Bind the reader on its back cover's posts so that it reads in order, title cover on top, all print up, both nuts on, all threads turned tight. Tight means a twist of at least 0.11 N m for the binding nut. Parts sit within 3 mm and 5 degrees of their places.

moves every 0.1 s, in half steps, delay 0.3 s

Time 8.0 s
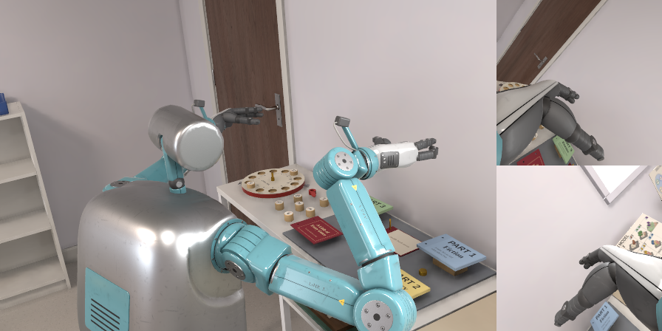C521 R577605526536511593593505463096t515488623i521606624m504606625e549657449 L497609617600505493493497400096t515512623i521394624m504394625e428651647

hold
R499494498 L499494498e514510491
R497480497e501484504 L497478497e535522474
R496462495502500499500e501470504 L496462495502500499500e546522458
R496450495e497454500 L497450497e549512450
R499446498e495444494 L499448498e547502447
R501452502e495448494 L501452502e535496451
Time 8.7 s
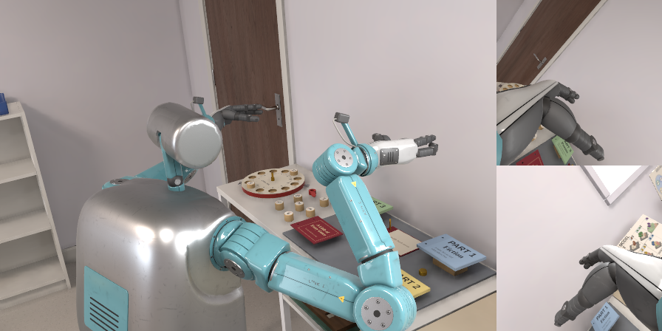C521 R577599525536510593593505463096t515488623i521606624m504606625e549653449 L497602616600504493493498400096t515512623i521394624m504394625e434653642

R501458502e495454497 L501458502e528494452
R501462502e497462500 L501462502e525496451
R503464503e499466506 L504466502e527498444
R503476503498500501500e503482516 L504476502e525508439
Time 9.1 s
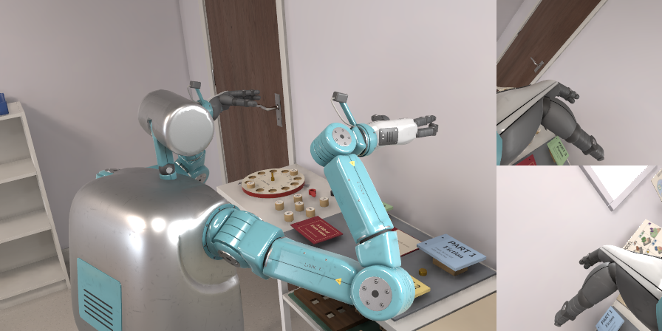C521 R577590525536510593593505463096t515488623i521606624m504606625e548642448 L497593616600505493493498400096t515512623i521394624m504394625e442653632

R503492503e505498519 L503492503498500501500e526516443
R503502503 L503502503e516514466
hold
hold
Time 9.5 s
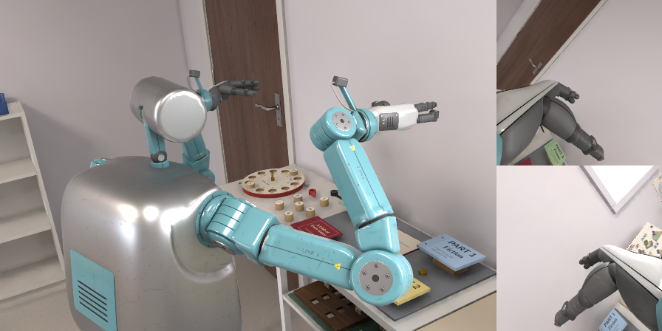C521 R577584526536511593593505463096t515488623i521606624m504606625e549638450 L497588616600505493493497400096t515512623i521394624m504394625e447654620

hold
L499498498 B501501499
B506506494
B514514485
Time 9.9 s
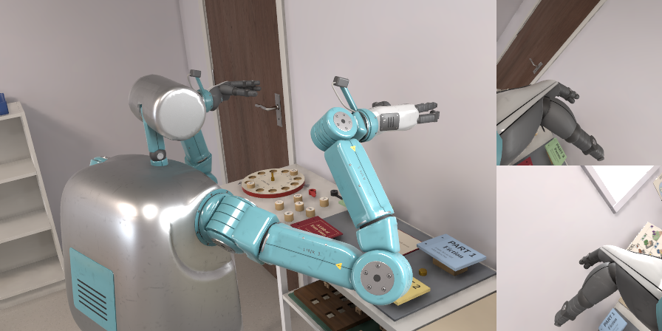C521 R577585526536511592593505463096t515488623i521606624m504606625e549638451 L498589617600505493493497400096t515512623i521394624m504394625e448655618

B524523475
B532530467
B539536460
B543540455
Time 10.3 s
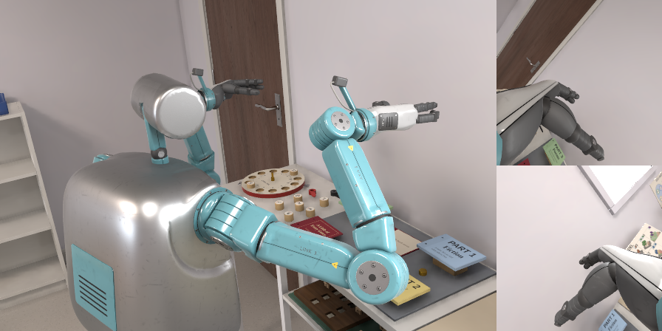C521 R578585527541511590591505458096t515488623i521606624m504606625e546638454 L503588623599505487487497401096t515512623i521394624m504394625e453655625

B545541453
B545541454
B543539456
B538535461
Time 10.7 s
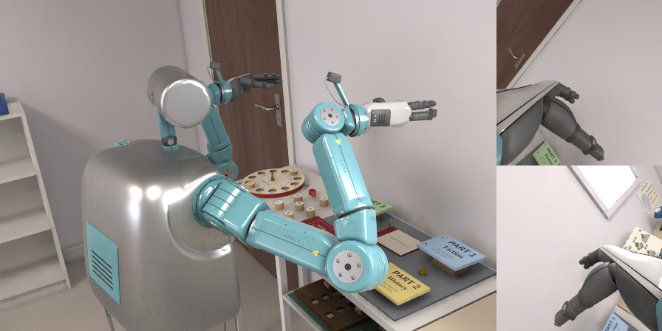C521 R579585533553511584584505446096t515488623i521606624m504606625e537638463 L518589638596505474474497404096t515512623i521394624m504394625e468655646

B530528468
B522521476
B513512486
hold
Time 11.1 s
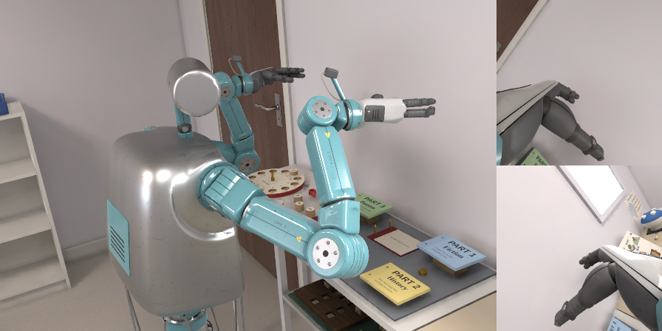C521 R581585537562511578578505437096t515488623i521606624m504606625e531638473 L531589648593505464464497407096t515512623i521394624m504394625e484655663

hold
hold
hold
hold
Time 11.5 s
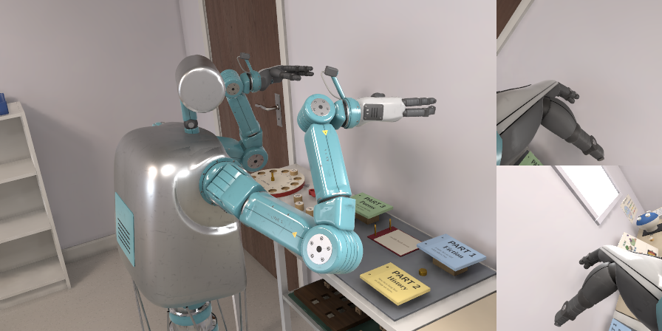C521 R581585537564511576576505435096t515488623i521606624m504606625e530638475 L534588649592505462462497408096t515512623i521394624m504394625e488655666

hold
hold
hold
L503504500504502502500
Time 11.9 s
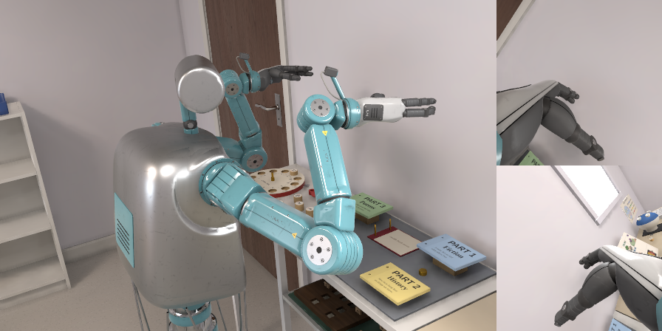C521 R581585537564511576576505436096t515488623i521606624m504606625e530638475 L534589649592505462462497408096t515512623i521394624m504394625e488655666

L507512499514504504500
L514524499526508510500
L522536498538512515500
L526550500549516519500
L527566501557522523500
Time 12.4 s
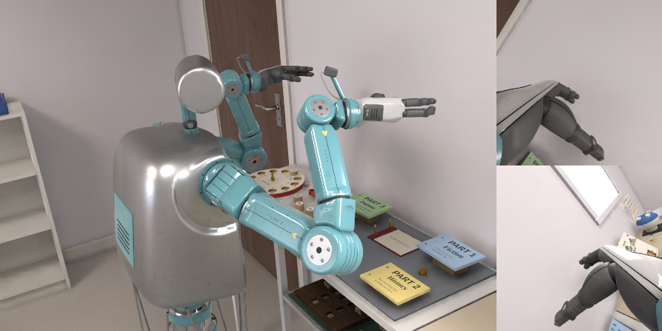C521 R581585537564511576576505435096t515488623i521606624m504606625e530638475 L535591649591510460460502408096t515512623i521394624m504394625e486656668

L525582503563528526500
L521598506567534528500
L513610510568540530500
L503620516567546528500e418518564
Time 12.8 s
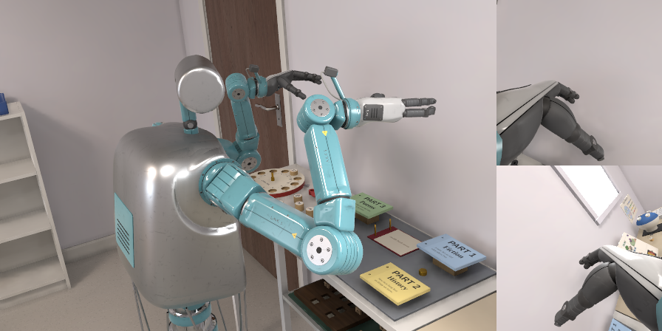C521 R581585537564511576576505436096t515488623i521606624m504606625e530638475 L541606649580544458443531424096t515512623i521394624m504394625e478661678

L491626523563550526500e408512565
L479626528556552524500e404508560
L468620531549554522500e404500553
L459612536541552518500e401492547
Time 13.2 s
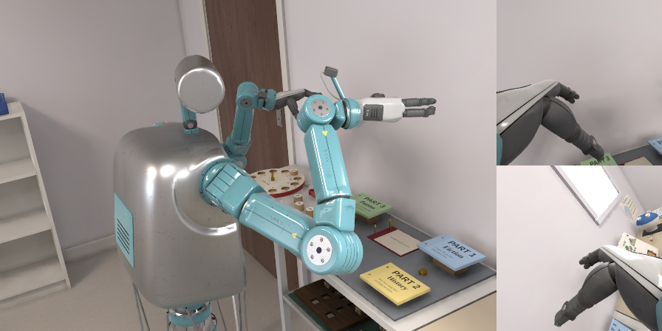C521 R581585537564511576576505436096t515488623i521606624m504606625e530638475 L541629651558574465419544461096t515512623i521394624m504394625e461665691

L453602541531548513500e400486542
L449590542525544508500e404480537
L450576543518538503500e412474531
L454562545514530499500e419468524
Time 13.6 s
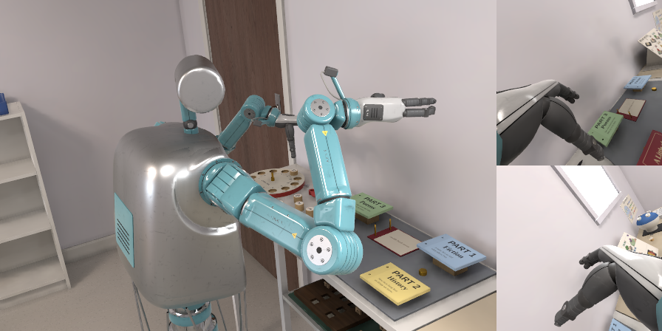C521 R581585537564511576576505436096t515488623i521606624m504606625e530638475 L533655659534591476408537509096t515512623i521394624m504394625e440664701

L459550544512524498500e430466518
L463540543510518497500e439466514
L468532539506512495500e448470509
L474524534506508495500e458474506
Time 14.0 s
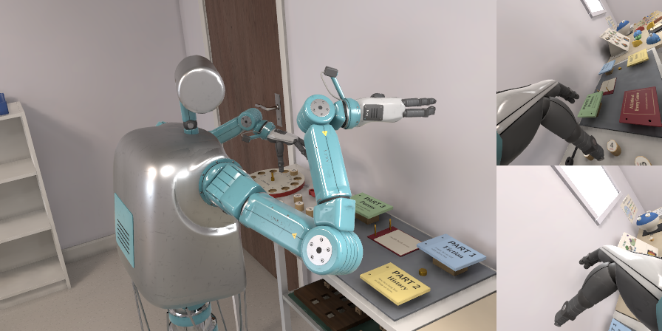C521 R581585537564511576576505436096t515488623i521606624m504606625e530638475 L523670668527594480413533536096t515512623i521394624m504394625e423657707

L480516526505506496500e470478504
L490510519503502497500
L495506509
L498500504502500499500
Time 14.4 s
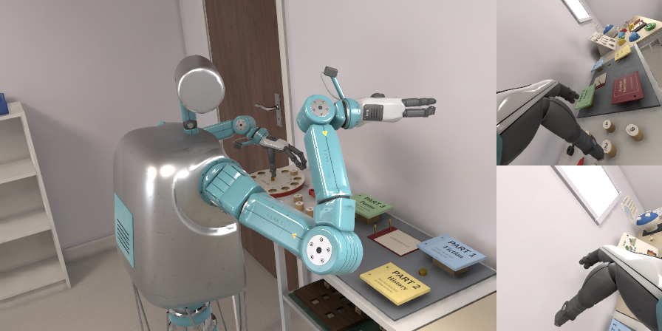C521 R581585537564511576576505436096t515488623i521606624m504606625e530638475 L516676676529594482417534545096t515512623i521394624m504394625e414652708

hold
hold
hold
R496520508486492501500
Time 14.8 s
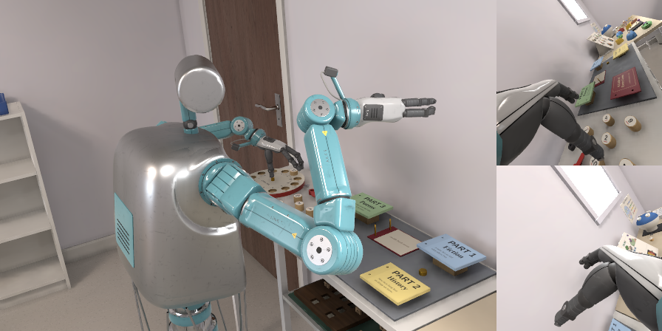C521 R581585537564511576576505436096t515488623i521606624m504606625e530638475 L515677678530594483418535546096t515512623i521394624m504394625e412651708

R492540519471482503500
R490558529458474503500
R487566534450468505500
R486572537445466506500
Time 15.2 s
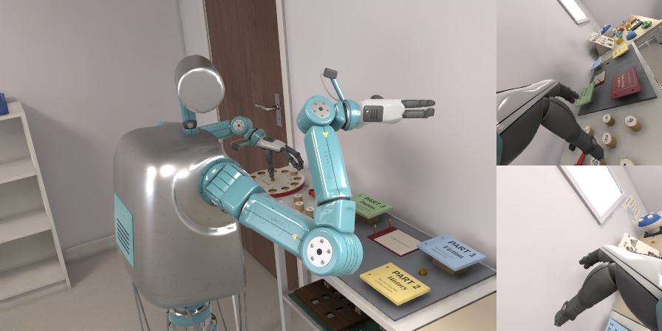C521 R580589539559519578580499440096t515488623i521606624m504606625e530641476 L515677678530594483418535546096t515512623i521394624m504394625e412651708

R485572538445466506500
R486574540445464506500
R486574540445464506500
R486574543445464506500
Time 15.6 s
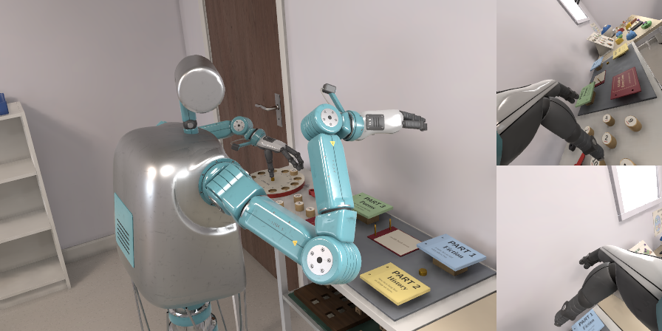C521 R576607548536555575593483468096t515488623i521606624m504606625e529644476 L515677678530594483418535546096t515512623i521394624m504394625e412651708

R486572543447466505500
R488558533458474503500
R491542520471482503500e500460497
R494532518477486503500e531508526
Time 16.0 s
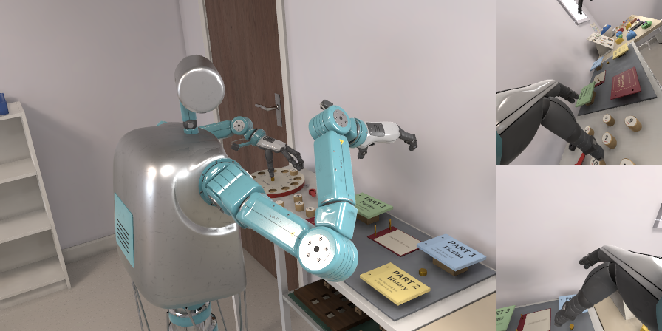C521 R572624556517582554598480500096t515488623i521606624m504606625e527634472 L515677678530594483418535546096t515512623i521394624m504394625e412651708

R496532521478484502500e544530541
R493540526471480503500e550534549
R487558534458474503500
R484572544450468505500 L500500500
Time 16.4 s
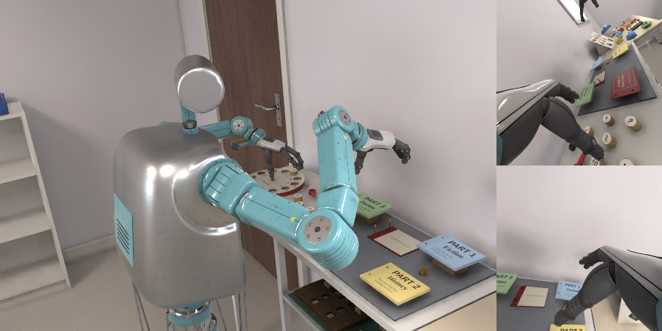C521 R571631559510590542598483513096t515488623i521606624m504606625e530632475 L515677678530594483418534546096t515512623i521394624m504394625e412651708

R484578547445466506500e557520583
R481580546445466506500e547500573
R480578545447466505500e540484565
R483574542451468504500e535480562
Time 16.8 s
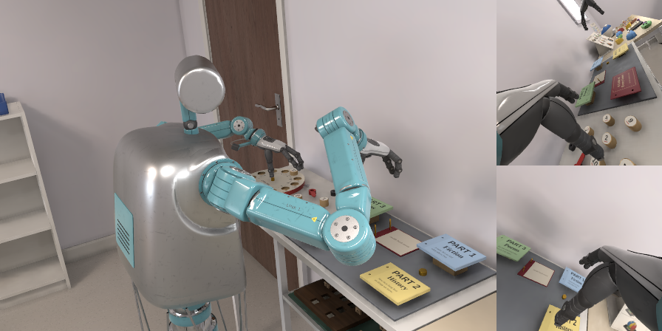C521 R568646566501599510592495538096t515488623i521606624m504606625e543639490 L515677678530594483418534546096t515512623i521394624m504394625e412651708

R486564537458474503500e528480557
R489548524468482502500e520482543
hold
R498506501
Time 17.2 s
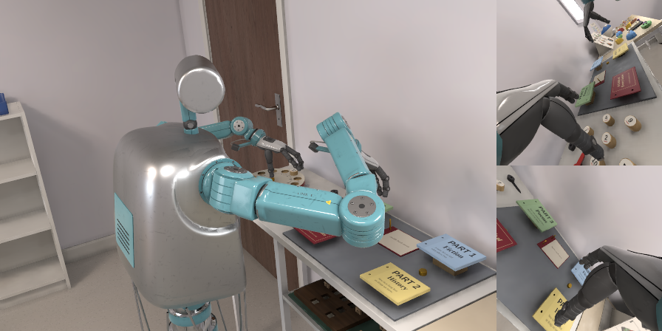C521 R564661574500597474581515556096t515488623i521606624m504606625e551635504 L515677678530594483418534546096t515512623i521394624m504394625e412651708

hold
hold
hold
R500500500500498500500
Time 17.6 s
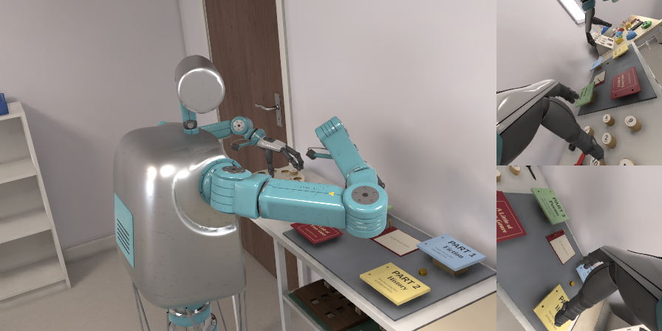C521 R563664575501595468579519558096t515488623i521606624m504606625e552634506 L515677678530594483418535546096t515512623i521394624m504394625e412651708

hold
R500500500500500500500
hold
hold
R500504500e501516504 L500504500
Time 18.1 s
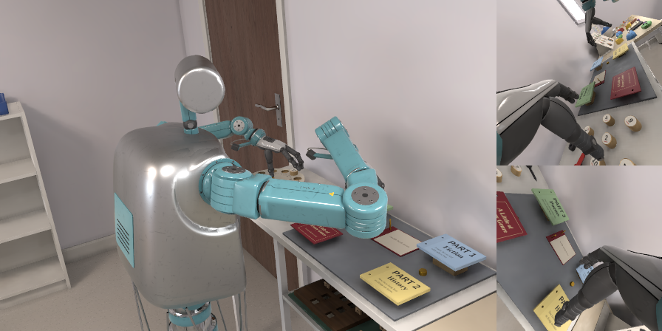C521 R563664575501595468579519559096t515488623i521606624m504606625e552634506 L515677678530594483418535546096t515512623i521394624m504394625e412651708

R501514502e503552516 L500514500e506534495
R501522502e503578526 L500522500e508554491
R500520500e502572524 L500518500e507552489
R499506498e500538516 Le506530492
hold
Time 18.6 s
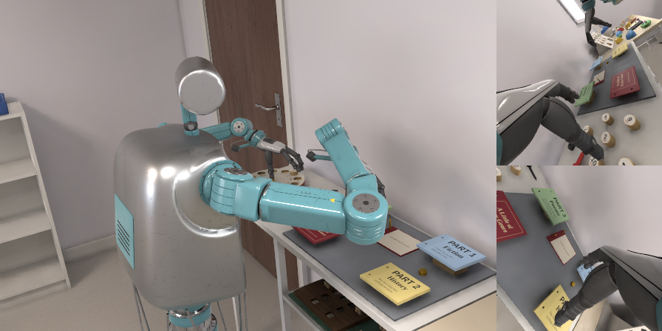C521 R563666575501595468579519559096t515488623i521606624m504606625e552643509 L515680678530594483418534546096t515512623i521394624m504394625e413657707

hold
hold
hold
Rt500498499i500503498m500501499
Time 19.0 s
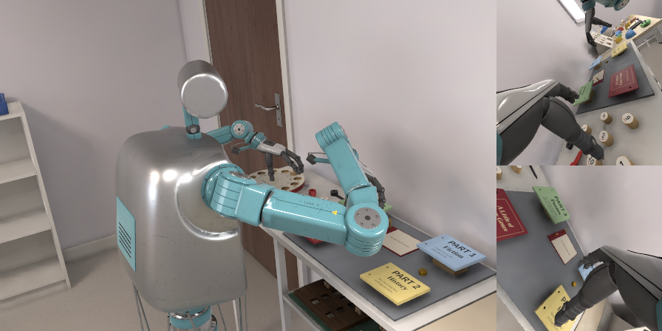C521 R563667575501595468579519559096t515488623i521606624m504606625e552648511 L515681678530594483418534546096t515512623i521394624m504394625e413661706

Rt500491496i500511495m500507497
Rt500484491i500519489m500514492
Rt501481487i500520486m500519487
Rt501484488i500516487m500513490
Rt500491492i500508491m500511491
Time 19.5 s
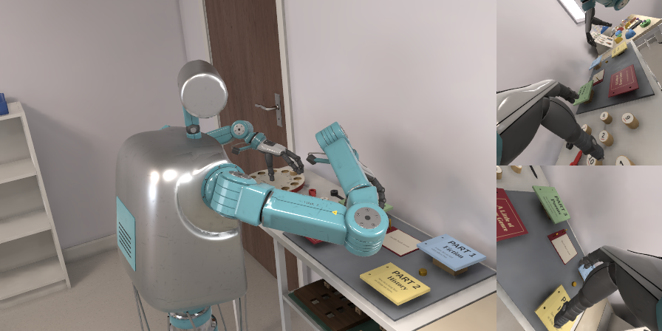C521 R563667575501595468579519559096t515482621i521611622m504611623e552648511 L515681678530594483418534546096t515512623i521394624m504394625e413661706

Rt498496496i500504495
Rm500503497
R501500502t500501500i500497502m500497502 Lt500499500i500501500m500502500
R508510516511502504500t501507506i500491507m500491507e498496491 Lt500493501i500507501m500507500
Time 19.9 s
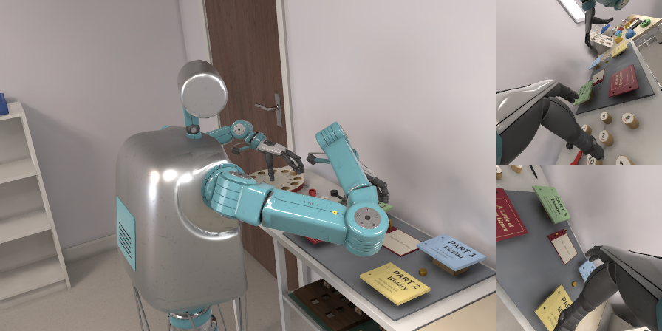C521 R563667575501595468579519559096t515464607i521629608m504630609e552648511 L515681678530594483418534546096t515512623i521394624m504394625e413661706

R520524538523506509500t501512509i500488510m500488510e497494484 Lt500489501i500512501m500512500
R534538555534508513500t500511509i500489509m500488509e493508485 Lt500485501i500514501m500512500
R541546567542510517500t500509506i500488508m500488508 Lt500487500i500512500m500512500
R544550573546512519500i500486508m500487507 Lt500488500i500511500m500512500
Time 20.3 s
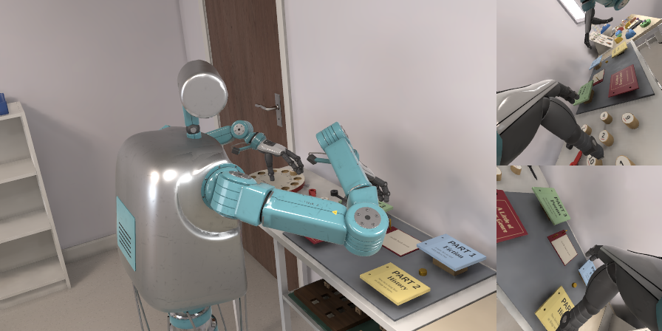C521 R565669579497597476579517558096t515470612i521622614m504622615e552647509 L515681678530594483418535546089t515505624i521402625m504401625e413661706

R545552577548512518500t500504502i500487506m500487504 Lt500487500i500511500m500512500
R544554580548512518500t500504502i500486503m500488502 Lt500487500i500511500m500512500
R545554577548512518500t500507504i500489502m500493501 Lt500489500i500512500m500512500
R543554576548512518500t500508504i500494500m500494500 Lt500491500i500513500m500512500
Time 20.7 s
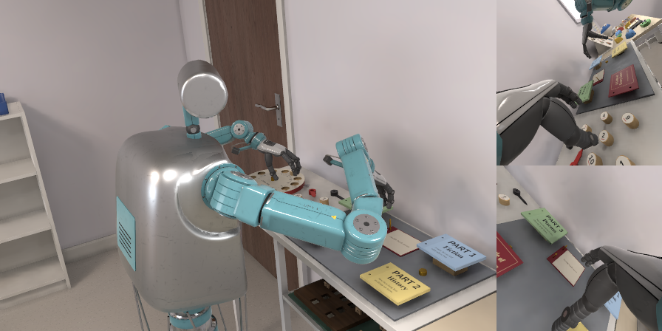C521 R572678593485599503582511557096t515479618i521608623m504608624e550655510 L515681678530594483418535546061t515491624i521416626m504415625e413661706

R541552572547512516500t500511504m500495500 Lt500491500i500513500m500512500
R535546562540510514500t500513503 Lt500490500i500506500m500511500
R526536548530508512500t500507502i500496501 Lt500494500i500505500m500505500
R516520529518506506500t500501500i500501500 Lt500496500m500503500
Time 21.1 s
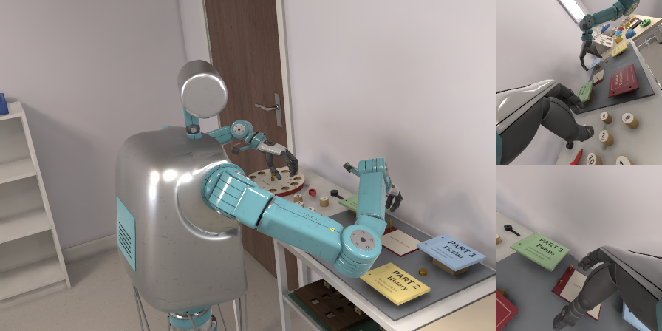C521 R582690612473587541586503551093t515488623i521595625m504597625e546666515 L515681678530594483418534546029t515476625i521434626m504432626e413661706

R506508511508504501500t500502500i500501500 Lt500498499i500504499
Rt500511501i500494500m500496500 Lt500492498i500506498m500504499
Rt500522502i500486501m500492500 Lt500498500i500500499m500501500
Rt500500499i500502500m500501500 Li500498501
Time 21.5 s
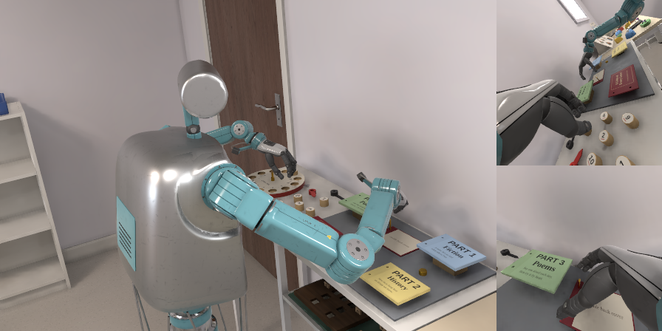C521 R586695619470579554588501548085t515495625i521594626m504595625e544671519 L515681678530594483418535546017t515470625i521438626m504438626e413661706

Li500497501
Lm500499500
hold
R500502500
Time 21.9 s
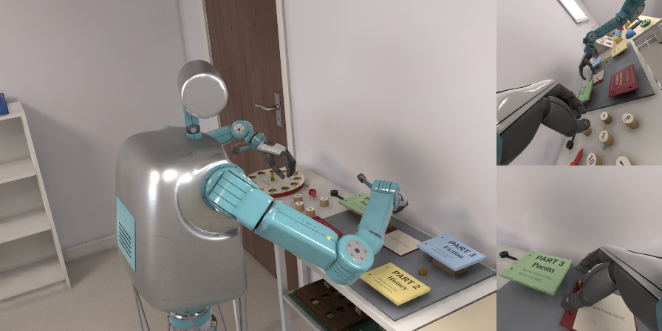C521 R586695619471579554588500548075t515503625i521592626m504593625e544672519 L515681678530594483418535546013t515467624i521439625m504439625e413661706

R498516501t500499500
R498534501
R498542501
R500544500
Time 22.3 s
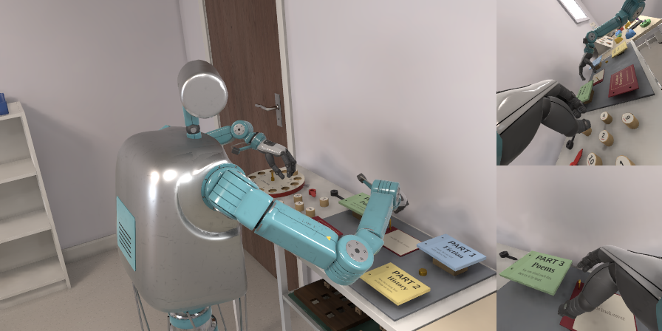C521 R586696619471579554588500548081t515499624i521595626m504595625e543672519 L515681678530594483418535546014t515468624i521439625m504439625e413661706

R500538500
R500534500
R500520500
hold
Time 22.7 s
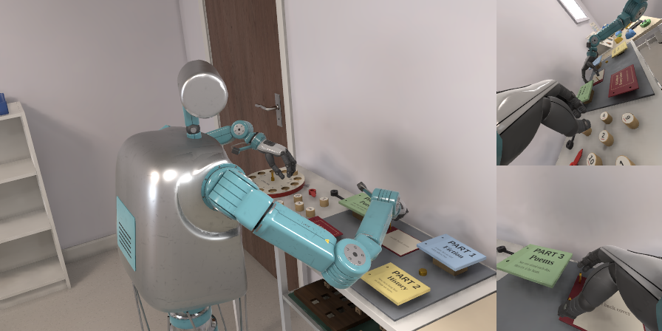C521 R586704619471579554588500548082t515498624i521595626m504595625e541675519 L515681678530594483418535546014t515468624i521439625m504439625e413661706

hold
R500500500t500502500m500498500
Rt500508500i500494500m500492500
Rt500513500i500489500m500488500
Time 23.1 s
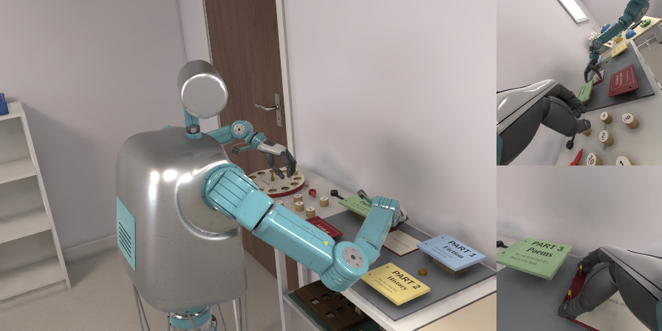C521 R586707619471579554588500548081t515499624i521595626m504595625e540676520 L515681678530594483418535546014t515468624i521439625m504439625e413661706

Rt500512500i500490500m500488500
Rt500505500i500492500m500495500
Rt500499500i500496500m500501500
Rt500501500i500501500m500499500
Rt500507500i500499500m500498500
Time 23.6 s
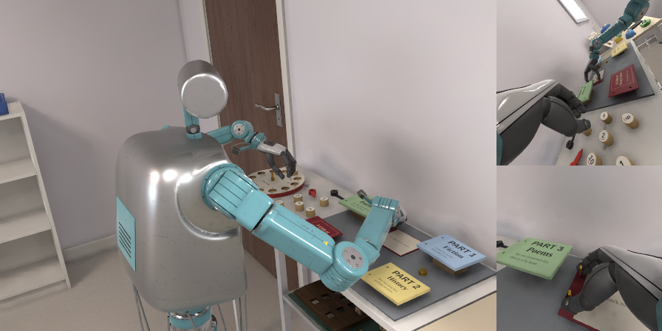C521 R586707619471579554588500548060t515509624i521584626m504583625e540676520 L515681678530594483418535546014t515468624i521439625m504439625e413661706

Rt500508500m500497500
Ri500497500
Ri500496500m500496500
hold
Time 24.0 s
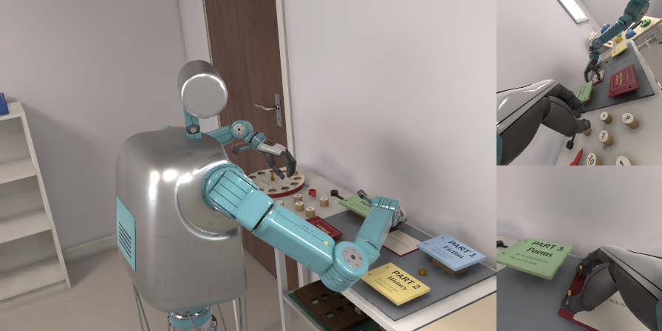C521 R586707619471579554588500548059t515510624i521584626m504584625e540676520 L515681678530594483418535546014t515468624i521439625m504439625e413661706

Rt500506500
R500500500500498500500
R496500498500492500500
R492500494500486500500e506486492
R486500489500478500500e510484490
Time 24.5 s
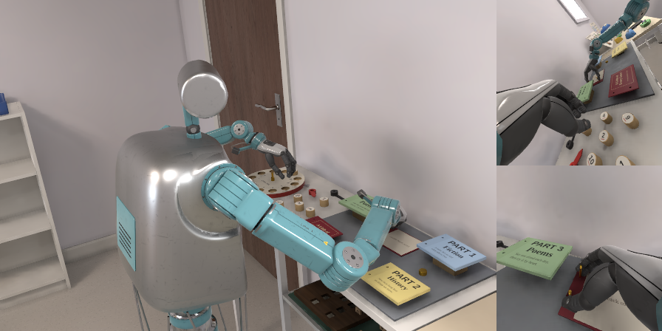C521 R586707619471579554588500548058t515510625i521583626m504583626e541676520 L515681678530594483418535546014t515468624i521439625m504439625e413661706

R481500487500472500500
R480500485500470500500
R479498484498468501500
R480498482498468501500
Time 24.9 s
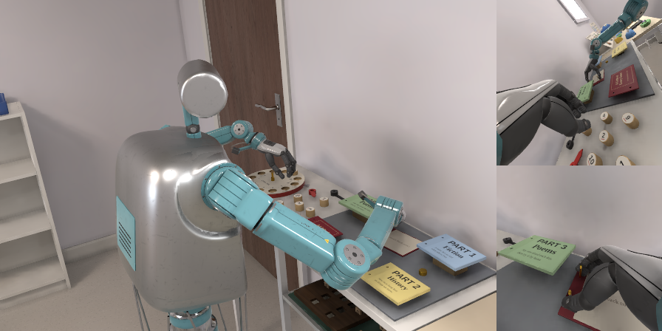C521 R583707618464579550581500558058t515510625i521583626m504583626e542673518 L515681678530594483418535546014t515468624i521439625m504439625e413661706

R480498482501468502500
R480500482501468502500
R480500482500466500500
R483498483500466500500
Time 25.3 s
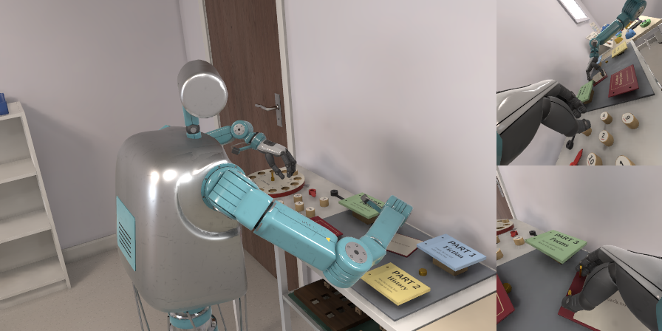C521 R579707614454579540566500575058t515510625i521583626m504583626e543672518 L515681678530594483418535546014t515468624i521439625m504439625e413661706

R485500481500468500500
R485500481500468500500
R484500480500468500500
R485500479500468500500
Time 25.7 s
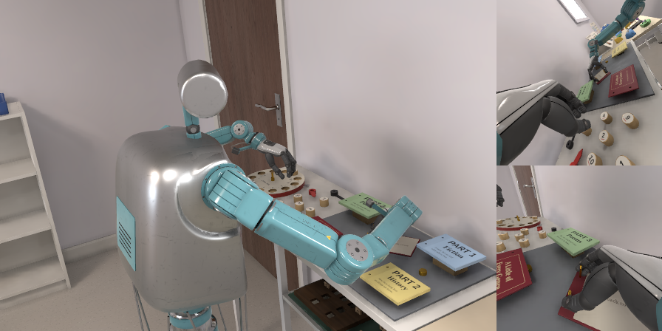C521 R574707609444579527543500590058t515510625i521583626m504583626e544671521 L515681678530594483418535546014t515468624i521439625m504439625e413661706

R486500480500468500500
R488500482500468500500
R488500479500468500500
R488500479498466501500
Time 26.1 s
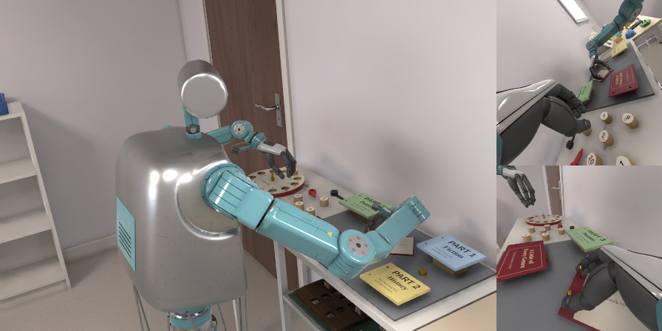C521 R571707605440579515524500597058t515510625i521583626m504583626e546670524 L515681678530594483418535546014t515468624i521439625m504439625e413661706

R489500480498466501500
R490498482500468500500
R491498479500468500500
R491500479500468500500
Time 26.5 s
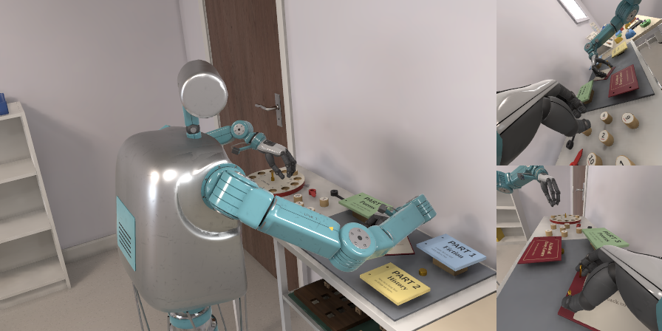C521 R568707600438579500500500600058t515510625i521583626m504583626e548667530 L515681678530594483418535546014t515468624i521439625m504439625e413661706

R492500481500468500500
R495500481500468500500
R495500481499468498500
R495500484499474498500
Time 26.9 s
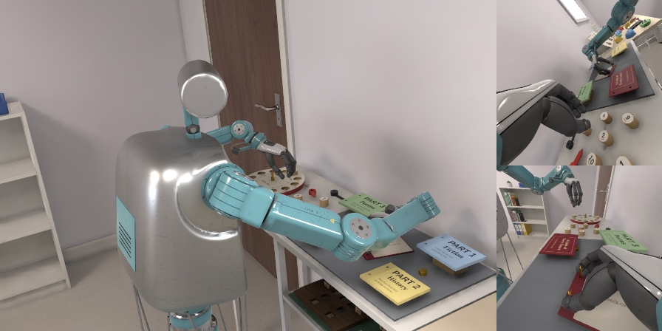C521 R566707594440579484474499597058t515510625i521583626m504583626e549664536 L515681678530594483418535546014t515468624i521439625m504439625e413661706

R497500487500480500500
R499500493500488500500
hold
hold
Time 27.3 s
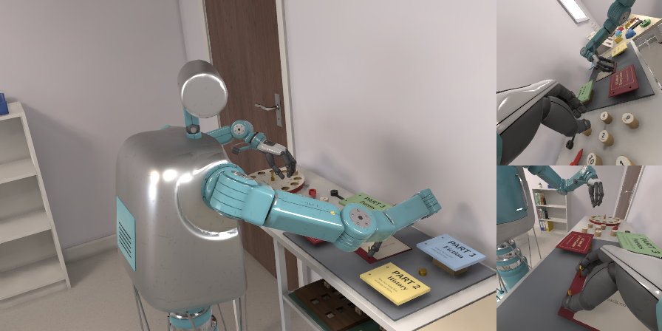C521 R566707591444579474457500590058t515510625i521583626m504583626e550662542 L515681678530594483418535546014t515468624i521439625m504439625e413661706

Ri499497500
Rt500502500i500499500m500499500
Rt500499500i500501500m500501500
Rt500499500i500501500
Rt500498500i500502500m500502500
Rt500498500i500503500m500503500
Rt500496500i500505500m500505500
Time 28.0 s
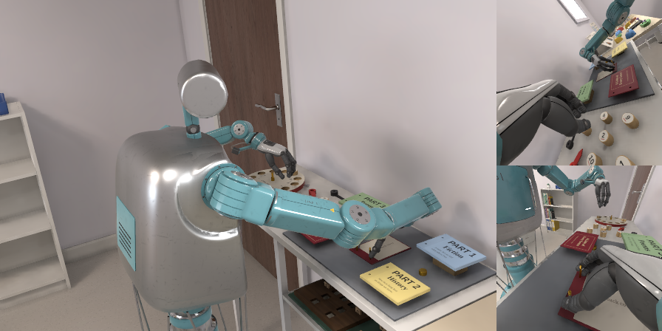C521 R566707590445579472454500589061t515508625i521584626m504584626e550661542 L515681678530594483418535546014t515468624i521439625m504439625e413661706

Rt500491500i500509500m500510500
Rt500493500
hold
hold
Rm501500500
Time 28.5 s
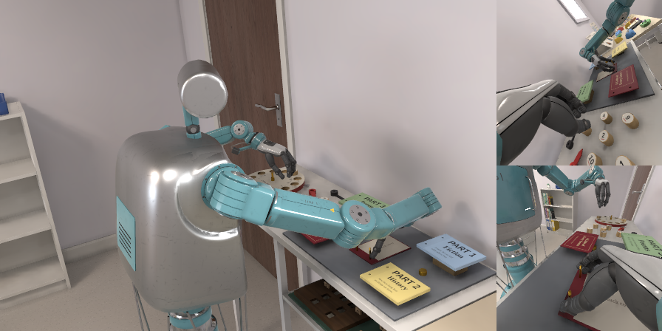C521 R566707590445579472454500589079t515500625i521594626m503594626e550661542 L515681678530594483418535546014t515468624i521439625m504439625e413661706

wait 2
R500472500t500494500i500506500m500505500
R500444503t500489499i500511499m500511500
R501428514497510493500t500485496i500514496m500516497e513478471
R505430532492522484500t500483493i500515492m500517493
R508454551489536473500t501486492m500515492
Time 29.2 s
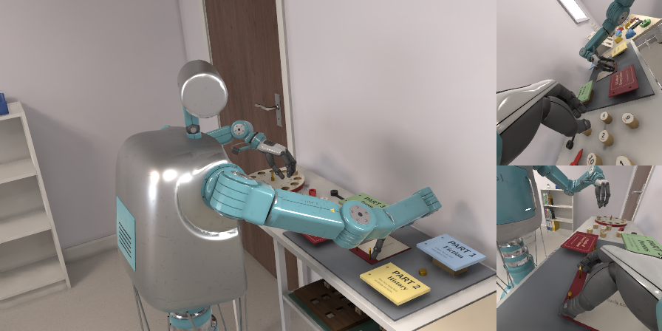C521 R566703590445579472454500589087t515496625i521599626m504598626e551660540 L515681678530594483418535546014t515468624i521439625m504439625e413661706

R509482568488548466500t499491494i500511493m500509494
R509496575485552463500t498495496i500506496
R511498576487554462500t500497498
R512498578486552460500
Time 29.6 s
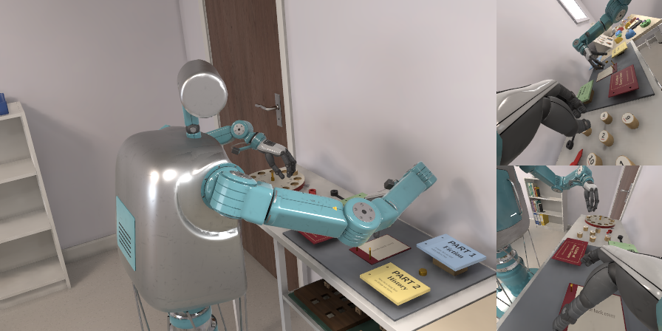C521 R567692600455586477478514597096t515476616i521616618m504619618e552657535 L515681678530594483418535546014t515468624i521439625m504439625e413661706

R512500578486552460500t501500500
R510500579486554460500
R509502578487554462500
R509502578486552460500
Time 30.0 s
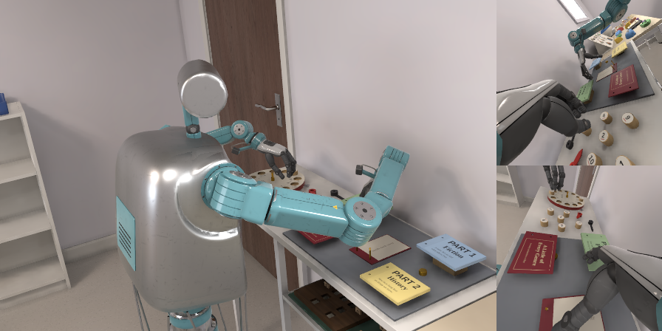C521 R570692615470594481515524596096t515473615i521619616m504620617e553655538 L515681678530594483418534546014t515468624i521439625m504439625e413661706

R510502579486552460500
R509502578484550461500
R510502572485548463500
R510502559488540469500
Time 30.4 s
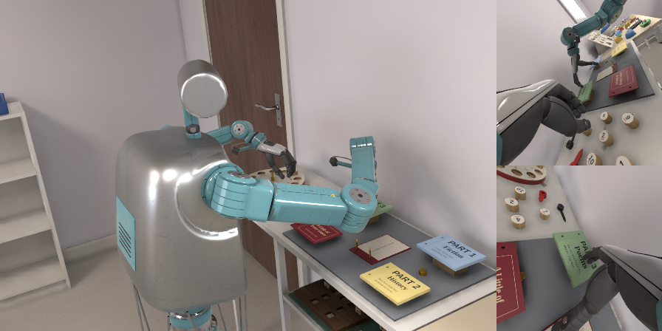C521 R573692631490597478557523579096t515474615i521619616m504620617e551651555 L515681678530594483418534546014t515468624i521439625m504439625e413661706

R507502543491530476500e459470577
R503502523494518487500
hold
hold
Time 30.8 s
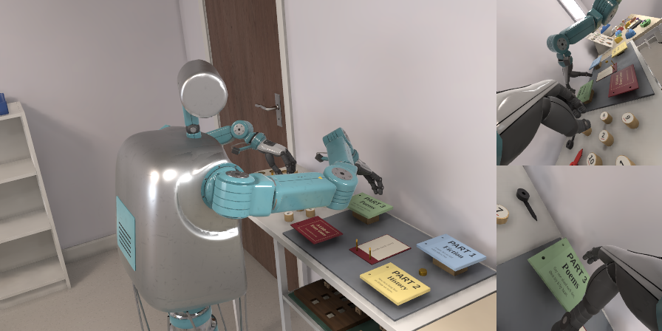C521 R576692645505595470583513555096t515474615i521619616m504620617e542645575 L515681678530594483418534546014t515468624i521439625m504439625e413661706

hold
hold
R500520500500498500500e503502497
R502540499e502506496
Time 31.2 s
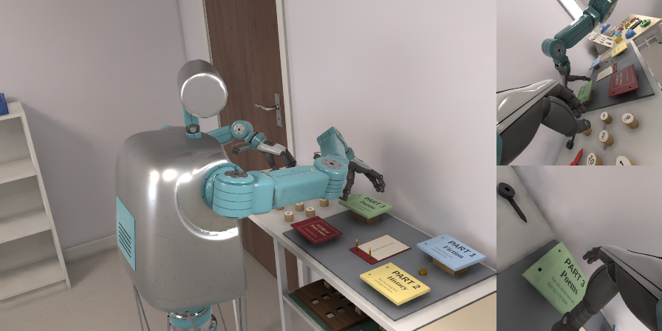C521 R576692647507595468586511550096t515474615i521619616m504620617e541644577 L515681678530594483418535546014t515468624i521439625m504439625e413661706

R502544499500498500500e499510498
R500536500
R500520500
R500508500
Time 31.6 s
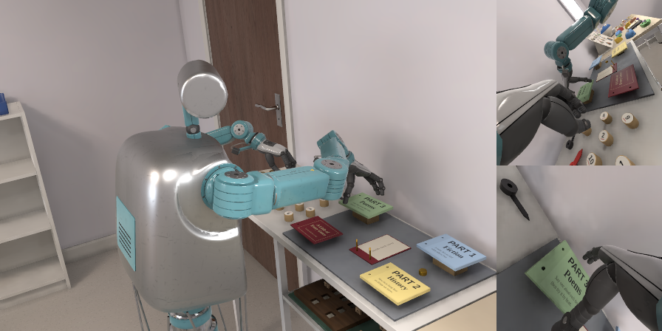C521 R576698647507595468586511551096t515474615i521619616m504620617e541645577 L515681678530594483418535546014t515468624i521439625m504439625e413661706

hold
hold
Rt502500501
Rt503506504
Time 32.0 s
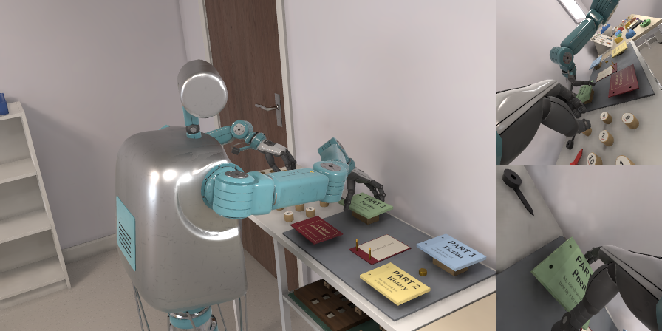C521 R576701647507595468585510551096t515474615i521619616m504620617e540647577 L515681678530594483418535546014t515468624i521439625m504439625e413661706

Rt503511506
Rt503507504
Rt503512505
Rt499512504
Rt496512504
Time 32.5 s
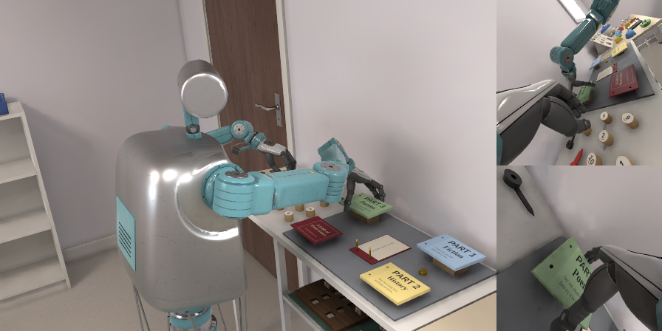C521 R576701647507595468585511551096t518481620i521619616m504620617e540647577 L515681678530594483418535546014t515468624i521439625m504439625e413661706

Rt495513503
Rt496513503
Rt496513502
Rt497513502
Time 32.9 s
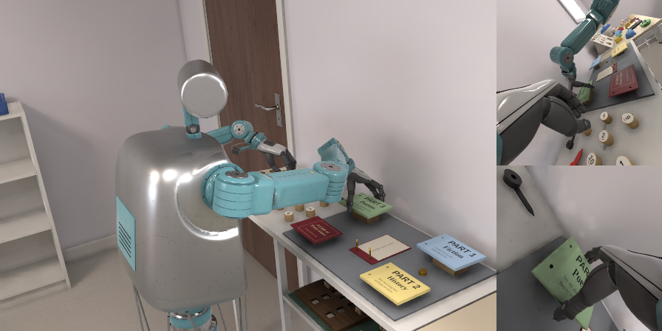C521 R576701647507595468585511551096t517494625i521619616m504620617e540647577 L515681678530594483418535546014t515468624i521439625m504439625e413661706

Rt498513501
Rt501513502
Rt503513502
Rt505512502
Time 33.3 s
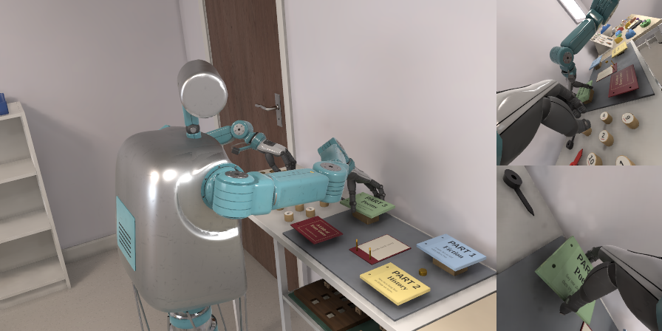C521 R576701647507595468585511551096t511504626i522622615m504621616e540647577 L515681678530594483418535546014t515468624i521439625m504439625e413661706

Rt503511501i499496502m500497501
R501498502
R502480499500498500500
R502464493500492500500
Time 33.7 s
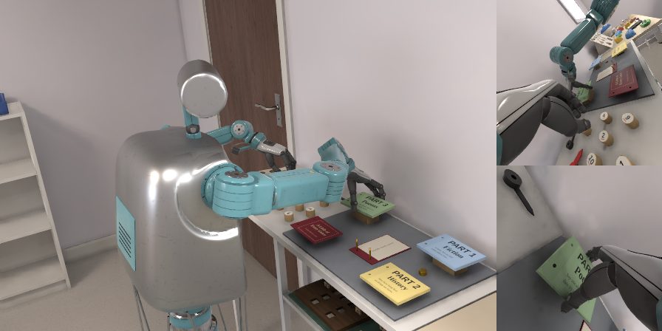C521 R576701647507595468585511551096t513505627i522623614m504622616e540647577 L515681678530594483418535546014t515468624i521439625m504439625e413661706

R504466473500476500500e540482447
R508480452500460500500e554490415
R511492437500450500500e553498395
R510496433500446500500e544502389
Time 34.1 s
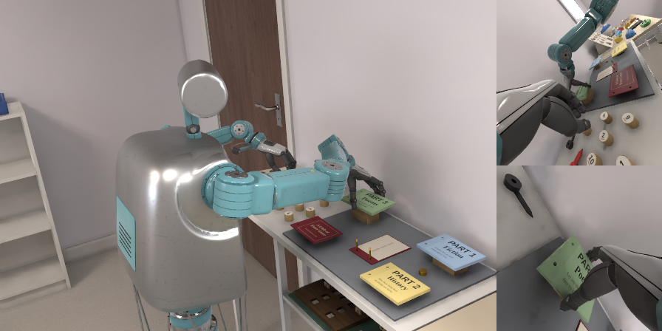C521 R576696646509595469583511555096t515506627i521623614m504622616e544644572 L515681678530594483418535546014t515468624i521439625m504439625e413661706

R507500432500444500500e534502390
R507502432500444500500e525500395
R510500433500444503500
R511500431500444503500
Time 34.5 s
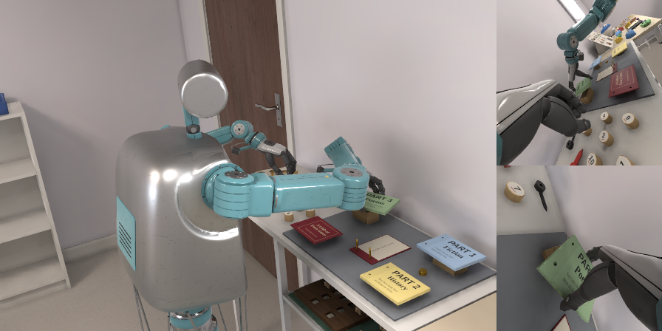C521 R579695631522594475553510584096t515506627i521623614m504622616e554644549 L515681678530594483418535546014t515468624i521439625m504439625e413661706

R511500431500444500500
R511500431500444500500
R511500431498442501500
R513500433498442501500
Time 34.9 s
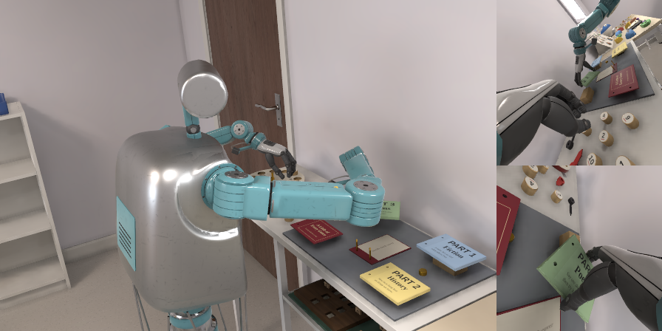C521 R581695619528595485519510598096t515506627i521623614m504622616e556644529 L515681678530594483418535546014t515468624i521439625m504439625e413661706

R514500435500446500500
R512502439500450500500
R508514452500460500500
R505524468500470500500
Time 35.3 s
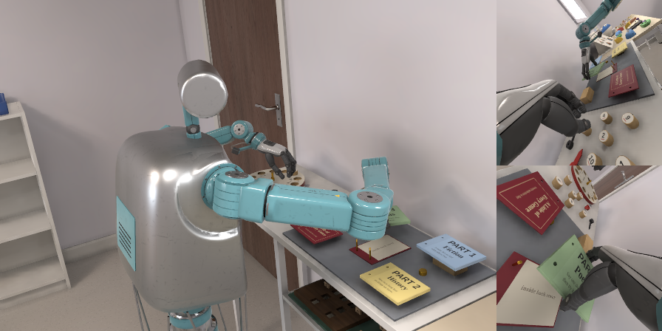C521 R584695603532595499473510596096t515506627i521623614m504622616e554643514 L515681678530594483418535546014t515468624i521439625m504439625e413661706

R502520483
hold
R500500500
hold
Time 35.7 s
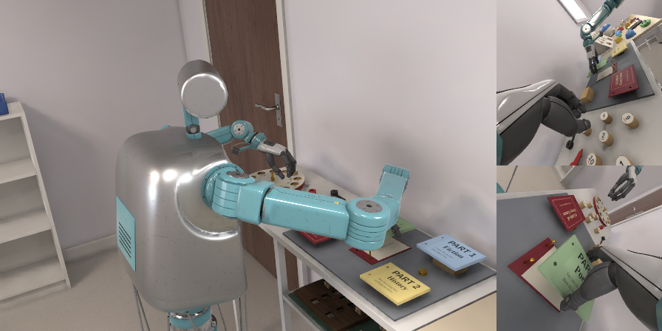C521 R585698596532595506453510588096t515506627i521623614m504622616e553645510 L515681678530594483418535546014t515468624i521439625m504439625e413661706

hold
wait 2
R488506494499500498500
R477512488499502496500
R476516486499504496500e494494477
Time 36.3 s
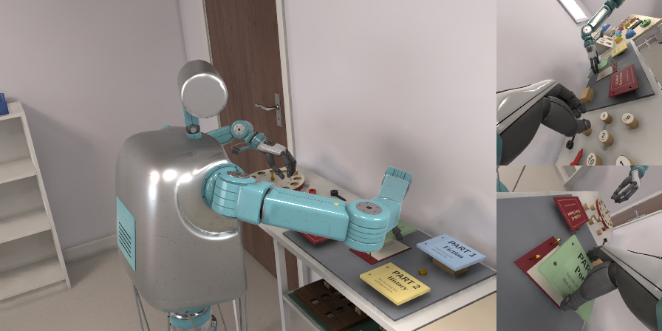C521 R585699596532595506453510588096t515506627i521623614m504622616e553645510 L515681678530594483418535546014t515468624i521439625m504439625e413661706

R484514490499502496500
R492512496
R496510498
hold
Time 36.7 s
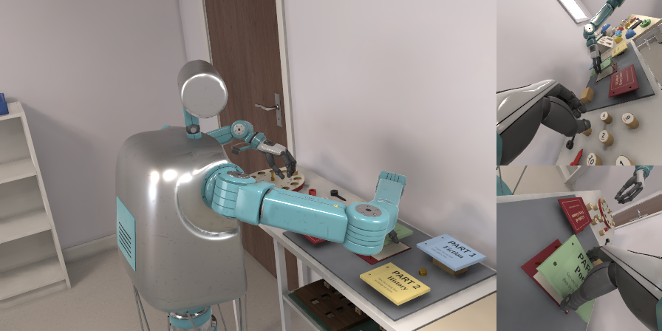C521 R581701594534594505455512588096t515506627i521623614m504622616e551644506 L515681678530594483418535546014t515468624i521439625m504439625e413661706

hold
hold
hold
hold
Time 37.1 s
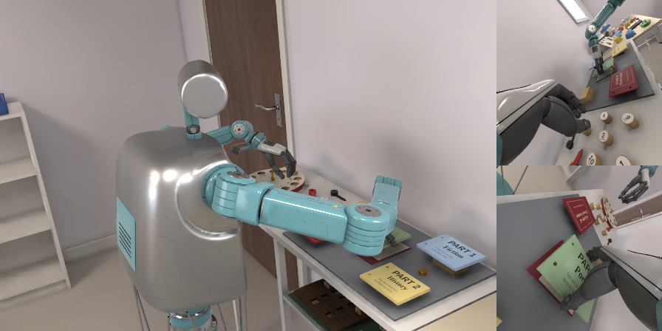C521 R580703593535594505455513588096t515506627i521623614m504622616e551645506 L515681678530594483418535546014t515468624i521439625m504439625e413661706

R500510500
R500520500
R500528500
R500528500
R500526500
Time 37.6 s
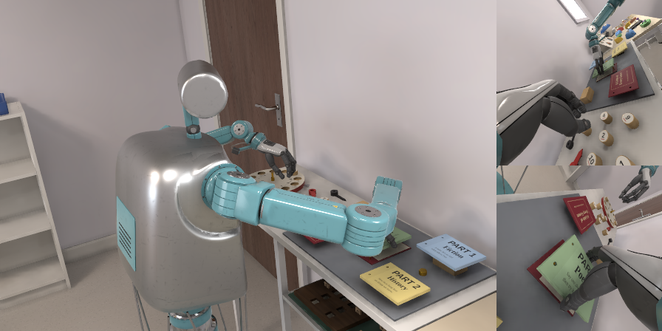C521 R580705593535594505455513588096t515506627i521623614m504622616e551646506 L515681678530594483418535546014t515468624i521439625m504439625e413661706

R500520500
R500512500
hold
hold
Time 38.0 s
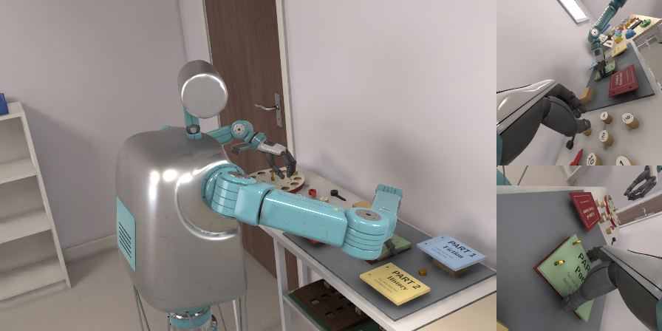C521 R581710593535594505455513588096t515506627i521623614m504622616e551648507 L515681678530594483418535546014t515468624i521439625m504439625e413661706

Rt501507501i500497502m500498501
Rt500502500i500499500m500499500
Rt500499500i500501500m500501500
Ri500501499m500502499
Rt500499500i500502498m500502498
Rt500498499i500502497m500503497
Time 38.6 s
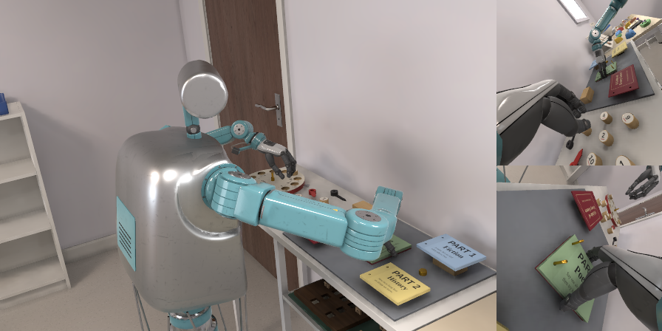C521 R581711593535594505455513588096t515505627i521624613m504623616e551648507 L515681678530594483418535546014t515468624i521439625m504439625e413661706

Rt500492497i500505495m500505495
Rt500480493i500506495m500506494
Rt501471488i500504497
Rt500472486i500501499m500502498
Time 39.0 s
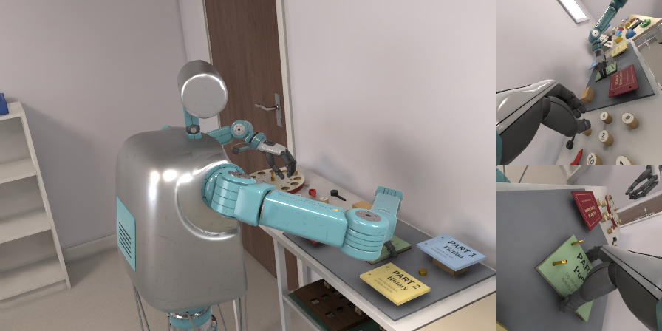C521 R581711593535594505455513588096t515502626i521627610m504627612e551648507 L515681678530594483418535546014t515468624i521439625m504439625e413661706

Rt498482490
Rt499492493i500499500
Rt500497497
Ri500498501m500499501
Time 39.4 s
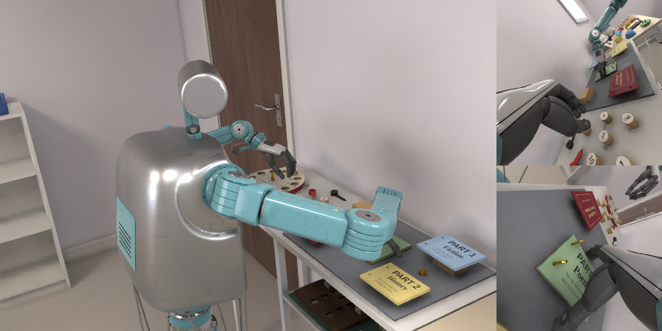C521 R581711593535594505455513588096t515469612i521630607m504631608e551648507 L515681678530594483418535546014t515468624i521439625m504439625e413661706

Ri500497502m500497502
Rm500497502
Ri500499502m500498502
R500496500t500501502i500499501m500498502
R500474500t500504504i500496504m500495504
R500446500500502500500t500504503i500495504m500495504
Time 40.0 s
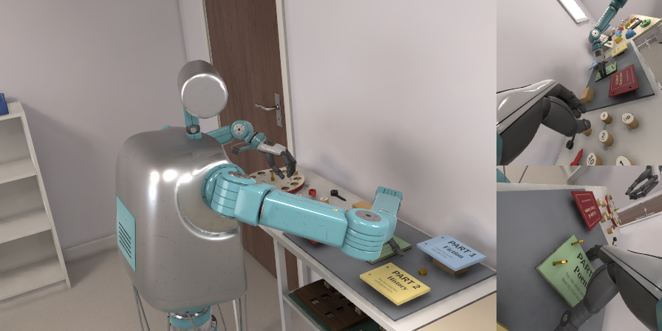C521 R581711593535594505455513588096t515467610i521627609m504628611e551648507 L515681678530594483418535546014t515468624i521439625m504439625e413661706

R499422496500506500500t500504502i500495504m500495504
R498414488500512500500i500495503m500496503
R496440467500530500500
R493474444501552502500t500501501
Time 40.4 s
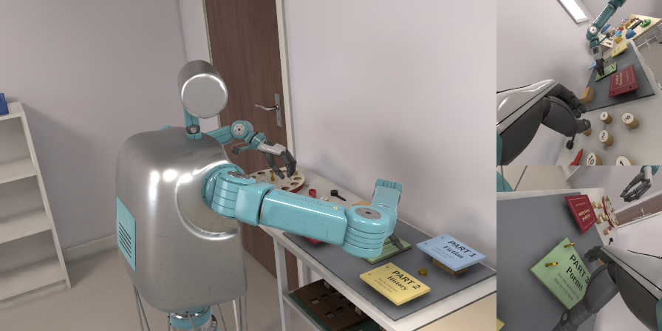C521 R580698593535593504457513590096t515471613i521622614m504622615e551645505 L515681678530594483418535546014t515468624i521439625m504439625e413661706

R493496431501564502500t500501501
R493504431501566502500t500501501e469484443
R493506431501564502500t500501501i500498501m500498501
R493504431501564502500i500500501m500500501
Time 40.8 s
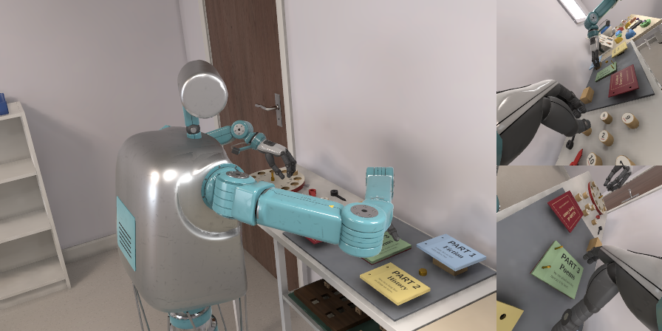C521 R579693580534594491493512599096t515473615i521619615m504620617e547640494 L515681678530594483418535546014t515468624i521439625m504439625e413661706

R493506431501566502500t500504502i500499501m500499501
R494504433501566502500t500500499i500501500m500501500
R494504430501566502500t500499499m500501499
R494506430501564502500
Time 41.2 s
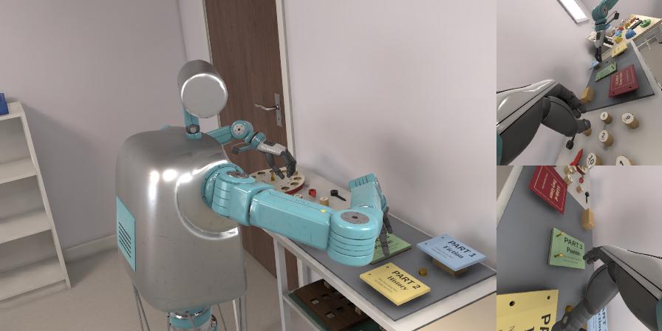C521 R577694567527594479534511594096t515475616i521619616m504619618e540638485 L515681678530594483418535546014t515468624i521439625m504439625e413661706

R494506433501562502500t500499500
R495504437501558502500
R497502448500548500500
R497504461500536500500
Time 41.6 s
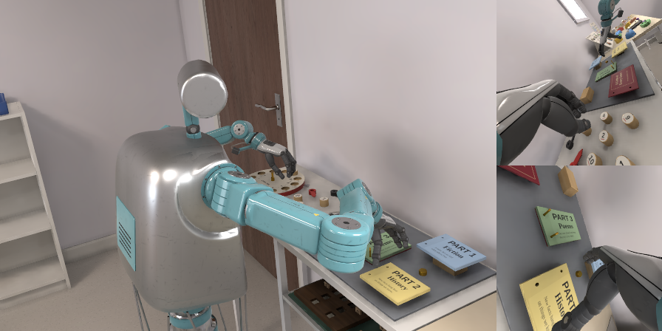C521 R576695552514594470572511568096t515474615i521619616m504620617e535637479 L515681678530594483418535546014t515468624i521439625m504439625e413661706

R498502478500520500500
hold
R500500500
hold
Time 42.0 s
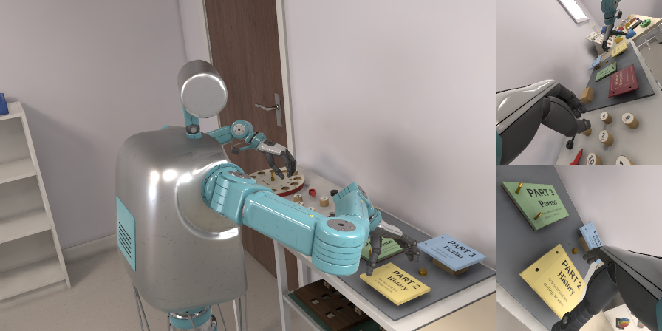C521 R575695543506595468588510546096t515474615i521619616m504620617e533636476 L515681678530594483418535546014t515468624i521439625m504439625e413661706

hold
R498518501500502500500
R495536504500504500500
R495546504498504501500
R497542503
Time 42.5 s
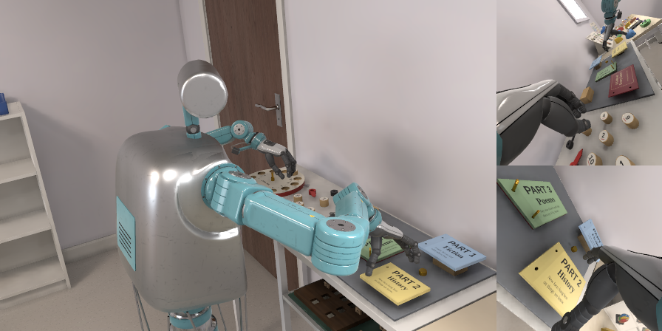C521 R575697543506595468588510546096t515474615i521619616m504620617e533637477 L515681678530594483418535546014t515468624i521439625m504439625e413661706

R498536501
R500530500
R500518500
hold
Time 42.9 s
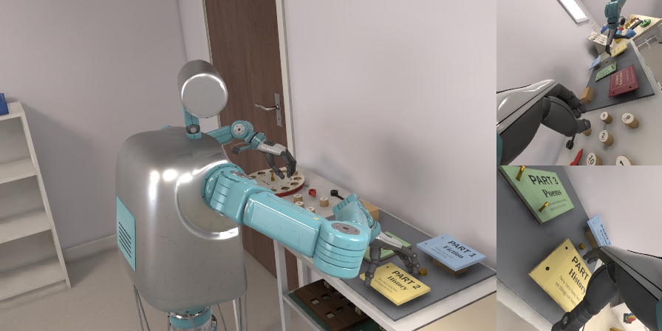C521 R574705544504594467589511544096t515474615i521619616m504620617e534640479 L515681678530594483418535546014t515468624i521439625m504439625e413661706

hold
Rt502500501
Rt503505504
Rt503511506
Rt503508504
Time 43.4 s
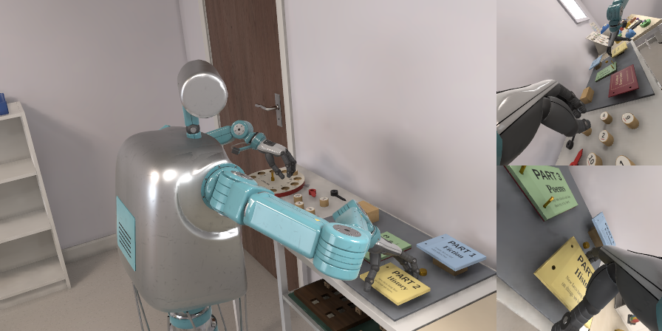C521 R574708544504594467589511544096t516474616i521619616m504620617e535641479 L515681678530594483418535546014t515468624i521439625m504439625e413661706

Rt503513505
Rt501512505
Rt499512504
Rt496513503
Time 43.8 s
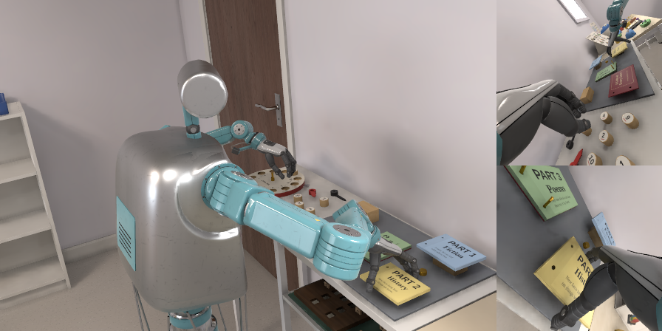C521 R574708544505594467589511544096t519485621i521619616m504620617e535641479 L515681678530594483418535546014t515468624i521439625m504439625e413661706

Rt495514503
Rt496513502
Rt496513501
Rt497513502
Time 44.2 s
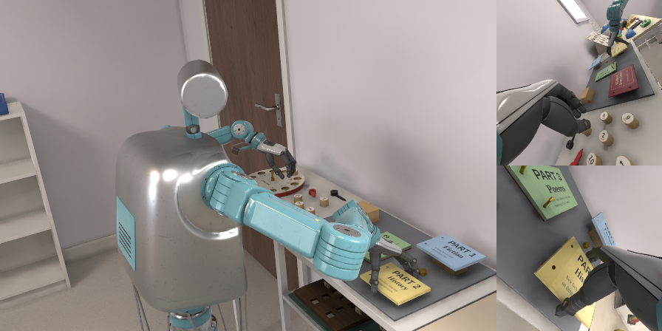C521 R574708544505594467589511544096t515500626i521620615m504620617e535641479 L515681678530594483418535546014t515468624i521439625m504439625e413661706

Rm500498501
Rt501509501i500496502
Rt505508501
hold
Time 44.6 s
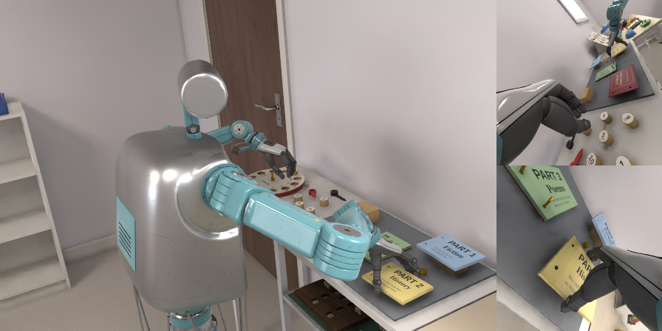C521 R574708544504594467589511544096t512505627i521623614m504623616e535641479 L515681678530594483418535546014t515468624i521439625m504439625e413661706

R500496500
R500482500
R501464502
R501448504502496499500
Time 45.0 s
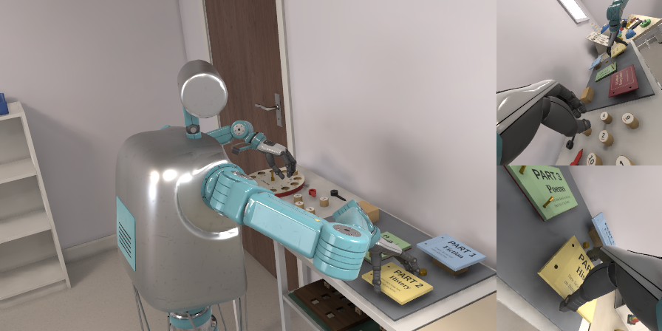C521 R574707544504594467589511544096t516505627i521622614m504622616e535641479 L515681678530594483418535546014t515468624i521439625m504439625e413661706

R502442512500490500500
R504458530500474500500e508484506
R508482548500458500500
R511496555500450500500
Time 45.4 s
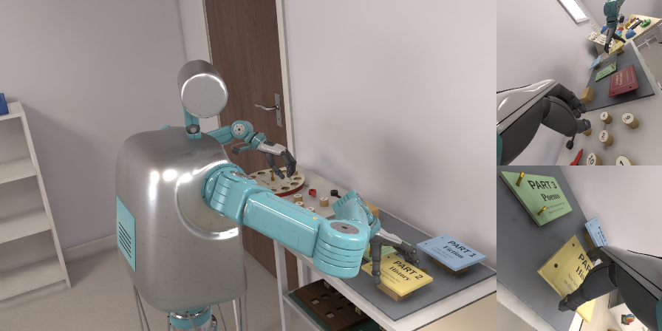C521 R574698545506595468588511547096t517505627i521622614m505622616e534638478 L515681678530594483418535546014t515468624i521439625m504439625e413661706

R510500556500450500500
R511498558500450500500
R511498558500448500500
R510500556502448499500
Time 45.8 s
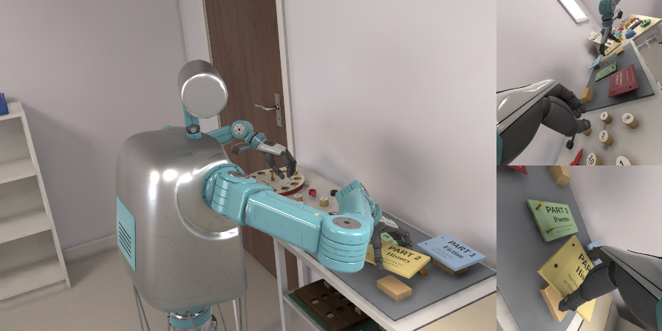C521 R576696556516594471567511573096t517505627i521622614m505622616e537638481 L515681678530594483418535546014t515468624i521439625m504439625e413661706

R509500555502448499500
R510500556500448500500
R511500555500448500500
R511500555500448500500
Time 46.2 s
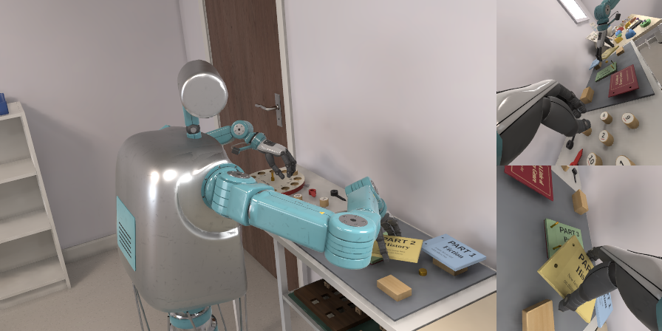C521 R579695568526594479535511593096t517505627i521622614m505622616e541639486 L515681678530594483418534546014t515468624i521439625m504439625e413661706

R511500555500448500500
R511500555500448500500
R511500555502450499500e526500551
R510500554502452499500
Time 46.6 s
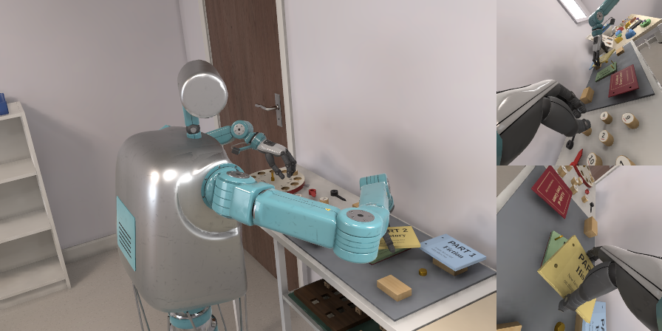C521 R582696581531595490498511599096t517505627i521622614m505622616e547641494 L515681678530594483418534546014t515468624i521439625m504439625e413661706

R511502548502454499500
R509514536500464500500
R507524525500476500500
R503518513499488498500
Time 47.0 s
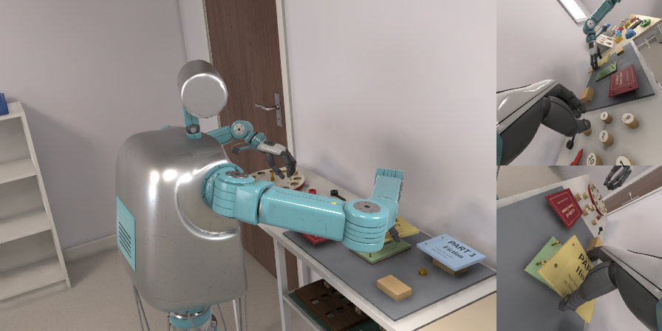C521 R584696594532595504460510591096t517505627i521622614m505622616e552642505 L515681678530594483418534546014t515468624i521439625m504439625e413661706

R500506503
hold
hold
R500500500
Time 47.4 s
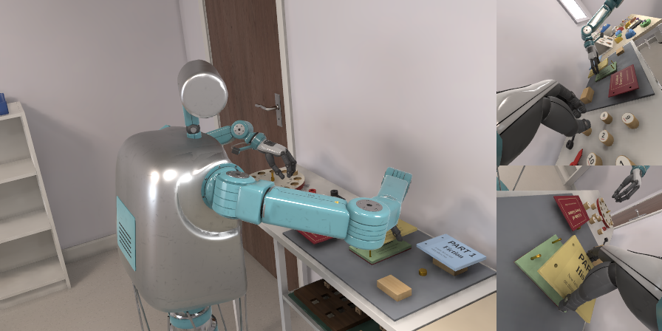C521 R585699596532594505453511588096t517505627i521622614m505622616e553644510 L515681678530594483418535546014t515468624i521439625m504439625e413661706

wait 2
R487504493502502499500
R473510486502506496500
R473512486501506494500
R481512490500504497500
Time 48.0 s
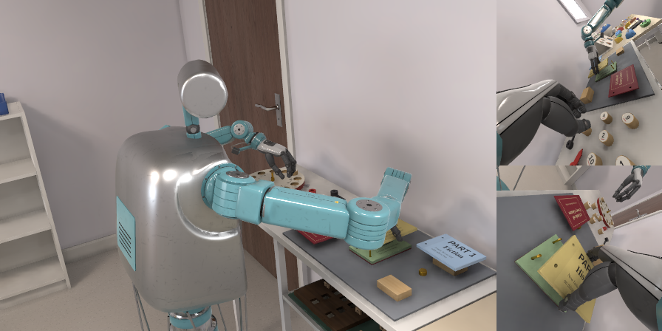C521 R583700595533594505454511588096t517505627i521622614m505622616e552644509 L515681678530594483418535546014t515468624i521439625m504439625e413661706

R491512495500502500500
R497510497
R500506500
hold
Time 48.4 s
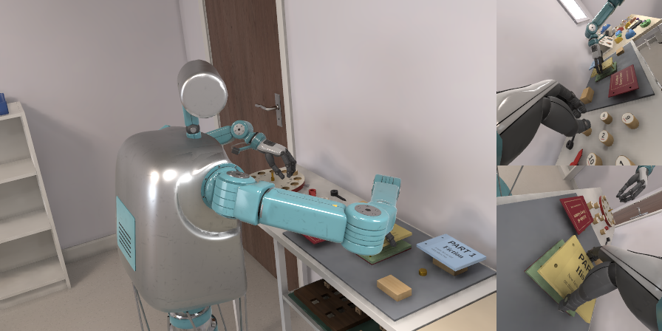C521 R580703593535593504457512590096t517505627i521622614m505622616e551644505 L515681678530594483418535546014t515468624i521439625m504439625e413661706

hold
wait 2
R498506501
R498514501
R500522500
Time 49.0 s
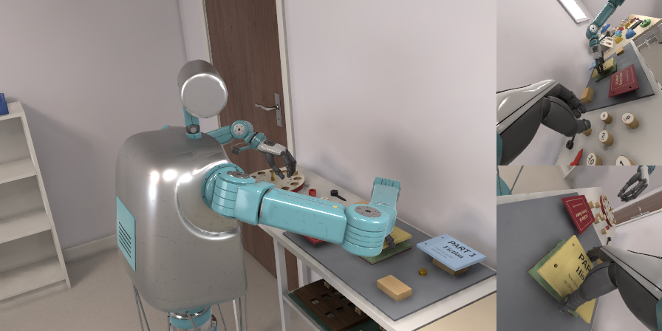C521 R580703593535594504457512590096t517505627i521622614m505622616e551645505 L515681678530594483418535546014t515468624i521439625m504439625e413661706

R502524499
R500520500
R500514500
R499508498
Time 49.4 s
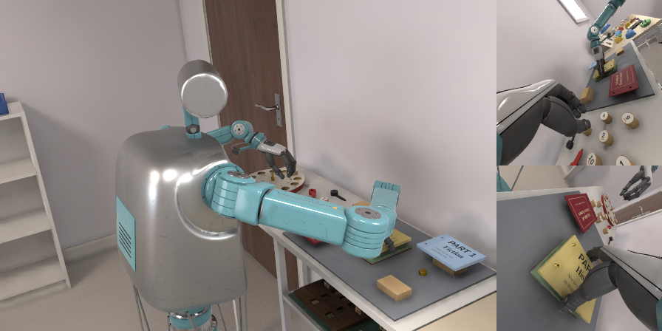C521 R580707593535594504457512589096t517505627i521622614m505622616e551647506 L515681678530594483418535546014t515468624i521439625m504439625e413661706

hold
R500500500
hold
Rt499506501i500497502m500498501
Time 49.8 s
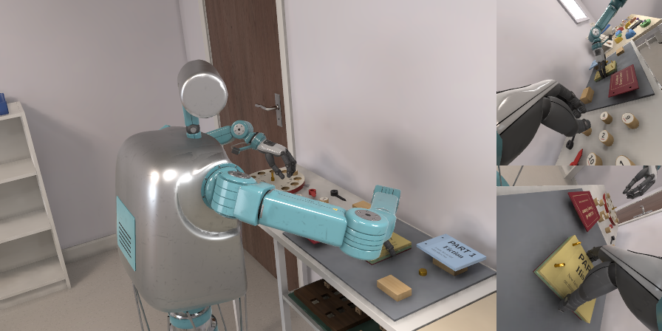C521 R580709593535594504457512590096t517504627i521622614m505622616e550647506 L515681678530594483418535546014t515468624i521439625m504439625e413661706

Rt500502500i500499500m500499500
Rt500500499i500501500m500501500
Rt500499499i500501499m500501499
Rt500498499i500502498m500502498
Rt500497499i500502497m500503497
Rt500491497i500505495m500506495
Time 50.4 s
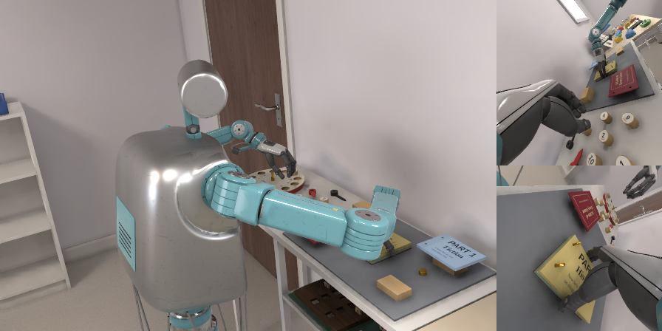C521 R580709593535594504457512590096t517503626i521624613m505623616e550648506 L515681678530594483418535546014t515468624i521439625m504439625e413661706

Rt499480493i500506494m500507493
Rt500472488i500504496m500505495
Rt500476489
Rt496485491i500500501m500499501
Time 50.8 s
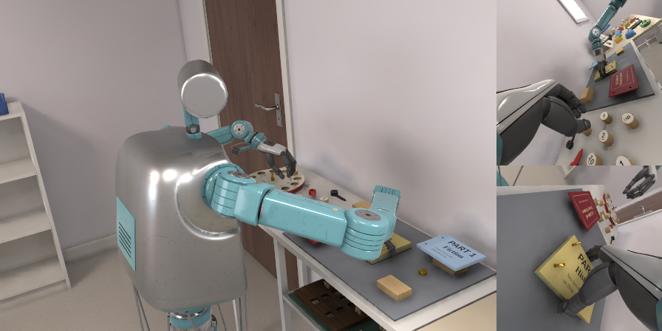C521 R580709593535593505457512590096t517494623i521628608m505628610e550647506 L515681678530594483418535546014t515468624i521439625m504439625e413661706

Rt499494495i500498502m500497502
Rt500497497i500497503m500497503
Rt501498498
hold
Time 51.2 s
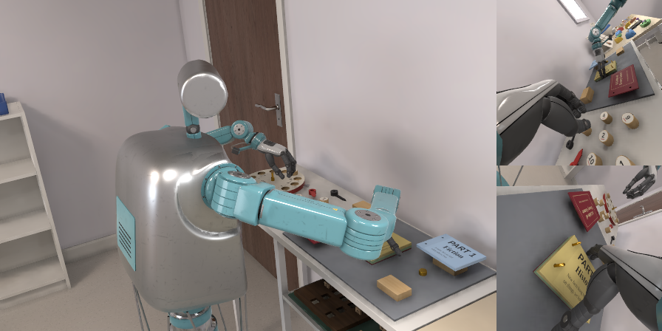C521 R580709593535593505457512590096t515469611i521629608m505629610e550647506 L515681678530594483418535546014t515468624i521439625m504439625e413661706

Rt500499499
hold
R500496500t500502503i500497503m500496503
R500474500t500504504i500494504m500494504
R502446499500502500500t500504503i500494504m500494504
R505424496500508500500t500503502i500495504m500496503e505462491
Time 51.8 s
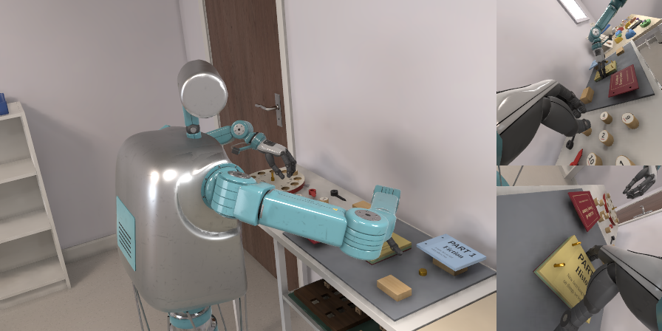C521 R580709593535594504457512590096t515467609i521627610m505627611e550647506 L515681678530594483418535546014t515468624i521439625m504439625e413661706

R514418491500516500500t500502501
R530444480500536500500t500502501
R546476471501554502500t500502501
R552496466501564502500i500497502m500498501
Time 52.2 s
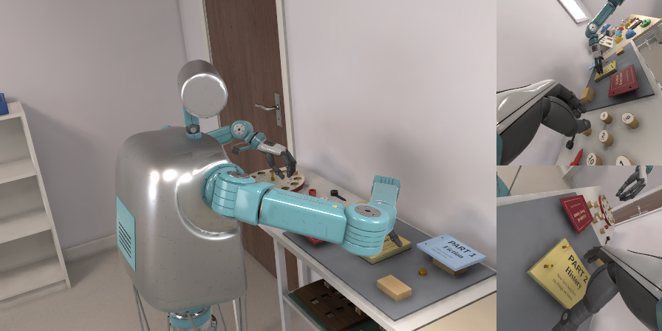C521 R581695592536593502462512592096t515472614i521620615m505620616e551641504 L515681678530594483418535546014t515468624i521439625m504439625e413661706

R555500466501566502500i500500499m500500501
R555502466501566502500i500501499
R553502464500564500500
R553502464500564500500
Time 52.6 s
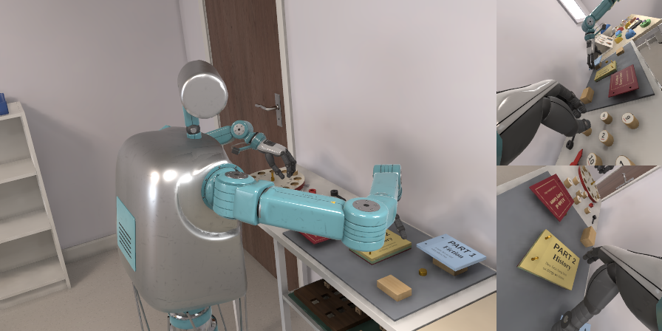C521 R590692586533594490499511599096t515474615i521618617m505619617e550639501 L515681678530594483418535546014t515468624i521439625m504439625e413661706

R555500466503566500500
R556502465503566500500e507496518
R555502463500564500500m500500499
R553500464500562500500
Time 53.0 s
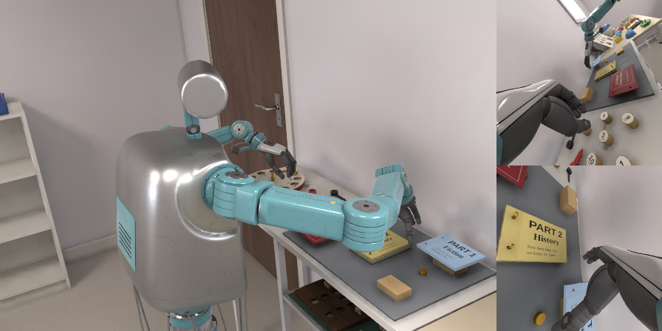C521 R601692578524594476544511589096t515474615i521620615m505620617e551640502 L515681678530594483418535546014t515468624i521439625m504439625e413661706

R549502468501558502500
R541502474501548502500
R529500479500536500500
R516498487499520498500
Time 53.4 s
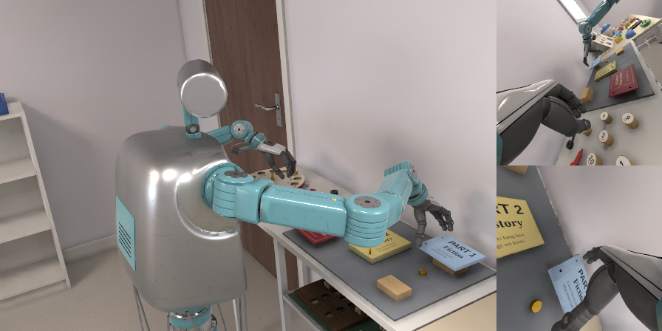C521 R613693569508595469583511555096t515474615i521620615m505620617e553640508 L515681678530594483418535546014t515468624i521439625m504439625e413661706

hold
hold
R500502500
hold
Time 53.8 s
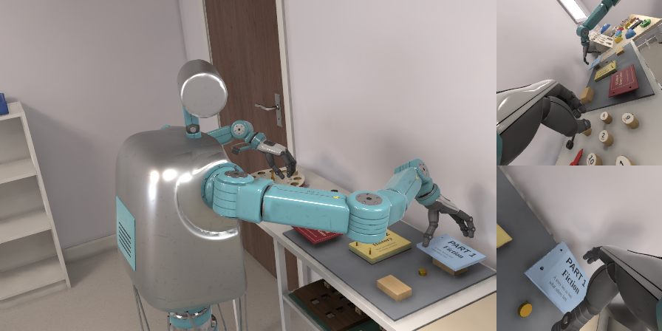C521 R617693566503595468591511540096t515474615i521620615m505620617e554640511 L515681678530594483418535546014t515468624i521439625m504439625e413661706

hold
hold
R492518499502504499500
R483536495502508499500
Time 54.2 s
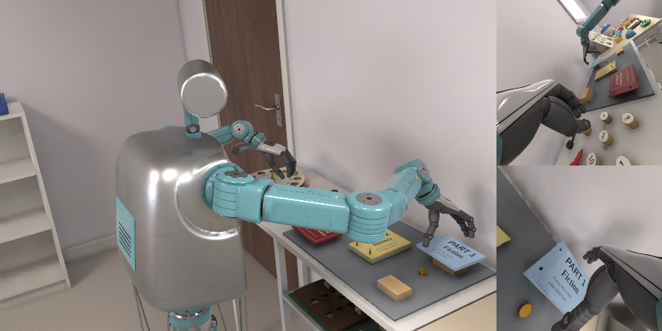C521 R617693566503595467591511540096t515474615i521620615m505620617e554640511 L515681678530594483418535546014t515468624i521439625m504439625e413661706

R486544496
R494538499
R498524501
Ri500498501
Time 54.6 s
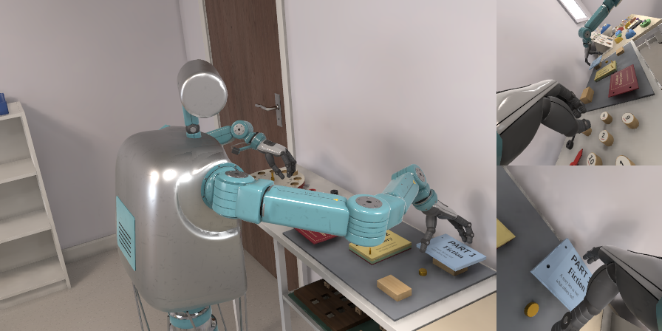C521 R615699565503595468592510537096t515474615i521620615m505620617e553643510 L515681678530594483418535546014t515468624i521439625m504439625e413661706

hold
hold
Rt502502502
Rt503508505
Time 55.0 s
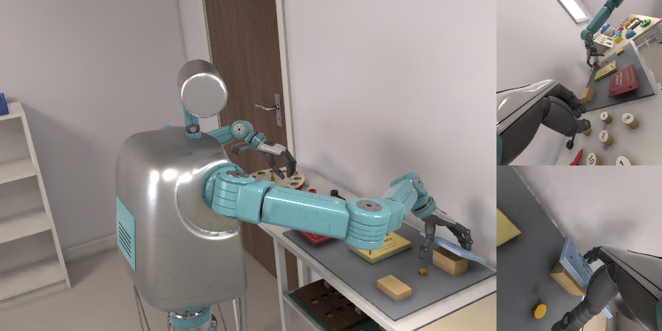C521 R615702565503595468592510537096t515474615i521621615m505620617e553644510 L515681678530594483418535546014t515468624i521439625m504439625e413661706

hold
Rt503509504
Rt503513505
Rt503511504
Rt503512504
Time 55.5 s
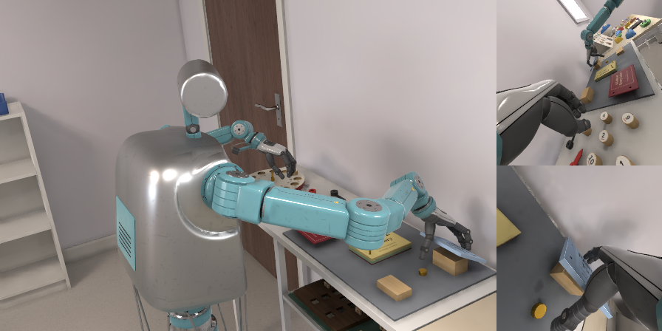C521 R615702565503595468592510537096t518482620i521620615m505620617e553644510 L515681678530594483418535546014t515468624i521439625m504439625e413661706

Rt500512503
Rt498513503
Rt495513502
Rt495513502
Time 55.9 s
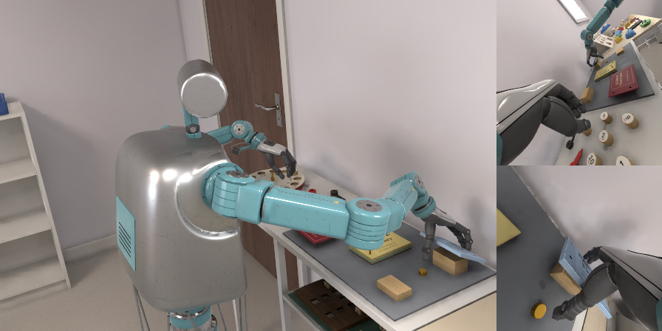C521 R615702565503595468592510537096t522495624i521620615m505620617e553644510 L515681678530594483418535546014t515468624i521439625m504439625e413661706

Rt497513501
Rt499513501
Rt499513500
Rt500513500
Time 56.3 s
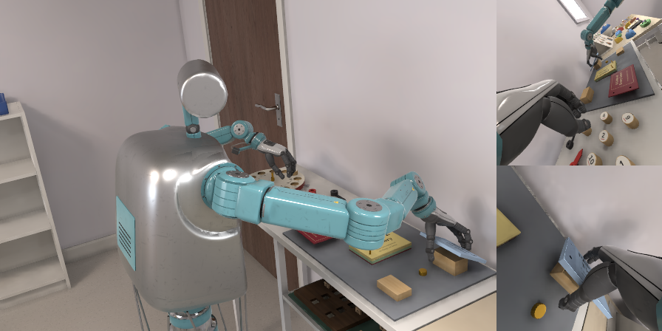C521 R615702565503595468592510537095t516511627i521620615m505620617e553644510 L515681678530594483418535546014t515468624i521439625m504439625e413661706

Rt501508500
R500496500t502505500
R498480501500498500500t501501500
R495464504500494500500e502478493
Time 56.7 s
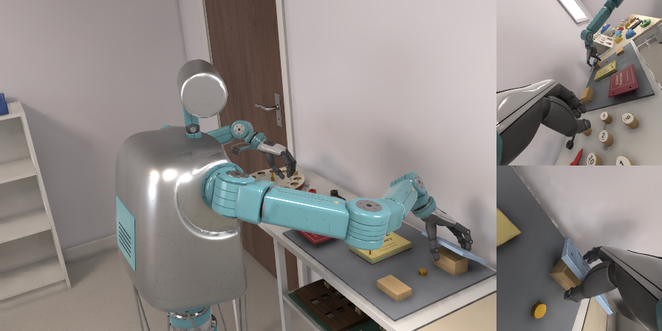C521 R615702565503595468592510537079t516526628i521620615m505620617e553644510 L515681678530594483418535546014t515468624i521439625m504439625e413661706

R486468514500478500500
R473482524500460500500t500501500
R466494531498450501500
R464498532500446500500
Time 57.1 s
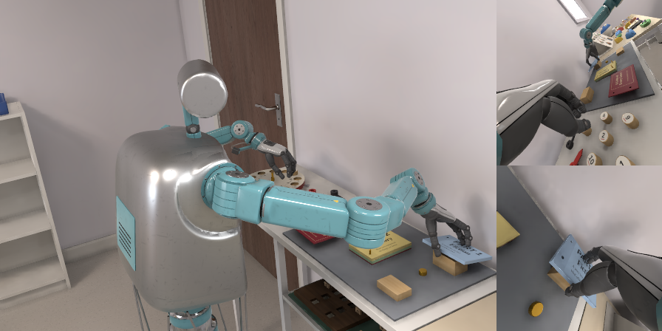C521 R614696567505595468589510544077t517528628i521619616m505620617e553641508 L515681678530594483418535546014t515468624i521439625m504439625e413661706

R462500533501446502500t500499500
R462500533501446502500
R465500533500446500500
R465500533500444500500t500500499
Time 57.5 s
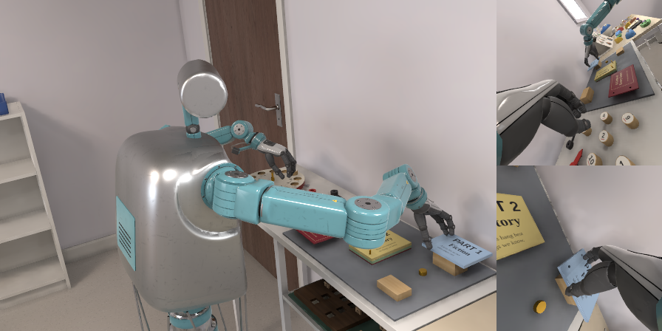C521 R608695573515595471570510571076t517529628i521619616m505620617e551641504 L515681678530594483418535546014t515468624i521439625m504439625e413661706

R464500532501444502500t500501500
R464500532501446502500t500502499e502494499
R464500532500446500500t501503499
R465500533500444500500
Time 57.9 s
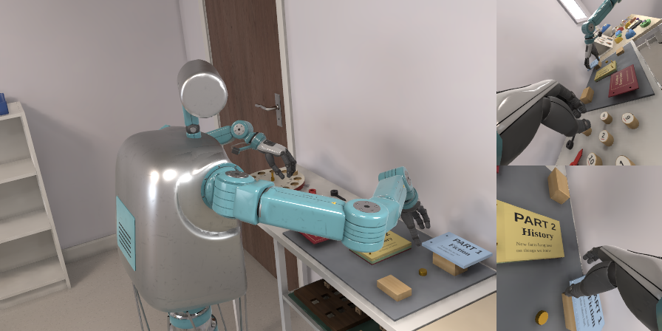C521 R600695580525595480536510593076t517529627i521619616m505620617e550641502 L515681678530594483418535546014t515468624i521439625m504439625e413661706

R465500533500444500500t501504499
R466500531500446500500t501505499
R467502529500448500500t501505499
R469504528500450500500t501504499
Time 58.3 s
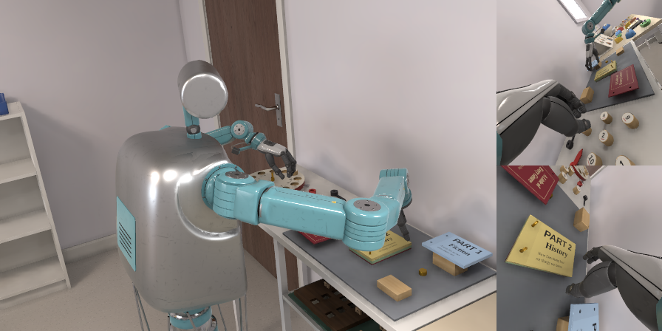C521 R592695589531595493492510599073t518532626i521619616m505620617e551641504 L515681678530594483418535546014t515468624i521439625m504439625e413661706

R476514522500460500500
R484524515500472500500t500502499
R494520508500486500500t500502499
Rt500502499
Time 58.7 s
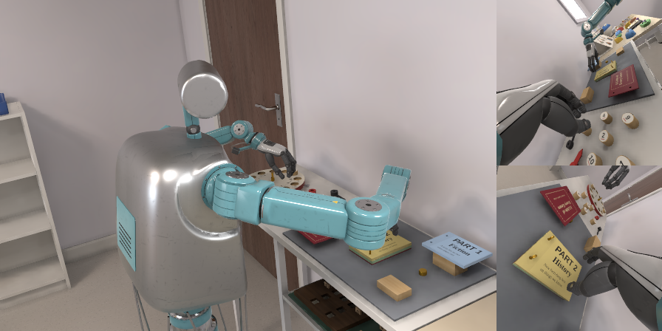C521 R586696594532595504461510591068t519537625i521619616m505620617e553643508 L515681678530594483418535546014t515468624i521439625m504439625e413661706

Rt500502499
hold
hold
hold
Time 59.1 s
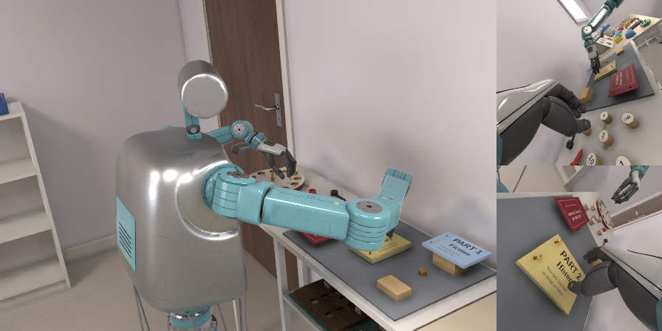C521 R585699596531595506453510587064t519541624i521619616m505620617e553644510 L515681678530594483418535546014t515468624i521439625m504439625e413661706

hold
R505476496500506500500t496457501i500476510m499479508
R512454490500516500500t496452501i500484509m499484508e501472489
R529460479500536500500t497456497i500492505m500491506
R544482469500554500500t499473493i500508497m500506499
R551498464500564500500t500480492i500513493m500513494
R555500463500566500500t501484492i500513492m500513493
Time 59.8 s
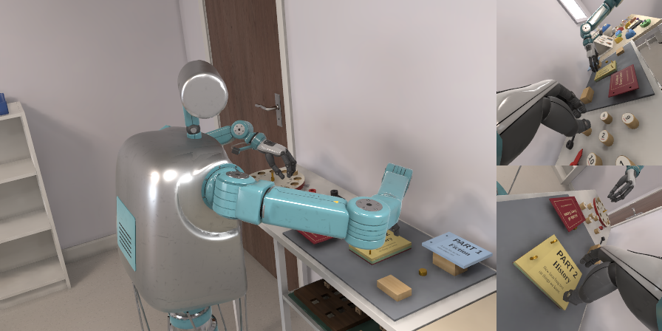C521 R587693594532595504460510591088t515502626i521603624m504605624e553640507 L515681678530594483418535546014t515468624i521439625m504439625e413661706

R553500464500566500500t499491495m500508495
R555502463500566500500
R554502461500566500500t500499498
R555502463500566500500t501499499e503490507
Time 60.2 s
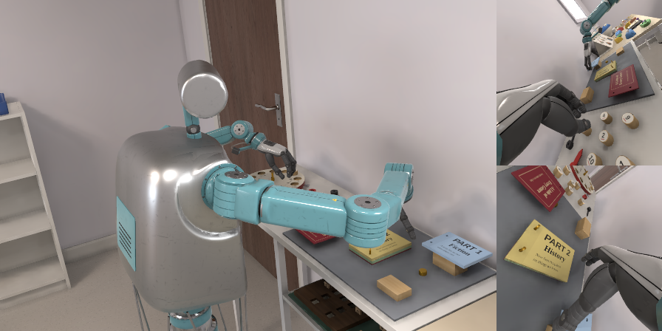C521 R598692586530595489505510599096t516476617i521617617m504618618e552639504 L515681678530594483418535546014t515468624i521439625m504439625e413661706

R557502462500566500500e508494519
R557500462500566500500e509498524
R552502463500564500500
R550502467499560498500
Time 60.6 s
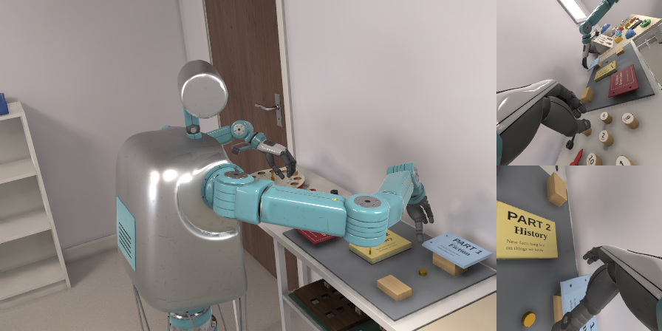C521 R610692576520595475556510582096t516474615i521619615m504620617e552638506 L515681678530594483418535546014t515468624i521439625m504439625e413661706

R541500472499548498500
R529500479499536498500
R517500489500520500500
R506500498
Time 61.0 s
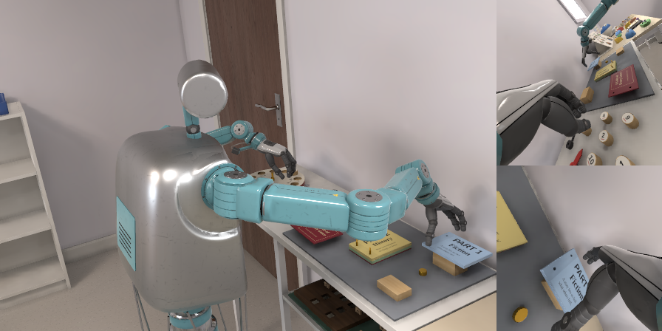C521 R620693569507595469585510551096t516474615i521619615m504620617e554638512 L515681678530594483418535546014t515468624i521439625m504439625e413661706

hold
hold
hold
R501522502499496498500
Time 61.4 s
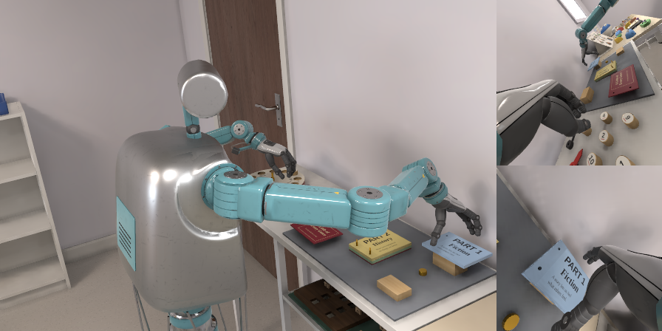C521 R622693567504595468589511544096t516474615i521619615m504620617e555638514 L515681678530594483418535546014t515468624i521439625m504439625e413661706

R501544504499494498500
R500548503
R496534501500498500500
R491518495
R487506493
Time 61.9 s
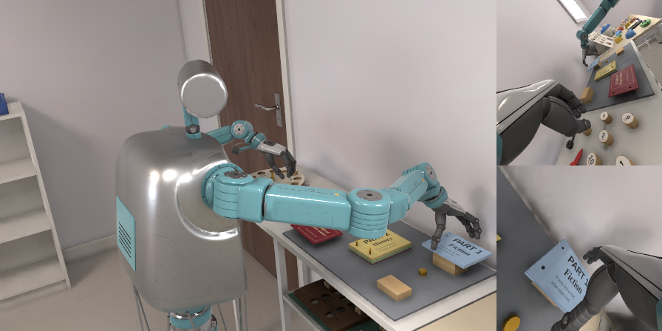C521 R623698568506595468588510546096t516474615i521619615m504620617e554641515 L515681678530594483418535546014t515468624i521439625m504439625e413661706

R485500491
R485500491
R491500495
Ri500500501
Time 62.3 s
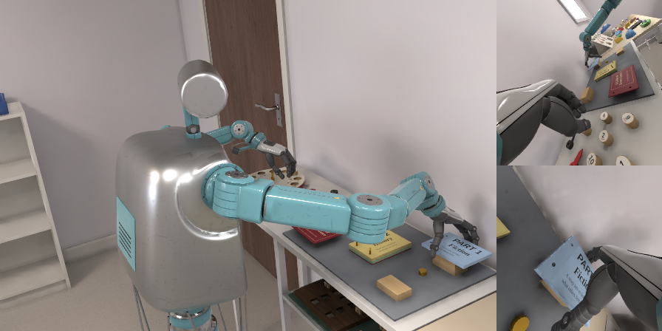C521 R620702567506594468588510546096t516474615i521620615m504620617e554642512 L515681678530594483418535546014t515468624i521439625m504439625e413661706

hold
hold
R500500500t502500501i500499500
Rt503505504
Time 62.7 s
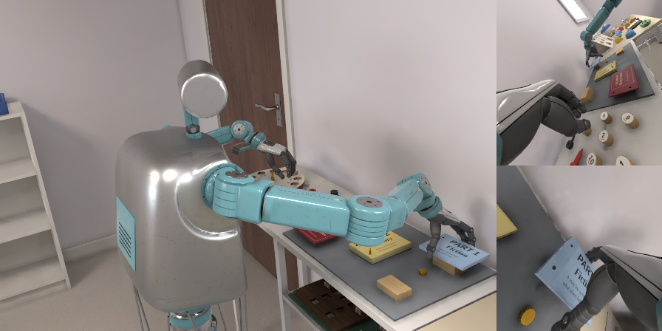C521 R619702566506595468588510546096t516474615i521620616m504620617e553642511 L515681678530594483418535546014t515468624i521439625m504439625e413661706

Rt503511506
Rt503508504
Rt503513505
Rt501512505
Rt500512504
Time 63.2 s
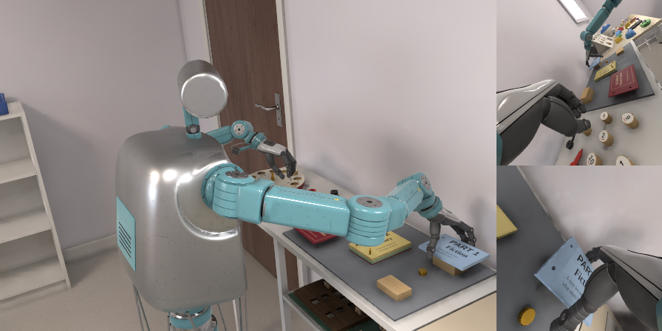C521 R619702566506594468588510546096t519481620i521619616m504620617e553642511 L515681678530594483418535546014t515468624i521439625m504439625e413661706

Rt496513504
Rt494513503
Rt495513502
Rt494514501
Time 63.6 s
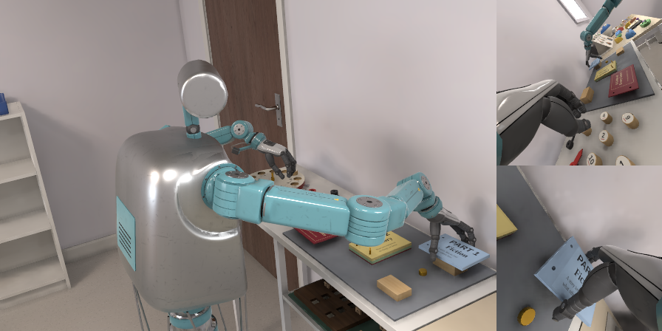C521 R619702566506594468588510546096t519496625i521619616m504620617e553642511 L515681678530594483418535546014t515468624i521439625m504439625e413661706

Rt494514501
hold
Rt501510501i500497502m500497501
Rt506509501
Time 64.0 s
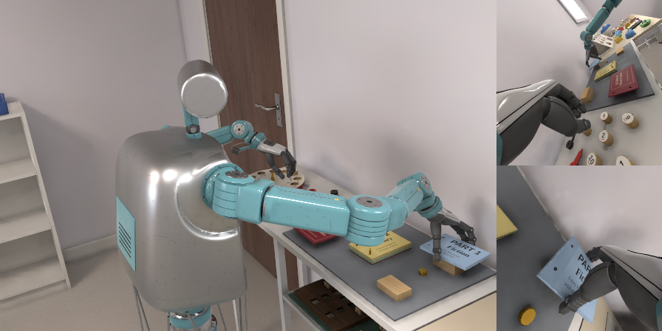C521 R619702566506594468588510546096t513504627i521622614m504622616e553642511 L515681678530594483418535546014t515468624i521439625m504439625e413661706

Rt507508501i499496502
R500496500
R498480501500498500500
R494464505500492500500e501478492
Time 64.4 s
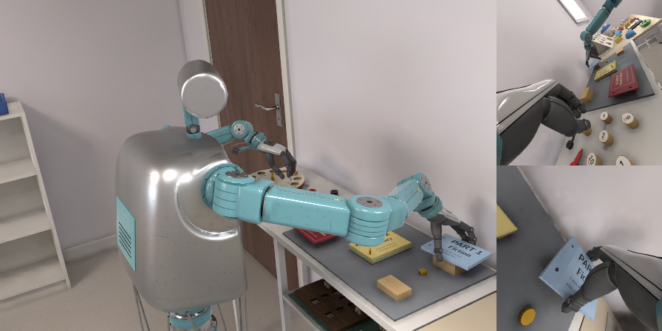C521 R619702566506594468588510546096t514506627i521623614m504623616e553642511 L515681678530594483418535546014t515468624i521439625m504439625e413661706

R480468516500476500500
R464480529500460500500
R454492535500448500500
R452498536500444500500
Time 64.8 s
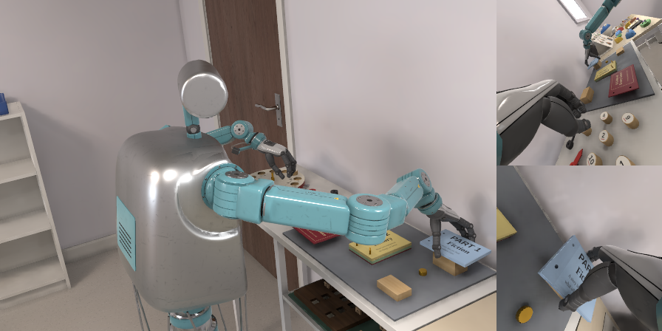C521 R618697567507594468586510550096t517505627i520622614m504622616e553639509 L515681678530594483418535546014t515468624i521439625m504439625e413661706

R453500538501444502500
R453500538501444502500
R452500536500444500500
R452500536500444500500
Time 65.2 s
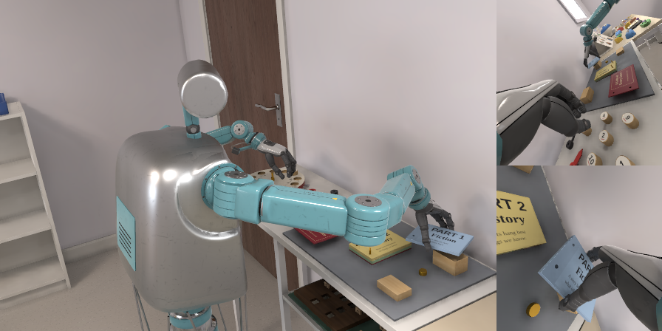C521 R608696576520594474557510582096t517505627i520622614m504622616e552639504 L515681678530594483418535546014t515468624i521439625m504439625e413661706

R455498537500444500500e501496502
R455500537501444502500e503494503
R453500538501444502500
R454500535500444500500
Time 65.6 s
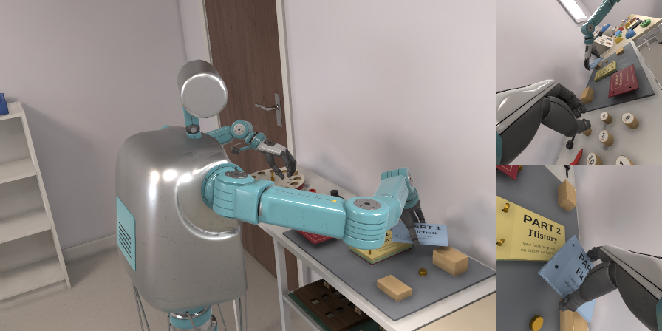C521 R598696584529594484519510598096t517505627i520622614m504622616e551639503 L515681678530594483418535546014t515468624i521439625m504439625e413661706

R455500534500446500500
R460502533500450500500
R467514527500460500500
R478524518500472500500
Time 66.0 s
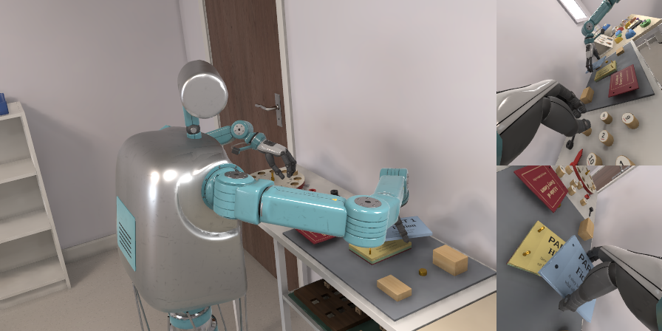C521 R589696592533595497479510597096t517505627i520622614m504622616e552640506 L515681678530594483418535546014t515468624i521439625m504439625e413661706

R489520509
hold
R500500500500500500500
hold
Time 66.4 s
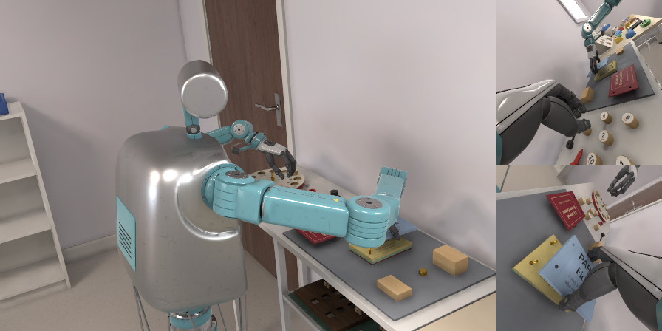C521 R584699596532595504458510590096t517505627i520622614m504622616e553643509 L515681678530594483418535546014t515468624i521439625m504439625e413661706

hold
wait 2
R490504490500500497500
R479510481501500494500
R479514481501500494500
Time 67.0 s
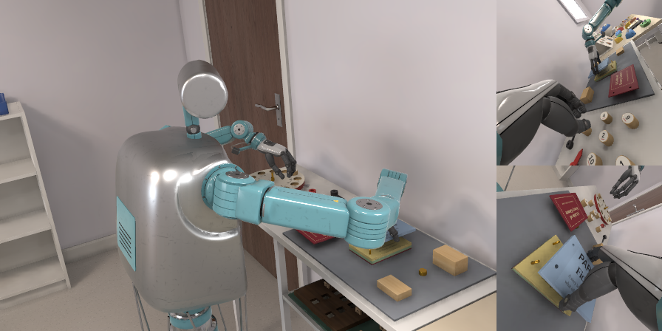C521 R583700596533594504458510590096t517505627i520622614m504622616e553643509 L515681678530594483418535546014t515468624i521439625m504439625e413661706

R486514489
R493512495
R499508498
hold
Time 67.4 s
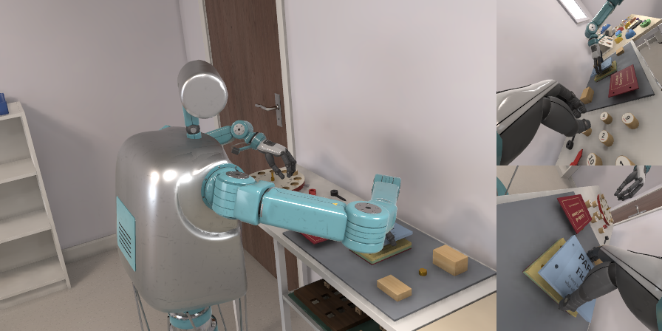C521 R580702593535593505459511590096t517505627i520622614m504622616e551643505 L515681678530594483418535546014t515468624i521439625m504439625e413661706

R500502500
hold
hold
hold
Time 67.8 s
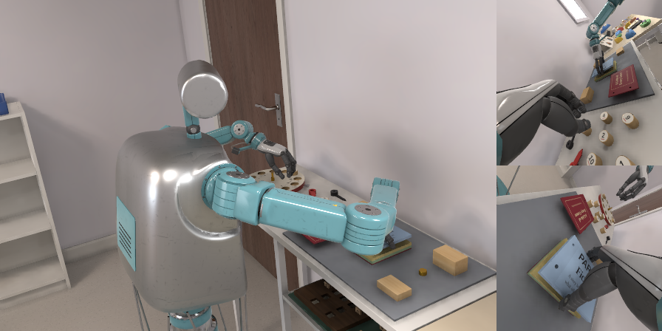C521 R580703593535593505459511590096t517505627i520622614m504622616e551644504 L515681678530594483418535546014t515468624i521439625m504439625e413661706

R500508500
R500516500
R500520500
R498516501
R498508501
R500502500
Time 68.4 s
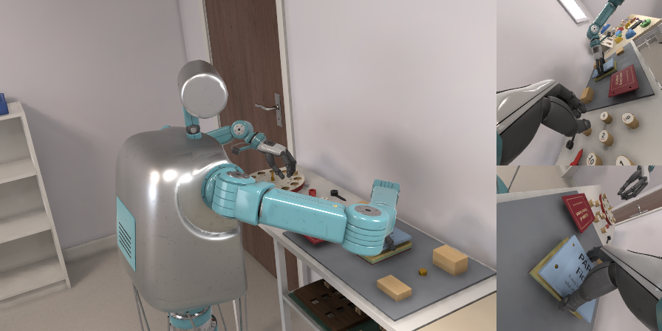C521 R580706593535593505459511590096t517505627i520622614m504622616e551645505 L515681678530594483418535546014t515468624i521439625m504439625e413661706

hold
hold
R500500500t499504500i500498501m500499500
Rt499500500i500500501m500500501
Rt500499500i500501499m500501499
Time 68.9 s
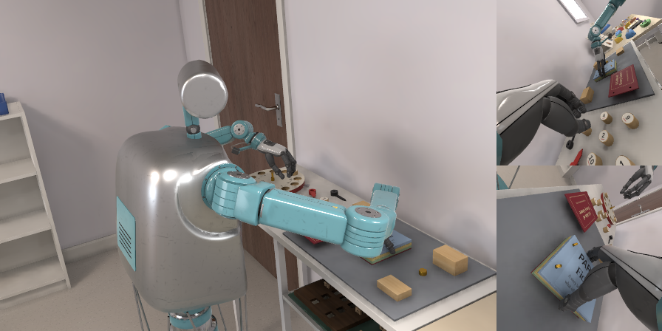C521 R580707593535593505459511590096t517505627i520623614m504622616e551645505 L515681678530594483418535546014t515468624i521439625m504439625e413661706

Rt500498499i500501498m500502498
Rt500498499i500502498m500503497
Rt500496498i500503497m500503497
Rt500485495i500507494m500507493
Rt500472488i500505495m500505495
Rt500473488i500503497m500503497
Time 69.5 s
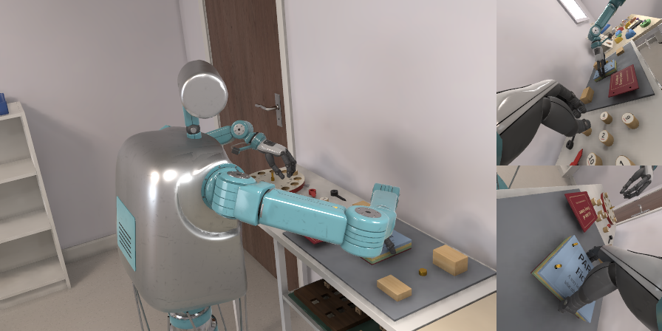C521 R580707593535593505459511590096t517502626i521625612m504625614e551645505 L515681678530594483418535546014t515468624i521439625m504439625e413661706

Rt498481489i500499501m500498501
Rt498491493i500497503m500497502
Rt499495496
hold
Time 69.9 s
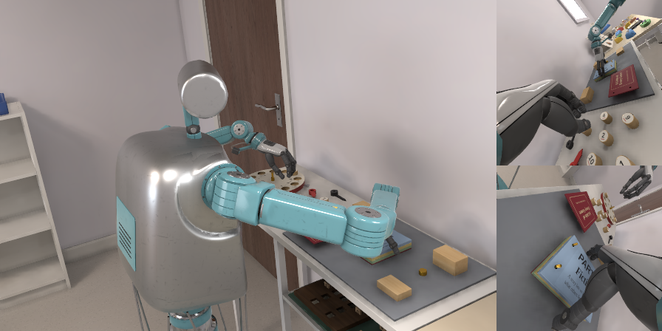C521 R580707593535593505459511590096t516472613i521630607m504630609e551645505 L515681678530594483418535546014t515468624i521439625m504439625e413661706

hold
R500470500t500502502i501496503m500498502e502480496
R497440503500504500500t500505504i501494505m500496504
R482428512500516500500m500496504
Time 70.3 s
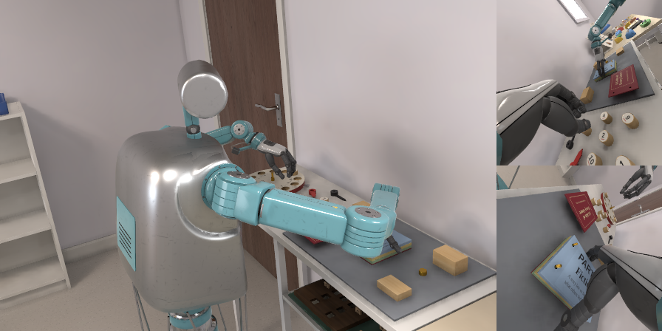C521 R580707593535593505459511590096t515467609i521627610m504627610e551645505 L515681678530594483418535546014t515468624i521439625m504439625e413661706

R463436525500532500500i500495503m500495504
R446462541498550501500i500497502m500496503e509500524
R434490551500562503500t500501501e514522548
R426504558501568502500t500502501
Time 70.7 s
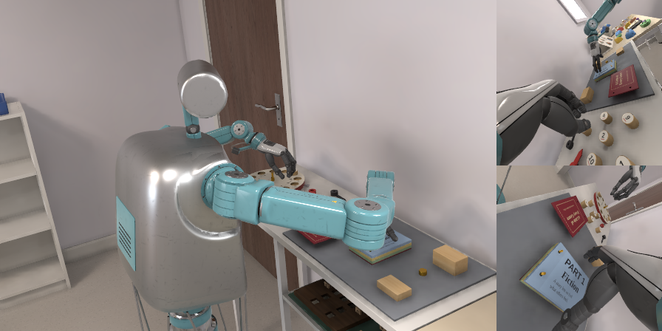C521 R575693596536593499474511596096t515472613i521620615m504622616e552639504 L515681678530594483418535546014t515468624i521439625m504439625e413661706

R426504558503570500500t500500501
R426504558503572500500t500503502i500496502m500497501
R426504558504572502500t500501500i499500500m500499500
R425506556503572503500i500501499m500501500e493516637
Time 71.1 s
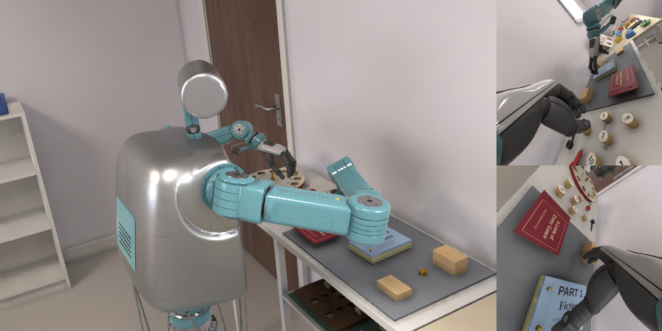C521 R561693606531594484516511598096t515474615i521619616m504620617e555645519 L515681678530594483418534546014t515468624i521439625m504439625e413661706

R426506555501572502500i500502499e478512641
R428504554500568500500t500499500m500501500e467508637
R431504551501564502500e460492625
R442504542501556502500e464478602
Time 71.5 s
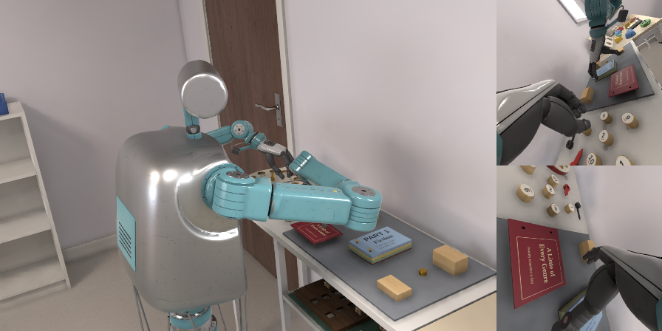C521 R545694618518594472563510577096t515475615i521619616m504620617e553649547 L515681678530594483418534546014t515468624i521439625m504439625e413661706

R457502533500542500500e468480575
R475502517500524500500e480490542
hold
R500500500
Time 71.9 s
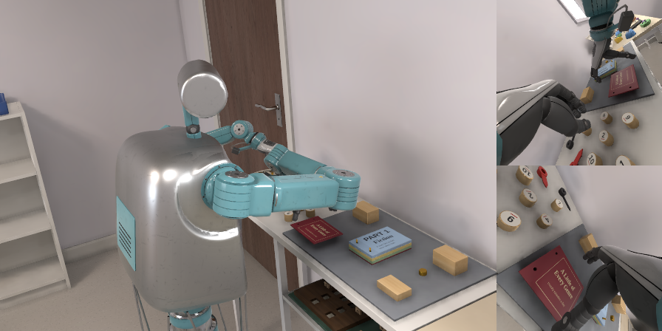C521 R531695627505594467589510544096t515474615i521619616m504620617e546647569 L515681678530594483418534546014t515468624i521439625m504439625e413661706

R500500500
hold
hold
hold
R500520500e500496500
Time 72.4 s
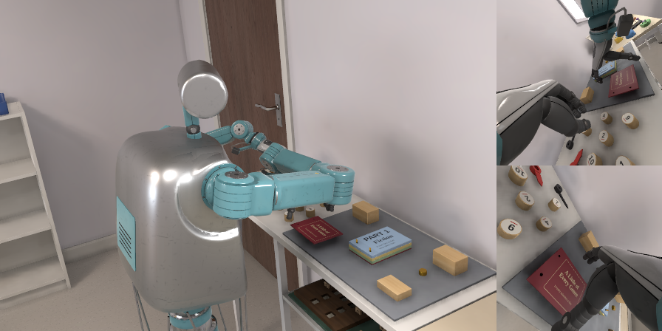C521 R531695628504595468590510543096t515474615i521619616m504620617e545646571 L515681678530594483418535546014t515468624i521439625m504439625e413661706

R500538500e501492502
R501546502501502502500e500492503
R501546502e498494504
R500538500e497500503
R500530500
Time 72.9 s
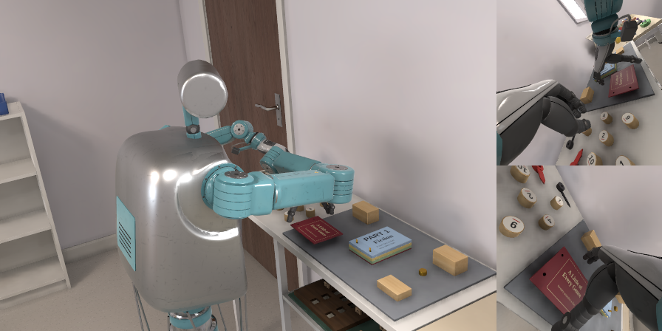C521 R531700628504594468590511543096t515474615i521619616m504620617e545645571 L515681678530594483418535546014t515468624i521439625m504439625e413661706

R500518500
hold
hold
hold
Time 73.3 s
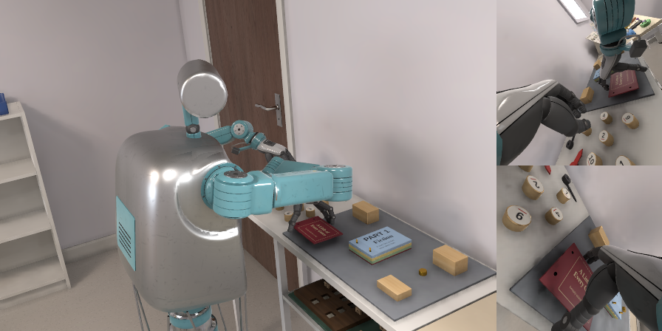C521 R531708628504595468590511542096t515474615i521619616m504620617e544646571 L515681678530594483418535546014t515468624i521439625m504439625e413661706

Rt502502502
Rt503508505
hold
Rt503509504
Rt503513505
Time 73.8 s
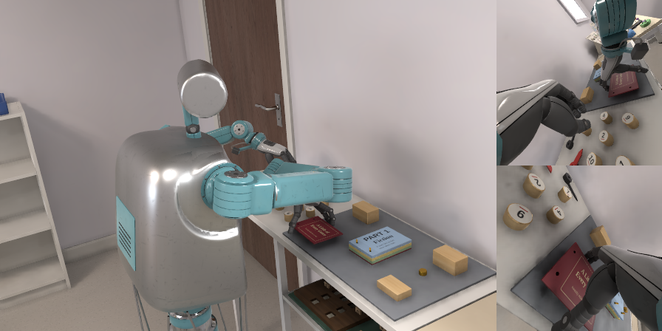C521 R531708628504595468590511542096t516475616i521619616m504620617e544646571 L515681678530594483418535546014t515468624i521439625m504439625e413661706

Rt501512505
Rt499512504
Rt495513503
Rt495513503
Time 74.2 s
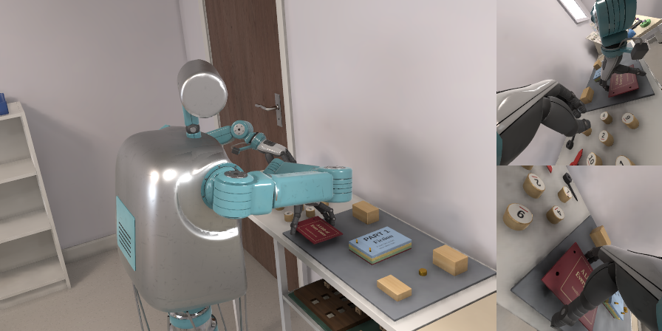C521 R531708628504595468590511542096t520490624i521619616m504620617e544646571 L515681678530594483418535546014t515468624i521439625m504439625e413661706

Rt497513502
Rt496513501
Rt496513501
Rt497513501
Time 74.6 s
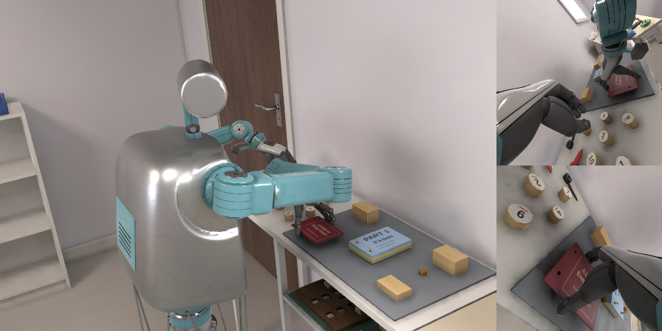C521 R531708628504595468590511542096t515501626i521620615m504620617e544646571 L515681678530594483418535546014t515468624i521439625m504439625e413661706

Rt501510501i500496502m500497501
Rt505509501
Rt506509501
R500496500
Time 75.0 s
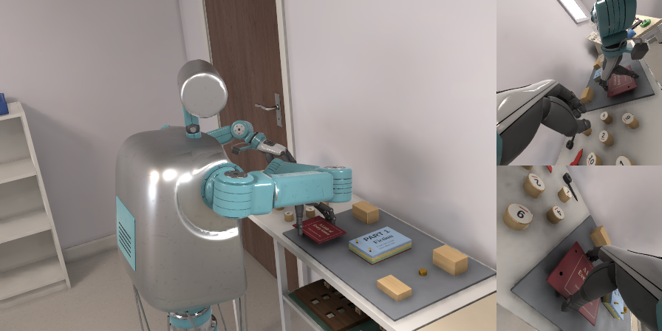C521 R531708628504595468590511542096t511506627i521623614m504623616e544646571 L515681678530594483418535546014t515468624i521439625m504439625e413661706

R500482500
R500464500
R506448498500496500500e510462497
R512442493500488500500e517440489
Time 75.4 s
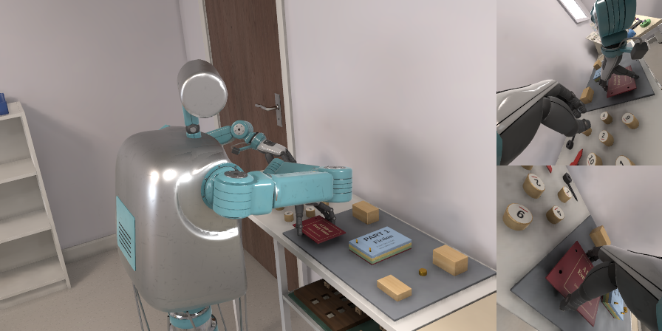C521 R531707628503595468590511542096t517506627i521623614m504622616e545645571 L515681678530594483418535546014t515468624i521439625m504439625e413661706

R528460480500472500500e529444463
R543482467500458500500e538464433
R554496461500452500500e539478414
R554498461500450500500e534492405
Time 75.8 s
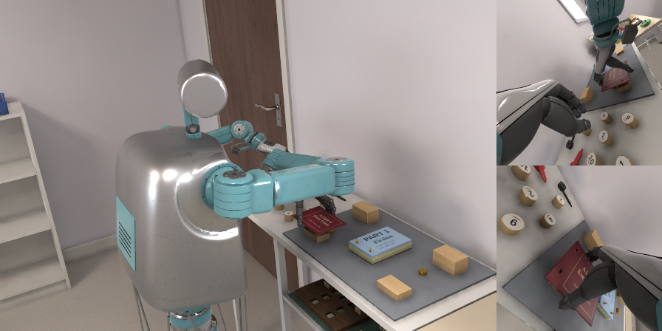C521 R534697626507595469585511551096t517506627i521623614m504622616e548635567 L515681678530594483418535546014t515468624i521439625m504439625e413661706

R554500461498448501500
R555502460498448501500
R557500462500448500500
R554500461500448500500
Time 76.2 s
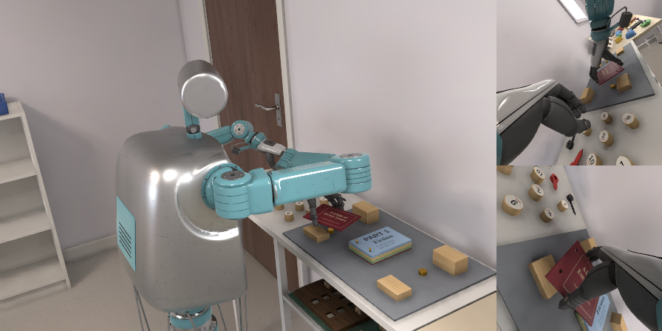C521 R544696619516595473565511575096t517506627i521623614m504622616e556633548 L515681678530594483418535546014t515468624i521439625m504439625e413661706

R555500460500448500500
R555500460500448500500
R555500460500448500500e491480425
R555500460500448500500
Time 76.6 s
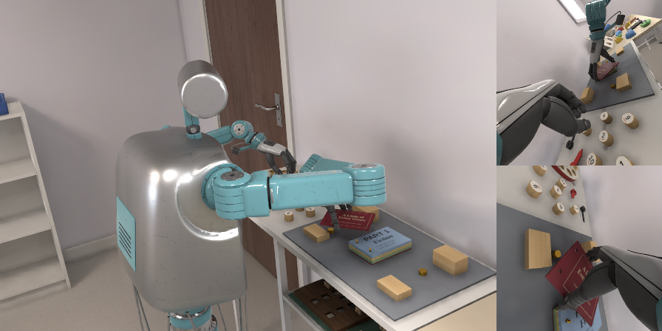C521 R557696610526595482527511596096t517506627i521623614m504622616e557631527 L515681678530594483418535546014t515468624i521439625m504439625e413661706

R558500460500448500500
R558500460500448500500
R555500463500450500500
R550502467500454500500
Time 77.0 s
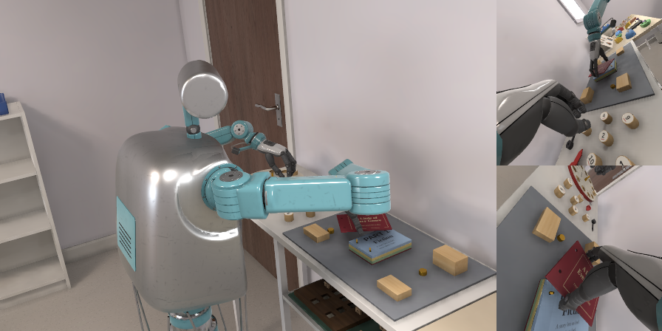C521 R568696603531595491494511599096t517506627i521623614m504622616e555627513 L515681678530594483418535546014t515468624i521439625m504439625e413661706

R538514474502464499500
R523526481500476500500
R511520491499486498500
hold
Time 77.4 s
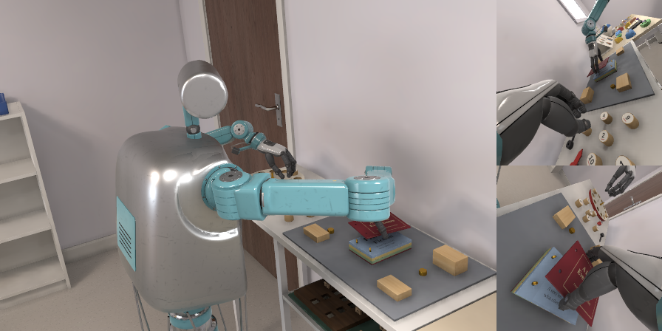C521 R580697595531595504459510591096t517506627i521623614m504622616e554630508 L515681678530594483418535546014t515468624i521439625m504439625e413661706

R500500500
hold
hold
hold
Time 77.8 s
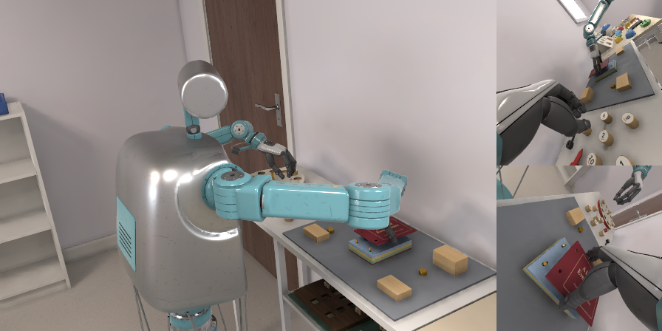C521 R581700594532595505454511588096t517506627i521623614m504622616e554632509 L515681678530594483418535546014t515468624i521439625m504439625e413661706

hold
R487506493500502497500
R476510486501504494500
R476514486
R485514491500502497500
R492514496
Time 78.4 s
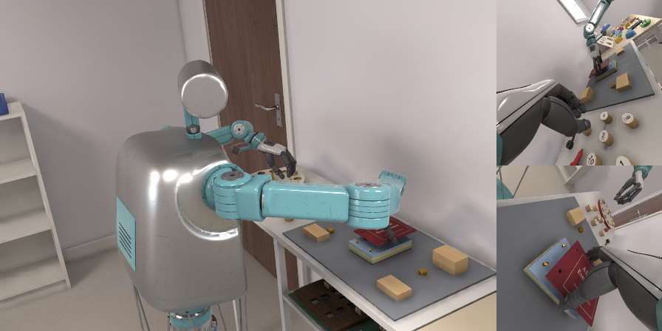C521 R580701593533594505455512588096t517506627i521623614m504622616e553632506 L515681678530594483418535546014t515468624i521439625m504439625e413661706

R497508500e500496500
R499504498
hold
hold
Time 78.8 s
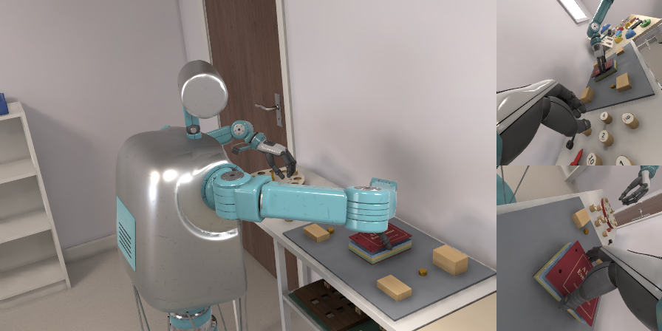C521 R577704591535594504456512589096t517506627i521623614m504622616e552632505 L515681678530594483418535546014t515468624i521439625m504439625e413661706

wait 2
R500508500
R500514500
R500512500
hold
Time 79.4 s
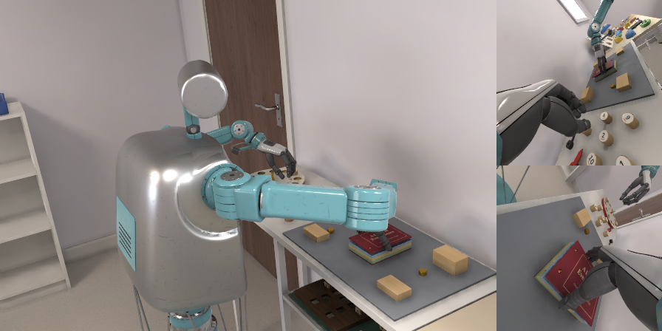C521 R577704591535594504456512589096t517506627i521623614m504622616e552632505 L515681678530594483418535546014t515468624i521439625m504439625e413661706

hold
hold
Rt499505500i500498501m500498500
Rt501500500i500500501m501500500
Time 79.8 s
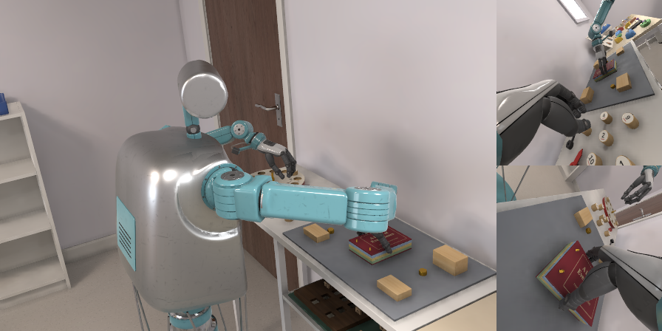C521 R577706591535594504456512589096t517506627i521623614m504622616e553633505 L515681678530594483418535546014t515468624i521439625m504439625e413661706

Rt500499499i500501499m500501499
Rt500498500i500501499m500502499
Rt500498499i500502498m500503498
Rt500497498i500503497m500503497
Rt499487495i500506494m500507493
Rt500473490
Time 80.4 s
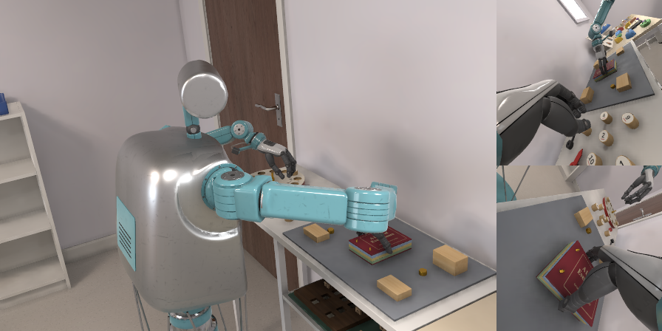C521 R577706591535594504456512589096t517503626i521625612m504625614e553633505 L515681678530594483418535546014t515468624i521439625m504439625e413661706

Rt499471488i500503497
Rt498478488i500500499m500500499
Rt498489493i500498501m500498502
Rt499496496i500497503m500497503
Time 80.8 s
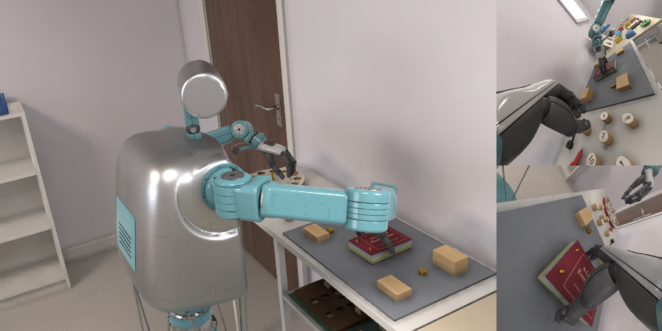C521 R577706591535594504456512589096t516475616i522630607m504631608e553633505 L515681678530594483418535546014t515468624i521439625m504439625e413661706

Rt500498498
hold
Rt500499499
hold
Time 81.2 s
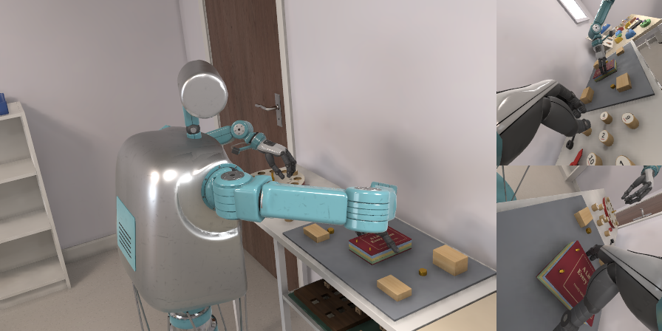C521 R577706591535594504456512589096t515468610i521628609m504628611e553633505 L515681678530594483418535546014t515468624i521439625m504439625e413661706

hold
R500482500
R500462500
R501450502
R500452500
R500470500
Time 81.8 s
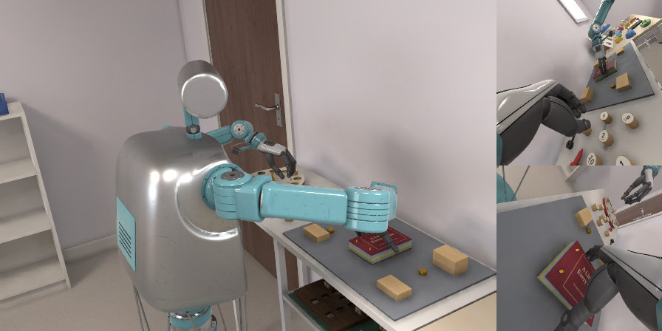C521 R577703591535594504456512589096t515467609i521627610m504628611e552631505 L515681678530594483418535546014t515468624i521439625m504439625e413661706

R500490500
hold
hold
Ri500499500
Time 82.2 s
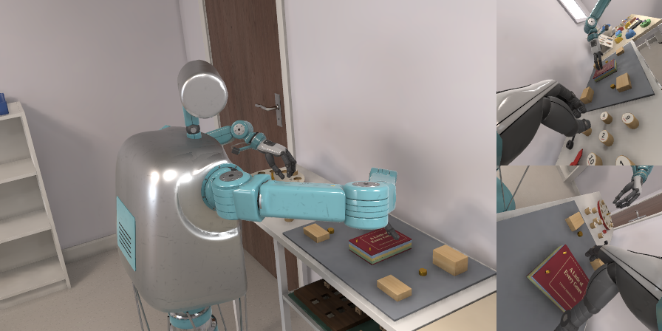C521 R577696591535594504456512589096t515467609i521627610m504628611e552629504 L515681678530594483418535546014t515468624i521439625m504439625e413661706

Rt500502502i500497503m500499501
Rt501507507i501491508m501494505
Rt501514511i502484512m502486510
Rt498518511i502483511m502482512
Rt500514507m501485509
Rt500508503i501493503
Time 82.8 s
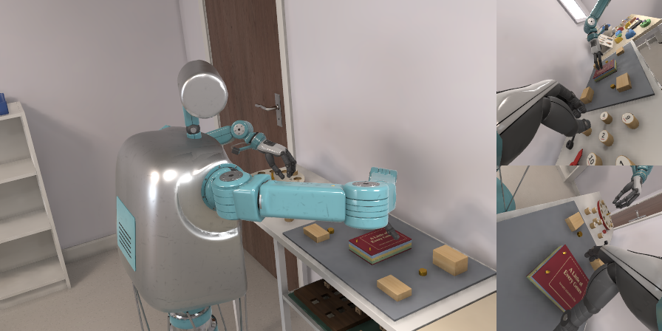C521 R577696591535594504456512589096t516474616i522619617m505621616e552629504 L515681678530594483418535546014t515468624i521439625m504439625e413661706

Ri500497501
hold
hold
hold
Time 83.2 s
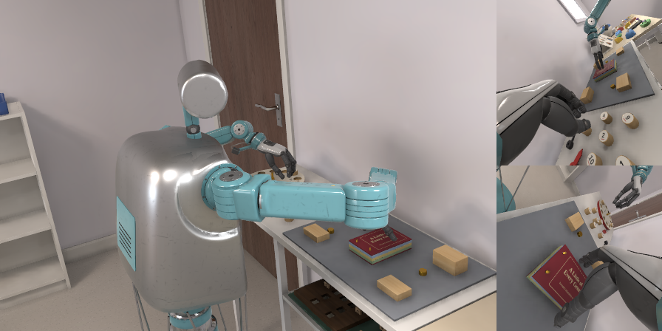C521 R577696591535594504456512589096t515488623i524606624m506607625e552629504 L515681678530594483418535546014t515468624i521439625m504439625e413661706

hold
R482500522498498507500t500504501i500497501m500499500e508492522
R464502547497496513500t500512501i500489501m500493500
R447502569497496518500t500517501i500484501m500488500
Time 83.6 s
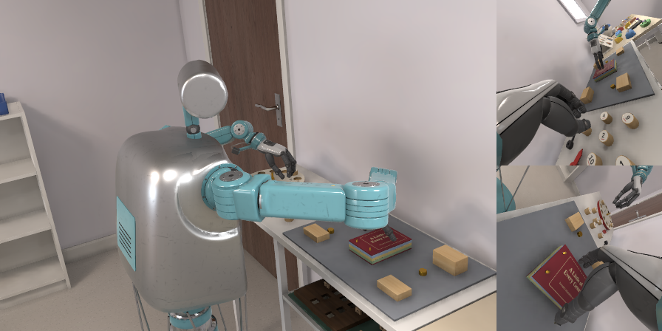C521 R577696591535594504456512589096t515488623i524606624m506607625e552629504 L515681678530594483418535546014t515468624i521439625m504439625e413661706

R438504579496496521500t500514501i500487500m500488500
R433502586496494524500t500513500i500489500m500488500e517504581
R431504587496494524500t500513500i500488500m500488500e513506585
R434504584498494523500t500511500i500488500m500488500e507512585
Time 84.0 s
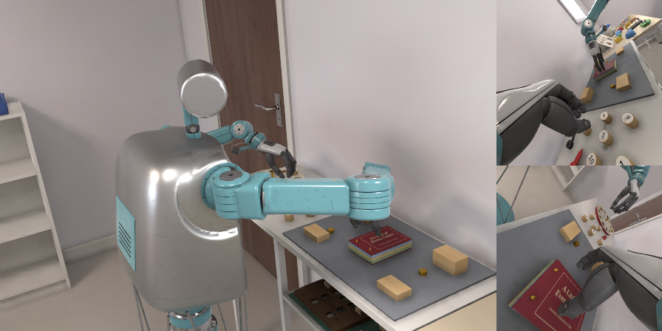C521 R567696604523597503452509587074t515504624i524590625m506595625e556629516 L515681678530594483418534546014t515468624i521439625m504439625e413661706

R438504579498496523500t500510500i500489500m500488500e502518581
R449502564497496518500t500502500i500495500m500488500e497516567
R462502549499496514500t500502500i500496500m500495500e496514552
R479500528t500499500i501500500
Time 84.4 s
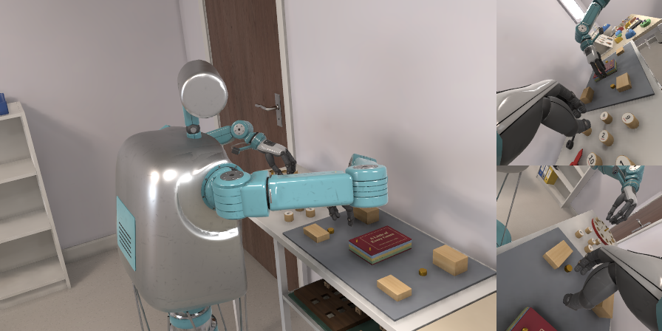C521 R550697624504600500447502585043t515519624i524575625m506578625e557631534 L515681678530594483418534546014t515468624i521439625m504439625e413661706

Rt500507499i500496499m500498499
Rt500501500i500499500m500498500
Rt500504500i500497500m500497500
Rt501512498i499494499m500494499
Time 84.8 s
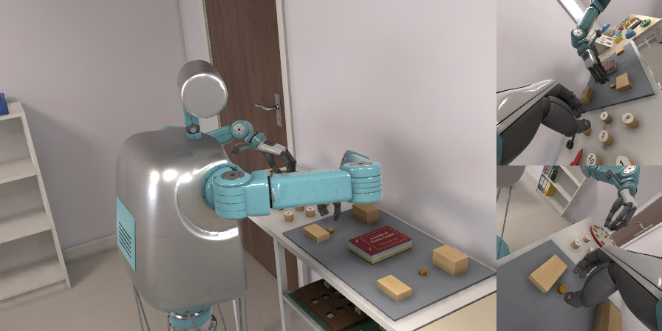C521 R546697629500600500446500584039t515520624i524573625m506574625e557633541 L515681678530594483418535546014t515468624i521439625m504439625e413661706

Rt500499500i500501500m501500500
Rt500496500
Rm500503501
R500504500
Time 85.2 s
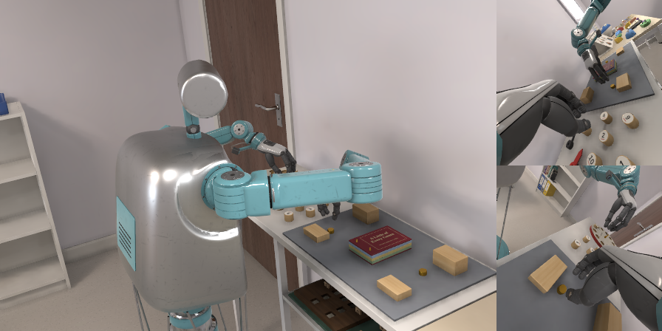C521 R546697629500600500446500584030t516526624i523570625m507571625e557633541 L515681678530594483418535546014t515468624i521439625m504439625e413661706

R501520502
R503538503
R503546503
R501546502
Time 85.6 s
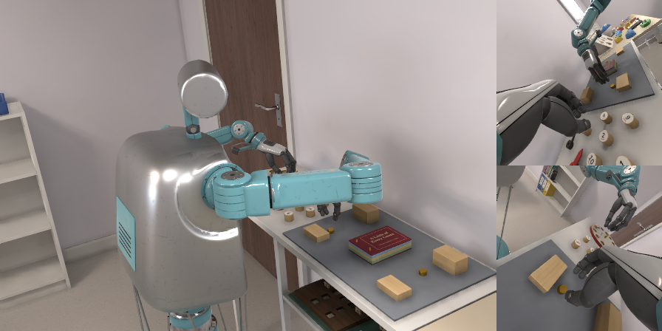C521 R547700629500600500446500584036t515521624i524572625m506573625e557634541 L515681678530594483418535546014t515468624i521439625m504439625e413661706

R500540500
R500530500
R500518500
R500506500500500500500
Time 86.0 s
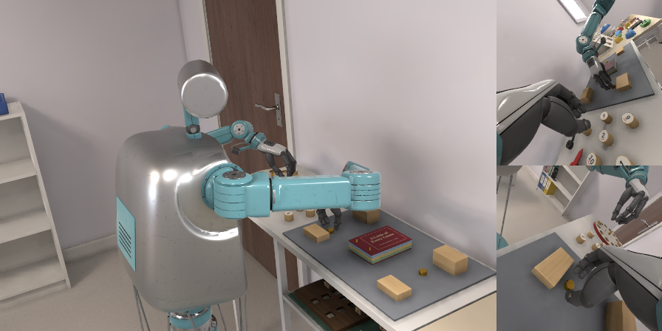C521 R547708629500600500446500584036t515521624i524572625m506573625e556640543 L515681678530594483418535546014t515468624i521439625m504439625e413661706

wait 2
Rt500505501i500495501m500494500
Rt500510501i500490501m500488500
Rt500511500i500489500m500489500
Rt500506499i500495499m500497499
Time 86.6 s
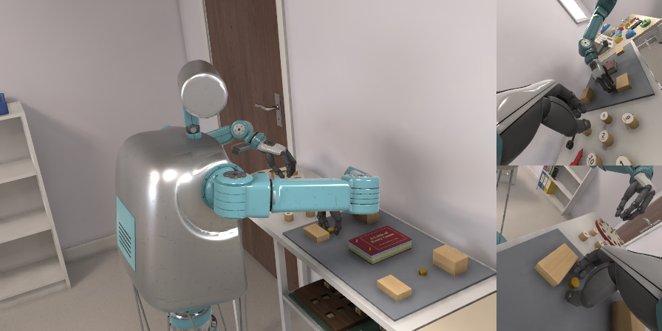C521 R547710629500600500446500584036t515521624i524572625m506572625e556641543 L515681678530594483418535546014t515468624i521439625m504439625e413661706

Rt501517495i499490497m500492497
Rt502523492i498487496m499489495
Rt503525490i498485495m499487495
Rt503523491i497487495
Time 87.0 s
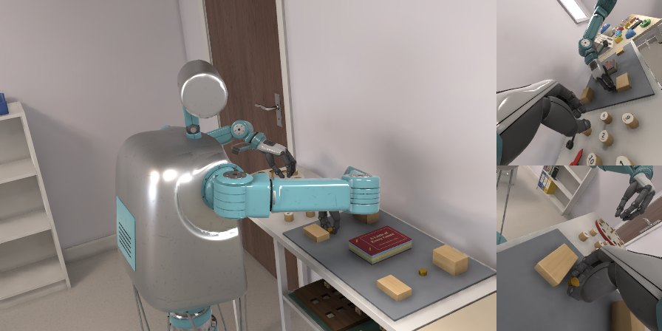C521 R547710629500600500446500584014t515533624i524562625m506562625e556641543 L515681678530594483418535546014t515468624i521439625m504439625e413661706

Rt502520492i497489496m500491496
Rt502518493i498490496m500492496
Rt502515495i499491497m500493497
R500490500t501513496i499492497m500494497
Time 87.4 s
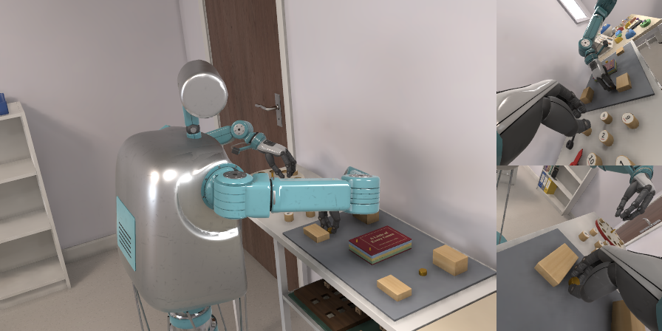C521 R547710629500600500446500584012t515534624i524561625m506560625e556641543 L515681678530594483418535546014t515468624i521439625m504439625e413661706

R500472500t501512496
R500454500i498493498m500495498e505468496
R500442500t501512496e505462496
R503442495500490500500t501513496e503472495
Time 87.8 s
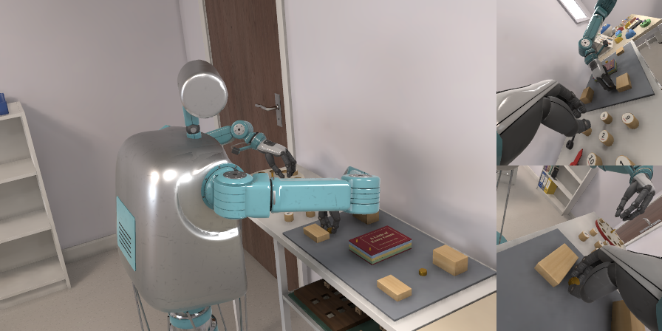C521 R547708629500600500446500584012t515533624i524561625m506560624e556640542 L515681678530594483418535546014t515468624i521439625m504439625e413661706

R509450482500470500500t501514495i499492497m500494497e502486499
R513466471498452501500t501514496
R517482463498440501500
R518494459500434500500t501515495
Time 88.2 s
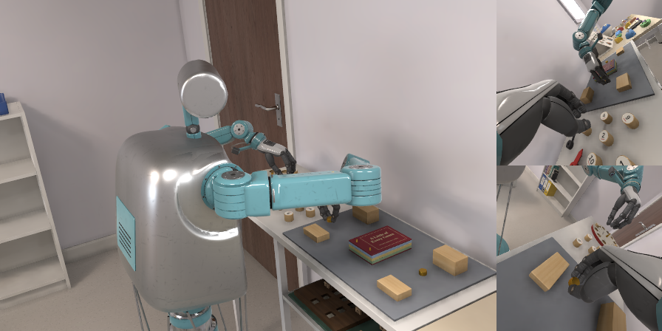C521 R547697628500600500442500581013t515533624i524561625m506560625e557634541 L515681678530594483418535546014t515468624i521439625m504439625e413661706

R521498460500430500500
R518500459500430500500e493500536
R518500459500430500500e493494536
R520498458499430498500e492494535
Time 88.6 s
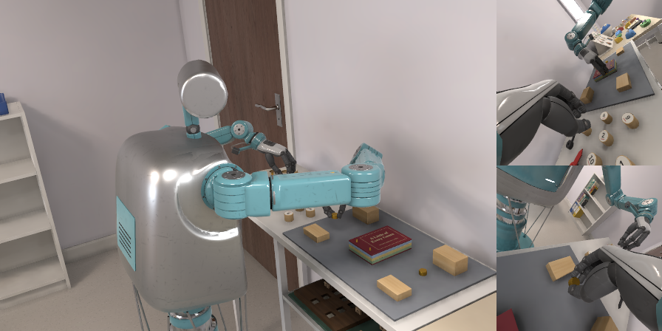C521 R551694620500600500412500548012t515533624i524560625m506560624e556637545 L515681678530594483418535546014t515468624i521439625m504439625e413661706

R520500458499430498500e492496532
R520498458499430498500e493494529
R520498458499430498500e495492522
R520498461499430498500e495490517
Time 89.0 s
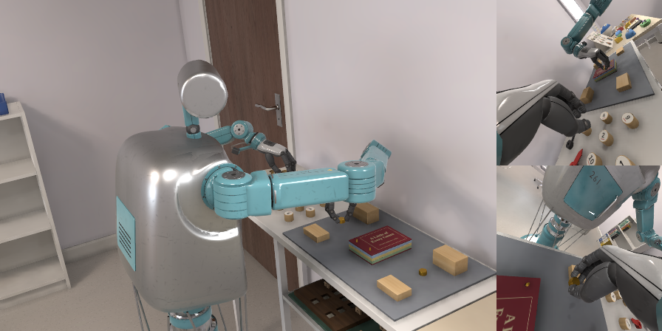C521 R555694610500600501400500492012t515533624i524561625m506560624e555636552 L515681678530594483418535546014t515468624i521439625m504439625e413661706

R520500461499432498500e499488508
R516500466500440500500e500478503
R513500471500454500500t503515495i498492497m500493497e502476499
R508498481500470500500 L512500490500502500500
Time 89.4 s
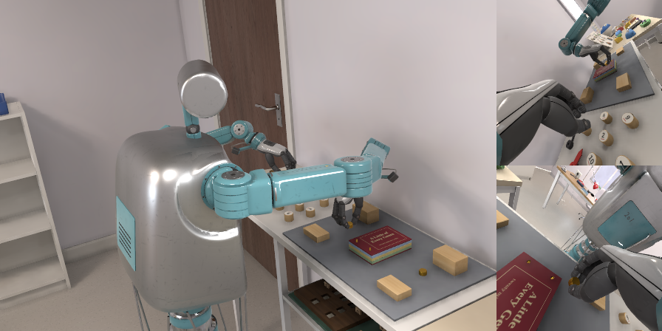C521 R559693603500600500413500450012t515533624i524561625m506560624e554634555 L515681678530594483418535546014t515468624i521439625m504439625e413661706

R504500492499486498500 L533504471500508500500
R502500499i498491497 L556508452499512498500
Rt502516494 L570510438497514497500
L580510430497516497500
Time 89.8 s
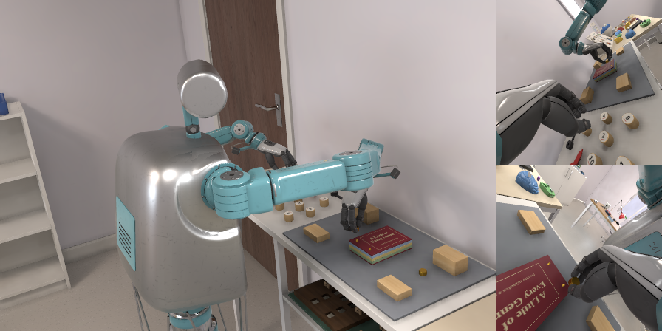C521 R561693597500600500432500426012t516533624i524561625m506560624e554630554 L518681675530594482419535548014t515468624i521439625m504439625e418663706

Rm500493497 L583508427497516497500
L583508427497516497500
Rt502517494i498490497m500492497 L582510426497516497500
L582510426497516497500
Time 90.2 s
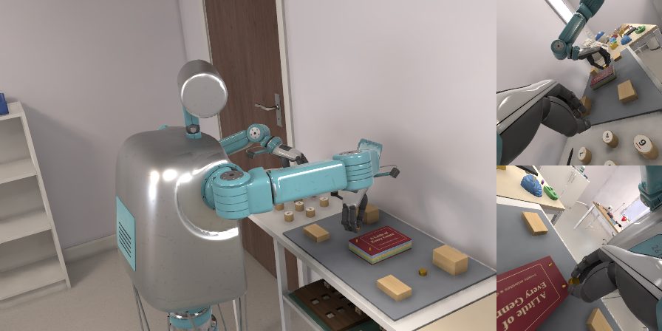C521 R561693597500600500433500426012t516533624i524561625m506560624e554630554 L532683663529593478425537555014t515468624i521439625m504439625e438671700

L583510427497518497500
L583510427499516496500
Rt501516495 L582512426499514496500
L577514424497512497500
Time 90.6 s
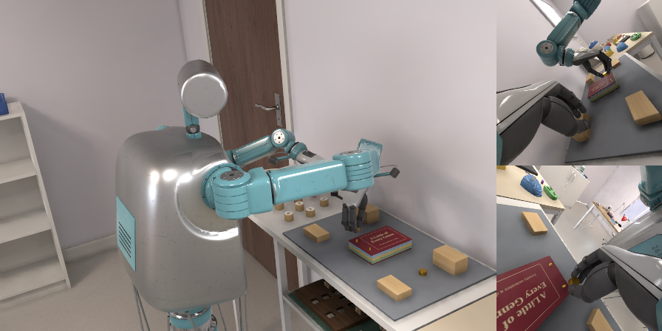C521 R562693597500600500432500426012t516533623i524561625m507560625e554630554 L550685647528592473433539563014t515468624i521439625m504439625e459673690

L576518423497508497500
Rt501515495i498492497m499493497 L573524422499504498500
L572526421500502497500
Rt501514495m499494497 L566530423e556470426
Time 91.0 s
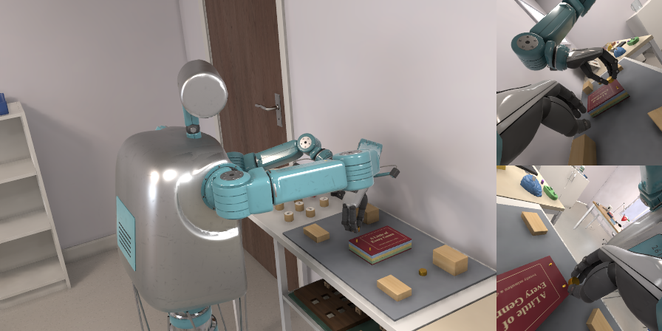C521 R562693597500600500432500426012t516533624i524561625m507560625e554630554 L567688631526591468441541569014t515468624i521439625m504439625e476670676

L558534429e551460436
L544538449e540464447
Rt502517495i499491497m500493497 L525540474e522480464
Rt502518494i499490497m500492497 L509540492e509494480
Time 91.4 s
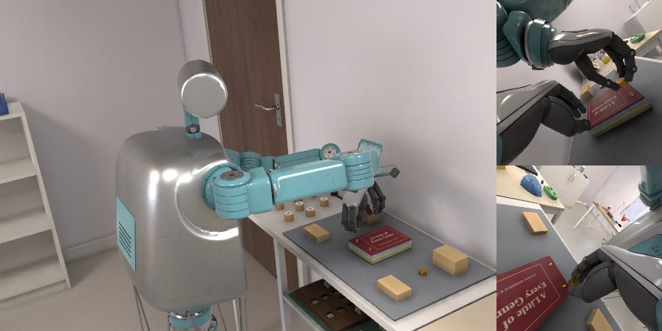C521 R562693597500600500432500426012t516533624i523561625m506560624e554630554 L583695612526591468443542571014t515468624i521439625m504439625e489664660

L503534500e503500487
L500528503
Rt501516495i498491497m500493497 L500524500t499505501
Rt501515495 Lt499509503
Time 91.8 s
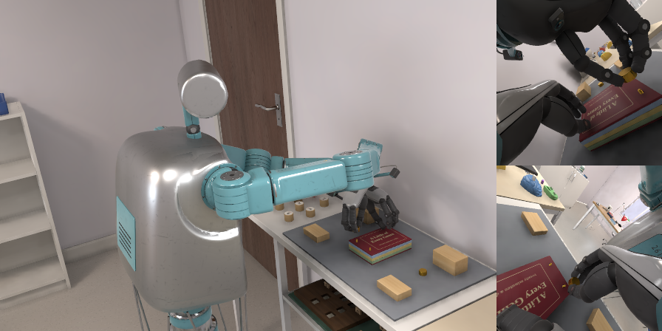C521 R561693598500600500432500426012t516533624i524561625m506560624e554630554 L586701609527591468443542570012t516465624i521439625m504439625e492660654

Rt501514495i498492497m500494497 Lt499512503
Rt501513496 Lt499514504
Lt499516504
Ri498493498 Lt498517504
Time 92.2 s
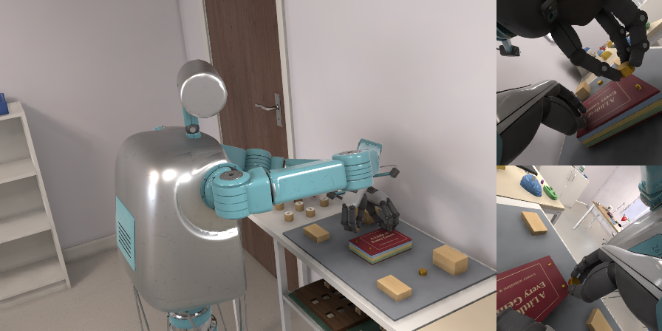C521 R561693598500600500432500426012t516533624i524561625m506560625e554630554 L586702609527591468443542570006t516459622i521439625m504439625e492660654

Rt501514495 Lt498519504
Rt501515495 Lt498520504
Lt499521504
Rt501509497i499494498m500496498 Lt499521504
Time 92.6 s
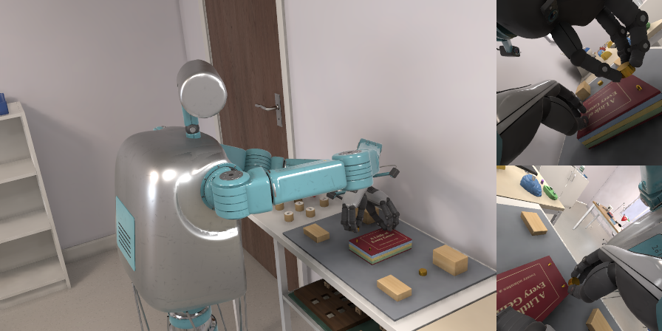C521 R561693597500600500432500426013t516533624i524561625m506560624e554630554 L586702608527590467443543570007t516461622i521439625m504439625e492660653

Lt499522504
Lt499523504
Rt501511497i499493498m500495498 Lt499524504
Rt501513497 Lt499525504
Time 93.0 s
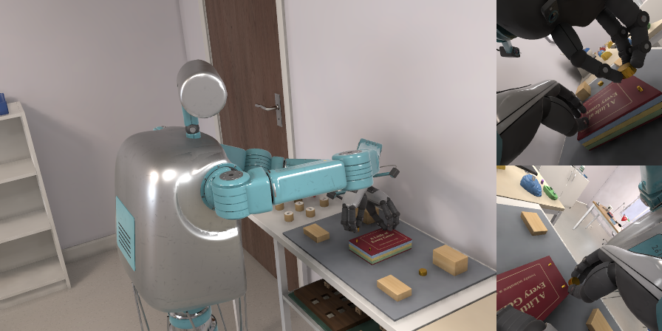C521 R561693597500600500432500426013t516533624i524561625m506560624e554630554 L586701608528590467443543570009t515463622i521439625m504439625e492660653

R503502500t501513496 Lt499525504
Lt499525504
Rt501511497 Lt499525503
Lt500526503
Rt500510497
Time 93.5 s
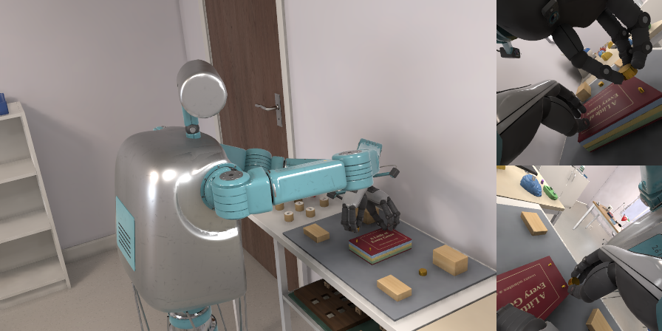C521 R561693597500600500432500426013t516533624i524561625m506560624e554630554 L587701608528590467443543570011t515465624i521439625m504439625e492660653

R503504500t500510497i499494498m500496498 Lt500527503
R504516499t501509497 Lt500527502
R506528498 Lt500527502
R506530498i499495498 Lt500527502
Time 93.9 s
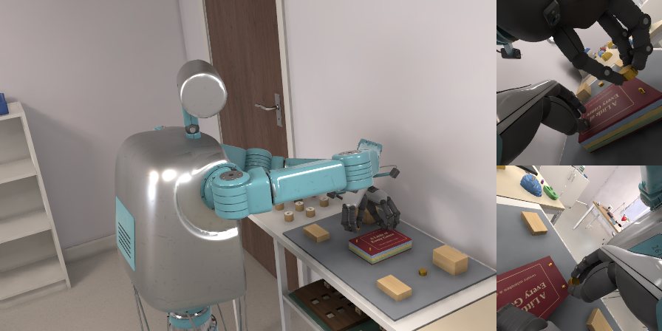C521 R561693597500600500432500426013t515533624i524561625m506560624e554631554 L587700608528590467443543570012t515466625i521439625m504439625e492660653

R504526499 Lt500528502
R503520500t501512497i498494498
R503514500t501513496m500495498
R503510500i498493498
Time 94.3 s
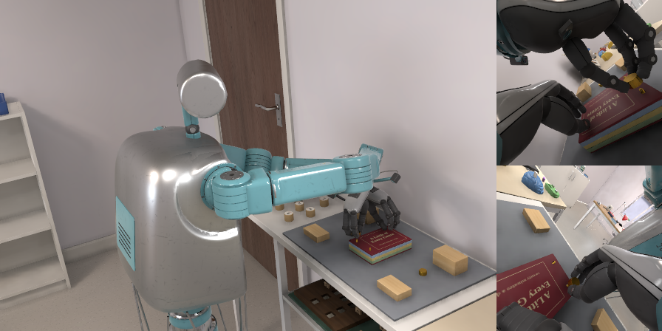C521 R562698597500600500432500426013t515532624i524561625m506560624e554634555 L587700608528590467443543570013t515466624i521439625m504439625e493660653

R503510500
Rm500494498
Lt500526501
hold
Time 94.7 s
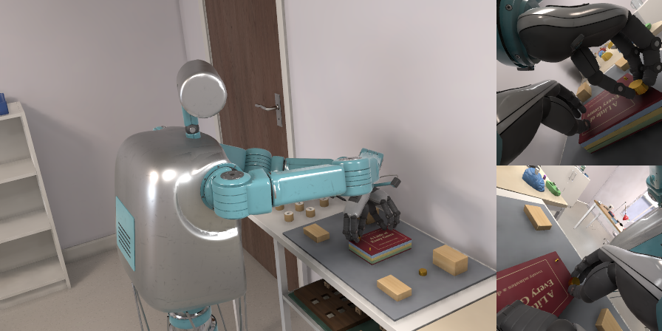C521 R562701597500600500432500426013t515533624i523561625m506561624e554635555 L587700608528590467443543570014t515467624i521439625m504439625e492660653

Rt502515495i499491497m499492497
Rt503516495i499490497 Lt501525502
Rt503517494m499491496 Lt501525503
Rm500491496
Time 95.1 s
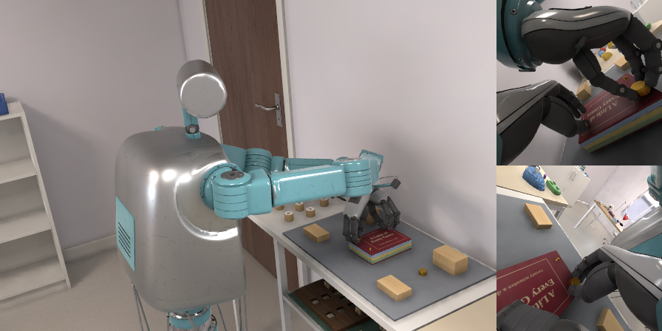C521 R562701597500600500432500426012t515533624i524561625m506561625e554635555 L587701608528590467443543570014t515467623i521439625m504439625e493660653

Rt502516495
Lt501524503
R503502500500512500500
R503502500500528500500t502514495i498492497m500492497
R503502500500558500500e507504477 Lt501523504
R503502500500586500500t503513496m500493497
R503502500501602502500e515506433
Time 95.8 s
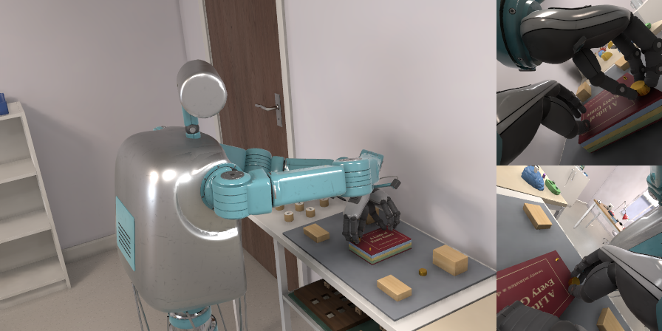C521 R562701597500600500428500430012t515533624i524560625m506561624e554636554 L587701608528590467443543570014t515468623i521439625m504439625e493660653

R503502500501606502500t502514496 Lt501523503
R503502500500604500500t502515495m499493497e510500404
R502502499500604500500
R502502499501604502500e498492396
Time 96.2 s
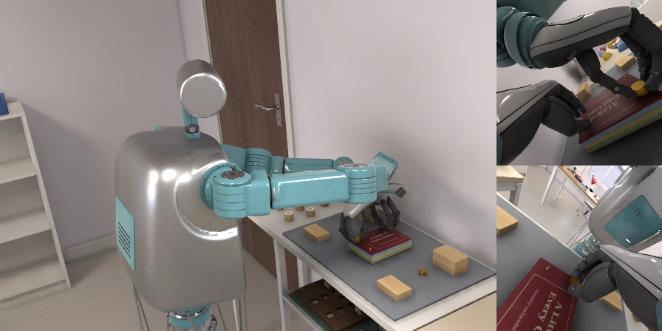C521 R562701597500600500400500495013t516533624i524561625m507560624e557637541 L587700608528590467443543570013t515467624i521439625m504439625e492660653

R502502499501606502500m500493497
R502502499501606502500t502516495i498491497
R500502500501602502500e484474420
R500502500502588499500e487458446
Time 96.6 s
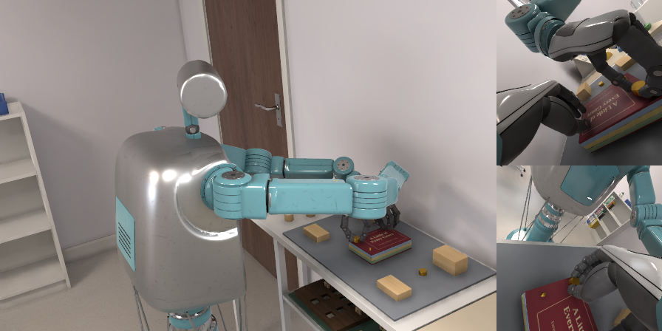C521 R562701596500600499418501558012t516533624i524561625m506560624e556636521 L587700608528590467443543570013t516467624i521439625m504439625e492660654

R500502500502574499500
R501502502501566502500e493456482
R501502502501562502500
R500502500501556502500e497462500 Lt500522502
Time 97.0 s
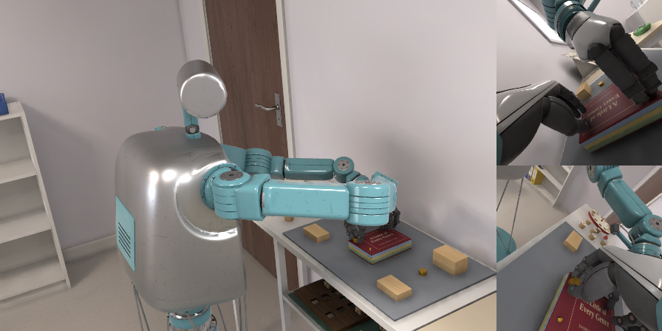C521 R562701596501600499474501597013t516533624i523561625m506560624e554628508 L587700608528590467443543570013t516467624i521439625m504439625e492660653

R498502501500554503500
R498502501498558501500
R500502500498570501500t502515495i499492498
R501502502500584500500
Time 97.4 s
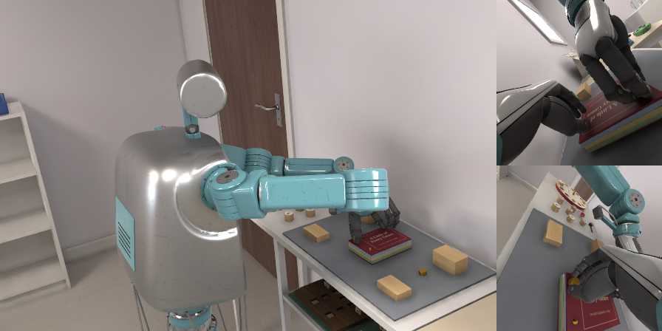C521 R562701596500600500517500599013t515533624i523560625m506560624e553622508 L587700608528590467443543570013t516466624i521439625m504439625e492660654

R503502503500596500500e513532538
R503502503500602500500t503514496i499493497
R503502503500604500500t503513496e519520583
R503502503500606500500t503513496m500493497
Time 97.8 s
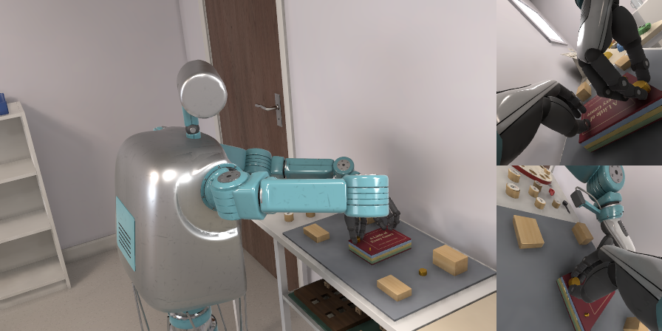C521 R561701596500600500565501576012t514533624i524560625m506561624e554628511 L587701608528590467443543570013t516467624i521439625m504439625e492660654

R503502503499606498500i498494498
R503500503497604500500t503515495e501528597
R503500503497576500500 Lt499522503
R501500502497536500500t504516495i499493498 L497528505500500503500
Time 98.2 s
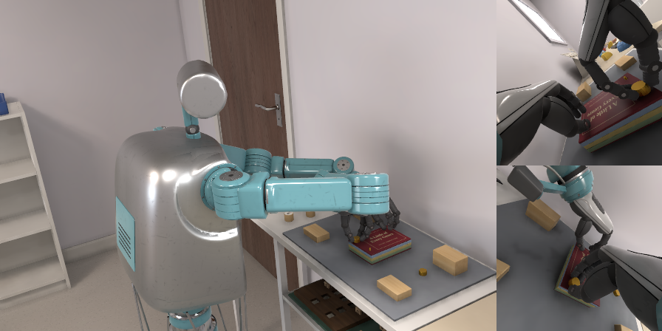C521 R561701597499600501599501511013t514532624i524560625m507560624e557634528 L586701608528590467443543570013t516467624i521439625m504439625e492660654

Rm499492497
hold
Rt503514496i499493498m499493497
R501498502500498500500t501506498i499497499m500497499
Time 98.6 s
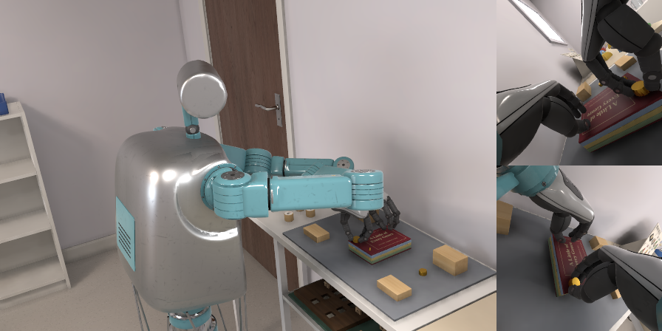C521 R561701597500600500595500468013t515533624i524560625m507561624e557636537 L587701608527590467443543570013t516467624i521439625m504439625e493660653

R502494499501496502500t500499500i500501500m501500500
R502494499501466502500m501501500
R502496499500428500500t500498500i500501500m500502500e502474439 Lt499521503
R502500499498404501500t500498500i500502500m500502500
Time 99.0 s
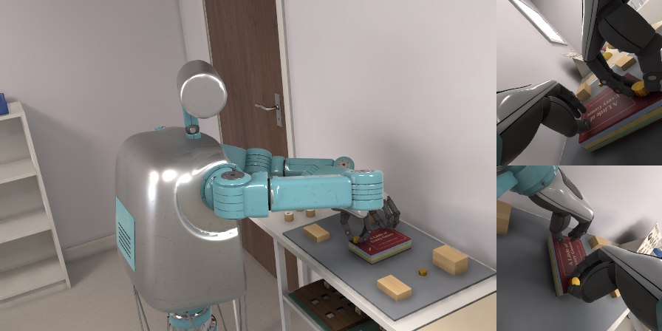C521 R561701597500600500595500469014t515532624i524561625m506561625e557636536 L587701608527590467443543570013t516467624i521439625m504439625e493660653

R502500499498396501500t500497500i500503500m500503500
R503502497500396500500e484480402 Lt498521503
R503504497501396502500t500498500i500502500m500502500
R503502497501400502500
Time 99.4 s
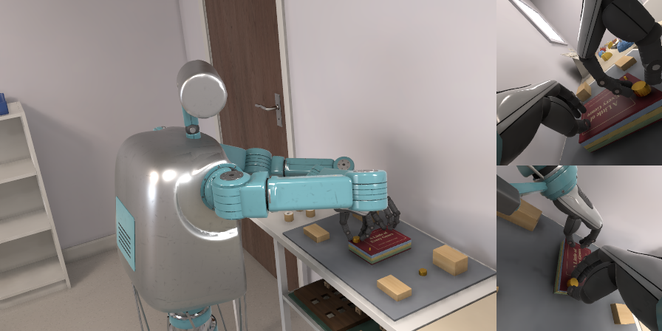C521 R561700597500600500598500522019t515530624i524563625m506563625e557631521 L586701608527590467443543570013t516467624i521439625m504439625e493660653

R504504499501408502500i500501500m500501500e487466462 L497528505
R504504499501418502500m500501500
R506500501501432502500
R506500501500442500500
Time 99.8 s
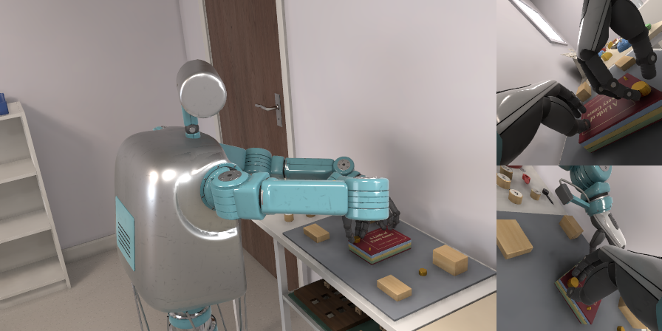C521 R561700596500600499557500582023t515528624i524566625m507566625e553626507 L586700608527590467443543570013t515467624i521439625m504439625e493660653

R506502501500448500500e502496509
R506502501500446500500
R503502500500440500500 Lt498522502
R501502502500434500500
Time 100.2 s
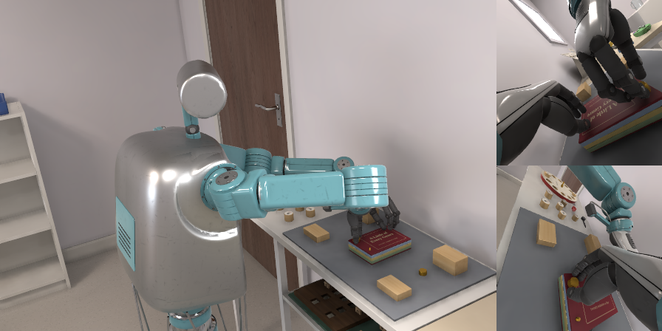C521 R562700596500600500508500600024t515527624i524566625m507566625e553620508 L586700608527590467443543570013t515466624i521439625m504439625e493660653

R503502503501426502500
R503502503500412503500
R503502503500402500500e517526574
R503502503500396500500
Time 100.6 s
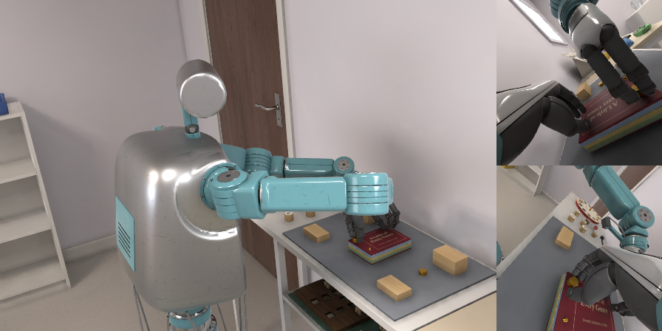C521 R562700596500600500468500595024t515527624i524566625m507567625e554629511 L586701608527590467443543570013t515467624i521439625m504439625e493660653

R501502502500394500500
R501504502500394500500e502508601
R503502503499396498500
R503502503499396498500
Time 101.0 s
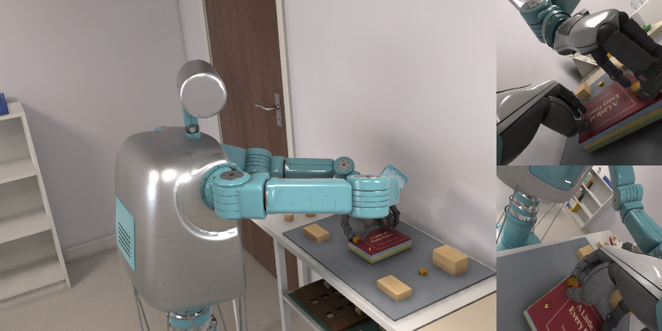C521 R562700596500600500414500551024t515527624i524566625m507567625e557634528 L586701608527590467443543570013t515467624i521439625m504439625e493660653

R503504500499394498500e485496587
R503504500499394498500
R503502500499406498500 Lt498521503
R503506500499438498500
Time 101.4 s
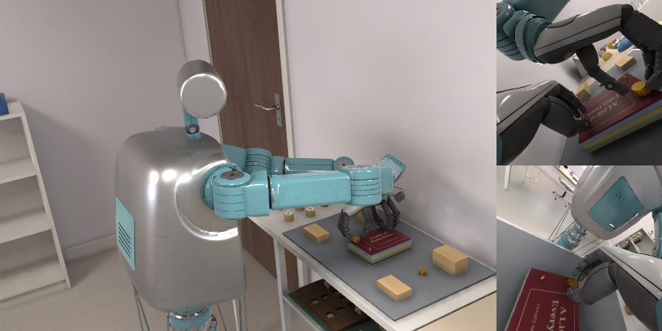C521 R562700597499600501405499468024t515527624i524566625m507567625e556635548 L586701608527590467443543570013t515467624i521439625m504439625e493660653

R504510502499468498500e494490518
R504508502e497494505
hold
R502502499500500500500
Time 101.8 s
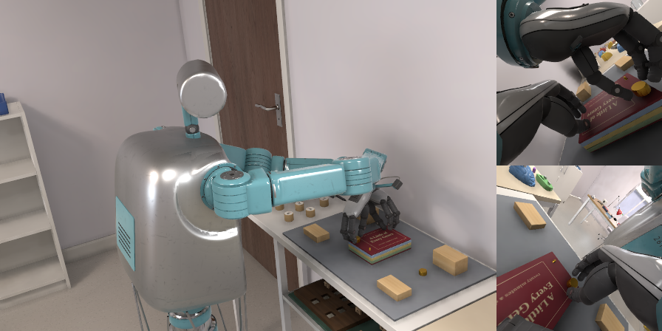C521 R562701597499600500430499428024t515527624i524566625m507567625e554634556 L586701608527590467443543570013t515467624i521439625m504439625e493660653

hold
R503502500
hold
hold
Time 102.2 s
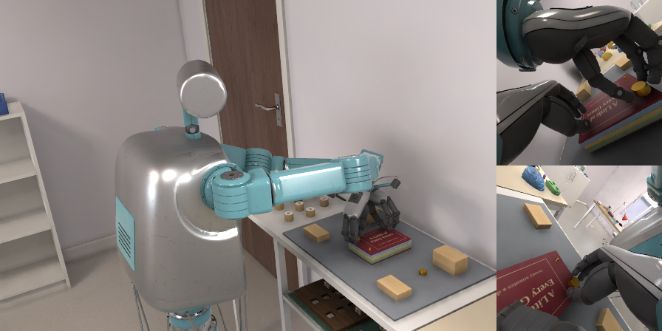C521 R562701597500600500433500426024t515527624i524566625m507567625e554633556 L586701608527590467443543570013t515467624i521439625m504439625e493660653

R504504499
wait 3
R503502503t500503500i500496500m500496500
Rt500504500i500495500m500495500
R501504502500502500500t500504500i500494500m500495500 Lt499521502
Rt500504500m500499500
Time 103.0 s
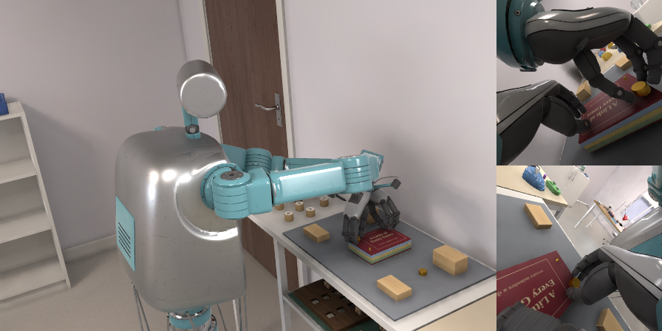C521 R562701597500600500432500426024t515528624i524566625m507566625e554634556 L586701608527590467443543570013t515467624i521439625m504439625e493660653

R503502500500504500500t500501499i499498499m500499499
R504502502500514500500t501511497i498494498m499494498
R504502502500548500500t502519493i498490496m499490496
R503502500500584500500t502520493i498488496m499489496e512506457
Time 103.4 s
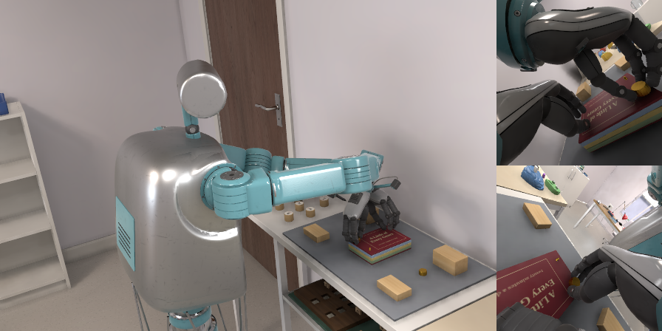C521 R562702597500600500432500427016t515531624i524561626m507563625e554634556 L586701608527590467443543570013t515467623i521439625m504439625e493660653

R504502499500602500500
R504500499501604502500t502520493i498488496
R504502499501604502500t502521492m500489495e512498410
R504502499500606500500t502519493m500490495
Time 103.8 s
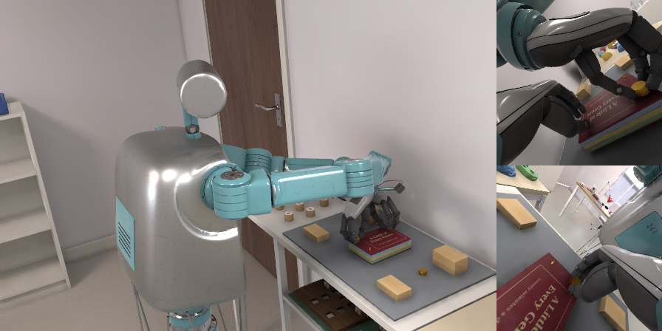C521 R562702597500600499404500471012t515534623i524561625m506561625e556635548 L586701608527590467443543570013t515467623i521439625m504439625e493660653

R504500499500606500500t502517493i498489496
R503502497500606500500t502516494i498490496m500491496e495488399
R503502497502606499500t501515494m500492496
R503500497502602499500t501515495i498490497e486470419
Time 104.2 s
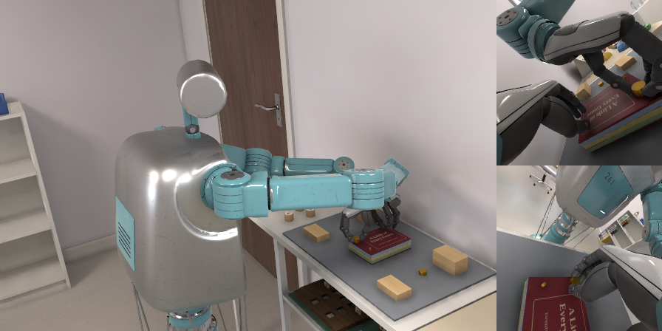C521 R562702596500600499411500546012t515534623i524561625m506561625e557635528 L586701608527590467443543570013t515467623i521439625m504439625e493660653

R504500499502590499500t502516494m500491496
R504502499500576500500t502517494i498489496m500490496
R504502499500566500500e493448485 Lt499520503
R504502499502560499500
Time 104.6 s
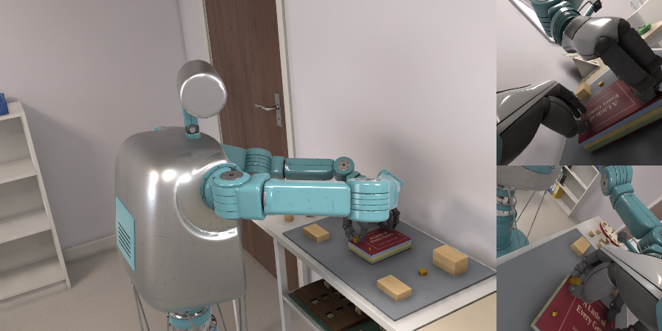C521 R562702596500600499464501593012t515534623i524561625m506562625e554629511 L586701608527590467443543570013t515467623i521439625m504439625e493660653

R503500497500554500500e496464501
R502500499500550500500
R502502499499552498500 Lt499521504
R502502499499562498500
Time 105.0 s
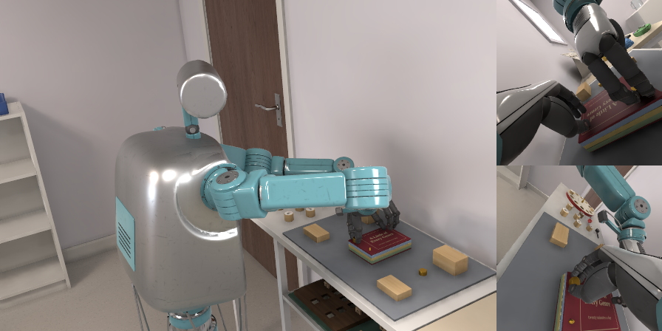C521 R562702596499600500504500600012t515534623i524561625m507561625e553620509 L586701608527590467443543570013t515466623i521439625m504439625e493660653

R502502499499576498500
R503502500499588498500
R503502500499598498500e516528549
R503500500499604498500
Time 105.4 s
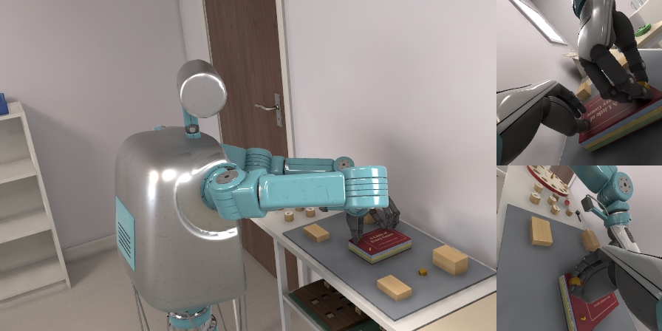C521 R561702596499600500545501589012t515534623i524561625m507562625e553625508 L586700608527590467443543570013t516466625i521439625m504439625e493660653

R503500500499606498500 Lt499521502
R503500500500606500500e511520596 Lt498522502
R503500500500606500500
R503500500499590498500 Lt498522502
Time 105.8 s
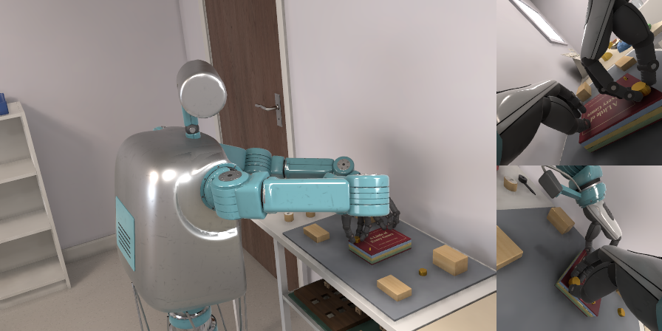C521 R561702596499600500596501528012t515534623i524560625m507561625e557631521 L586700608527590467443543570013t516466625i521439625m504439625e493660653

R503500500499550498500
Lt498522501
Rt503517494i498490497m499491496
hold
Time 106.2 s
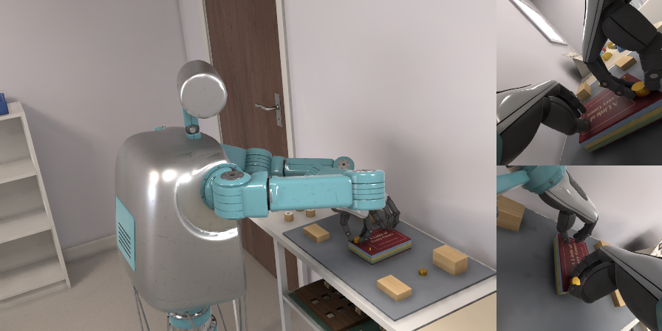C521 R561702597500600500596500470012t515534623i524560625m507561625e557636537 L586700608527590467443543570013t516466624i521439625m504439625e493660654

Rt502510497i498494498m499495498
R503494497500498500500t500502500i500499500m500499500
R503492497500482500500t499499500i500501500m501501500
R503494497500444500500t499499500i500501500m501502500e502474452 Lt498521503
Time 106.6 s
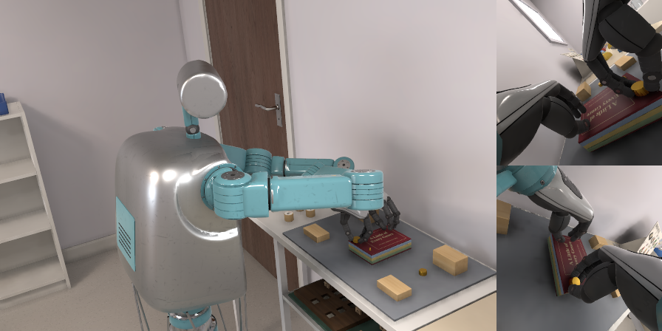C521 R561702597500600500595500469013t515533624i524560625m506561625e557636537 L586701608527590467443543570013t515467623i521439625m504439625e493660653

R502498499498410501500t500499499i500502499m500503500
R502500499498396501500t500499499i500503499m500503500 Lt498521504
R502502499501394502500t500498500i500503500m500503500e486482400
R503502500501394502500 Lt499521504
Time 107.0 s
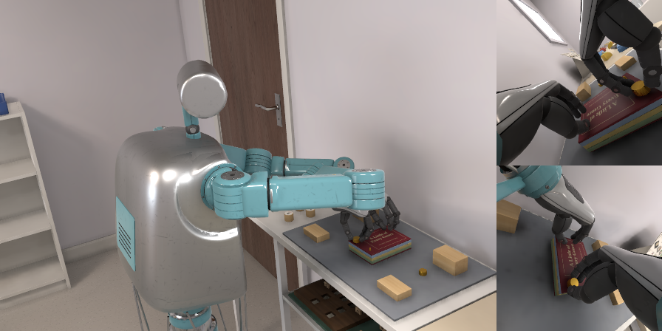C521 R562700596500600500600500495017t515530624i525562625m507563625e557632528 L586701608527590467443543570013t515467623i521439625m504439625e493660653

R503502500501396502500i500502500e481476426 Lt499521503
R503504500501404502500t500499500m500501500
R503502500501410502500t500499500i499501500e491456479
R503500500501426502500
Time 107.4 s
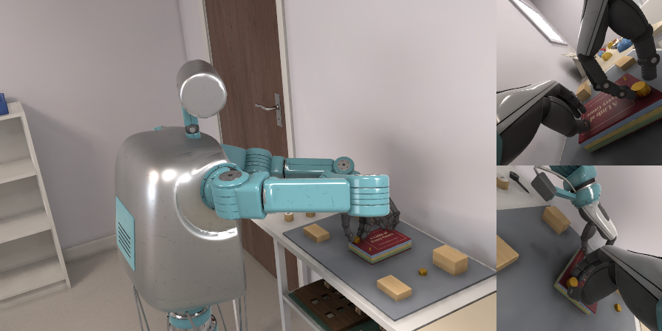C521 R561700596500600499576501565022t515529624i525565625m507566625e554628510 L586701608527590467443543570013t515467624i521439625m504439625e493660653

R504498502503440500500
R506502501500448500500e502486512
R507502502500450500500t500499500e503520500
R504502502500442500500e503556495
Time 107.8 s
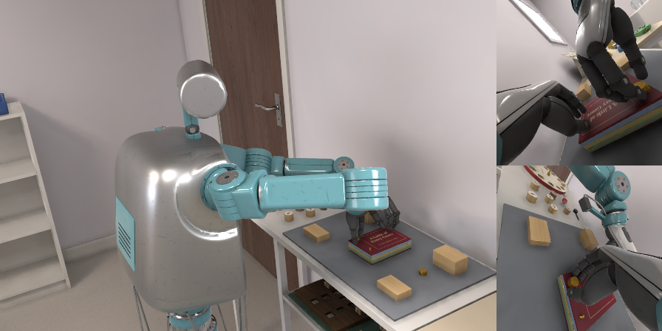C521 R561700596500600500521500598024t515528624i524567625m507567625e553619508 L586701608527590467443543570013t515467624i521439625m504439625e493660653

R503502500500432500500e504572499
R502502499501426502500
R501504502501416502500
R503502503500404500500
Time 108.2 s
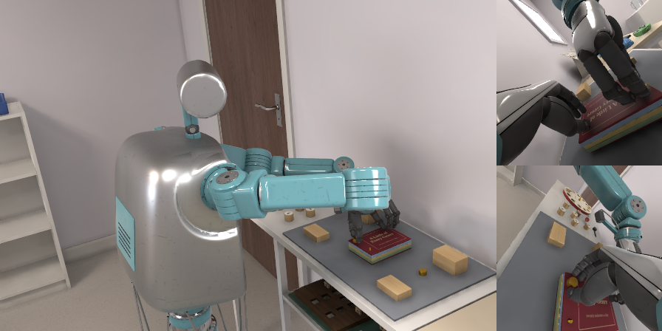C521 R562700596501600499486501599025t515527624i524567625m507567625e553628508 L586701608527590467443543570013t515467624i521439625m504439625e493660653

R503502503500396500500
R503502503500394500500e511510599
R503502503500394500500
R504502502499394498500
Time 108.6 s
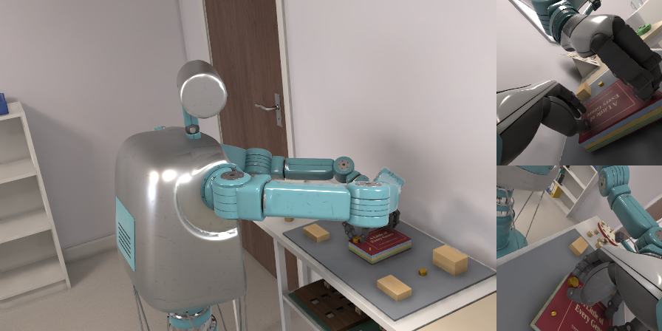C521 R562700596500600500429500571025t515527624i524567625m507567625e556636521 L586701608527590467443543570013t515467624i521439625m504439625e493660653

R503504500499394498500e494492600
R501502502499396498500
R504500502497396497500e485484577
R504502502497398497500
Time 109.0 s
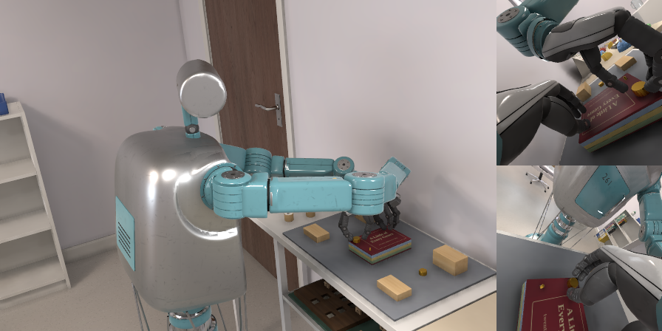C521 R562700596499600501400499492025t515527624i524567625m507567625e556637542 L586701608527590467443543570013t515467624i521439625m504439625e493660653

R504506502499426498500
R503510500500460500500
R502508499500484500500
hold
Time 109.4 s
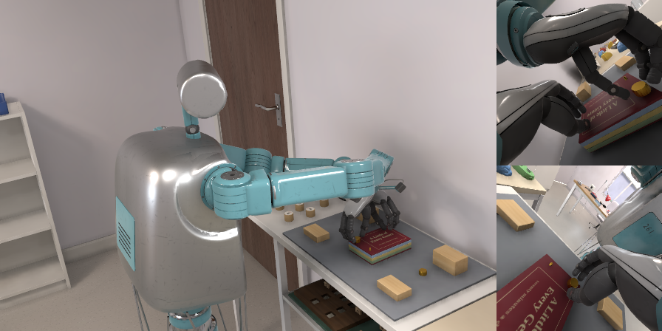C521 R562700597499600500425500434025t515527624i524567625m507567625e554635555 L586701608527590467443543570013t515466624i521439625m504439625e493660653

R503504500 Lt498521502
hold
Rt500501500i500499500m499498500
Rt500503500i500496500m499495500
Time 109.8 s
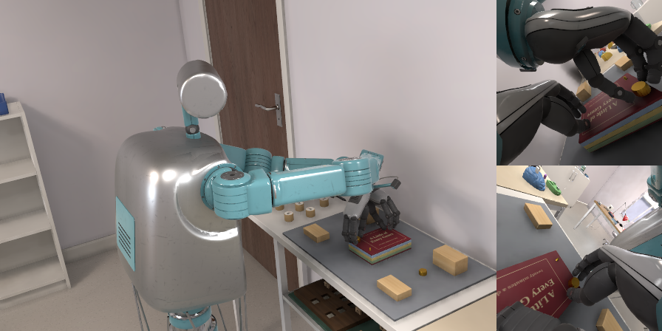C521 R562701597499600500433500426025t515527624i524567625m507567625e554635555 L586701608527590467443543570013t515466624i521439625m504439625e493660653

R503502500500502500500
Rt500503500i500496500m500495500
R503502500500502500500t500503500i500496500m501500500
R501502502500504500500t500503501m500501500
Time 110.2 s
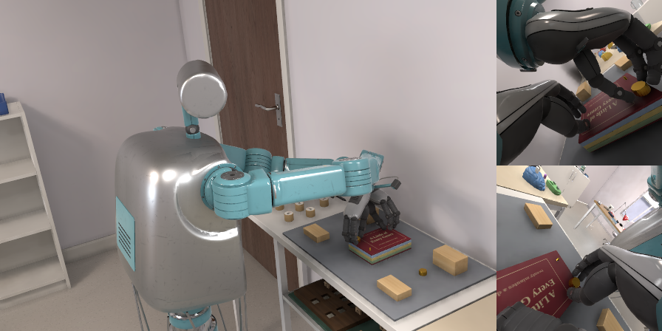C521 R562702597500600500432500426020t515529624i524564625m506563625e554635555 L586701608527590467443543570013t515467623i521439625m504439625e493660653

R503502503500510500500i500501500
R504502502500544500500t501508498i499495499m499494498e503500485 Lt499521503
R504502499500582500500t502518493i498490497m500489496
R503502497500600500500t501513495i498491497m500491497
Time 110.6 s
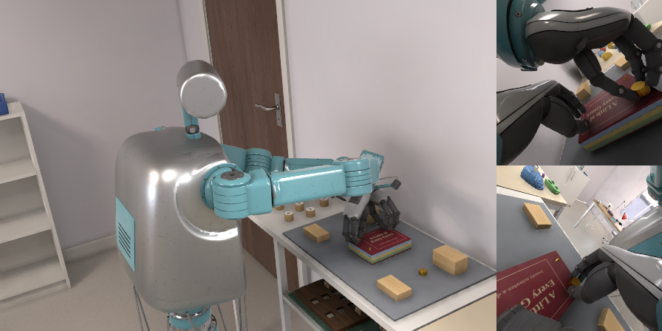C521 R562701597500600500430500428016t515531625i524562626m506563625e554635555 L586701608527590467443543570013t515467623i521439625m504439625e493660653

R504502499500604500500e516504425
R504502499501606502500t502514495i499492497
R504502499501606502500t502516495i499491497m499491497e509496403
R504502499500606500500t503517494i498490497m499490496
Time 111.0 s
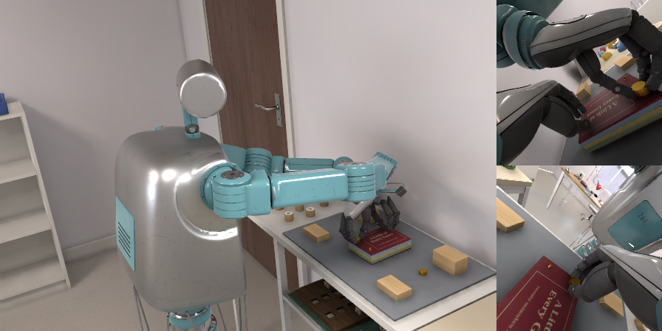C521 R562702596500600500402500478013t515533624i523561625m506561625e556636544 L586701608527590467443543570013t515467623i521439625m504439625e493660653

R503500497500606500500
R503500497502608499500t502516494m500491496e488482399
R503502497502606499500m500492496
R503502497503592500500e486466439
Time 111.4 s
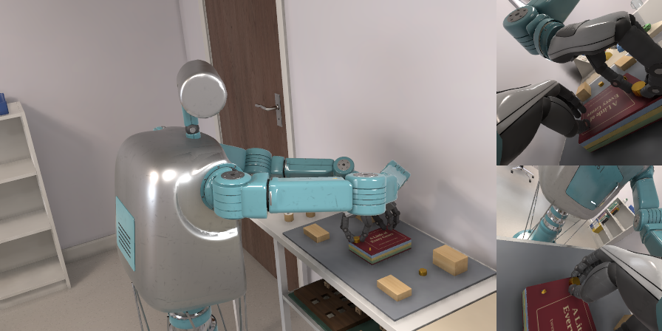C521 R562702596500600499415501552012t515534624i524561625m506561625e557635523 L586701608527590467443543570013t515467623i521439625m504439625e493660653

R504502499501578502500t501514495i499490496
R504502499500570500500e493450482
R504500499500562500500t501515494
R503500497500554500500t501517494i498489497m500491497e497450505
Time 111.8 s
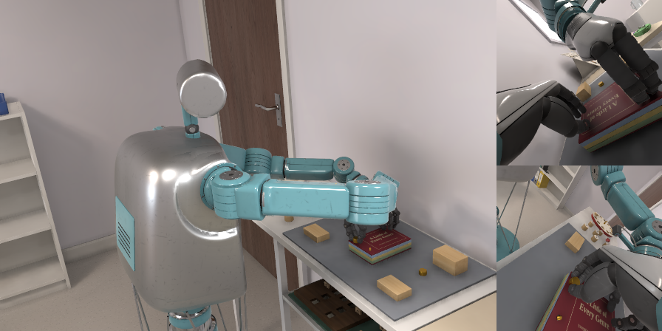C521 R562702596499600499476500597012t515534623i524561625m506561625e554629509 L586701608527590467443543570013t515467623i521439625m504439625e493660653

R502502499500550500500t502518493i497489496m500491496
R502502499499550498500i497488496m500490496
R502502499499560498500i498489496
R502502499499574498500t502517494m500491496
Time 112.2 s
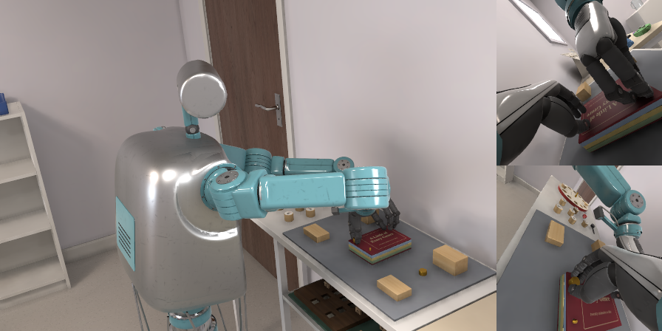C521 R562702596499600500517500598012t515534623i524561625m506561625e553620509 L586701608527590467443543570013t515467623i521439625m504439625e493660653

R502500499499588498500
R503500500499598498500e515528547
R501502502502604499500t501516494i497490496
R501500502500606497500e518518589 Lt499521503
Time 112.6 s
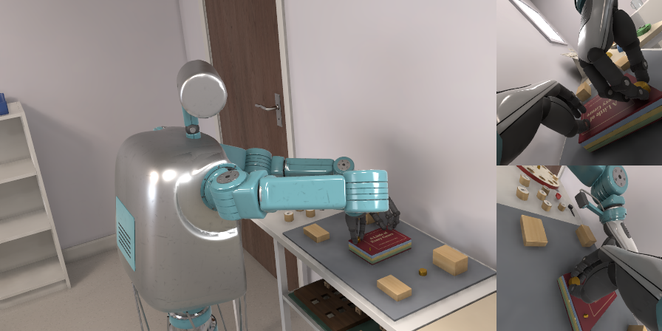C521 R561702596499600499564501577012t515534623i525561625m506561625e554627509 L586701608527590467443543570013t515467623i521439625m504439625e493660653

R501500502499606498500m499492497
R503500500497606500500t502517494e506520599
R503500500500592500500t502518493i499489496m500491496 Lt499520503
R503500500499554498500
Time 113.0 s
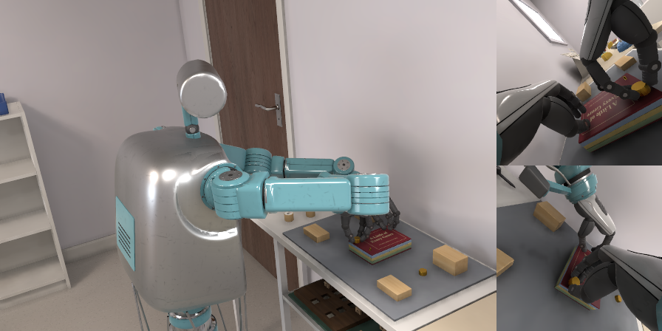C521 R561702596500600500599500511012t515533623i523561625m506561625e557632526 L586701608527590467443543570013t515467623i521439625m504439625e493660653

R502500499
Ri497490497
Rt502518494
R503498500t501512497i498494498m499494498 Lt499519504
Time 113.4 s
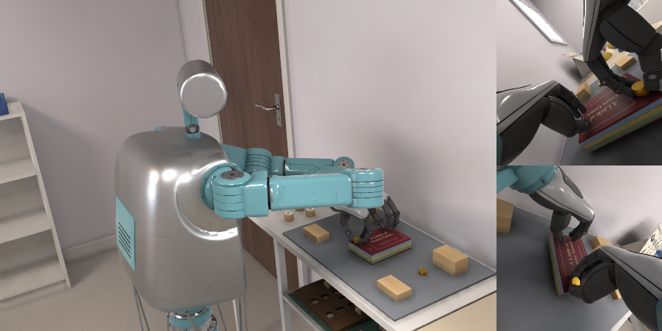C521 R561702596500600500595500468012t515533623i525560625m507560625e557635537 L586701608527590467443543570013t516466624i521439625m504439625e493660653

R503494500501498502500t500503499i501498499m500499499
R503492500501484502500t500499500i501500500m500501500
R504494499500446500500i501501500m500501500 Lt499520502
R504498499500412500500t500499500i500502500m500502500e501472425
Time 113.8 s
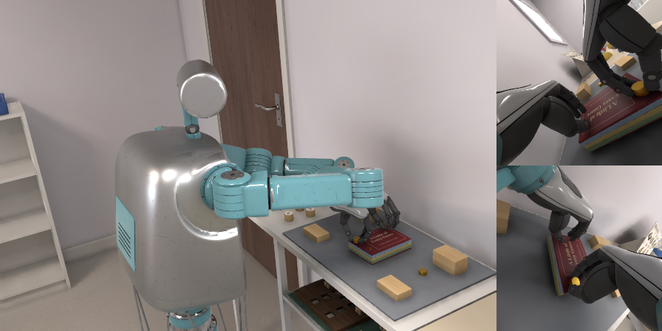C521 R561701596500600500595500469014t515533624i524561625m506561625e557635537 L586700608527590467443543570012t516466625i521439625m504439625e493660653

R503500497500398500500t500498500i500503500m500502500 Lt498521502
R502502499500396500500t500498500m500503500
R502502499501396502500e482480409
R504502499500396503500t500498500i500502500m500502500 Lt498521502
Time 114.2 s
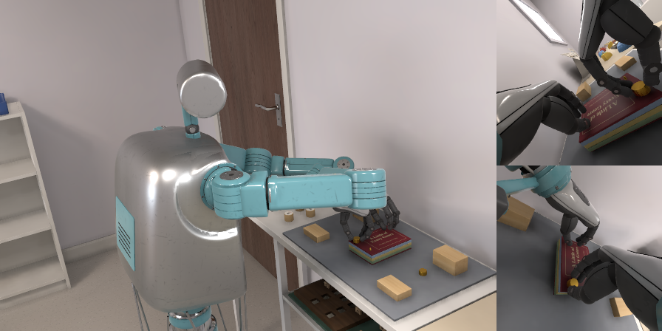C521 R562700596500600500598500522018t515530624i525563625m507563625e557630523 L586701608527590467443543570012t516466624i521439625m504439625e493660653

R504502499500398503500i499502500
R503504500501404502500m500501500e490456478 Lt498522502
R503502500503424500500m500501500
R507498502503442500500t500499501
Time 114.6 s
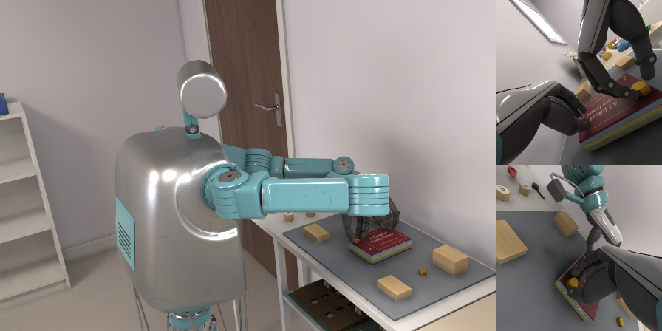C521 R561700596499600498556502583023t515528624i525566625m507566625e553626508 L586701608527590467443543570013t515466624i521439625m504439625e493660654

R507502499500450500500
R507502502500452500500e503518500
R504502502500446500500e503562487
R502502499498436501500e505576496
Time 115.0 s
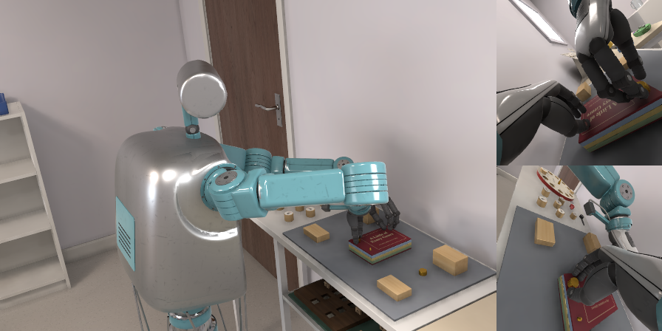C521 R562700596500600500516500599024t515527624i524566625m507567625e553618509 L586701608527590467443543570013t515466624i521439625m504439625e493660653

R502502499500428500500
R501502502501416502500
R503502503501404502500
R503502503500396500500
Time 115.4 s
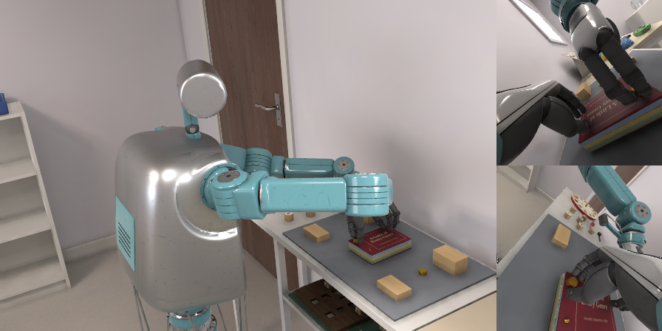C521 R562700596500600499468501595025t515527625i524566625m507567625e554630509 L586701608527590467443543570013t515467624i521439625m504439625e493660653

R503502503500394500500e513512598
R503502503500394500500
R504502502499394498500
R503502500499394498500e492492602
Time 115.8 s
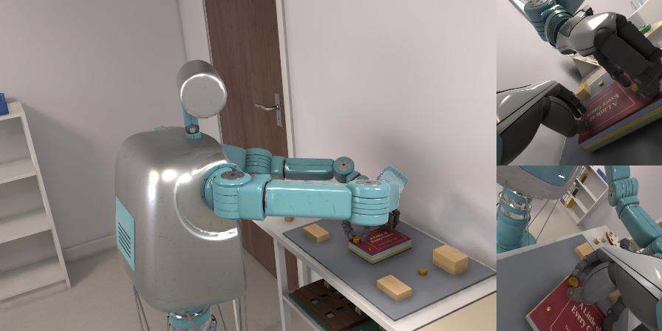C521 R562700596500600500418500558025t515527625i524566625m507567625e557636526 L586701608527590467443543570013t515467624i521439625m504439625e493660653

R503504500499396498500
R504502502499396498500e485486579
R501504502499398498500
R504504502497422497500 Lt499521503
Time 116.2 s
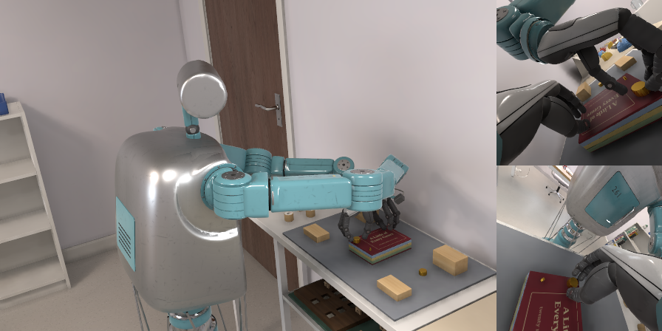C521 R562700596499600501401499484025t515527625i524566625m507567625e556636546 L586701608527590467443543570013t515467624i521439625m504439625e493660653

R503508500499456498500
R504508499500482500500
R503506500
hold
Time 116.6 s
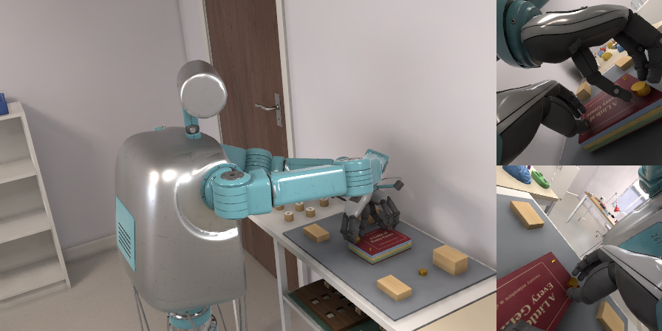C521 R562701597499600500429499429025t515527625i524566625m507567625e554635555 L586701608527590467443543570013t515467624i521439625m504439625e493660653

hold
Rt500503500i500499500m500498500
R503502500500502500500t500506500i500495500m500495500
Rt500506500m500495500
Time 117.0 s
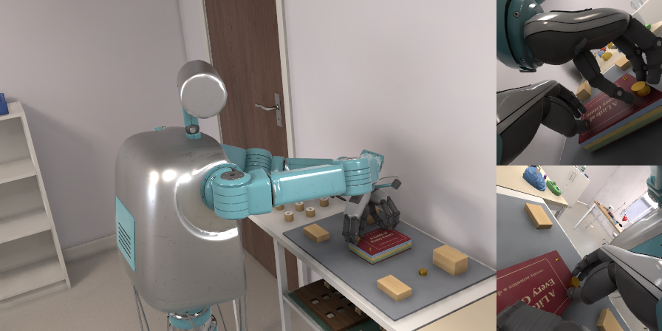C521 R562701597499600500432499426025t515527625i524566625m507567625e554635556 L586701608527590467443543570013t515467624i521439625m504439625e493660653

R503502500500502500500i500495500m500495500
R503502500500504500500t501503498i499499499m500499499
R503502500500514500500t501510496i499496498m500496497
R503504500500548500500t502516494i499494497m499493496e505500481 Lt499520503
R503502500500584500500t502520493i499491497m499491496
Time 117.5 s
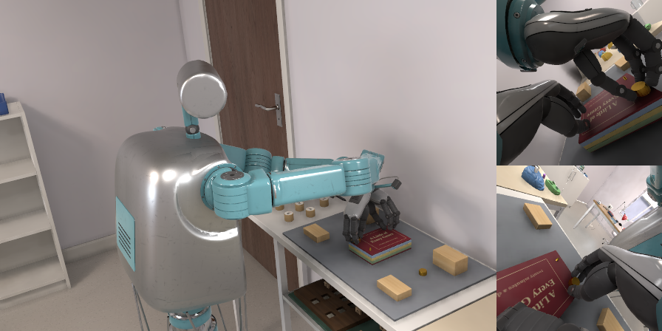C521 R562701597499600500431500428015t515532625i524562626m507563626e554635555 L586701608527590467443543570013t515467624i521439625m504439625e493660653

R504500499500602500500
R503502497500604500500t502520493i498490497m500490496e515504421
R502502499500604500500t502519493
R503500500500606500500t503521492i498489497m500489496e507494401
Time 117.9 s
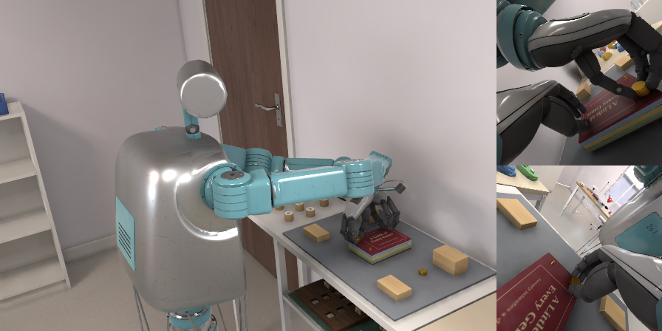C521 R562702596500600500404500471012t515535623i524562625m506562624e556636547 L586701608527590467443543570013t516466624i521439625m504439625e493660653

R504500499501606502500t503523490i498489496m499489495
R503502500501606502500t502519493i498490497m499490496e493488400
R503502500500606500500t502520492 Lt498521503
R503502500500602500500t502522491i498489496m500489495
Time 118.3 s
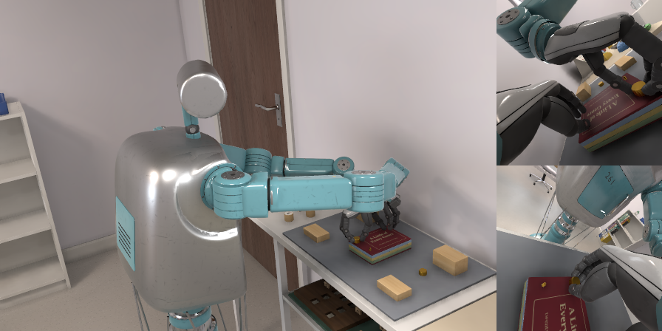C521 R562702596500600500411500546012t515535623i524562625m507562625e557635527 L586701608527590467443543570013t515466624i521439625m504439625e493660653

R503502500500590500500t502521492m500490496e485468437
R503502500500576500500t502520492e491454466
R504502502500570500500t502519493i498490497
R503502500501564502500
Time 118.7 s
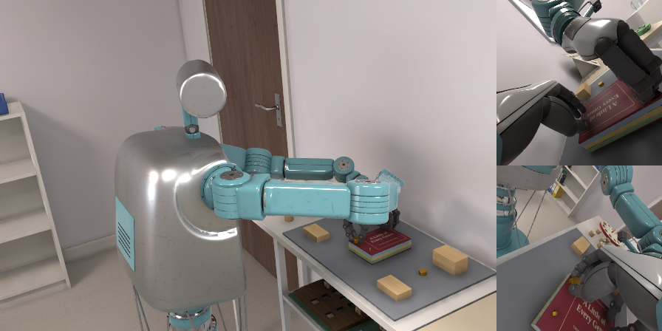C521 R562702596500600499458501591012t515535623i524562625m507562624e554631510 L586701608527590467443543570013t515466624i521439625m504439625e493660653

R503502500501558502500t502518493i497491497m499491496e495478491
R503502500500554500500t502517494
R503502500500556500500m499492497
R503502500500568500500t501511497i499494498m500494498
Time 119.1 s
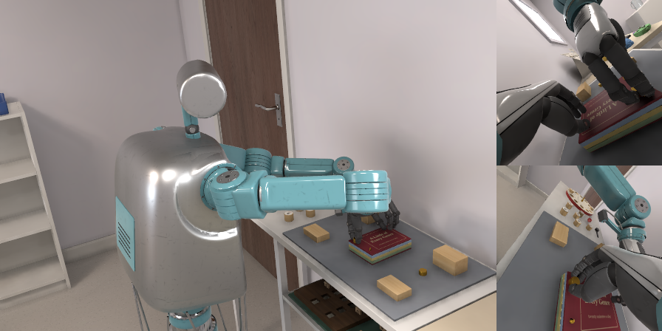C521 R562702596500600500505500600012t515535624i525561625m507562625e553622508 L586701608527590467443543570013t515466624i521439625m504439625e493660653

R504502502500580500500t502513496i499493498
R504502502500590500500t501512496
R504502502500598500500t502514495m499493497e517524556
R504502502500604500500t501516494i499492497m499492497
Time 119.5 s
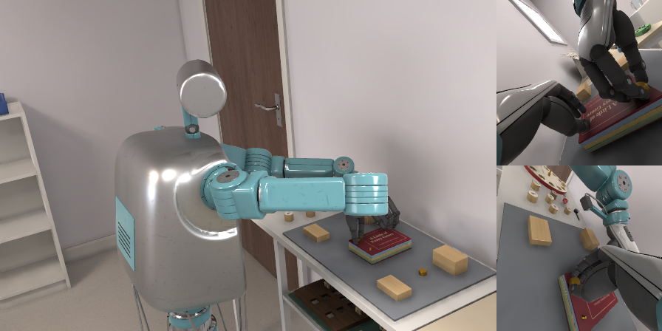C521 R561702596500600499555501583013t515534624i524562625m506562625e553628507 L586701608527590467443543570013t515466624i521439625m504439625e493660653

R504502502500606500500t502517494i499491497e516520593
R506502501500606500500
R506502501499606498500t502518493e504524597
R503500500497584500500 Lt498522502
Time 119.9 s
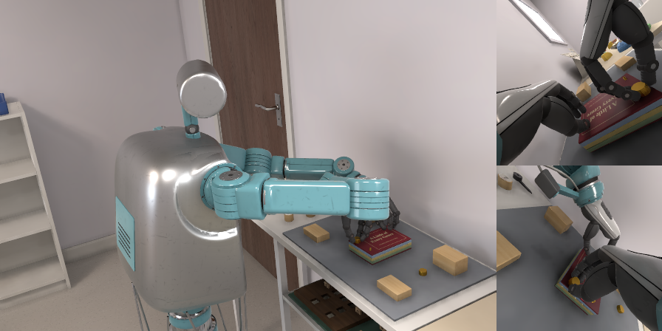C521 R561702596499600500594501534012t515534624i524561625m506562625e557633522 L586701608527590467443543570013t515466624i521439625m504439625e493660653

R503500500497544500500
Rt502515495i498494498m500494497
Rt501511497i498495499m500495498
Rt501514496i498494498m500494498
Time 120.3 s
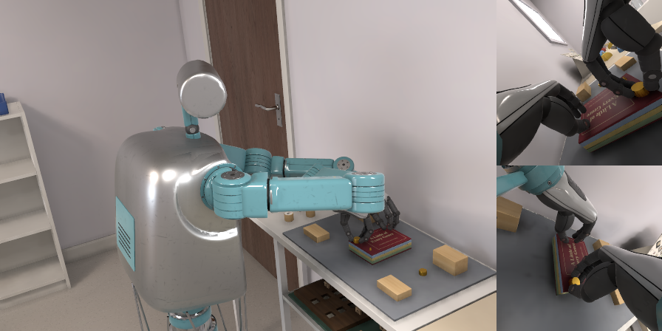C521 R561702597500600500595500468012t515534624i524561625m506562625e557637536 L586701608527590467443543570013t515466624i521439625m504439625e493660653

R504498499500498500500t501507498i500497499m500497499 Lt499521503
R503494497500496500500t500501500i501500500m500499500
R503494497500474500500t500499500i501501500m500501500
R504496499501436502500i500502500m500502500
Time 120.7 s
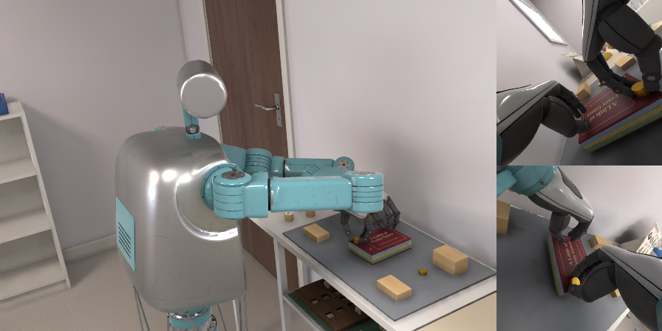C521 R561701597500600500595500468013t515534624i523562625m506562625e557637537 L586701608527590467443543570013t515467624i521439625m504439625e493660653

R504500499500406503500t500499499i500502500m500503500e499472416 Lt499522503
R503500497500396500500t500498499i500503500m500503500
R502502499500394500500i500501500e486476403
R502504499501394502500
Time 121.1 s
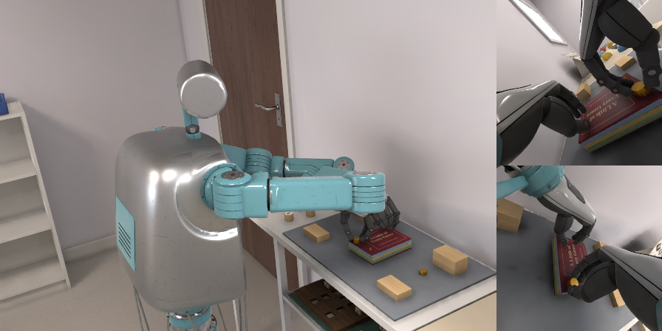C521 R562700596500600500600500498017t515531624i524563625m506563625e557634526 L586701608527590467443543570013t515466624i521439625m504439625e493660653

R503502500501398502500t500498500i500501500m500501500
R503502500501404502500t500498501e485470453
R503502500501412502500e492452481
R504500502501428502500i499501500 Lt499521503
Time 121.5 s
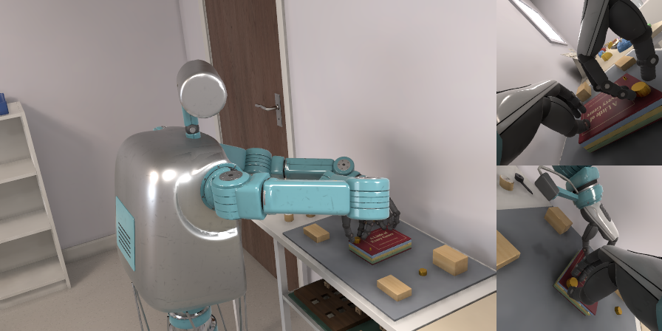C521 R562701596500600499567501574021t515529624i524565625m506566625e554629508 L586701608527590467443543570013t515467624i521439625m504439625e493660653

R506500501501440502500
R506500501500444500500t501499500
R506500501502444499500e503526500
R504502502500438500500
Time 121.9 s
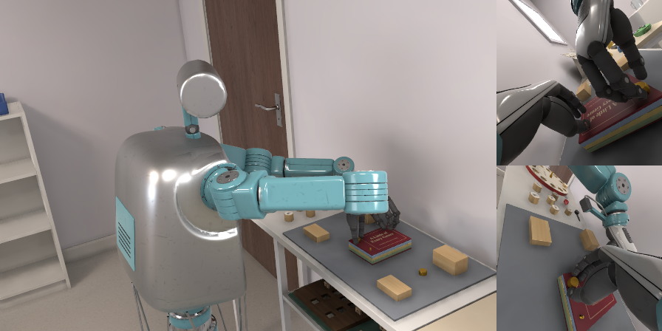C521 R562701596499600499518501598024t515527625i524566625m506566625e553621507 L586701608527590467443543570013t515466624i521439625m504439625e493660653

R503504500498434501500
R500502503501426502500
R501502502501412502500e513532551
R503502503500400500500
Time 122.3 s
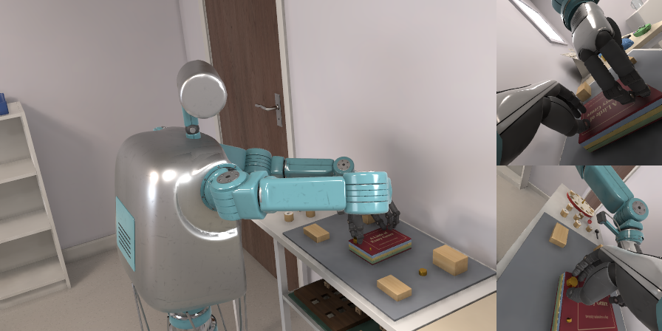C521 R563700596500600499475501597025t515527624i523567625m506566625e554628509 L586701608527590467443543570013t515467624i521439625m504439625e493660654

R503502503500396500500
R501502502500396500500e510514598
R503502503500396500500
R503502503500394500500e497502603
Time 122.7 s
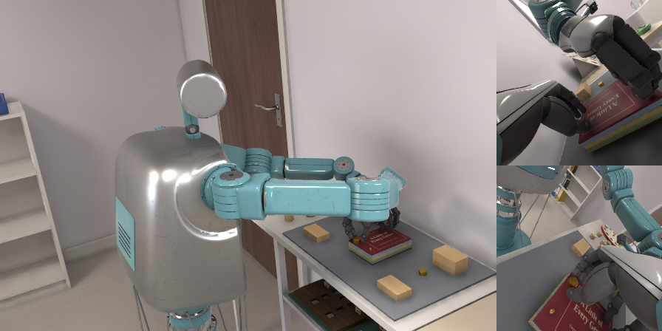C521 R562700596500600500425500566025t515527624i523567625m506566625e557634523 L586701608527590467443543570013t515467624i521439625m504439625e493660653

R501504502499394498500
R503502500499396498500
R503502500499396498500e484490572
R504504502497404497500
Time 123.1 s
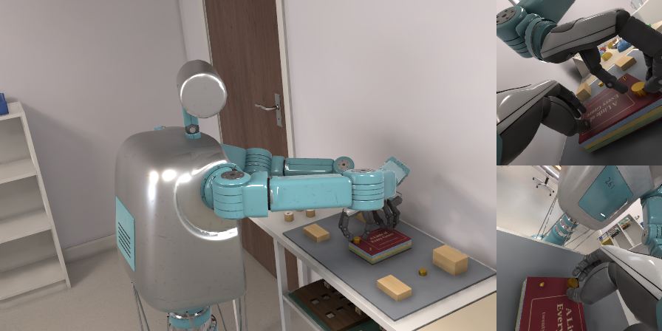C521 R562700597499600501401499486025t515527624i523567625m506566625e556635543 L586701608527590467443543570013t515466624i521439625m504439625e493660653

R504506502499436496500 Lt498522502
R504510499499468498500
R504508499500488500500
hold
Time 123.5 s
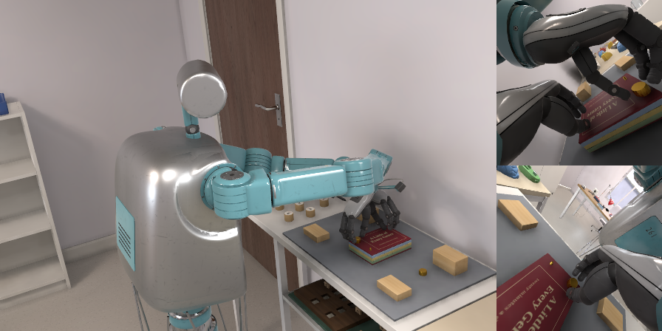C521 R562701597499600500426500432025t515527624i523567625m506566625e554634555 L586701608527590467443543570013t515466624i521439625m504439625e493660653

hold
hold
R503502500500502500500t500504500i500497500m500497500
R501502502t500506500i500496500m500495500
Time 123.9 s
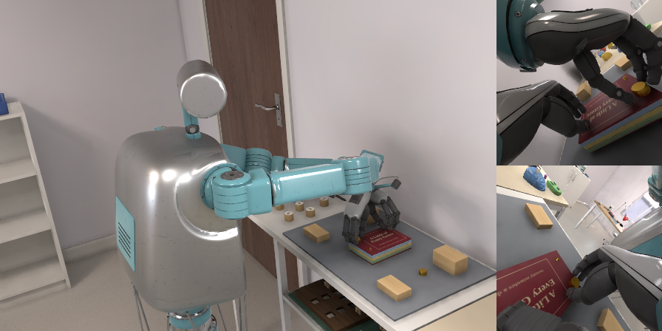C521 R562701597500600500433500426025t515527624i523567625m506566625e554634555 L586701608527590467443543570013t515467624i521439625m504439625e493660653

R500502500500502500500i500496500
R500502500500502500500t500504500i500496500m500496500 Lt499521503
R503502500500504500500t500505498i500498499m500498499
R504502502500514500500t501517494i499494498m500493497
R503502500500550500500t503526489i498489496m500489494e506502482
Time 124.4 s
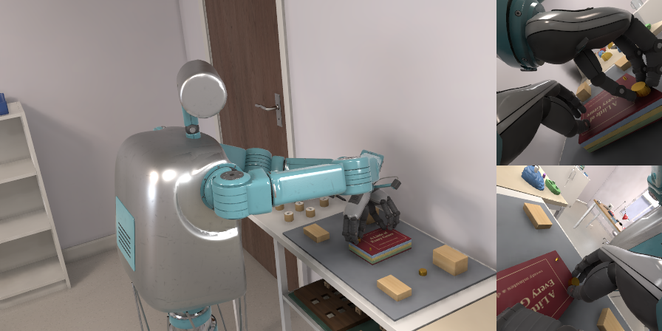C521 R562701596500600500432500427016t515531625i524562625m506562625e554634555 L586701608527590467443543570013t515467624i521439625m504439625e493660653

R504502499500588500500t503524490
R503502497501608502500t503524491i498488496m499488495
R503502497501612502500e516504412
R503502497498612501500
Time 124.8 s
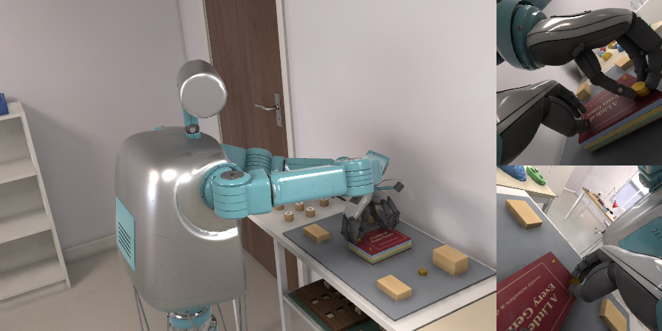C521 R562702597501600500407500464012t516534623i524562625m507561625e555635551 L586701608527590467443543570013t515467624i521439625m504439625e493660653

R503502497498614501500t502522491i498489496m500489495e506492397
R503502497500614500500t502519493i499490497m500490496
R503502497502612499500t502518493i499491497m500491496
R503502497502608499500t502517494e484478402
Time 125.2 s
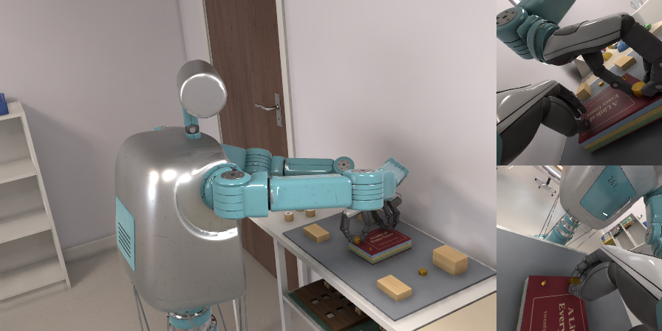C521 R562702596500600499410500544012t515535624i523562625m506561625e557635531 L586701608527590467443543570013t515467624i521439625m504439625e493660653

R503502497500604500500t502515494i498492497m500491496
R503502500501588502500t502515495e488454453
R503502500503568500500i498491497
R503500500502558499500t502518494i498490497
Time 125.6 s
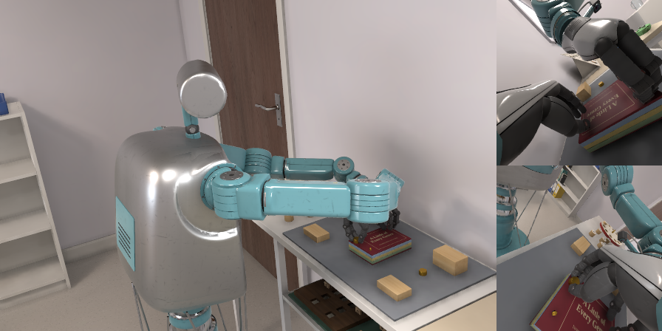C521 R562702596500600499459501591012t515535624i524562625m506561625e555631512 L586701608527590467443543570013t515467624i521439625m504439625e493660653

R502502499500554500500t502519493m499490496e495468494
R502502499500554500500
R502502499500554500500
R503502500500556500500t502517494m500491496
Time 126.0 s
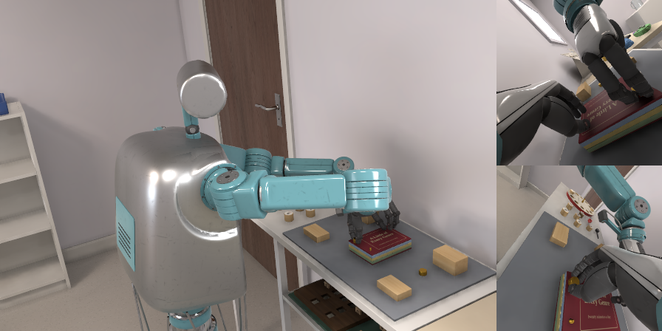C521 R562702596500600500503500600012t516534624i524562625m506561625e553622508 L586701608527590467443543570013t515467624i521439625m504439625e493660653

R503502500501556502500
R503502500498570501500
R501502502498590501500
R503502503500604500500e518526560
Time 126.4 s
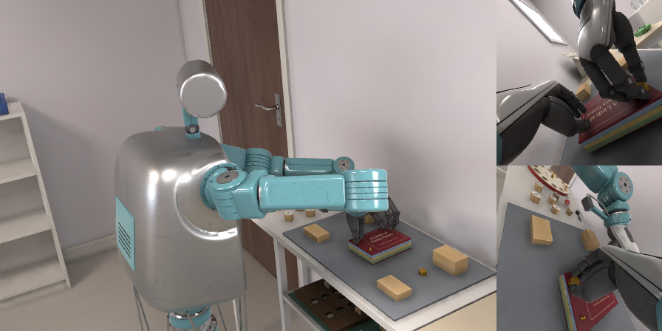C521 R562702596500600500542500591012t515535624i524562625m506561625e553625507 L586701608527590467443543570013t515467624i521439625m504439625e493660653

R504500502502610499500t504516494i498491497
R504500502500614500500
R504502502500614500500i498492497e509526606
R501502502499590498500t507517494m500493497
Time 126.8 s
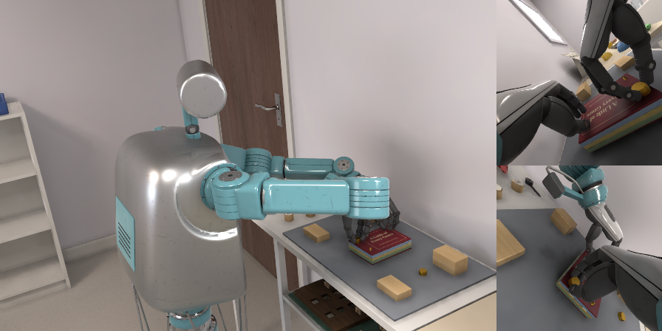C521 R561702596499600500591501542012t513534624i524561625m506561625e556631517 L586701608527590467443543570013t515467624i521439625m504439625e493660653

R501500504499546498500
Rt510517494
hold
hold
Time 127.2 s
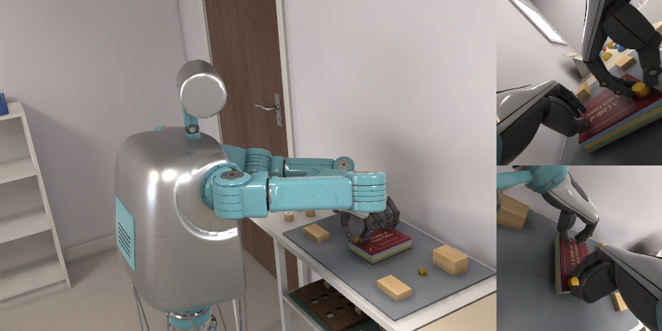C521 R561702596500600500598500482012t512534623i524562625m506560624e557635533 L586701608527590467443543570013t515467624i521439625m504439625e493660653

R504496502498498501500t504509498i499495499m500496499 Lt498521503
R504492502500492503500t499500500i500499500m500499500
R506494501501466502500t499499500i500501500m500501500
R504496499500440500500t500499499i500501499m500501499e500478446 Lt498522502
R502502499498428501500t500499500i500503500m500502500
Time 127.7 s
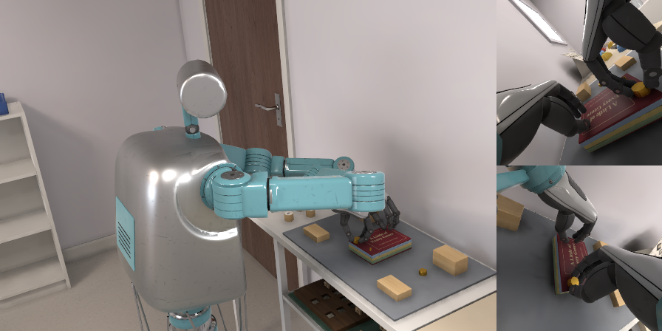C521 R561701596500600500598500483013t513533624i524562625m506560625e557635533 L586700608527590467443543570013t515467624i521439625m504439625e493660653

R502504499498430501500t500498500i500504500m500503500
R503506497501450502500t500497500i500502500m500503500
R502510499501472502500t501497500i500501500m500503500
R503510500500488500500t502497500m500503500
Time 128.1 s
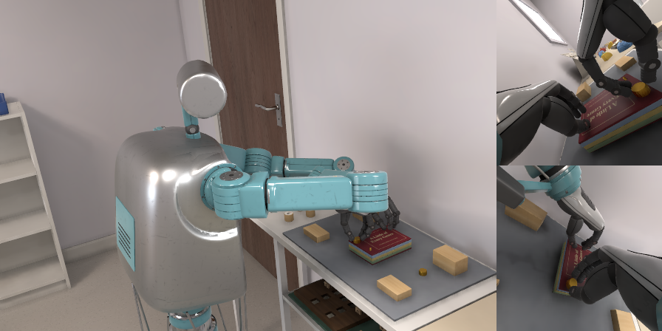C521 R562700596500600499597500525017t512531624i524564625m506562625e557631520 L586701608527590467443543570013t515467624i521439625m504439625e493660653

R503506500500496500500t502498501i500501501
R503502500 Lt498521503
hold
Rt501503500i500497500m500498501
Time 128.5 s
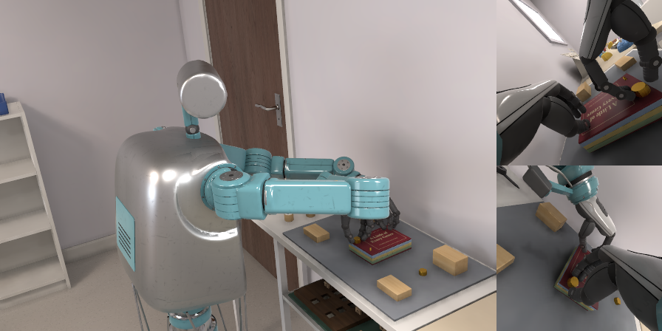C521 R562701596500600500590500543023t514528624i524566625m506566625e556632516 L586701608527590467443543570013t515467624i521439625m504439625e493660653

R501502502t501506500i500494500m500496501
R501504502i500494500m500496500
R501504502500502500500t500505500m500494500
Rt500499500i499499499m500495500
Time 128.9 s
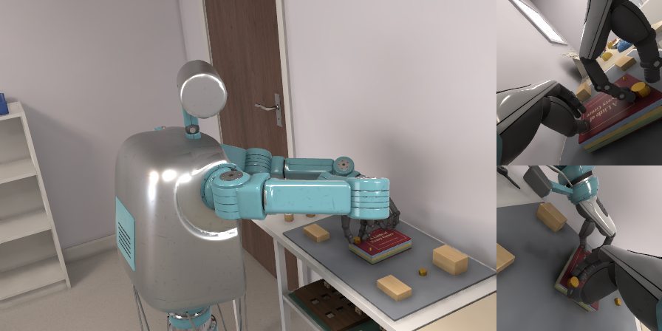C521 R562701596500600500590500543020t515530624i524564626m506565626e556632516 L586701608527590467443543570013t515467624i521439625m504439625e493660653

R501502502500504500500t500502499i499497499m500500499
R501502502500510503500t502516495i498490497m499494497e502496512
R501502502500526503500t504530487i497483494m499487493 Lt499521503
R503502500500540500500t505538481i496478491m499482491
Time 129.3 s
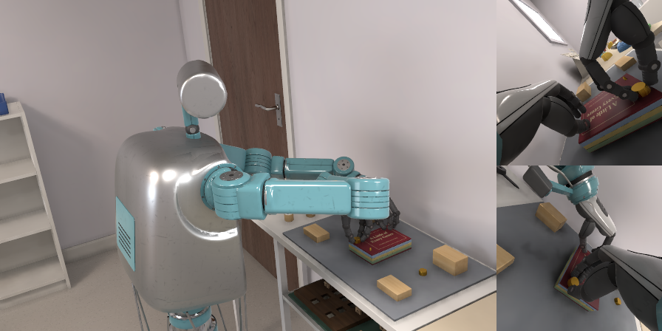C521 R561702596500600500591500540015t515532624i524562626m506562625e556632517 L586701608527590467443543570013t515467624i521439625m504439625e493660653

R503502500499548498500
R503502500500550500500t508536482e505508547
R502502499500550500500t511536482 Lt498522502
R502502499498550501500
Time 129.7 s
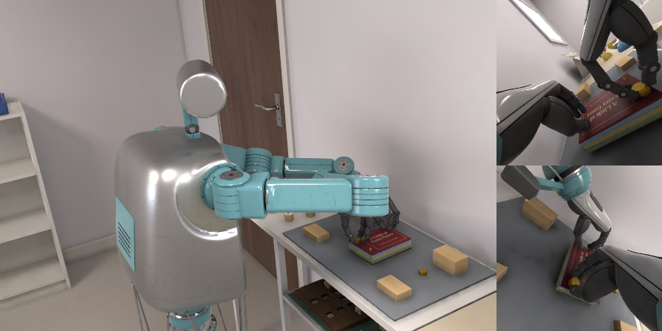C521 R561702596500600500599500512011t509535623i522560625m507561625e557633524 L586701608527590467443543570013t515466624i521439625m504439625e493660653

R503502500498550501500
R503502500498546501500
R502502499500528500500t514536482
R502502499500512500500
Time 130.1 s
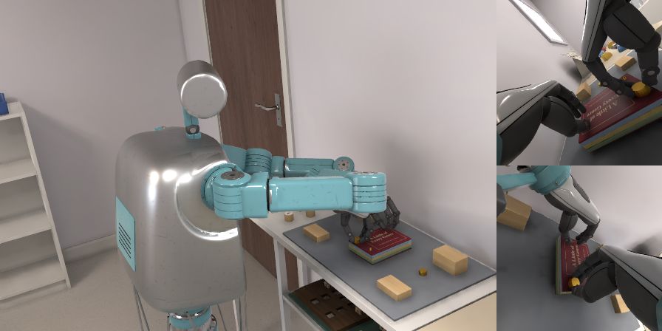C521 R561702596500600500598500481010t508535623i522560625m507560625e557636533 L586701608527590467443543570013t515467624i521439625m504439625e493660654

Rt516536482m499483491e500492503
hold
hold
Rt512528488i499484494m497487493
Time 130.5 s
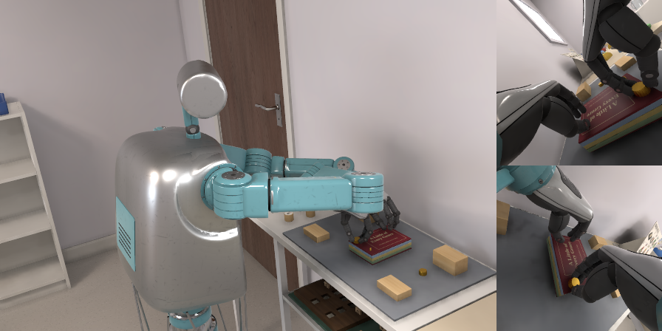C521 R562702596500600500595500468011t509535623i522560625m508560625e557637536 L586701608527590467443543570013t515467623i521439625m504439625e493660653

Rt504510497i500494498m498495498
Rt499500500i499501500m500501500 Lt498521503
Rt499499500i499501500
Rt500498500i499501500m501502500
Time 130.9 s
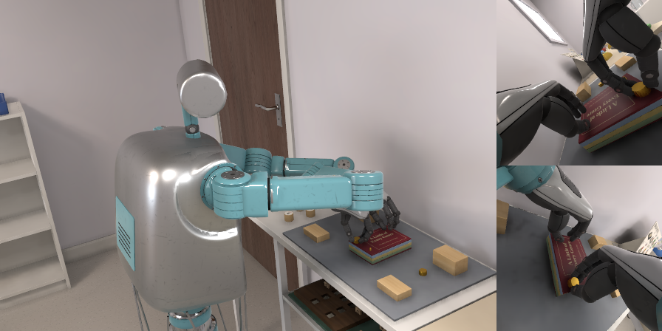C521 R561702596500600500595500468011t510535623i524561626m507560624e557636536 L586701608527590467443543570013t515467623i521439625m504439625e493660653

Rt501498500i499502500m500502500
Rt502494500i499505500m500506500
Rt504493500i500506499m499507500
Rt504496500i501504499m499504500
Rt504498501i501500500m499500501
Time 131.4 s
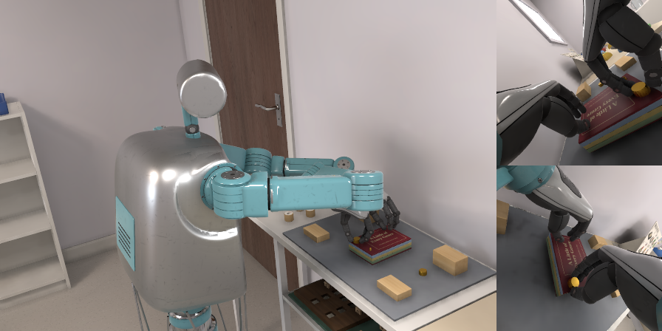C521 R561702596500600500595500468018t509531624i522564626m508563625e557636536 L586701608527590467443543570013t515467624i521439625m504439625e493660653

Rm499499500
Rt502500500i501499500
hold
Lt499520503
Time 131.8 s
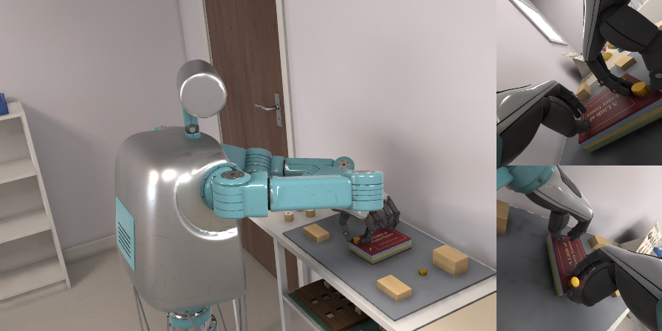C521 R561702596500600500595500468027t515526624i524567625m506568625e557636536 L586701608527590467443543570013t515467624i521439625m504439625e493660653

hold
R503496500500498500500t500496500i500504500m500504500
R506476498500492500500t500495500i500505500m500505500
R512456493500480500500
R522466482498460501500
R531488475498444501500 Lt498520503
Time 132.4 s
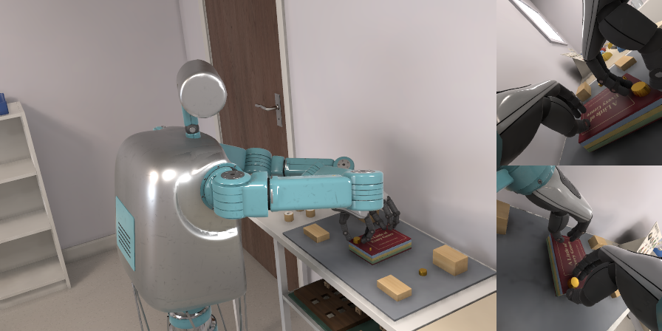C521 R562699596500600500595500470033t515523624i524570625m506571625e557635535 L586701608527590467443543570013t515466624i521439625m504439625e493660653

R536500471501434502500
R537502470501430502500e481484394
R536504468500430500500e475486399
R536502471500432500500e471492410
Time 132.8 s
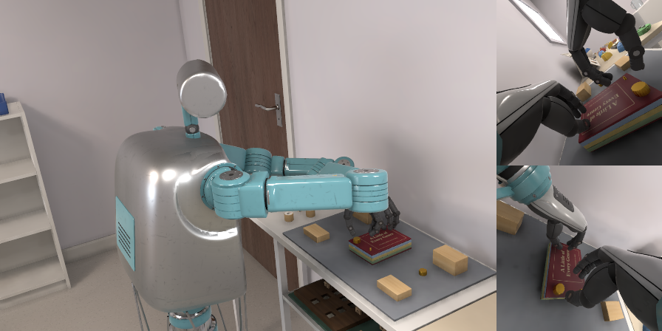C521 R567695591500600500600500507036t515521624i524572625m506573625e556631519 L586701608527590467443543570013t515466624i521439625m504439625e493660653

R536504471500432500500e468494420
R537504470500430500500
R534504469501430502500
R534504472501434502500
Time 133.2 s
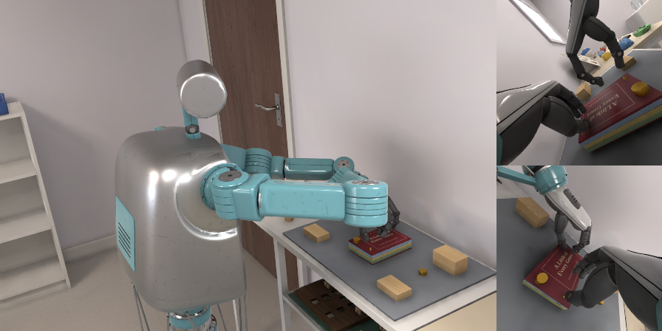C521 R575695584500600499580500560036t515521624i524572625m506573625e550628500 L586701608527590467443543570013t515466624i521439625m504439625e493660653

R534504475500438500500
R534504475500440500500
R531504475500440500500
R531504475500440500500
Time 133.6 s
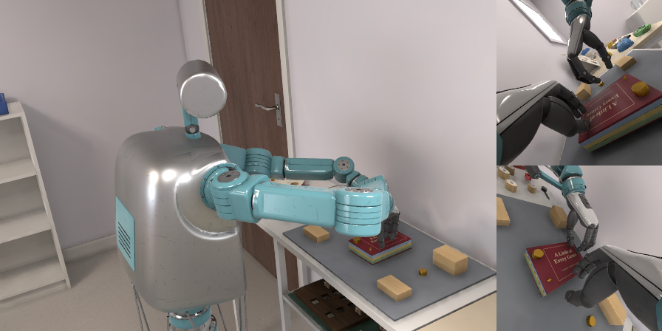C521 R582696578499600499544501590036t515521624i524572625m506573625e546627492 L586701608527590467443543570013t515466624i521439625m504439625e493660653

R532506476500438500500
R534506475500434500500
R534506472500430500500
R534506472500428500500
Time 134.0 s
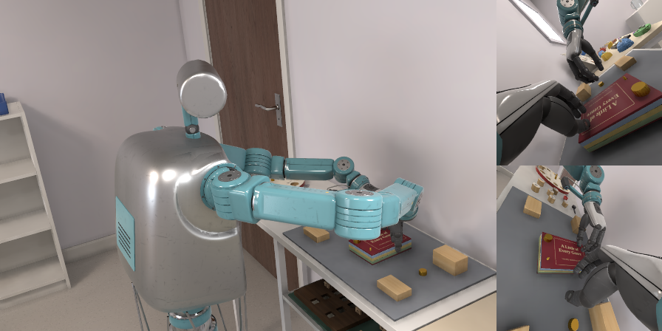C521 R587696573500600499508501600036t515521624i524572625m506573625e547630494 L586701608527590467443543570013t515466624i521439625m504439625e493660653

R536506471500430500500
R536506471500432500500
R533506473500438500500
R528506480499450498500
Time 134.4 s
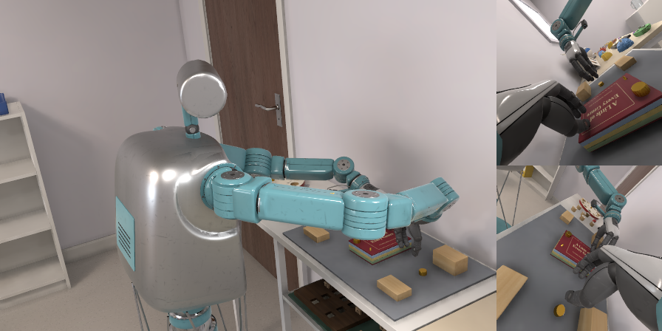C521 R595697566500600500453500588036t515521624i524572625m506573625e552635506 L586701608527590467443543570013t515466624i521439625m504439625e493660653

R521506485497464500500
R511504491497482500500
R506502498499494498500
hold
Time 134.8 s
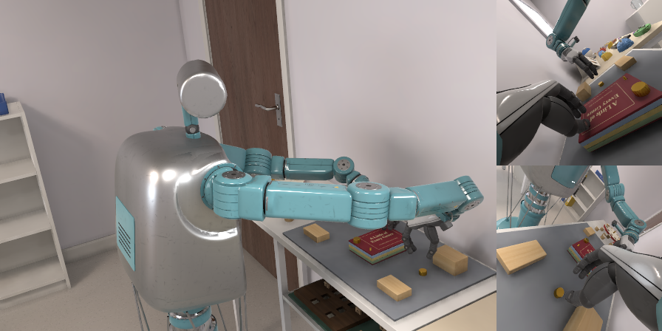C521 R599697562499600501428499570036t515521624i524572625m506573625e556638523 L586701608527590467443543570013t515466624i521439625m504439625e493660653

hold
hold
hold
R502522499
R503542497498500501500
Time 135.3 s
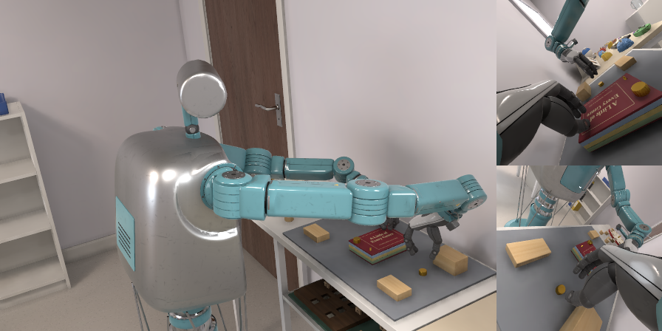C521 R600697562500600500426500568036t515521624i524572625m506573625e557638524 L586701608527590467443543570013t515466624i521439625m504439625e493660653

R504550499
R503548500
R503542500
R503532500
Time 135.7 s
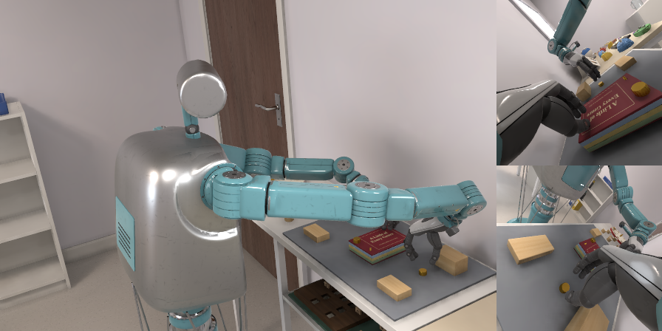C521 R600705562500600500426500568036t515521624i524572625m506573625e556642528 L586701608527590467443543570013t515466624i521439625m504439625e493660653

R503520500 Lt498521503
R503508500
hold
hold
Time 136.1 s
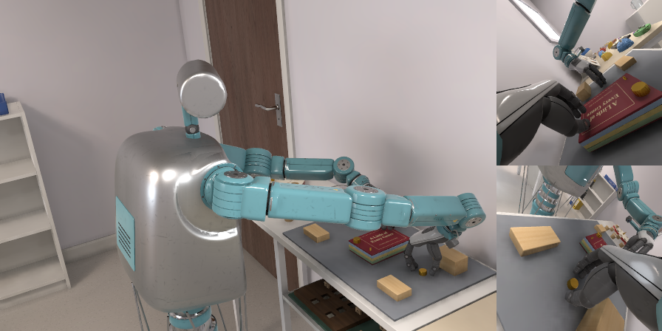C521 R600710561500600500426500568036t515521624i524572625m506573625e556645532 L586701608527590467443543570013t515466624i521439625m504439625e493660653

Rt500505500i500495500m500495500
Rt500511500i500489500m500490500
Rt500511500i500489500m500489500
Rt500503500i499498500m500499500
Rt501515496i499493498m500494498
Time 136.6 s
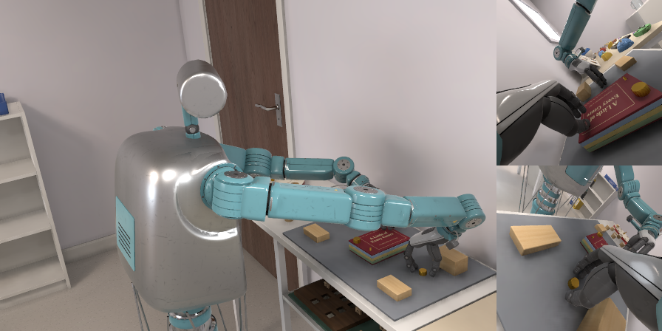C521 R600710561500600500426500568031t515524624i524570625m506570625e556645532 L586701608527590467443543570013t515466624i521439625m504439625e493660653

Rt503527489i498487495m499488494
Rt503527489i498485495m499486494
Rt502522491i498487495m500488495
Rt502520492m500490496 Lt498521503
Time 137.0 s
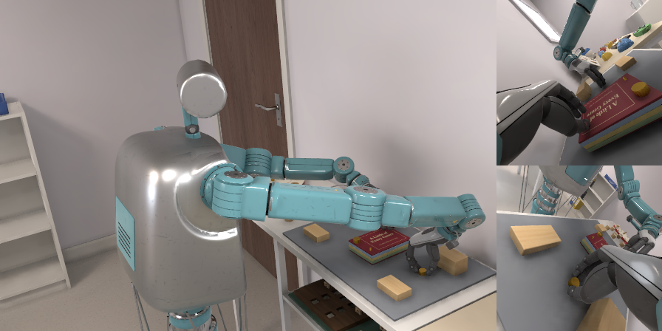C521 R600710561500600500426500568012t515535623i524562625m506562624e556645532 L586701608527590467443543570013t515466624i521439625m504439625e493660653

Rt502519492
Rt502518493i497488496m500491496
R503492500t502516494i497490497m500492497 Lt498522502
R503474500t502515495m500493497
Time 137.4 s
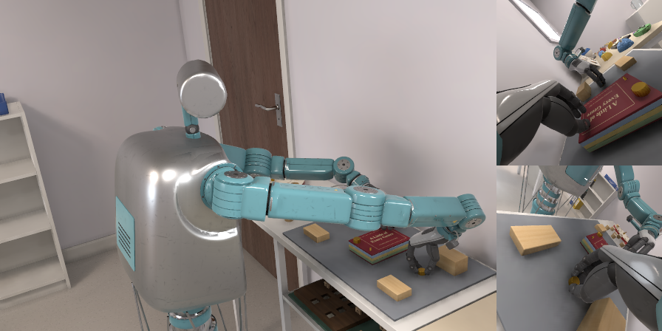C521 R600710561500600500426500568011t515535623i525562625m506561624e556645532 L586700608527590467443543570013t515466624i521439625m504439625e493660653

R503456500
R501446502t501514495e503462469
R495446507500490500500
R483452514500472500500
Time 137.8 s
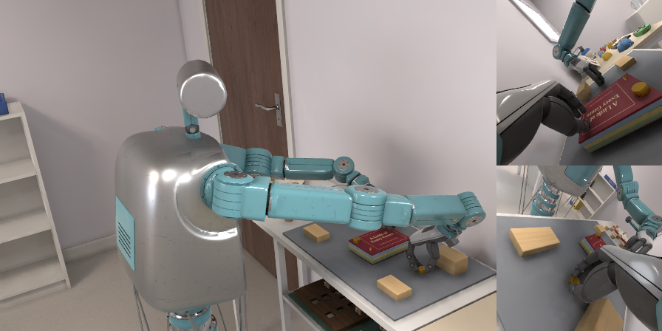C521 R600706561500600500426500568012t515535623i524562625m506561624e556642528 L586701608527590467443543570013t515467624i521439625m504439625e493660653

R469466525501452502500t501515495
R461484532501440502500t502516494
R457496535498432501500
R455500537498430501500t502517494i498489496m500492497
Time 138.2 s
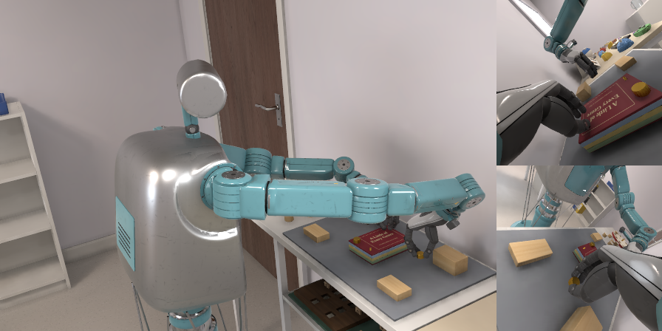C521 R596695564500600500415500552012t515534623i524562625m506561624e557636526 L586701608527590467443543570013t515467624i521439625m504439625e493660653

R453500538500430500500t502518494e501488530
R454500535501432502500t502519493i498488496e501486527
R455500534500432503500t502520492m500491496e500488531
R455502537498430501500
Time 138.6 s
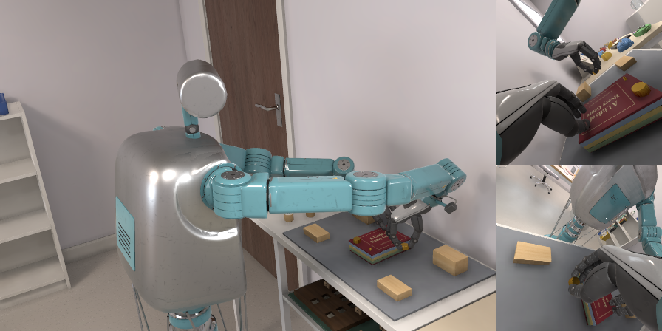C521 R587694571500600500401500511012t515534623i524562625m506561624e557634533 L586701608527590467443543570013t515467624i521439625m504439625e493660653

R457500535500432500500t502519493
R457500533501434502500
R463500530501442502500
R471500524498454501500t501518494m500492497e497484525
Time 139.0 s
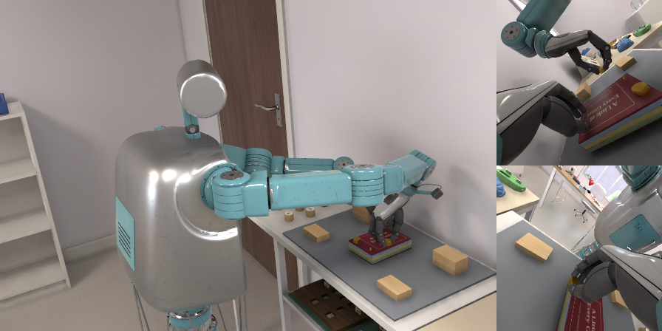C521 R576693579500600500411500455012t515535623i524562625m506561624e557632539 L586701608527590467443543570013t515467624i521439625m504439625e493660653

R481500515498470501500e497482515
R494500508e498490507
Rt501517494i498490497m500493497
Rt502516494
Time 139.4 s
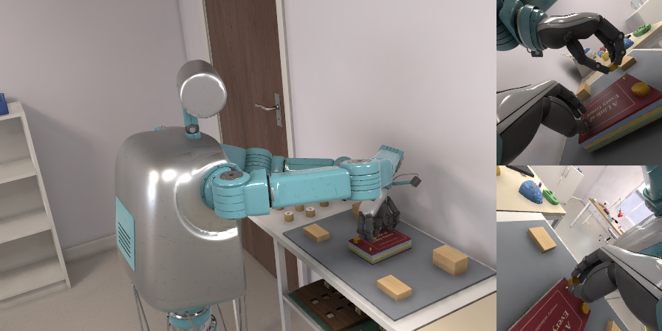C521 R569693584500600500430500428012t515534623i524562625m506561624e557630544 L586701608527590467443543570013t515467624i521439625m504439625e493660653

Rt502515495i499491497
Rt501514495m500494497
R503502500500500500500
Lt499521503
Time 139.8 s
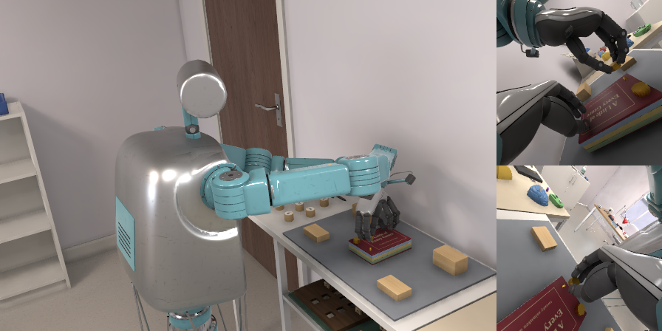C521 R569693584500600500432499426012t515534624i523562625m506561625e556630544 L586701608527590467443543570013t515467624i521439625m504439625e493660653

hold
Rt502515495
hold
R504512499
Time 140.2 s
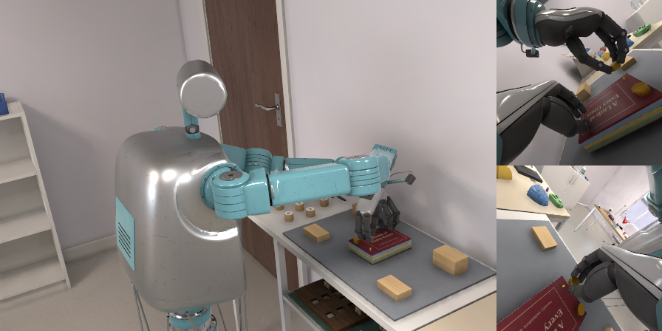C521 R569693584500600500432499426012t515534624i524561625m506561624e557630544 L586701608527590467443543570013t515467624i521439625m504439625e493660653

R505530496502500499500
R505538496
R504532499
R504522502
R503518500
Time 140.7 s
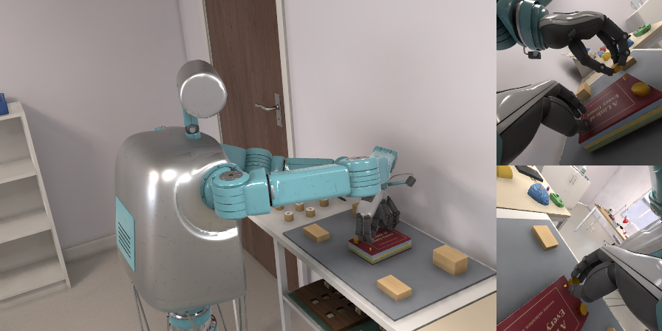C521 R569698584500600500432500426012t515534624i524561625m506561624e557632543 L586701608527590467443543570013t515466624i521439625m504439625e493660653

R503512500
Rt502516494i497490496m500493497 Lt498522503
hold
hold
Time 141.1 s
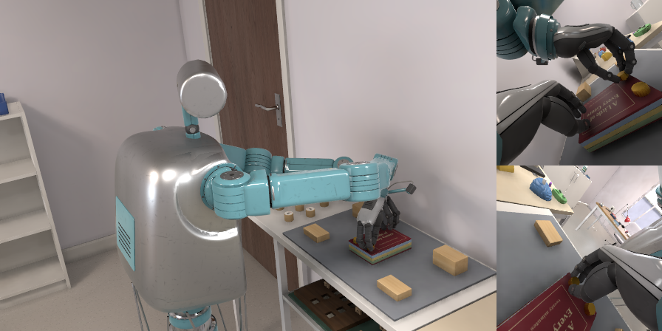C521 R569701584500600500432500426012t515534624i524561625m506561624e556634544 L586701608527590467443543570013t515466624i521439625m504439625e493660653

Rt503518493i498489496m499492497
Rt503520493m499491497
Rt503520492i498488496
Rm500491496
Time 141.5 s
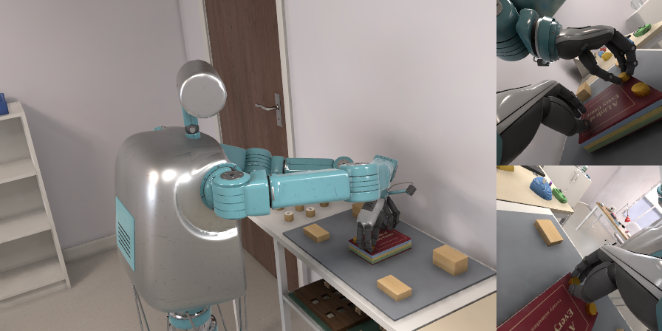C521 R569701583500600500432500426013t515534623i523561625m506562624e556634544 L586700608527590467443543570013t515467624i521439625m504439625e493660653

hold
R503502500500506500500t503519493
R503504500500518500500 Lt498522502
R503504500500542500500
R503504500500574500500t503518493i498489496m500492497e504506473
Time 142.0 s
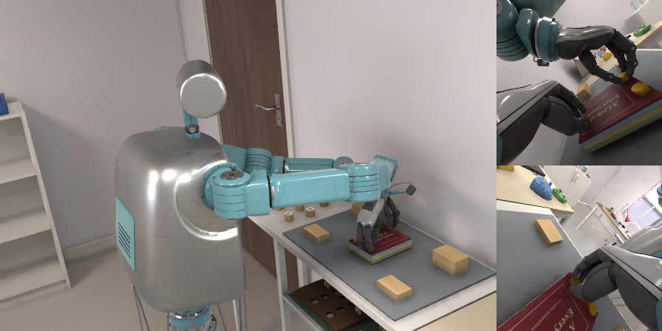C521 R569701584500600500431500427012t515534623i523562625m506561624e556634544 L586700608527590467443543570013t515467624i521439625m504439625e493660653

R503504497501596502500
R503504497501602502500
R502504499501604502500t502517494e501502422
R502504499500604500500
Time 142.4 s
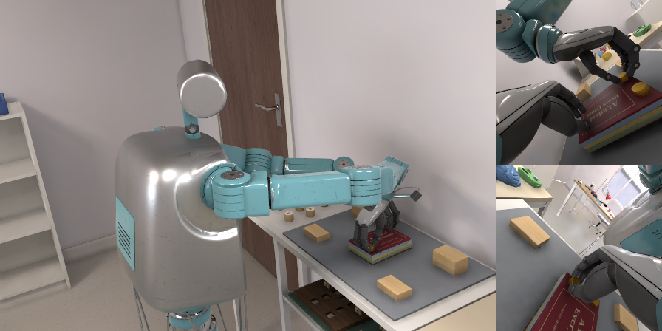C521 R569701583501600500405501468012t515534623i523562625m506561624e557636538 L586700608527590467443543570013t515467624i521439625m504439625e493660653

R502504499500604500500
R502504499501604502500e484494402
R502504499501604502500
R499504498501602502500
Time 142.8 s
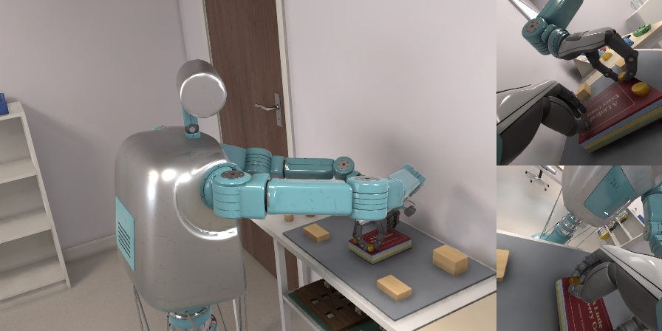C521 R569701583501600500409501542013t515534624i523561625m506561624e556636520 L586700608527590467443543570013t515467624i521439625m504439625e493660653

R500502500500598500500t502519493
R500504500500588500500e476472442
R500504500500582500500
R500504500501572502500e486466473
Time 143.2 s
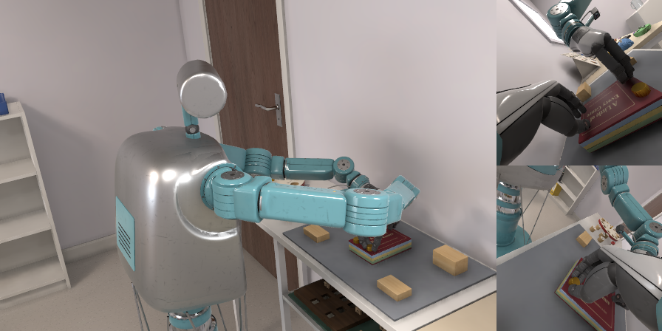C521 R569701583501600499462501593013t515534624i523561625m506561624e551633501 L586700608527590467443543570013t515467624i521439625m504439625e493660653

R500504500501564502500
R498504501500560503500
R498504501498562501500 Lt498521502
R498504501498566501500e501508502
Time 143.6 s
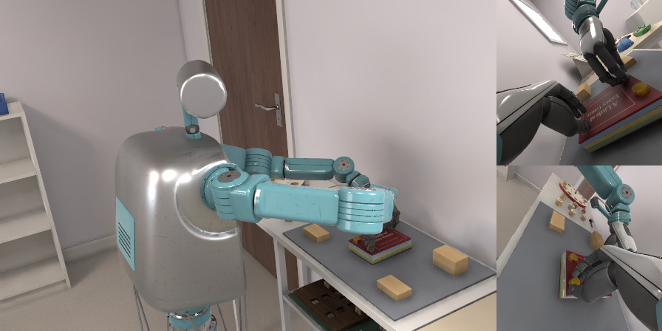C521 R569701583500600500515500599012t515534623i523561625m506561625e548627495 L586700608527590467443543570013t515467624i521439625m504439625e493660653

R500504503500570500500
R500504503500580500500
R503504503500592500500
R503504503500602500500e531516570
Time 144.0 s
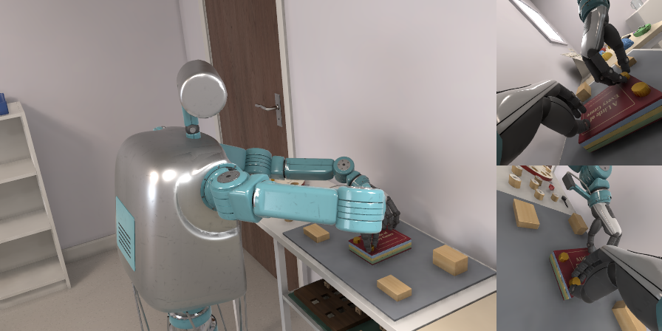C521 R568701583500600500558500581012t514534623i523561625m506562625e548628495 L586701608527590467443543570013t515467623i521439625m504439625e493660653

R501502504497606500500
R501502504497606500500
R503502503498606501500e524520602 Lt499521503
R503502503497582500500
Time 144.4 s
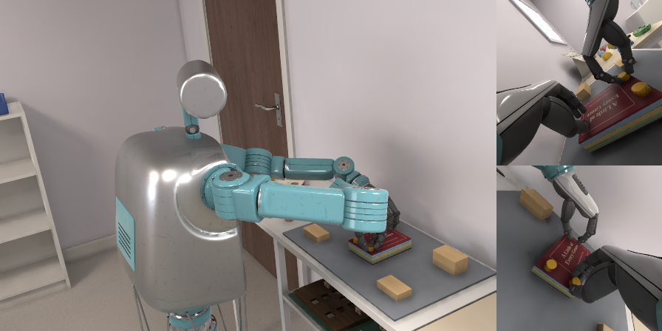C521 R568701583500600501597500524013t514534623i523561625m506562625e553632507 L586701608527590467443543570013t515467623i521439625m504439625e493660653

R501502504497542500500
hold
R501502502t505518493i499490497m499490496
hold
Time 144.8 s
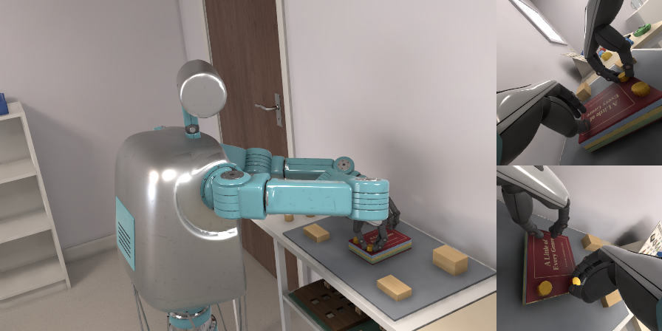C521 R568701584500600500595500469013t514534623i523561625m506562625e557635522 L586701608527590467443543570013t515467624i521439625m504439625e493660653

R501500502t502509497i499495498m500495498
R502496499498496501500t499500500i499500500m501500500
R502494499498474501500t499499500i499501500m501501500
R502496499500436500500t499499500i500501500m500502500
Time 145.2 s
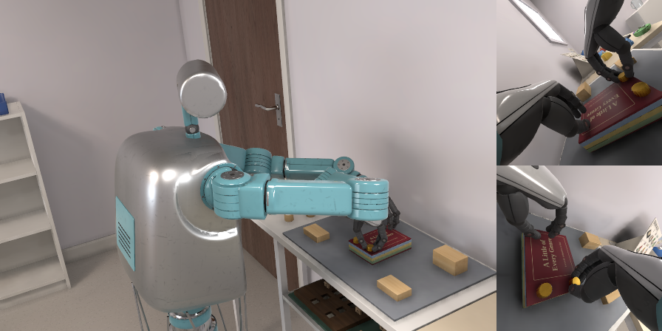C521 R568701583500600500595500468013t515534623i523562625m506562625e557635522 L586701608527590467443543570013t515467624i521439625m504439625e493660653

R503498497500406500500t499498500i500501500m500502500e481478413 Lt498521503
R503500497500396500500t499498500i500502500m500503500
R503502497498396501500t499498500m500502500
R503502497498396501500t500497500e467484424
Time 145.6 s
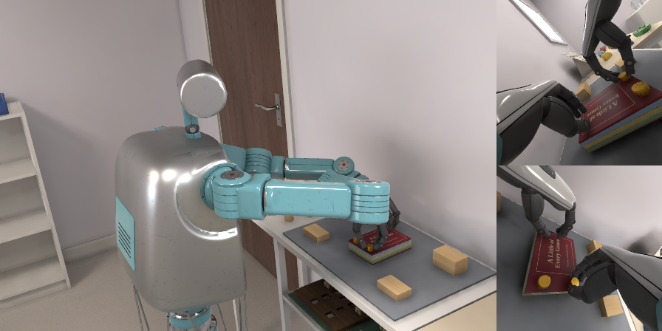C521 R568700583500600500600500508018t514532624i523564625m506564625e554632511 L586701608527590467443543570013t515467624i521439625m504439625e493660653

R506502498501402502500
R504502499501416502500e484472471
R506502501501428502500
R506502501501434502500
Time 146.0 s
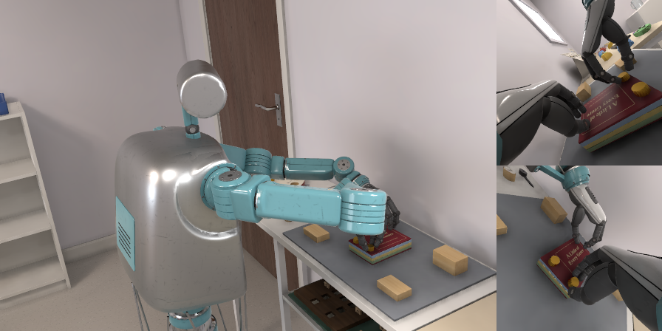C521 R568700582500600499561501579023t514528624i523566625m506566625e548629495 L586701608527590467443543570013t515467624i521439625m504439625e493660653

R506502501500438500500
R506500501500440500500t501499501i501500500e506510511
R506502501500438500500
R503504500500428500500
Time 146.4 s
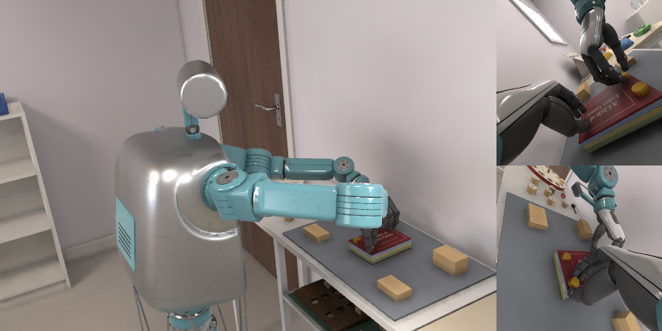C521 R569700582500600499524501597023t514528624i523566625m506566625e548624495 L586701608527590467443543570013t515467624i521439625m504439625e493660654

R503502503501420502500m500501500
R503502503501412502500
R503502503500402500500e528516573
R503502503500396500500
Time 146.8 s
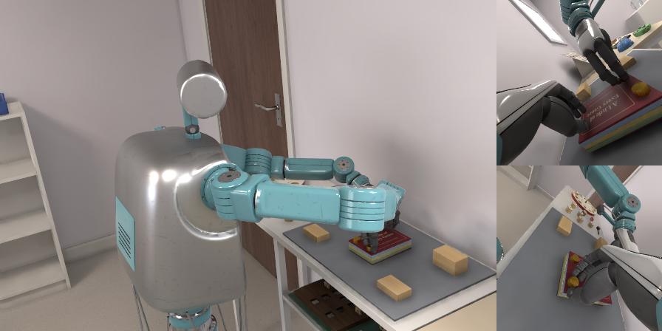C521 R569700582500600500466500594024t515527625i524566625m506567625e550630499 L586701608527590467443543570013t515467624i521439625m504439625e493660653

R504500505500396500500
R503502503500396500500i500501500e520510600
R503502503499394498500
R503502503499394498500
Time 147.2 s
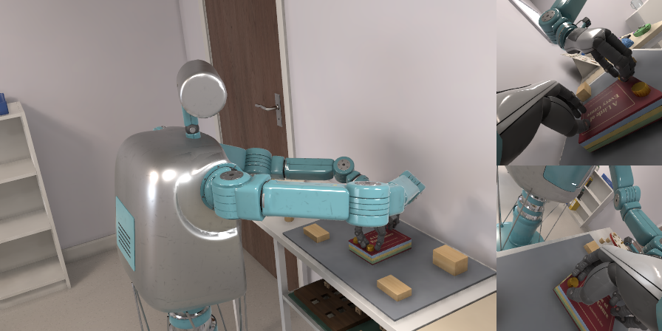C521 R569700583500600500416500554025t515527625i524566625m506567625e556634516 L586701608527590467443543570013t515467624i521439625m504439625e493660653

R503504500499396498500e501496584
R503504500499396498500
R504502502499394498500e494486559
R504504502499414498500
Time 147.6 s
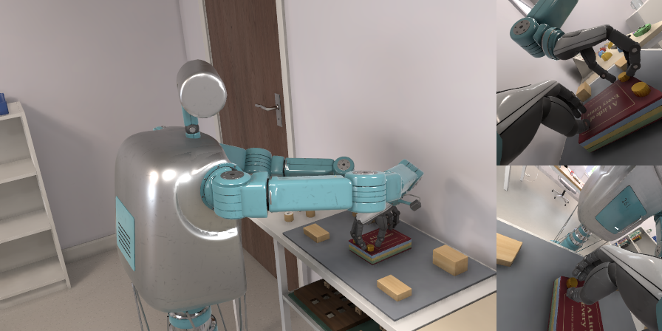C521 R569700583499600501404500472025t515527625i524567625m506567625e557634535 L586701608527590467443543570013t515467624i521439625m504439625e493660653

R503508500499448498500
R503510500499476498500
hold
hold
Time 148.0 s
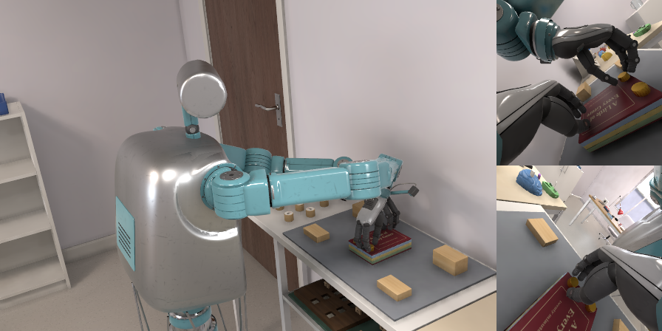C521 R569701584500600500430500429025t515527625i524567625m506567625e556633544 L586701608527590467443543570013t515466624i521439625m504439625e493660653

hold
R500502500t500506500i500495500m500495500
hold
R501502502500502500500t500506500i500494500m500495500
R503502500t501503499i500498500m500499500
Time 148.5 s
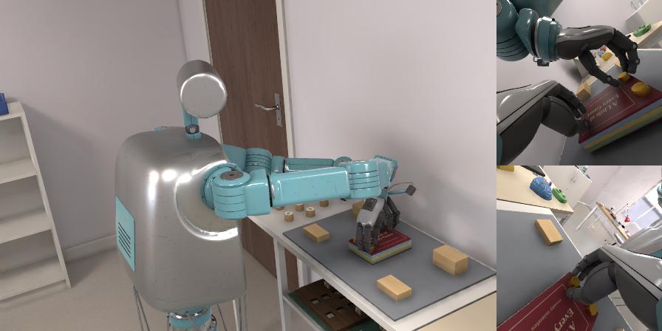C521 R569701584500600500432500426023t515528625i524566626m506566625e556633545 L586701608527590467443543570013t515466624i521439625m504439625e493660653

R503504500498504501500t501511496i499495498m500496498
R503504500498514501500t502518494i498491497m500493497
R503502500500548500500
R504502499502584499500t502517494m499493497e505506462
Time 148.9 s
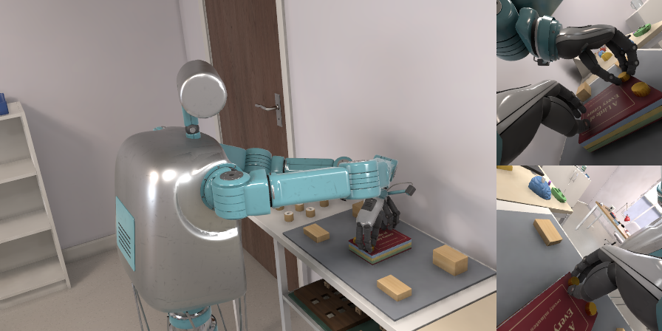C521 R569701584500600500431500428015t515533624i524562626m506562625e556633545 L586701608527590467443543570013t515466624i521439625m504439625e493660653

R503502497501602502500t502514496i499493498m499495498
R503502497501604502500t502512496i499494498m500496498e503504428
R503502497500604500500t502513496i499493498m500495498
R503502497500606500500t502515495e495496406
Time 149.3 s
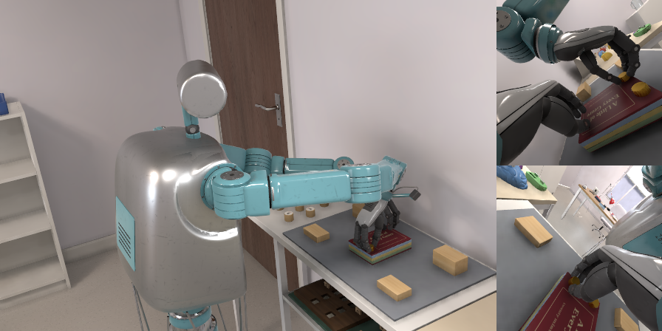C521 R569702584501600500407501462013t515534624i524562625m506561624e557635538 L586701608527590467443543570013t515467624i521439625m504439625e493660653

R503502497501606502500t503516494i498492497m500493497
R503502497501606502500
R502502499500606500500t503515495m500494497e476486404
R502502499500604500500t503516494i499491497m499493497
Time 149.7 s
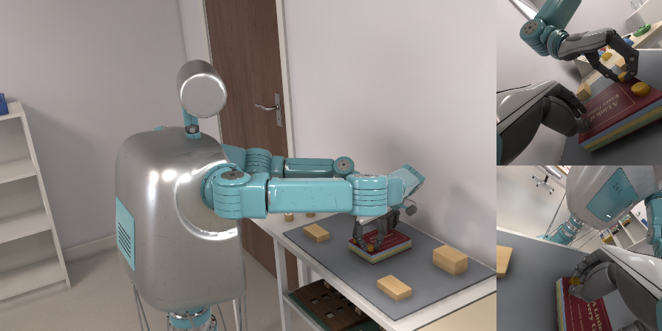C521 R569702583501600499407501538013t514534624i524562625m506562625e556634519 L586701608527590467443543570013t515466624i521439625m504439625e493660654

R502500499502596499500t503518494i499490497m499492497
R502502499502588499500t503519493e477466446
R500502500502580499500i498489497
R500500500500570500500
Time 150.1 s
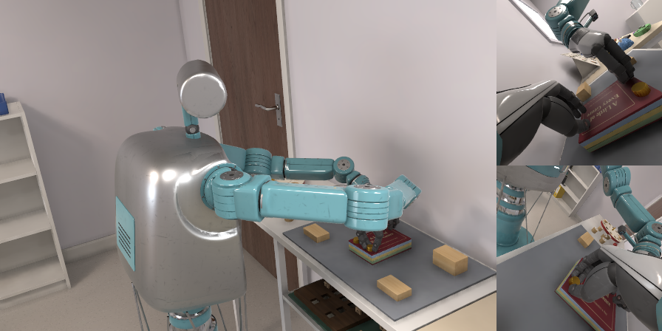C521 R569702583500600499459501591012t515535624i524562625m506562624e551631501 L586701608527590467443543570013t515466624i521439625m504439625e493660653

R500502500501562502500t503517493e489488480
R498502501501560502500t503516494i498490496
R498502501500564500500m500493497
R500502500498568501500t503515495
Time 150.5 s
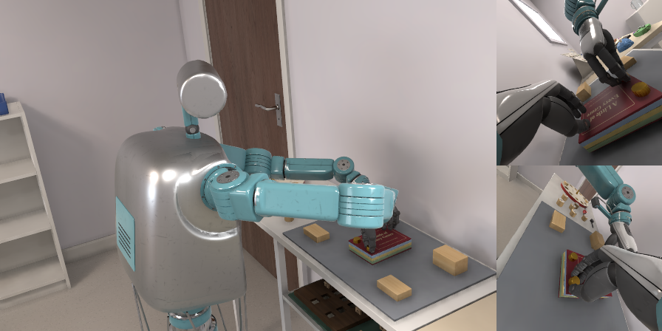C521 R569702582500600499513501599012t514535624i525562626m506561624e548625496 L586701608527590467443543570013t515467624i521439625m504439625e493660653

R501502502500570500500t504516495 Lt498521503
R501502502500582500500t504517494i497490497m500492497
R501500502500598500500e526516554
R503500503500606500500
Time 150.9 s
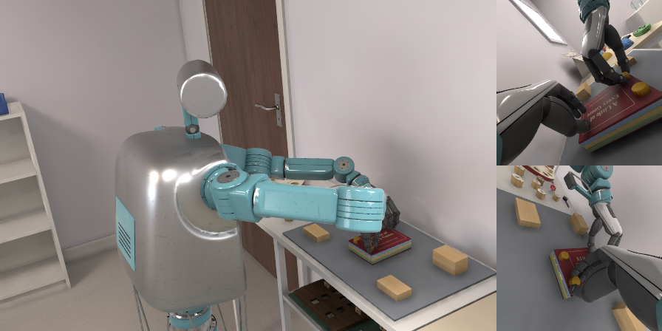C521 R569702582500600499557501582012t514535623i525562625m506561625e548628495 L586701608527590467443543570013t515467624i521439625m504439625e493660653

R503502503500608500500
R503502503500608500500e529520603
R503500503497602500500
R503500503497568500500
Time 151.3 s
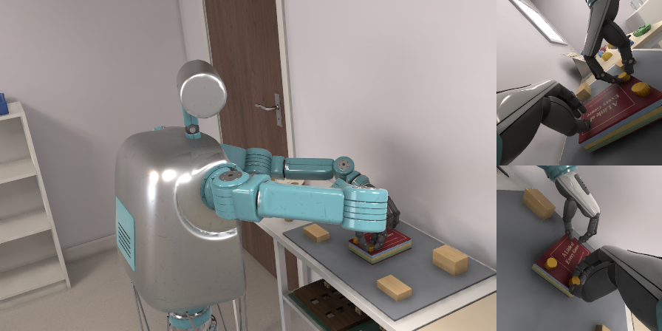C521 R568702583500600501599500517012t514535624i524562625m506561625e554632508 L586700608527590467443543570013t515466624i521439625m504439625e493660653

R501500502497528500500t504516495m500493497 Lt498522502
hold
Rt503514495i499491497m500494497
Rt502510497i499493498m500496498
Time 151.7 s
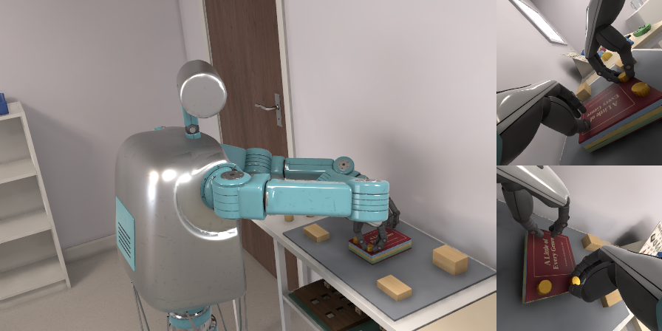C521 R568702583500600501595500469012t514535624i523562625m506561625e556635521 L586700608527590467443543570013t515466624i521439625m504439625e493660653

hold
hold
R501500502t502510497
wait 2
R501494502t501505499i499496499m500498499
R503490500501490502500t500501500i500499500m500499500 Lt498521503
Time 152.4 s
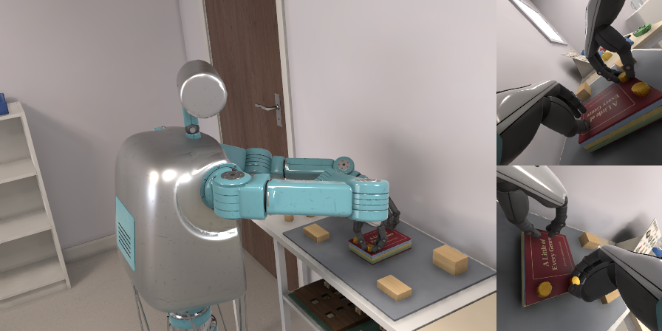C521 R568702583500600500595500468013t515534624i524562625m506562625e557635522 L586701608527590467443543570013t515467624i521439625m504439625e493660653

R503492500501454502500t500499500i500501500m500501500e493482457
R504498499500418500500t500499500i500501500m500501500e485478425
R503502497500400500500t500498500i500502500m500502500
R503502497498396501500t500497500i500503500m500503500e470484406
R503502497500396500500t500497500m500503500
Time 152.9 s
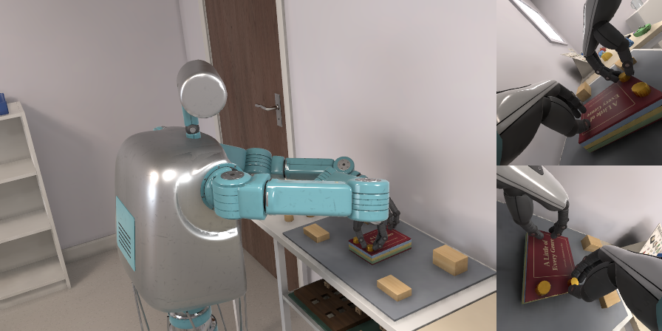C521 R568700583500600500600500499016t515532624i524564626m506563625e555632514 L586700608527590467443543570013t515467624i521439625m504439625e493660653

R503502497501398502500t500496500 Lt498521502
R503504497501408502500e477480459
R504502499501422502500e490466485
R506502501501430502500
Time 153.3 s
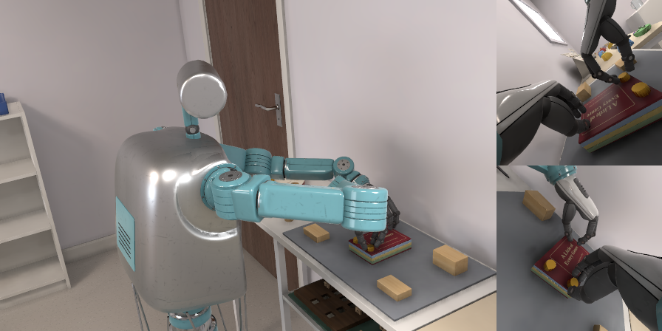C521 R568700583500600499573501568022t515529624i524566626m506566625e549630496 L586700608527590467443543570013t515467624i521439625m504439625e493660654

R506502501500436500500
R508502501500440500500e505502509
R506502501500440500500
R503502500500434500500
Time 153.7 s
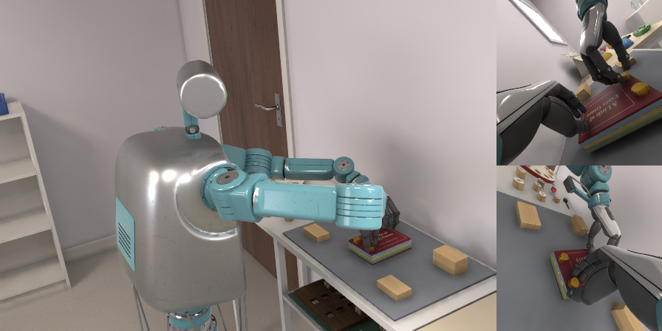C521 R569700583500600499529501596025t515527624i524567626m506566625e548624495 L586701608527590467443543570013t515467624i521439625m504439625e493660654

R501502502500424500500
R503502503501416502500
R503502503501406502500
R503502503500400500500e529518580
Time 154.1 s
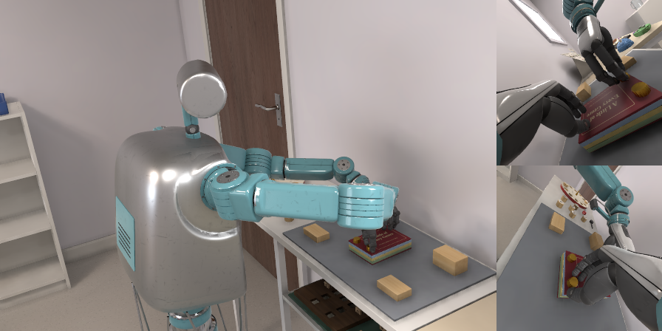C521 R569700582501600499489501599025t515527624i524567626m506566625e550628498 L586701608527590467443543570013t515467624i521439625m504439625e493660653

R503502503500396500500
R503502503500394500500
R503504503500394500500e516506603
R504502502499396498500
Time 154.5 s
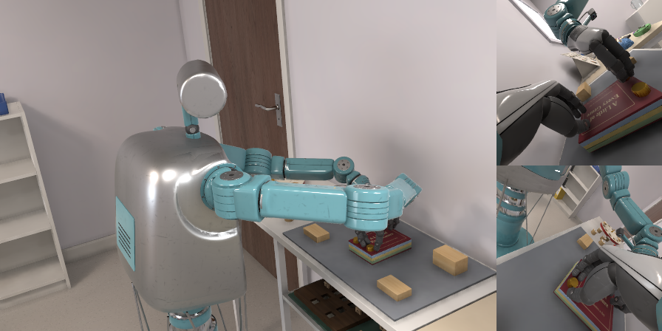C521 R569700583500600500422500562025t515527624i524567626m506566625e555633514 L586701608527590467443543570013t515467624i521439625m504439625e493660653

R504502502497396497500
R503502500497396497500e499494578 Lt498521503
R501502502499394498500
R503502500499400498500e496486552
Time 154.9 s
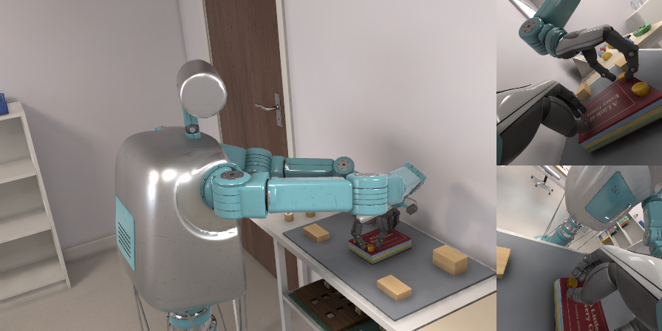C521 R569700584500600501400500491025t515527624i524567626m506566625e557634533 L586701608527590467443543570013t515467624i521439625m504439625e493660653

R503506500497430500500 Lt499521503
R503510500497464500500
R503510500500486500500
hold
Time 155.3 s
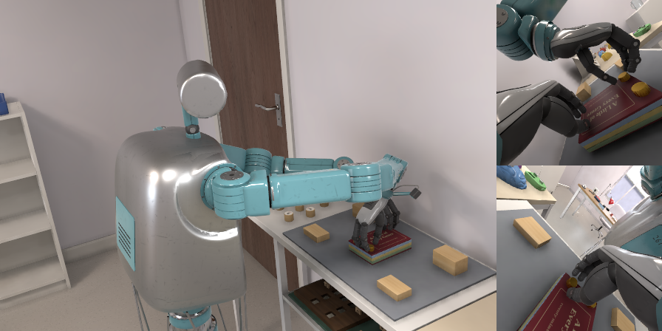C521 R569700584500600500425500434025t515527624i524567626m506566625e556632544 L586701608527590467443543570013t515467624i521439625m504439625e493660653

hold
hold
hold
hold
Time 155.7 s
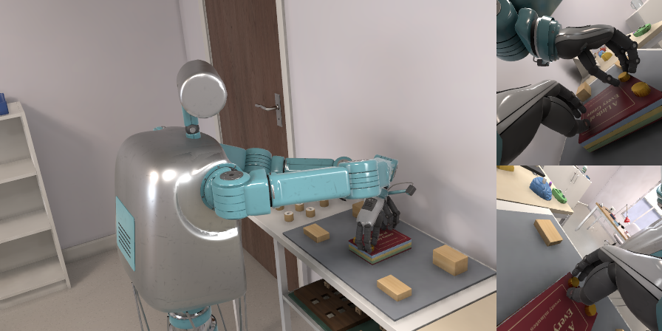C521 R569701584500600500432500426025t515527624i524567626m506566625e556633545 L586701608527590467443543570013t515467624i521439625m504439625e493660653

hold
R503504500
Lt498520503
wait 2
Rt501506500i500494500m500496500
R504502502
R504502502500502500500i500494499m500496500
Rt500501500i500498499m501500500
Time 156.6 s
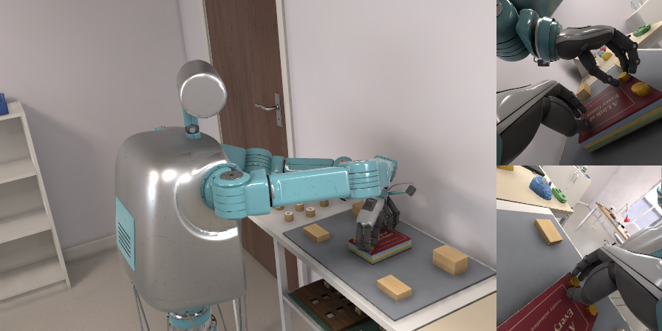C521 R569701584500600500432500427022t515528624i524565626m506566625e556633545 L586701608527590467443543570013t515466624i521439625m504439625e493660653

R503502500500504500500t500507498i499494498m500497499
R503502500500514500500t501516494i498490497m500493497
R503502500500548500500t502521492i497487496m499490496
R504502499500584500500e504508463 Lt499521503
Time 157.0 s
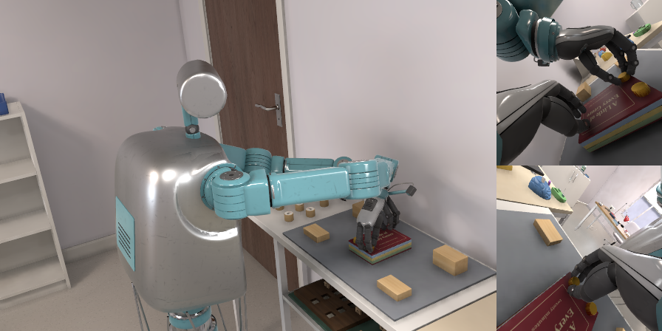C521 R569701584500600500431500428015t515533624i524562626m507563625e556633545 L586701608527590467443543570013t515466624i521439625m504439625e493660653

R504502499500602500500t502517494i498489496
R504502499500604500500t502513496i499491497m500494498e504504432
R503502500501604502500
R503502497501606502500t503515495i498490497m500493497e497496407 Lt498521503
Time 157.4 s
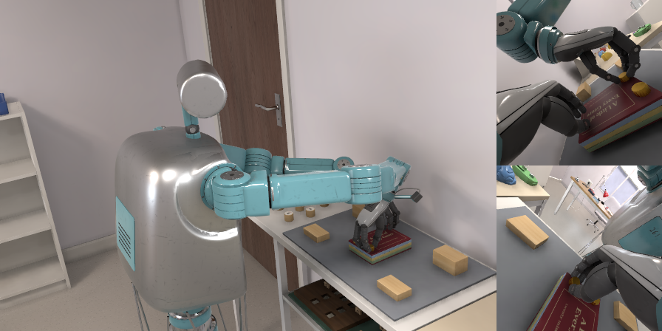C521 R569702583501600500402501481012t515534624i524561625m506562625e557635538 L586700608527590467443543570013t515466624i521439625m504439625e493660653

R503502497500606500500t503516495
R502502499500604500500t502513495i498491497m500494497
R502502499500604500500t502514495i498490497m500493497e476488404
R503502497501604502500t502515495
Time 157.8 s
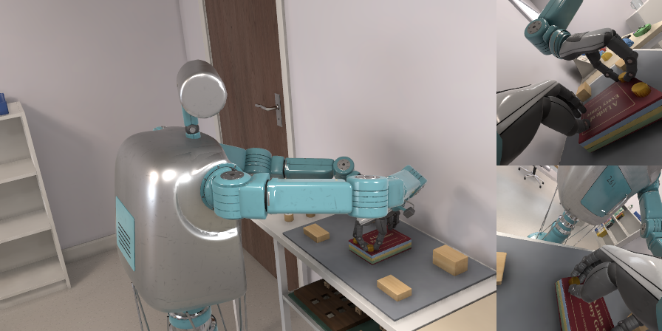C521 R569702583500600499416501555012t515534624i525561626m506562625e556634519 L586700608527590467443543570013t515466624i521439625m504439625e493660653

R502502499501598502500
R502502499500590500500t503516495e477466446 Lt498522502
R502502499499580498500
R502502499500568500500
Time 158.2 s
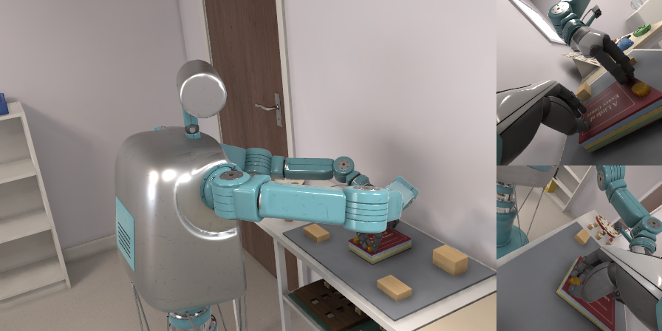C521 R569702583500600499467500594012t515534624i525561626m506561624e551631501 L586700608527590467443543570013t515466625i521439625m504439625e493660653

R502502499500562500500t503514495e489486480 Lt498522502
R500502500500562500500
R500502500500564500500t502513496i498491497m500494498 Lt498522502
R500502500500566500500
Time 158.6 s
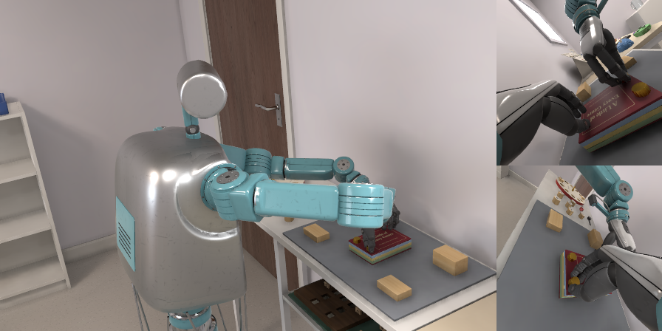C521 R569701583500600499524501597012t515534624i525561626m506562625e548625496 L586700608527590467443543570013t515466624i521439625m504439625e493660654

R501502502500570500500t502512496
R503502500500584500500t503512496
R501502502500598500500t503511496i498492497e526516551
R501502502500606500500
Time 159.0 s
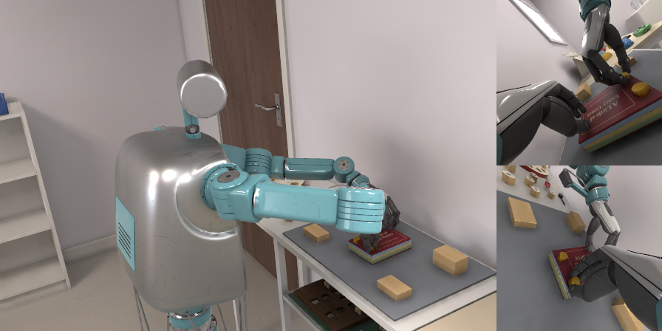C521 R569701583500600500562500579012t515534624i525561626m507562625e548628495 L586701608527590467443543570013t515467624i521439625m504439625e493660653

R501502502498608501500m499495497
R501502502498608501500t503514495i498491497m499494497e530518600
R501502502497602500500t503517495i498490497m499493497
R501500502497568500500t503519493i497489496
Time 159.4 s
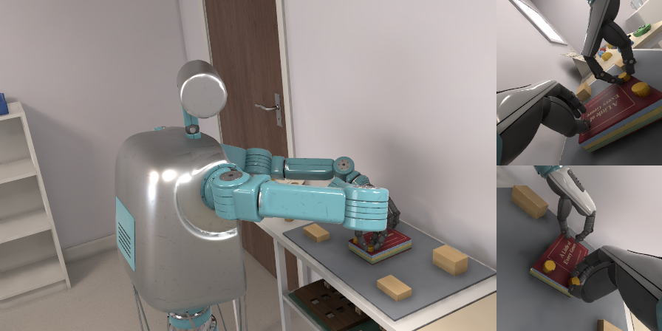C521 R568702583499600501599500517013t515533624i525561625m506561625e554632508 L586701608527590467443543570013t515467624i521439625m504439625e493660653

R501500502497528500500m500493497
Rt503516495i498490497m500494498
Rt503511497i498492498m500496499
Rt502509497i499494498m500497499
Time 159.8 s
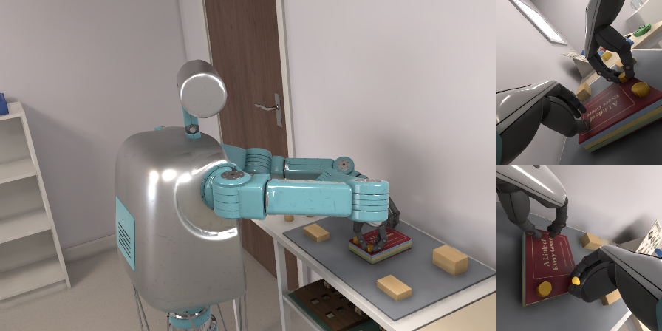C521 R568702583500600501595500468012t515534624i524561625m506561624e556635521 L586701608527590467443543570013t515467624i521439625m504439625e493660653

R503496500498498501500t501504499i499497499m500499499
R503494500498492501500t499500500i500500499m500500499
R503494500500458500500t500499500i500501500m500501500e495480463
R502496499501420502500t500499500i500502500m500502500
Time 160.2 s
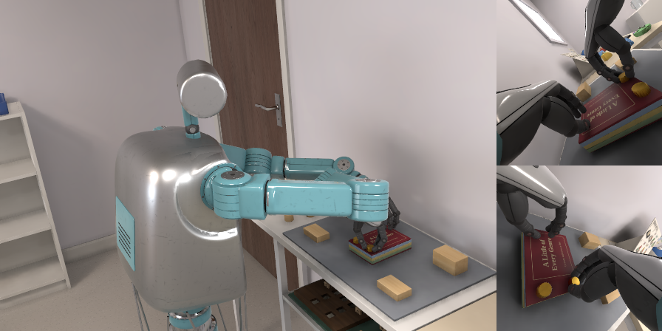C521 R568701583500600500595500468014t516533624i524562626m506562625e557635522 L586701608527590467443543570013t515467624i521439625m504439625e493660653

R502500496501402502500t500498499i500502500m500502500
R503502497500396500500t500497500i500503500m500503500e469484402
R504502499500394500500m500501500
R503502497500396500500t500498500i500503500m500501500
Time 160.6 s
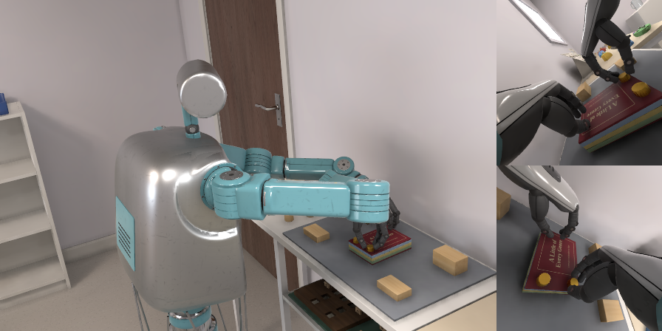C521 R568700583500600500597500525018t515531624i524564626m506564624e554632509 L586701608527590467443543570013t515467624i521439625m504439625e493660653

R503504497501408502500t500498500m500501500e477478456
R504502499501422502500i499501500
R506502501501430502500m501501501
R506502501501434502500
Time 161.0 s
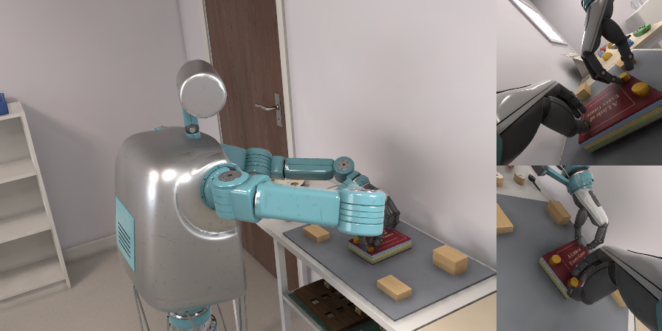C521 R568700582500600499557501582023t515528624i524567626m506566625e548628495 L586701608527590467443543570013t515467624i521439625m504439625e493660653

R506502501500438500500
R506502501500440500500 Lt499521503
R503502500500436500500
R504502502500426500500
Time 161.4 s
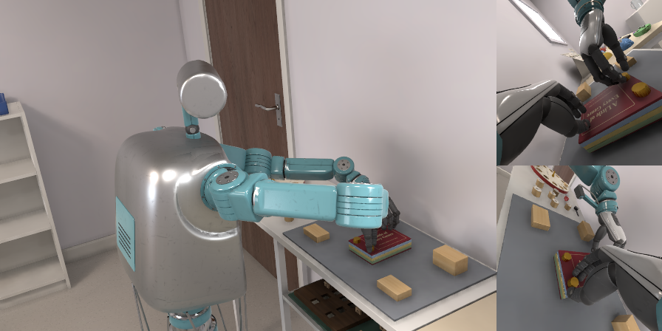C521 R569700582500600500519500598024t515528624i524567626m507567625e548624495 L586701608527590467443543570013t515467624i521439625m504439625e493660653

R503502503500416500500
R503502503501408502500
R503502503501400502500
R503502503500396500500e528512591
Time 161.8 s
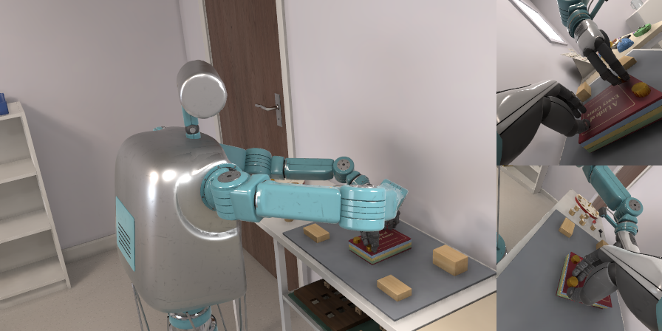C521 R569700582500600500460500592024t515528624i524567626m507566625e551630501 L586700608527590467443543570013t515467624i521439625m504439625e493660654

R503502503499394498500
R503502503499394498500
R501504502497396500500e510502600
R503502503497396500500
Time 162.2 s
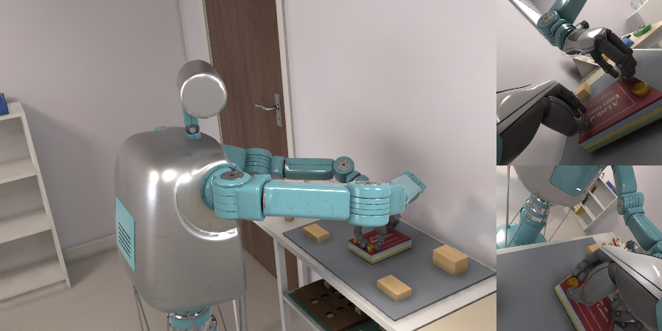C521 R569700583500600501408500539024t515528624i524567626m507566625e556633518 L586700608527590467443543570013t515467624i521439625m504439625e493660653

R504502502499394498500 Lt498521502
R503502500499394498500e495492563
R503502500499400498500
R503506500499428498500
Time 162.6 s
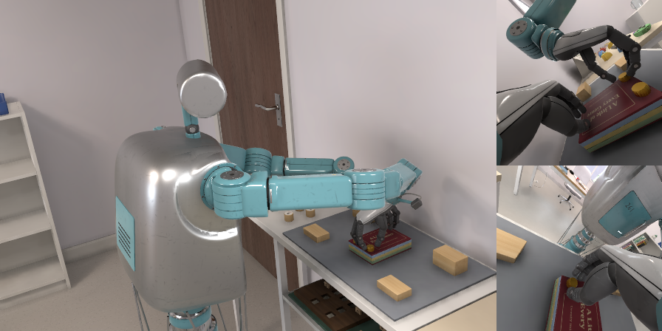C521 R569700584499600501407499464024t515528624i523567626m507566625e557634537 L586701608527590467443543570013t515467624i521439625m504439625e493660653

R503510500499460498500
R503508500500484500500e499494508
hold
R503502500500500500500
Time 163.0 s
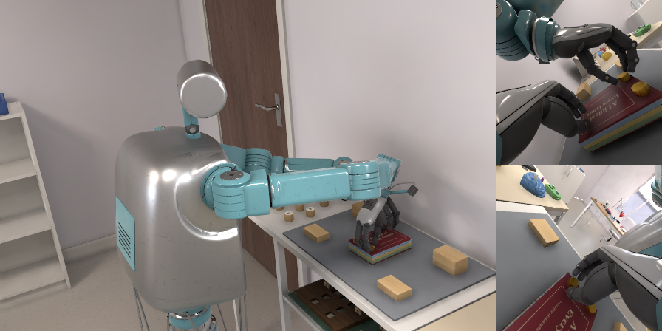C521 R569701584500600500431500428024t515528624i523567626m507566625e556633544 L586701608527590467443543570013t515467623i521439625m504439625e493660653

hold
Rt500501501i500497500m500497500
Rt500504501i500494500m500494500
R504504502i500494500
R503504500500502500500t500503500i500497500m500498500 Lt499521503
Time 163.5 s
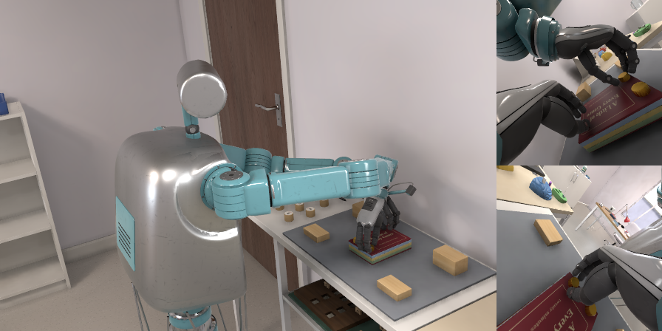C521 R569701584500600500432500426024t515528624i523567626m507566626e556632545 L586701608527590467443543570013t515467623i521439625m504439625e493660653

Rt500505498i500497499m499497498
R504502502500504500500t501511496i499495498m499495497
R504502502500512500500t501512496i499494498m499494498
R503502500500544500500t501515495i499492497m500492497
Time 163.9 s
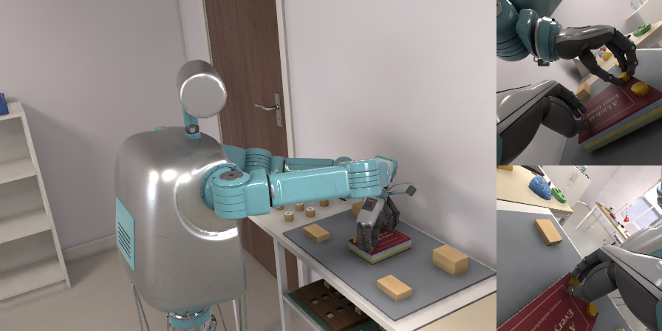C521 R569701583500600500431500427015t515532624i524562626m506562625e556632545 L586701608527590467443543570013t515467623i521439625m504439625e493660653

R503502500500580500500t501512496m500493497
R504502499500600500500t501513496i499491497m500492497e505508449
R504502499500606500500i498492498 Lt499520503
R504500499501606502500t502516495i498491498m500491497e501500419
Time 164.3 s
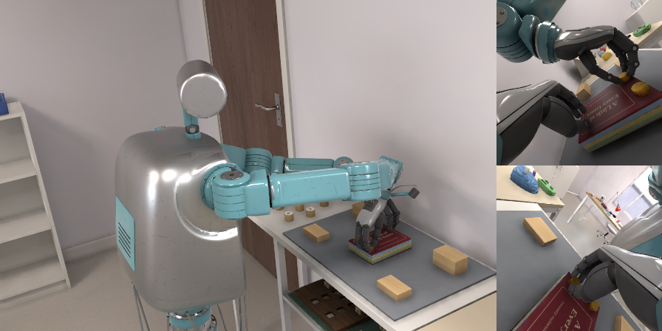C521 R569702583500600500412500452013t515534624i524561625m506561625e557634541 L586701608527590467443543570013t515467623i521439625m504439625e493660653

R504502499501606502500t502517494i498490497m500490496
R503502497500606500500t502518493i498489496 Lt499519504
R503502497500606500500t502516495i498490497e484490397
R503502497502604499500t502514495i498491497m499491496 Lt499519503
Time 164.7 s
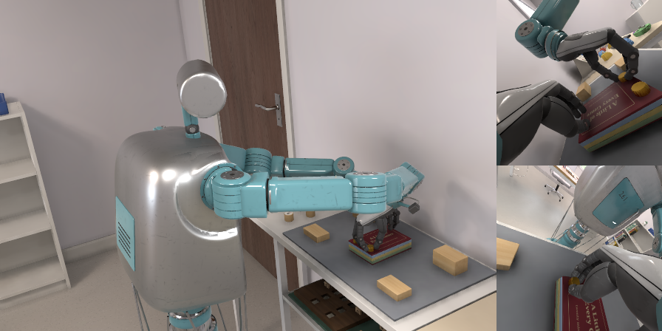C521 R569702583500600500404500527012t515534624i524561626m507561625e557635525 L586701608527590467443543570013t515467623i521439625m504439625e493660653

R502502499502604499500i498492497m499492496
R502502499502598499500t502513496m499492497e471476423 Lt499520502
R503502497500590500500t502512496m499493497e476464445
R503502497500580500500t502514496 Lt499521503
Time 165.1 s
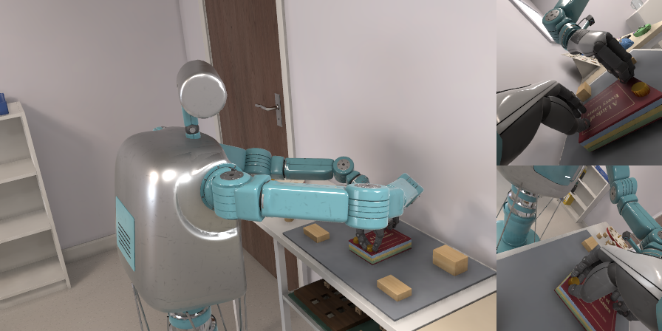C521 R569702583500600499458501591013t515534624i524561625m507561625e552633505 L586701608527590467443543570012t515466624i521439625m504439625e493660654

R502502499502570499500m500492497
R502502499502562499500t501514495i498491497
R500502500500560500500 Lt498521502
R500502500500562500500
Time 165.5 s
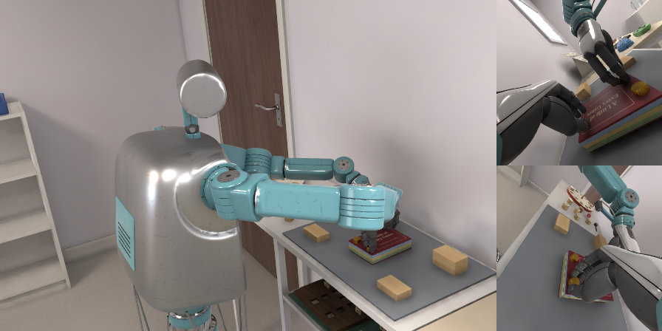C521 R569702583500600500513500599013t516534624i524562625m506561625e548626496 L586700608527590467443543570012t515466624i521439625m504439625e493660653

R500502500500566500500 Lt498521502
R500502500500570500500
R500502500500582500500 Lt498521503
R500502500500596500500
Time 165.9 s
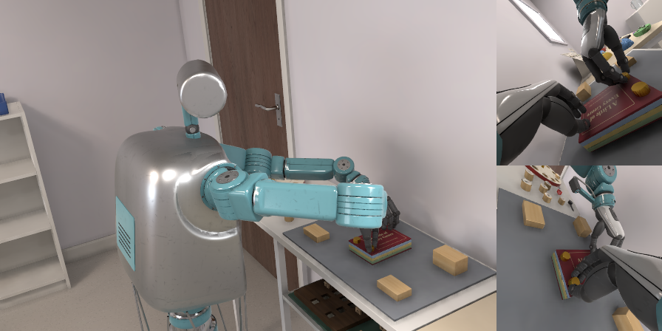C521 R569702583500600500555500583013t515534624i524562625m507561625e548626495 L586701608527590467443543570013t515466624i521439625m504439625e493660653

R501502502500604500500e531520570 Lt498522503
R501502502500608500500
R501500502500608500500e530514600
R501500502500604500500
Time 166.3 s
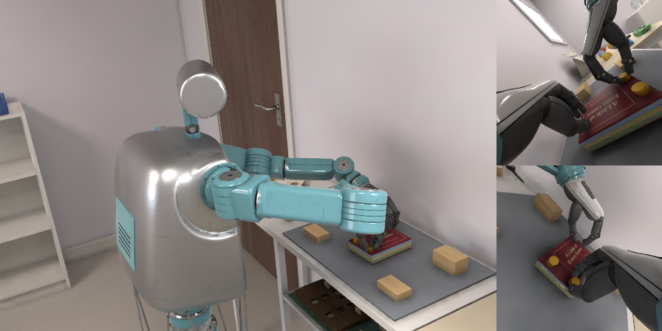C521 R569702583500600500596500528013t515534624i524561625m507561625e552631503 L586701608527590467443543570013t515466624i521439625m504439625e493660653

R501500502497570500500
R501500502498530501500
R500500500500506500500
Rt501510497i499493498m499494497
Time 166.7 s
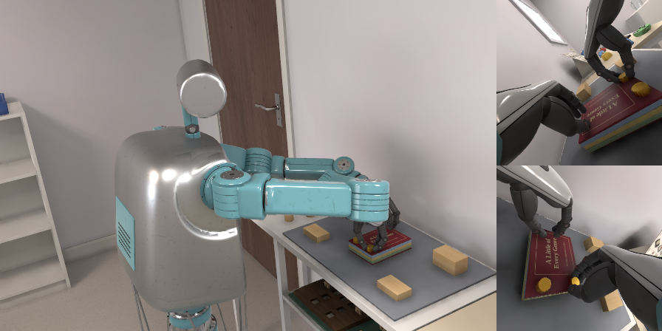C521 R568702583500600500596500470013t515534624i524561625m507561625e556635521 L586700608527590467443543570013t515467624i521439625m504439625e493660653

Rt501508498i499494498m499495498
R501498502498498501500t500503499i500498499m500498499 Lt498521502
R503492500498492501500t500499500i499500500m501500500
R502492499501462502500i500501500m501501500e495484463
R502496499501424502500t500499500i500501500m500501500e488476428
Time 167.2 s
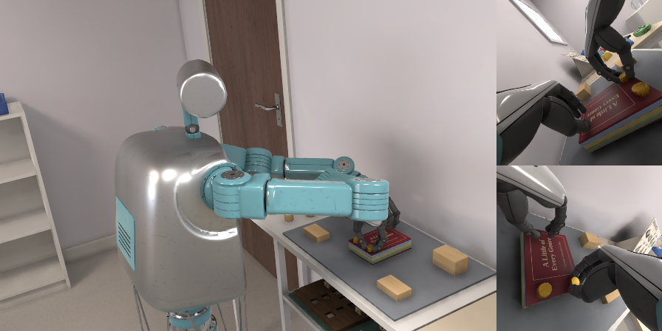C521 R568701583500600500595500468014t515533624i524562625m506561625e557635522 L586700608527590467443543570013t515467624i521439625m504439625e493660653

R502502499500402500500t500498500i500502500m500502500
R502502499500396500500t500496500i500503500m500504500
R503502497501394502500t500497500e465486413 Lt498521503
R503502497501396502500m500502500
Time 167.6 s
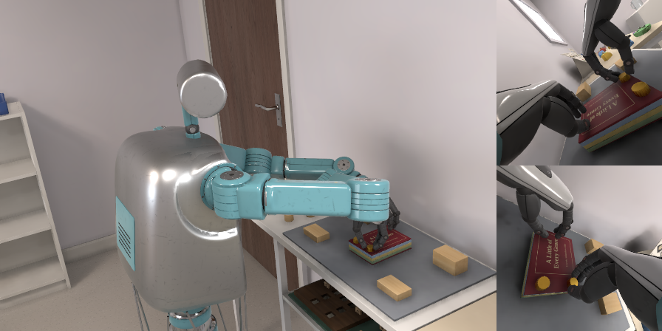C521 R568700583500600500599500514017t515531624i524564625m507563626e554631510 L586701608527590467443543570013t515467623i521439625m504439625e493660653

R504502499501408502500
R504502499501420502500t500499500e487474477
R506502501501428502500
R507502499500434500500
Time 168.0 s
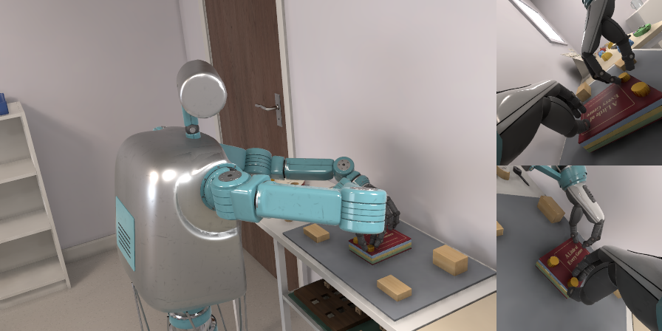C521 R568700583500600499570501572023t515529624i524566626m507567626e548629495 L586701608527590467443543570013t515467624i521439625m504439625e493660653

R507502499500438500500
R506500501500440500500t500499501
R504502502500436500500
R503502503500426500500t500499500
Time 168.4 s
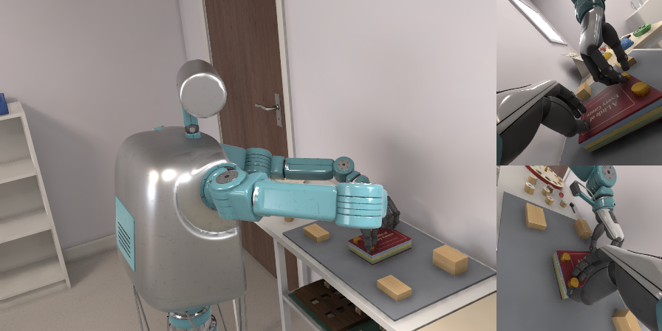C521 R569700582500600499520501598024t515528624i524566626m507567626e548624495 L586701608527590467443543570013t515467624i521439625m504439625e493660653

R503502503501418502500
R503502503501410502500
R503502503500400500500
R503502503500396500500e528514588
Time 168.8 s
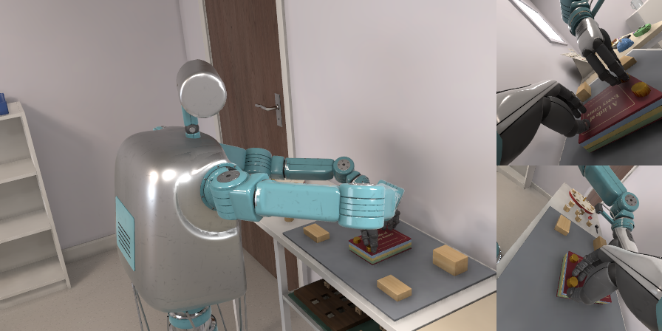C521 R569700582500600499469501595025t515527624i524566626m507567626e551629501 L586701608527590467443543570013t515467624i521439625m504439625e493660653

R503502503500396500500
R503502503500396500500
R501502502499394498500e510502598
R503502500499394498500
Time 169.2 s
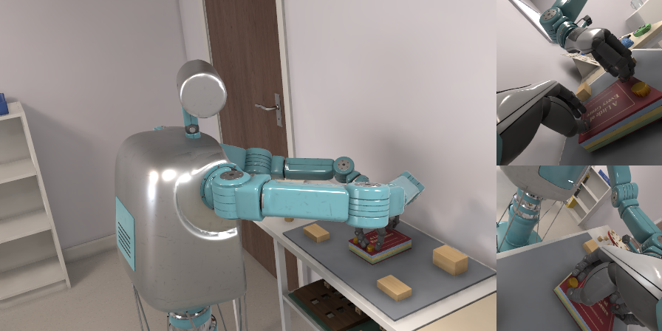C521 R569700583500600500418500558025t515527624i524566626m507567626e556633518 L586701608527590467443543570013t515467624i521439625m504439625e493660654

R504502502499394498500e500494585
R504504502499396498500
R504502502497398497500e494486556
R503506500499424498500 Lt499521503
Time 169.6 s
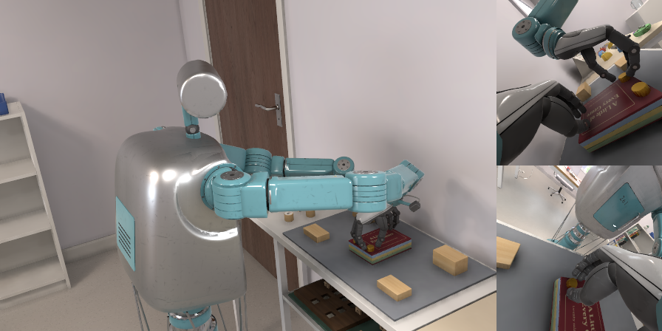C521 R569700583499600501403499475025t515527624i524566626m507567626e557634537 L586701608527590467443543570013t515467624i521439625m504439625e493660653

R501510502499456498500
R502510499499482498500
hold
hold
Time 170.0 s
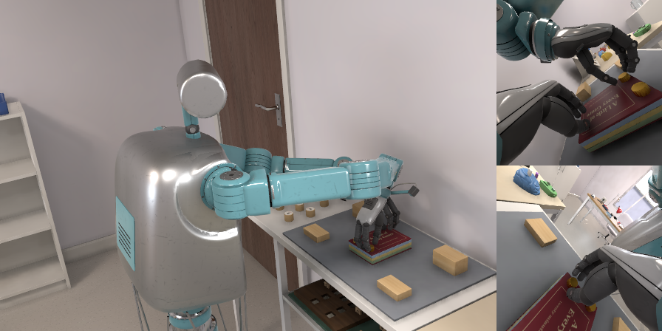C521 R569701584500600500431500428025t515527624i524566626m507567626e556632544 L586701608527590467443543570013t515466624i521439625m504439625e493660653

hold
Rt500504500i500495500m500495500
R504502502i500494500m500494500
R504502502501502502500t500504501i500494500m500494500
Rt500504500i500499499m499499499
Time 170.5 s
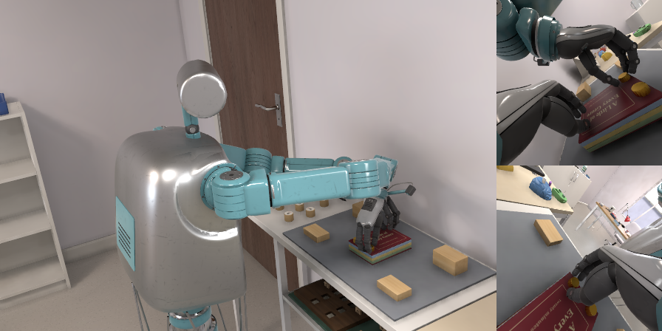C521 R569701584500600500432500427025t515527624i524566626m507566626e556632545 L586701608527590467443543570013t515466624i521439625m504439625e493660653

R504502502500504500500t501500500i500497499m499498499
R504504502500514500500t501504498i499495498m500496498
R503502500500550500500t501509497i499492498m500493498
R504502499500588500500t501516495i498489497m500490496e504508461
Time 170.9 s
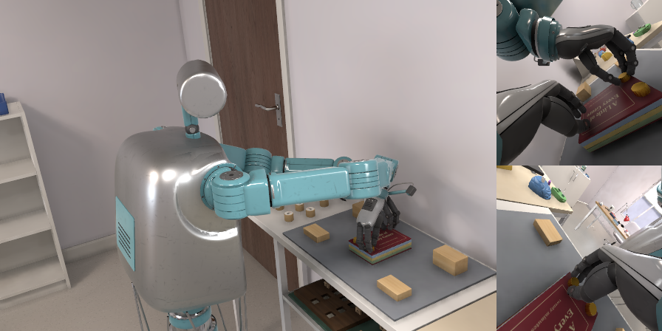C521 R569701584500600500431500427016t515531625i524563626m506563626e556633544 L586701608527590467443543570013t515467624i521439625m504439625e493660653

R504502499500610500500t502522492i497487496m499487495
R504502499500614500500t503521492e504504422
R504502499501614502500t503519493i498489496m499489495
R504502499501612502500t502517494m499490495e493496400
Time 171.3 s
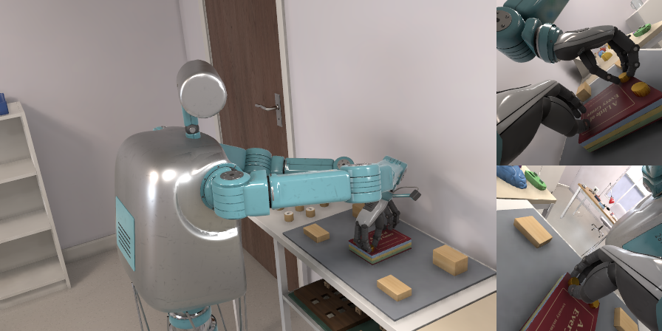C521 R569701583501600500407501464013t515533624i524561625m507561625e557634537 L586701608527590467443543570013t515466624i521439625m504439625e493660653

R503502497501612502500t502515495i498490497m500491496
R503502497500614500500t502513495i498491497m500492496e478486394
R503502497500614500500t502512496i498492497m500493497 Lt498522503
R503502497500610500500
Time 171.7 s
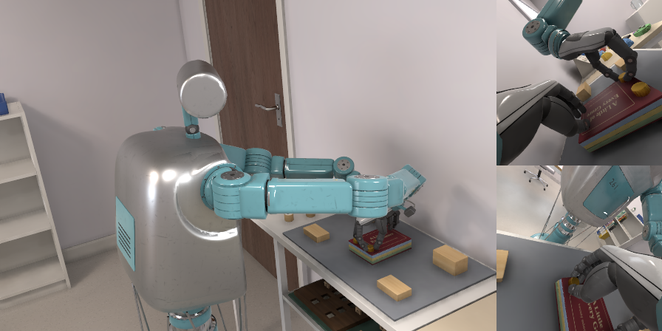C521 R569702583500600500415501553012t515533624i525560625m506560625e556634517 L586701608527590467443543570013t515466624i521439625m504439625e493660654

R503502497503594500500e474470436
R500502497503578500500t501513496
R500502497500570500500
R500502497500564500500t502514495i498491497m499491496
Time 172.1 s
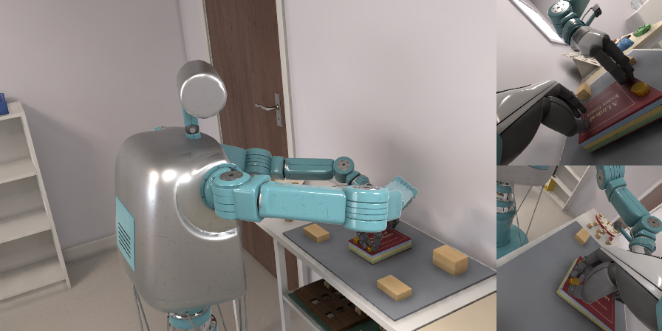C521 R569702583500600499469501595013t515533624i524561625m506561625e550629500 L586700608527590467443543570013t515466624i521439625m504439625e493660653

R499502498500560500500e489494480
R499502498500560500500e490518482
R500502500500560500500t502515495i498490497e493536485
R500502500500568500500m500490496
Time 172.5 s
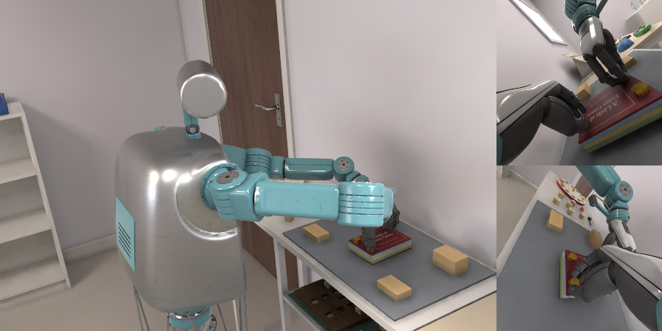C521 R569701583500600499518501598012t515534623i524561625m506561625e548625495 L586700608527590467443543570013t515466624i521439625m504439625e493660653

R502502499500580500500t503515495
R500502500500590500500
R500502500500600500500t504514496i498491497m500491496
R501502502499610498500e536518582
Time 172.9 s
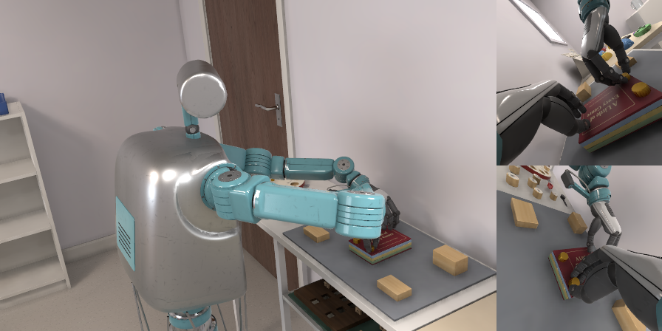C521 R569702583499600500567501575012t514534623i524560625m506561625e548631495 L586700608527590467443543570013t515467624i521439625m504439625e493660653

R501502502499614498500t505512496 Lt498522502
R500502503499600498500i498492497
R500500500499558498500m500492497
R500500500497520500500
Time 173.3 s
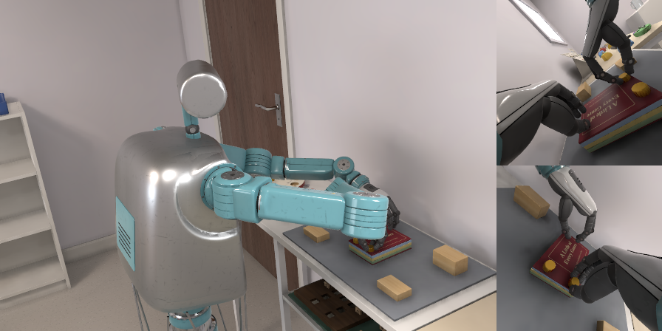C521 R569702583499600500598501518012t513534623i525560625m506561625e554636510 L586700608527590467443543570013t515467624i521439625m504439625e493660653

Rm499491496
hold
Rt503508498i498495499m500494498
R500496497500498500500t501502500i500499500m501499500e500490497
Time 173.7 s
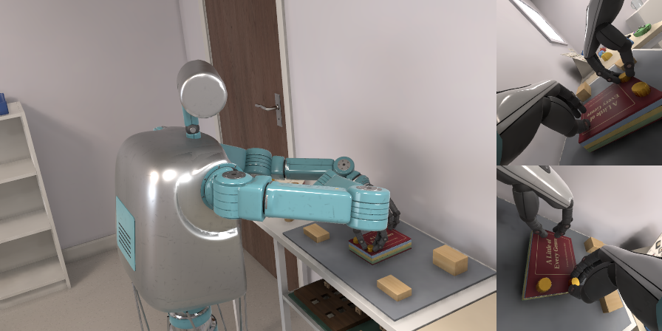C521 R569701583500600500598500481012t515533623i525560625m507561626e556638517 L586701608527590467443543570013t515467624i521439625m504439625e493660653

R500494497500488500500t500499500i500501500m501501500
R502494499498460501500t500499500m500501500
R502498499498438501500t500498499i500501499m500502499
R503502497500428500500t500497500i500502500m500503500
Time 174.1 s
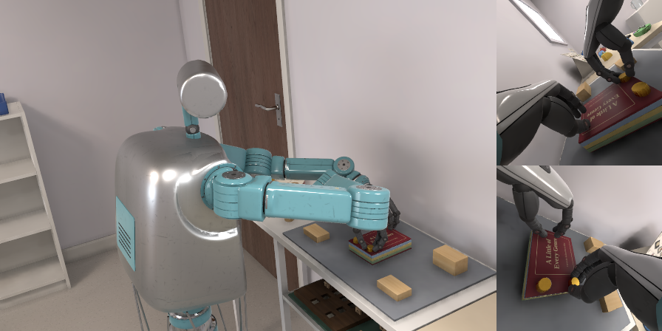C521 R568701583500600500599500484015t515532624i525562626m507562626e555637516 L586701608527590467443543570013t515467624i521439625m504439625e493660653

R503504500501432502500i500503500m500504500e479484437
R503506500501452502500
R503508500500474500500i500502500m500502500
R503508500500490500500t500498501i499502500
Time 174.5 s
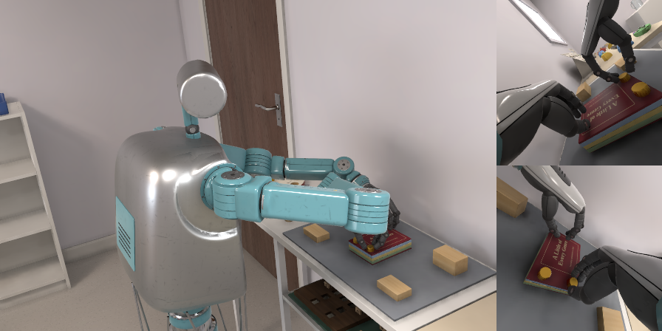C521 R568700583500600500597500526019t515530623i525564625m507565626e552634504 L586701608527590467443543570013t515467624i521439625m504439625e493660653

R503504500
hold
Rt500499500
Rt500505500i500496500m500495500
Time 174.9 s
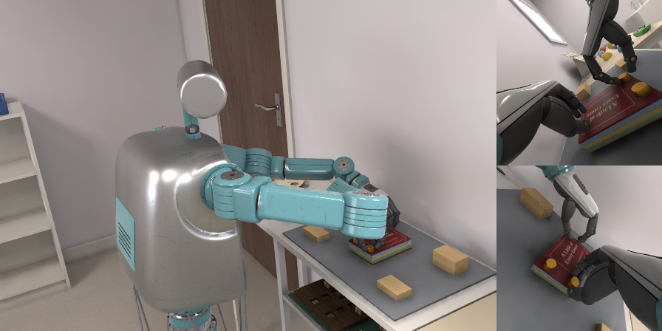C521 R568701583500600500590500543025t515528625i524567625m507567626e551634501 L586701608527590467443543570013t515467624i521439625m504439625e493660653

Rt500506500i500495500m500494500
Ri500494500m500494500
R503504500500502500500t500505500i500499500m500494500 Lt499521503
R501504502500504500500t500503499i499497499m500497499
R501504502500506500500t502518494i498490497m499491496
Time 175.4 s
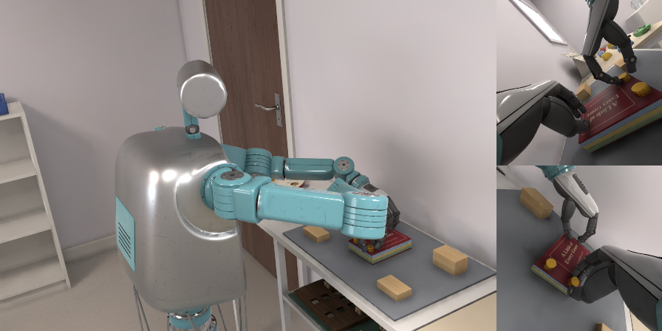C521 R569701583500600500590500543016t515532625i524563626m507563626e551634501 L586701608527590467443543570013t515467624i521439625m504439625e493660653

R501502502500512500500t504531486i497484494m499485492
R501502502500526500500t504533484i497483493m499484491
R503502500498542501500t504533484i497482493m499483491
R501502502498548501500t505533484m498482491
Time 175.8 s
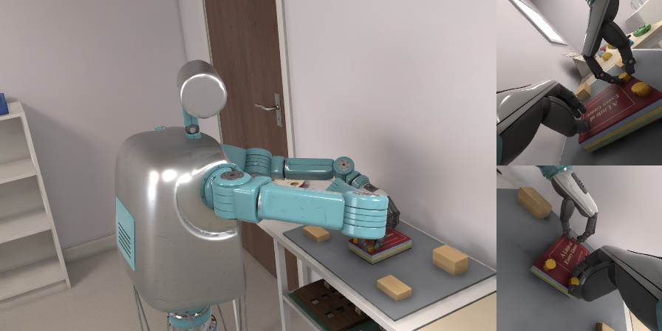C521 R568701583500600500593500538012t515534624i524561625m507561626e551634502 L586701608527590467443543570013t515467624i521439625m504439625e493660653

R501502502500550500500t507534483m498481490
R503502500500550500500m498480490e512504547
R503502500500550500500t510535482i496482493m498479489
R501502502498550501500t512536481i495483493m495478489
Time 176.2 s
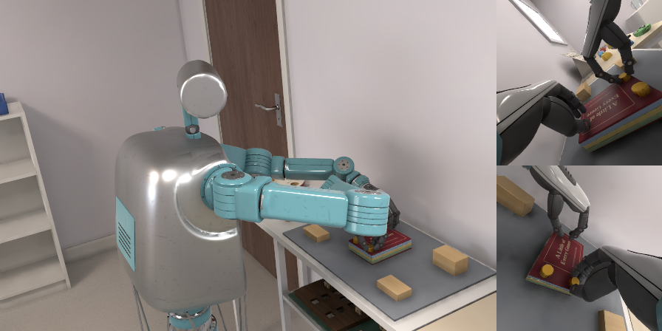C521 R568702583500600500600500506010t511536624i525560625m507562626e554637511 L586701608527590467443543570013t515466624i521439625m504439625e493660653

R503502500498544501500
R504500499500526500500t515534482i494482492m503485492 Lt498522503
R504500499i495480491
Ri495477490m501488493
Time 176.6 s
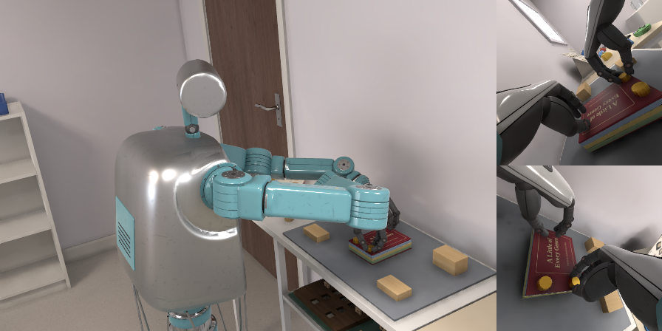C521 R568702583500600500596500472006t509538622i526560625m502557624e556639520 L586701608527590467443543570013t515466624i521439625m504439625e493660653

hold
Rt508523490i496485494m500492496
Rt503506499i500496499m501500501
Rt501499500i501500500m501507504
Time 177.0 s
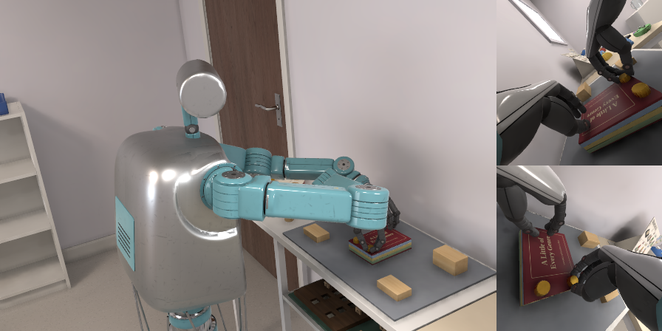C521 R568702583500600499595499467005t511538623i524563626m504553622e556639521 L586700608527590467443543570013t515467624i521439625m504439625e493660653

Rt500498500i501500500m500508503
Rt500498500i501501500m501508503
Rt500498500i500501500m501508503
Rt502492500i499506499m501514503 Lt499521502
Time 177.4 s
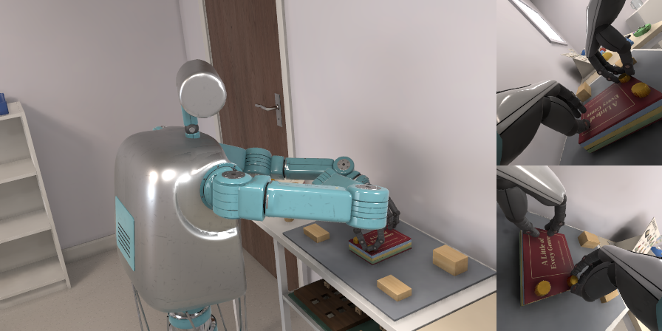C521 R568701582500600499594499467008t511535623i526564626m505551621e556639521 L586700608527590467443543570013t515467624i521439625m504439625e493660653

Rt503492501i498506499m501518504
Rt503494501i498503499m502516503
Ri498499500m501506501
Rt501499500i499497500m500498500 Lt498522502
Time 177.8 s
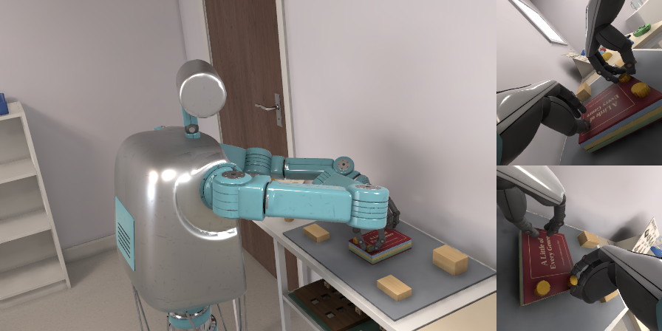C521 R568701583500600500594499467019t512531623i526568626m506561624e556639521 L586700608527590467443543570013t515467624i521439625m504439625e493660653

hold
Rt501500500
hold
hold
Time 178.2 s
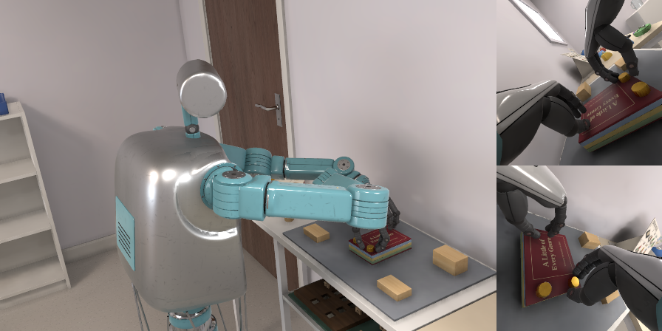C521 R568701583500600500595500468027t514527624i524568625m507569625e556639521 L586701608527590467443543570013t515467623i521439625m504439625e493660653

R503478500t500495500i500505500m500504500 L497502505e495502519
R503452497500496500500t500490500i500510500m500510500 L494476508e496488539
R506438488496482498500t500489500i500511500m500511500 L486452521e489480563
R510440474492464496500 L472440533t500505501e479482576
R512456461489450496500 L455446549t501487500e464490589
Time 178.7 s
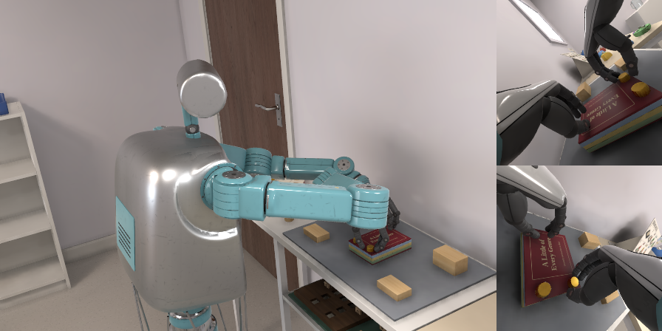C521 R569698583500600500595500468031t515524624i524570625m506570625e556637520 L586699608527591468443542570021t514474625i521439625m504439625e492659657

R517472455488444494500 L445454565t502482499e451494594
R516480453489440493500 L438460573t501485498e444500589
R516480453488440492500 L437462575e442500578
R516480453487440493500 L437460575
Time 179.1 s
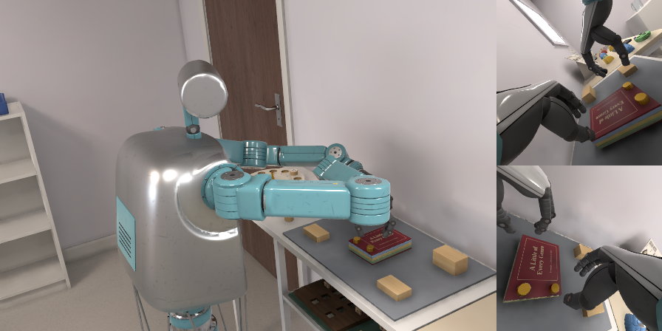C521 R571687577504600495600496496049t515515624i524579625m506579625e553630506 L580688617527591468442542570026t514479626i521439625m504439625e486656675

R516480453487440493500 L440462572
R516482453489442493500 L449468564
R516482456489448493500 L461474550
R512486464491456495500 L477486529
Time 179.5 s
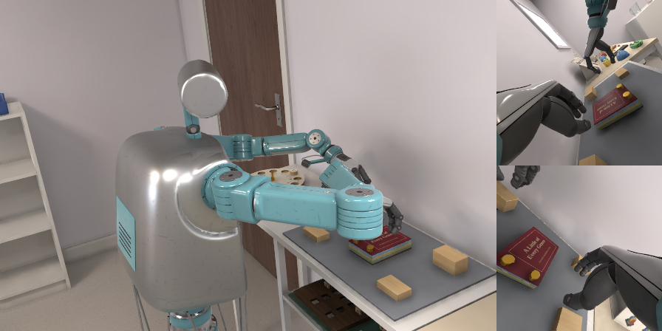C521 R575683567513599489592493540050t515515624i524579625m506580625e542628486 L566679632527591468442542570015t515468624i521439625m504439625e473655691

R510490474493466495500
R507494487496482498500
hold
L500500500
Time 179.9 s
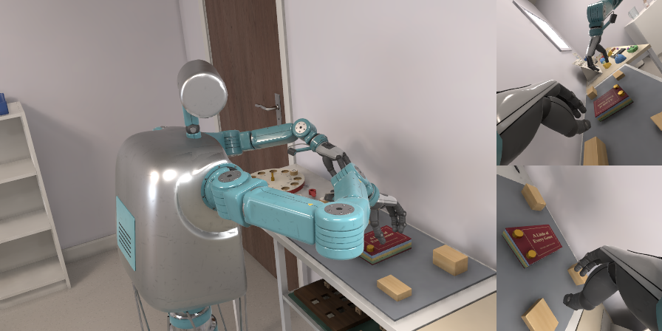C521 R578679558521597489571492570050t515515624i524579625m506580625e532629475 L559675641527591467442542570015t515468624i521439625m504439625e468654696

hold
hold
hold
hold
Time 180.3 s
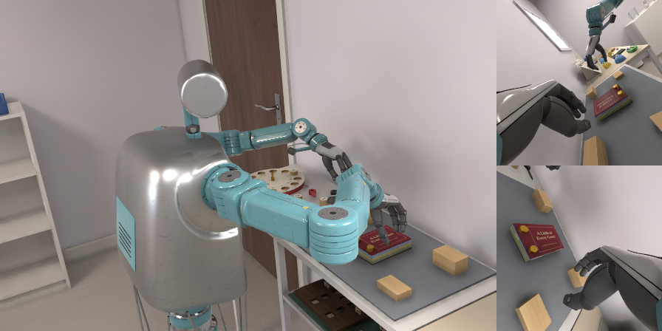C521 R578679557522597488568493573050t515515624i524579625m506580625e531629475 L559675641526591467442542570014t515468624i521439625m504439625e468654696

hold
R497500500
R496500498
hold
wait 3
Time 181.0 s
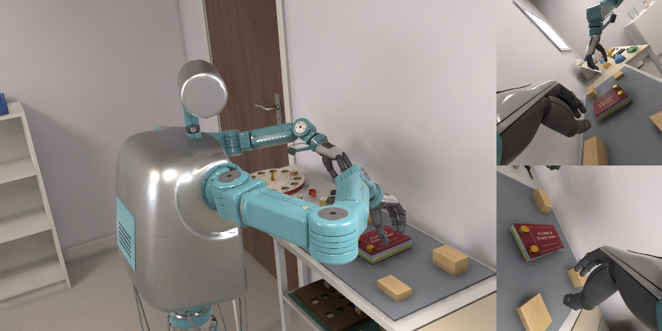C521 R578678557522597488568493573050t515515624i524579625m506580625e531629474 L559675641526591467442542570014t515468624i521439625m504439625e468654695

hold
hold
hold
hold
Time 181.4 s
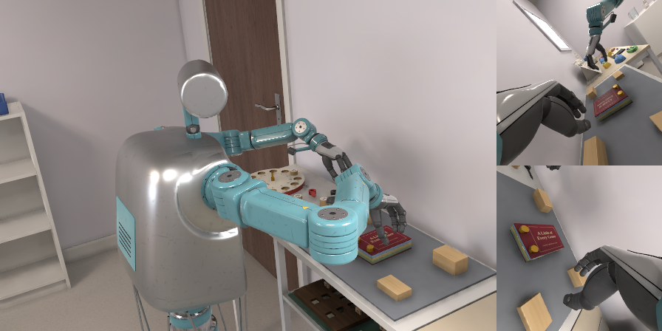C521 R578679557522597488568493573050t515515624i524579625m506580625e531629474 L559675641526591467442542570014t515468624i521439625m504439625e468654695

hold
hold
hold
hold
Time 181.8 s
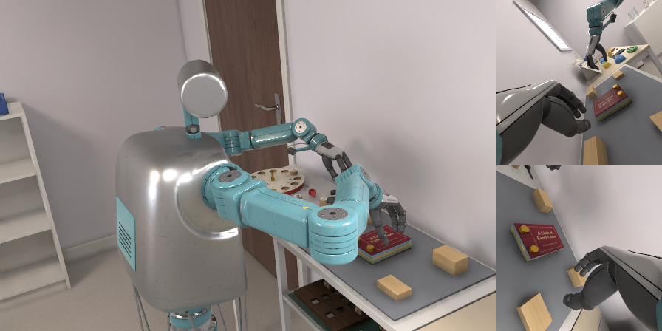C521 R578679557522597488568493573050t515515624i524579625m506580625e531629474 L559675641526591467442542570014t515468624i521439625m504439625e468654695

done
